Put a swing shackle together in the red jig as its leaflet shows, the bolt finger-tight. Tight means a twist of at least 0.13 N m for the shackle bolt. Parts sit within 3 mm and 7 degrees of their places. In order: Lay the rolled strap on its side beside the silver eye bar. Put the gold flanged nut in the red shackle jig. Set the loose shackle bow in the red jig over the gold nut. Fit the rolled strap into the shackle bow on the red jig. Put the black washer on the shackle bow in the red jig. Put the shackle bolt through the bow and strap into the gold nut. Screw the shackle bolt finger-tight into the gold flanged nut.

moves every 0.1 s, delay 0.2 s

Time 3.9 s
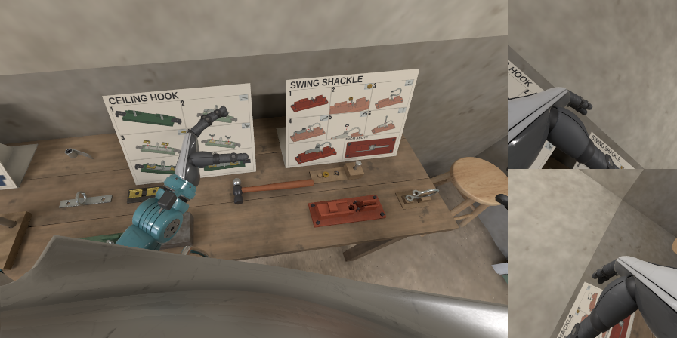C559 R624596301440483578577514562096t515488623i521606624m504606625e582602198 L490592328591490540541517410096t515512623i521394624m504394625e423605224

hold
B499503500
B496512500
B492525500
B488537500
B484546500
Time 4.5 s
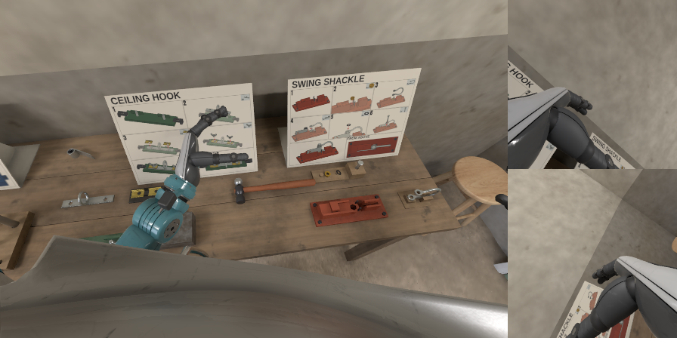C559 R624596301440483578577514563096t515488623i521606624m504606625e582602198 L490592327591490540541517410096t515512623i521394624m504394625e423605224

B482553500
B481557500
B480558500
B480557500
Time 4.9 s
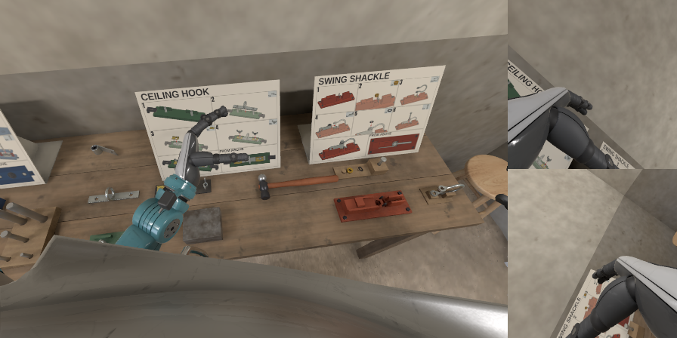C559 R624596301440483578577514563096t515488623i521606624m504606625e585602199 L490592328591490540541517410096t515512623i521394624m504394625e426605225

B482554500
B484548500
B487539500
B491528500
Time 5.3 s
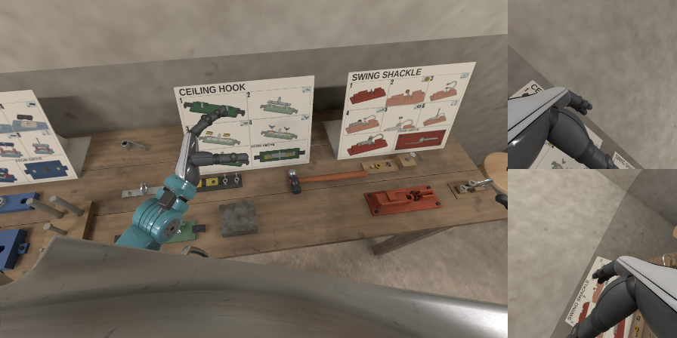C559 R624595301440483578577514562096t515488623i521606624m504606625e585602199 L491592328591490540541517410096t515512623i521394624m504394625e426605225

B495517500
hold
hold
hold
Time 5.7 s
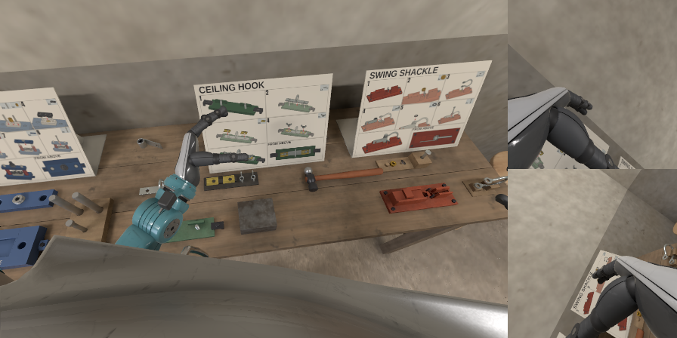C559 R624595301440483578577514562096t515488623i521606624m504606625e583602198 L491592328591490540541517410096t515512623i521394624m504394625e424605224

hold
hold
hold
hold
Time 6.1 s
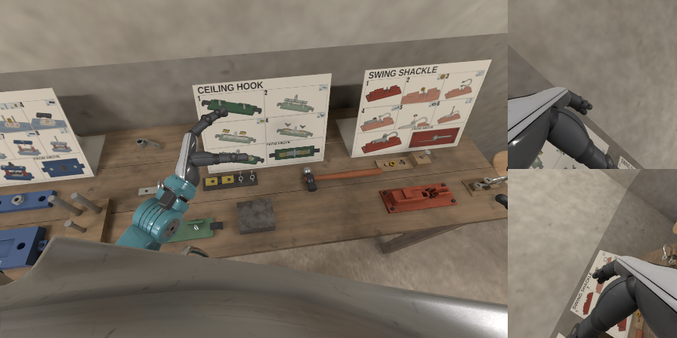C559 R624596301440483578577514562096t515488623i521606624m504606625e582602198 L490592328591490540541517410096t515512623i521394624m504394625e423605224

hold
R500503500e497505503 L500503500
R500510500e494513506 L500510500e499509501
R500518500e492522508 L500518500e498516502
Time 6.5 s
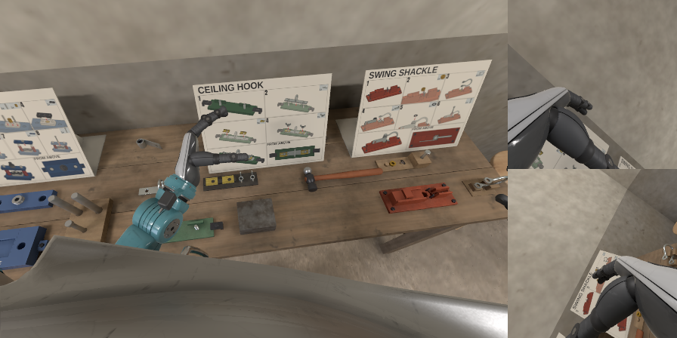C559 R624596301440483578577514563096t515488623i521606624m504606625e582602198 L490592328591490540541517410096t515512623i521394624m504394625e423605224

R500524500e492526509 L500524501e497520502
R500527501e492526510 L500527501e497521502
R500525500e494524508 L500525500e497520502
R500521500e496522505 L500521500e498519501
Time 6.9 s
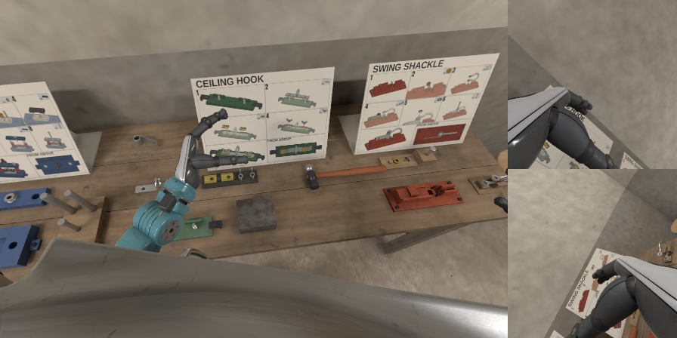C559 R624597299440483578577514562096t515488623i521606624m504606625e579603200 L490593327591490540541517410096t515512623i521394624m504394625e422604224

R500519500e497521503 L500518500e498519501
R500519500e497522504 L500519500e498519501
R500519500e497522504 L500519500e498519501
R500514500e498521503 L500514499e499519500
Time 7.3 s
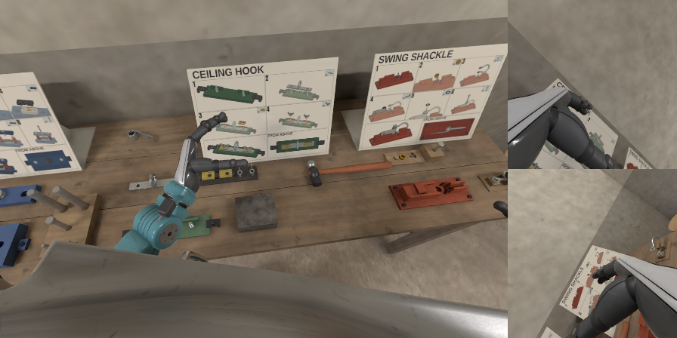C559 R624598298440483578577514562096t515488623i521606624m504606625e577604201 L490594325591490540541517410096t515512623i521394624m504394625e421603223

Re498513503 L500506499e499512499
hold
hold
hold
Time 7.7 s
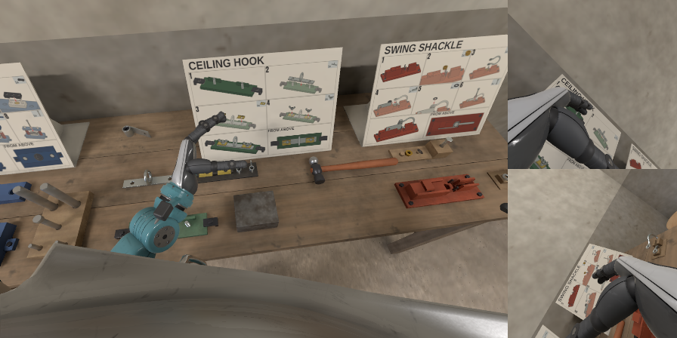C559 R624595296440483578577514562096t515488623i521606624m504606625e575605201 L490592323591490540541517410096t515512623i521394624m504394625e420604221

hold
L486502507500500508500t500498501i500502501m500503500
L472504514501501516500t500492501i500508501m500508500
L465504516501501519500t500489501i500511501m500512500
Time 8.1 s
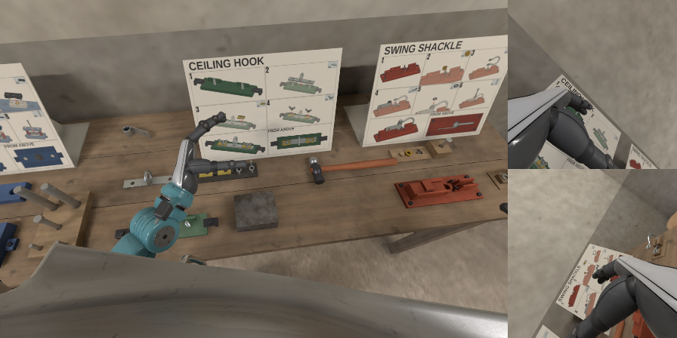C559 R624595296440483578577514562096t515488623i521606624m504606625e575605201 L489592323591491540541517410096t515512623i521394624m504394625e420604221

L466505516501501519500t500488500i500513500m500512500
L469505516501501520500t500488500i500511500m500512500
L470505516502500520500t500488500i500511500m500512500
L469505516502500519500t500486500i500512500m500512500
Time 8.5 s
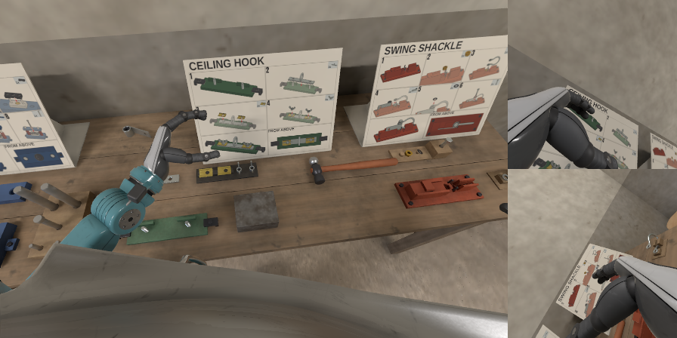C559 R624595296440483578577514562096t515488623i521606624m504606625e575605201 L475595330591516538533529410076t515499624i521408625m504407625e406599227

L470505516501501519500t500487500i500511500m500512500
L471506516501501519500t500489500i500512500m500512500
L472507515501500519500t500491500i500512500m500512500
L473507515501500520500t500491500i500511500m500512500
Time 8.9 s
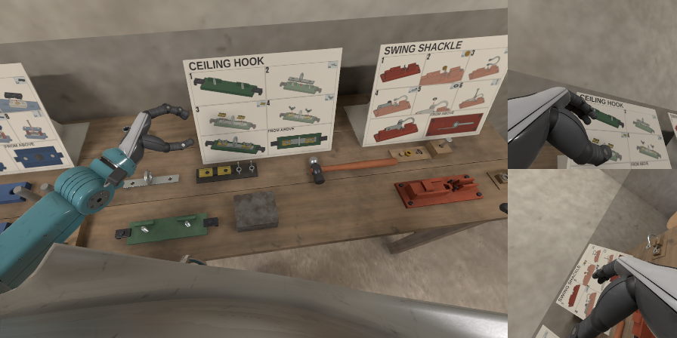C559 R624595296440483578577514562096t515488623i521606624m504606625e575605201 L462598337583541538521539410046t515484624i521423626m504422625e392590234

L473507516501501520500t500491500i500506500m500505500
L473509516501501519500t500497500i500504500m500504500
L474509516501501519500t500496500
L475510516501501520500t500496499i500505499m500503499
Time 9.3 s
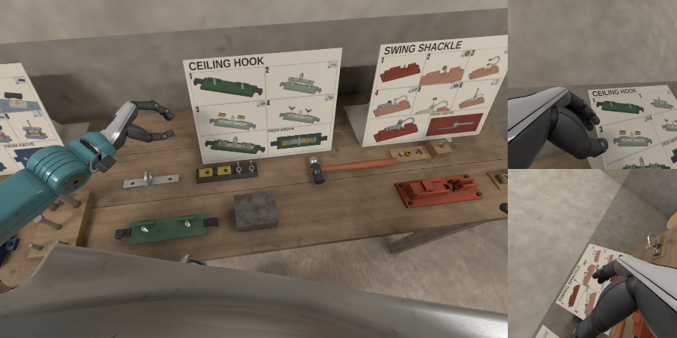C559 R624595296440483578577514562096t515488623i521606624m504606625e575605201 L450602344569562538508545411024t515473624i521434626m504434625e382580242

L475510516500500520500t500498500i500501500m500501500
L475512517500500519500i500499500
L476513517500501519500
L476513517499501519500i500499500
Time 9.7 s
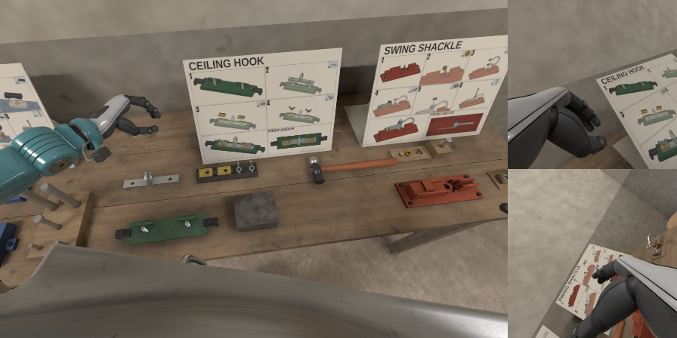C559 R624595296440483578577514562096t515488623i521606624m504606625e575605201 L438607350549579538494546411019t515470624i521437625m504436625e376570249

L476514518499500520500
L475516519499500520500
L475517519498500519500
L476518520497500519500
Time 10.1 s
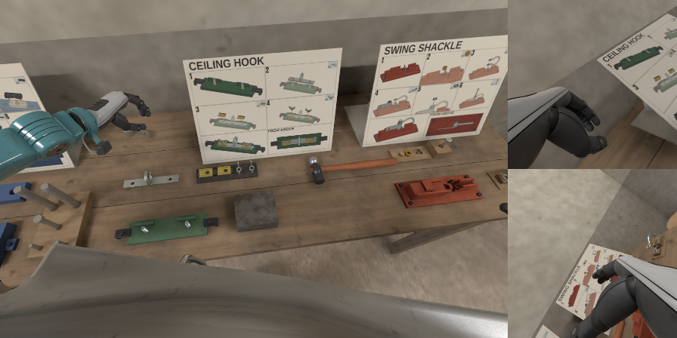C559 R624595296440483578577514562096t515488623i521606624m504606625e575605201 L427614358525590536481541411020t515471624i521436625m504436625e374564257

L476519521497500519500
L475521522497500519500
L475523523496500519500
L474524525495500519500
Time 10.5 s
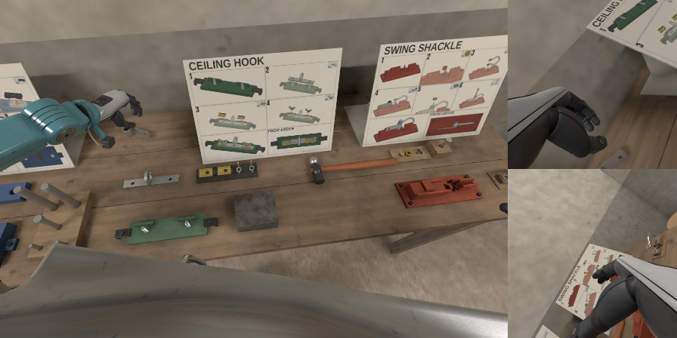C559 R624595296440483578577514562096t515488623i521606624m504606625e575605201 L415622366499595532470531410020t515471624i521436625m504436625e377564265

L475523525495500518500
L485515516497500511500
L495505506
L499500500
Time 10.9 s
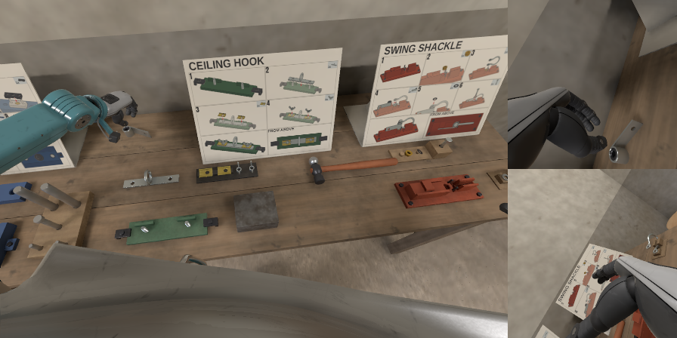C559 R624595296440483578577514562096t515488623i521606624m504606625e575605201 L403632376474593526464515408020t515471624i521436625m504436625e384569275

hold
L500503500
L501515502500501500500
L502527502
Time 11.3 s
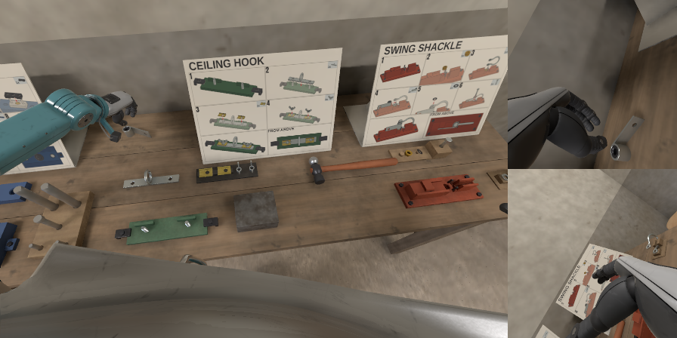C559 R624595296440483578577514562096t515488623i521606624m504606625e575605201 L403632377473593526464515408020t515471624i521436625m504436625e385570277

L502528502500501500500
L501522501
L500515501
L500512500
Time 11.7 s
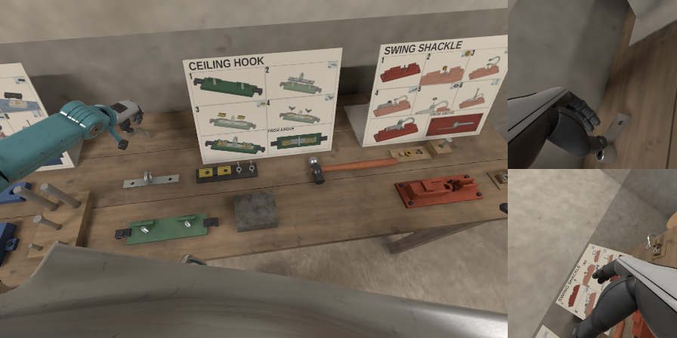C559 R624595296440483578577514562096t515488623i521606624m504606625e575605201 L403642378473593526462515408020t515471624i521436625m504436625e388574278

L500510500
L500509500
L500506500
hold
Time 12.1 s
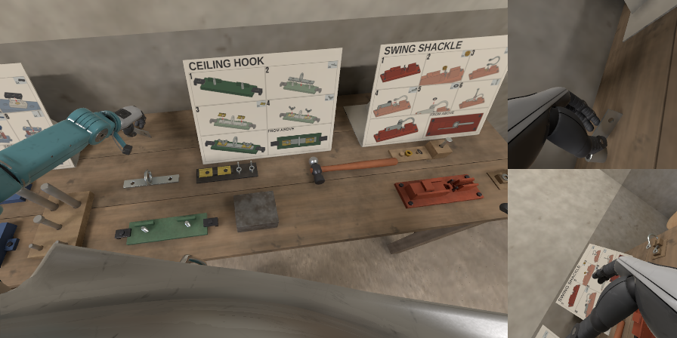C559 R624595296440483578577514562096t515488623i521606624m504606625e575605201 L403647378473593526462515409020t515471624i521436625m504436625e391577279

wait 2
Lt500495500i500505500m500505500
hold
Lt500495500i500505500m500506500
Lt500495500i500506500m500506500
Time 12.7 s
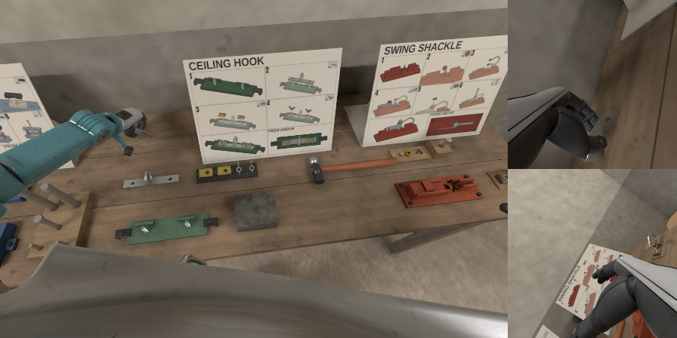C559 R624595296440483578577514562096t515488623i521606624m504606625e575605201 L403648378473593526462515409018t515470625i521437626m504437626e392578279

Lt500495500i500506500m500506500
Lt500495500i500506500m500506500
Lt500495500i500506500m500501500
Lt500498499i500503499m500502499
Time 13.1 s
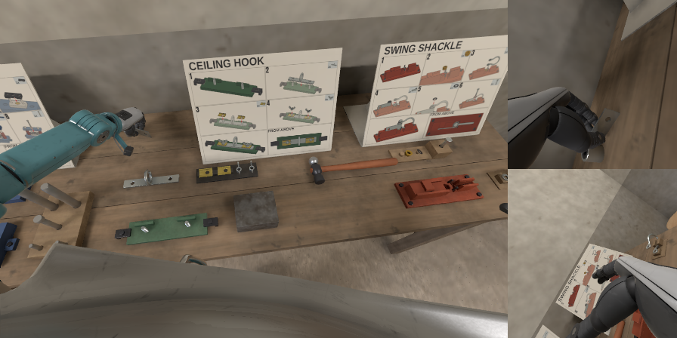C559 R624595296440483578577514562096t515488623i521606624m504606625e575605201 L403648378473593526462515409004t515463625i521444626m504444626e392578279

Lt501488495i499509496m500505497
Lt502476489i498516492m501510495
Lt504468483i498521489m501512493
Lt504469484m501511494
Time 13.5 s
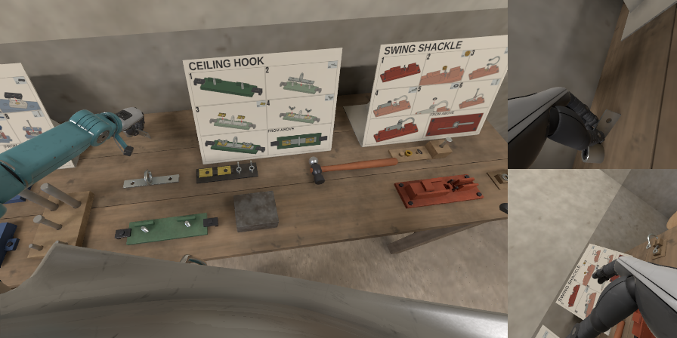C559 R624595296440483578577514562096t515488623i521606624m504606625e575605201 L403648378473593526462515408000t515461624i521448626m504446626e392578279

L500497500
L500493500
L500484500m499511494
L500474499
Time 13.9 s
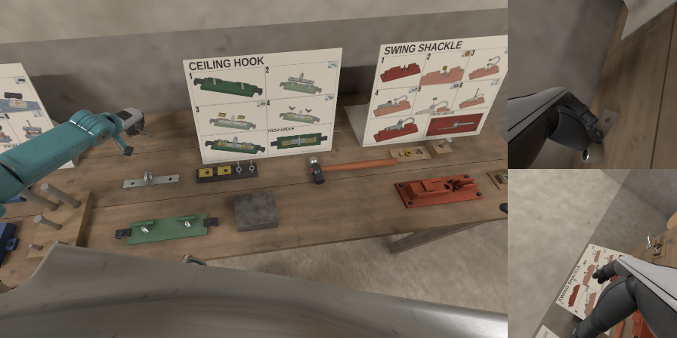C559 R624595296440483578577514562096t515488623i521606624m504606625e575605201 L403648378473593526462515409000t515460624i521448625m506447625e392578279

L501474498
hold
L500497500
hold
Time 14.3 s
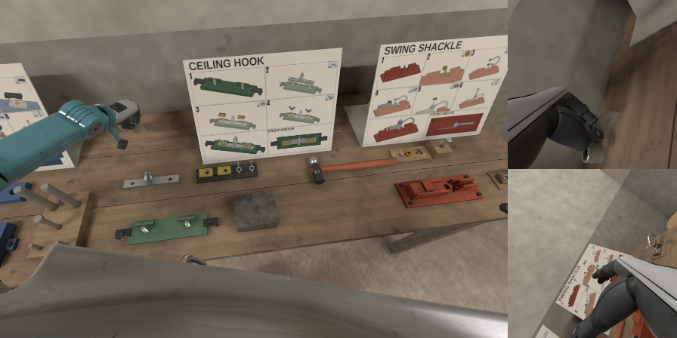C559 R624595296440483578577514562096t515488623i521606624m504606625e575605201 L403639377473593526462515408000t515460624i521448625m504448625e388574278

hold
Rm500499500
Ri498500500m500485500
Ri496500500m500453485
Ri495500500m501445465
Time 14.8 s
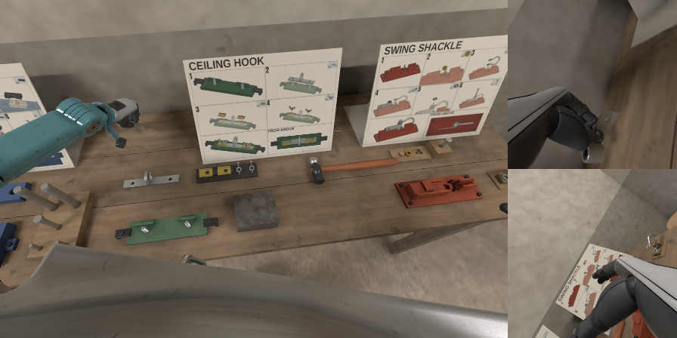C559 R624595296440483578577514562096t515488623i521606624m504606625e575605201 L403639377473593526462515408000t515460624i521448625m504448625e387573277

Rm502458453
Ri498500500m502482464
hold
hold
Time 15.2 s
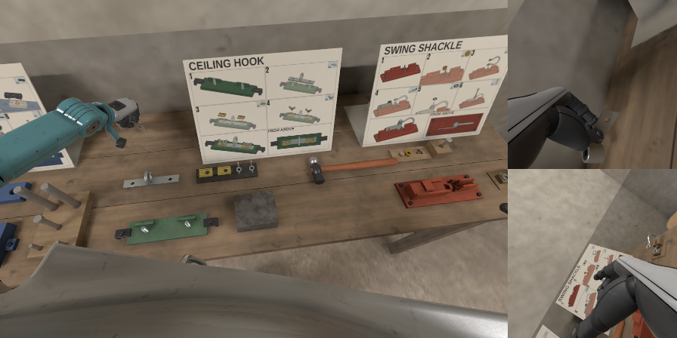C559 R624595296440483578577514562073t515488623i516605624m505549592e575605201 L403639377473593526462515408000t515460624i521448625m504448625e387573277

hold
R493502502499498496500t500505501i500495501 L501483496
R485503503497497491500t500511501i500489501e502497492 L502468490500502501500
R482504504497496489500t500513501i500489501e506493486 L504468483500509501500
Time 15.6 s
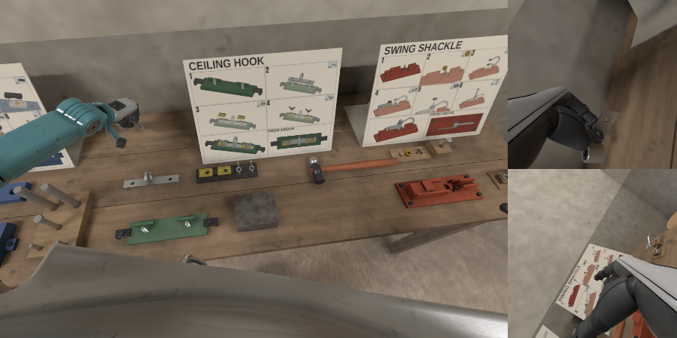C559 R624595296440483578577514562071t515488623i516605624m506543575e575605201 L403639377473593526462515408000t515460624i521448625m504448625e387573277

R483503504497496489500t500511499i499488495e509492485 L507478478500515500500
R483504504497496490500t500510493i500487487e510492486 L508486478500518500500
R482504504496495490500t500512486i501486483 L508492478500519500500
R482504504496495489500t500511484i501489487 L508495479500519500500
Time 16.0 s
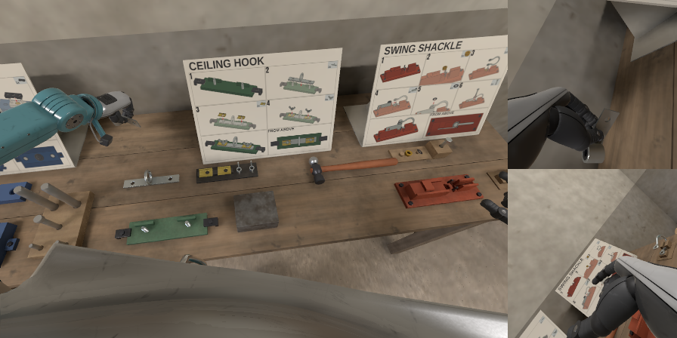C559 R617597298434495575575506566051t515501624i515591624m506543575e577603197 L405627371476593529452515414000t515460624i521448625m504448625e380564273

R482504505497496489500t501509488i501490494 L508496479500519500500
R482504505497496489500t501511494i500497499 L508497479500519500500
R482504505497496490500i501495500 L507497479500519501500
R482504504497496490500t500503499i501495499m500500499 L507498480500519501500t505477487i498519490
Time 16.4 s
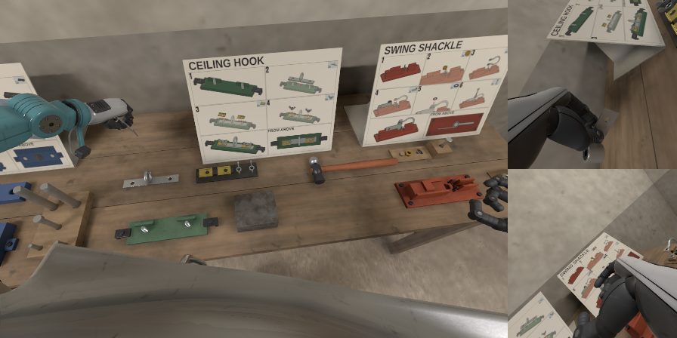C559 R609600299430509571571497571028t516516608i516574607m506543575e579601194 L409624362484592535430515430000t515459624i521448625m504448625e374554269

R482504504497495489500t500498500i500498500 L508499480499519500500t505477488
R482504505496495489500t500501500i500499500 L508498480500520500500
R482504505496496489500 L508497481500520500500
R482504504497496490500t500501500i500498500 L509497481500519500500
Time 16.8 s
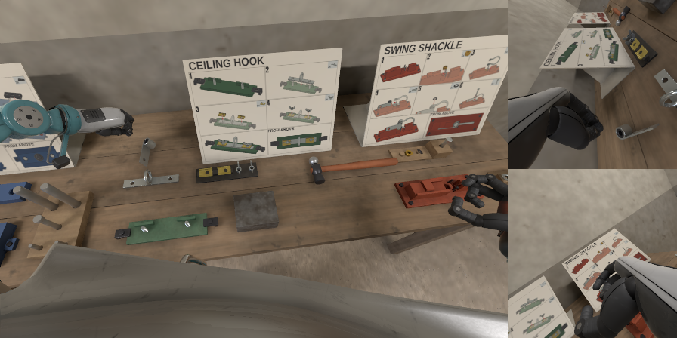C559 R601602301428524565565490575019t517522606i517569607m506543574e580600192 L413623354494592538413514452000t514453621i521450625m504451623e372550266

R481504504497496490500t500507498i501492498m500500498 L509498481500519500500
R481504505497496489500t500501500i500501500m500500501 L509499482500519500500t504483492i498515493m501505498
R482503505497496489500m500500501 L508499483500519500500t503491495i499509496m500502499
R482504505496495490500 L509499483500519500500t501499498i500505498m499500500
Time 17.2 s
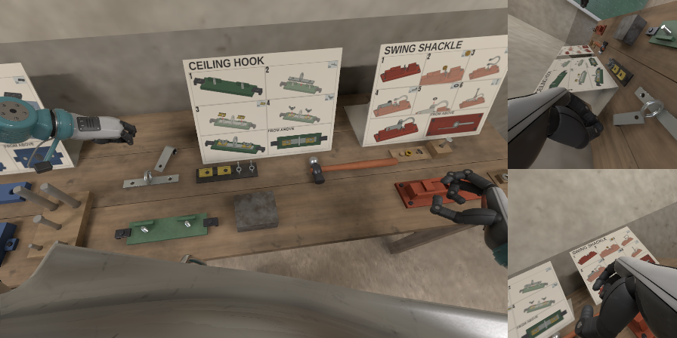C559 R593604303429538559558484580016t517524606i517567607m506543573e581599191 L417622345504592539403514478000t514452621i522450625m504451623e371549264

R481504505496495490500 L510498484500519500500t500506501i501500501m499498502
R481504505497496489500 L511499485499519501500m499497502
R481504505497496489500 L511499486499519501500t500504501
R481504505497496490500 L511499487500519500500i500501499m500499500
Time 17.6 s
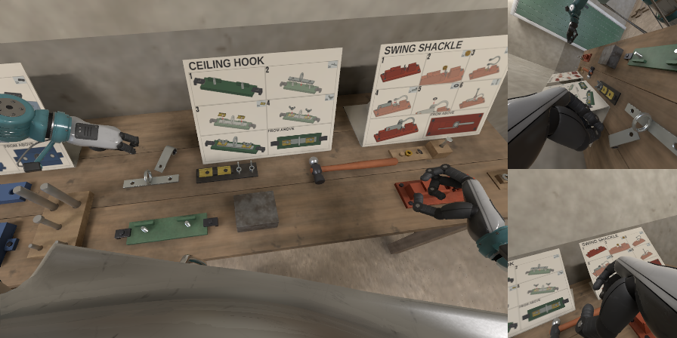C559 R585607305432552552550480584017t517525606i517570607m506543574e583599192 L421621338515592536401513506000t514455621i522449626m503450624e372550264

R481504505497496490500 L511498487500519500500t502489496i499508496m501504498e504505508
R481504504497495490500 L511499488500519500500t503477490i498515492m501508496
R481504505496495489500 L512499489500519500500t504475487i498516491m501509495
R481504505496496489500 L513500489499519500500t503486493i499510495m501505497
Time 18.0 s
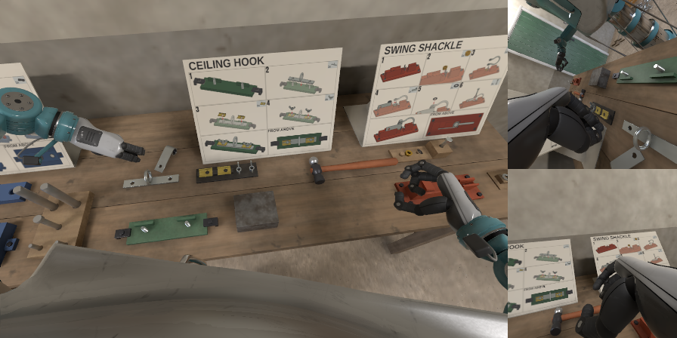C559 R577609307439564546542476588017t517525606i517570607m506543574e582600194 L426621332524592531407513534000t514458622i522450625m503449625e373552266

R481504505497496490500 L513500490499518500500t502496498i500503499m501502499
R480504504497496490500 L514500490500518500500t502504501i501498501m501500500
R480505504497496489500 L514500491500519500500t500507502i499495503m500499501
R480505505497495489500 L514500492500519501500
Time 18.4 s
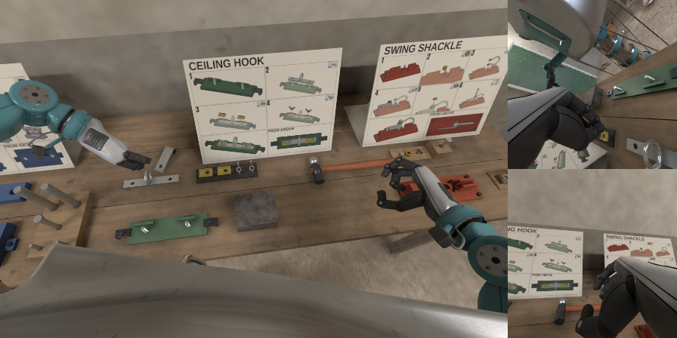C559 R569611308447575539532475591017t517525606i517570607m506543574e581603198 L432621327531592523420513558000t513452620i524453624m503450625e376557271

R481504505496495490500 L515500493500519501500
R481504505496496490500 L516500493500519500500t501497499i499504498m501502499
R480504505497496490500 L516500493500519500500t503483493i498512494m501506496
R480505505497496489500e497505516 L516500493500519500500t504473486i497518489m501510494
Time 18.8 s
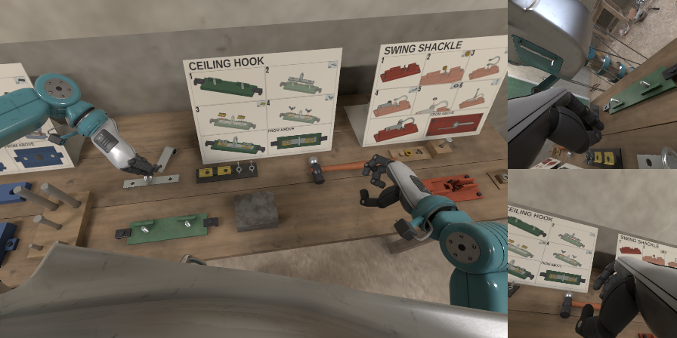C559 R561614310457585532522475594017t517525606i517570607m506543574e578606204 L438620323536592514439512578000t513459622i523448626m503449626e380562276

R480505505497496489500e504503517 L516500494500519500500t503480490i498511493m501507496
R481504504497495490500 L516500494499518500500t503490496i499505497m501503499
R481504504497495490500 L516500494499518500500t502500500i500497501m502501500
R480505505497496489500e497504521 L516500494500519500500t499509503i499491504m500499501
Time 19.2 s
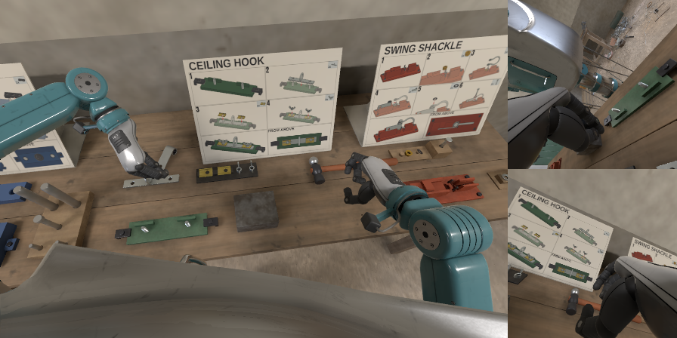C559 R553616312470592526513477596017t517525606i517570607m506543574e577608211 L445620320539592503463512592000t512452619i522456623m502450624e387566283

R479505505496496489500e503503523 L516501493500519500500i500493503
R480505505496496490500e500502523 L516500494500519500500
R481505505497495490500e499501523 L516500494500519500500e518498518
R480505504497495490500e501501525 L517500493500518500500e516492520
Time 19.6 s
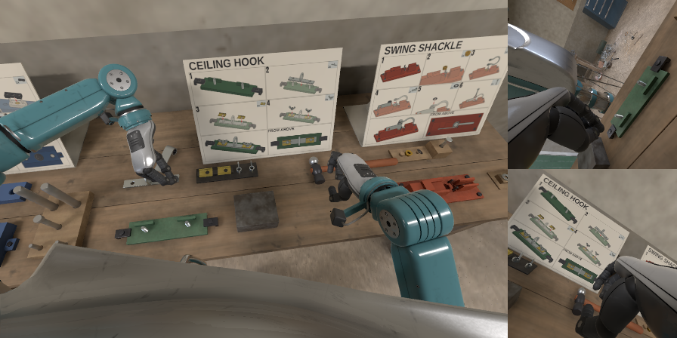C559 R545618313484597520503481598017t517525606i517570607m506543574e576609219 L452620316538592492490513599000t513454620i523450625m503449625e395570290

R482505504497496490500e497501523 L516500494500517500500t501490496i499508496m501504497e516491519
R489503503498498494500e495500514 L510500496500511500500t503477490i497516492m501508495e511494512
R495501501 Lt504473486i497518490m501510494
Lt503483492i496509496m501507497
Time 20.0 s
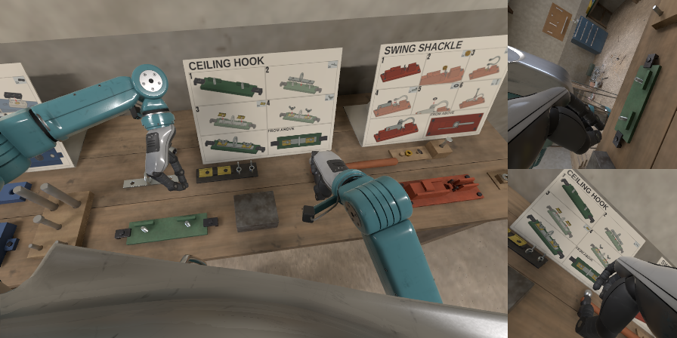C559 R538620315498599515494485599017t517525606i517570607m506543574e575610229 L459620313534592482517513598000t513458621i523450625m503449625e402568298

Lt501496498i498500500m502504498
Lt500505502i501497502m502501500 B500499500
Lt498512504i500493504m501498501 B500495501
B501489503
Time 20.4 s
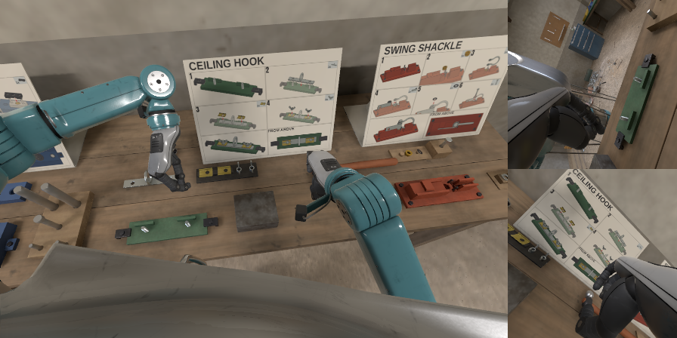C559 R536621315499599514493486599017t517525606i517570607m506543574e574610231 L460621313534592481520512597000t514447617i523456622m503451624e403567299

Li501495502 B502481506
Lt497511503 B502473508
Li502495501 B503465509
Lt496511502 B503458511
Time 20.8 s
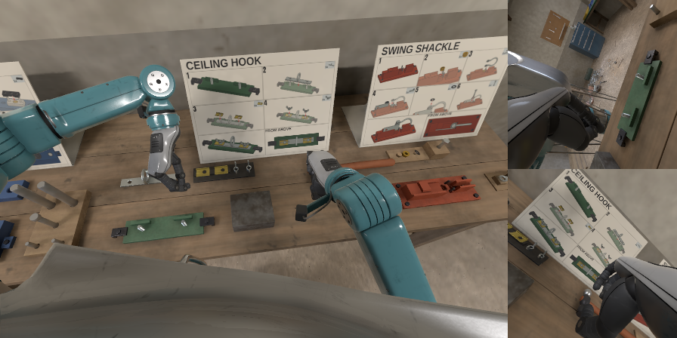C559 R537621315499599514493486599017t517525606i517570607m506543574e575610230 L460621313534592481520512597000t514449618i523452625m504450625e403567299

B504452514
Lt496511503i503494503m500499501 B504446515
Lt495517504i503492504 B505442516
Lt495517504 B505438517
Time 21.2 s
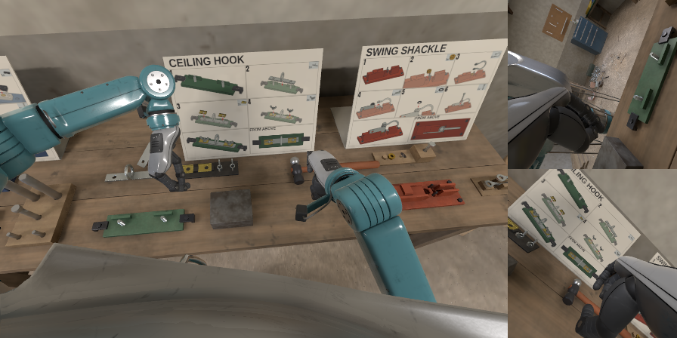C559 R537621315499599514493486599017t517525606i517570607m506543574e575610230 L460621313534592481520512597000t514450616i523453624m504451624e403567299

Li500499500 B506435519
Lt499507502i498501500 B506432519
Lt501503502i498502500 B506431519
Lt502505501i498502499 B506431519
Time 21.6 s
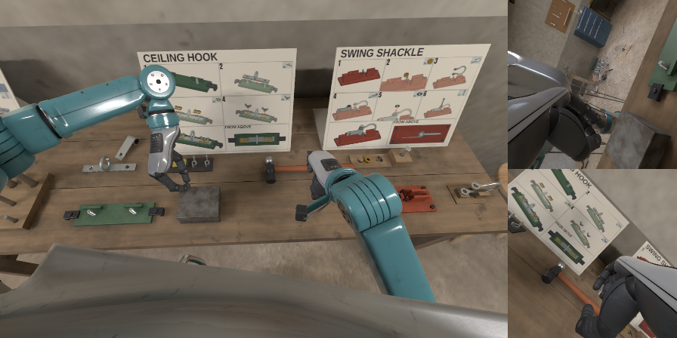C559 R537621315499599514493486599017t517525606i517570607m506543574e575610230 L460621313534592481520512597003t510466620i526446627m504450625e403567299

Lt503491498i497510497m500504498 B506431520
Lt504478493i496517493m501508496 B506432519
Lt505470488i496521489m501510494 B505435518
Lt504477490 B505439517
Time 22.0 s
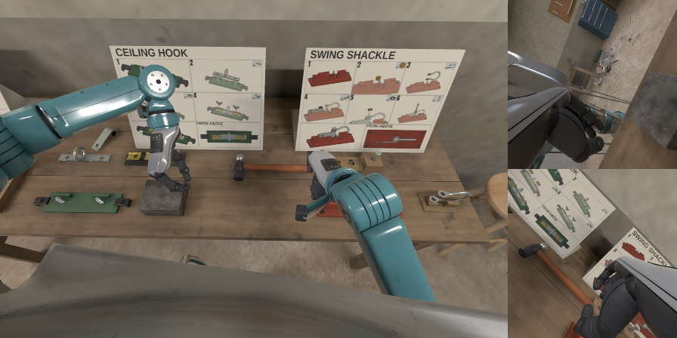C559 R537621315499599514493486599017t517525606i517570607m506543574e574610230 L460621313534592481520512597004t512468621i523450626m504450625e403567299

Lt505485494i503510495m500505497 B505443516
Lt503494498i502505498m500502499 B504448515
Lt503501500i504500500m499500500 B504453513
Lt502506503i506493503m500496502 B503459511
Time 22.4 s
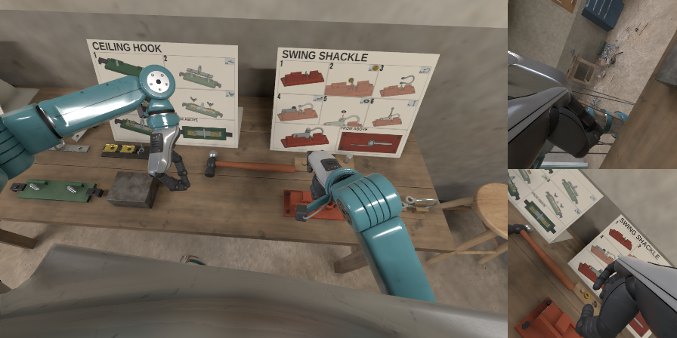C559 R536621315499599514493486599017t517525606i517570607m506543574e574610231 L460621313534592481520512597000t511459620i518455623m504453624e402567299

B503466509
Lt500505502 B502474508
Lt500501501i499499500 B501482506
Lt501500501i499500500m500501500 B500490503
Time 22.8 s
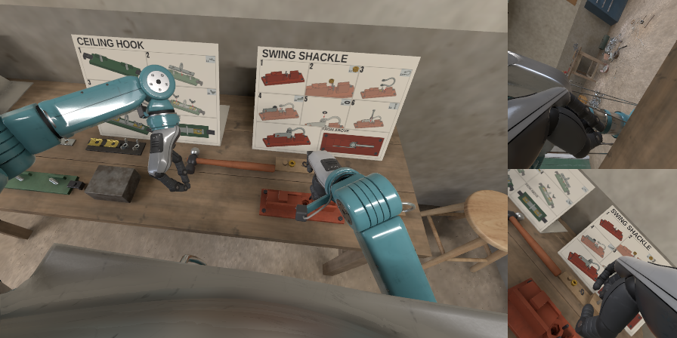C559 R536621315499599514493486599017t517525606i517570607m506543574e574610230 L460621313534592481520513597000t513464622i523448626m504449625e402567299

Li499500500m500501500
Lt501499501
Lt501498501i499500500
Lt501497501
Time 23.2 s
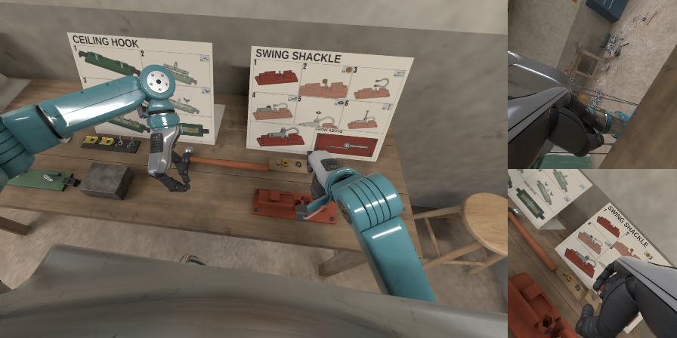C559 R536621315499599514493486599017t517525606i517570607m506543574e574610231 L460621313534592481520512597001t513465623i522449626m504449626e402567299

Lt501496500
Lt501495500i500501499
Lt501495500
hold
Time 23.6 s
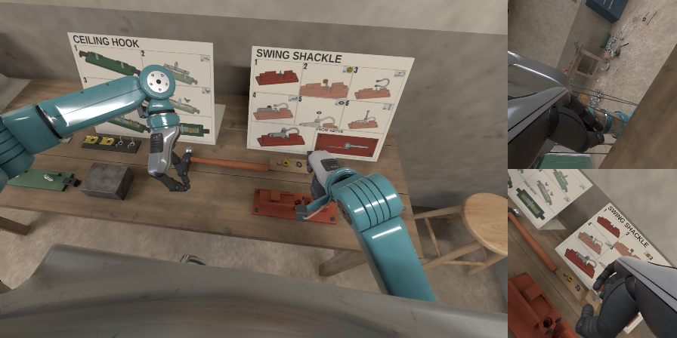C559 R537621315499599514493486599017t517525606i517570607m506543574e574610230 L460621313534592481520513597000t514463624i521449626m504449626e402567299

Lt501492497i499507498m500503498
Lt503480491i498515494m501507496
R500501501 Lt502483492i498514494
R496507513499505500500e500499515 L499499502498494502500t502492497i499507497m500502499
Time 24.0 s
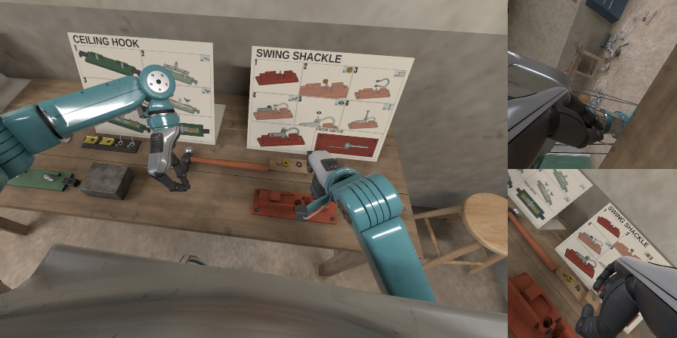C559 R537621315499599514493486599017t517525606i517570607m506543574e574610230 L460621313534592481520513597000t515458624i522449626m504450626e403567299

R491515529497511500500e500496535 L498499505495487504500t501500500i499502499m499500500
R488521538496514501500e500493545 L497499508494484506500t500501499i500501499
R489522540497515501500e498490547 L497499508494483506500t500500499
R489521539497514501500e495487546 L497498507494483506500
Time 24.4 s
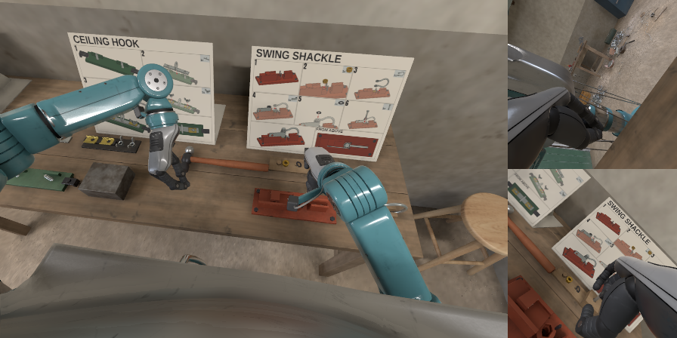C559 R535624321500599512501488599017t517525606i517570607m506543574e574609238 L459620314533593481511516598000t514458623i522450625m504451625e402567299

R489521538497514500500e486487540 L497498507494483506500i500502500
R491522534498513500500 L497498507494483506500
R492523529498511501500 L497499507494483505500
R494525518499507501500 L497499507494483506500
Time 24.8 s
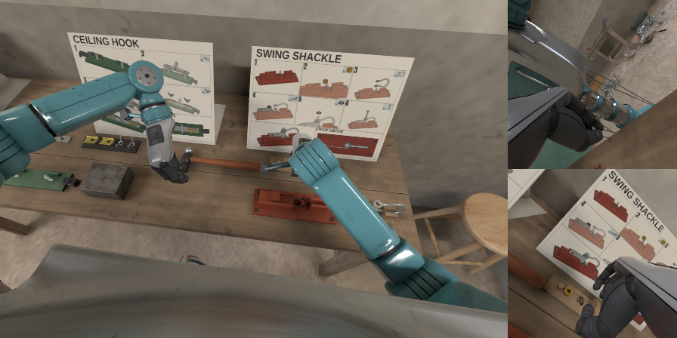C559 R530634338502600507522493597017t517525606i517570607m506543574e571604257 L458620317529594480485525596000t514459623i522449625m504451625e401567298

R497527508 L498498507494484506500
R499520501 L499498505496489504500i499502499
L499499502498495501500t501497500i499503499
hold
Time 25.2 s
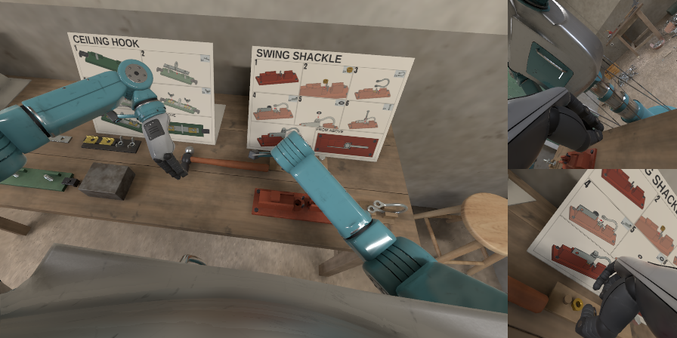C559 R528644346502600505533495594017t517525606i517570607m506543574e563602262 L457619320526594479459531586000t514459623i522450626m504451625e400567297

hold
R501508500
R501515501499501500500 Lt501498499i500502499
R501515501
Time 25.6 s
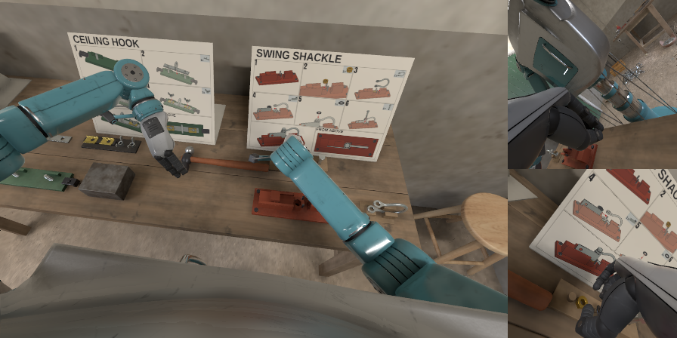C559 R528646346502600505533495594017t517525606i517570607m506543574e563602261 L456619321526594478455532583000t514459624i521450626m504451625e400567297

R500509501
R500505500
hold
hold
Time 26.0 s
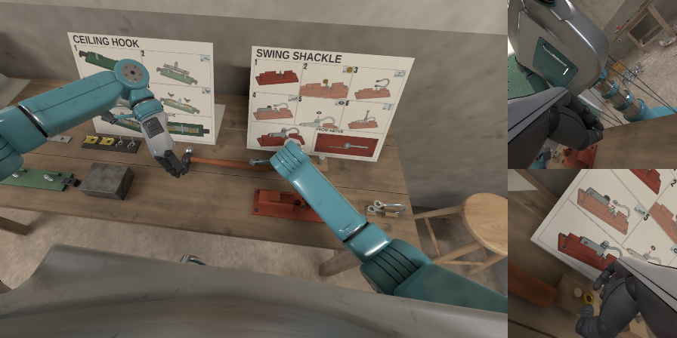C559 R528651346502600504533496594017t517525606i517570607m506543574e562602261 L456619321526594478455532584000t514459623i522450625m504451625e400567296

hold
R500499500501499501500
R499498500
hold
R500500500
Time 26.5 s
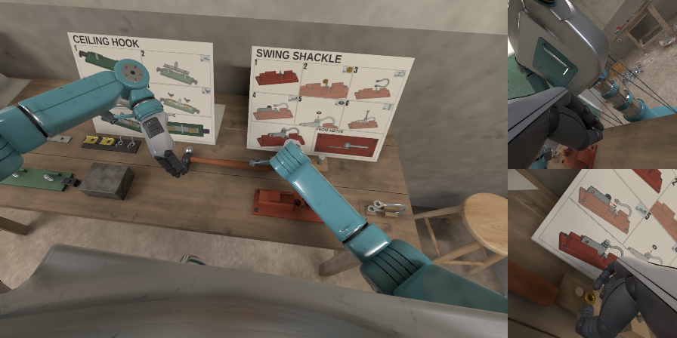C559 R528652346501600505533495594017t517525606i517570607m506543574e562603261 L456619321526594478455532584000t514459623i522450625m504451625e400567296

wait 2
Rt501505500i500496500
hold
Ri501496500
Ri500496500
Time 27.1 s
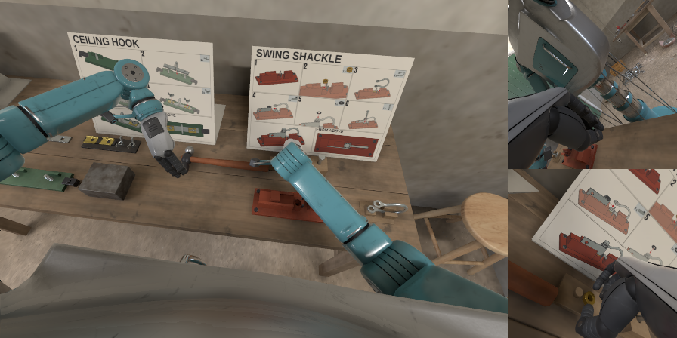C559 R528652346501600505533495594016t517525606i517569607m506543574e563603261 L456619321526594478455532584000t514459623i522450625m504451625e400567297

Ri500496500
Rt500501500i500496500
Rt500502500i500496500
Rt500503500i500496500
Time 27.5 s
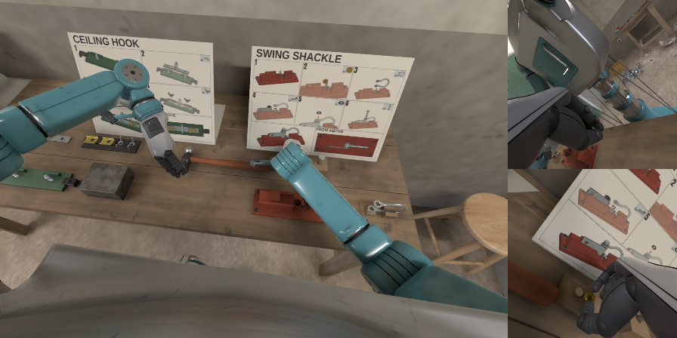C559 R528652346501600505533495594009t518530606i518564607m506543574e563603261 L456619321526594478455532584000t514459623i522450625m504451625e400567297

Rt500501500i500500501
Rt500501499i500498499m500500499
Rt501503498i501496498m500500497
Rt501505498i501494497
R500498500i501495497m500500497 L500500502499496501500
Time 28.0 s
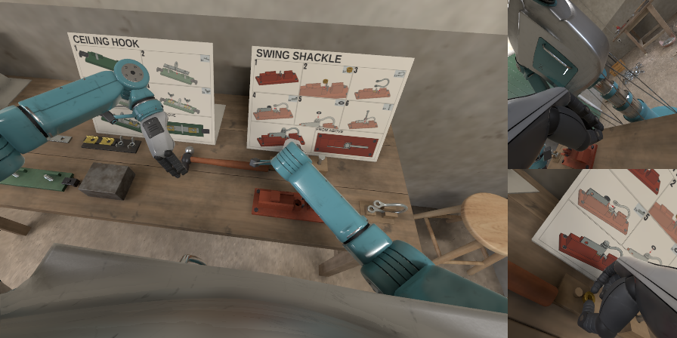C559 R528651346501600505533495594006t517531607i518562608m506543574e563603261 L456619321526594478455532584000t514459623i522450625m504451625e400567297

R500495500t500506498i501493497m500500497 L499499504496490504500
R500488500m500500497 L497499506494485506500
R500478500t500506497m500500497 L497498507494483506500
R501474493500499500500 L497498508494483505500
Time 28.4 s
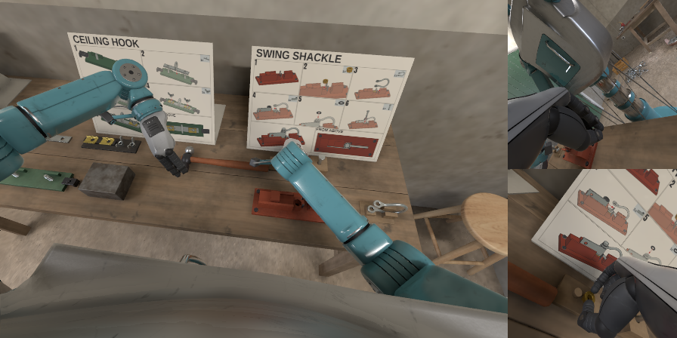C559 R528651346501600505533495594006t518531607i518562608m506543570e563603261 L456619321525594477449533580000t514459623i522450625m504451625e399567296

R503477482500497500500m500500497e514504491 L497498507494483505500
R505485470500495500500e520507482 L498499506494482505500
R506493461500493499500m500500497 L499499507495482505500
R506498457499492500500 L498498507495483505500
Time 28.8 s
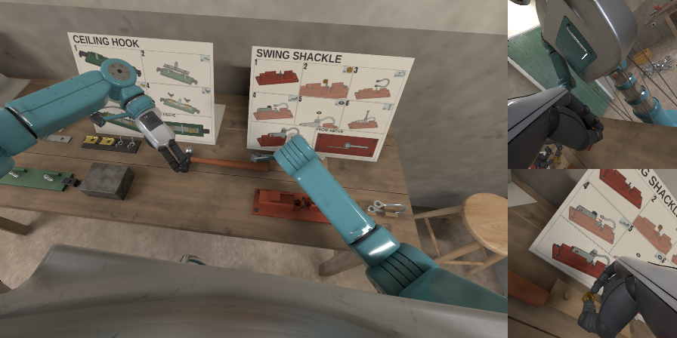C559 R528641343501600505531495595006t518531607i518561608m506543567e566603259 L455618324523594475428534561000t514459623i522450625m504451625e397566294

R507499456499492500500 L499498506495483504500e490494494
R507500457499492500500m500501499 L499498506495482504500
R507501458500492500500 L500498506495482504500
R505504467500494500500 L500498505495482503500
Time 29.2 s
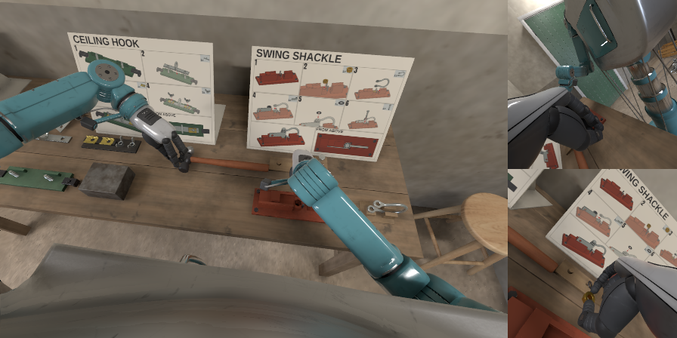C559 R531639325500600505520495598006t518531607i518561608m506543564e576607246 L454617327523593473413532537000t514459623i522450625m504451625e393565292

R502509482 L500499505496481503500
R500510494499499500500e505499496 L500499504497485502500
R500507499 Lt501498500i499503499
hold
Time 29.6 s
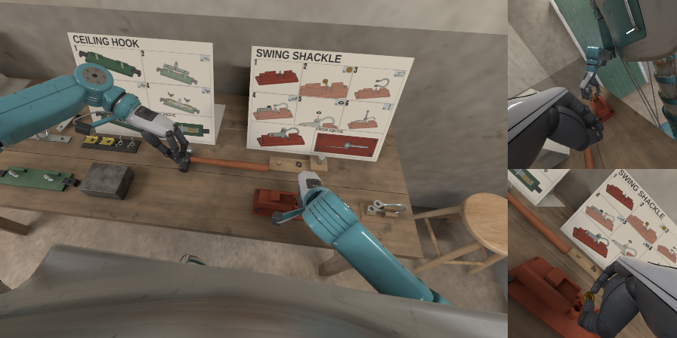C559 R533640312500600506512494599007t518531607i518561608m506544563e583607235 L454617330525593473405529510000t514459623i522450625m504451625e388563288

hold
Li500502499
R500501501500500499500
R500505501
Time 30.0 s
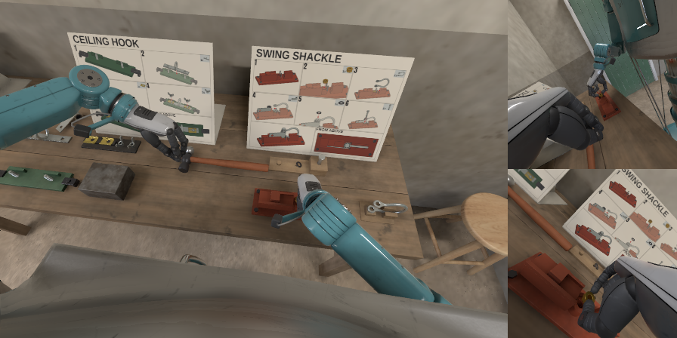C559 R533642312500600505511495599007t518531607i518561608m506544563e584607235 L454616330527593473404529504000t514459624i521450626m504451625e387562287

R500508501500499498500
R500508500
R500506500
R500505500
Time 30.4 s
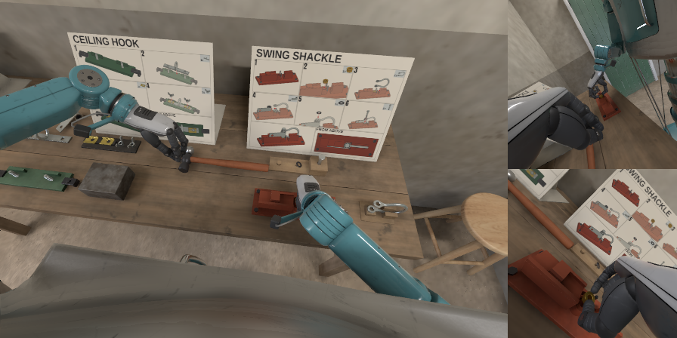C559 R533644312502600505511495599007t518531607i518561608m506544563e584607235 L454616330527593473404529504000t515459624i522449625m504451625e387562287

R500504500
R500504500
R500504500
Rt500503498i501495497
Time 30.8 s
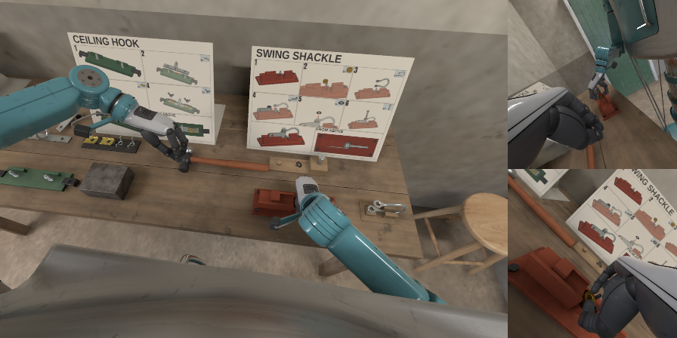C559 R533646312502600505510495599007t518531607i518561608m506544563e583607235 L454616330527593473404529504000t515459624i522449625m504451625e387562287

Rm500500502
hold
hold
Rt500502499i500498499 L501499502499492501500
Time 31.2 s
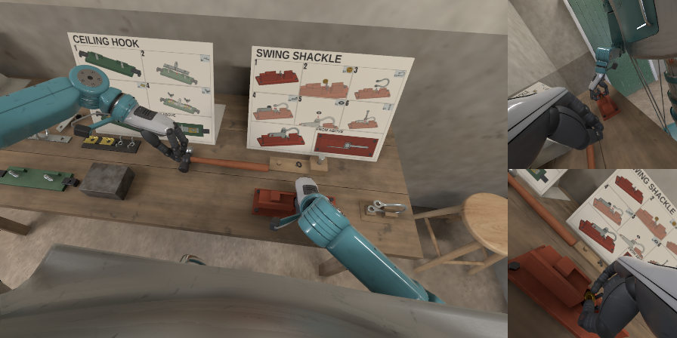C559 R533647312502600505510495599007t518531607i518561608m506544564e583607235 L454616330527593473404529504000t515459624i522449625m504451625e387562287

R500499500t500500501i500499500m500500499 L502498504497484502500
R500497500t500499500i500501500 L502498504497481502500
R500494500501500500500t500498500i500502500 L502499504497481502500
R502483500502500500500t500497500i500503500 L502498503497481501500
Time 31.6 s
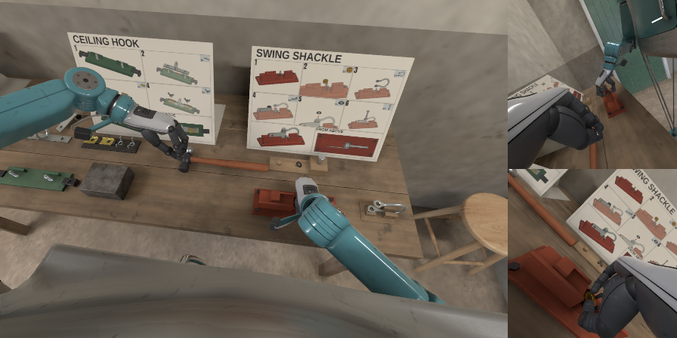C559 R533647312502600505510495599007t518531607i518562608m506544565e583607235 L455616331529593475404527489000t515459624i522449625m504451625e385561285

R505470499503501500500t499494501i499507500m500499504 L503498503498481501500
R511460496509501500500t499496500m500500506e514496496 L504498502499481501500
R516459494513501499500i499504499m500500506 L505498502499483500500
R513474495510500499500t500500499m500500506 L503498501499489500500
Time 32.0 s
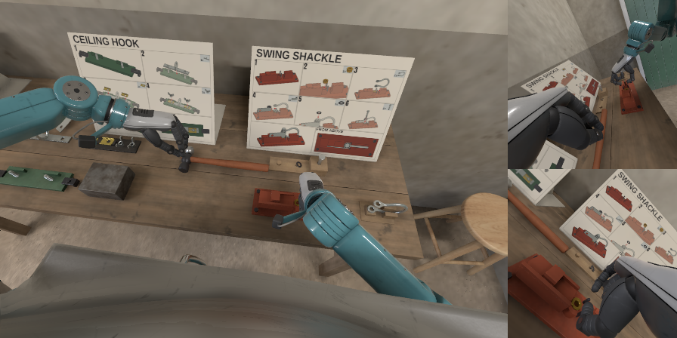C559 R535637312502600509511490599014t517526607i517567608m506544566e584607235 L456615333533592480411524462000t515459624i522449625m504451625e381559279

R505490499 L501500500500496500500
hold
Rm500500501
Ri500500501
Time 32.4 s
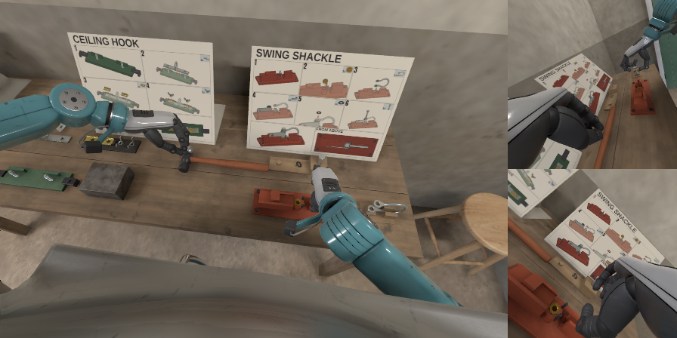C559 R539628311502598521511479597016t517525607i517569607m506544573e590605232 L457615333535592484416523450000t515459624i522449625m504451625e378556277

Rt501498504i500503506m500500505
Rt501488513i500515515m499503521
Rt500475517i501528516m498525542 Li499503499
Rt498468512i503531509m498548544
Rt499476504i505519501m499557528
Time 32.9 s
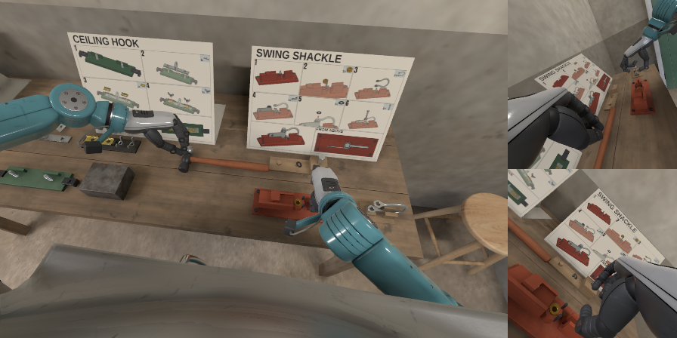C559 R539628311503598521511479597021t518522612i517575616m506543581e590605232 L457615333535592484416523450000t515459624i522449625m504451625e378556276

Rt498487499i504508498m500535509
Rt499494499m500520501
Rm500508500
hold
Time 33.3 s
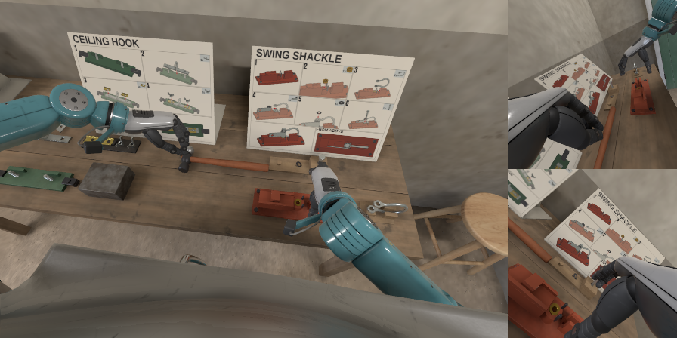C559 R539628311503598521511479597094t516491624i521602625m504598626e590605232 L457615333535592484416523450000t515459624i521449625m504451625e378556276

Lt500499499
R504500499501500500500t500507501i500499500m500498499 L500500500500499500500
R521498496504500500500t500512502i500494500m500492500 L502499501500492500500
R541497494508500499500t500516501i500492500m500489500 L504499501499485500500
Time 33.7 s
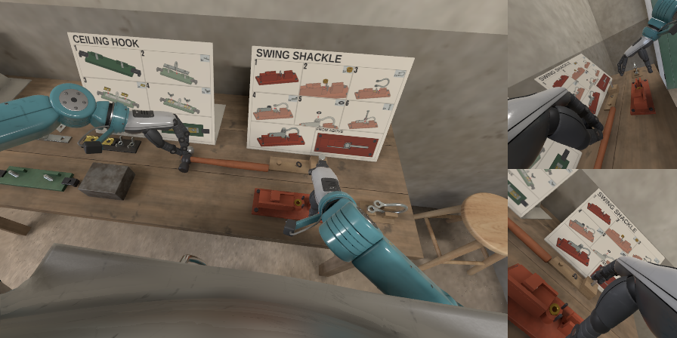C559 R539628311503598521511479597096t515488623i521602625m504606626e590605232 L457615333535592484416523450000t514459624i521449625m504451625e378556277

R551496492510500499500t499513500i500493499m500488500 L507498501500481500500e494487495
R551495492509499499500t499510500i500492499m500488500 L507498501500481501500
R547495492509499499500t500511500i500490500m500488500e544461475 L506497501500482500500
R543496493509499499500t500514500i500489500m500488500 L506498501500483499500
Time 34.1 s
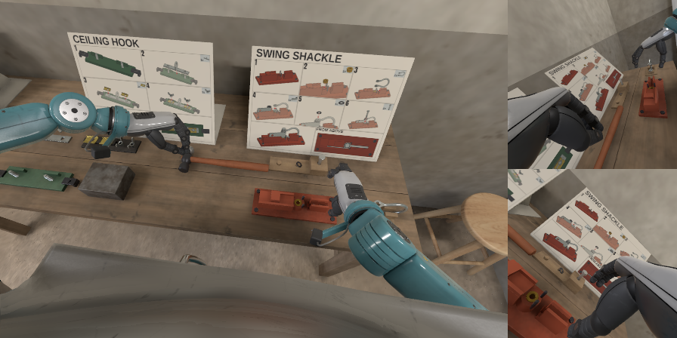C559 R553627309503595530511470595075t515504625i521593626m504595625e604598223 L459615334537592490427523436000t514459623i521450625m504451625e377553275

R544496493508500499500i500489500m500488500 L506498501500483499500e499509493
R548496493509500499500t500509500i500489500m500488500 L506498501500482500500
R549497493509499499500t500509500i500488500m500488500 L506498502500481500500
R547500493509499499500t500501500i500498500m500499500 L507497503501480500500
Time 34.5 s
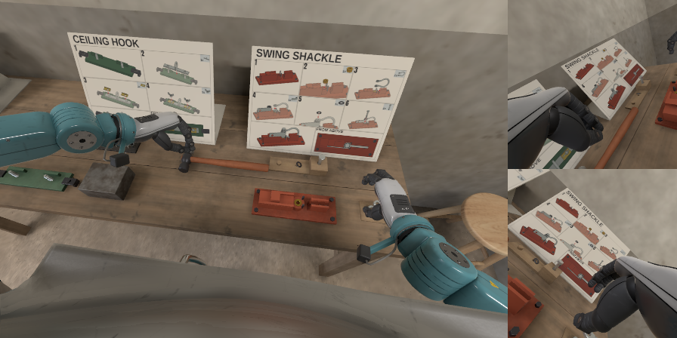C559 R573625306504591542509458590047t515518625i521580626m504580625e621581213 L462613335539592500445523420000t514459623i521450625m504451625e376553273

R536508495507500499500t501506499i500495499m500498499e507479488 L507497503500480500500
R521520497504500499500t500502500i500496500m500496500 L507497502500480500500
R509520499t500502500i500496500m500497500 L505498502501485500500
R503510499t500505499i500495499m500497500 Lt501498500
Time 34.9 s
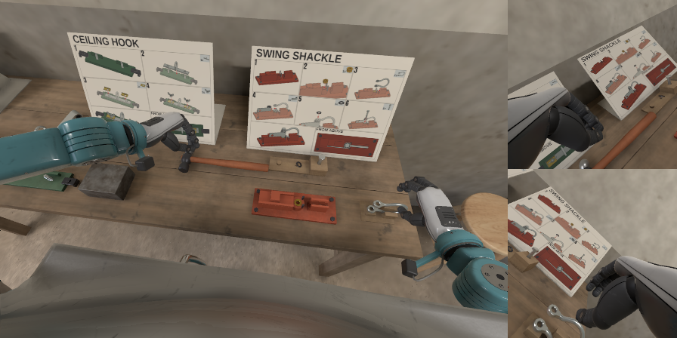C559 R592625304504585553507447584033t515524624i521572626m504573625e628566206 L465612336537592510470523407000t514459623i521450625m504451625e377561271

Rt500501500i500499500
R500500500t500504499i500497499m500498499
Rt500498500i500501500m500499500
R501505502500502500500t500499500i500501500
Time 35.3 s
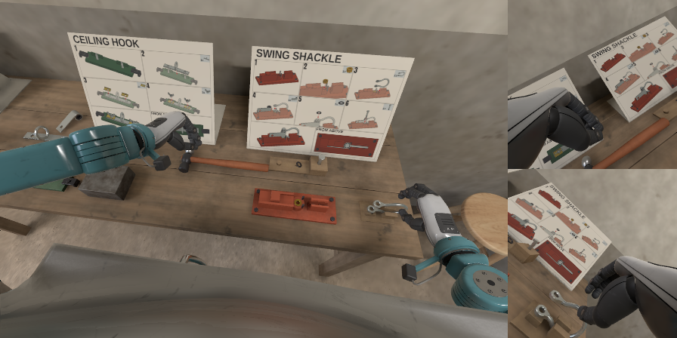C559 R594630304505584554507446584024t515528624i521566625m504568625e626569204 L466612336535592516482523404000t514459624i521450625m504451625e380565271

R502512506500504500500
R502515507
R501512505
R501507503
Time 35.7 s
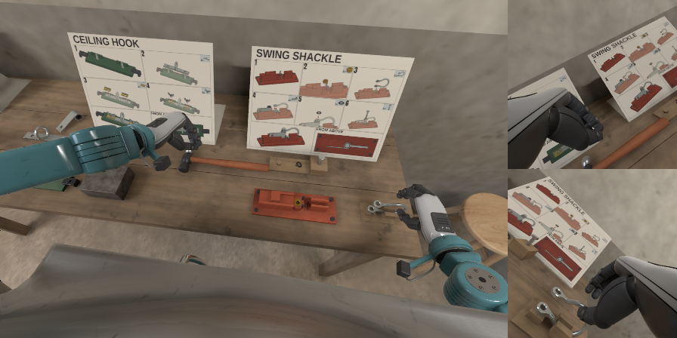C559 R595633306506584554510446583024t515527624i521567625m504567625e624572204 L466612336535592516482523404000t514459624i521450625m504451625e380565272

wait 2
Rt500499500
Rt500504500i500496500m500495500
hold
Ri500496500m500495500
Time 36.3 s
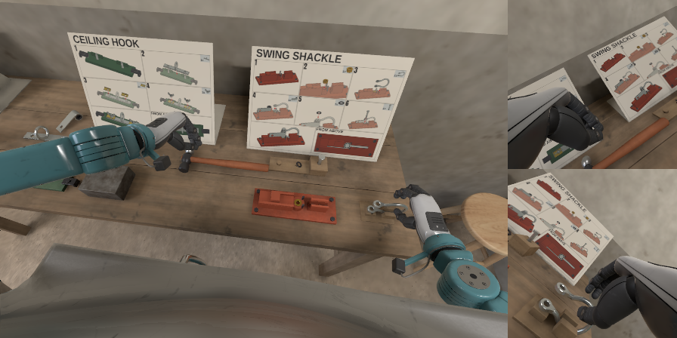C559 R595636307507584554510446583025t515527624i521567625m504567625e622576204 L466612336535592516482523404000t514459624i521450625m504451625e380565271

Rt500503500i500496500m500495500
Rt500503500i500496500m500495500
Ri500496500m500495500
Rt500503500i500496500m500495500
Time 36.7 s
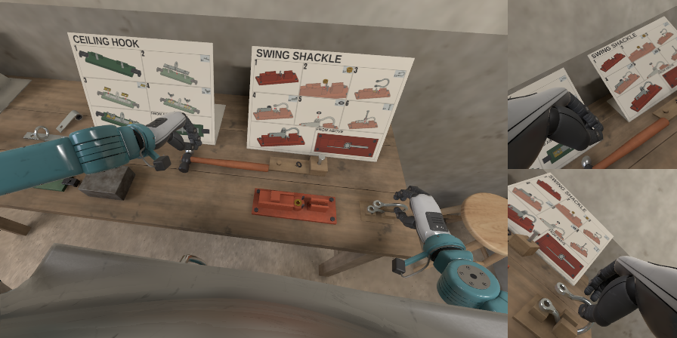C559 R595636307507584554510446583015t515531624i521562625m504561625e622576204 L466612336535592516482523404000t514459624i521450625m504451625e380565271

Rt500503500i500496500m500495500
Rt500503500i500495500m500495500
Rt500499500i500495500m500500499 Li500502500
Ri500495500
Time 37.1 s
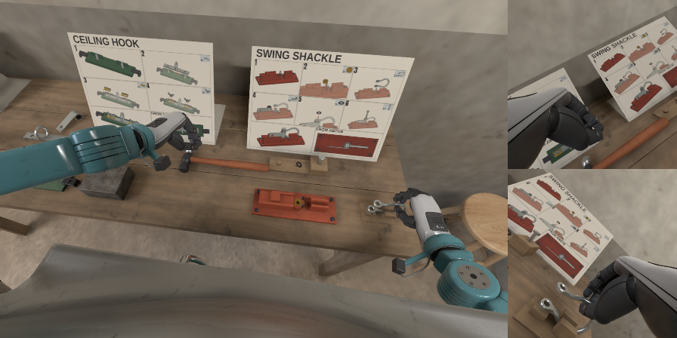C559 R595636307507584554510446583007t516534624i521557625m504555626e622576204 L466612336535592516482523404000t514459624i521450625m504451625e380565272

R500501500t500504499i500498499m500497499
Rt500510497i500496498m500495499
Rt501515495i499494496m500494498
R500497500t501514496i499493497 L502500500500495500500
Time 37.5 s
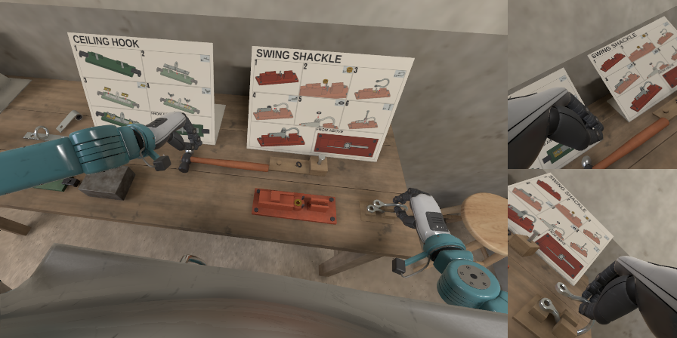C559 R595636307507584554510446583005t515533624i521553626m504554625e622576204 L466612336535592516482523404000t514459624i522449626m504451625e380565272

R500492500 L505499500500487500500
R500484500t501512496 L505498500500487500500
R500477500
R496472500501501500500
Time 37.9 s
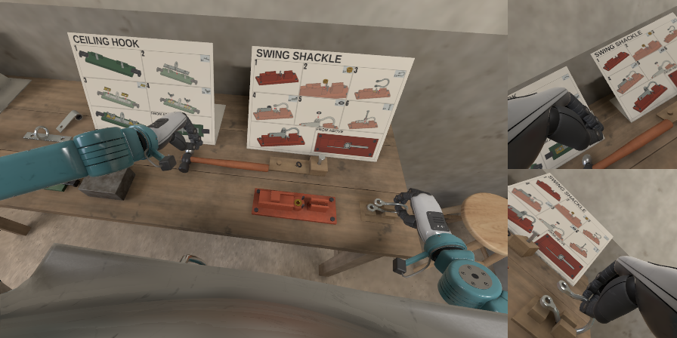C559 R595635307507584554510446583002t515536624i521554625m504553625e623575204 L467612336534592519490523403000t514459624i522449626m504451625e382569272

R489472501e510486507
R477479502500500500500
R463489503
R454496504 Lt501498500i499503499
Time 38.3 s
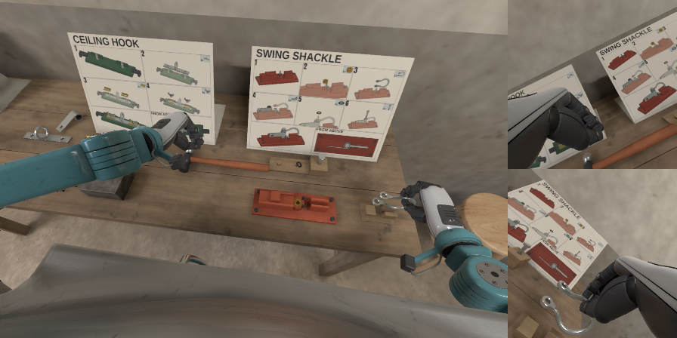C559 R593624307507584554511445583002t515536624i521554625m504553625e627568206 L467612337533592521496523403000t514459624i522449626m504451625e383571273

R451499504
R451500504e468541508
R452500504e466538510
R452499504e463535510 Lt501498499i500502499
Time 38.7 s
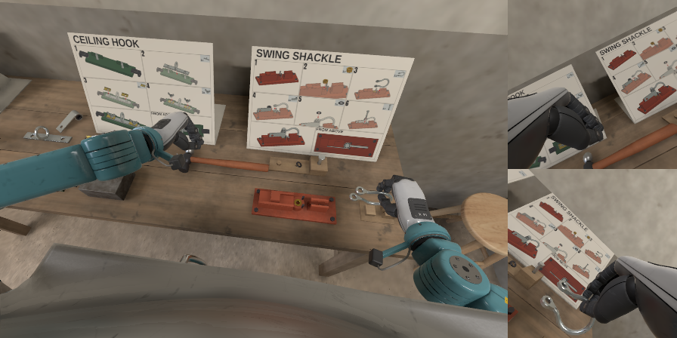C559 R575621308507584554511446583002t515536624i521554625m504553625e618582208 L467612337533592521496523403000t514459624i521450626m504451625e383571273

R452499503e460532510
R456502503e462526509
R465506503e468519507
R477506502500499501500
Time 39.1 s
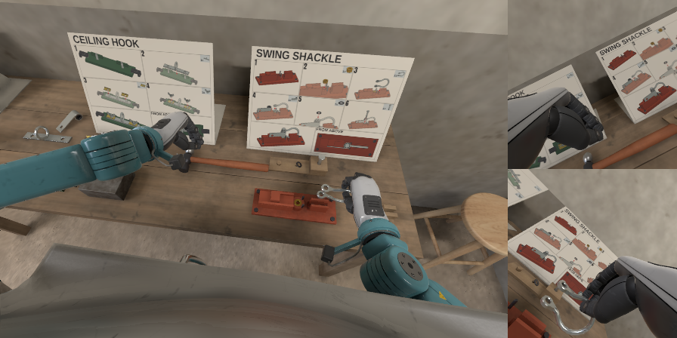C559 R555621309507584554511445583002t515536624i521554625m504553625e602598212 L467612337533592521496523403000t514459624i521449626m504451625e383571273

hold
R499501499
hold
R500500500
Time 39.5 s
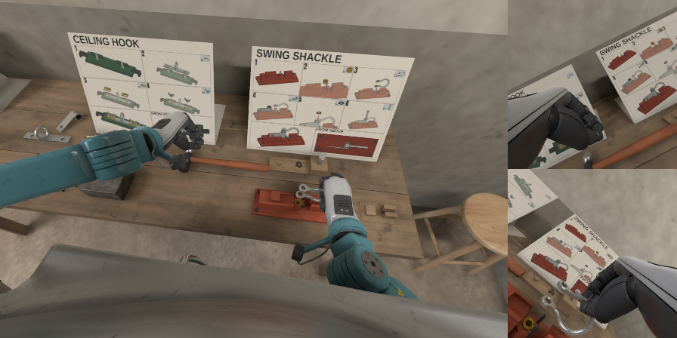C559 R544623310506584554510446583002t515536624i521554625m504553625e593603214 L467612337533592521496523403000t514459624i521449626m504451625e383571272

hold
R500501500500499499500
R501507500501495497500
R501512500501492496500
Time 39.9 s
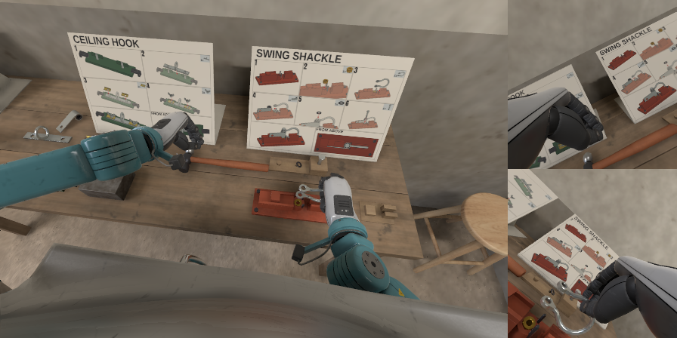C559 R544623310506584554510446583002t515536624i521554625m504553625e593603214 L467612337533592521496523403000t514459624i521449626m504451625e383571272

R500514499501494498500
R500514499
R499512500500499500500
R500509500
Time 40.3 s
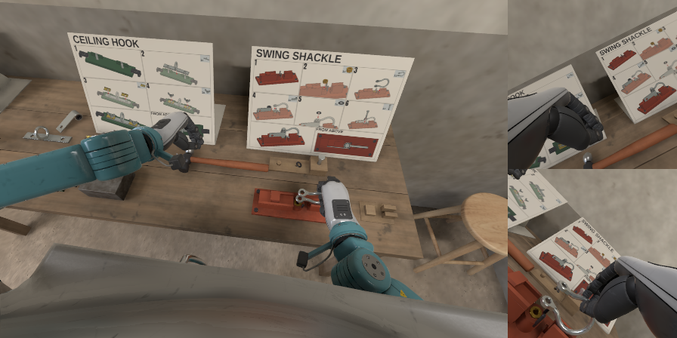C559 R544628310505583556501444583002t515536624i521554625m504553625e596601214 L467612337533592521496523403000t514459624i521449626m504451625e383571272

R500507500m501494497
R500505500
R500502500
R500501500
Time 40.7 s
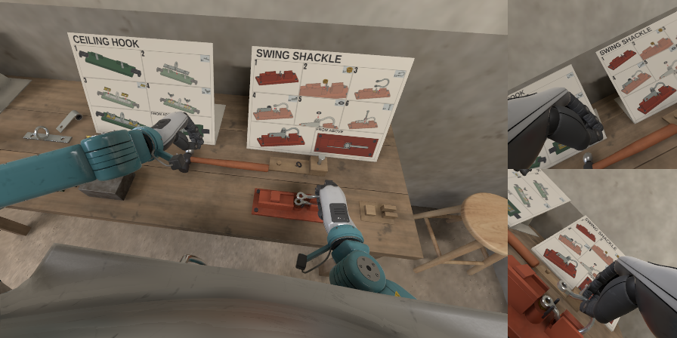C559 R544632310505583556501444583002t516536624i521554625m504553625e596601213 L467612337533592521496523403000t514459624i521449626m504451625e383571272

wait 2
Rt500508498i500495498m500496498 L503498501
R500499499t500502499i500498499m500499499 L505497501t500502499i500498500m500496500
Rt500499500i500501500m500501500 L506496501t500508501i501491501m500490501
R500496498t500499500i500502500m500502500 L506496500t500512501i501488501m500488501
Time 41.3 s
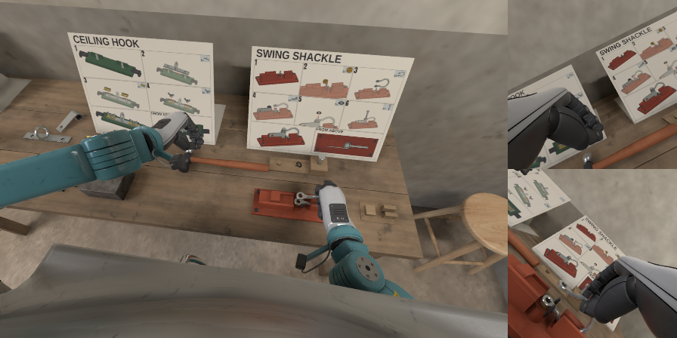C559 R544632310505583556501444583002t516536624i521554625m504553625e596602213 L468611337533592521496523403000t514459624i521449626m504451625e383571273

R500486496498499498500t500499500i500502500m500502500 L506496500i500489500m500489501
R500477496496497496500t500498500i500503500m500503500e510497509 L506496500t501505500m500493500
R500478504492495493500t500493500i500508500m500510500 L506496501
R501483514488493491500i500509500m500510500 L506496501
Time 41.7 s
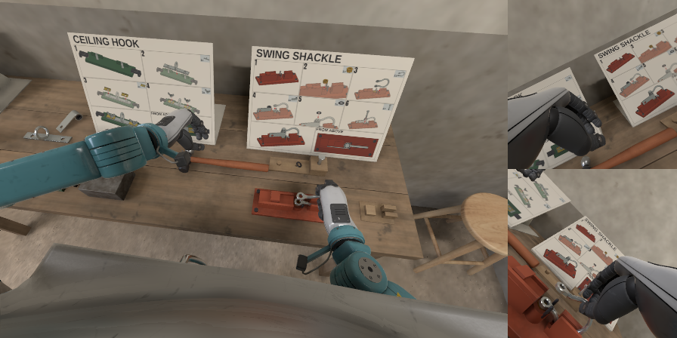C559 R544630309505583555500445584006t516534624i521556625m504555625e597601213 L470610337533592521496523403015t514469624i522439626m504439626e385573275

R500486519487491490500t500496500 L506496501
R500487520487491490500 L506496501
R500487520487492490500 L506496501
R501487520487492490500 L506496501
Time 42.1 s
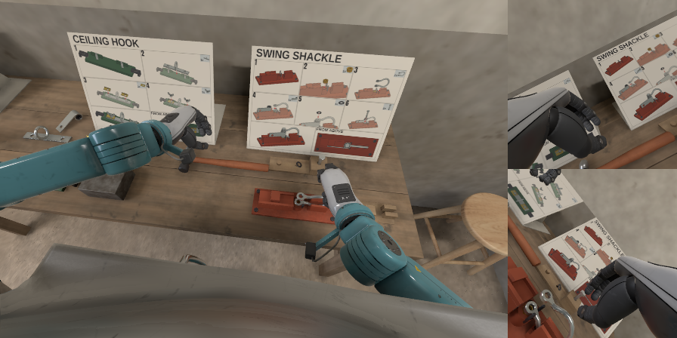C559 R545622313511590543485459590021t515528624i521565625m504565625e600601225 L473608337533592521496523403019t515470624i521436626m504436625e387574276

R501488520487491490500 L506496501
R500488520487491490500 L506496500
R500488520487492490500 L506496500
R500489519488492490500 L506496501
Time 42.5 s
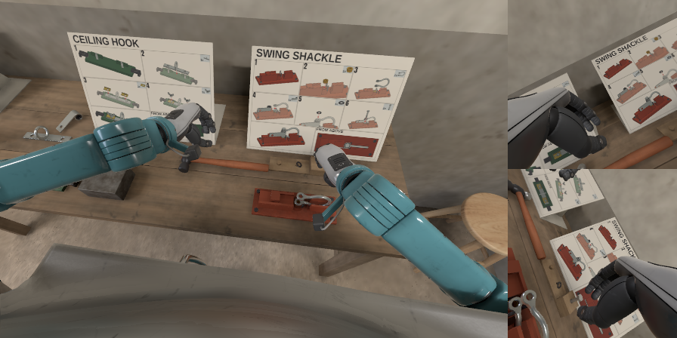C559 R545617321521594527469480593023t516528624i521566625m504565625e599599244 L475606338533592521496523403019t515470624i521436626m504436625e390576278

R500493512493495494500
R500497504
R501499500500500500500
hold
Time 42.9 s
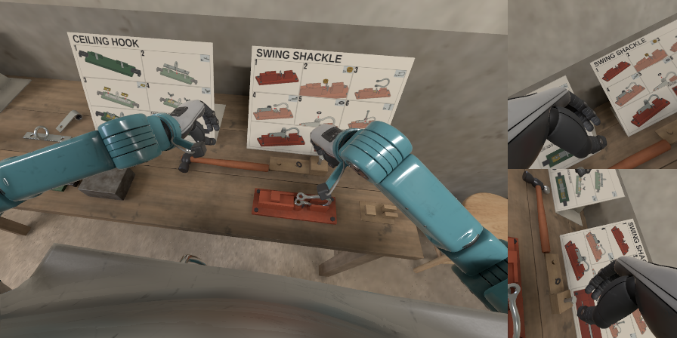C559 R546613328531594515458499591023t516528624i521566625m504565625e596594259 L478605338533592521496523403019t515470624i521436626m504436625e392577280

L500500500
Rt500496501i500506501m500497498
Rt499484503i498519503m500485486
Rt500471501i496530501m501477467
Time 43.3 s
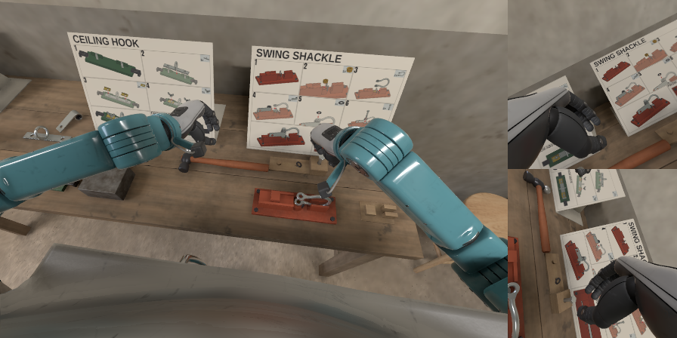C559 R546612328531594515458499591023t516528624i521566625m504565625e596594260 L478605338533592521496523403019t515470624i521436626m504436625e392577280

Rt500467498i495529498m502483457
Rt500475496i496521495
Rt500486497i498511497m501499486
Rm500500495
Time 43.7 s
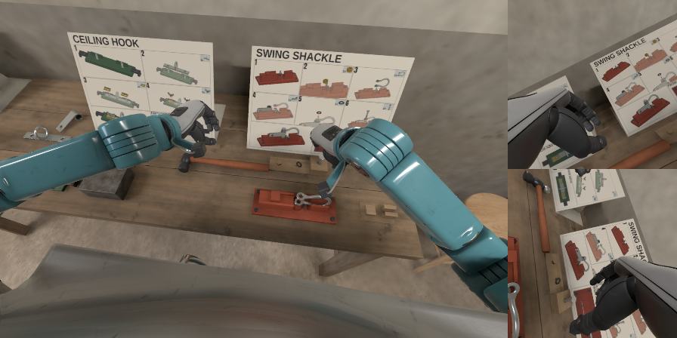C559 R546612328531594515458499591052t515502626i518595627m505543592e596594260 L478604338533592521496523403019t515470624i521436626m504436625e392577280

Rm500501496
hold
hold
B501504502
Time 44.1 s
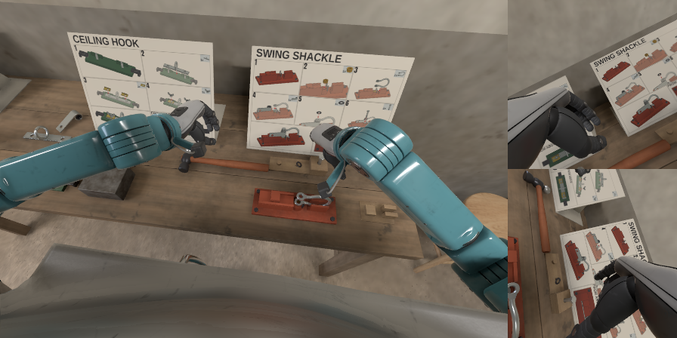C559 R546612328531594515458499591072t515488623i516606624m506543576e596594260 L478604338533592521496523403019t515470624i521436626m504436625e392577280

B503511505
B504518509
R497500501 B506525513
B508533516
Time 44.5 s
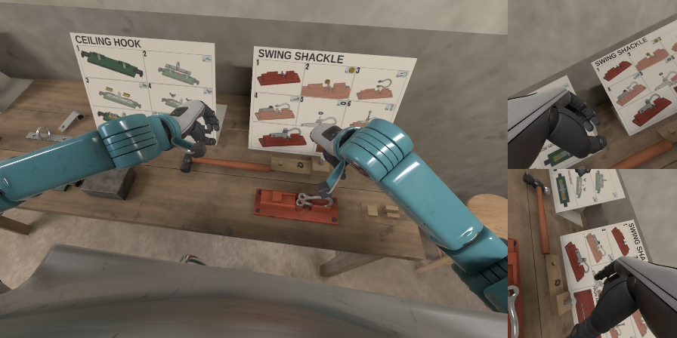C559 R546612328531594515458499591072t515488623i516606624m506544575e595594260 L477604338533592521496523403019t515470624i521436626m504436625e391577280

B509539519
B510545522
B512551525
B513556527
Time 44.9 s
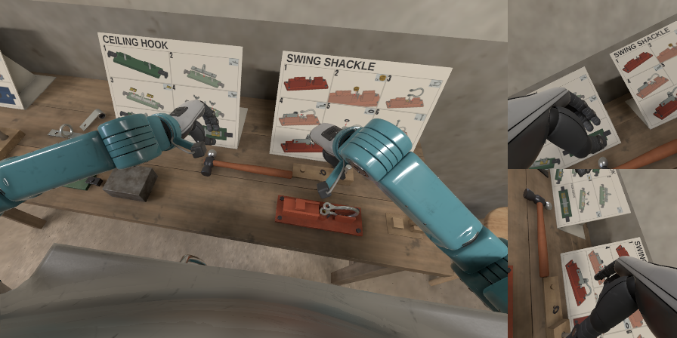C559 R546612328531594515458499591072t515488623i516606624m506544575e596594260 L477604338533592521496523403019t515470624i521436626m504436625e391577280

B513559529
B514562531
B515565532
R500500500 B515568533
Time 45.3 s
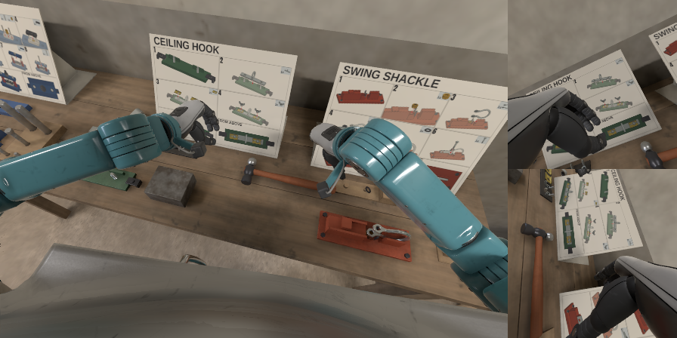C559 R546612328531594515458499591072t515488623i516606624m506544575e596594260 L477605338533592521496523403019t515470624i521436626m504436625e391577280

B515569534
B515569534
B515568534
B514567533
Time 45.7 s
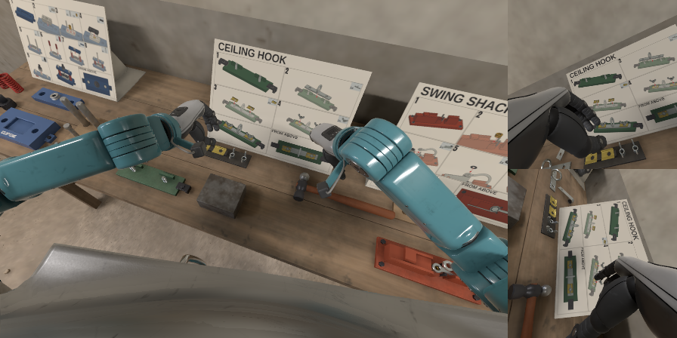C559 R546612328531594515458499591072t515488623i516606624m506544575e596594260 L478605338533592521496523403019t515470624i521436626m504436625e392577280

B514564532
B514561530
B513558528
B512553526
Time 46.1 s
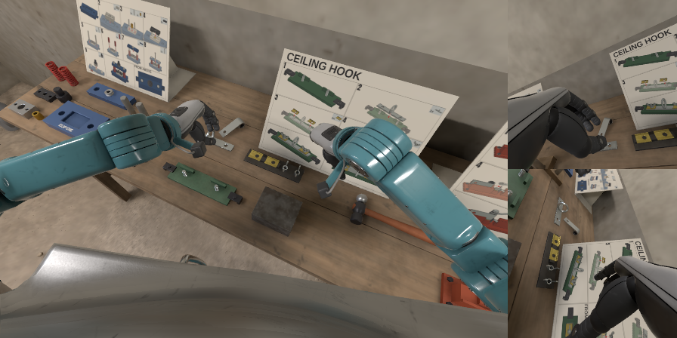C559 R546612328531594515458500591072t515488623i516606624m506544575e596594260 L478605338533592521496523403019t515470624i521436626m504436625e392577280

B511548524
B510542521
B508536518
B507529514
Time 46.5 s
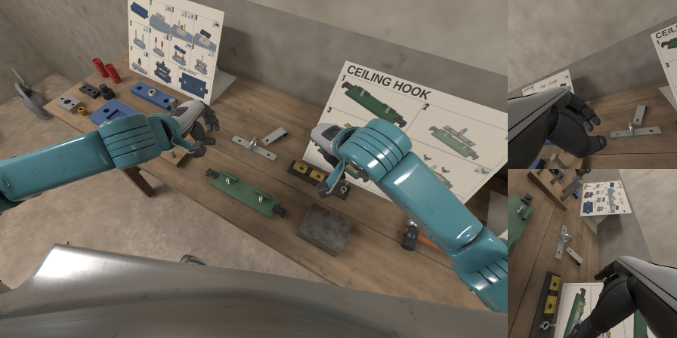C559 R546612328531594515458500591072t515488623i516606624m506544575e596594260 L478605338533592521496523403019t515470624i521436626m504436625e392577280

B506522511
B504515507
B502507504
hold
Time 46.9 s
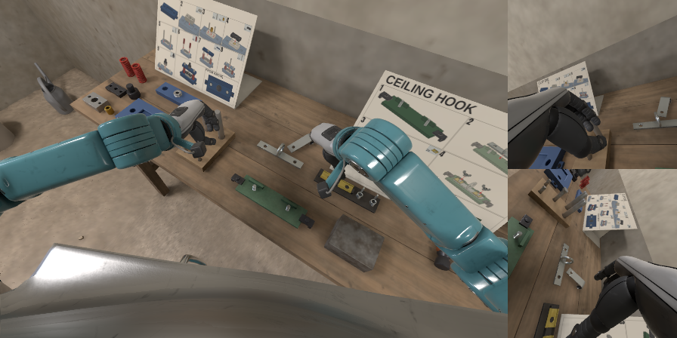C559 R546612328531594515458500591072t515488623i516606624m506544575e596594260 L478604338533592521496523403019t515470624i521436626m504436625e392577280

hold
hold
hold
R500501503t500501500
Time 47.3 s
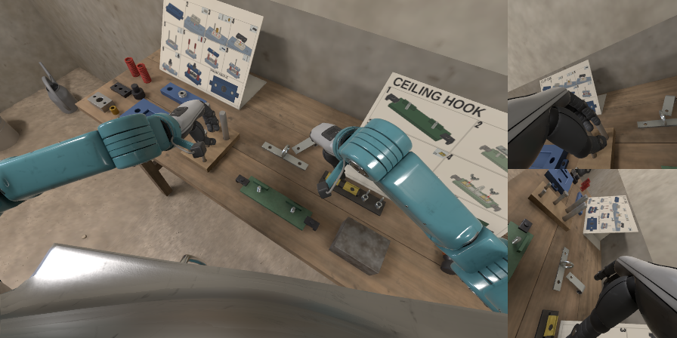C559 R546612328531594515458499591072t515488623i516606624m506544575e596594260 L477604338533592521496523403019t515470624i521436626m504436625e391577280

R501507515t500506502i499494502
R502513530t500511502i499489502
R503516537500499500500t500515501i500488501
R503516538i500489500
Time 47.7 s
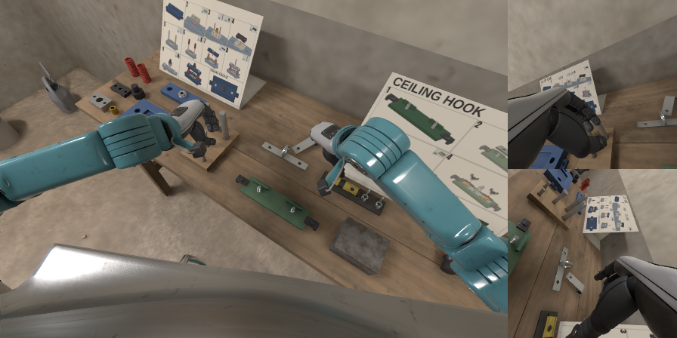C559 R546614330531594515458499591070t515489623i515604624m506544575e595594261 L478604338533592521496523403019t515470624i521436626m504436625e391577280

R503516538t500508499i500490499
R503516538500499500500t500509500i500489500
R503516538t500512500i500488500
R503516537t500502500i500498500
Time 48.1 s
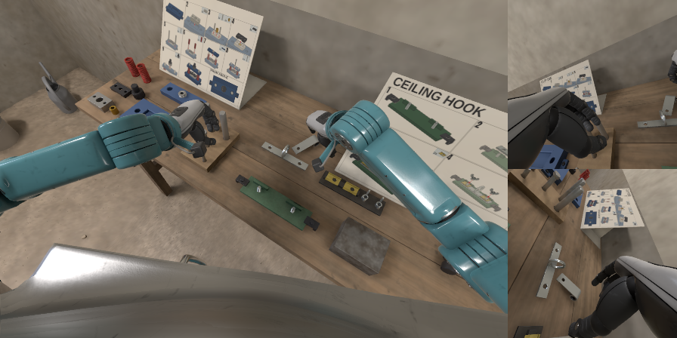C559 R547621346531594515457500590046t515504625i515589625m506544575e591592267 L478604338533592521496523403019t515470624i521436626m504436625e391577280

R503518534501499501500t500504500i500496500m500500499
R503520529t500499500
R504523520t500503500i500495500
R504526511t500504500
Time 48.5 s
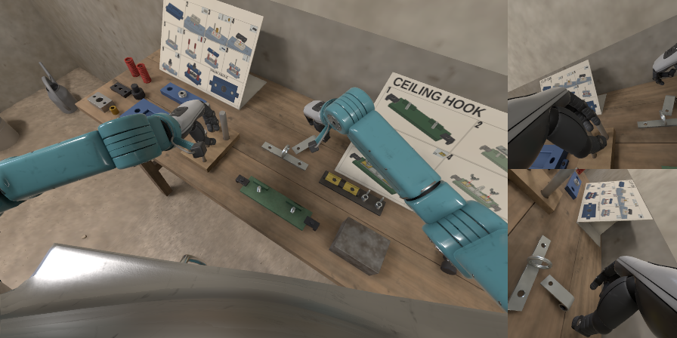C559 R548628362531594514456501590035t515512625i515580625m506544574e585589274 L478604338533592521496523403019t515470624i521436626m504436625e392577280

R504526506t500504500
R504524503t500504500i500499500
R503515501t500504499i500494499
R501506500500500500500t500502500i500499500m500500501
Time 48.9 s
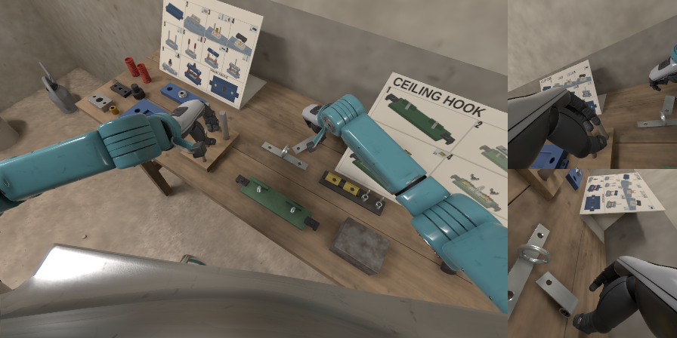C559 R550638368531594515456500590029t515516625i515576625m506544574e581589276 L478604338533592521496523403019t515470624i521436626m504436625e392577280

hold
hold
R501509500500499500500
R503517501
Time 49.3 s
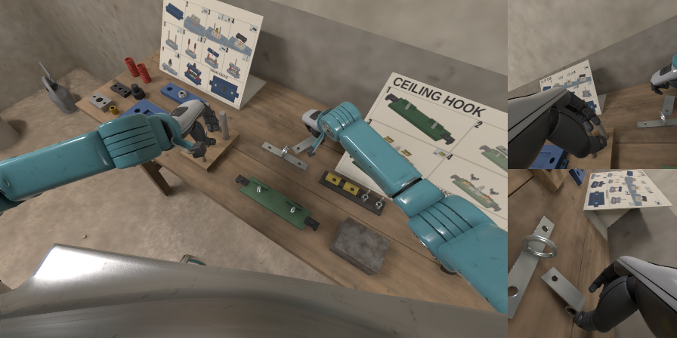C559 R551642368531594515456500590025t515519624i515574625m506544574e580590276 L478604338533592521496523403019t515470624i521436626m504436625e392577280

R503517501
R502511501
R501506500
hold
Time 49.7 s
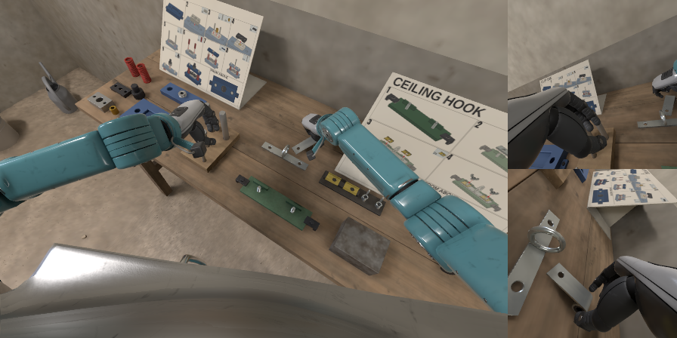C559 R552647369531594515455500589025t515518625i515575625m506544575e579590276 L478604338533592521496523403019t515470624i521436626m504436625e391577280

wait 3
R501500500
hold
R501500500
hold
hold
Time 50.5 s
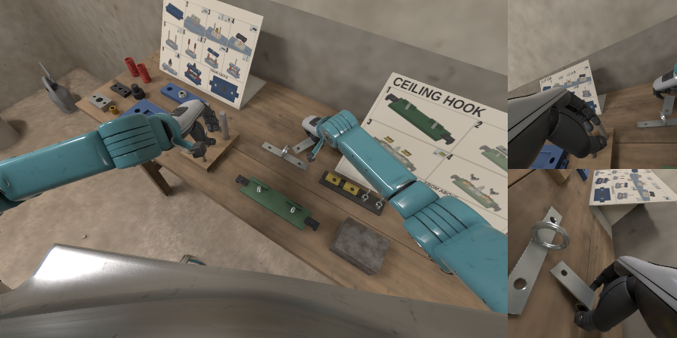C559 R552649369531594515455500589025t515518625i515575625m506544575e579590276 L478604338533592521496523403019t515470624i521436626m504436625e391577280

hold
Rt500505500i500495500
hold
Rt500505500i500495500
Rt500505500i500495500
Rt500505500i500495500
Rt500505500i500495500
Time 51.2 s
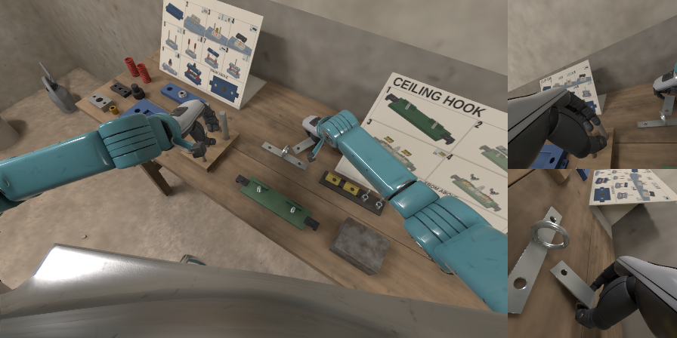C559 R552649369531594515455500589019t515523625i515570625m506544575e579590276 L478604338533592521496523403019t515470624i521436626m504436625e391577280

Rt500505500i500495500
Rt499500500i500494500
Rt500507498i501493498m500500499
Rt501515495i502487495m500500497
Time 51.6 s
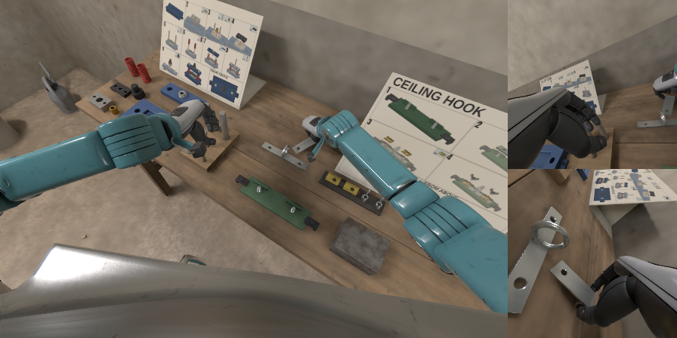C559 R552649369531594515455500589012t516527625i515566626m506544575e579590276 L478604338533592521496523403019t515470624i521436626m504436625e391577280

Rt502522493i503482493
Rm500500497
R500499500m500500497
R500497500t501518494m500500497
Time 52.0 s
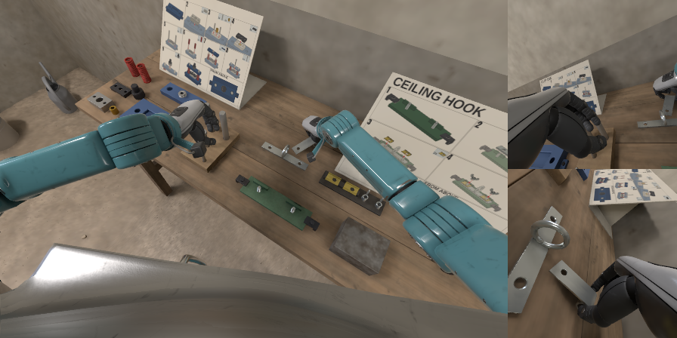C559 R552649369531594515455500589008t516530624i516563625m506544572e579590276 L478604338533592521496523403019t515470624i521436626m504436625e391577280

R500495500m500500497
R500493500
R500487500m500500497
R500479500
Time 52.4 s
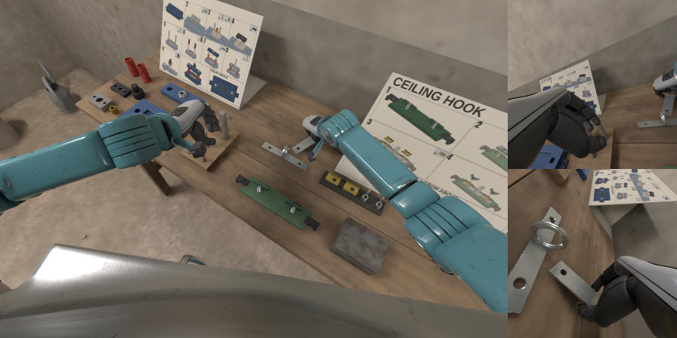C559 R552648368531594515455500589008t516530624i516563625m506544569e579590276 L478604338533592521496523403019t515470624i521436626m504436625e391577280

R499472500m500500497
R499470499
R497469495m500500497e511494502
R494468491
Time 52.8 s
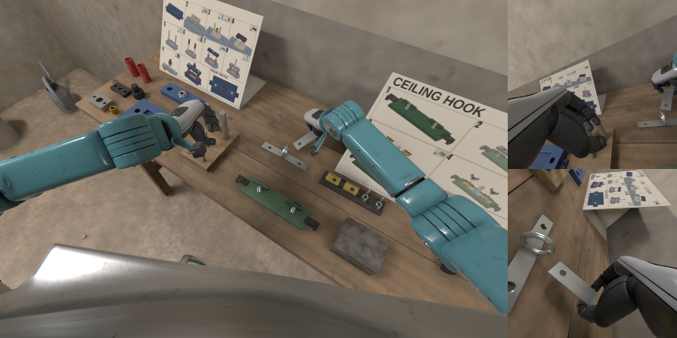C559 R552640368531594516455500589008t516530624i516563625m507544566e582589276 L478604338533592521496523403019t515470624i521436626m504436625e391577280

R491467487
R488468484
R490475486
R496488493
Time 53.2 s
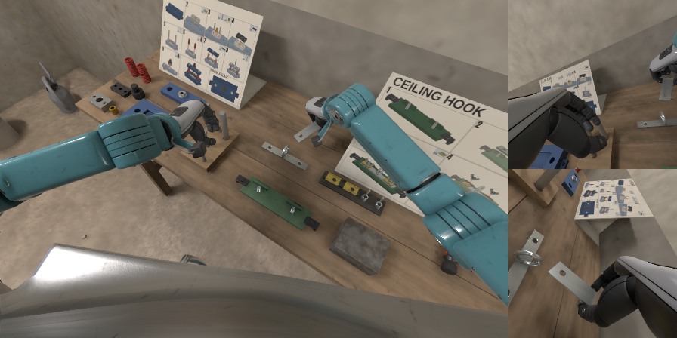C559 R550627365531594516455500589008t515530624i516563625m507544563e586587276 L478604338533592521496523403019t515470624i521436626m504436625e391577280

hold
R500500500
hold
R494495491503500501500 L503496501498500499500
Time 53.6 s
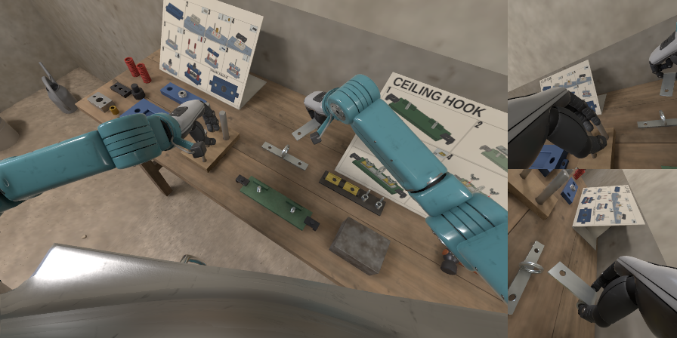C559 R547620361531594515455500589008t515530624i516563625m507544563e587587276 L478604338533592521496523403019t515470624i521436626m504436625e391577280

R484487476508500503500 L509489503494499497500
R477482465513501505500 L514484505490499496500
R476481464515501506500 L515483506489499496500
R478483470515501506500 L515483506490499496500
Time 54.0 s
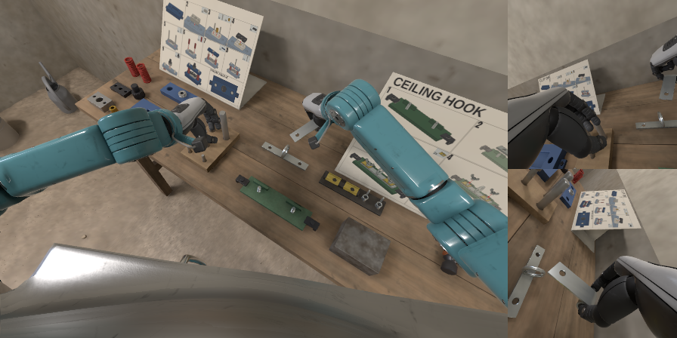C559 R544618357529594521455494589008t515530624i516563625m507544563e588590272 L479602338535592517497519402019t515470624i521436626m504436625e393577282

R481485479515501506500 L514483506490499495500
R484487485516501506500 L514484505490500495500
R486488489516501506500 L515486505490500496500
R487489493516501506500 L515489505489499496500
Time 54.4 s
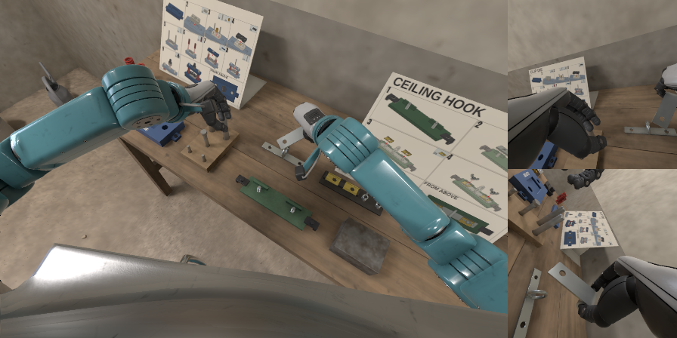C559 R535610345521589541458470586008t515530624i516563625m507544563e589597261 L486595340541591503499504400019t515470624i521436626m504436625e400576290

R488489496516501507500 L515490506489499495500
R489490496516501507500 L514491506490499495500
R489491497516501506500t503518494m500501500e492509481 L514493505490499496500
R488491497516501506500e490508482 L515494505490499496500
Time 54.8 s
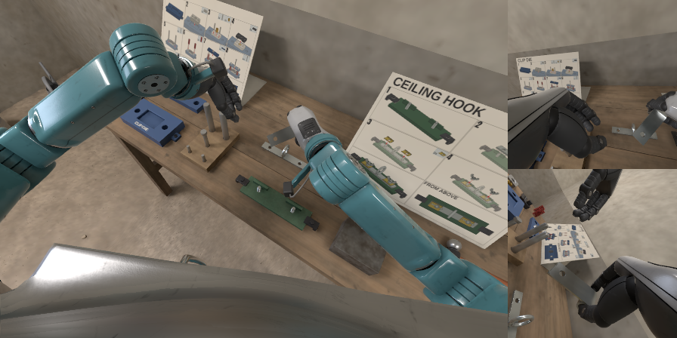C559 R529605342514578561463447577008t515530624i516563625m507544563e586602252 L493590342547588489499488401019t515470624i521436626m504436625e407574297

R489491498517501506500e487509482 L515495506490499495500
R489491498517501506500e484509481 L515496505490499495500
R489491498516501506500e482508482 L514496505490499496500
R491493498512501505500 L511497504492499497500
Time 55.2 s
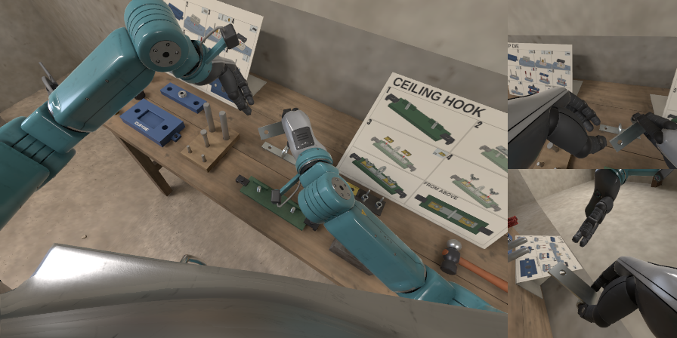C559 R524600342508563578471427562008t516530624i516563625m507545563e582606244 L499587344553582477499473404019t515470624i521436626m504436625e414574302

R496497499506500502500 L506499502
R499499500
R500500500501500500500
hold
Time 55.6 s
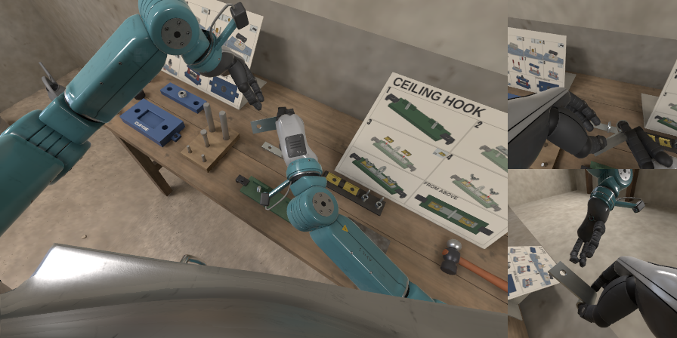C559 R520597342505549587476416549008t516530624i516563625m507545563e576609239 L504586345557576469499463407019t515470624i521436626m504436625e419573304

L499500500
hold
B499498499
B498492496
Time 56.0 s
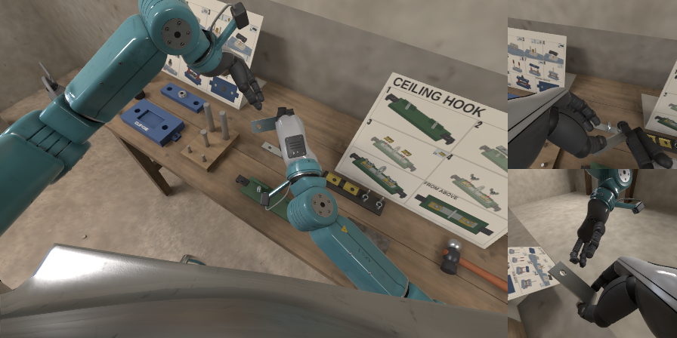C559 R520597342505548587476416548008t516530624i516563625m507545563e576609238 L504586345556576469499463407019t515470624i521436626m504436625e419573304

B496484491
B493476487
B490468483
B488461479
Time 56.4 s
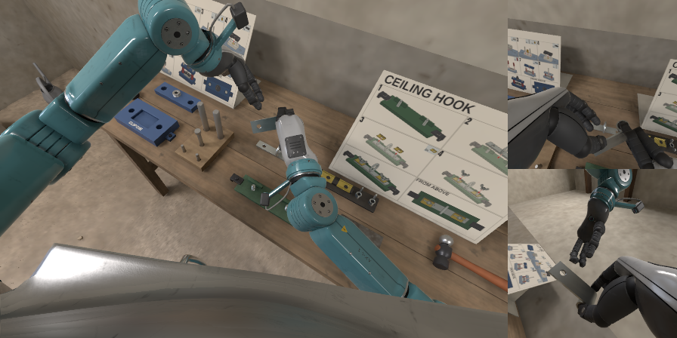C559 R520597341505548587476416548008t516530624i516563625m507545563e575609239 L504586345557576469499463407019t515470624i521436626m504436625e418573304

B486455475
B484449472
B482444469
B481441467
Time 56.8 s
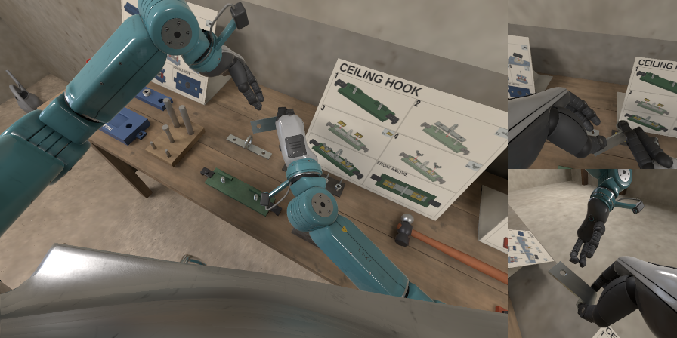C559 R520597341505548587476416548008t516530624i516563625m507545563e573609240 L504586345557576469499463407019t515470624i521436626m504436625e416573304

B480438465
B479435464
B478434464
B478434464
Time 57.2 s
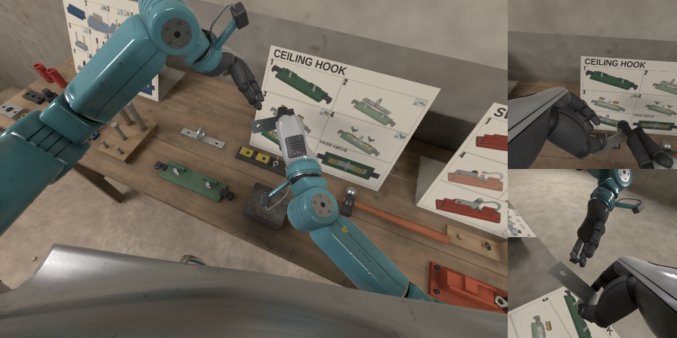C559 R520597342505548587476416548008t516530624i516563625m507545563e573609241 L504586345556576469499463407019t515470624i521436626m504436625e415573304

B479435464
B480437465
B481441467
B482444469
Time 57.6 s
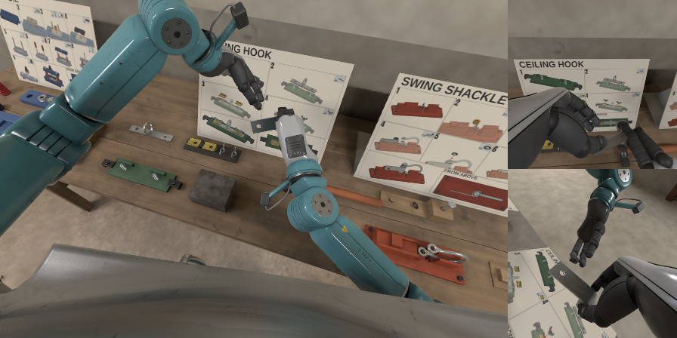C559 R520597342505548587476416548008t516530624i516563625m507545563e572609241 L504586345556577469499463407019t515470624i521436626m504436625e415573305

B484449472
B486454475
B488461478
B490468482
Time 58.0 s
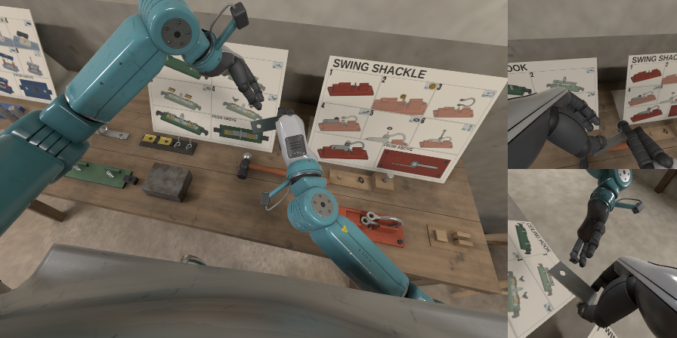C559 R520597342505548587476416548008t516530624i516563625m507545563e573609240 L504586345556577469499463407019t515470624i521436626m504436625e416573305

B492475486
B495483491
B498491495
hold
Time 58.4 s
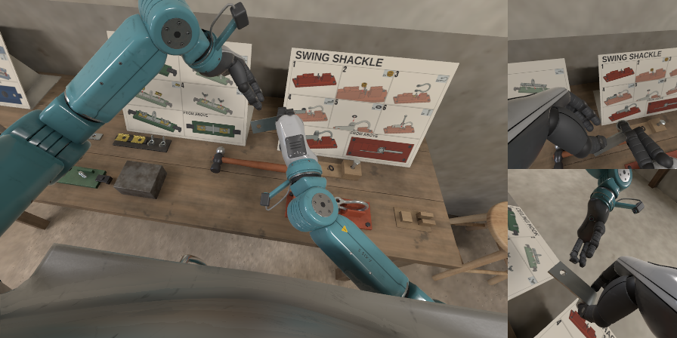C559 R520597342505548587476416548008t516530624i516563625m507545563e575609239 L504586345556577469499463407019t515470624i521436626m504436625e418573305

hold
hold
hold
hold
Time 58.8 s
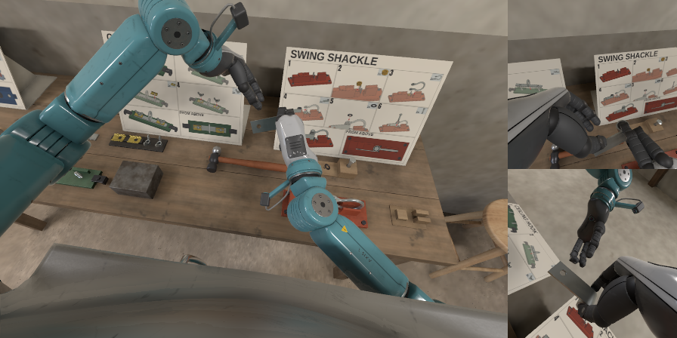C559 R520597342505548587476416548008t516530624i516563625m507545563e576609238 L504586345556576469499463407019t515470624i521436626m504436625e420573304

hold
hold
L505507497
L511514495499500500500
L514517494
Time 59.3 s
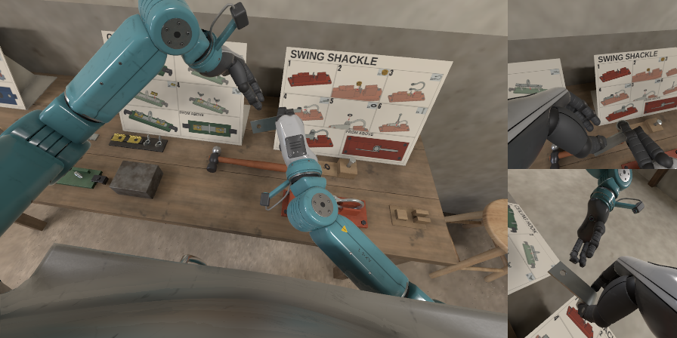C559 R520597342505548587476416548008t516530624i516563625m507545563e576609238 L504586345556576469499463407019t515470624i521436626m504436625e419573304

L512516494499501501500
L510513495
L507510496500500500500
L505508497
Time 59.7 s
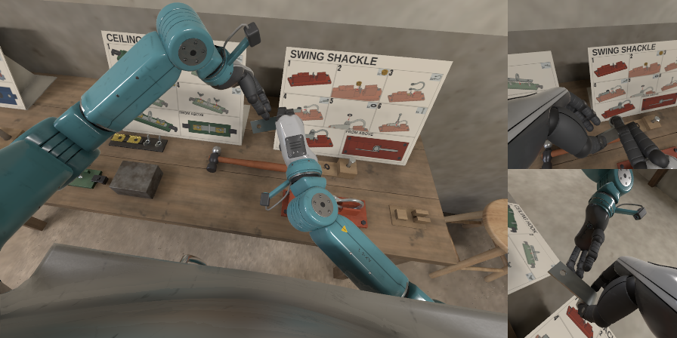C559 R520597342505548587476416548008t516530624i516563625m507545563e576609238 L509592343556576468499462408019t515470624i521436626m504436625e422576303

L505506497
hold
L501501499
hold
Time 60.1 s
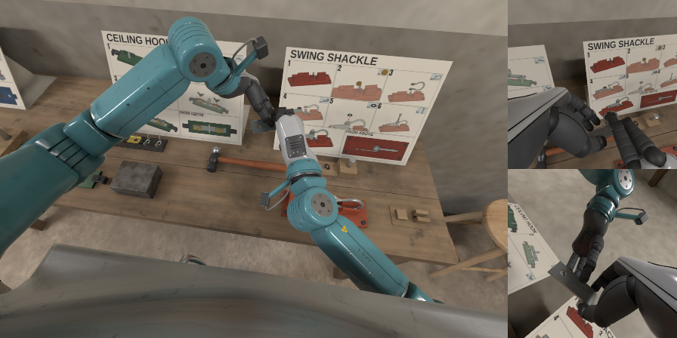C559 R520597342505548587476416548008t516530624i516563625m507545563e576609238 L511596342556576468499462408019t515470624i521436626m504436625e424578302

hold
Lt500498500i500504500m500503500
Lt500496500i500506500m500505500
Li500506500m500505500
Lt500496501i500506500m500506500
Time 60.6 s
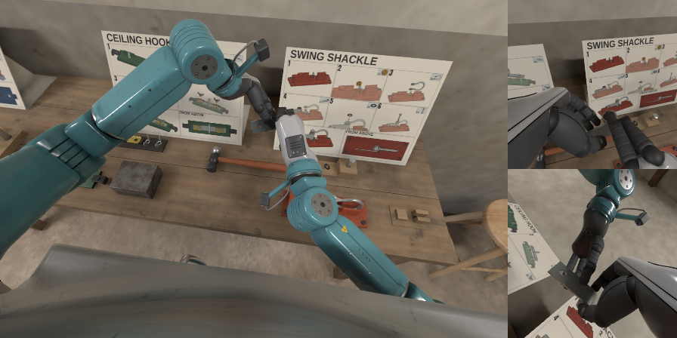C559 R520597342505548587476416548008t516530624i516563625m507545563e576609238 L511596341556576468499462408017t515469624i521438626m504437625e424578302

Lt500497501i500506500m500505500
Lt500496500i500507500m500506500
Lt500494500m500506500
Lt500494500
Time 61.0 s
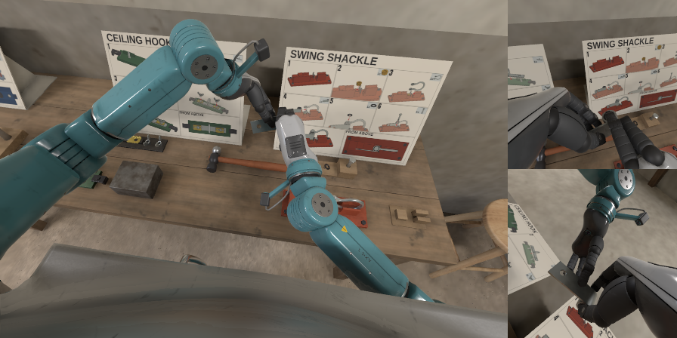C559 R520597342505548587476416548008t516530624i516563625m507545563e576609238 L511596341556576468499462408006t515465625i521445626m504444626e424578302

Lt500498499i499504498m500501499
Lt501487494i498512495m501504497
Lt503475488i498519491m501508495
Lt504467483i498524488m501511494
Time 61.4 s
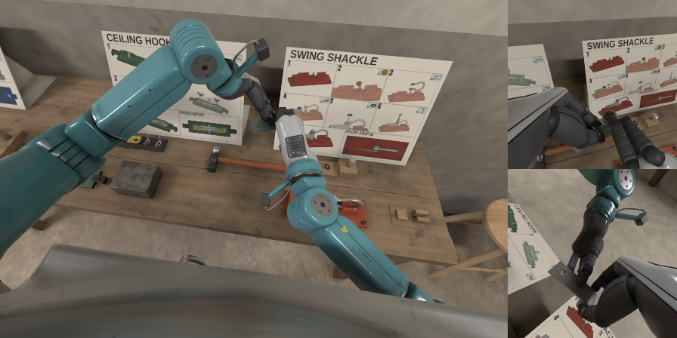C559 R520597342505548587476416548008t516530624i516563625m507545563e576609238 L511596341556576468499462408000t515463625i521448626m504447626e424578302

hold
Rt501513496i502487496
Rt500504499i500495499
Rt500499500i500501500
Rt500499500
Rt500499500i500502500
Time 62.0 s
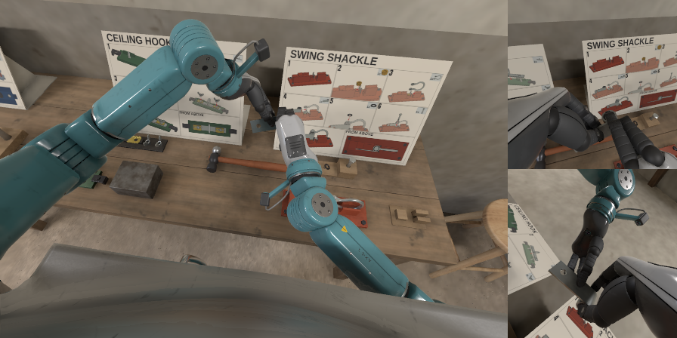C559 R520597342505548587476416548009t516530624i516563625m507545563e576609238 L511596341556576468499462408000t515460624i521449626m504448625e424578302

Rt500499500i500502500
Rt500495500i500506500m500499502
Rt499487500i500512500m500499506
Rt499486500m500498507
Rt499492500m500499507
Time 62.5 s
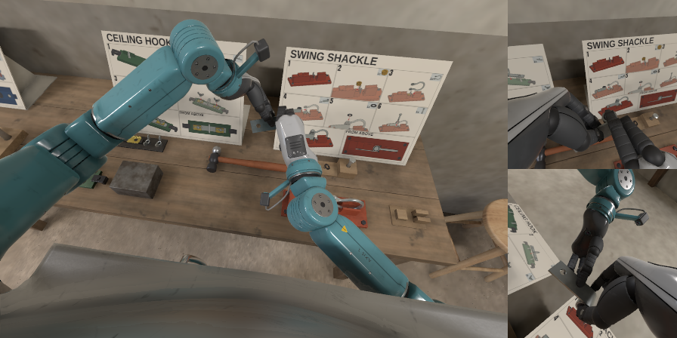C559 R520597342505548587476416548014t517526624i515567625m507545563e576609238 L511596341556576468499462408000t515460624i521449626m504448625e424579302

Ri500503500m500500505
Rt500501500m500501504
hold
R500500499
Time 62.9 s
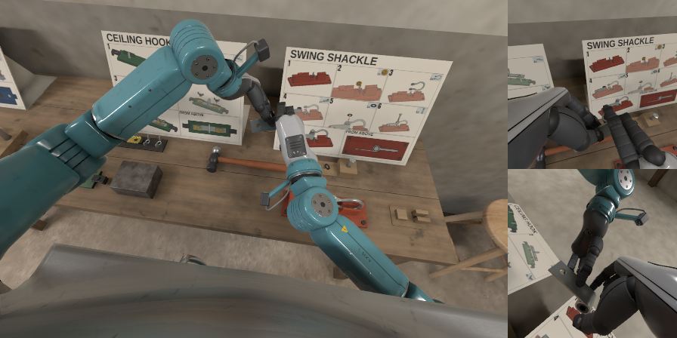C559 R520597342505548587476416548031t516514624i515577625m507543572e576609238 L511596341556576468499462408000t515460624i521449626m504448625e424579302

R500499497
R500496493
R500494489
R502492482499500500500
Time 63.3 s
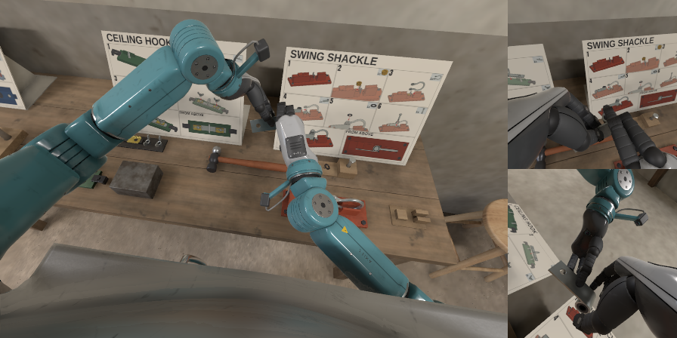C559 R520597341505548587476416548030t516515624i515578625m507544574e576609238 L511596341556576468499462408000t515460624i521449626m504448625e424578302

R508492478498500501500
R524500481496501502500
R539510488494502502500e534491482 L502501498501500501500
R547516492492502502500e541487483 L509511487507501503500
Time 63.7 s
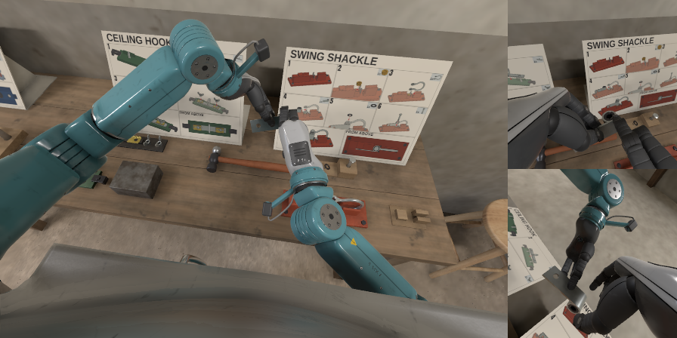C559 R522594334505550587477416549030t516515624i515578625m507544574e579609233 L511596341556576468499462408000t515460624i521449626m504448625e424578302

R548517492492502503500e541484483 L517521475513503505500
R548516491492502503500 L520525468516504505500
R548515492491502503500 L521525467517504505500
R548516492490502503500 L521526467517504506500
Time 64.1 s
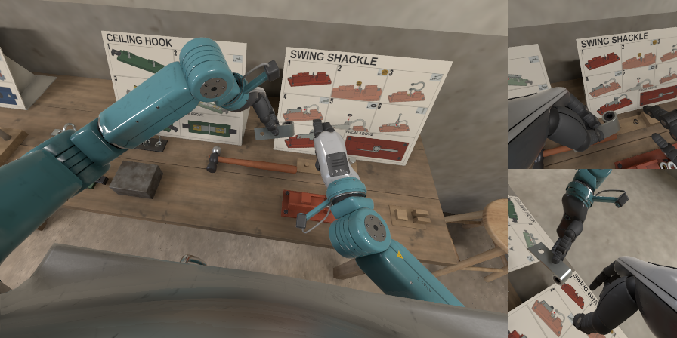C559 R540600329505559581481421558030t516515624i515578625m507544574e594604226 L515601336552581474498471404000t515460624i521449626m504448625e425581300

R547517492490502504500 L521527468517503506500
R547516491489502504500e537467488 L521527468516503506500
R547515490488503504500e537462491 L520526469515504505500
R547515490487503504500 L519526475513503504500
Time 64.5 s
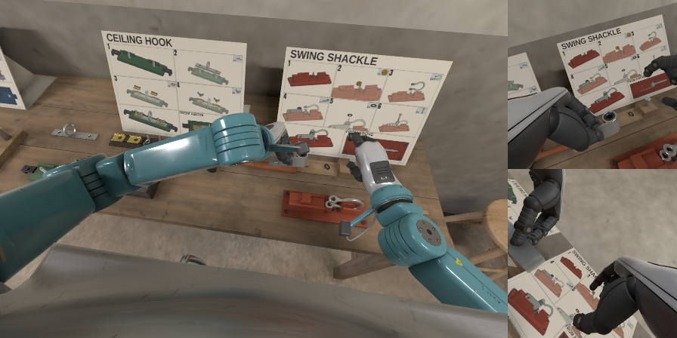C559 R560607326503570572486429569030t516515624i515578625m507544574e610593219 L523613323543590493494495400000t515460624i521449626m504448625e431589295

R547516490486503504500 L517525480509502503500e516510488
R548516490486503505500 L514523486505501502500e513508491
R545515491488503504500 L511521491e510506492
R527509494492502502500 L510521494501500500500e508506493
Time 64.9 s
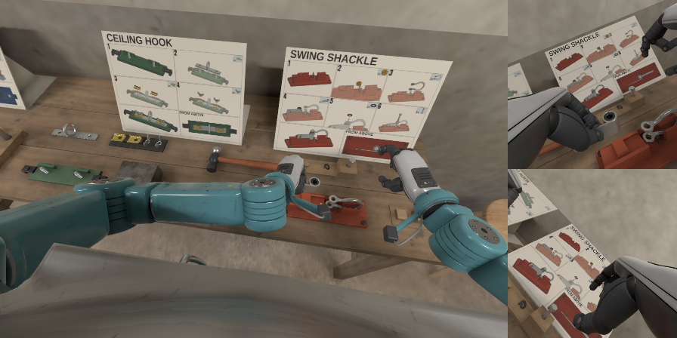C559 R580614321501582557493443582030t516515624i515578625m507544574e625576216 L532624313537592508490513401000t515460624i521449626m504448625e438596289

R509503497 L509519495
L506511497
R500500500500500500500 L502503499
hold
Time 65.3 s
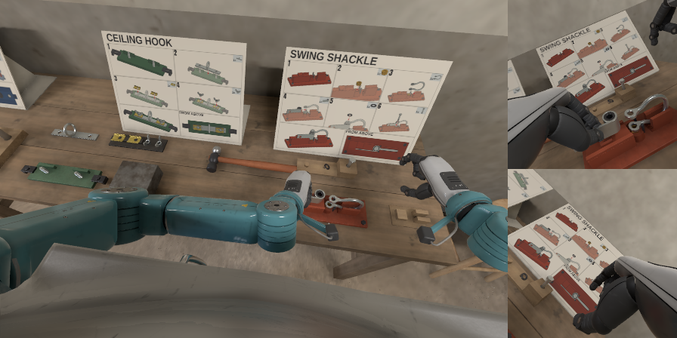C559 R593618318499588547497453588030t516515624i515578625m507544574e631564215 L536633309536593511489515402000t515460624i521449626m504448625e443598285

hold
Lm501509495
hold
R499500500
hold
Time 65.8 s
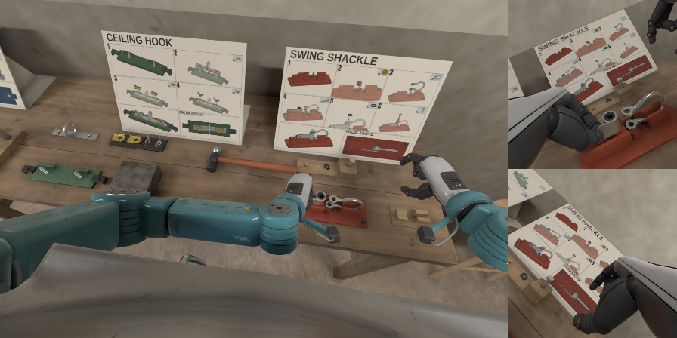C559 R593619318499588547497453588030t516515624i515578625m507544574e631564215 L537634309537592510489515402000t515460624i521449626m504448625e443598285

R499500500
hold
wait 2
L500503500500499498500
L501507500500498496500
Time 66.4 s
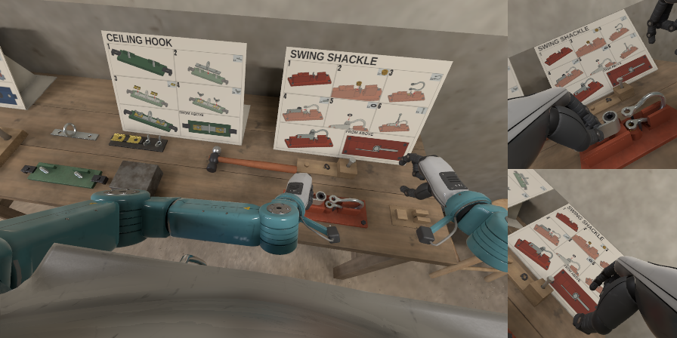C559 R592619318499588547497453588030t516515624i515578625m507544574e631564215 L537634309537592510489515402000t515460624i521449626m505448625e443598285

L501508500
L500507500501499499500
L500505500
L501505500
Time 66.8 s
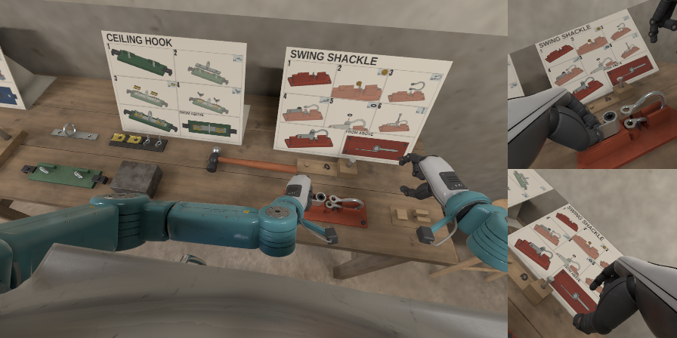C559 R592619318499588547497453588030t516515624i515578625m507544574e631564215 L537636309540591511492516402000t515460624i521449626m505448625e442599283

hold
hold
hold
L504500499
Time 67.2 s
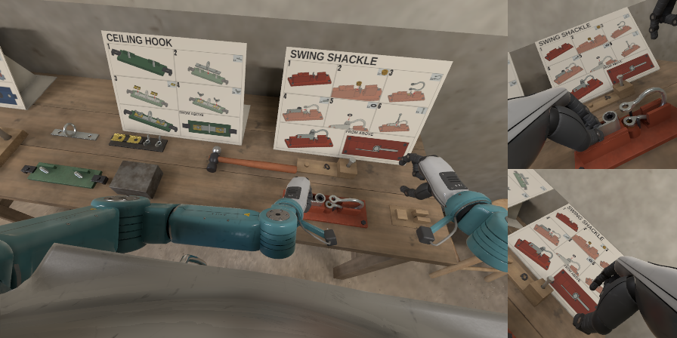C559 R592619318499588547497453588030t516515624i515578625m507544574e631564215 L537638310540591512492516402000t515460624i521449626m505448625e443600283

L508500498
L510500498
L510499499
L509499499
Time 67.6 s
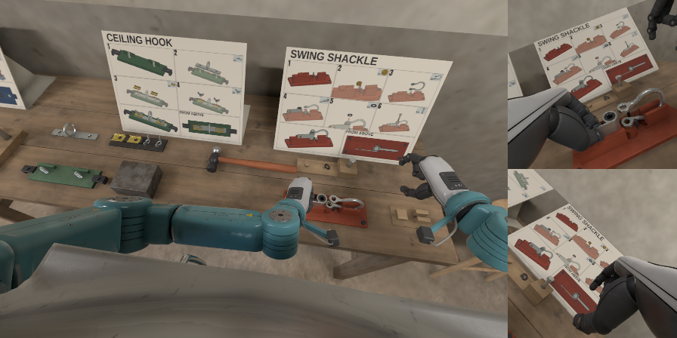C559 R592619318499588547497453588030t516515624i515578625m507544574e631564215 L539638309540591512492516402000t515460624i521449626m505448625e444600282

L509499499
L507500499
L506499499e505498502
L505499499
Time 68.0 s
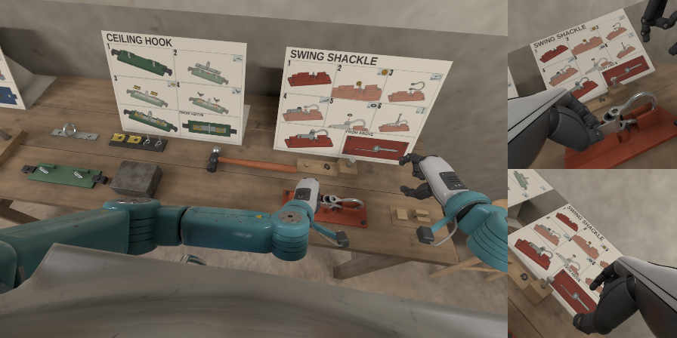C559 R592619318499588547497453588030t516515624i515578625m507544574e631564215 L543638309539591512492516402000t515460624i521449626m505448625e448600282

L504499500
L503500499
hold
hold
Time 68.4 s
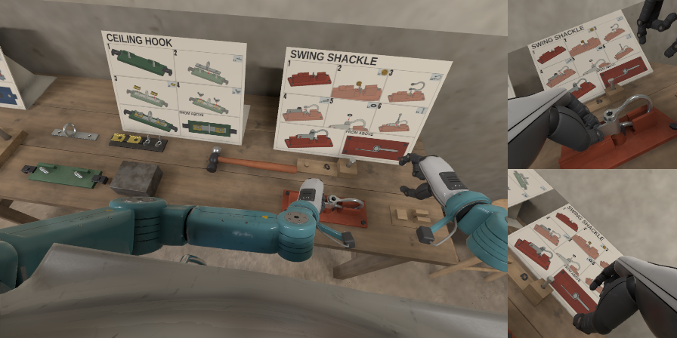C559 R592619318499588547497453588030t516515624i515578625m507544574e631564215 L545638308539591512492516402000t515460624i521449626m505448625e451600282

hold
Rt500499501i500502501
Rt499493501i499508501
Rt499484501i499517501
Rt500477499i500520499
Rt501479498i501519497
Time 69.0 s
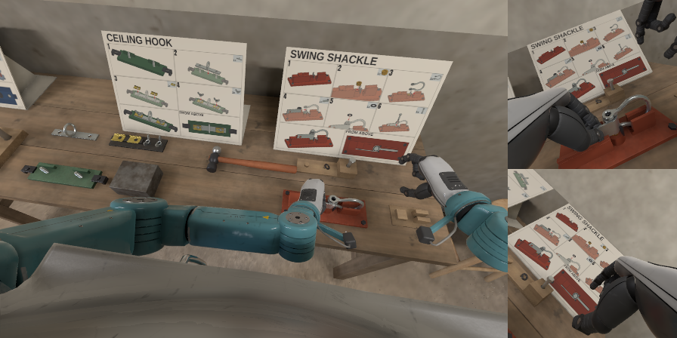C559 R592619318499588547497453588037t515511625i515584626m507544574e631564215 L546638308540591512492516402000t515460624i521449626m505448625e451600282

hold
Rt500495499
Ri500501500
hold
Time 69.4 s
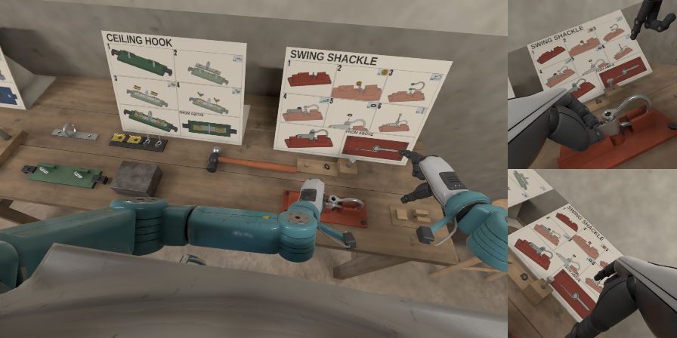C559 R592619318499588547497453588071t516488623i515605624m507544574e631564215 L545638308540591512492516402000t515460624i521449626m505448625e451600282

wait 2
Rt500507501i500495501 L500499500t502484494i499512495m500505498
Rt500513502i500490502 L500498500t500499500i500501500m500501500
Rt500514501i500488501 L500495500t500501500i500499500m500499500
R498501502499500501500i500492499 L499491500t500501500i500499500m500498500
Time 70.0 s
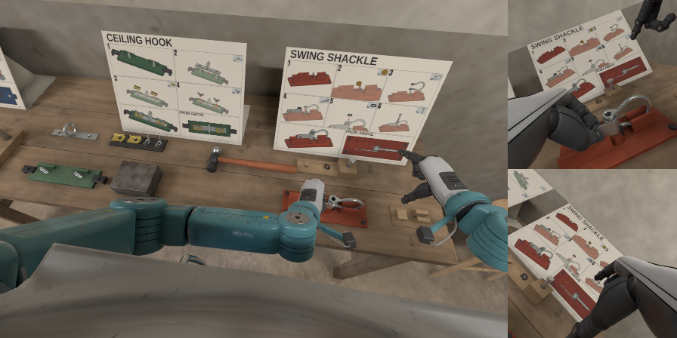C559 R592619318499588547497453588070t515489623i515604624m507544574e631564215 L545638308540591512492516402000t515461624i521449626m505448625e451600282

R488507512494498504500t500506500e496513514 L493479502t500501499i500496500m500498499
R476513524489497508500i500494490 L485469504499500499500t500501499i500495500m500497499
R469515531487496510500t500500497i500489483 L470472510499500497500t500507500i500486500m500492500e469494512
R468516531486495510500t500504494i500490484 L457482516499500495500i500488501m500491501e452492511
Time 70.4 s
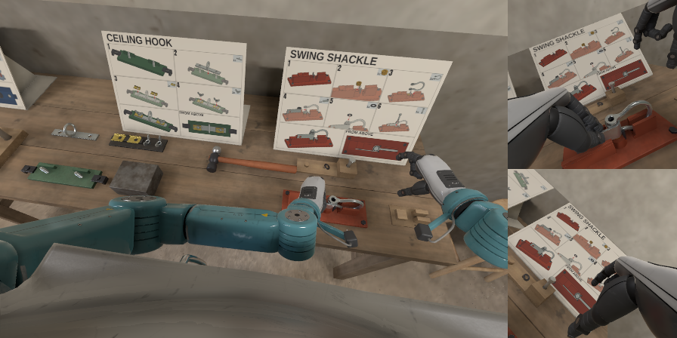C559 R590620320496590544498456590047t515504626i516590625m507544574e630567218 L544633309540591512492517402001t515463624i521450626m505446625e450599283

R468515530485495510500t501510486i501491491 L450488520499500494500i501488500m499493501e442490507
R469515529485496510500t500510484i501491497 L448490520499500494500i501496499e440486502
R469517529486496510500t500509487i501494499 L448491520499500495500e439482499
R471520527488496509500t501509494i501496500 L448491520499500494500e440477495
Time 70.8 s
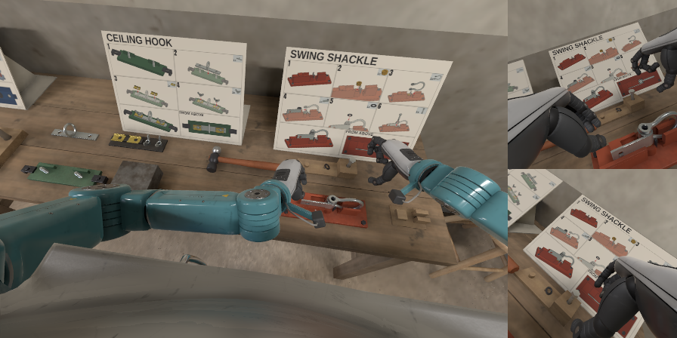C559 R576627332481595524497475597035t516510619i516577608m507544574e626575236 L528624314546588511493516401017t515470624i521437627m505437625e432596287

R476523521491497507500t500505500i500499500 L448491520499500494500e442473491
R482527514494498504500t500503499i501494498m500500499 L448491519499500494500e444468488
R489530506497499502500t500499499i500499500m500500501 L448491519499500494500e448465486
R494529502t501502499 L451491518499500494500e455465484
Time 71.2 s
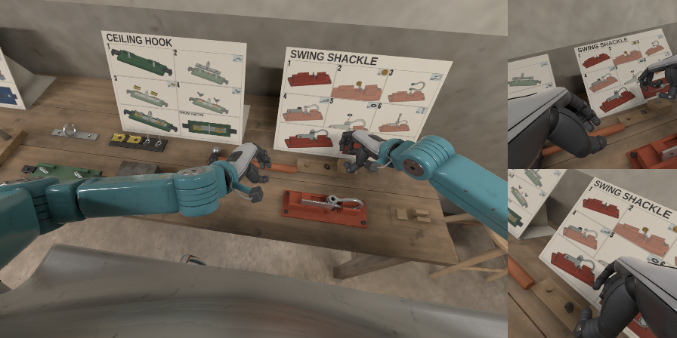C559 R564636342468595505493493599021t517521607i517570608m507544574e617579253 L506620322553584510494515401019t515470624i521436625m504436625e406587285

R497519500t500503499i500499500m499500500 L469494512
Rt500509498i501493497m500500497
Rt500501500i500501500m499500500
Rt500500501m500500501
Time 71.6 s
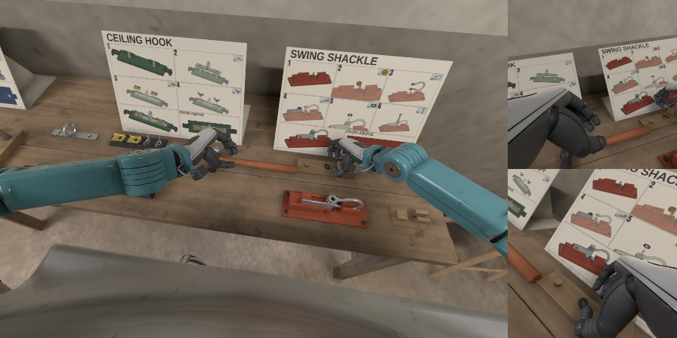C559 R560647344466594502492495600018t517523606i517568607m506544574e612584257 L488616329559580509495514401019t515470624i521436625m504436625e389573279

hold
hold
L500501500
L500502500
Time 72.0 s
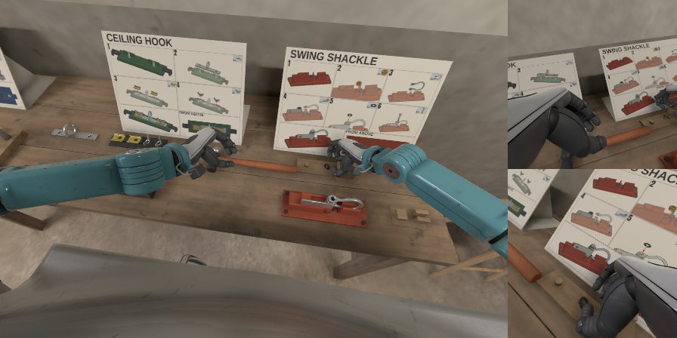C559 R560647344466594502492495600016t517525606i517569607m506544574e612584257 L488616329559580509495514401019t515470624i521436625m504436625e388573279

R500499500
hold
hold
hold
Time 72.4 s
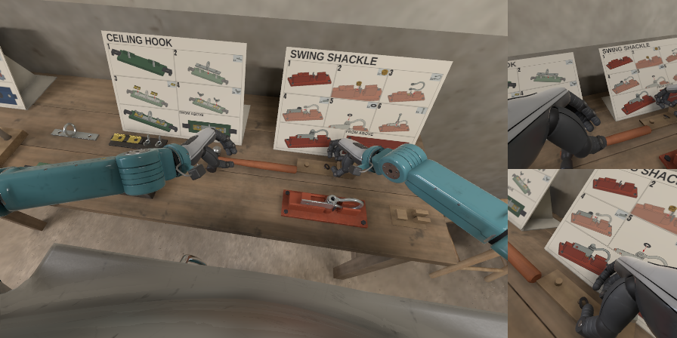C559 R560647344466594502492495600016t517525607i517569607m506544574e612584257 L487617329559580509495514401019t515470624i521436625m504436625e388573279

R499508501499500499500
R498514501
R497514501500500499500
R498510500500500499500
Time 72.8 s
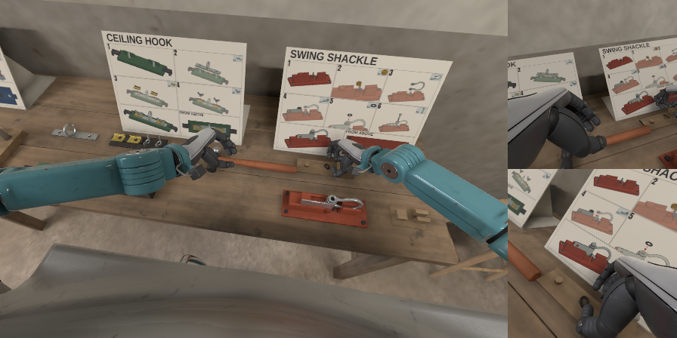C559 R560649344467594501492496600016t517525607i517569607m506544574e611584257 L487617329559580509495514401019t515470624i521436625m504436625e388573279

hold
hold
hold
Rt501505500i500495501
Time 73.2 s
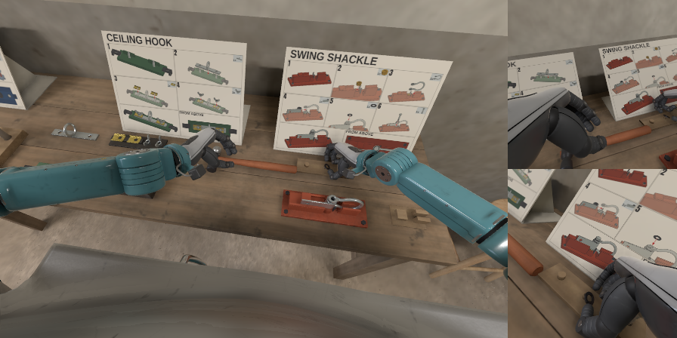C559 R559652344468595501492496600016t517525607i517569607m506544574e609586258 L487617329559580509495514401019t515470624i521436625m504436625e388573279

hold
Ri501495500
R500501500i501494500
Rt500501500i501494500
Rt500502500i500495500
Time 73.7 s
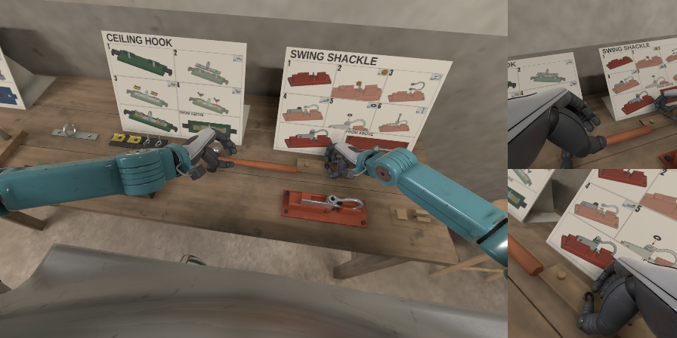C559 R559652344468595501492496600009t517530607i518564608m506544574e609586258 L487617329559580509495514401019t515470624i521436625m504436625e388573279

Rt500499499i500499499
Rt500501499i500497498m500500499
Rt500503498i501495497m500500497
Rt500505498i501494497
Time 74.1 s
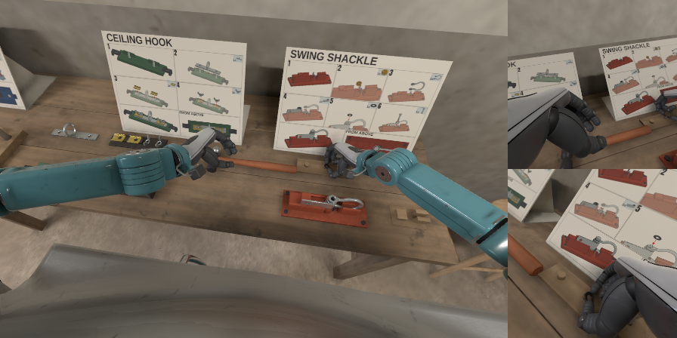C559 R559652344468595501492496600007t517529607i518560608m506544574e609586258 L487617329559580509495514401019t515470624i521436625m504436625e388573279

R500498500m500500497
R500495500m500500497
R500485500m500500497
R500472500m500500497
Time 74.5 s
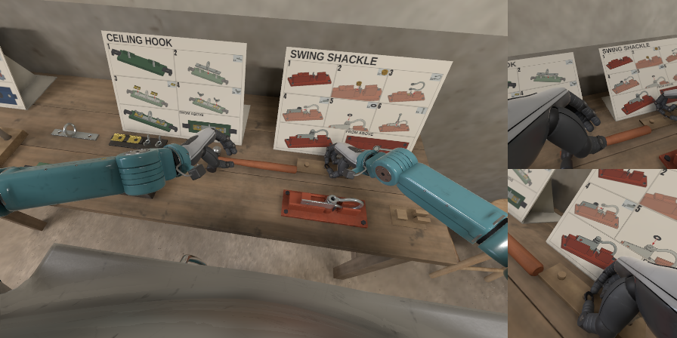C559 R559652344468595501492496600007t518530607i518561608m506544571e609586258 L487617329559580509495514401019t515470624i521436625m504436625e388573279

R500464498500499499500
R499462493501497498500m500500497
R496468484502494495500
R494477474503490491500m500500497
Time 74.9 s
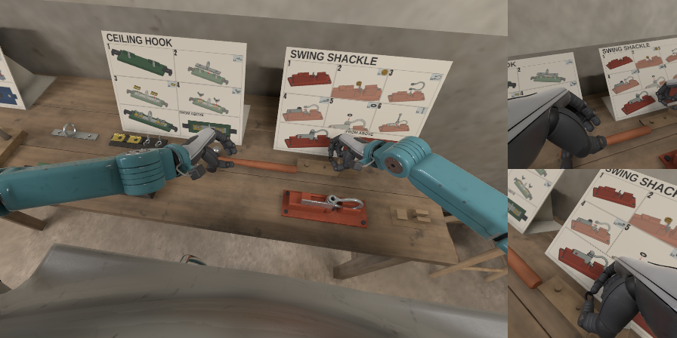C559 R559640343469595501491496600006t518531607i518561608m506544567e613583257 L487617329559580509495514401019t515470624i521436625m504436625e388573279

R493486467503487490500
R493493465503486489500
R493497465503487489500m500501498
R493497466504487489500
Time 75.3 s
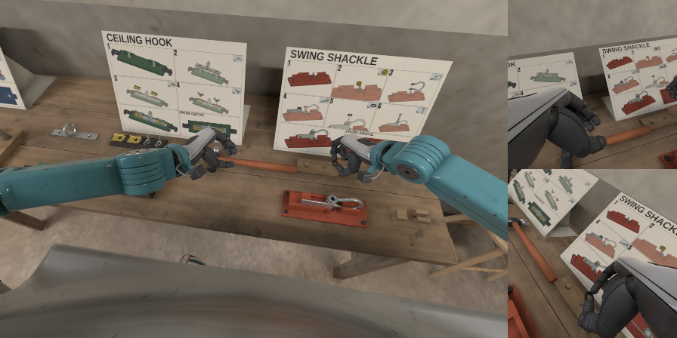C559 R558631332481598502476493597006t518531607i518561608m506544564e619578252 L487617329559580509495514401019t515470624i521436625m504436625e388573279

R493497466504486489500
R493498465503486489500
R494502471502489491500
R497510483501493494500
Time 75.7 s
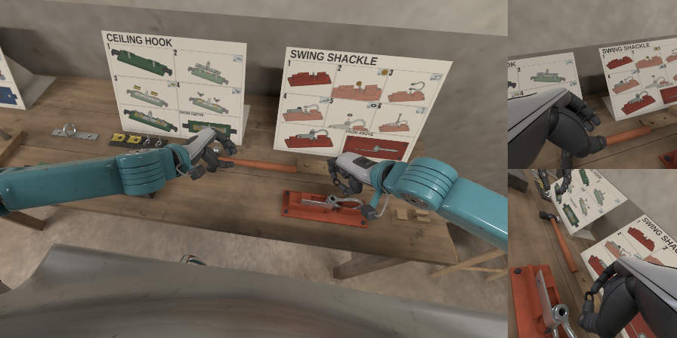C559 R555630317497600506456493589007t518531607i518561609m506545562e623576246 L487617329559580509495514401019t515470624i521436625m504436625e388573279

R498512493
R499507498
hold
hold
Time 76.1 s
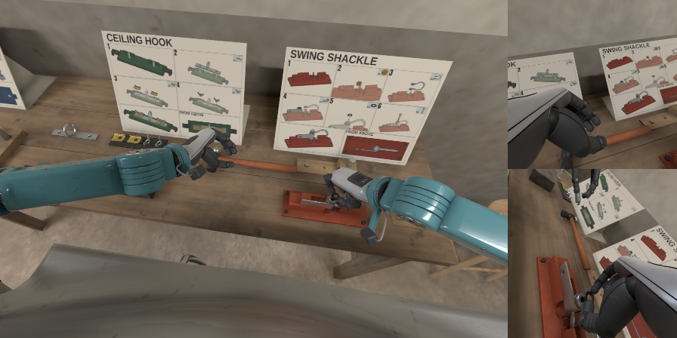C559 R554633310504600508448495585007t518531607i518561609m506545562e624576243 L487617329559580509495514401019t515470624i521436625m504436625e388573279

R500504501501500497500
R499507502502500494500
R499508501502500495500
R500506500
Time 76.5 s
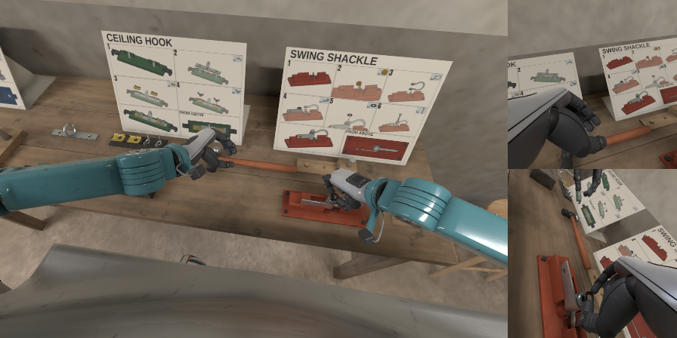C559 R554634311506599509448496585007t518531607i518561609m506545562e623577244 L487617329559580509495514401019t515470624i521436625m504436625e388573279

R501505500500500499500
R500504500
hold
hold
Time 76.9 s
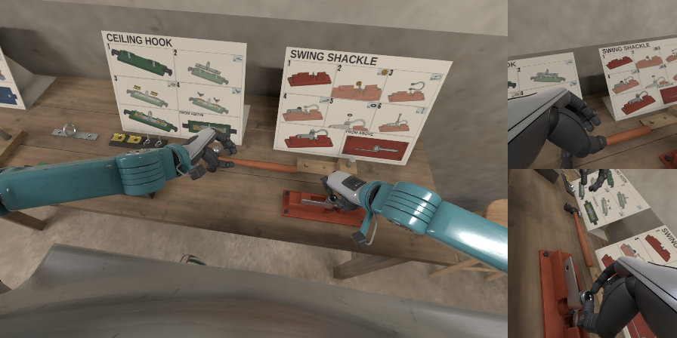C559 R554636311510599510447497585007t518531607i518561608m506545562e621579244 L487617329559580509495514401019t515470624i521436625m504436625e388574279

hold
Rt500502499i501497499
R500501500t500500501i500499500
Rt500499500i500501500
R500500500t500498500i500502500
R501498500t500497500i500503500
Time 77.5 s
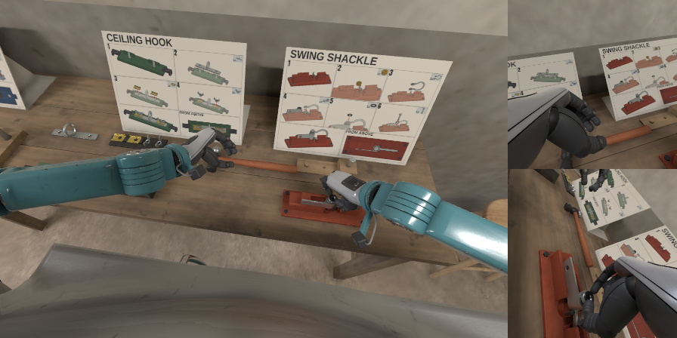C559 R554636311510599510447497585007t518531607i518561609m506545562e621579244 L487617329559580509495514401019t515470624i521436625m504436625e388574279

R500494500500499500500t500496500i500503500
R500488500500493500500i499505500m500499504
R501483501500487500500m500499506
R501479506500483500500i500502500m500501507
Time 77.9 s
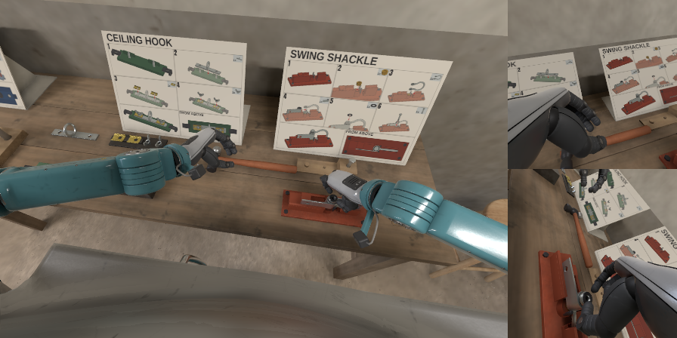C559 R554635311510599510446497584012t518527607i518564608m506545562e622579244 L487617329559580509495514401019t515470624i521436625m504436625e388574279

R502479510500483500500t500501500i500500499m500500506e510476513
R502486508500489501500m500500505
Rm500499504
hold
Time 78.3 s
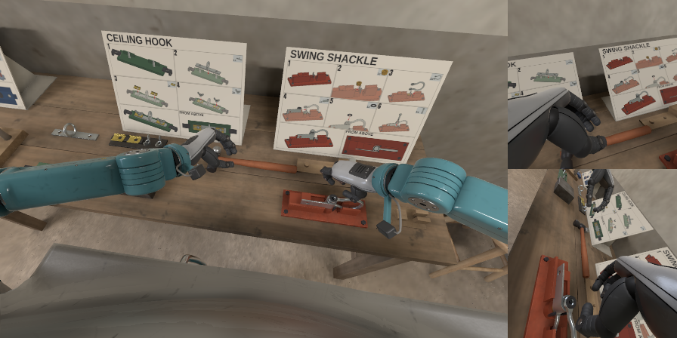C559 R555626314508599513428497570014t518526607i517567608m506544571e626570248 L487617329559580509495514401019t515470624i521436625m504436625e388574279

hold
Rm500500501
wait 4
Rt500499501i500501502
Rt500493509i498509511
Rt500481516i497523517
Rt499469515i498531513
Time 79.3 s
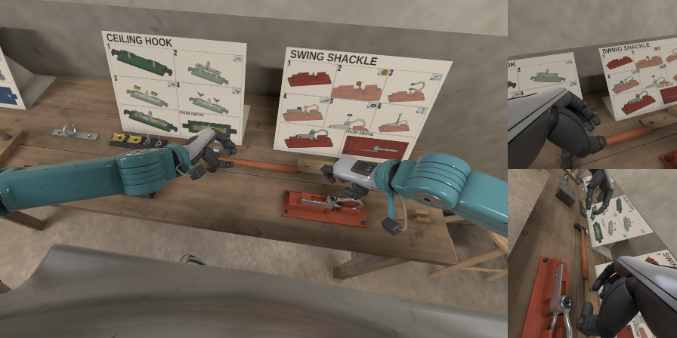C559 R555626314507599512427496569014t518527607i517568609m506543574e626569248 L487617329559580509495514401019t515470624i521436625m504436625e388574279

Rt500471508i500524505
Rt499479501
Rt498490499i501506499
hold
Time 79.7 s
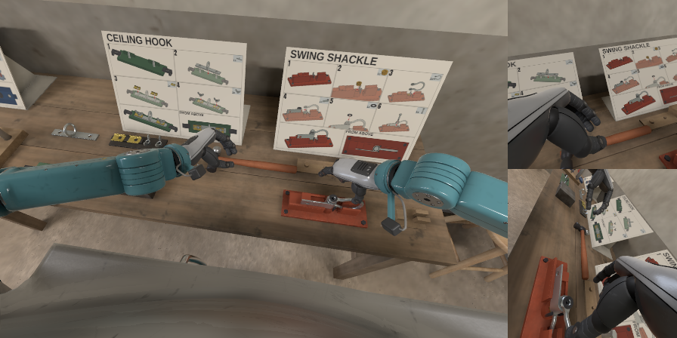C559 R555626314507599512427496569063t517494624i515601625m506543574e626569248 L487617329559580509495514401019t515470624i521436625m504436625e388574279

hold
Ri500501500
R505501507499497500500t500510501i500495501
R513500519497491500500t500515501i500489501
R519499529496487501500t500515501i500487501
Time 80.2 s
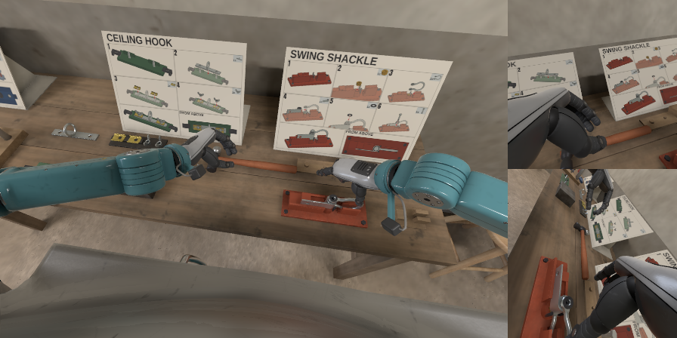C559 R555626314506599512427496568070t515488623i515605624m506543574e626569249 L487617329559580509495514401019t515470624i521436625m504436625e388574279

R522498533495486501500t500512500
R522498532495486501500t500513500i500491499
R521498531496486502500t500514500i500489500
R520499531496486502500t500513500i500488500
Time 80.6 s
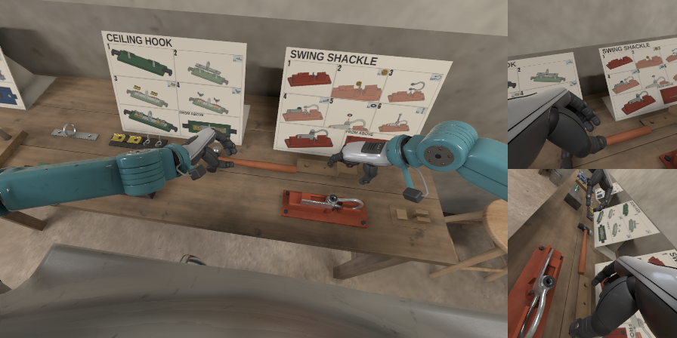C559 R563626326504600507416500554045t516506624i515590626m506543574e626564255 L487617329559580509495514401019t515470624i521436625m504436625e388574279

R520501531496486501500t500510500i500488500
R515507524497489501500t500508500i500488500
R509518513499494500500t500499500i500497500
R504519505500498500500t500505499i500494499m500500498
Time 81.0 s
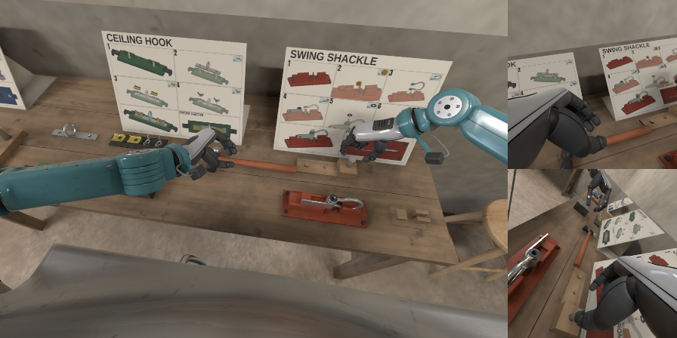C559 R571626339500600501407500536023t515521624i515575625m506543574e620564266 L487617329559580509495514401019t515470624i521436625m504436625e388574279

R502511501t500502500i500497500m499500500
R501502501500500499500t500502500i500497500m499500500
R500500500t500505499i500494499m500500499
Rt500501500i500499500m501500501
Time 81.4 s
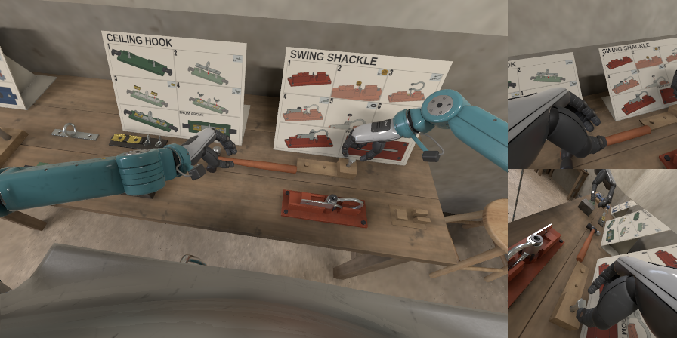C559 R573632341500600500405500533016t515525624i516569625m506543573e615567270 L487617329559580509495514401019t515470624i521436625m504436625e388574279

R500501500500497500500
R500503501500491500500m500500501
R500505501500488500500
R500507501500487500500
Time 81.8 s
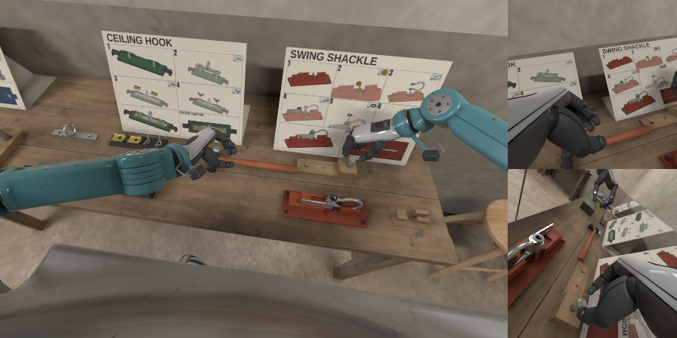C559 R573632341501600500404501529014t515526624i516568625m507543574e615567270 L487617330559580509495514401019t515470624i521436625m504436625e388574279

R500508500500490500500
R500508500
R501507500
R500503500500500500500
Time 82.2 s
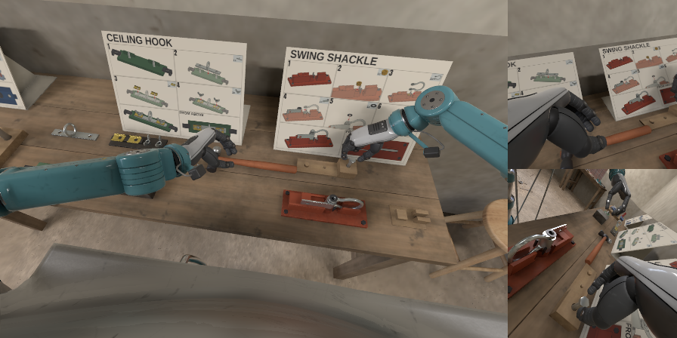C559 R573635341500600500401500514015t515526624i516568625m506543574e611569274 L487617329559580509495514401019t515470624i521436625m504436625e388574279

hold
hold
Rt500505500i500495500
hold
Rt500505500i500495500
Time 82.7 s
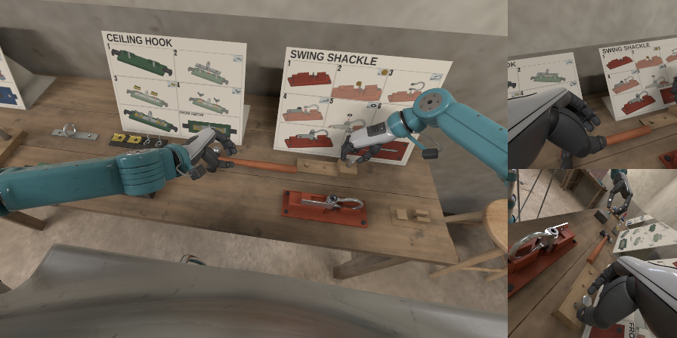C559 R573636341500600500401500513015t515526624i516568625m506543574e610569275 L487617329559580509495514401019t515470624i521436625m504436625e388574279

Rt500504500i500495500
Rt500504500i500495500
Rt499504500i500495500
Rt500503499i500496499
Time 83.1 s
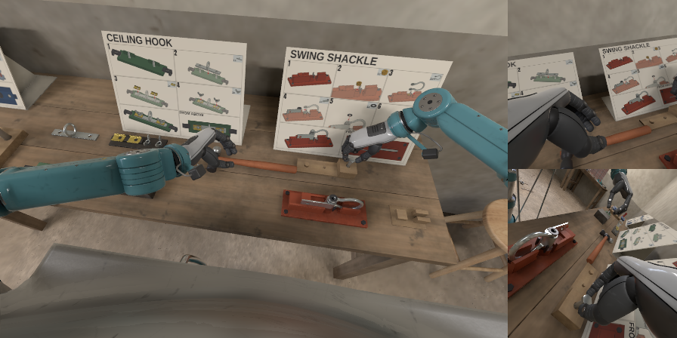C559 R573636341500600500401500513006t515531624i516562626m506543574e610569275 L487617329559580509495514401019t515470624i521436625m504436625e388574279

Rt501510497i502489496m500500498
Rt502517494i503483493m500500497
Rt502519493i503482493m500500497
R500497500t502520493i503482493m500500497
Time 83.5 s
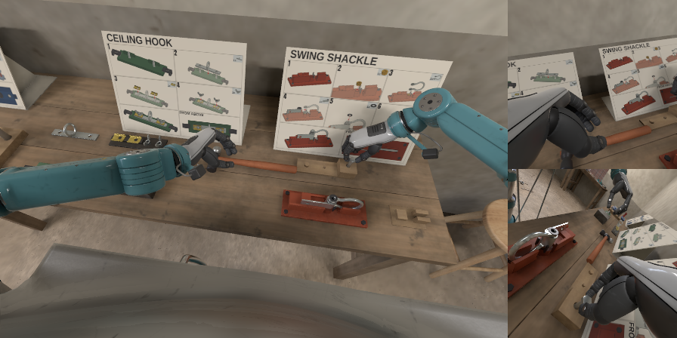C559 R573636341500600500401500513004t515532624i516559625m506543573e610569275 L487617329559580509495514401019t515470624i521436625m504436625e388574279

R500491500m500500497
R500484500500496500500m500500497
R500478500500488500500m500500497
R500474501500483500500
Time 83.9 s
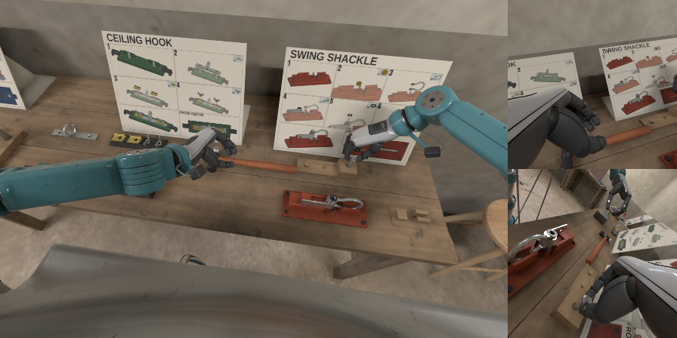C559 R573634341500600500401500513003t515533624i516559625m506544569e610569274 L487617329559580509495514401019t515470624i521436625m504436625e388574279

R500473501499481500500m500500497
R499474499499481500500
R498476498500481500500m500500497
R497480495500481500500e494486511
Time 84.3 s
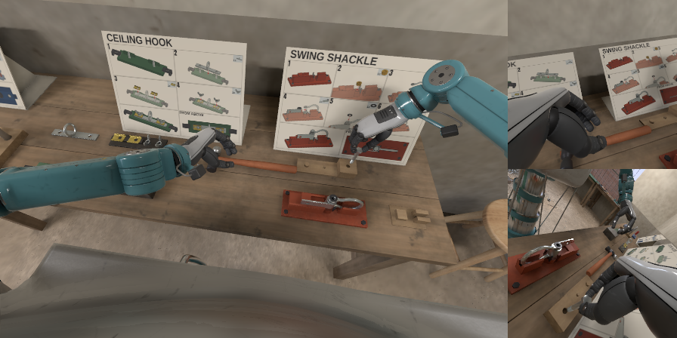C559 R573623341500600500401500488003t515533624i516559625m506544566e609564279 L487617329559580509495514401019t515470624i521436625m504436625e388574279

R494484491499481500500
R491489486499482500500m500501498
R488493481500482500500
R486496477500481500500
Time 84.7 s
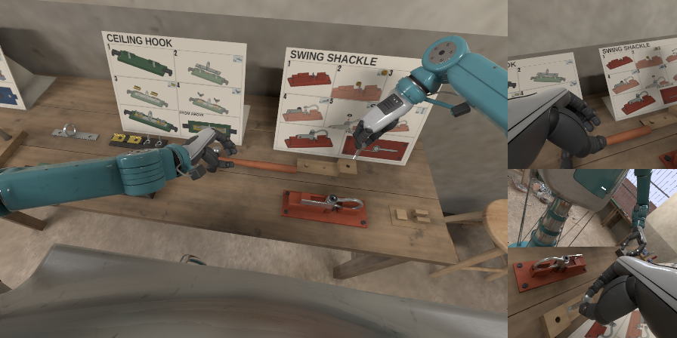C559 R571615339500600500408500461003t515533624i516559625m506544564e606559283 L487617330559580509495514401019t515470624i521436625m504436625e388574279

R485499475500481500500
R484500475499481500500
R484500474499481500500
R483500474500481500500
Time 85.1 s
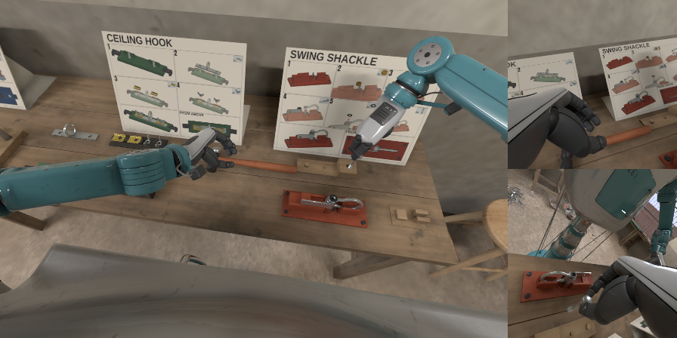C559 R565614329500600501422500437004t515533624i516559625m507545562e607560282 L487617330559580509495514401019t515470624i521436625m504436625e388574279

R483500474500482500500
R484500475499482500500e499500501
R484500475499481500500
R487502479499481500500
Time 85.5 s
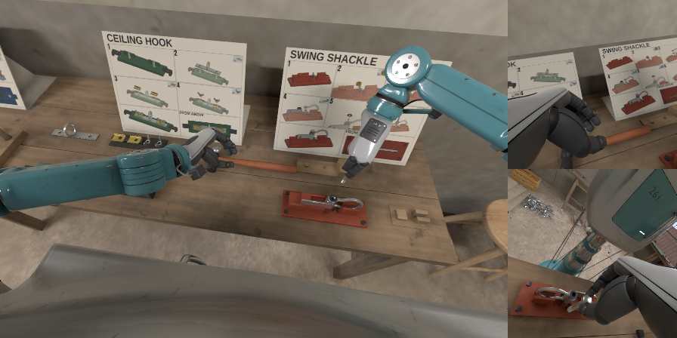C559 R558614318501600501442501418004t515533624i516559625m507545562e607561282 L487617330559580509495514401019t515470624i521436625m504436625e388574279

R491506487500481500500
R496506494500486501500
R499503498499493500500
Rt504520493
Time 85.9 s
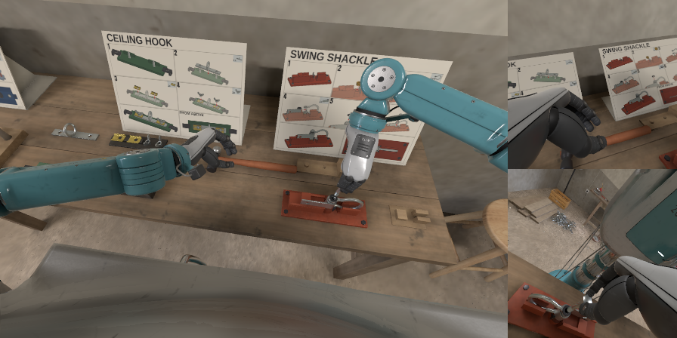C559 R553615310500600501467501406004t515533624i516559625m507545562e605562283 L487617329559580509495514401019t515470624i521436625m504436625e388574279

R500500500500500500500
hold
R500501500500499501500
R500504500499497501500
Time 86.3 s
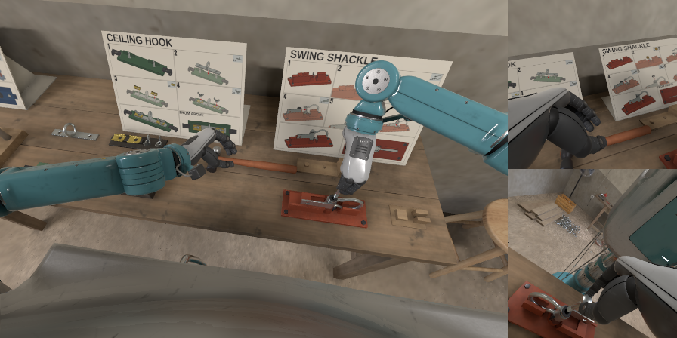C559 R553616310500600500470500405004t516533624i516559625m507545562e604562284 L487617329559580509495514401019t515470624i521436625m504436625e388574279

R500506500499495501500e496499504
R500506500499492501500e495494507
R500505501500488500500e494493507
R499506500500485500500e491494508
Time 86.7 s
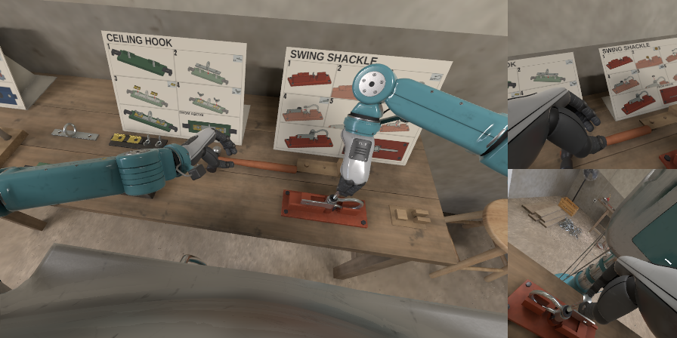C559 R553617310499600499476498403004t517533624i516559625m507545562e603562284 L487617329559580509495514401019t515470624i521436625m504436625e388573279

R500507499500483500500e491493509
R500508500500482500500e491491509
R501507500500486500500t501520493e492492508
R500503500500493500500
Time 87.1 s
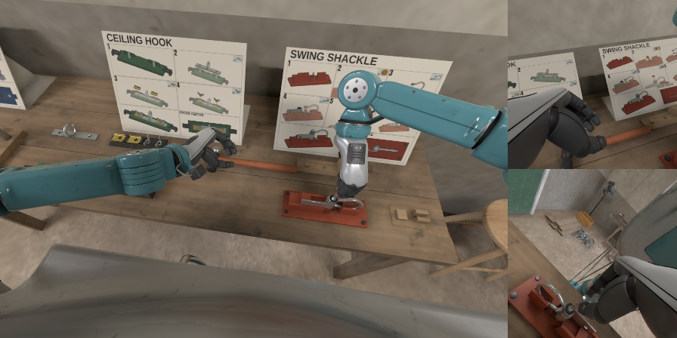C559 R553620310499600498498498400004t517533624i516559625m507545562e600559288 L487617329559580509495514401019t515470624i521436625m504436625e388573279

hold
hold
R500505500501496500500
R500511500501491500500
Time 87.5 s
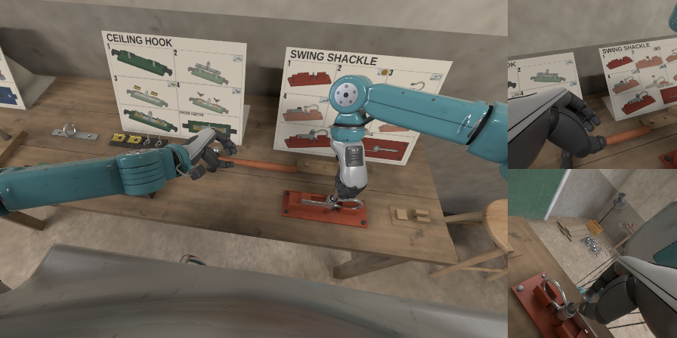C559 R553622310499600498508498400004t516533624i516559625m507545562e598557290 L487617329559580509495514401019t515470624i521436625m504436625e388574279

R500513500501489500500
R500512500501489499500
R500513500501489499500
R500512500501490500500
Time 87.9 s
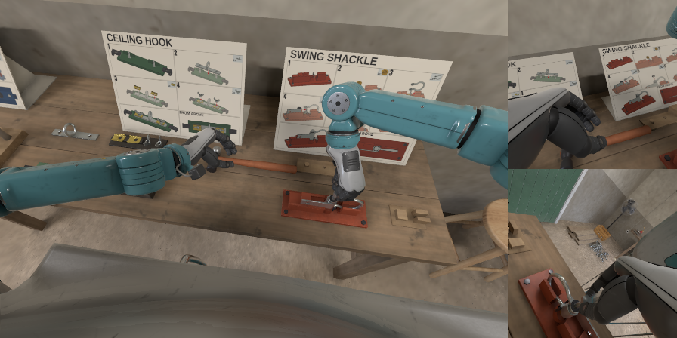C559 R553626310499600499520499402004t516533624i516559625m507545562e596559290 L487617329559580509495514401019t515470624i521436625m504436625e388574279

R500510500501493500500
R500508500
R500505500500500500500
R500502500500504500500
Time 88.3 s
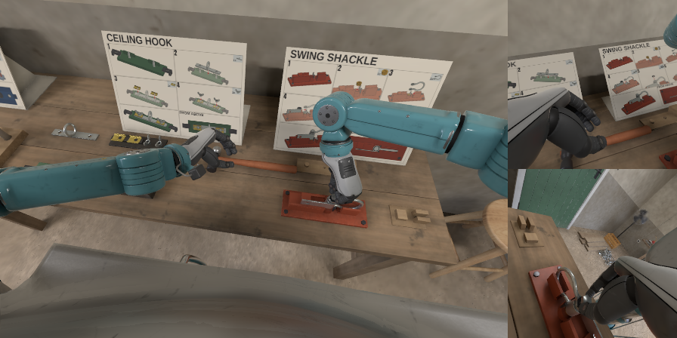C559 R553631310500600500532500405004t515533624i516559625m507545562e593561291 L487617329559580509495514401019t515470624i521436625m504436625e388574279

R500502500500524500500
R500502500500545500500e520505487
R501501500500555501500
R500501501500557501500
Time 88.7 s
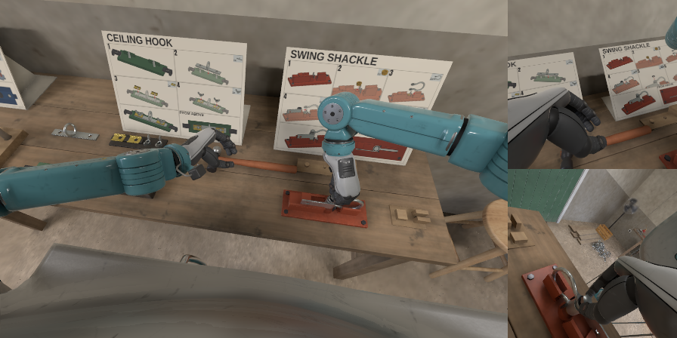C559 R553631310500600500510500400003t515533624i516559625m507545562e595562290 L488617329559580509495514401019t515470624i521436625m504436625e389574279

R500501501500558500500e535504471
R501501501500558500500
R501501501500558501500
R501501500500558501500e535497461
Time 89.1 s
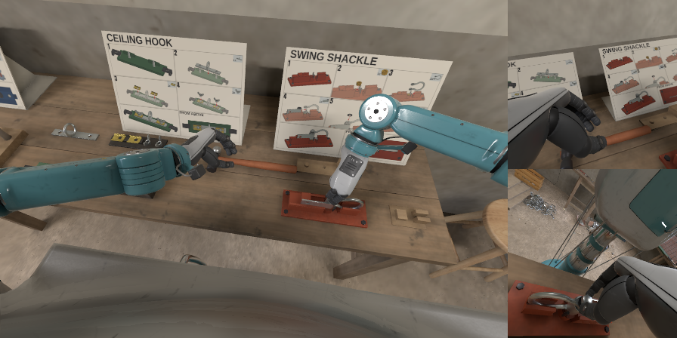C559 R553631310501600501434501425003t515533624i516559625m507545562e607564280 L487617329559580509495514401019t515470624i521436625m504436625e388574279

R501501500500556501500
R501501500500554501500
R501501500500550501500t504520493
R501501499500546501500e512505471
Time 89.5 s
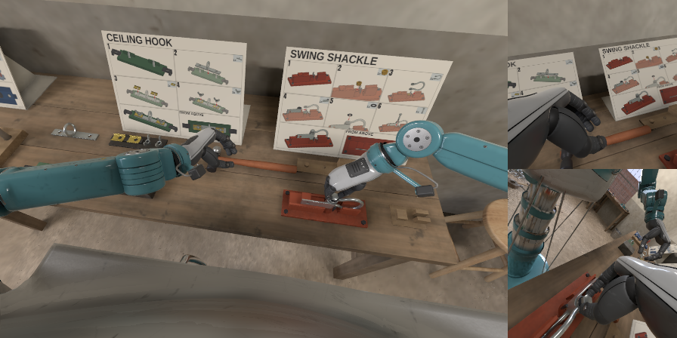C559 R553631310501600500400501498003t515533624i516559625m507545562e621563265 L487617329559580509495514401019t515470624i521436625m504436625e388573279

R500501499500545501500e505520468
R500501499500547501500e496534467
R500501500501550500500e489539471 L500500500
R501501500501554500500
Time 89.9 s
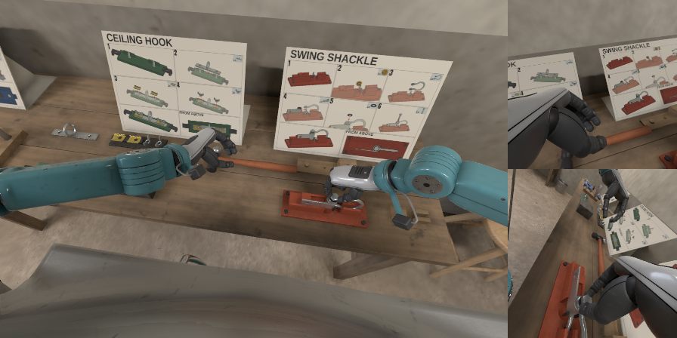C559 R553631310501600499421501561003t515533624i516559625m507545562e627565253 L487617329559580509495514401019t515470624i521436625m504436625e388573279

R501501500501557500500
R501501500501558500500
R501500500501556500500
R500500500500537500500
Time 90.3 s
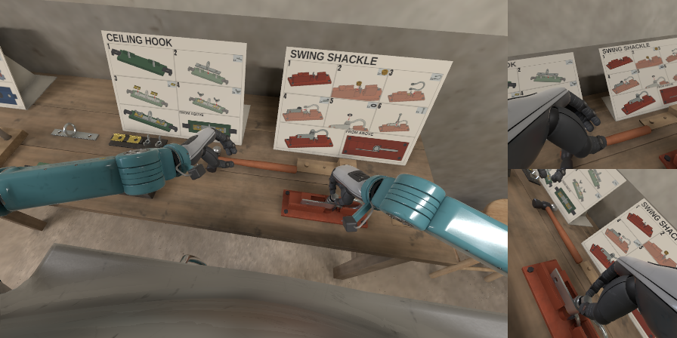C559 R554631310500600500487500599003t515533624i516559625m507545562e619582244 L487616329559580509495514401019t515470624i521436625m504436625e388573279

R500500500500515499500
R501500500500504499500
hold
Rt503516495i502486495
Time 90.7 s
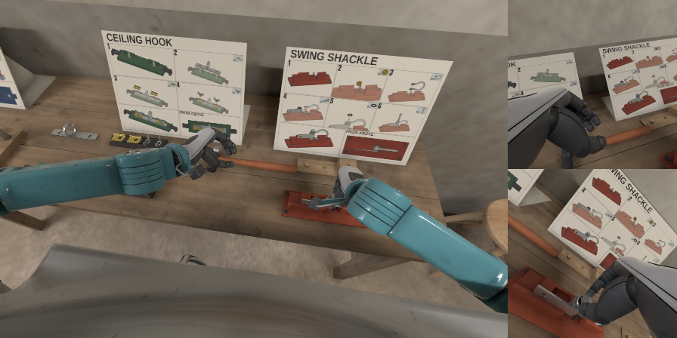C559 R554631310500600500530500595004t515533624i516559625m507545562e607594245 L487616329559580509495514401019t515470624i521436625m504436625e388573279

Rt501506498i501495498
R500500500500499500500t500499500i500501500
R500499500500493500500t500499500i500501500
R500498500500484500500t500498500i500501500
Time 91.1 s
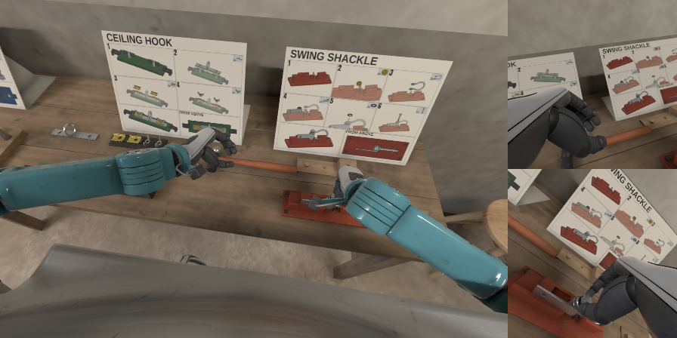C559 R554631310500600500530500595005t516533624i516560625m507545562e606594245 L487616329559580509495514401019t515470624i521436625m504436625e388573279

R500499500500468500500t500498500i500502500e530473497
R499499500500452500500t500497500i500503500
R500499500499445501500t500497500
R500499500499444501500t500498500
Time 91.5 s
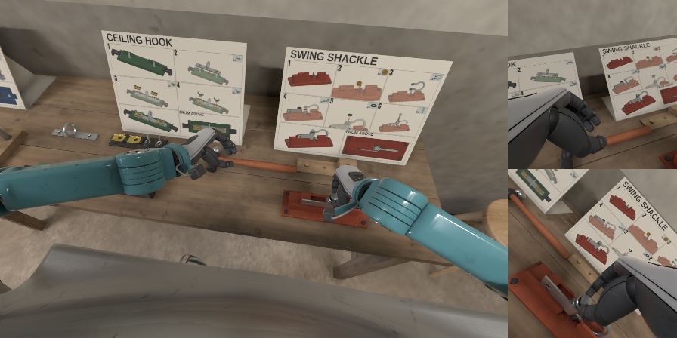C559 R554631310501600500496500600009t516530624i516563625m507545562e613588244 L487617330559580509495514401019t515470624i521436625m504436625e388574279

R500498500500448501500m500500501
R500498501500452501500m500499506e511470520
R501499501500454501500i499501500m500500507
R501499502500455501500m500499507
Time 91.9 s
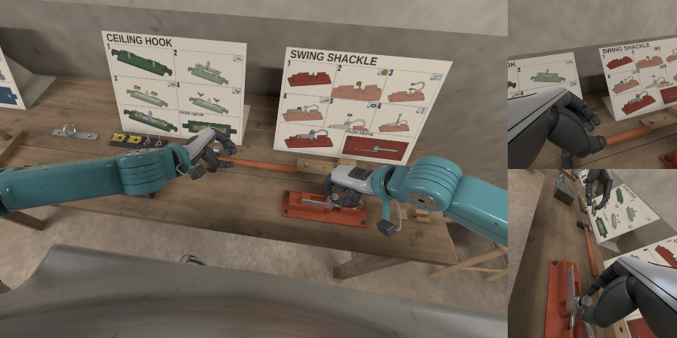C559 R553631310502600500426501568012t515528624i516564625m507545563e625572247 L487617330559580509495514401019t515470624i521436625m504436625e388573279

R499499501499454501500m500501504
R499499500499450501500m500500502
R499500500500446501500m500500502
R499500500500444500500m500500502
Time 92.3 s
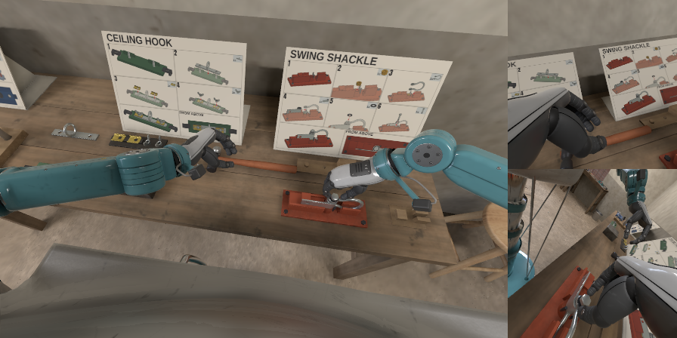C559 R554630310501600500400501507012t515528624i515566626m507544571e624567257 L487617330559580509495514401019t515470624i521436625m504436625e388573279

R499500499500443499500m500500502
R499500499499443499500m500500502e465497540
R500501500500443499500e465491538
R500501500500443499500
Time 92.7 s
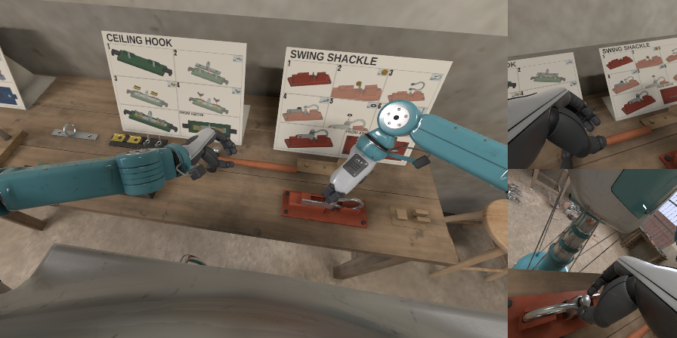C559 R553630310499600501427500432012t515527624i515566626m507544573e612568272 L487617329559580509495514401019t515470624i521436625m504436625e388573279

R500500500500443498500
R500501500500443498500e471486525
R500501500501443499500e476475524
R501501500501443499500e479469522
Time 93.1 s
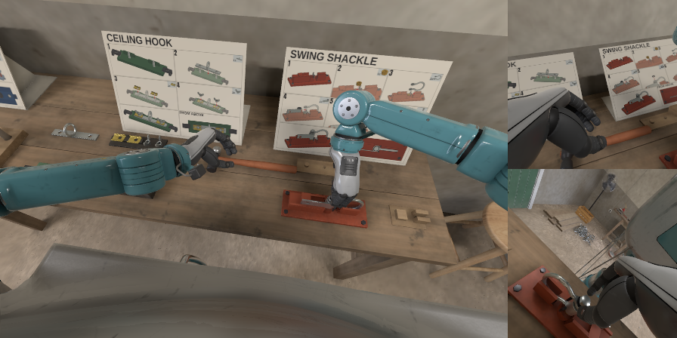C559 R553630310499600500502500400012t515527624i515566626m507544574e598566286 L487617330559580509495514401019t515470624i521436625m504436625e388573279

R501500500500446499500e483475516
R501500500500464499500
R500500500500486500500
hold
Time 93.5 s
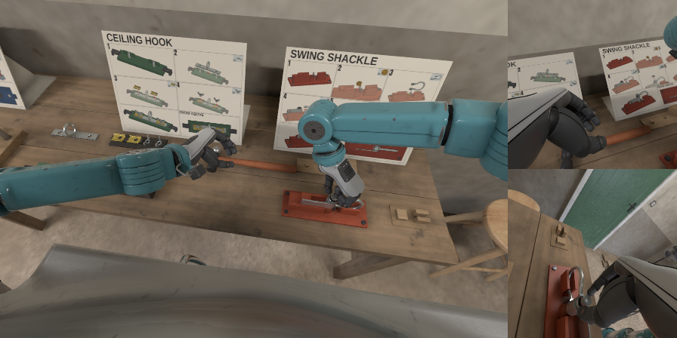C559 R554631310500600500572500431012t515527624i515566626m507544574e590555295 L487617329559580509495514401019t515470624i521436625m504436625e389573279

hold
R500501500500504500500t500502500i500497500
R500501500500507500500t499505500i500495500
R500501500500506500500t500505500i501494500
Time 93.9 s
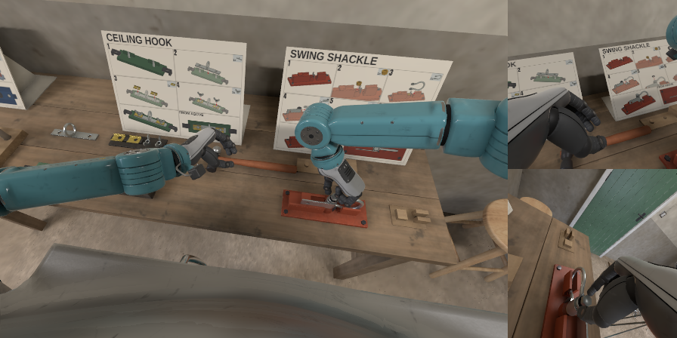C559 R554631310499600500576500435012t515527624i515566626m507544574e589554295 L487616329559580509495514401019t515470624i521436625m504436625e388573279

R500500500500504500500t500505500i501494500
R500500500500508500500t500502500i500499500
R500500500500517500500t500504499i500495498
R500501500500533500500t501509497i501490496m500500497
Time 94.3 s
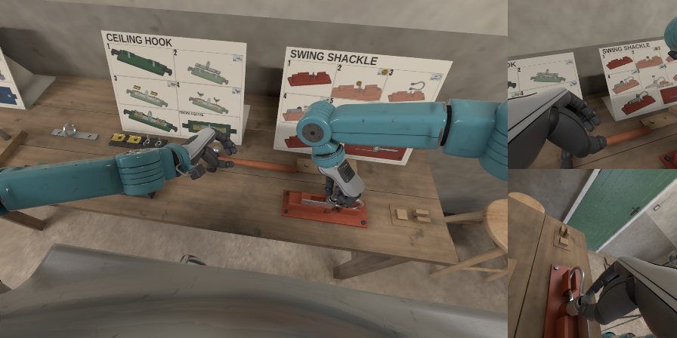C559 R554631310500600500570500428005t515532625i516561626m507544574e589555295 L487616329559580509495514401019t515470624i521436625m504436625e388573279

R500501500500547500500t502513496i502486495e514506492
R500500500500554500500t502513496i502488496m500500497
R500500500500556500500t502513496i502488496m500500497
R500500501500556501500m500500497e530504480
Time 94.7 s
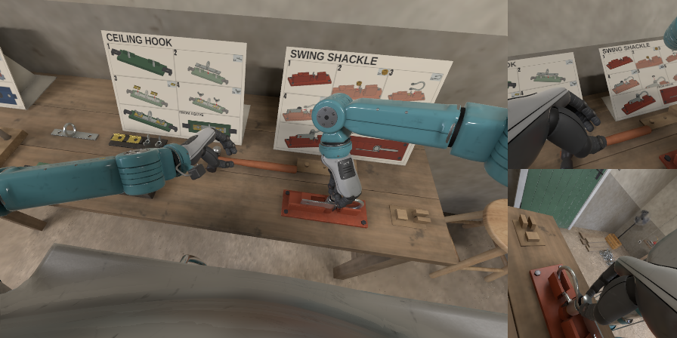C559 R553631310500600501523501403004t515532624i516559625m507544571e593557292 L487616329559580509495514401019t515470624i521436625m504436625e388573279

R500500501500555501500m500500497
R500500501500555500500
R500500500500555500500m500500497e537500468
R501500500500555501500
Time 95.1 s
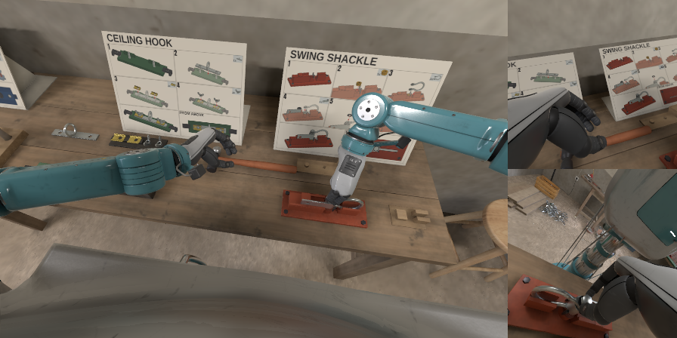C559 R553632310500600500444501417004t515533624i516560625m507544568e605559284 L487617330559580509495514401019t515470624i521436625m504436625e388573279

R501500500501555501500
R501500500501552501500m500500497e528492466
R501500500501548500500
R500500500500544500500
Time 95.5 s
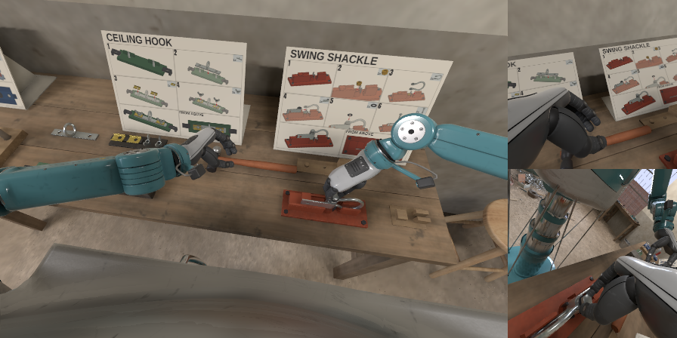C559 R554631310501600500401501483004t515533624i516560625m507544565e620559270 L487616329559580509495514401019t515470624i521436625m504436625e388573279

R499500499500540501500e512502477
R499500498501538501500e507516474
R499500498501540500500e502530470
R500500499500544500500e495538471
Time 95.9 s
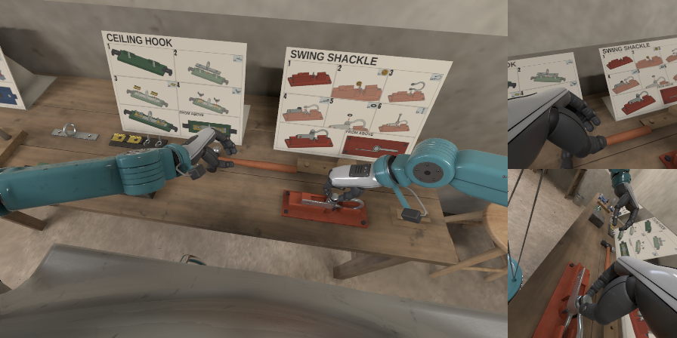C559 R554632310501600499411501545004t515533624i516560625m507544563e627557260 L487617329559580509495514401019t515470624i521436625m504436625e388573279

R501500500500548500500
R501500501501552500500
R500500501501555500500
R500500500501556499500
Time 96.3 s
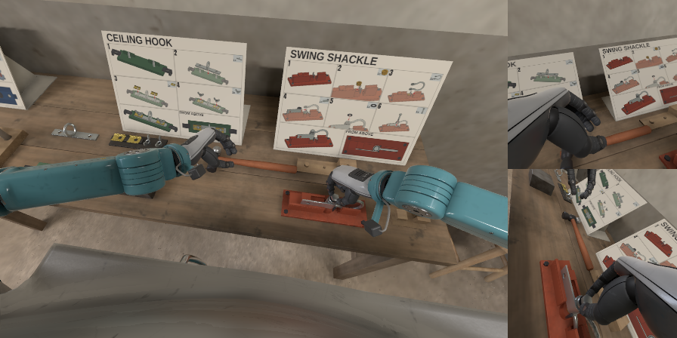C559 R554631310500600499457501590004t515533624i516560625m507544563e626570249 L487617329559580509495514401019t515470624i521436625m504436625e388573279

R499500499500548499500
R499499499500527499500
R499500499500509499500
R500500500
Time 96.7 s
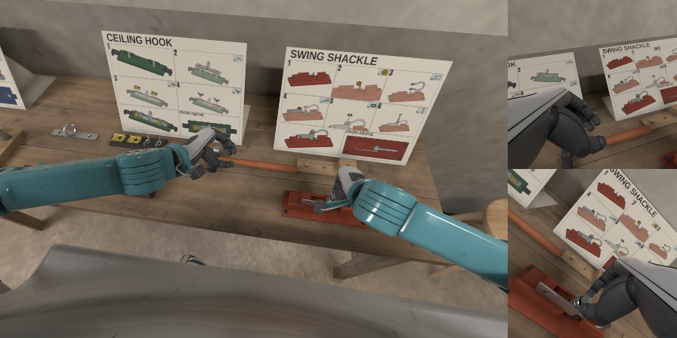C559 R554631310499600500527500596004t515533624i516560625m507544563e613587249 L487617329559580509495514401019t515470624i521436625m504436625e389573279

hold
Rt502508498i501492498m500501500
R500499500t500501500i500499500m500501500
R500498500500497500500t500499500i500501500m500499500
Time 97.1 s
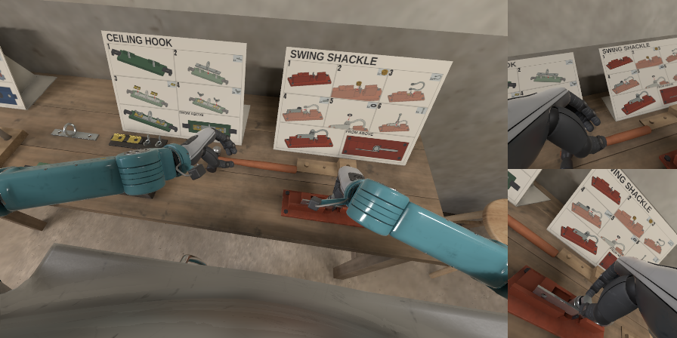C559 R554631310500600500530500595004t515533624i516560625m507544563e610589250 L487617330559580509495514401019t515470624i521436625m504436625e388573279

R500498500500490500500t500498500i500501500m500499500
R500499500500478500500t500498500i500502500
R500499500500461500500t500498500i500502500e531468495
R499499500499449500500t500497500i500503500
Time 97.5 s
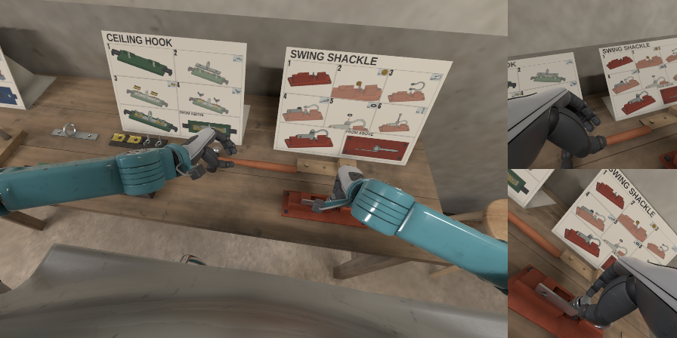C559 R554631310500600500520500598007t515531624i516562626m507544563e612587250 L487617329559580509495514401019t515470624i521436625m504436625e388573279

R500499499499445500500t500498500
R500499499500447501500m500500502
R500498500500452502500m500500506e513465513
R500498501500456501500i500501500m499500507
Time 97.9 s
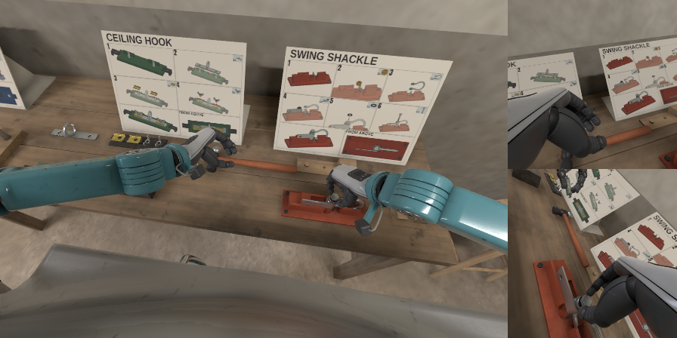C559 R554631310502600499450501587011t514528624i516564626m507544563e624573249 L487616329559580509495514401019t515470624i521436625m504436625e388573279

R501499502500458501500m499500506
R500500501499458501500m499501504
R500500501499458500500m500500502
R499500500500453500500m500500502
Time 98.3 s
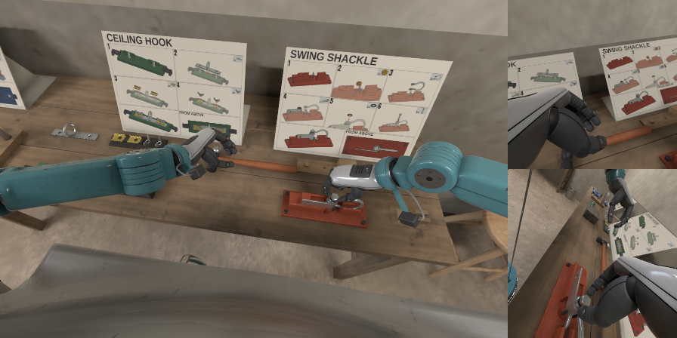C559 R554630310501600500408501539011t514528624i516566626m506544570e627562255 L487617330559580509495514401019t515470624i521436625m504436625e388573279

R499500500500447501500m500500502
R499500500500444501500m500500502
R499500500500443500500
R499500499500443499500m500500501e464499539
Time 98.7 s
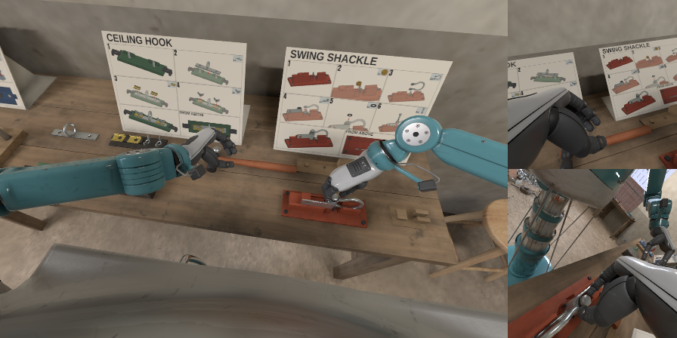C559 R554630310500600501405500469012t514528624i516566626m506544573e620563266 L487617330559580509495514401019t515470624i521436625m504436625e388573279

R499500499500443499500
R500500500500443498500e464491533
R501501499500443498500
R501501500500443499500e469491522
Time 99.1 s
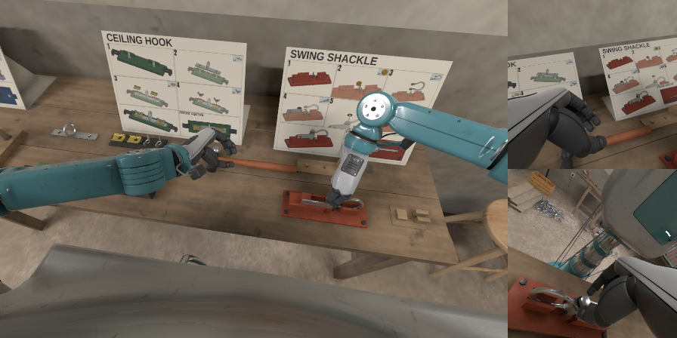C559 R553630310498600500459500409012t514528624i516566626m506544574e606563281 L487617329559580509495514401019t515470624i521436625m504436625e388573279

R501502500501443499500
R500501500501443499500e477483517
R500501500501444499500e481479516
R501500501500462499500
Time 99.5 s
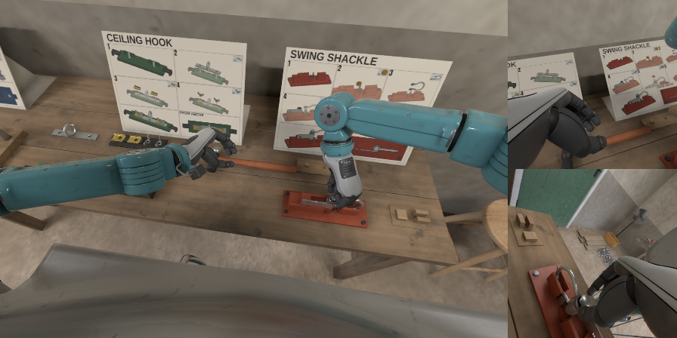C559 R553631310499600500540501409012t514528624i516566626m506544574e594560291 L487617330559580509495514401019t515470624i521436625m504436625e388573279

R501500500500485499500
R500500500500497500500
hold
hold
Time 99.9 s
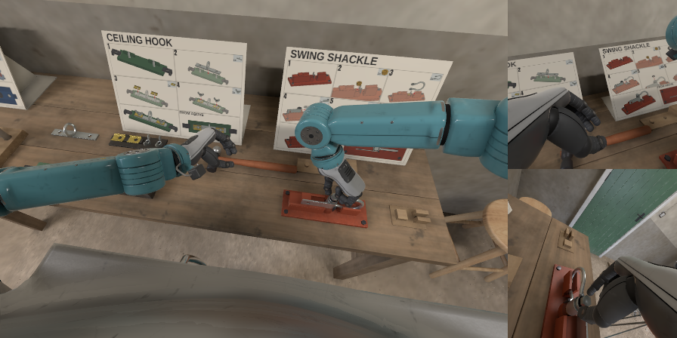C559 R554631310500600500576500435012t514528624i516566626m506544574e589554295 L487617329559580509495514401019t515470624i521436625m504436625e388573279

hold
hold
R500501500500502500500t501505500i500495500
R500501500500503500500i500494500
R500501500t500505500i500494500
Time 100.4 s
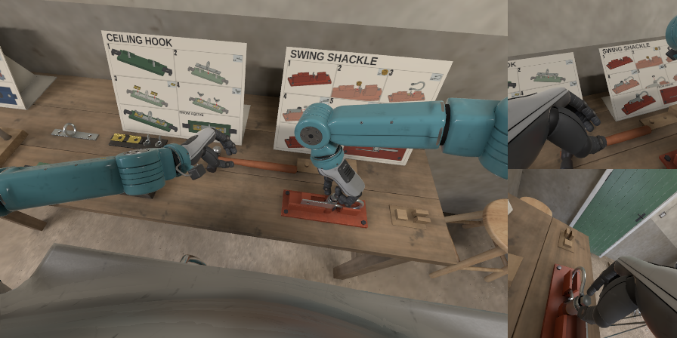C559 R553631310499600500576500435012t514528624i516566626m506544574e589554295 L487617329559580509495514401019t515470624i521436625m504436625e388573279

R501501500500502500500t500505500i500493500
R500500500500508500500t500503499i500495498e500498500
R500500500500517500500t501508498i501491497m500500498
R500500500500533500500t502513496i502487495m500500497
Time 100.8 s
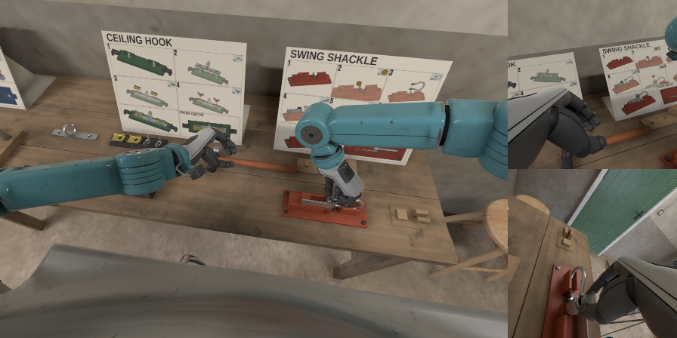C559 R554631310499600500574500433005t515532625i515561626m506544574e589554295 L487617329559580509495514401019t515470624i521436625m504436625e388573279

R500500500500548500500t502514495
R500500500500555500500t502515495i502486495m500500497e521507488
R500500500500556500500m500500497
R500500501500556500500t502514496m500500497
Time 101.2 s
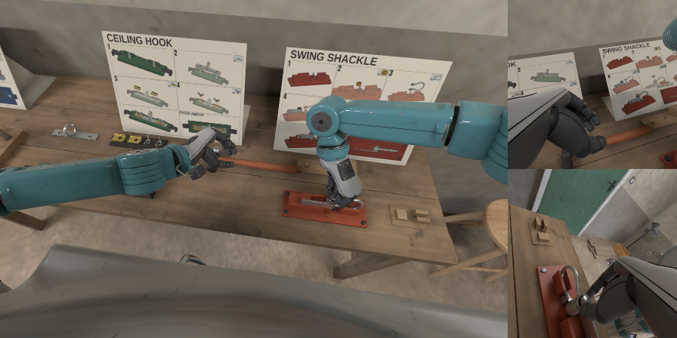C559 R553631310500600500537500407004t515533624i516560626m506544572e592557293 L487617330559580509495514401019t515470624i521436625m504436625e389574279

R500500501500556500500m500500497e534503477
R500500500500556501500
R500500500500556501500m500500497
R501500500500556500500e536497465
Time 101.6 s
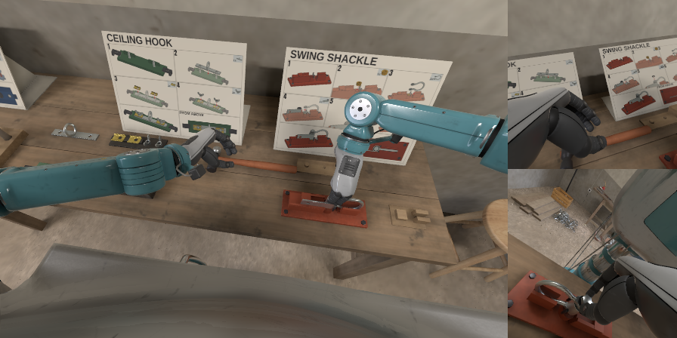C559 R553631310501600500456501410004t514533624i516559626m506544568e604559285 L487617329559580509495514401019t515470624i521436625m504436625e388573279

R501500500501555500500m500500497
R501500500501552501500
R501500500501549501500m500501497
R501500500500545500500
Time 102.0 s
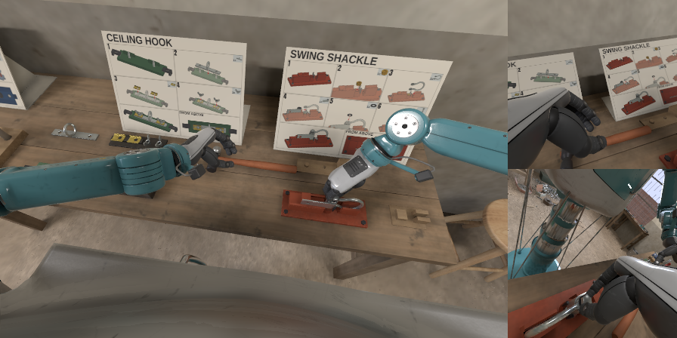C559 R554631310501600500404501472004t514533624i516559626m506544565e619558271 L487617330559580509495514401019t515470624i521436625m504436625e388573279

R500500499500541500500
R499500499501538501500e508512476
R498500498501539501500e503529470
R500500499500543500500e497538470
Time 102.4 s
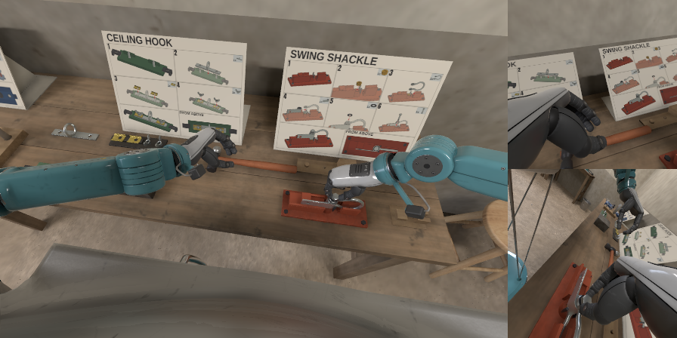C559 R554632310501600499408502538004t514533624i516559626m506545563e627556261 L487617330559580509495514401019t515470624i521436625m504436625e388573279

R501500500500547499500
R500500500501551499500
R500500500501555500500
R500500500501557500500
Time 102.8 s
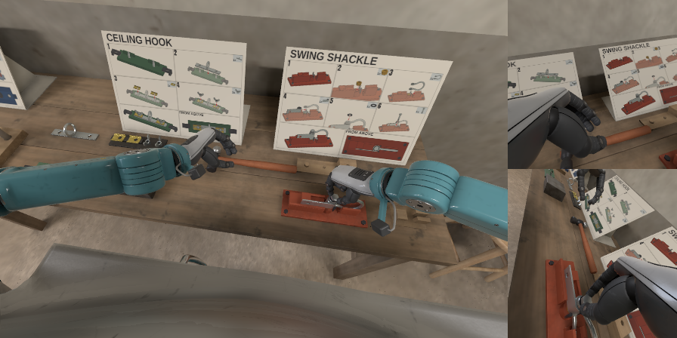C559 R554631310501600498447502585004t514533624i516559626m506545562e626569250 L487616329559580509495514401019t515470624i521436625m504436625e388573279

R500500500501550499500
R499499499501529499500
R499499499500510499500
R500500500
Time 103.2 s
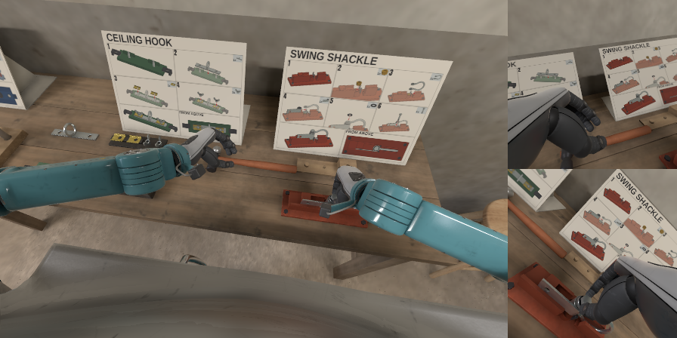C559 R554631310499600500522500598004t514533624i516559626m506545562e614586250 L487616329559580509495514401019t515470624i521436625m504436625e388573279

Rt503514496
Rt502509497i501491497
R499499500t500502500i500498500
R500498500500498500500t500499500i500501500
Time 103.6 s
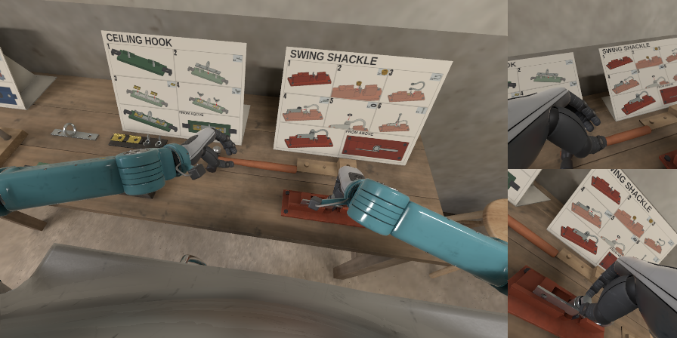C559 R554631310500600500530500595004t514533624i516559626m506545562e611588251 L487616329559580509495514401019t515470624i521436625m504436625e388573279

R500498500500491500500t500499500i500501500
R500499500500479500500t500498500i500502500
R500499500500463500500t500498500i500502500e529469494
R500499500500450500500t500496500i499505500m500500502
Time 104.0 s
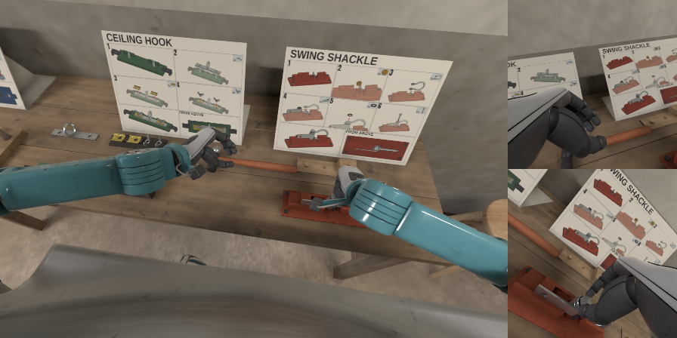C559 R554631310500600500525500597007t514531625i515561626m506545562e612587251 L487616329559580509495514401019t515470624i521436625m504436625e388573279

R500499499499445500500m500497504
R500499499499446501500t501498500i500502500m500499505
R500498500500452501500t501500500m500498505e513467512
R500498501500457501500m500500507
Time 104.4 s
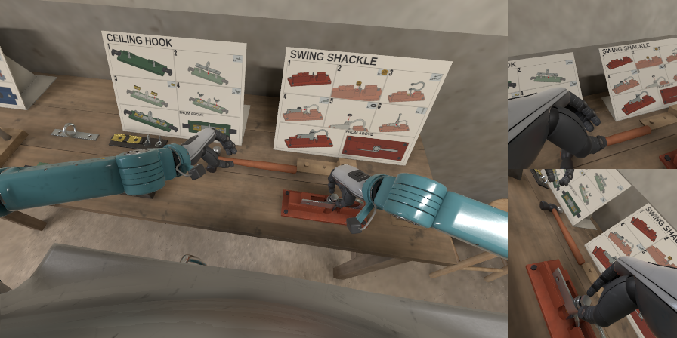C559 R554631310502600499460501592012t514527625i515565626m507544564e624573249 L487617330559580509495514401019t515470624i521436625m504436625e388573279

R501499501500460501500
R500499501500460501500m500501504
R500500501500460501500
R499500501499456500500m500500501
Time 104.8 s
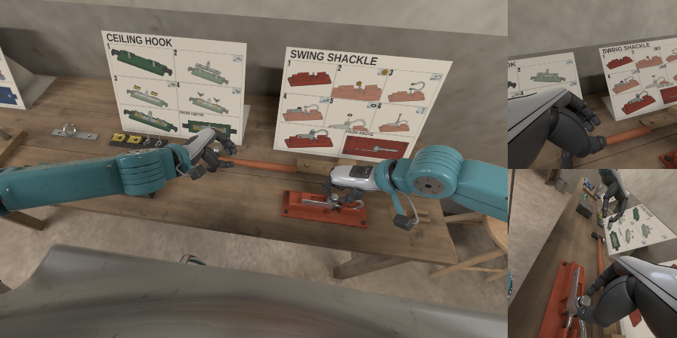C559 R554630310501600500413501548012t515527625i515566626m507543572e627562255 L487617329559580509495514401019t515470624i521436625m504436625e388573279

R499500500499449500500
R499500500500444501500
R499500499500443500500e468502539
R499500499500443499500
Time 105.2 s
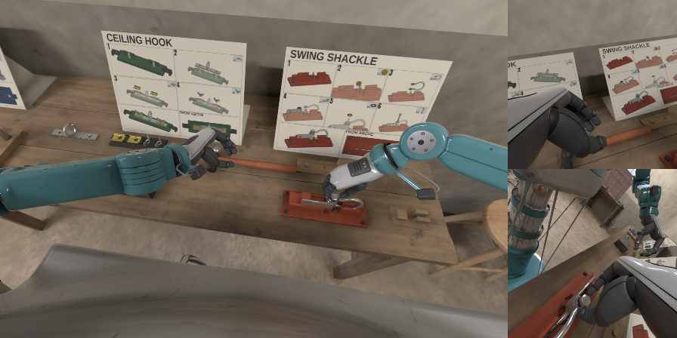C559 R554630310501600500401501485012t515527625i515566626m507543574e621562266 L487617330559580509495514401019t515470624i521436625m504436625e388573279

R500500499500443499500
R500501499500443499500e464493533
R500501500500443499500
R501501500500443498500
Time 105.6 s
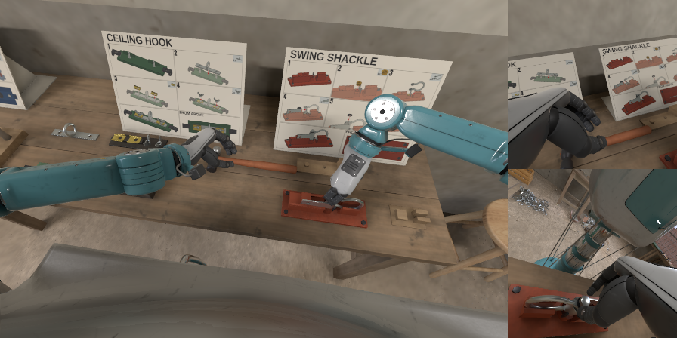C559 R553630310499600501445500417012t515527625i515566626m507543574e607563281 L487617330559580509495514401019t515470624i521436625m504436625e388574279

R501501500500443498500e472492519
R500501500501443499500e477485517
R500501500501443499500e481481515
R501500500500456499500
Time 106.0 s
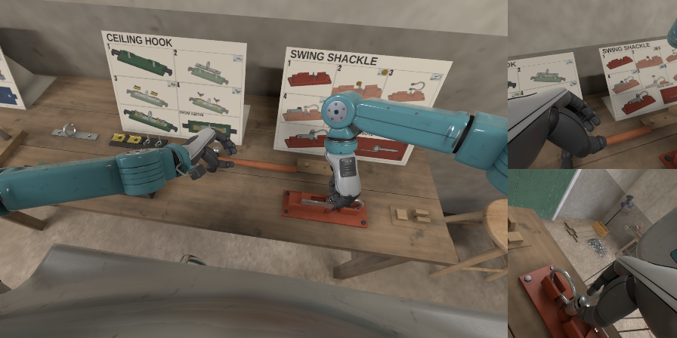C559 R553631310499600500525500403012t515527625i515566626m507543574e594559291 L487617329559580509495514401019t515470624i521436625m504436625e388573279

R501500500500478499500
hold
hold
R499500500
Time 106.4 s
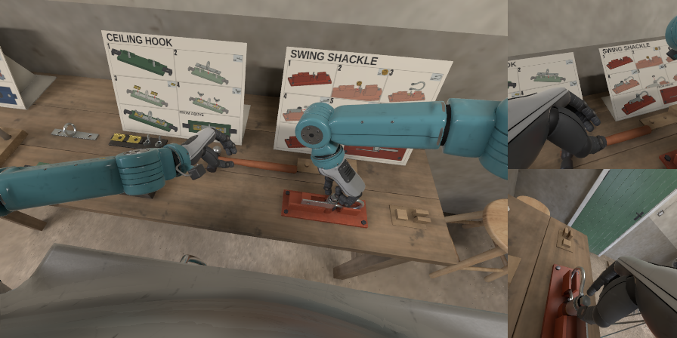C559 R554631310500600500576500435012t515527625i515566626m507543574e589554295 L487616329559580509495514401019t515470624i521436625m504436625e389573279

hold
hold
R499500500
hold
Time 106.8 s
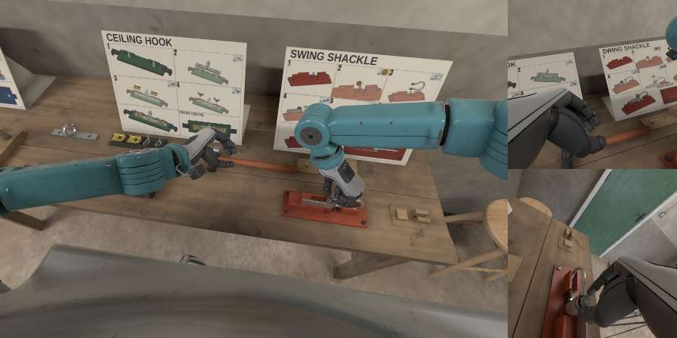C559 R554631310500600500576500435012t515527625i515566626m507543574e589554295 L487616329559580509495514401019t515470624i521436625m504436625e388573279

hold
hold
R500501500500503500500t500506500i500493500
R500501500500506500500
Rt500506500i501492500
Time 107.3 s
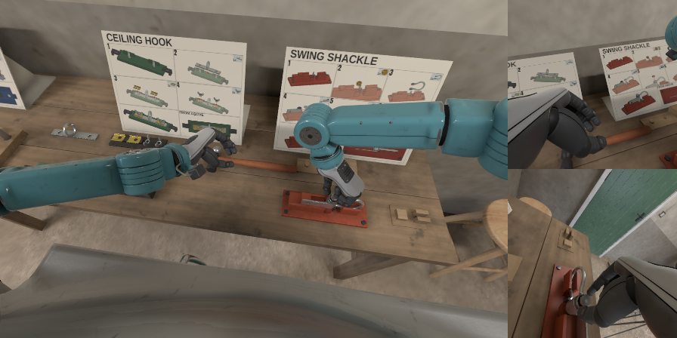C559 R553631310500600500576500435012t515527625i515566626m507543574e588554295 L487616329559580509495514401019t515470624i521436625m504436625e388573279

R500500500500503500500t500506500i500497499
R500500500500508500500t500505498i501492497
R500501500500517500500t501510497i502487496m500500498
R500501500500533501500t502513495i503483494m500500497e508504495
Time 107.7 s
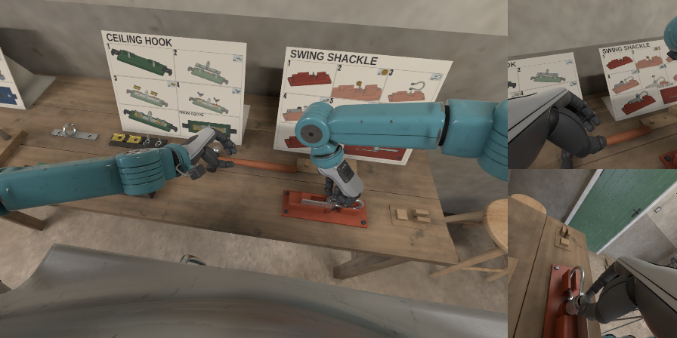C559 R553631310500600500572500430005t515532625i515561627m507543574e589555295 L487616329559580509495514401019t515470624i521436625m504436625e388573279

R500500500500548501500m500500497
R500500501500554500500i502485495m500500497
R500500501500555500500t502514496i502486495m500500497e526506485
R500500501500556500500m500500497
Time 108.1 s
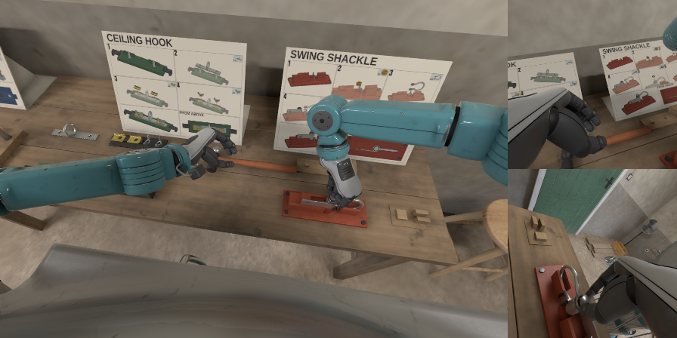C559 R553631310499600500533500406004t515532624i516559626m507543571e592557293 L487617330559580509495514401019t515470624i521436625m504436625e388573279

R500500500500556501500
R500500500500555501500m500500497e536501471
R501500500500555500500
R501500500500555500500
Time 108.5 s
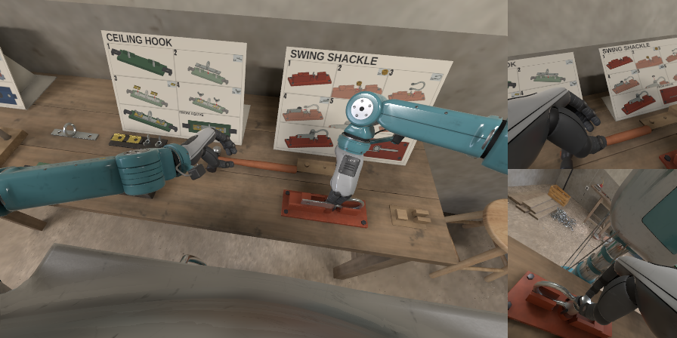C559 R553631310500600500453500411004t515532624i516559626m507543568e605559284 L487616329559580509495514401019t515470624i521436625m504436625e388573279

R500500500500555501500m500500497e533496464
R500500500501552501500
R501500500501548500500
R501500499501544500500t503514495m500501499
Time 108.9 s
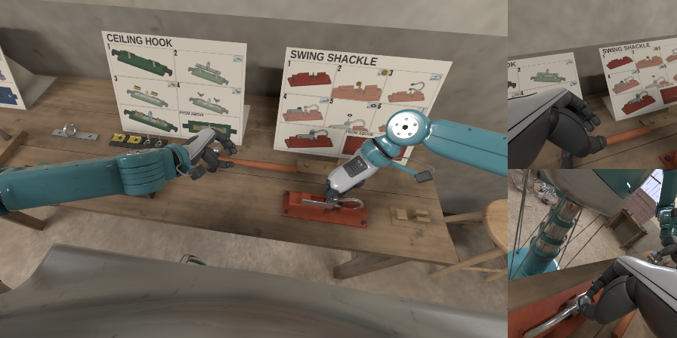C559 R553632310501600500404501473004t514532624i516559626m507544565e619559271 L487617330559580509495514401019t515470624i521436625m504436625e388574279

R500500498500541501500e512501478
R499500498500538501500e507515475
R498500498501540500500e502529471
R499500499501543499500e495538471
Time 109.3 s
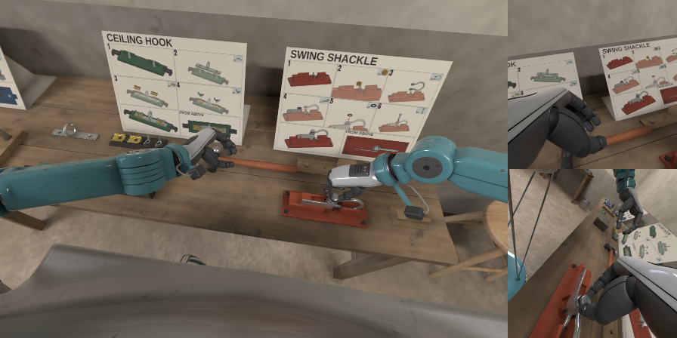C559 R554631310501600499408501539004t515532624i516559626m507544563e627557260 L487617329559580509495514401019t515470624i521436625m504436625e388573279

R500500499501547499500
R500500500501552500500
R500500500501555500500
R500500500501556499500
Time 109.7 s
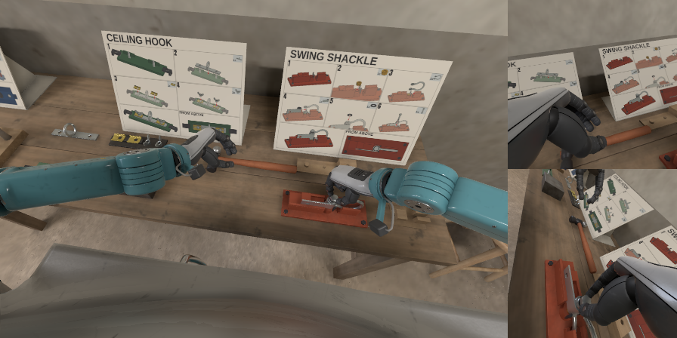C559 R553632310501600499448502586004t515532624i516559626m507545563e625570249 L487617330559580509495514401019t515470624i521436625m504436625e388573279

R499499499501548499500
R499499499501527499500
R499499499500509499500
hold
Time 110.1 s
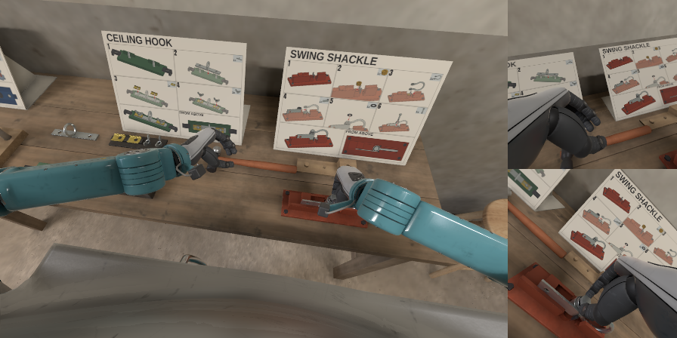C559 R554631310499600500523501597004t515532624i516559626m507545563e613587249 L487617329559580509495514401019t515470624i521436625m504436625e388573279

hold
hold
hold
hold
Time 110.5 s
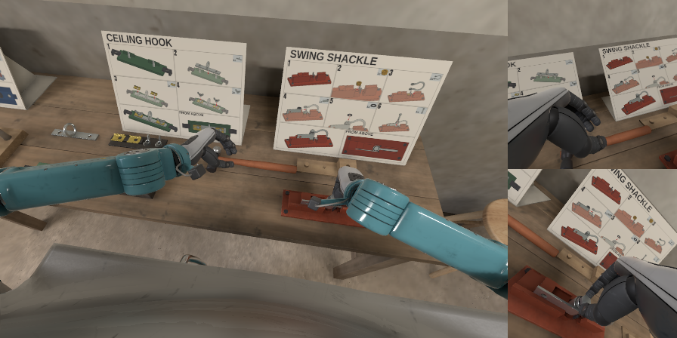C559 R554631310500600500530500595004t515532624i516559626m507545563e610589250 L487617329559580509495514401019t515470624i521436625m504436625e388573279

hold
R500498500t502509498i501492498
R500498500500499500500t500501500i500499500
R500498500500492500500t500499500i500501500
R500498500500483500500t500498500
R500498500500466500500i500501499e528472496
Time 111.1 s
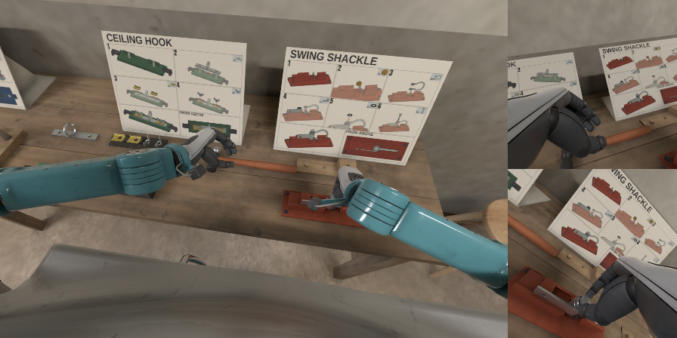C559 R554631310500600500530500596005t515532624i515560626m507545563e610589250 L487617329559580509495514401019t515470624i521436625m504436625e388573279

R499499500500452500500t500497500i500502500
R500499500500446500500t500496500i499506500m500500502
R500499499499446501500i499506499m500500504
R500499500499450501500t500499500m500497506e515465511
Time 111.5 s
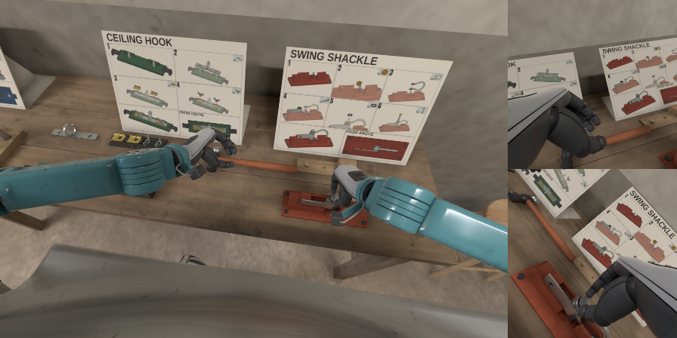C559 R553630310501600500484500599009t515529624i515562626m507545563e620578248 L487616329559580509495514401019t515470624i521436625m504436625e388573279

R500499501500455501500t500501500i500501500m499499507
R501499501500458501500m499500504
R501500501500459501500i500498500m499501504
R500500501500458501500m500500502
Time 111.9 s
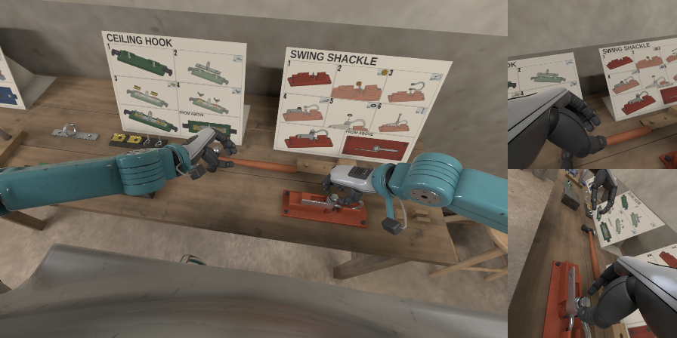C559 R553630310501600500422501562013t515527624i515567625m507542569e627565252 L487617330559580509495514401019t515470624i521436625m504436625e388573279

R499500501500454500500i500499500m500500502
R499500500500449500500m500501502
R499500499499445500500e473503538
R499500499499443500500
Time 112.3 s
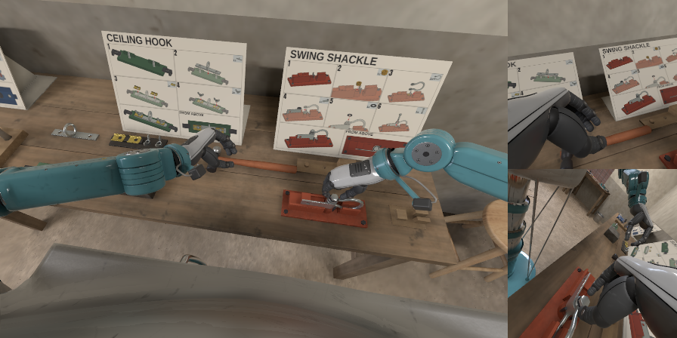C559 R553630310501600501400501504012t515528624i515566625m506543572e623563262 L487617330559580509495514401019t515470624i521436625m504436625e388574279

R499501500500443500500m500500501
R500501500500443499500
R500501499500443498500e463492534
R500502499500443498500
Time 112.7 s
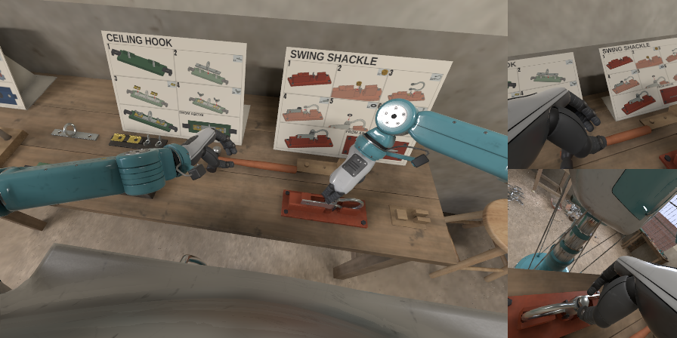C559 R553630310499600501428500430012t515528624i515566626m506544574e611564277 L487617329559580509495514401019t515470624i521436625m504436625e388573279

R501502500500443499500e468491524
R501501500500443499500
R501500500501443499500e477485517
R500501500501443499500e481480515
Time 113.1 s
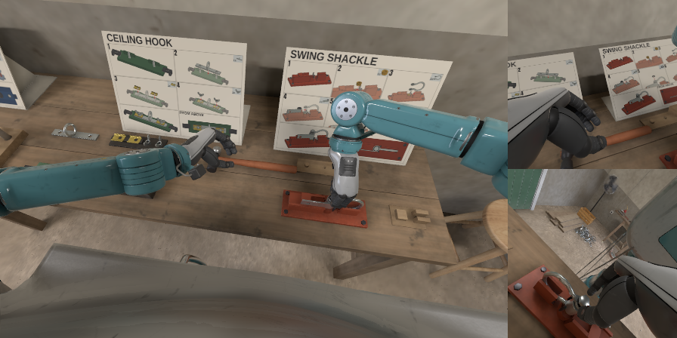C559 R553631310499600500504500400012t515528624i515566626m506544574e597561289 L487617330559580509495514401019t515470624i521436625m504436625e389574279

R500501500500455499500e486481512
R500501500500478499500
R500500500500495500500
hold
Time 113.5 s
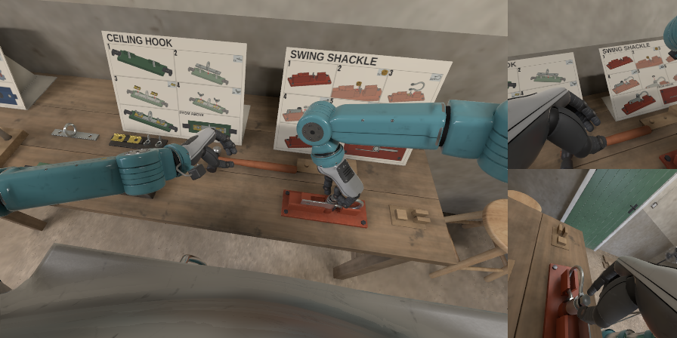C559 R553631310500600500573500432012t515528624i515566626m506544574e589554295 L487617330559580509495514401019t515470624i521436625m504436625e389574279

hold
hold
hold
R501501500
hold
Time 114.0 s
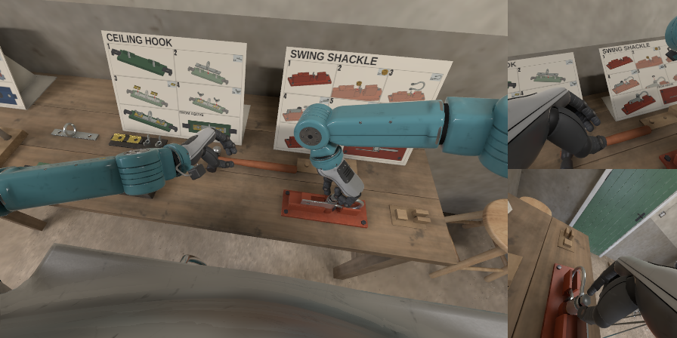C559 R553631310500600500576500435012t515528624i515566626m506544574e588553295 L487616329559580509495514401019t515470624i521436625m504436625e388573279

hold
hold
R500501500500503500500t500505500i500494500
R500501500500506500500
R500501500500505500500t500505500i500494500
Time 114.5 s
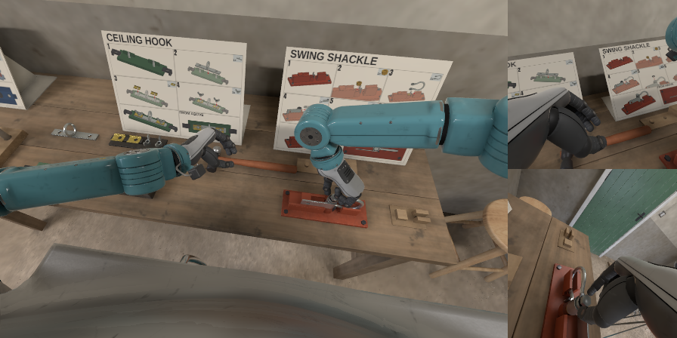C559 R554631310500600500576500435012t515528624i515566626m506544574e588554295 L487617329559580509495514401019t515470624i521436625m504436625e388573279

R500500500500504500500t500504500i501493500
R500500500500508500500t501503499i501495499
R500500500500517500500t501509497i502490496m500500497
R499500500500533500500t502516494i503485493
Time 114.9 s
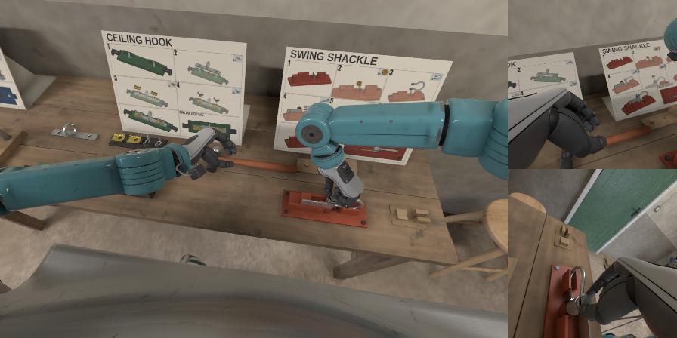C559 R554632310500600500571500430005t515532625i515561626m506544574e589554295 L487617329559580509495514401019t515470624i521436625m504436625e388573279

R500500501500547500500t502518494i502484493m500500497e514506492
R500500501500553500500i502484494m500500497
R500500500500554500500m500500497
R500500500500554501500m500500497e531504480
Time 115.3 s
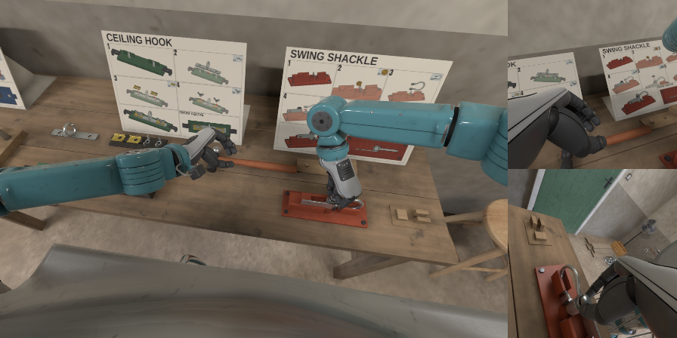C559 R553632310500600500533500406003t515533624i516559625m506544572e592557293 L487617329559580509495514401019t515470624i521436625m504436625e388573279

R500500500500554501500m500500497
R500499500500554500500
R500500500500554500500m500500497e536500469
R500500501500554500500
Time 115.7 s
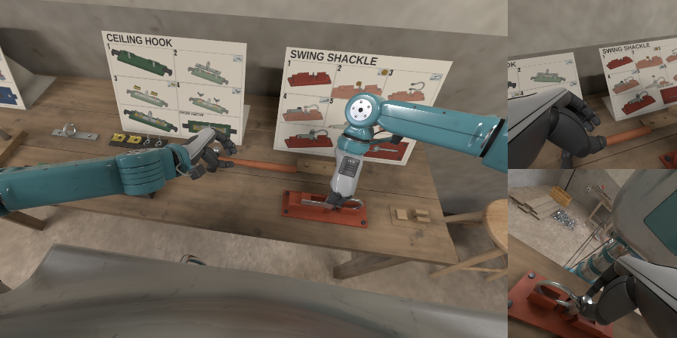C559 R553632310500600500455500411004t514533624i516559625m506544568e604559285 L487617330559580509495514401019t515470624i521436625m504436625e388573279

R500499500500551501500m500500497
R500499500501532501500
R500499499501512501500
Rt504517494m500501498
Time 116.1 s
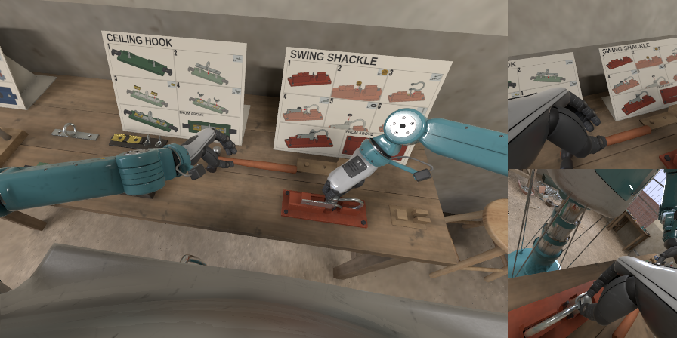C559 R553632310501600500405501469004t514533624i516559625m506544565e618559272 L487617329559580509495514401019t515470624i521436625m504436625e388573279

hold
hold
hold
hold
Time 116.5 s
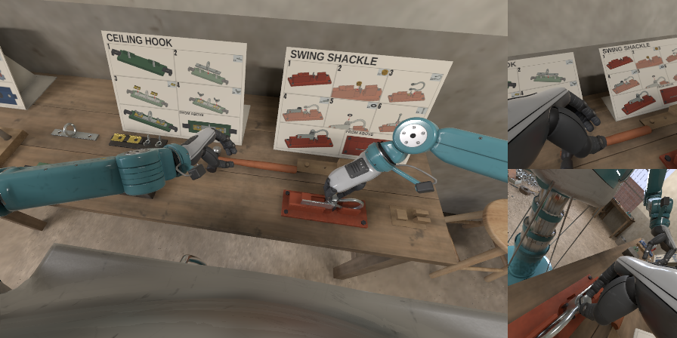C559 R553632310500600500402500479004t515533624i516559625m506545563e620559269 L487617329559580509495514401019t515470624i521436625m504436625e388573279

R500499500
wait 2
Rt501508498i501491498
R500498500500498500500t499500500i500499500
R500498500500492500500t500499500i500501500
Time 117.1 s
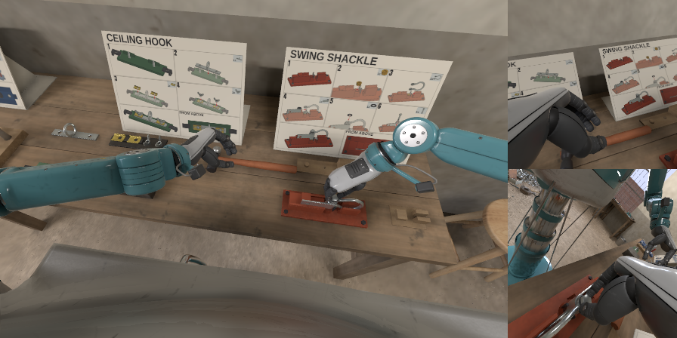C559 R553632310500600500402500479004t515533624i516559625m506545562e620559269 L487617329559580509495514401019t515470624i521436625m504436625e388573279

R500498500500483500500t500499500i500501500e491498513
R500499500500467499500t500498499i500502499
R500500500500452499500t501498499i500502499
R499501499500445500500t501497500i500503499e464501534
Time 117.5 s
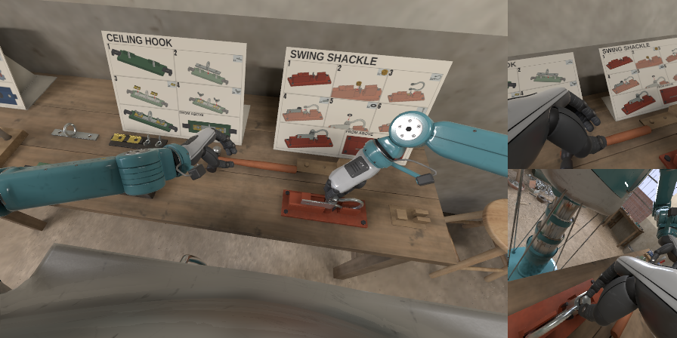C559 R553631310500600501408500461007t515531624i515562626m506545562e619558272 L487617330559580509495514401019t515470624i521436625m504436625e388573279

R499501499500443500500t500498500
R500500499500443499500
R501500500500444499500m500499504e466496524
R501500500500444499500t500500501i500501501m500499506
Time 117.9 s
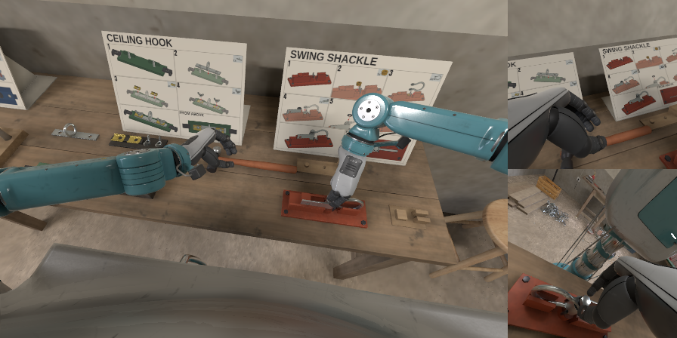C559 R553632310499600501464500407011t516528624i515565625m506545562e605559284 L487617330559580509495514401019t515470624i521436625m504436625e388574279

R500500500500443499500m500499505e474492516
R500500499501443499500m500498505
R500501499501447499500m500498504
R500500500500467499500m500499504
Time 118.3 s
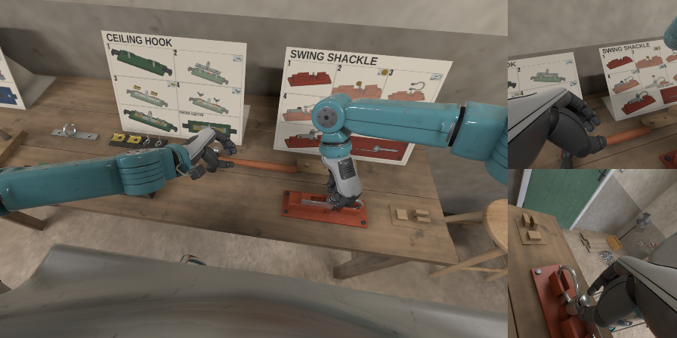C559 R553631310499600500545500411012t515528624i515566626m507544568e593556293 L487617329559580509495514401019t515470624i521436625m504436625e388573279

R500500500500488499500
hold
Rm500501502
hold
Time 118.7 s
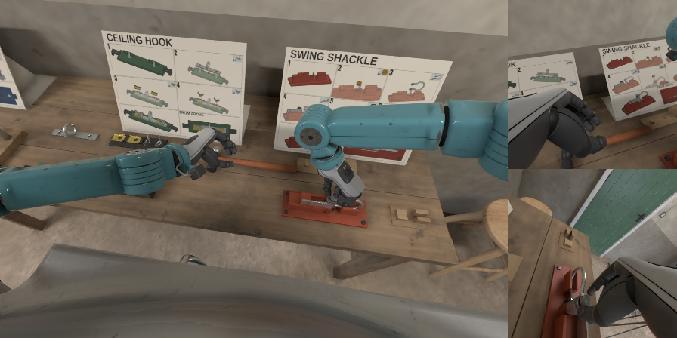C559 R554631310500600500576500436011t516528625i515566626m507542572e589554295 L487617329559580509495514401019t515470624i521436625m504436625e388573279

hold
R500501500500505500500t500506500i500494500e499498501
R500501500500509500500
Rt499506500i500493500
R500501500500504500500t500501500i501495500
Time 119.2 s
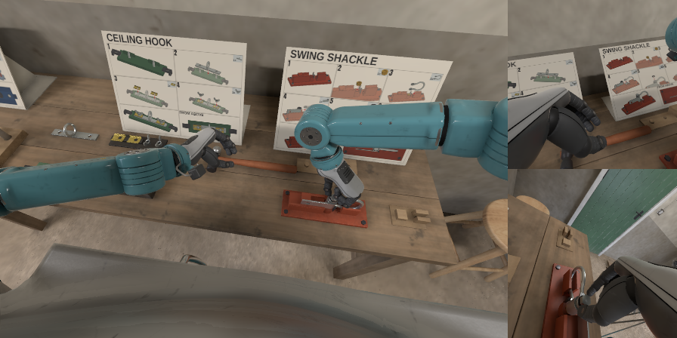C559 R553631310500600500573500432007t516531625i515563626m507543574e588554295 L487617330559580509495514401019t515470624i521436625m504436625e388573279

R500500500500508500500t500507498i501492498
R500500500500517500500t501513496i502487495m500500497
R500501500500533501500t502519493i503482492
R500500500500546501500i503483493m500500497
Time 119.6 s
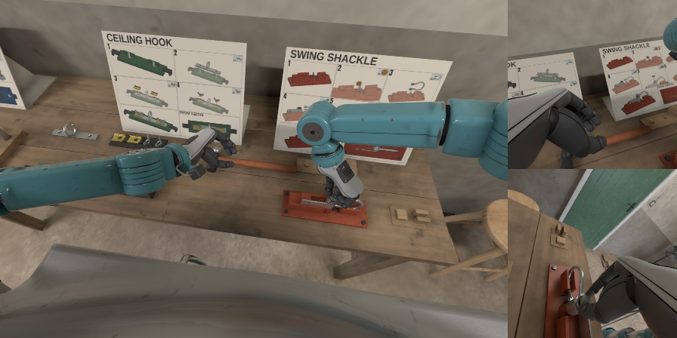C559 R553631310500600500565500424004t515532625i516560626m507543574e589555295 L487617330559580509495514401019t515470624i521436625m504436625e388573279

R500500500500552500500t503519494i503482494m500500497e521506488
R500500500500554500500m500500497
R500500501500554500500m500500497
R500500500500554501500e533503477
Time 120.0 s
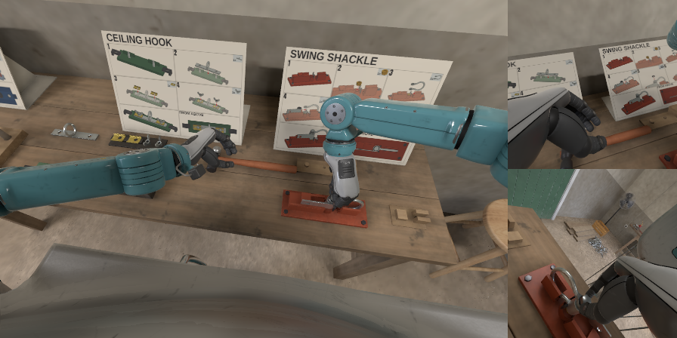C559 R553632310500600501503501400003t515533624i516560626m507543570e595558291 L487617329559580509495514401019t515470624i521436625m504436625e388573279

R501500500500554501500i503482493m500500497
R501500500500554501500
R501500500500554500500e534498466
R500500500500550500500m500501497
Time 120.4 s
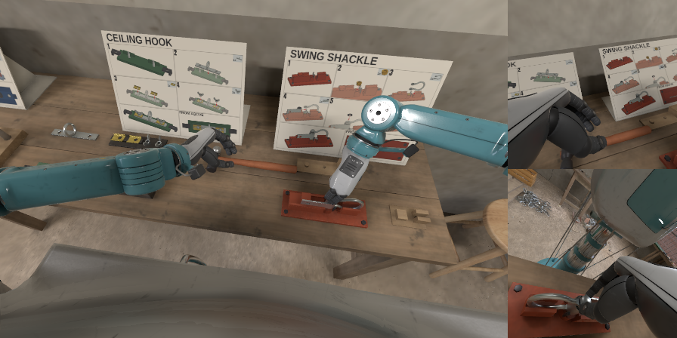C559 R553632310500600501430501428003t515533625i516559626m507543566e608559282 L487616329559580509495514401019t515470624i521436625m504436625e388573279

R500500500500531501500
hold
R500500500501502501500
hold
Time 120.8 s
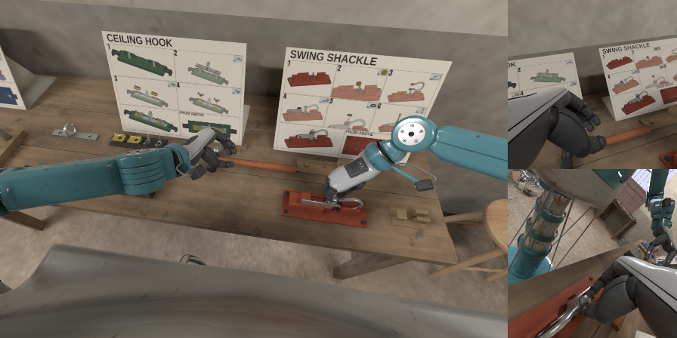C559 R553632310500600500402500478003t515533625i516559626m507544563e620559270 L487617330559580509495514401019t515470624i521436625m504436625e388573279

hold
Rt502514495i502486495
R500499500500498500500t501505499i501495499
R500499500500492500500t500499500i500501500
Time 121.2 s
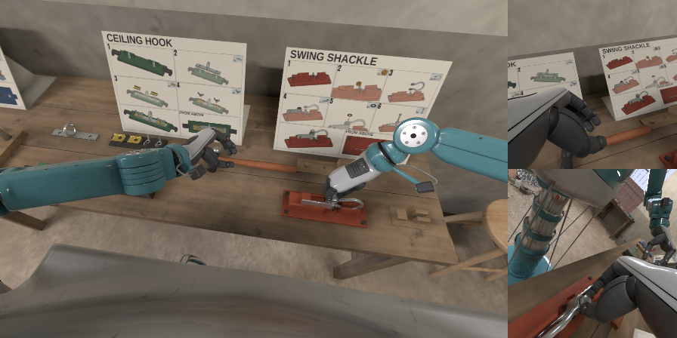C559 R553632310500600501402500479003t515533625i516559626m507544563e620559269 L487617330559580509495514401019t515470624i521436625m504436625e388574279

R500499500500483499500t500499500i500501500
R499499500500466499500t500498500i500502500e480500524
R499500500500452500500t500498500
R499500500500445500500t500495499i499505499m500500502
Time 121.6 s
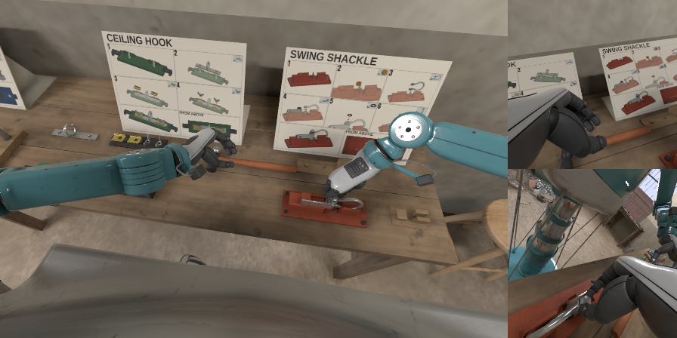C559 R553632310500600501408500461007t515531625i515561626m507544563e619559271 L487617330559580509495514401019t515470624i521436625m504436625e388574279

R500500499500443499500m500498504e463498533
R500500499500443499500m500499507
R500500500500444499500t501500500i500501500m500500504
R500500500500444499500t500501500m500500503e469492520
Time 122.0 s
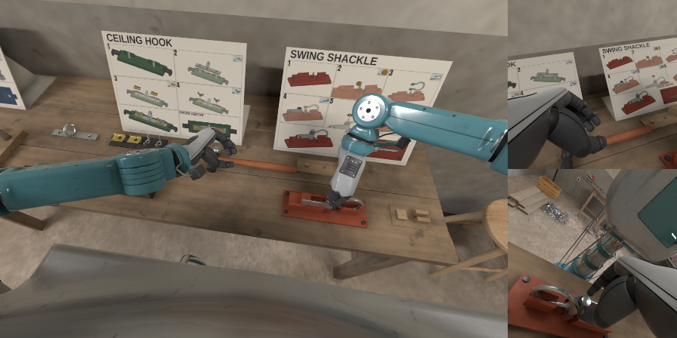C559 R553631310499600501464500407013t515527624i515566625m507543566e605559284 L487617329559580509495514401019t515470624i521436625m504436625e388573279

R501500500500443499500m499500502
R501500500500443499500t500501500i500499500
R500500499500447499500m500500502e485491509
R500500500501467499500m500500502
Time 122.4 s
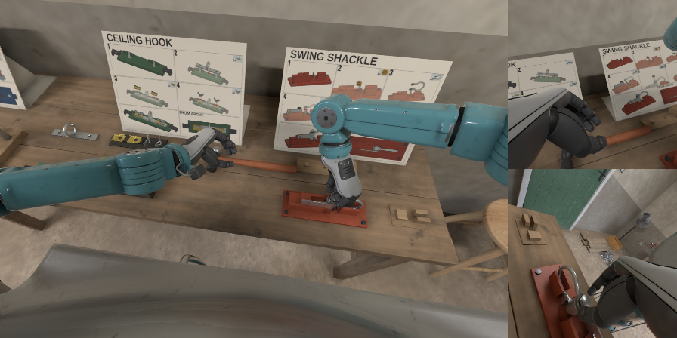C559 R554632310499600500545500411012t515527624i515567626m506543570e592557293 L487617330559580509495514401019t515470624i521436625m504436625e388573279

R500500500500488500500m500500502
Rm500500502
hold
Rm500501502
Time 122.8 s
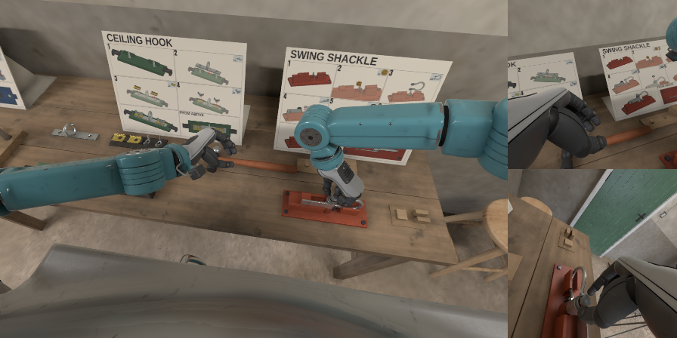C559 R553631310499600499576500436012t515528624i515566626m506543572e588554295 L487617330559580509495514401019t515470624i521436625m504436625e388573279

hold
R500500500500501500500t500504500i500494500
R500501500500503500500
Rt500504500i501494500
Rt500503500i501494500
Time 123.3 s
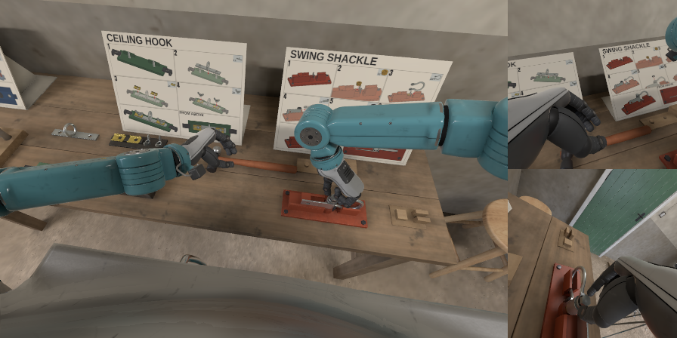C559 R553631310499600499576500435009t515529624i515563626m506543574e588554295 L487617330559580509495514401019t515470624i521436625m504436625e388573279

R500500500501505500500t500499500i500498499
R500500500500512500500t500505498i501492497m500500499
R500501500500525500500t501512496i502487495m500500497
R500501500500541500500t502517495i503484494
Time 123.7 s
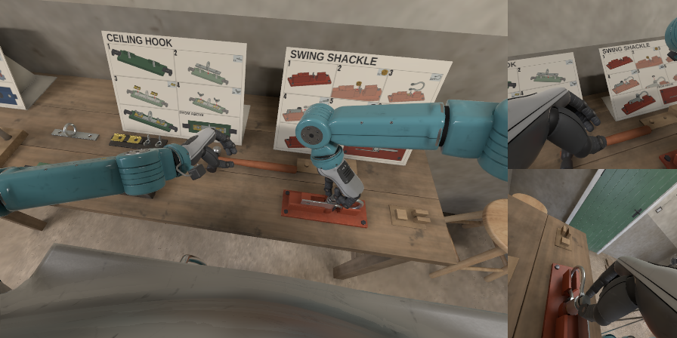C559 R553632310499600500571501430006t515530624i516560626m506544574e589555295 L487617330559580509495514401019t515470624i521436625m504436625e388573279

R500500500500552500500m500500497e517505491
R500500501500555500500m500500497
R500500501500555500500m500500497
R500500500500555501500t503515495m500500497
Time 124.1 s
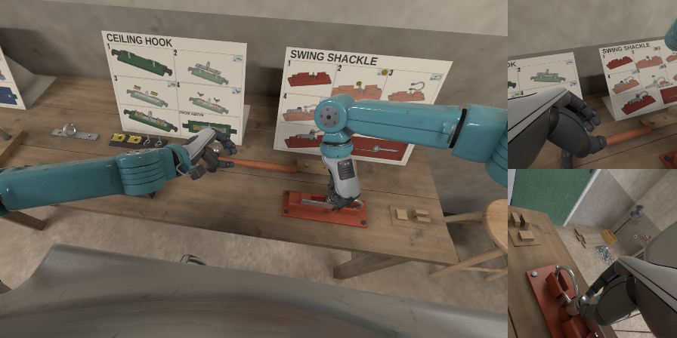C559 R553632310500600500517501401004t515532624i516559625m506544571e593557292 L487617329559580509495514401019t515470624i521436625m504436625e388573279

R501500500500555501500e535503474
R501500500500556500500m500500497
R501500500500556500500
R501500500500555501500m500500497e535497465
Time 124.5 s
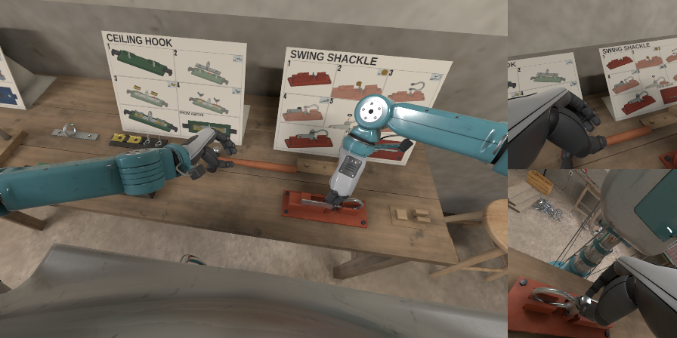C559 R553632310500600500440501420004t514532624i516559625m507544568e606560283 L487617330559580509495514401019t515470624i521436625m504436625e388574279

R500500500500543501500
R500500500501521501500m500501497
R500500500501506501500
hold
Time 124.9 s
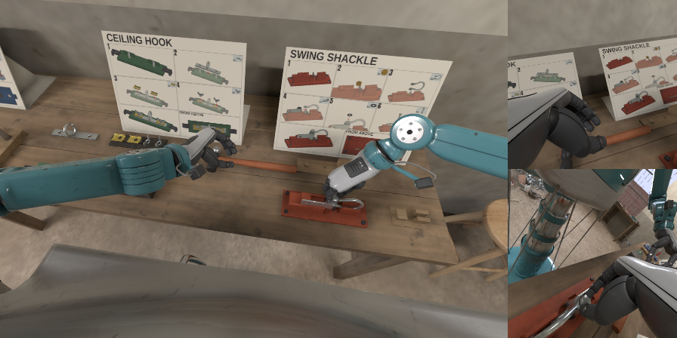C559 R553632310501600500403501477004t515532624i516559625m507544565e619559271 L487617329559580509495514401019t515470624i521436625m504436625e388573279

hold
R500499499t502508498i501492498
R500499499500498500500t499500500i500499500
R500499500500492500500t500499500i500501500
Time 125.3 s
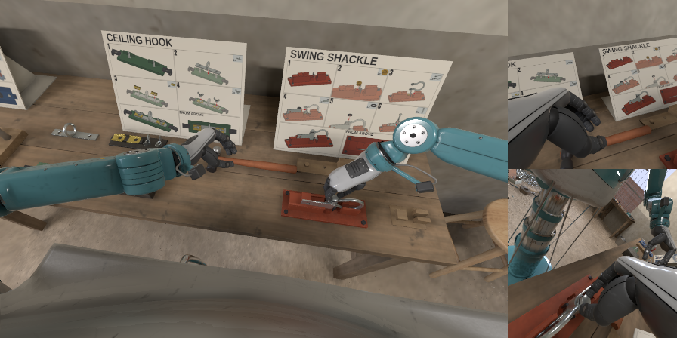C559 R553632310500600500402500479004t515532624i516559625m507545563e620559269 L487617329559580509495514401019t515470624i521436625m504436625e388573279

R500499500500483500500t500498500i500501500
R500500500500466499500t500498500i500502500
R499500500500452499500t500497500i500502500e470501533
R499500500500445500500t500498500i500502499
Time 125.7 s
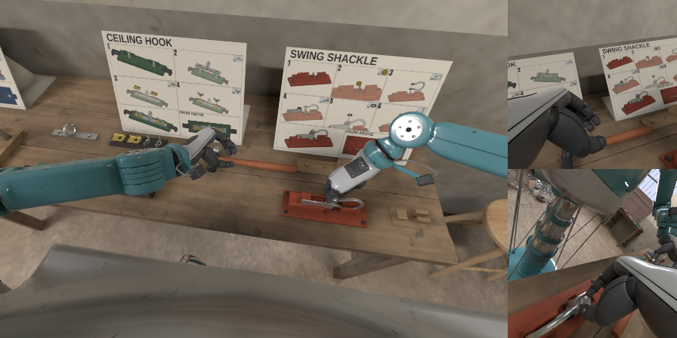C559 R554632310500600501408500461008t514530624i516561626m507545563e619559271 L487617330559580509495514401019t515470624i521436625m504436625e388573279

R500500500500443500500
R500500499500443499500t501501500e463496528
R500500499500444499500i500502500m500499504
R500500500500444499500t501500500i499502500m500499506e469492520
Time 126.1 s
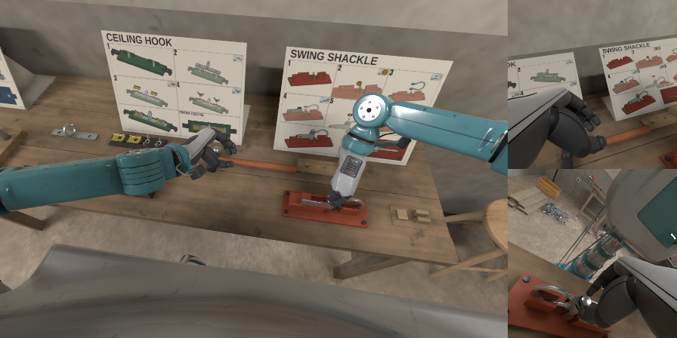C559 R553631310499600500464500407011t514528624i516563625m507545563e605560284 L487616329559580509495514401019t515470624i521436625m504436625e388573279

R500500500500443499500m500500506
R500500500501443499500m500500503
R501501500501447499500m500500502e486491509
R500500500500467499500m500500502
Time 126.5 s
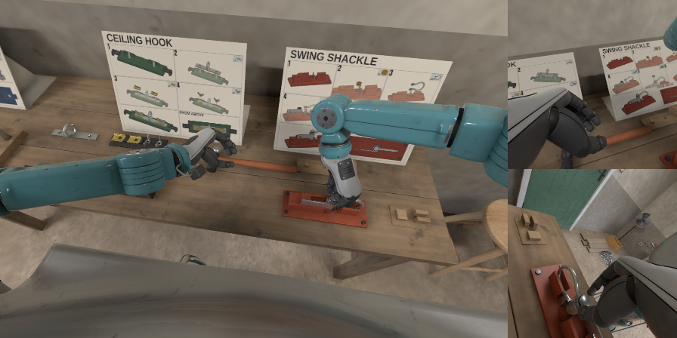C559 R553632310499600500545500411011t515529624i515566625m507544569e592557293 L487617330559580509495514401019t515470624i521436625m504436625e388573279

R500500500500488499500
R500500500500498500500m500500502
Rm499500502
Rm499500502
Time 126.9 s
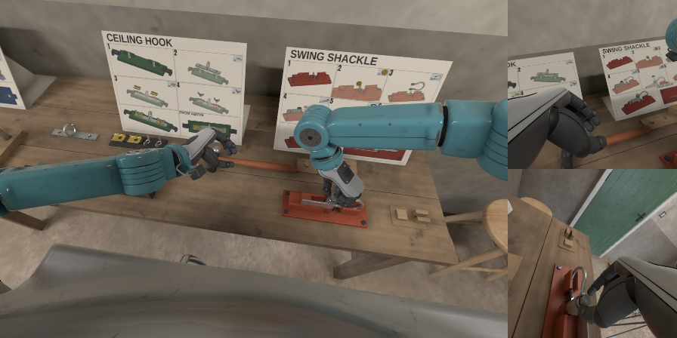C559 R554632310500600500576500435011t515529624i515566625m507544570e588554295 L487617329559580509495514401019t515470624i521436625m504436625e388573279

Rt500501500i500499500m500500503
R500501500t500504500i500497500
hold
Ri500497500
R500500500500502500500t500503500i500497500
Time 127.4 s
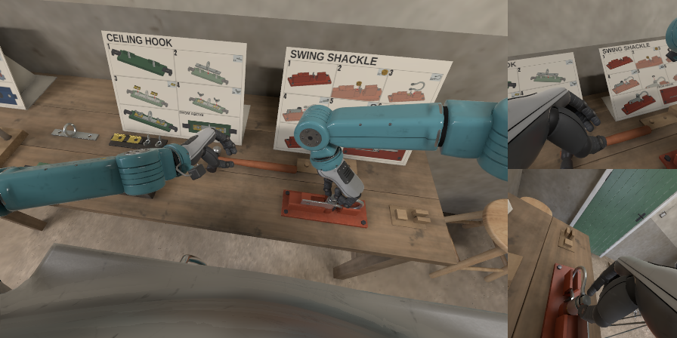C559 R554632310500600500576500435008t515531624i515564625m507544574e588555295 L487617330559580509495514401019t515470624i521436625m504436625e388573279

R500500500500508500500t500501500i500497500
R500500500500517500500t500498500i500498500
R500501500500534500500t500505499i500495499m500500499
R500501500500548500500t501512497i502490497m500500497e514507492
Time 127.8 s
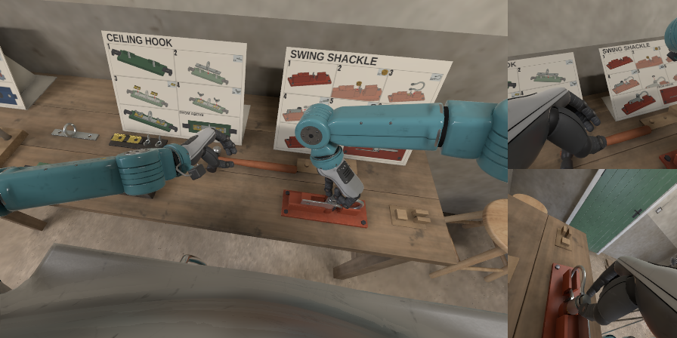C559 R553632310500600500571500429006t515532624i515562625m507544574e589555295 L487617330559580509495514401019t515470624i521436625m504436625e388573279

R500500500500555500500t502518495i503486495
R500500500500556500500t502516495m500500497
R500500500500556501500t502517494i502484494m500500497e530505480
R501500500500556501500m500500497
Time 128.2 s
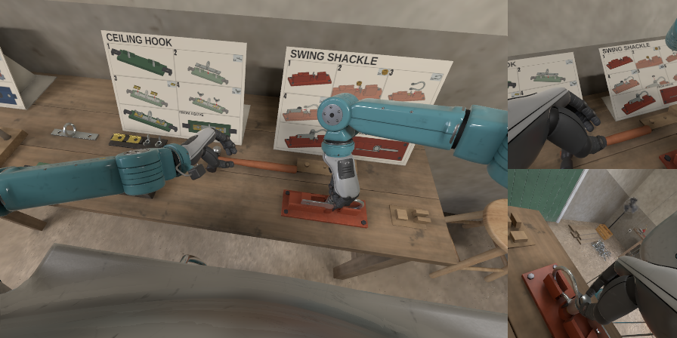C559 R553632310500600500508500400003t515534624i517561625m507544572e594558291 L487616329559580509495514401019t515470624i521436625m504436625e388573279

R501500500500556501500m500500497
R500500500500556500500t503516495m500500497e537500469
R500500500500556500500
R500500500500552501500m500500497
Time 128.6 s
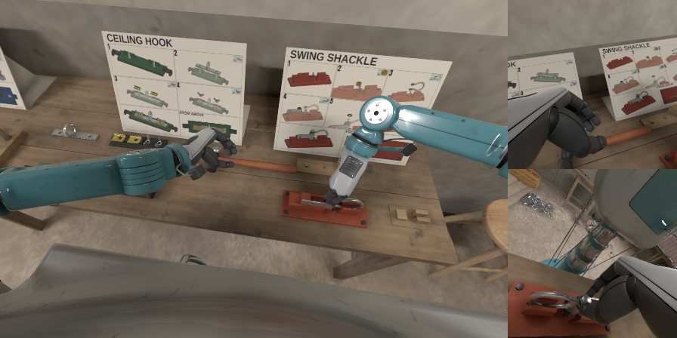C559 R553632310500600500432501426003t515534624i516560625m507544568e608560282 L487617330559580509495514401019t515470624i521436625m504436625e388573279

R500500500501533502500
R500499500501513501500m500500497
hold
hold
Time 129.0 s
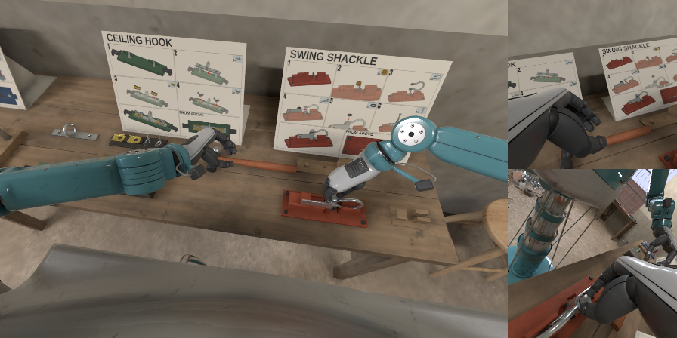C559 R553632310500600500402500478003t515534624i516560625m507544565e620559270 L487617330559580509495514401019t515470624i521436625m504436625e388573279

R500500499
Rt502513496i502489496m500501499
Rt501504499i501496499m500501500
R500499500500498500500t500499500i500501500m500500501
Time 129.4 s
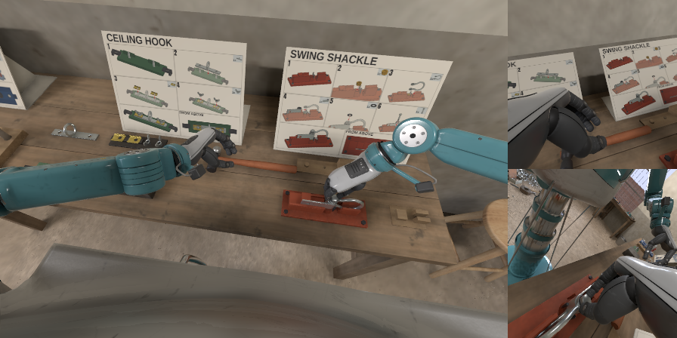C559 R553632310500600500402500479003t515534624i516560625m507544563e620559269 L487617330559580509495514401019t515470624i521436625m504436625e388573279

R500499500500492500500t500498500i500501500m500499501
R500499500500483500500t500498500i500501500e491499513
R500500500500467500500t500498500i500502500
R499500500500452500500t500498500
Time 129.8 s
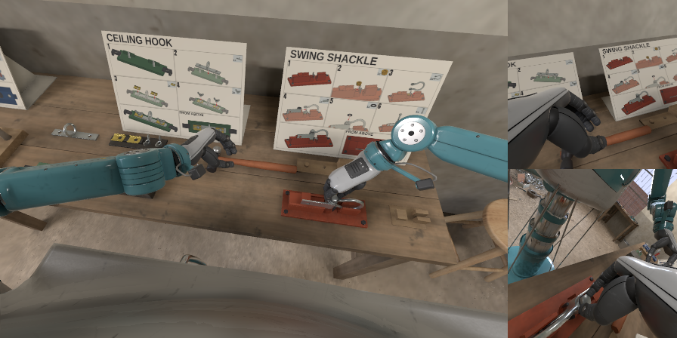C559 R553632310500600501404500471007t515531624i516562625m507544564e620559270 L487617330559580509495514401019t515470624i521436625m504436625e388573279

R499500500500445500500t500498500e464500535
R499500500500443499500m500500502
R500500500500443499500t500499500
R500500499500443499500e465495524
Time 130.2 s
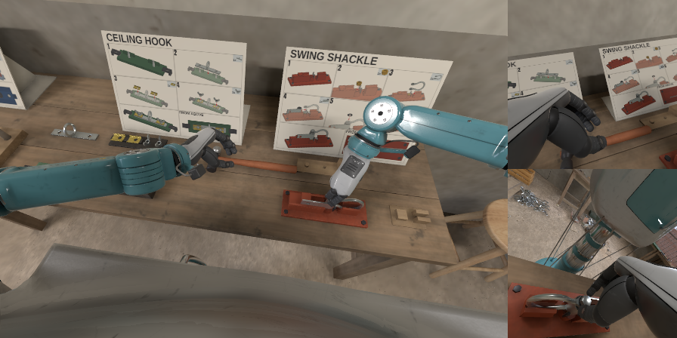C559 R553632310499600501445500416010t515529624i516564625m507544564e609560281 L487616329559580509495514401019t515470624i521436625m504436625e388573279

R501500499500444499500i499501500m500500502
R501500500501444499500m500497505
R500500500501443499500m499500507e480491513
R500500500500447499500
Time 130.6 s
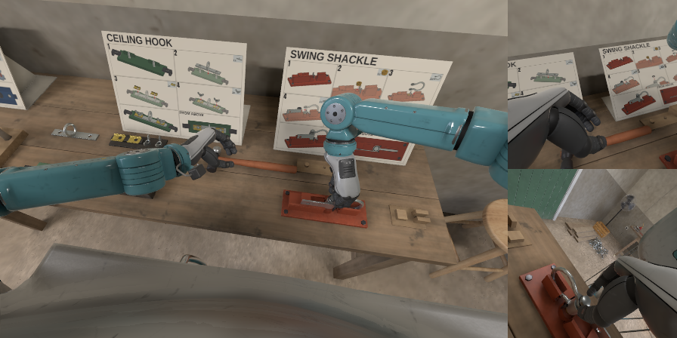C559 R554632310499600500525500403011t515528624i515565625m507544566e595558291 L487617330559580509495514401019t515470624i521436625m504436625e388573279

R500500500500467499500m499501504
R500500500500488500500
Rm500500502
hold
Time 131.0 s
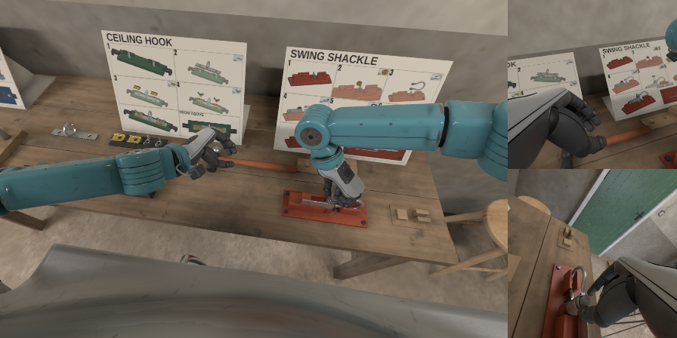C559 R554631310500600500576500435011t515528624i515566625m506543573e589555295 L487616329559580509495514401019t515470624i521436625m504436625e388573279

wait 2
Rt500505500i501495500
R500501500
Ri501495500
Rt500499500i500495500
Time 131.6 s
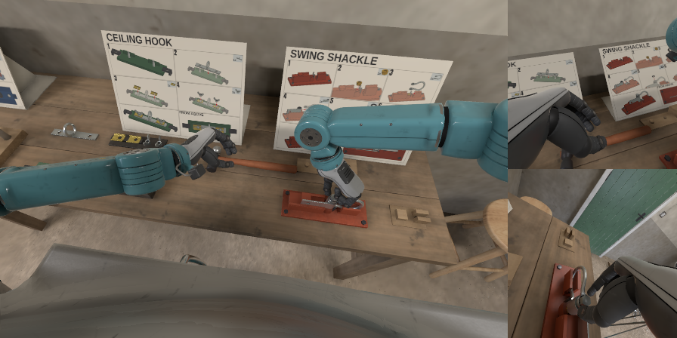C559 R554631310499600500576500435010t515529624i515565625m506543574e589555295 L487616329559580509495514401019t515470624i521436625m504436625e388573279

Rt500505498i500494498m500500499
R500500500500502500500t501517494i502484494m500500497
R500500500500512500500t503528489i505476489
R500500500500522500500t504529488i505474488m500500497
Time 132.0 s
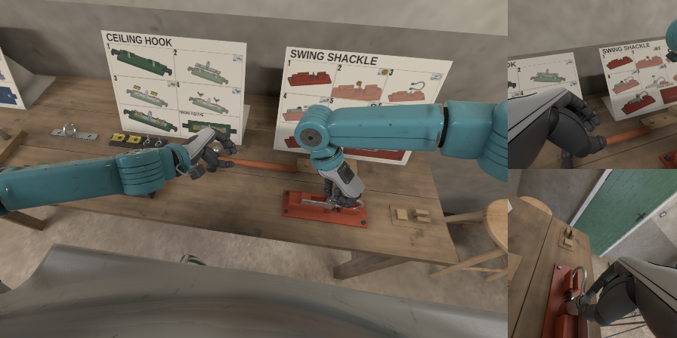C559 R554632310500600500576500435005t515532624i516560625m506543574e589555295 L487616329559580509495514401019t515470624i521436625m504436625e388573279

R500500500500527500500i505474487m500500497
R500500500500528500500t504528488m500500497e506502496
R500500500500528500500m500500497
R500500500500528500500m500500497
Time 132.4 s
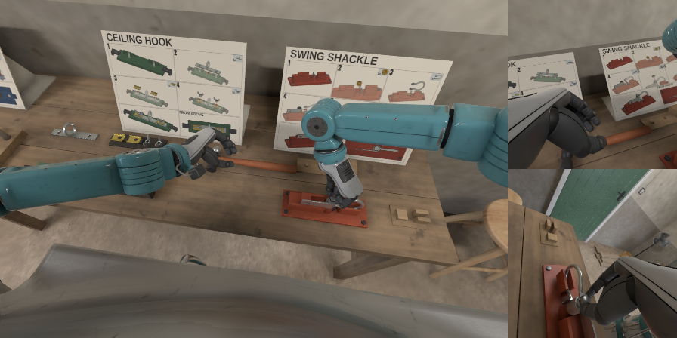C559 R553632309500600500552500414002t514534624i516559625m506544570e590557294 L487616329559580509495514401019t515470624i521436625m504436625e388573279

R500500500500528500500
R500500501500528500500t507528488m500500497
R500500500500528500500
R500499500500528500500i504474488m500500497
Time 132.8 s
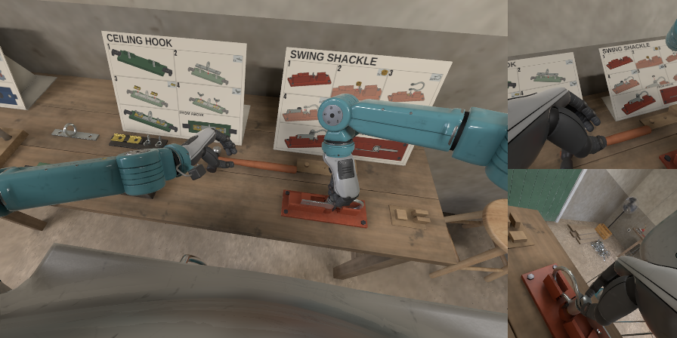C559 R553632310500600500513500401002t512534624i517559625m506544567e594559291 L487617330559580509495514401019t515470624i521436625m504436625e388574279

R500499500500528501500e517500491
R500500500500528501500
R499499500500527500500t509529488m500501499
R499499500500528500500
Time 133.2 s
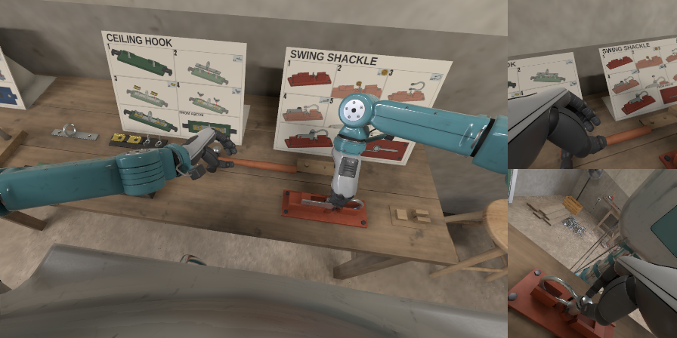C559 R553632310500600500471500404002t512534624i516559625m506544564e600559287 L487617329559580509495514401019t515470624i521436625m504436625e388573279

R500500501500528501500
R500500501500528501500
R500499500500528500500e519497484
R500499501501528500500
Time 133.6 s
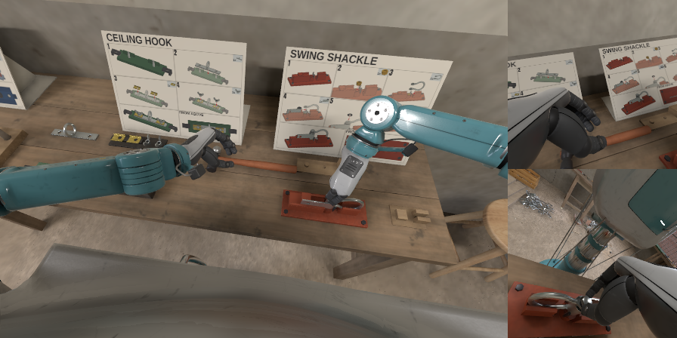C559 R553632310500600500436500424003t511534624i516559625m506545563e608560282 L487616329559580509495514401019t515470624i521436625m504436625e388573279

R500499501501528500500t513529488i505475488
R500499501500527501500
R500500501500517501500
Rt516529487
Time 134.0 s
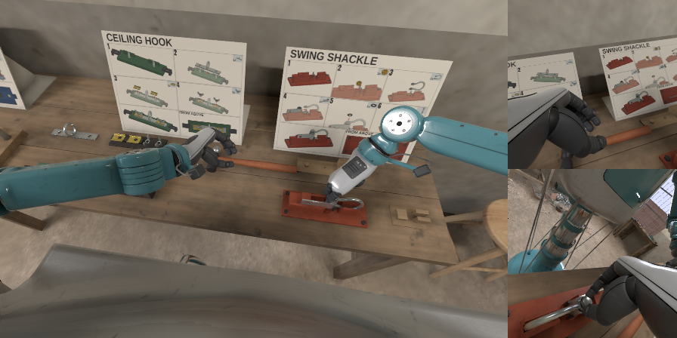C559 R553632310500600500410501455003t508534623i516558625m506545563e616560274 L487616329559580509495514401019t515470624i521436625m504436625e388573279

hold
R500499501500501500500
Rt517529487
hold
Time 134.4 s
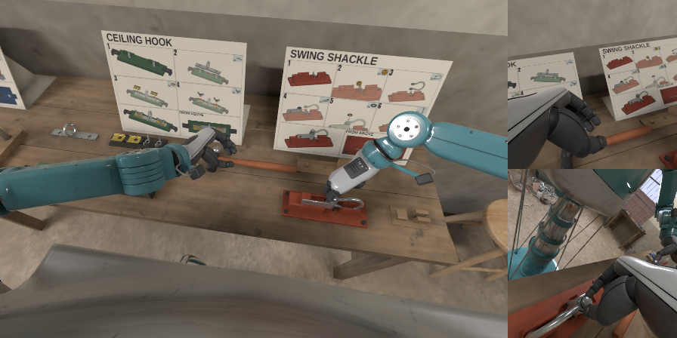C559 R553632310500600500407500464002t508534623i517558625m506545563e618560271 L487616329559580509495514401019t515470624i521436625m504436625e388573279

Rt514523492i503481492
Rt505508498i501493498
R500499501t499499500i499500500
R500498500t499499500i498501500
R500496500t500498500i499502500
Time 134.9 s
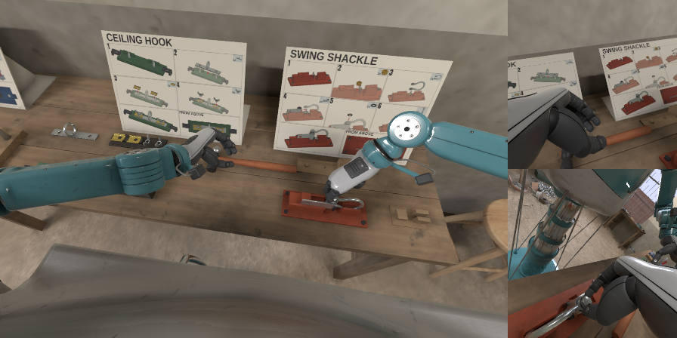C559 R553632310500600500406500465003t509534623i518559625m506545563e618560271 L487616329559580509495514401019t515470624i521436625m504436625e388573279

R501486500t501498500i500502500
R502476499501501500500t502494500i500505500m500500502
R508475495504506501500t504490501i499511500m500499505
R514480489506512503500t505491501m500499504e524484471
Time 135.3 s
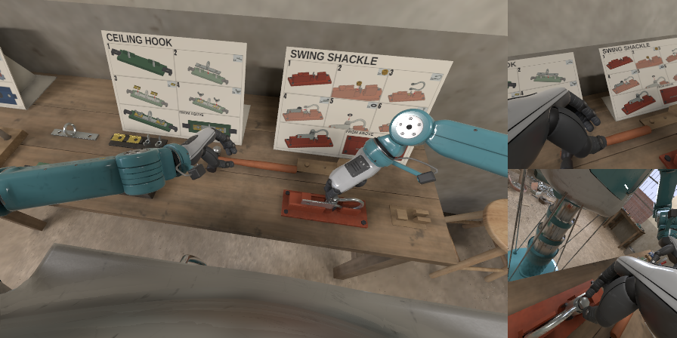C559 R553629310500600500406500465006t508531623i516561625m506545563e619559271 L487616329559580509495514401019t515470624i521436625m504436625e388573279

R517486487507514504500t505494501m500499507
R517491487507514504500m500500506
R517494488507515503500m500500506
R517494488508515503500t501500500
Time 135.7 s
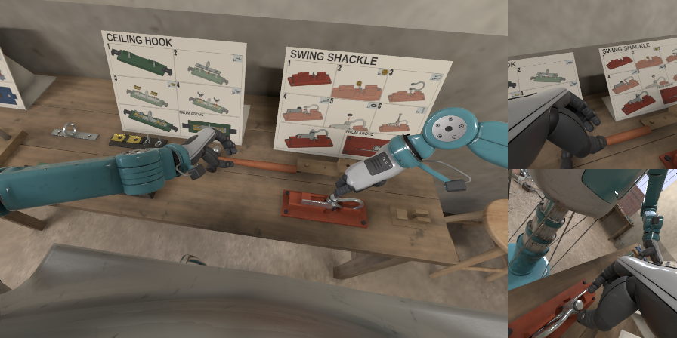C559 R558620307497600509402499479021t513522624i516571625m506543568e628552261 L487616330559580509495514401019t515470624i521436625m504436625e388573279

R517494487508515504500
R517494487508514504500
R517494488508514504500
R517494488508515504500
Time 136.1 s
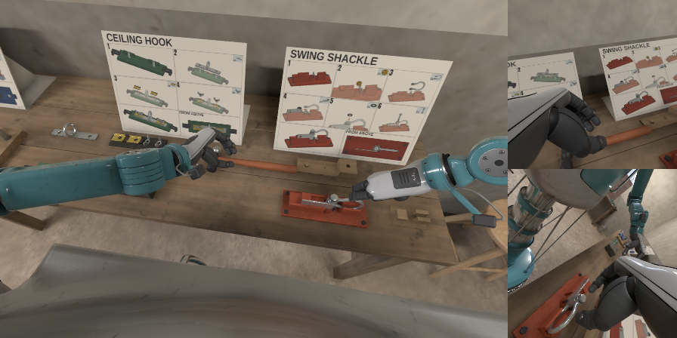C559 R565617302496598521400495501022t514521625i516572625m506543574e635548243 L487617329559580509495514401019t515470624i521436625m504436625e388573279

R517494488507515504500
R517494487507514503500
R516494488508514503500
R515494489508514503500
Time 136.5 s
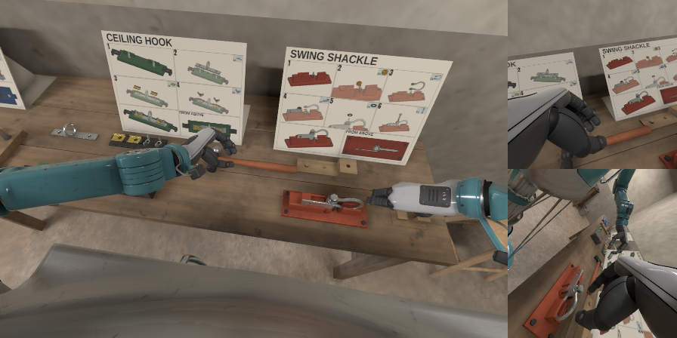C559 R573614297496594533403488522022t515521625i516572625m506543574e638542227 L487617329559580509495514401019t515470624i521436625m504436625e388573279

R509497492505509502500
R503499497
hold
hold
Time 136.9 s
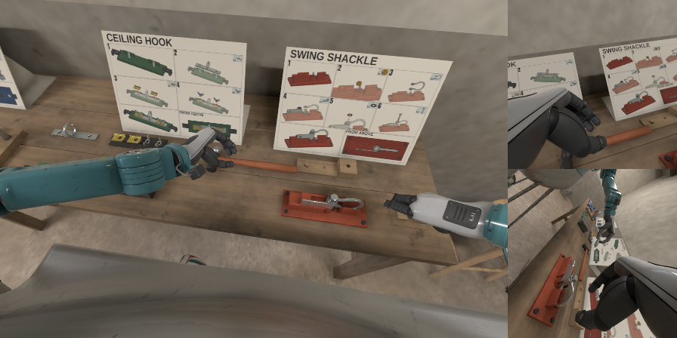C559 R579612293499590543409482537022t515521625i516572625m506543574e637535216 L487616330559580509495514401019t515470624i521436625m504436625e388573279

hold
hold
hold
hold
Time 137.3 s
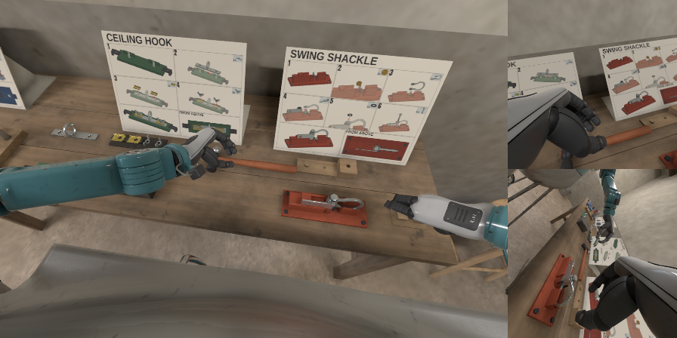C559 R579612293499590543409482537022t515521625i516572625m506543574e637535215 L487617329559580509495514401019t515470624i521436625m504436625e388573279

hold
hold
hold
hold
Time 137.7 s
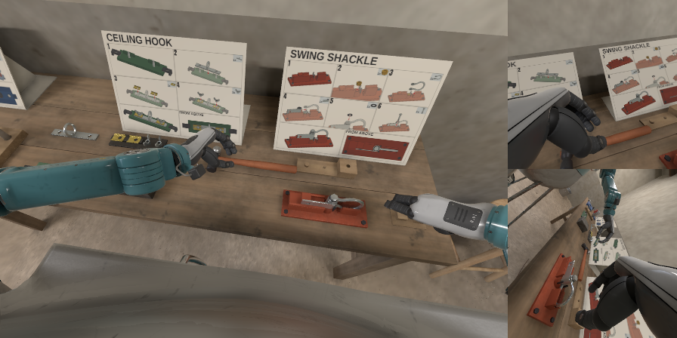C559 R579612293499590543409482537022t515521625i516572625m506543574e637535215 L487617329559580509495514401019t515470624i521436625m504436625e388573279

hold
hold
hold
hold
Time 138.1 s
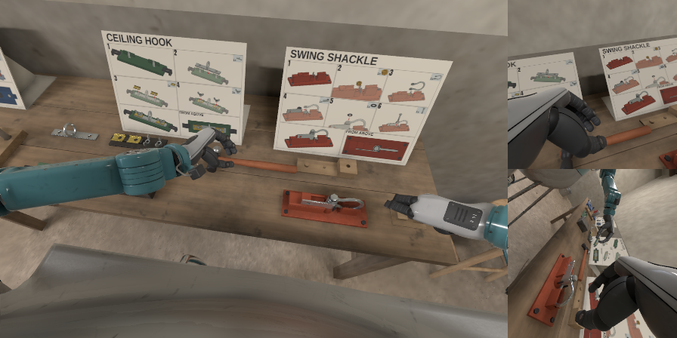C559 R579612293499590543409482537022t515521625i516572625m506543574e637535215 L487617329559580509495514401019t515470624i521436625m504436625e388573279

done
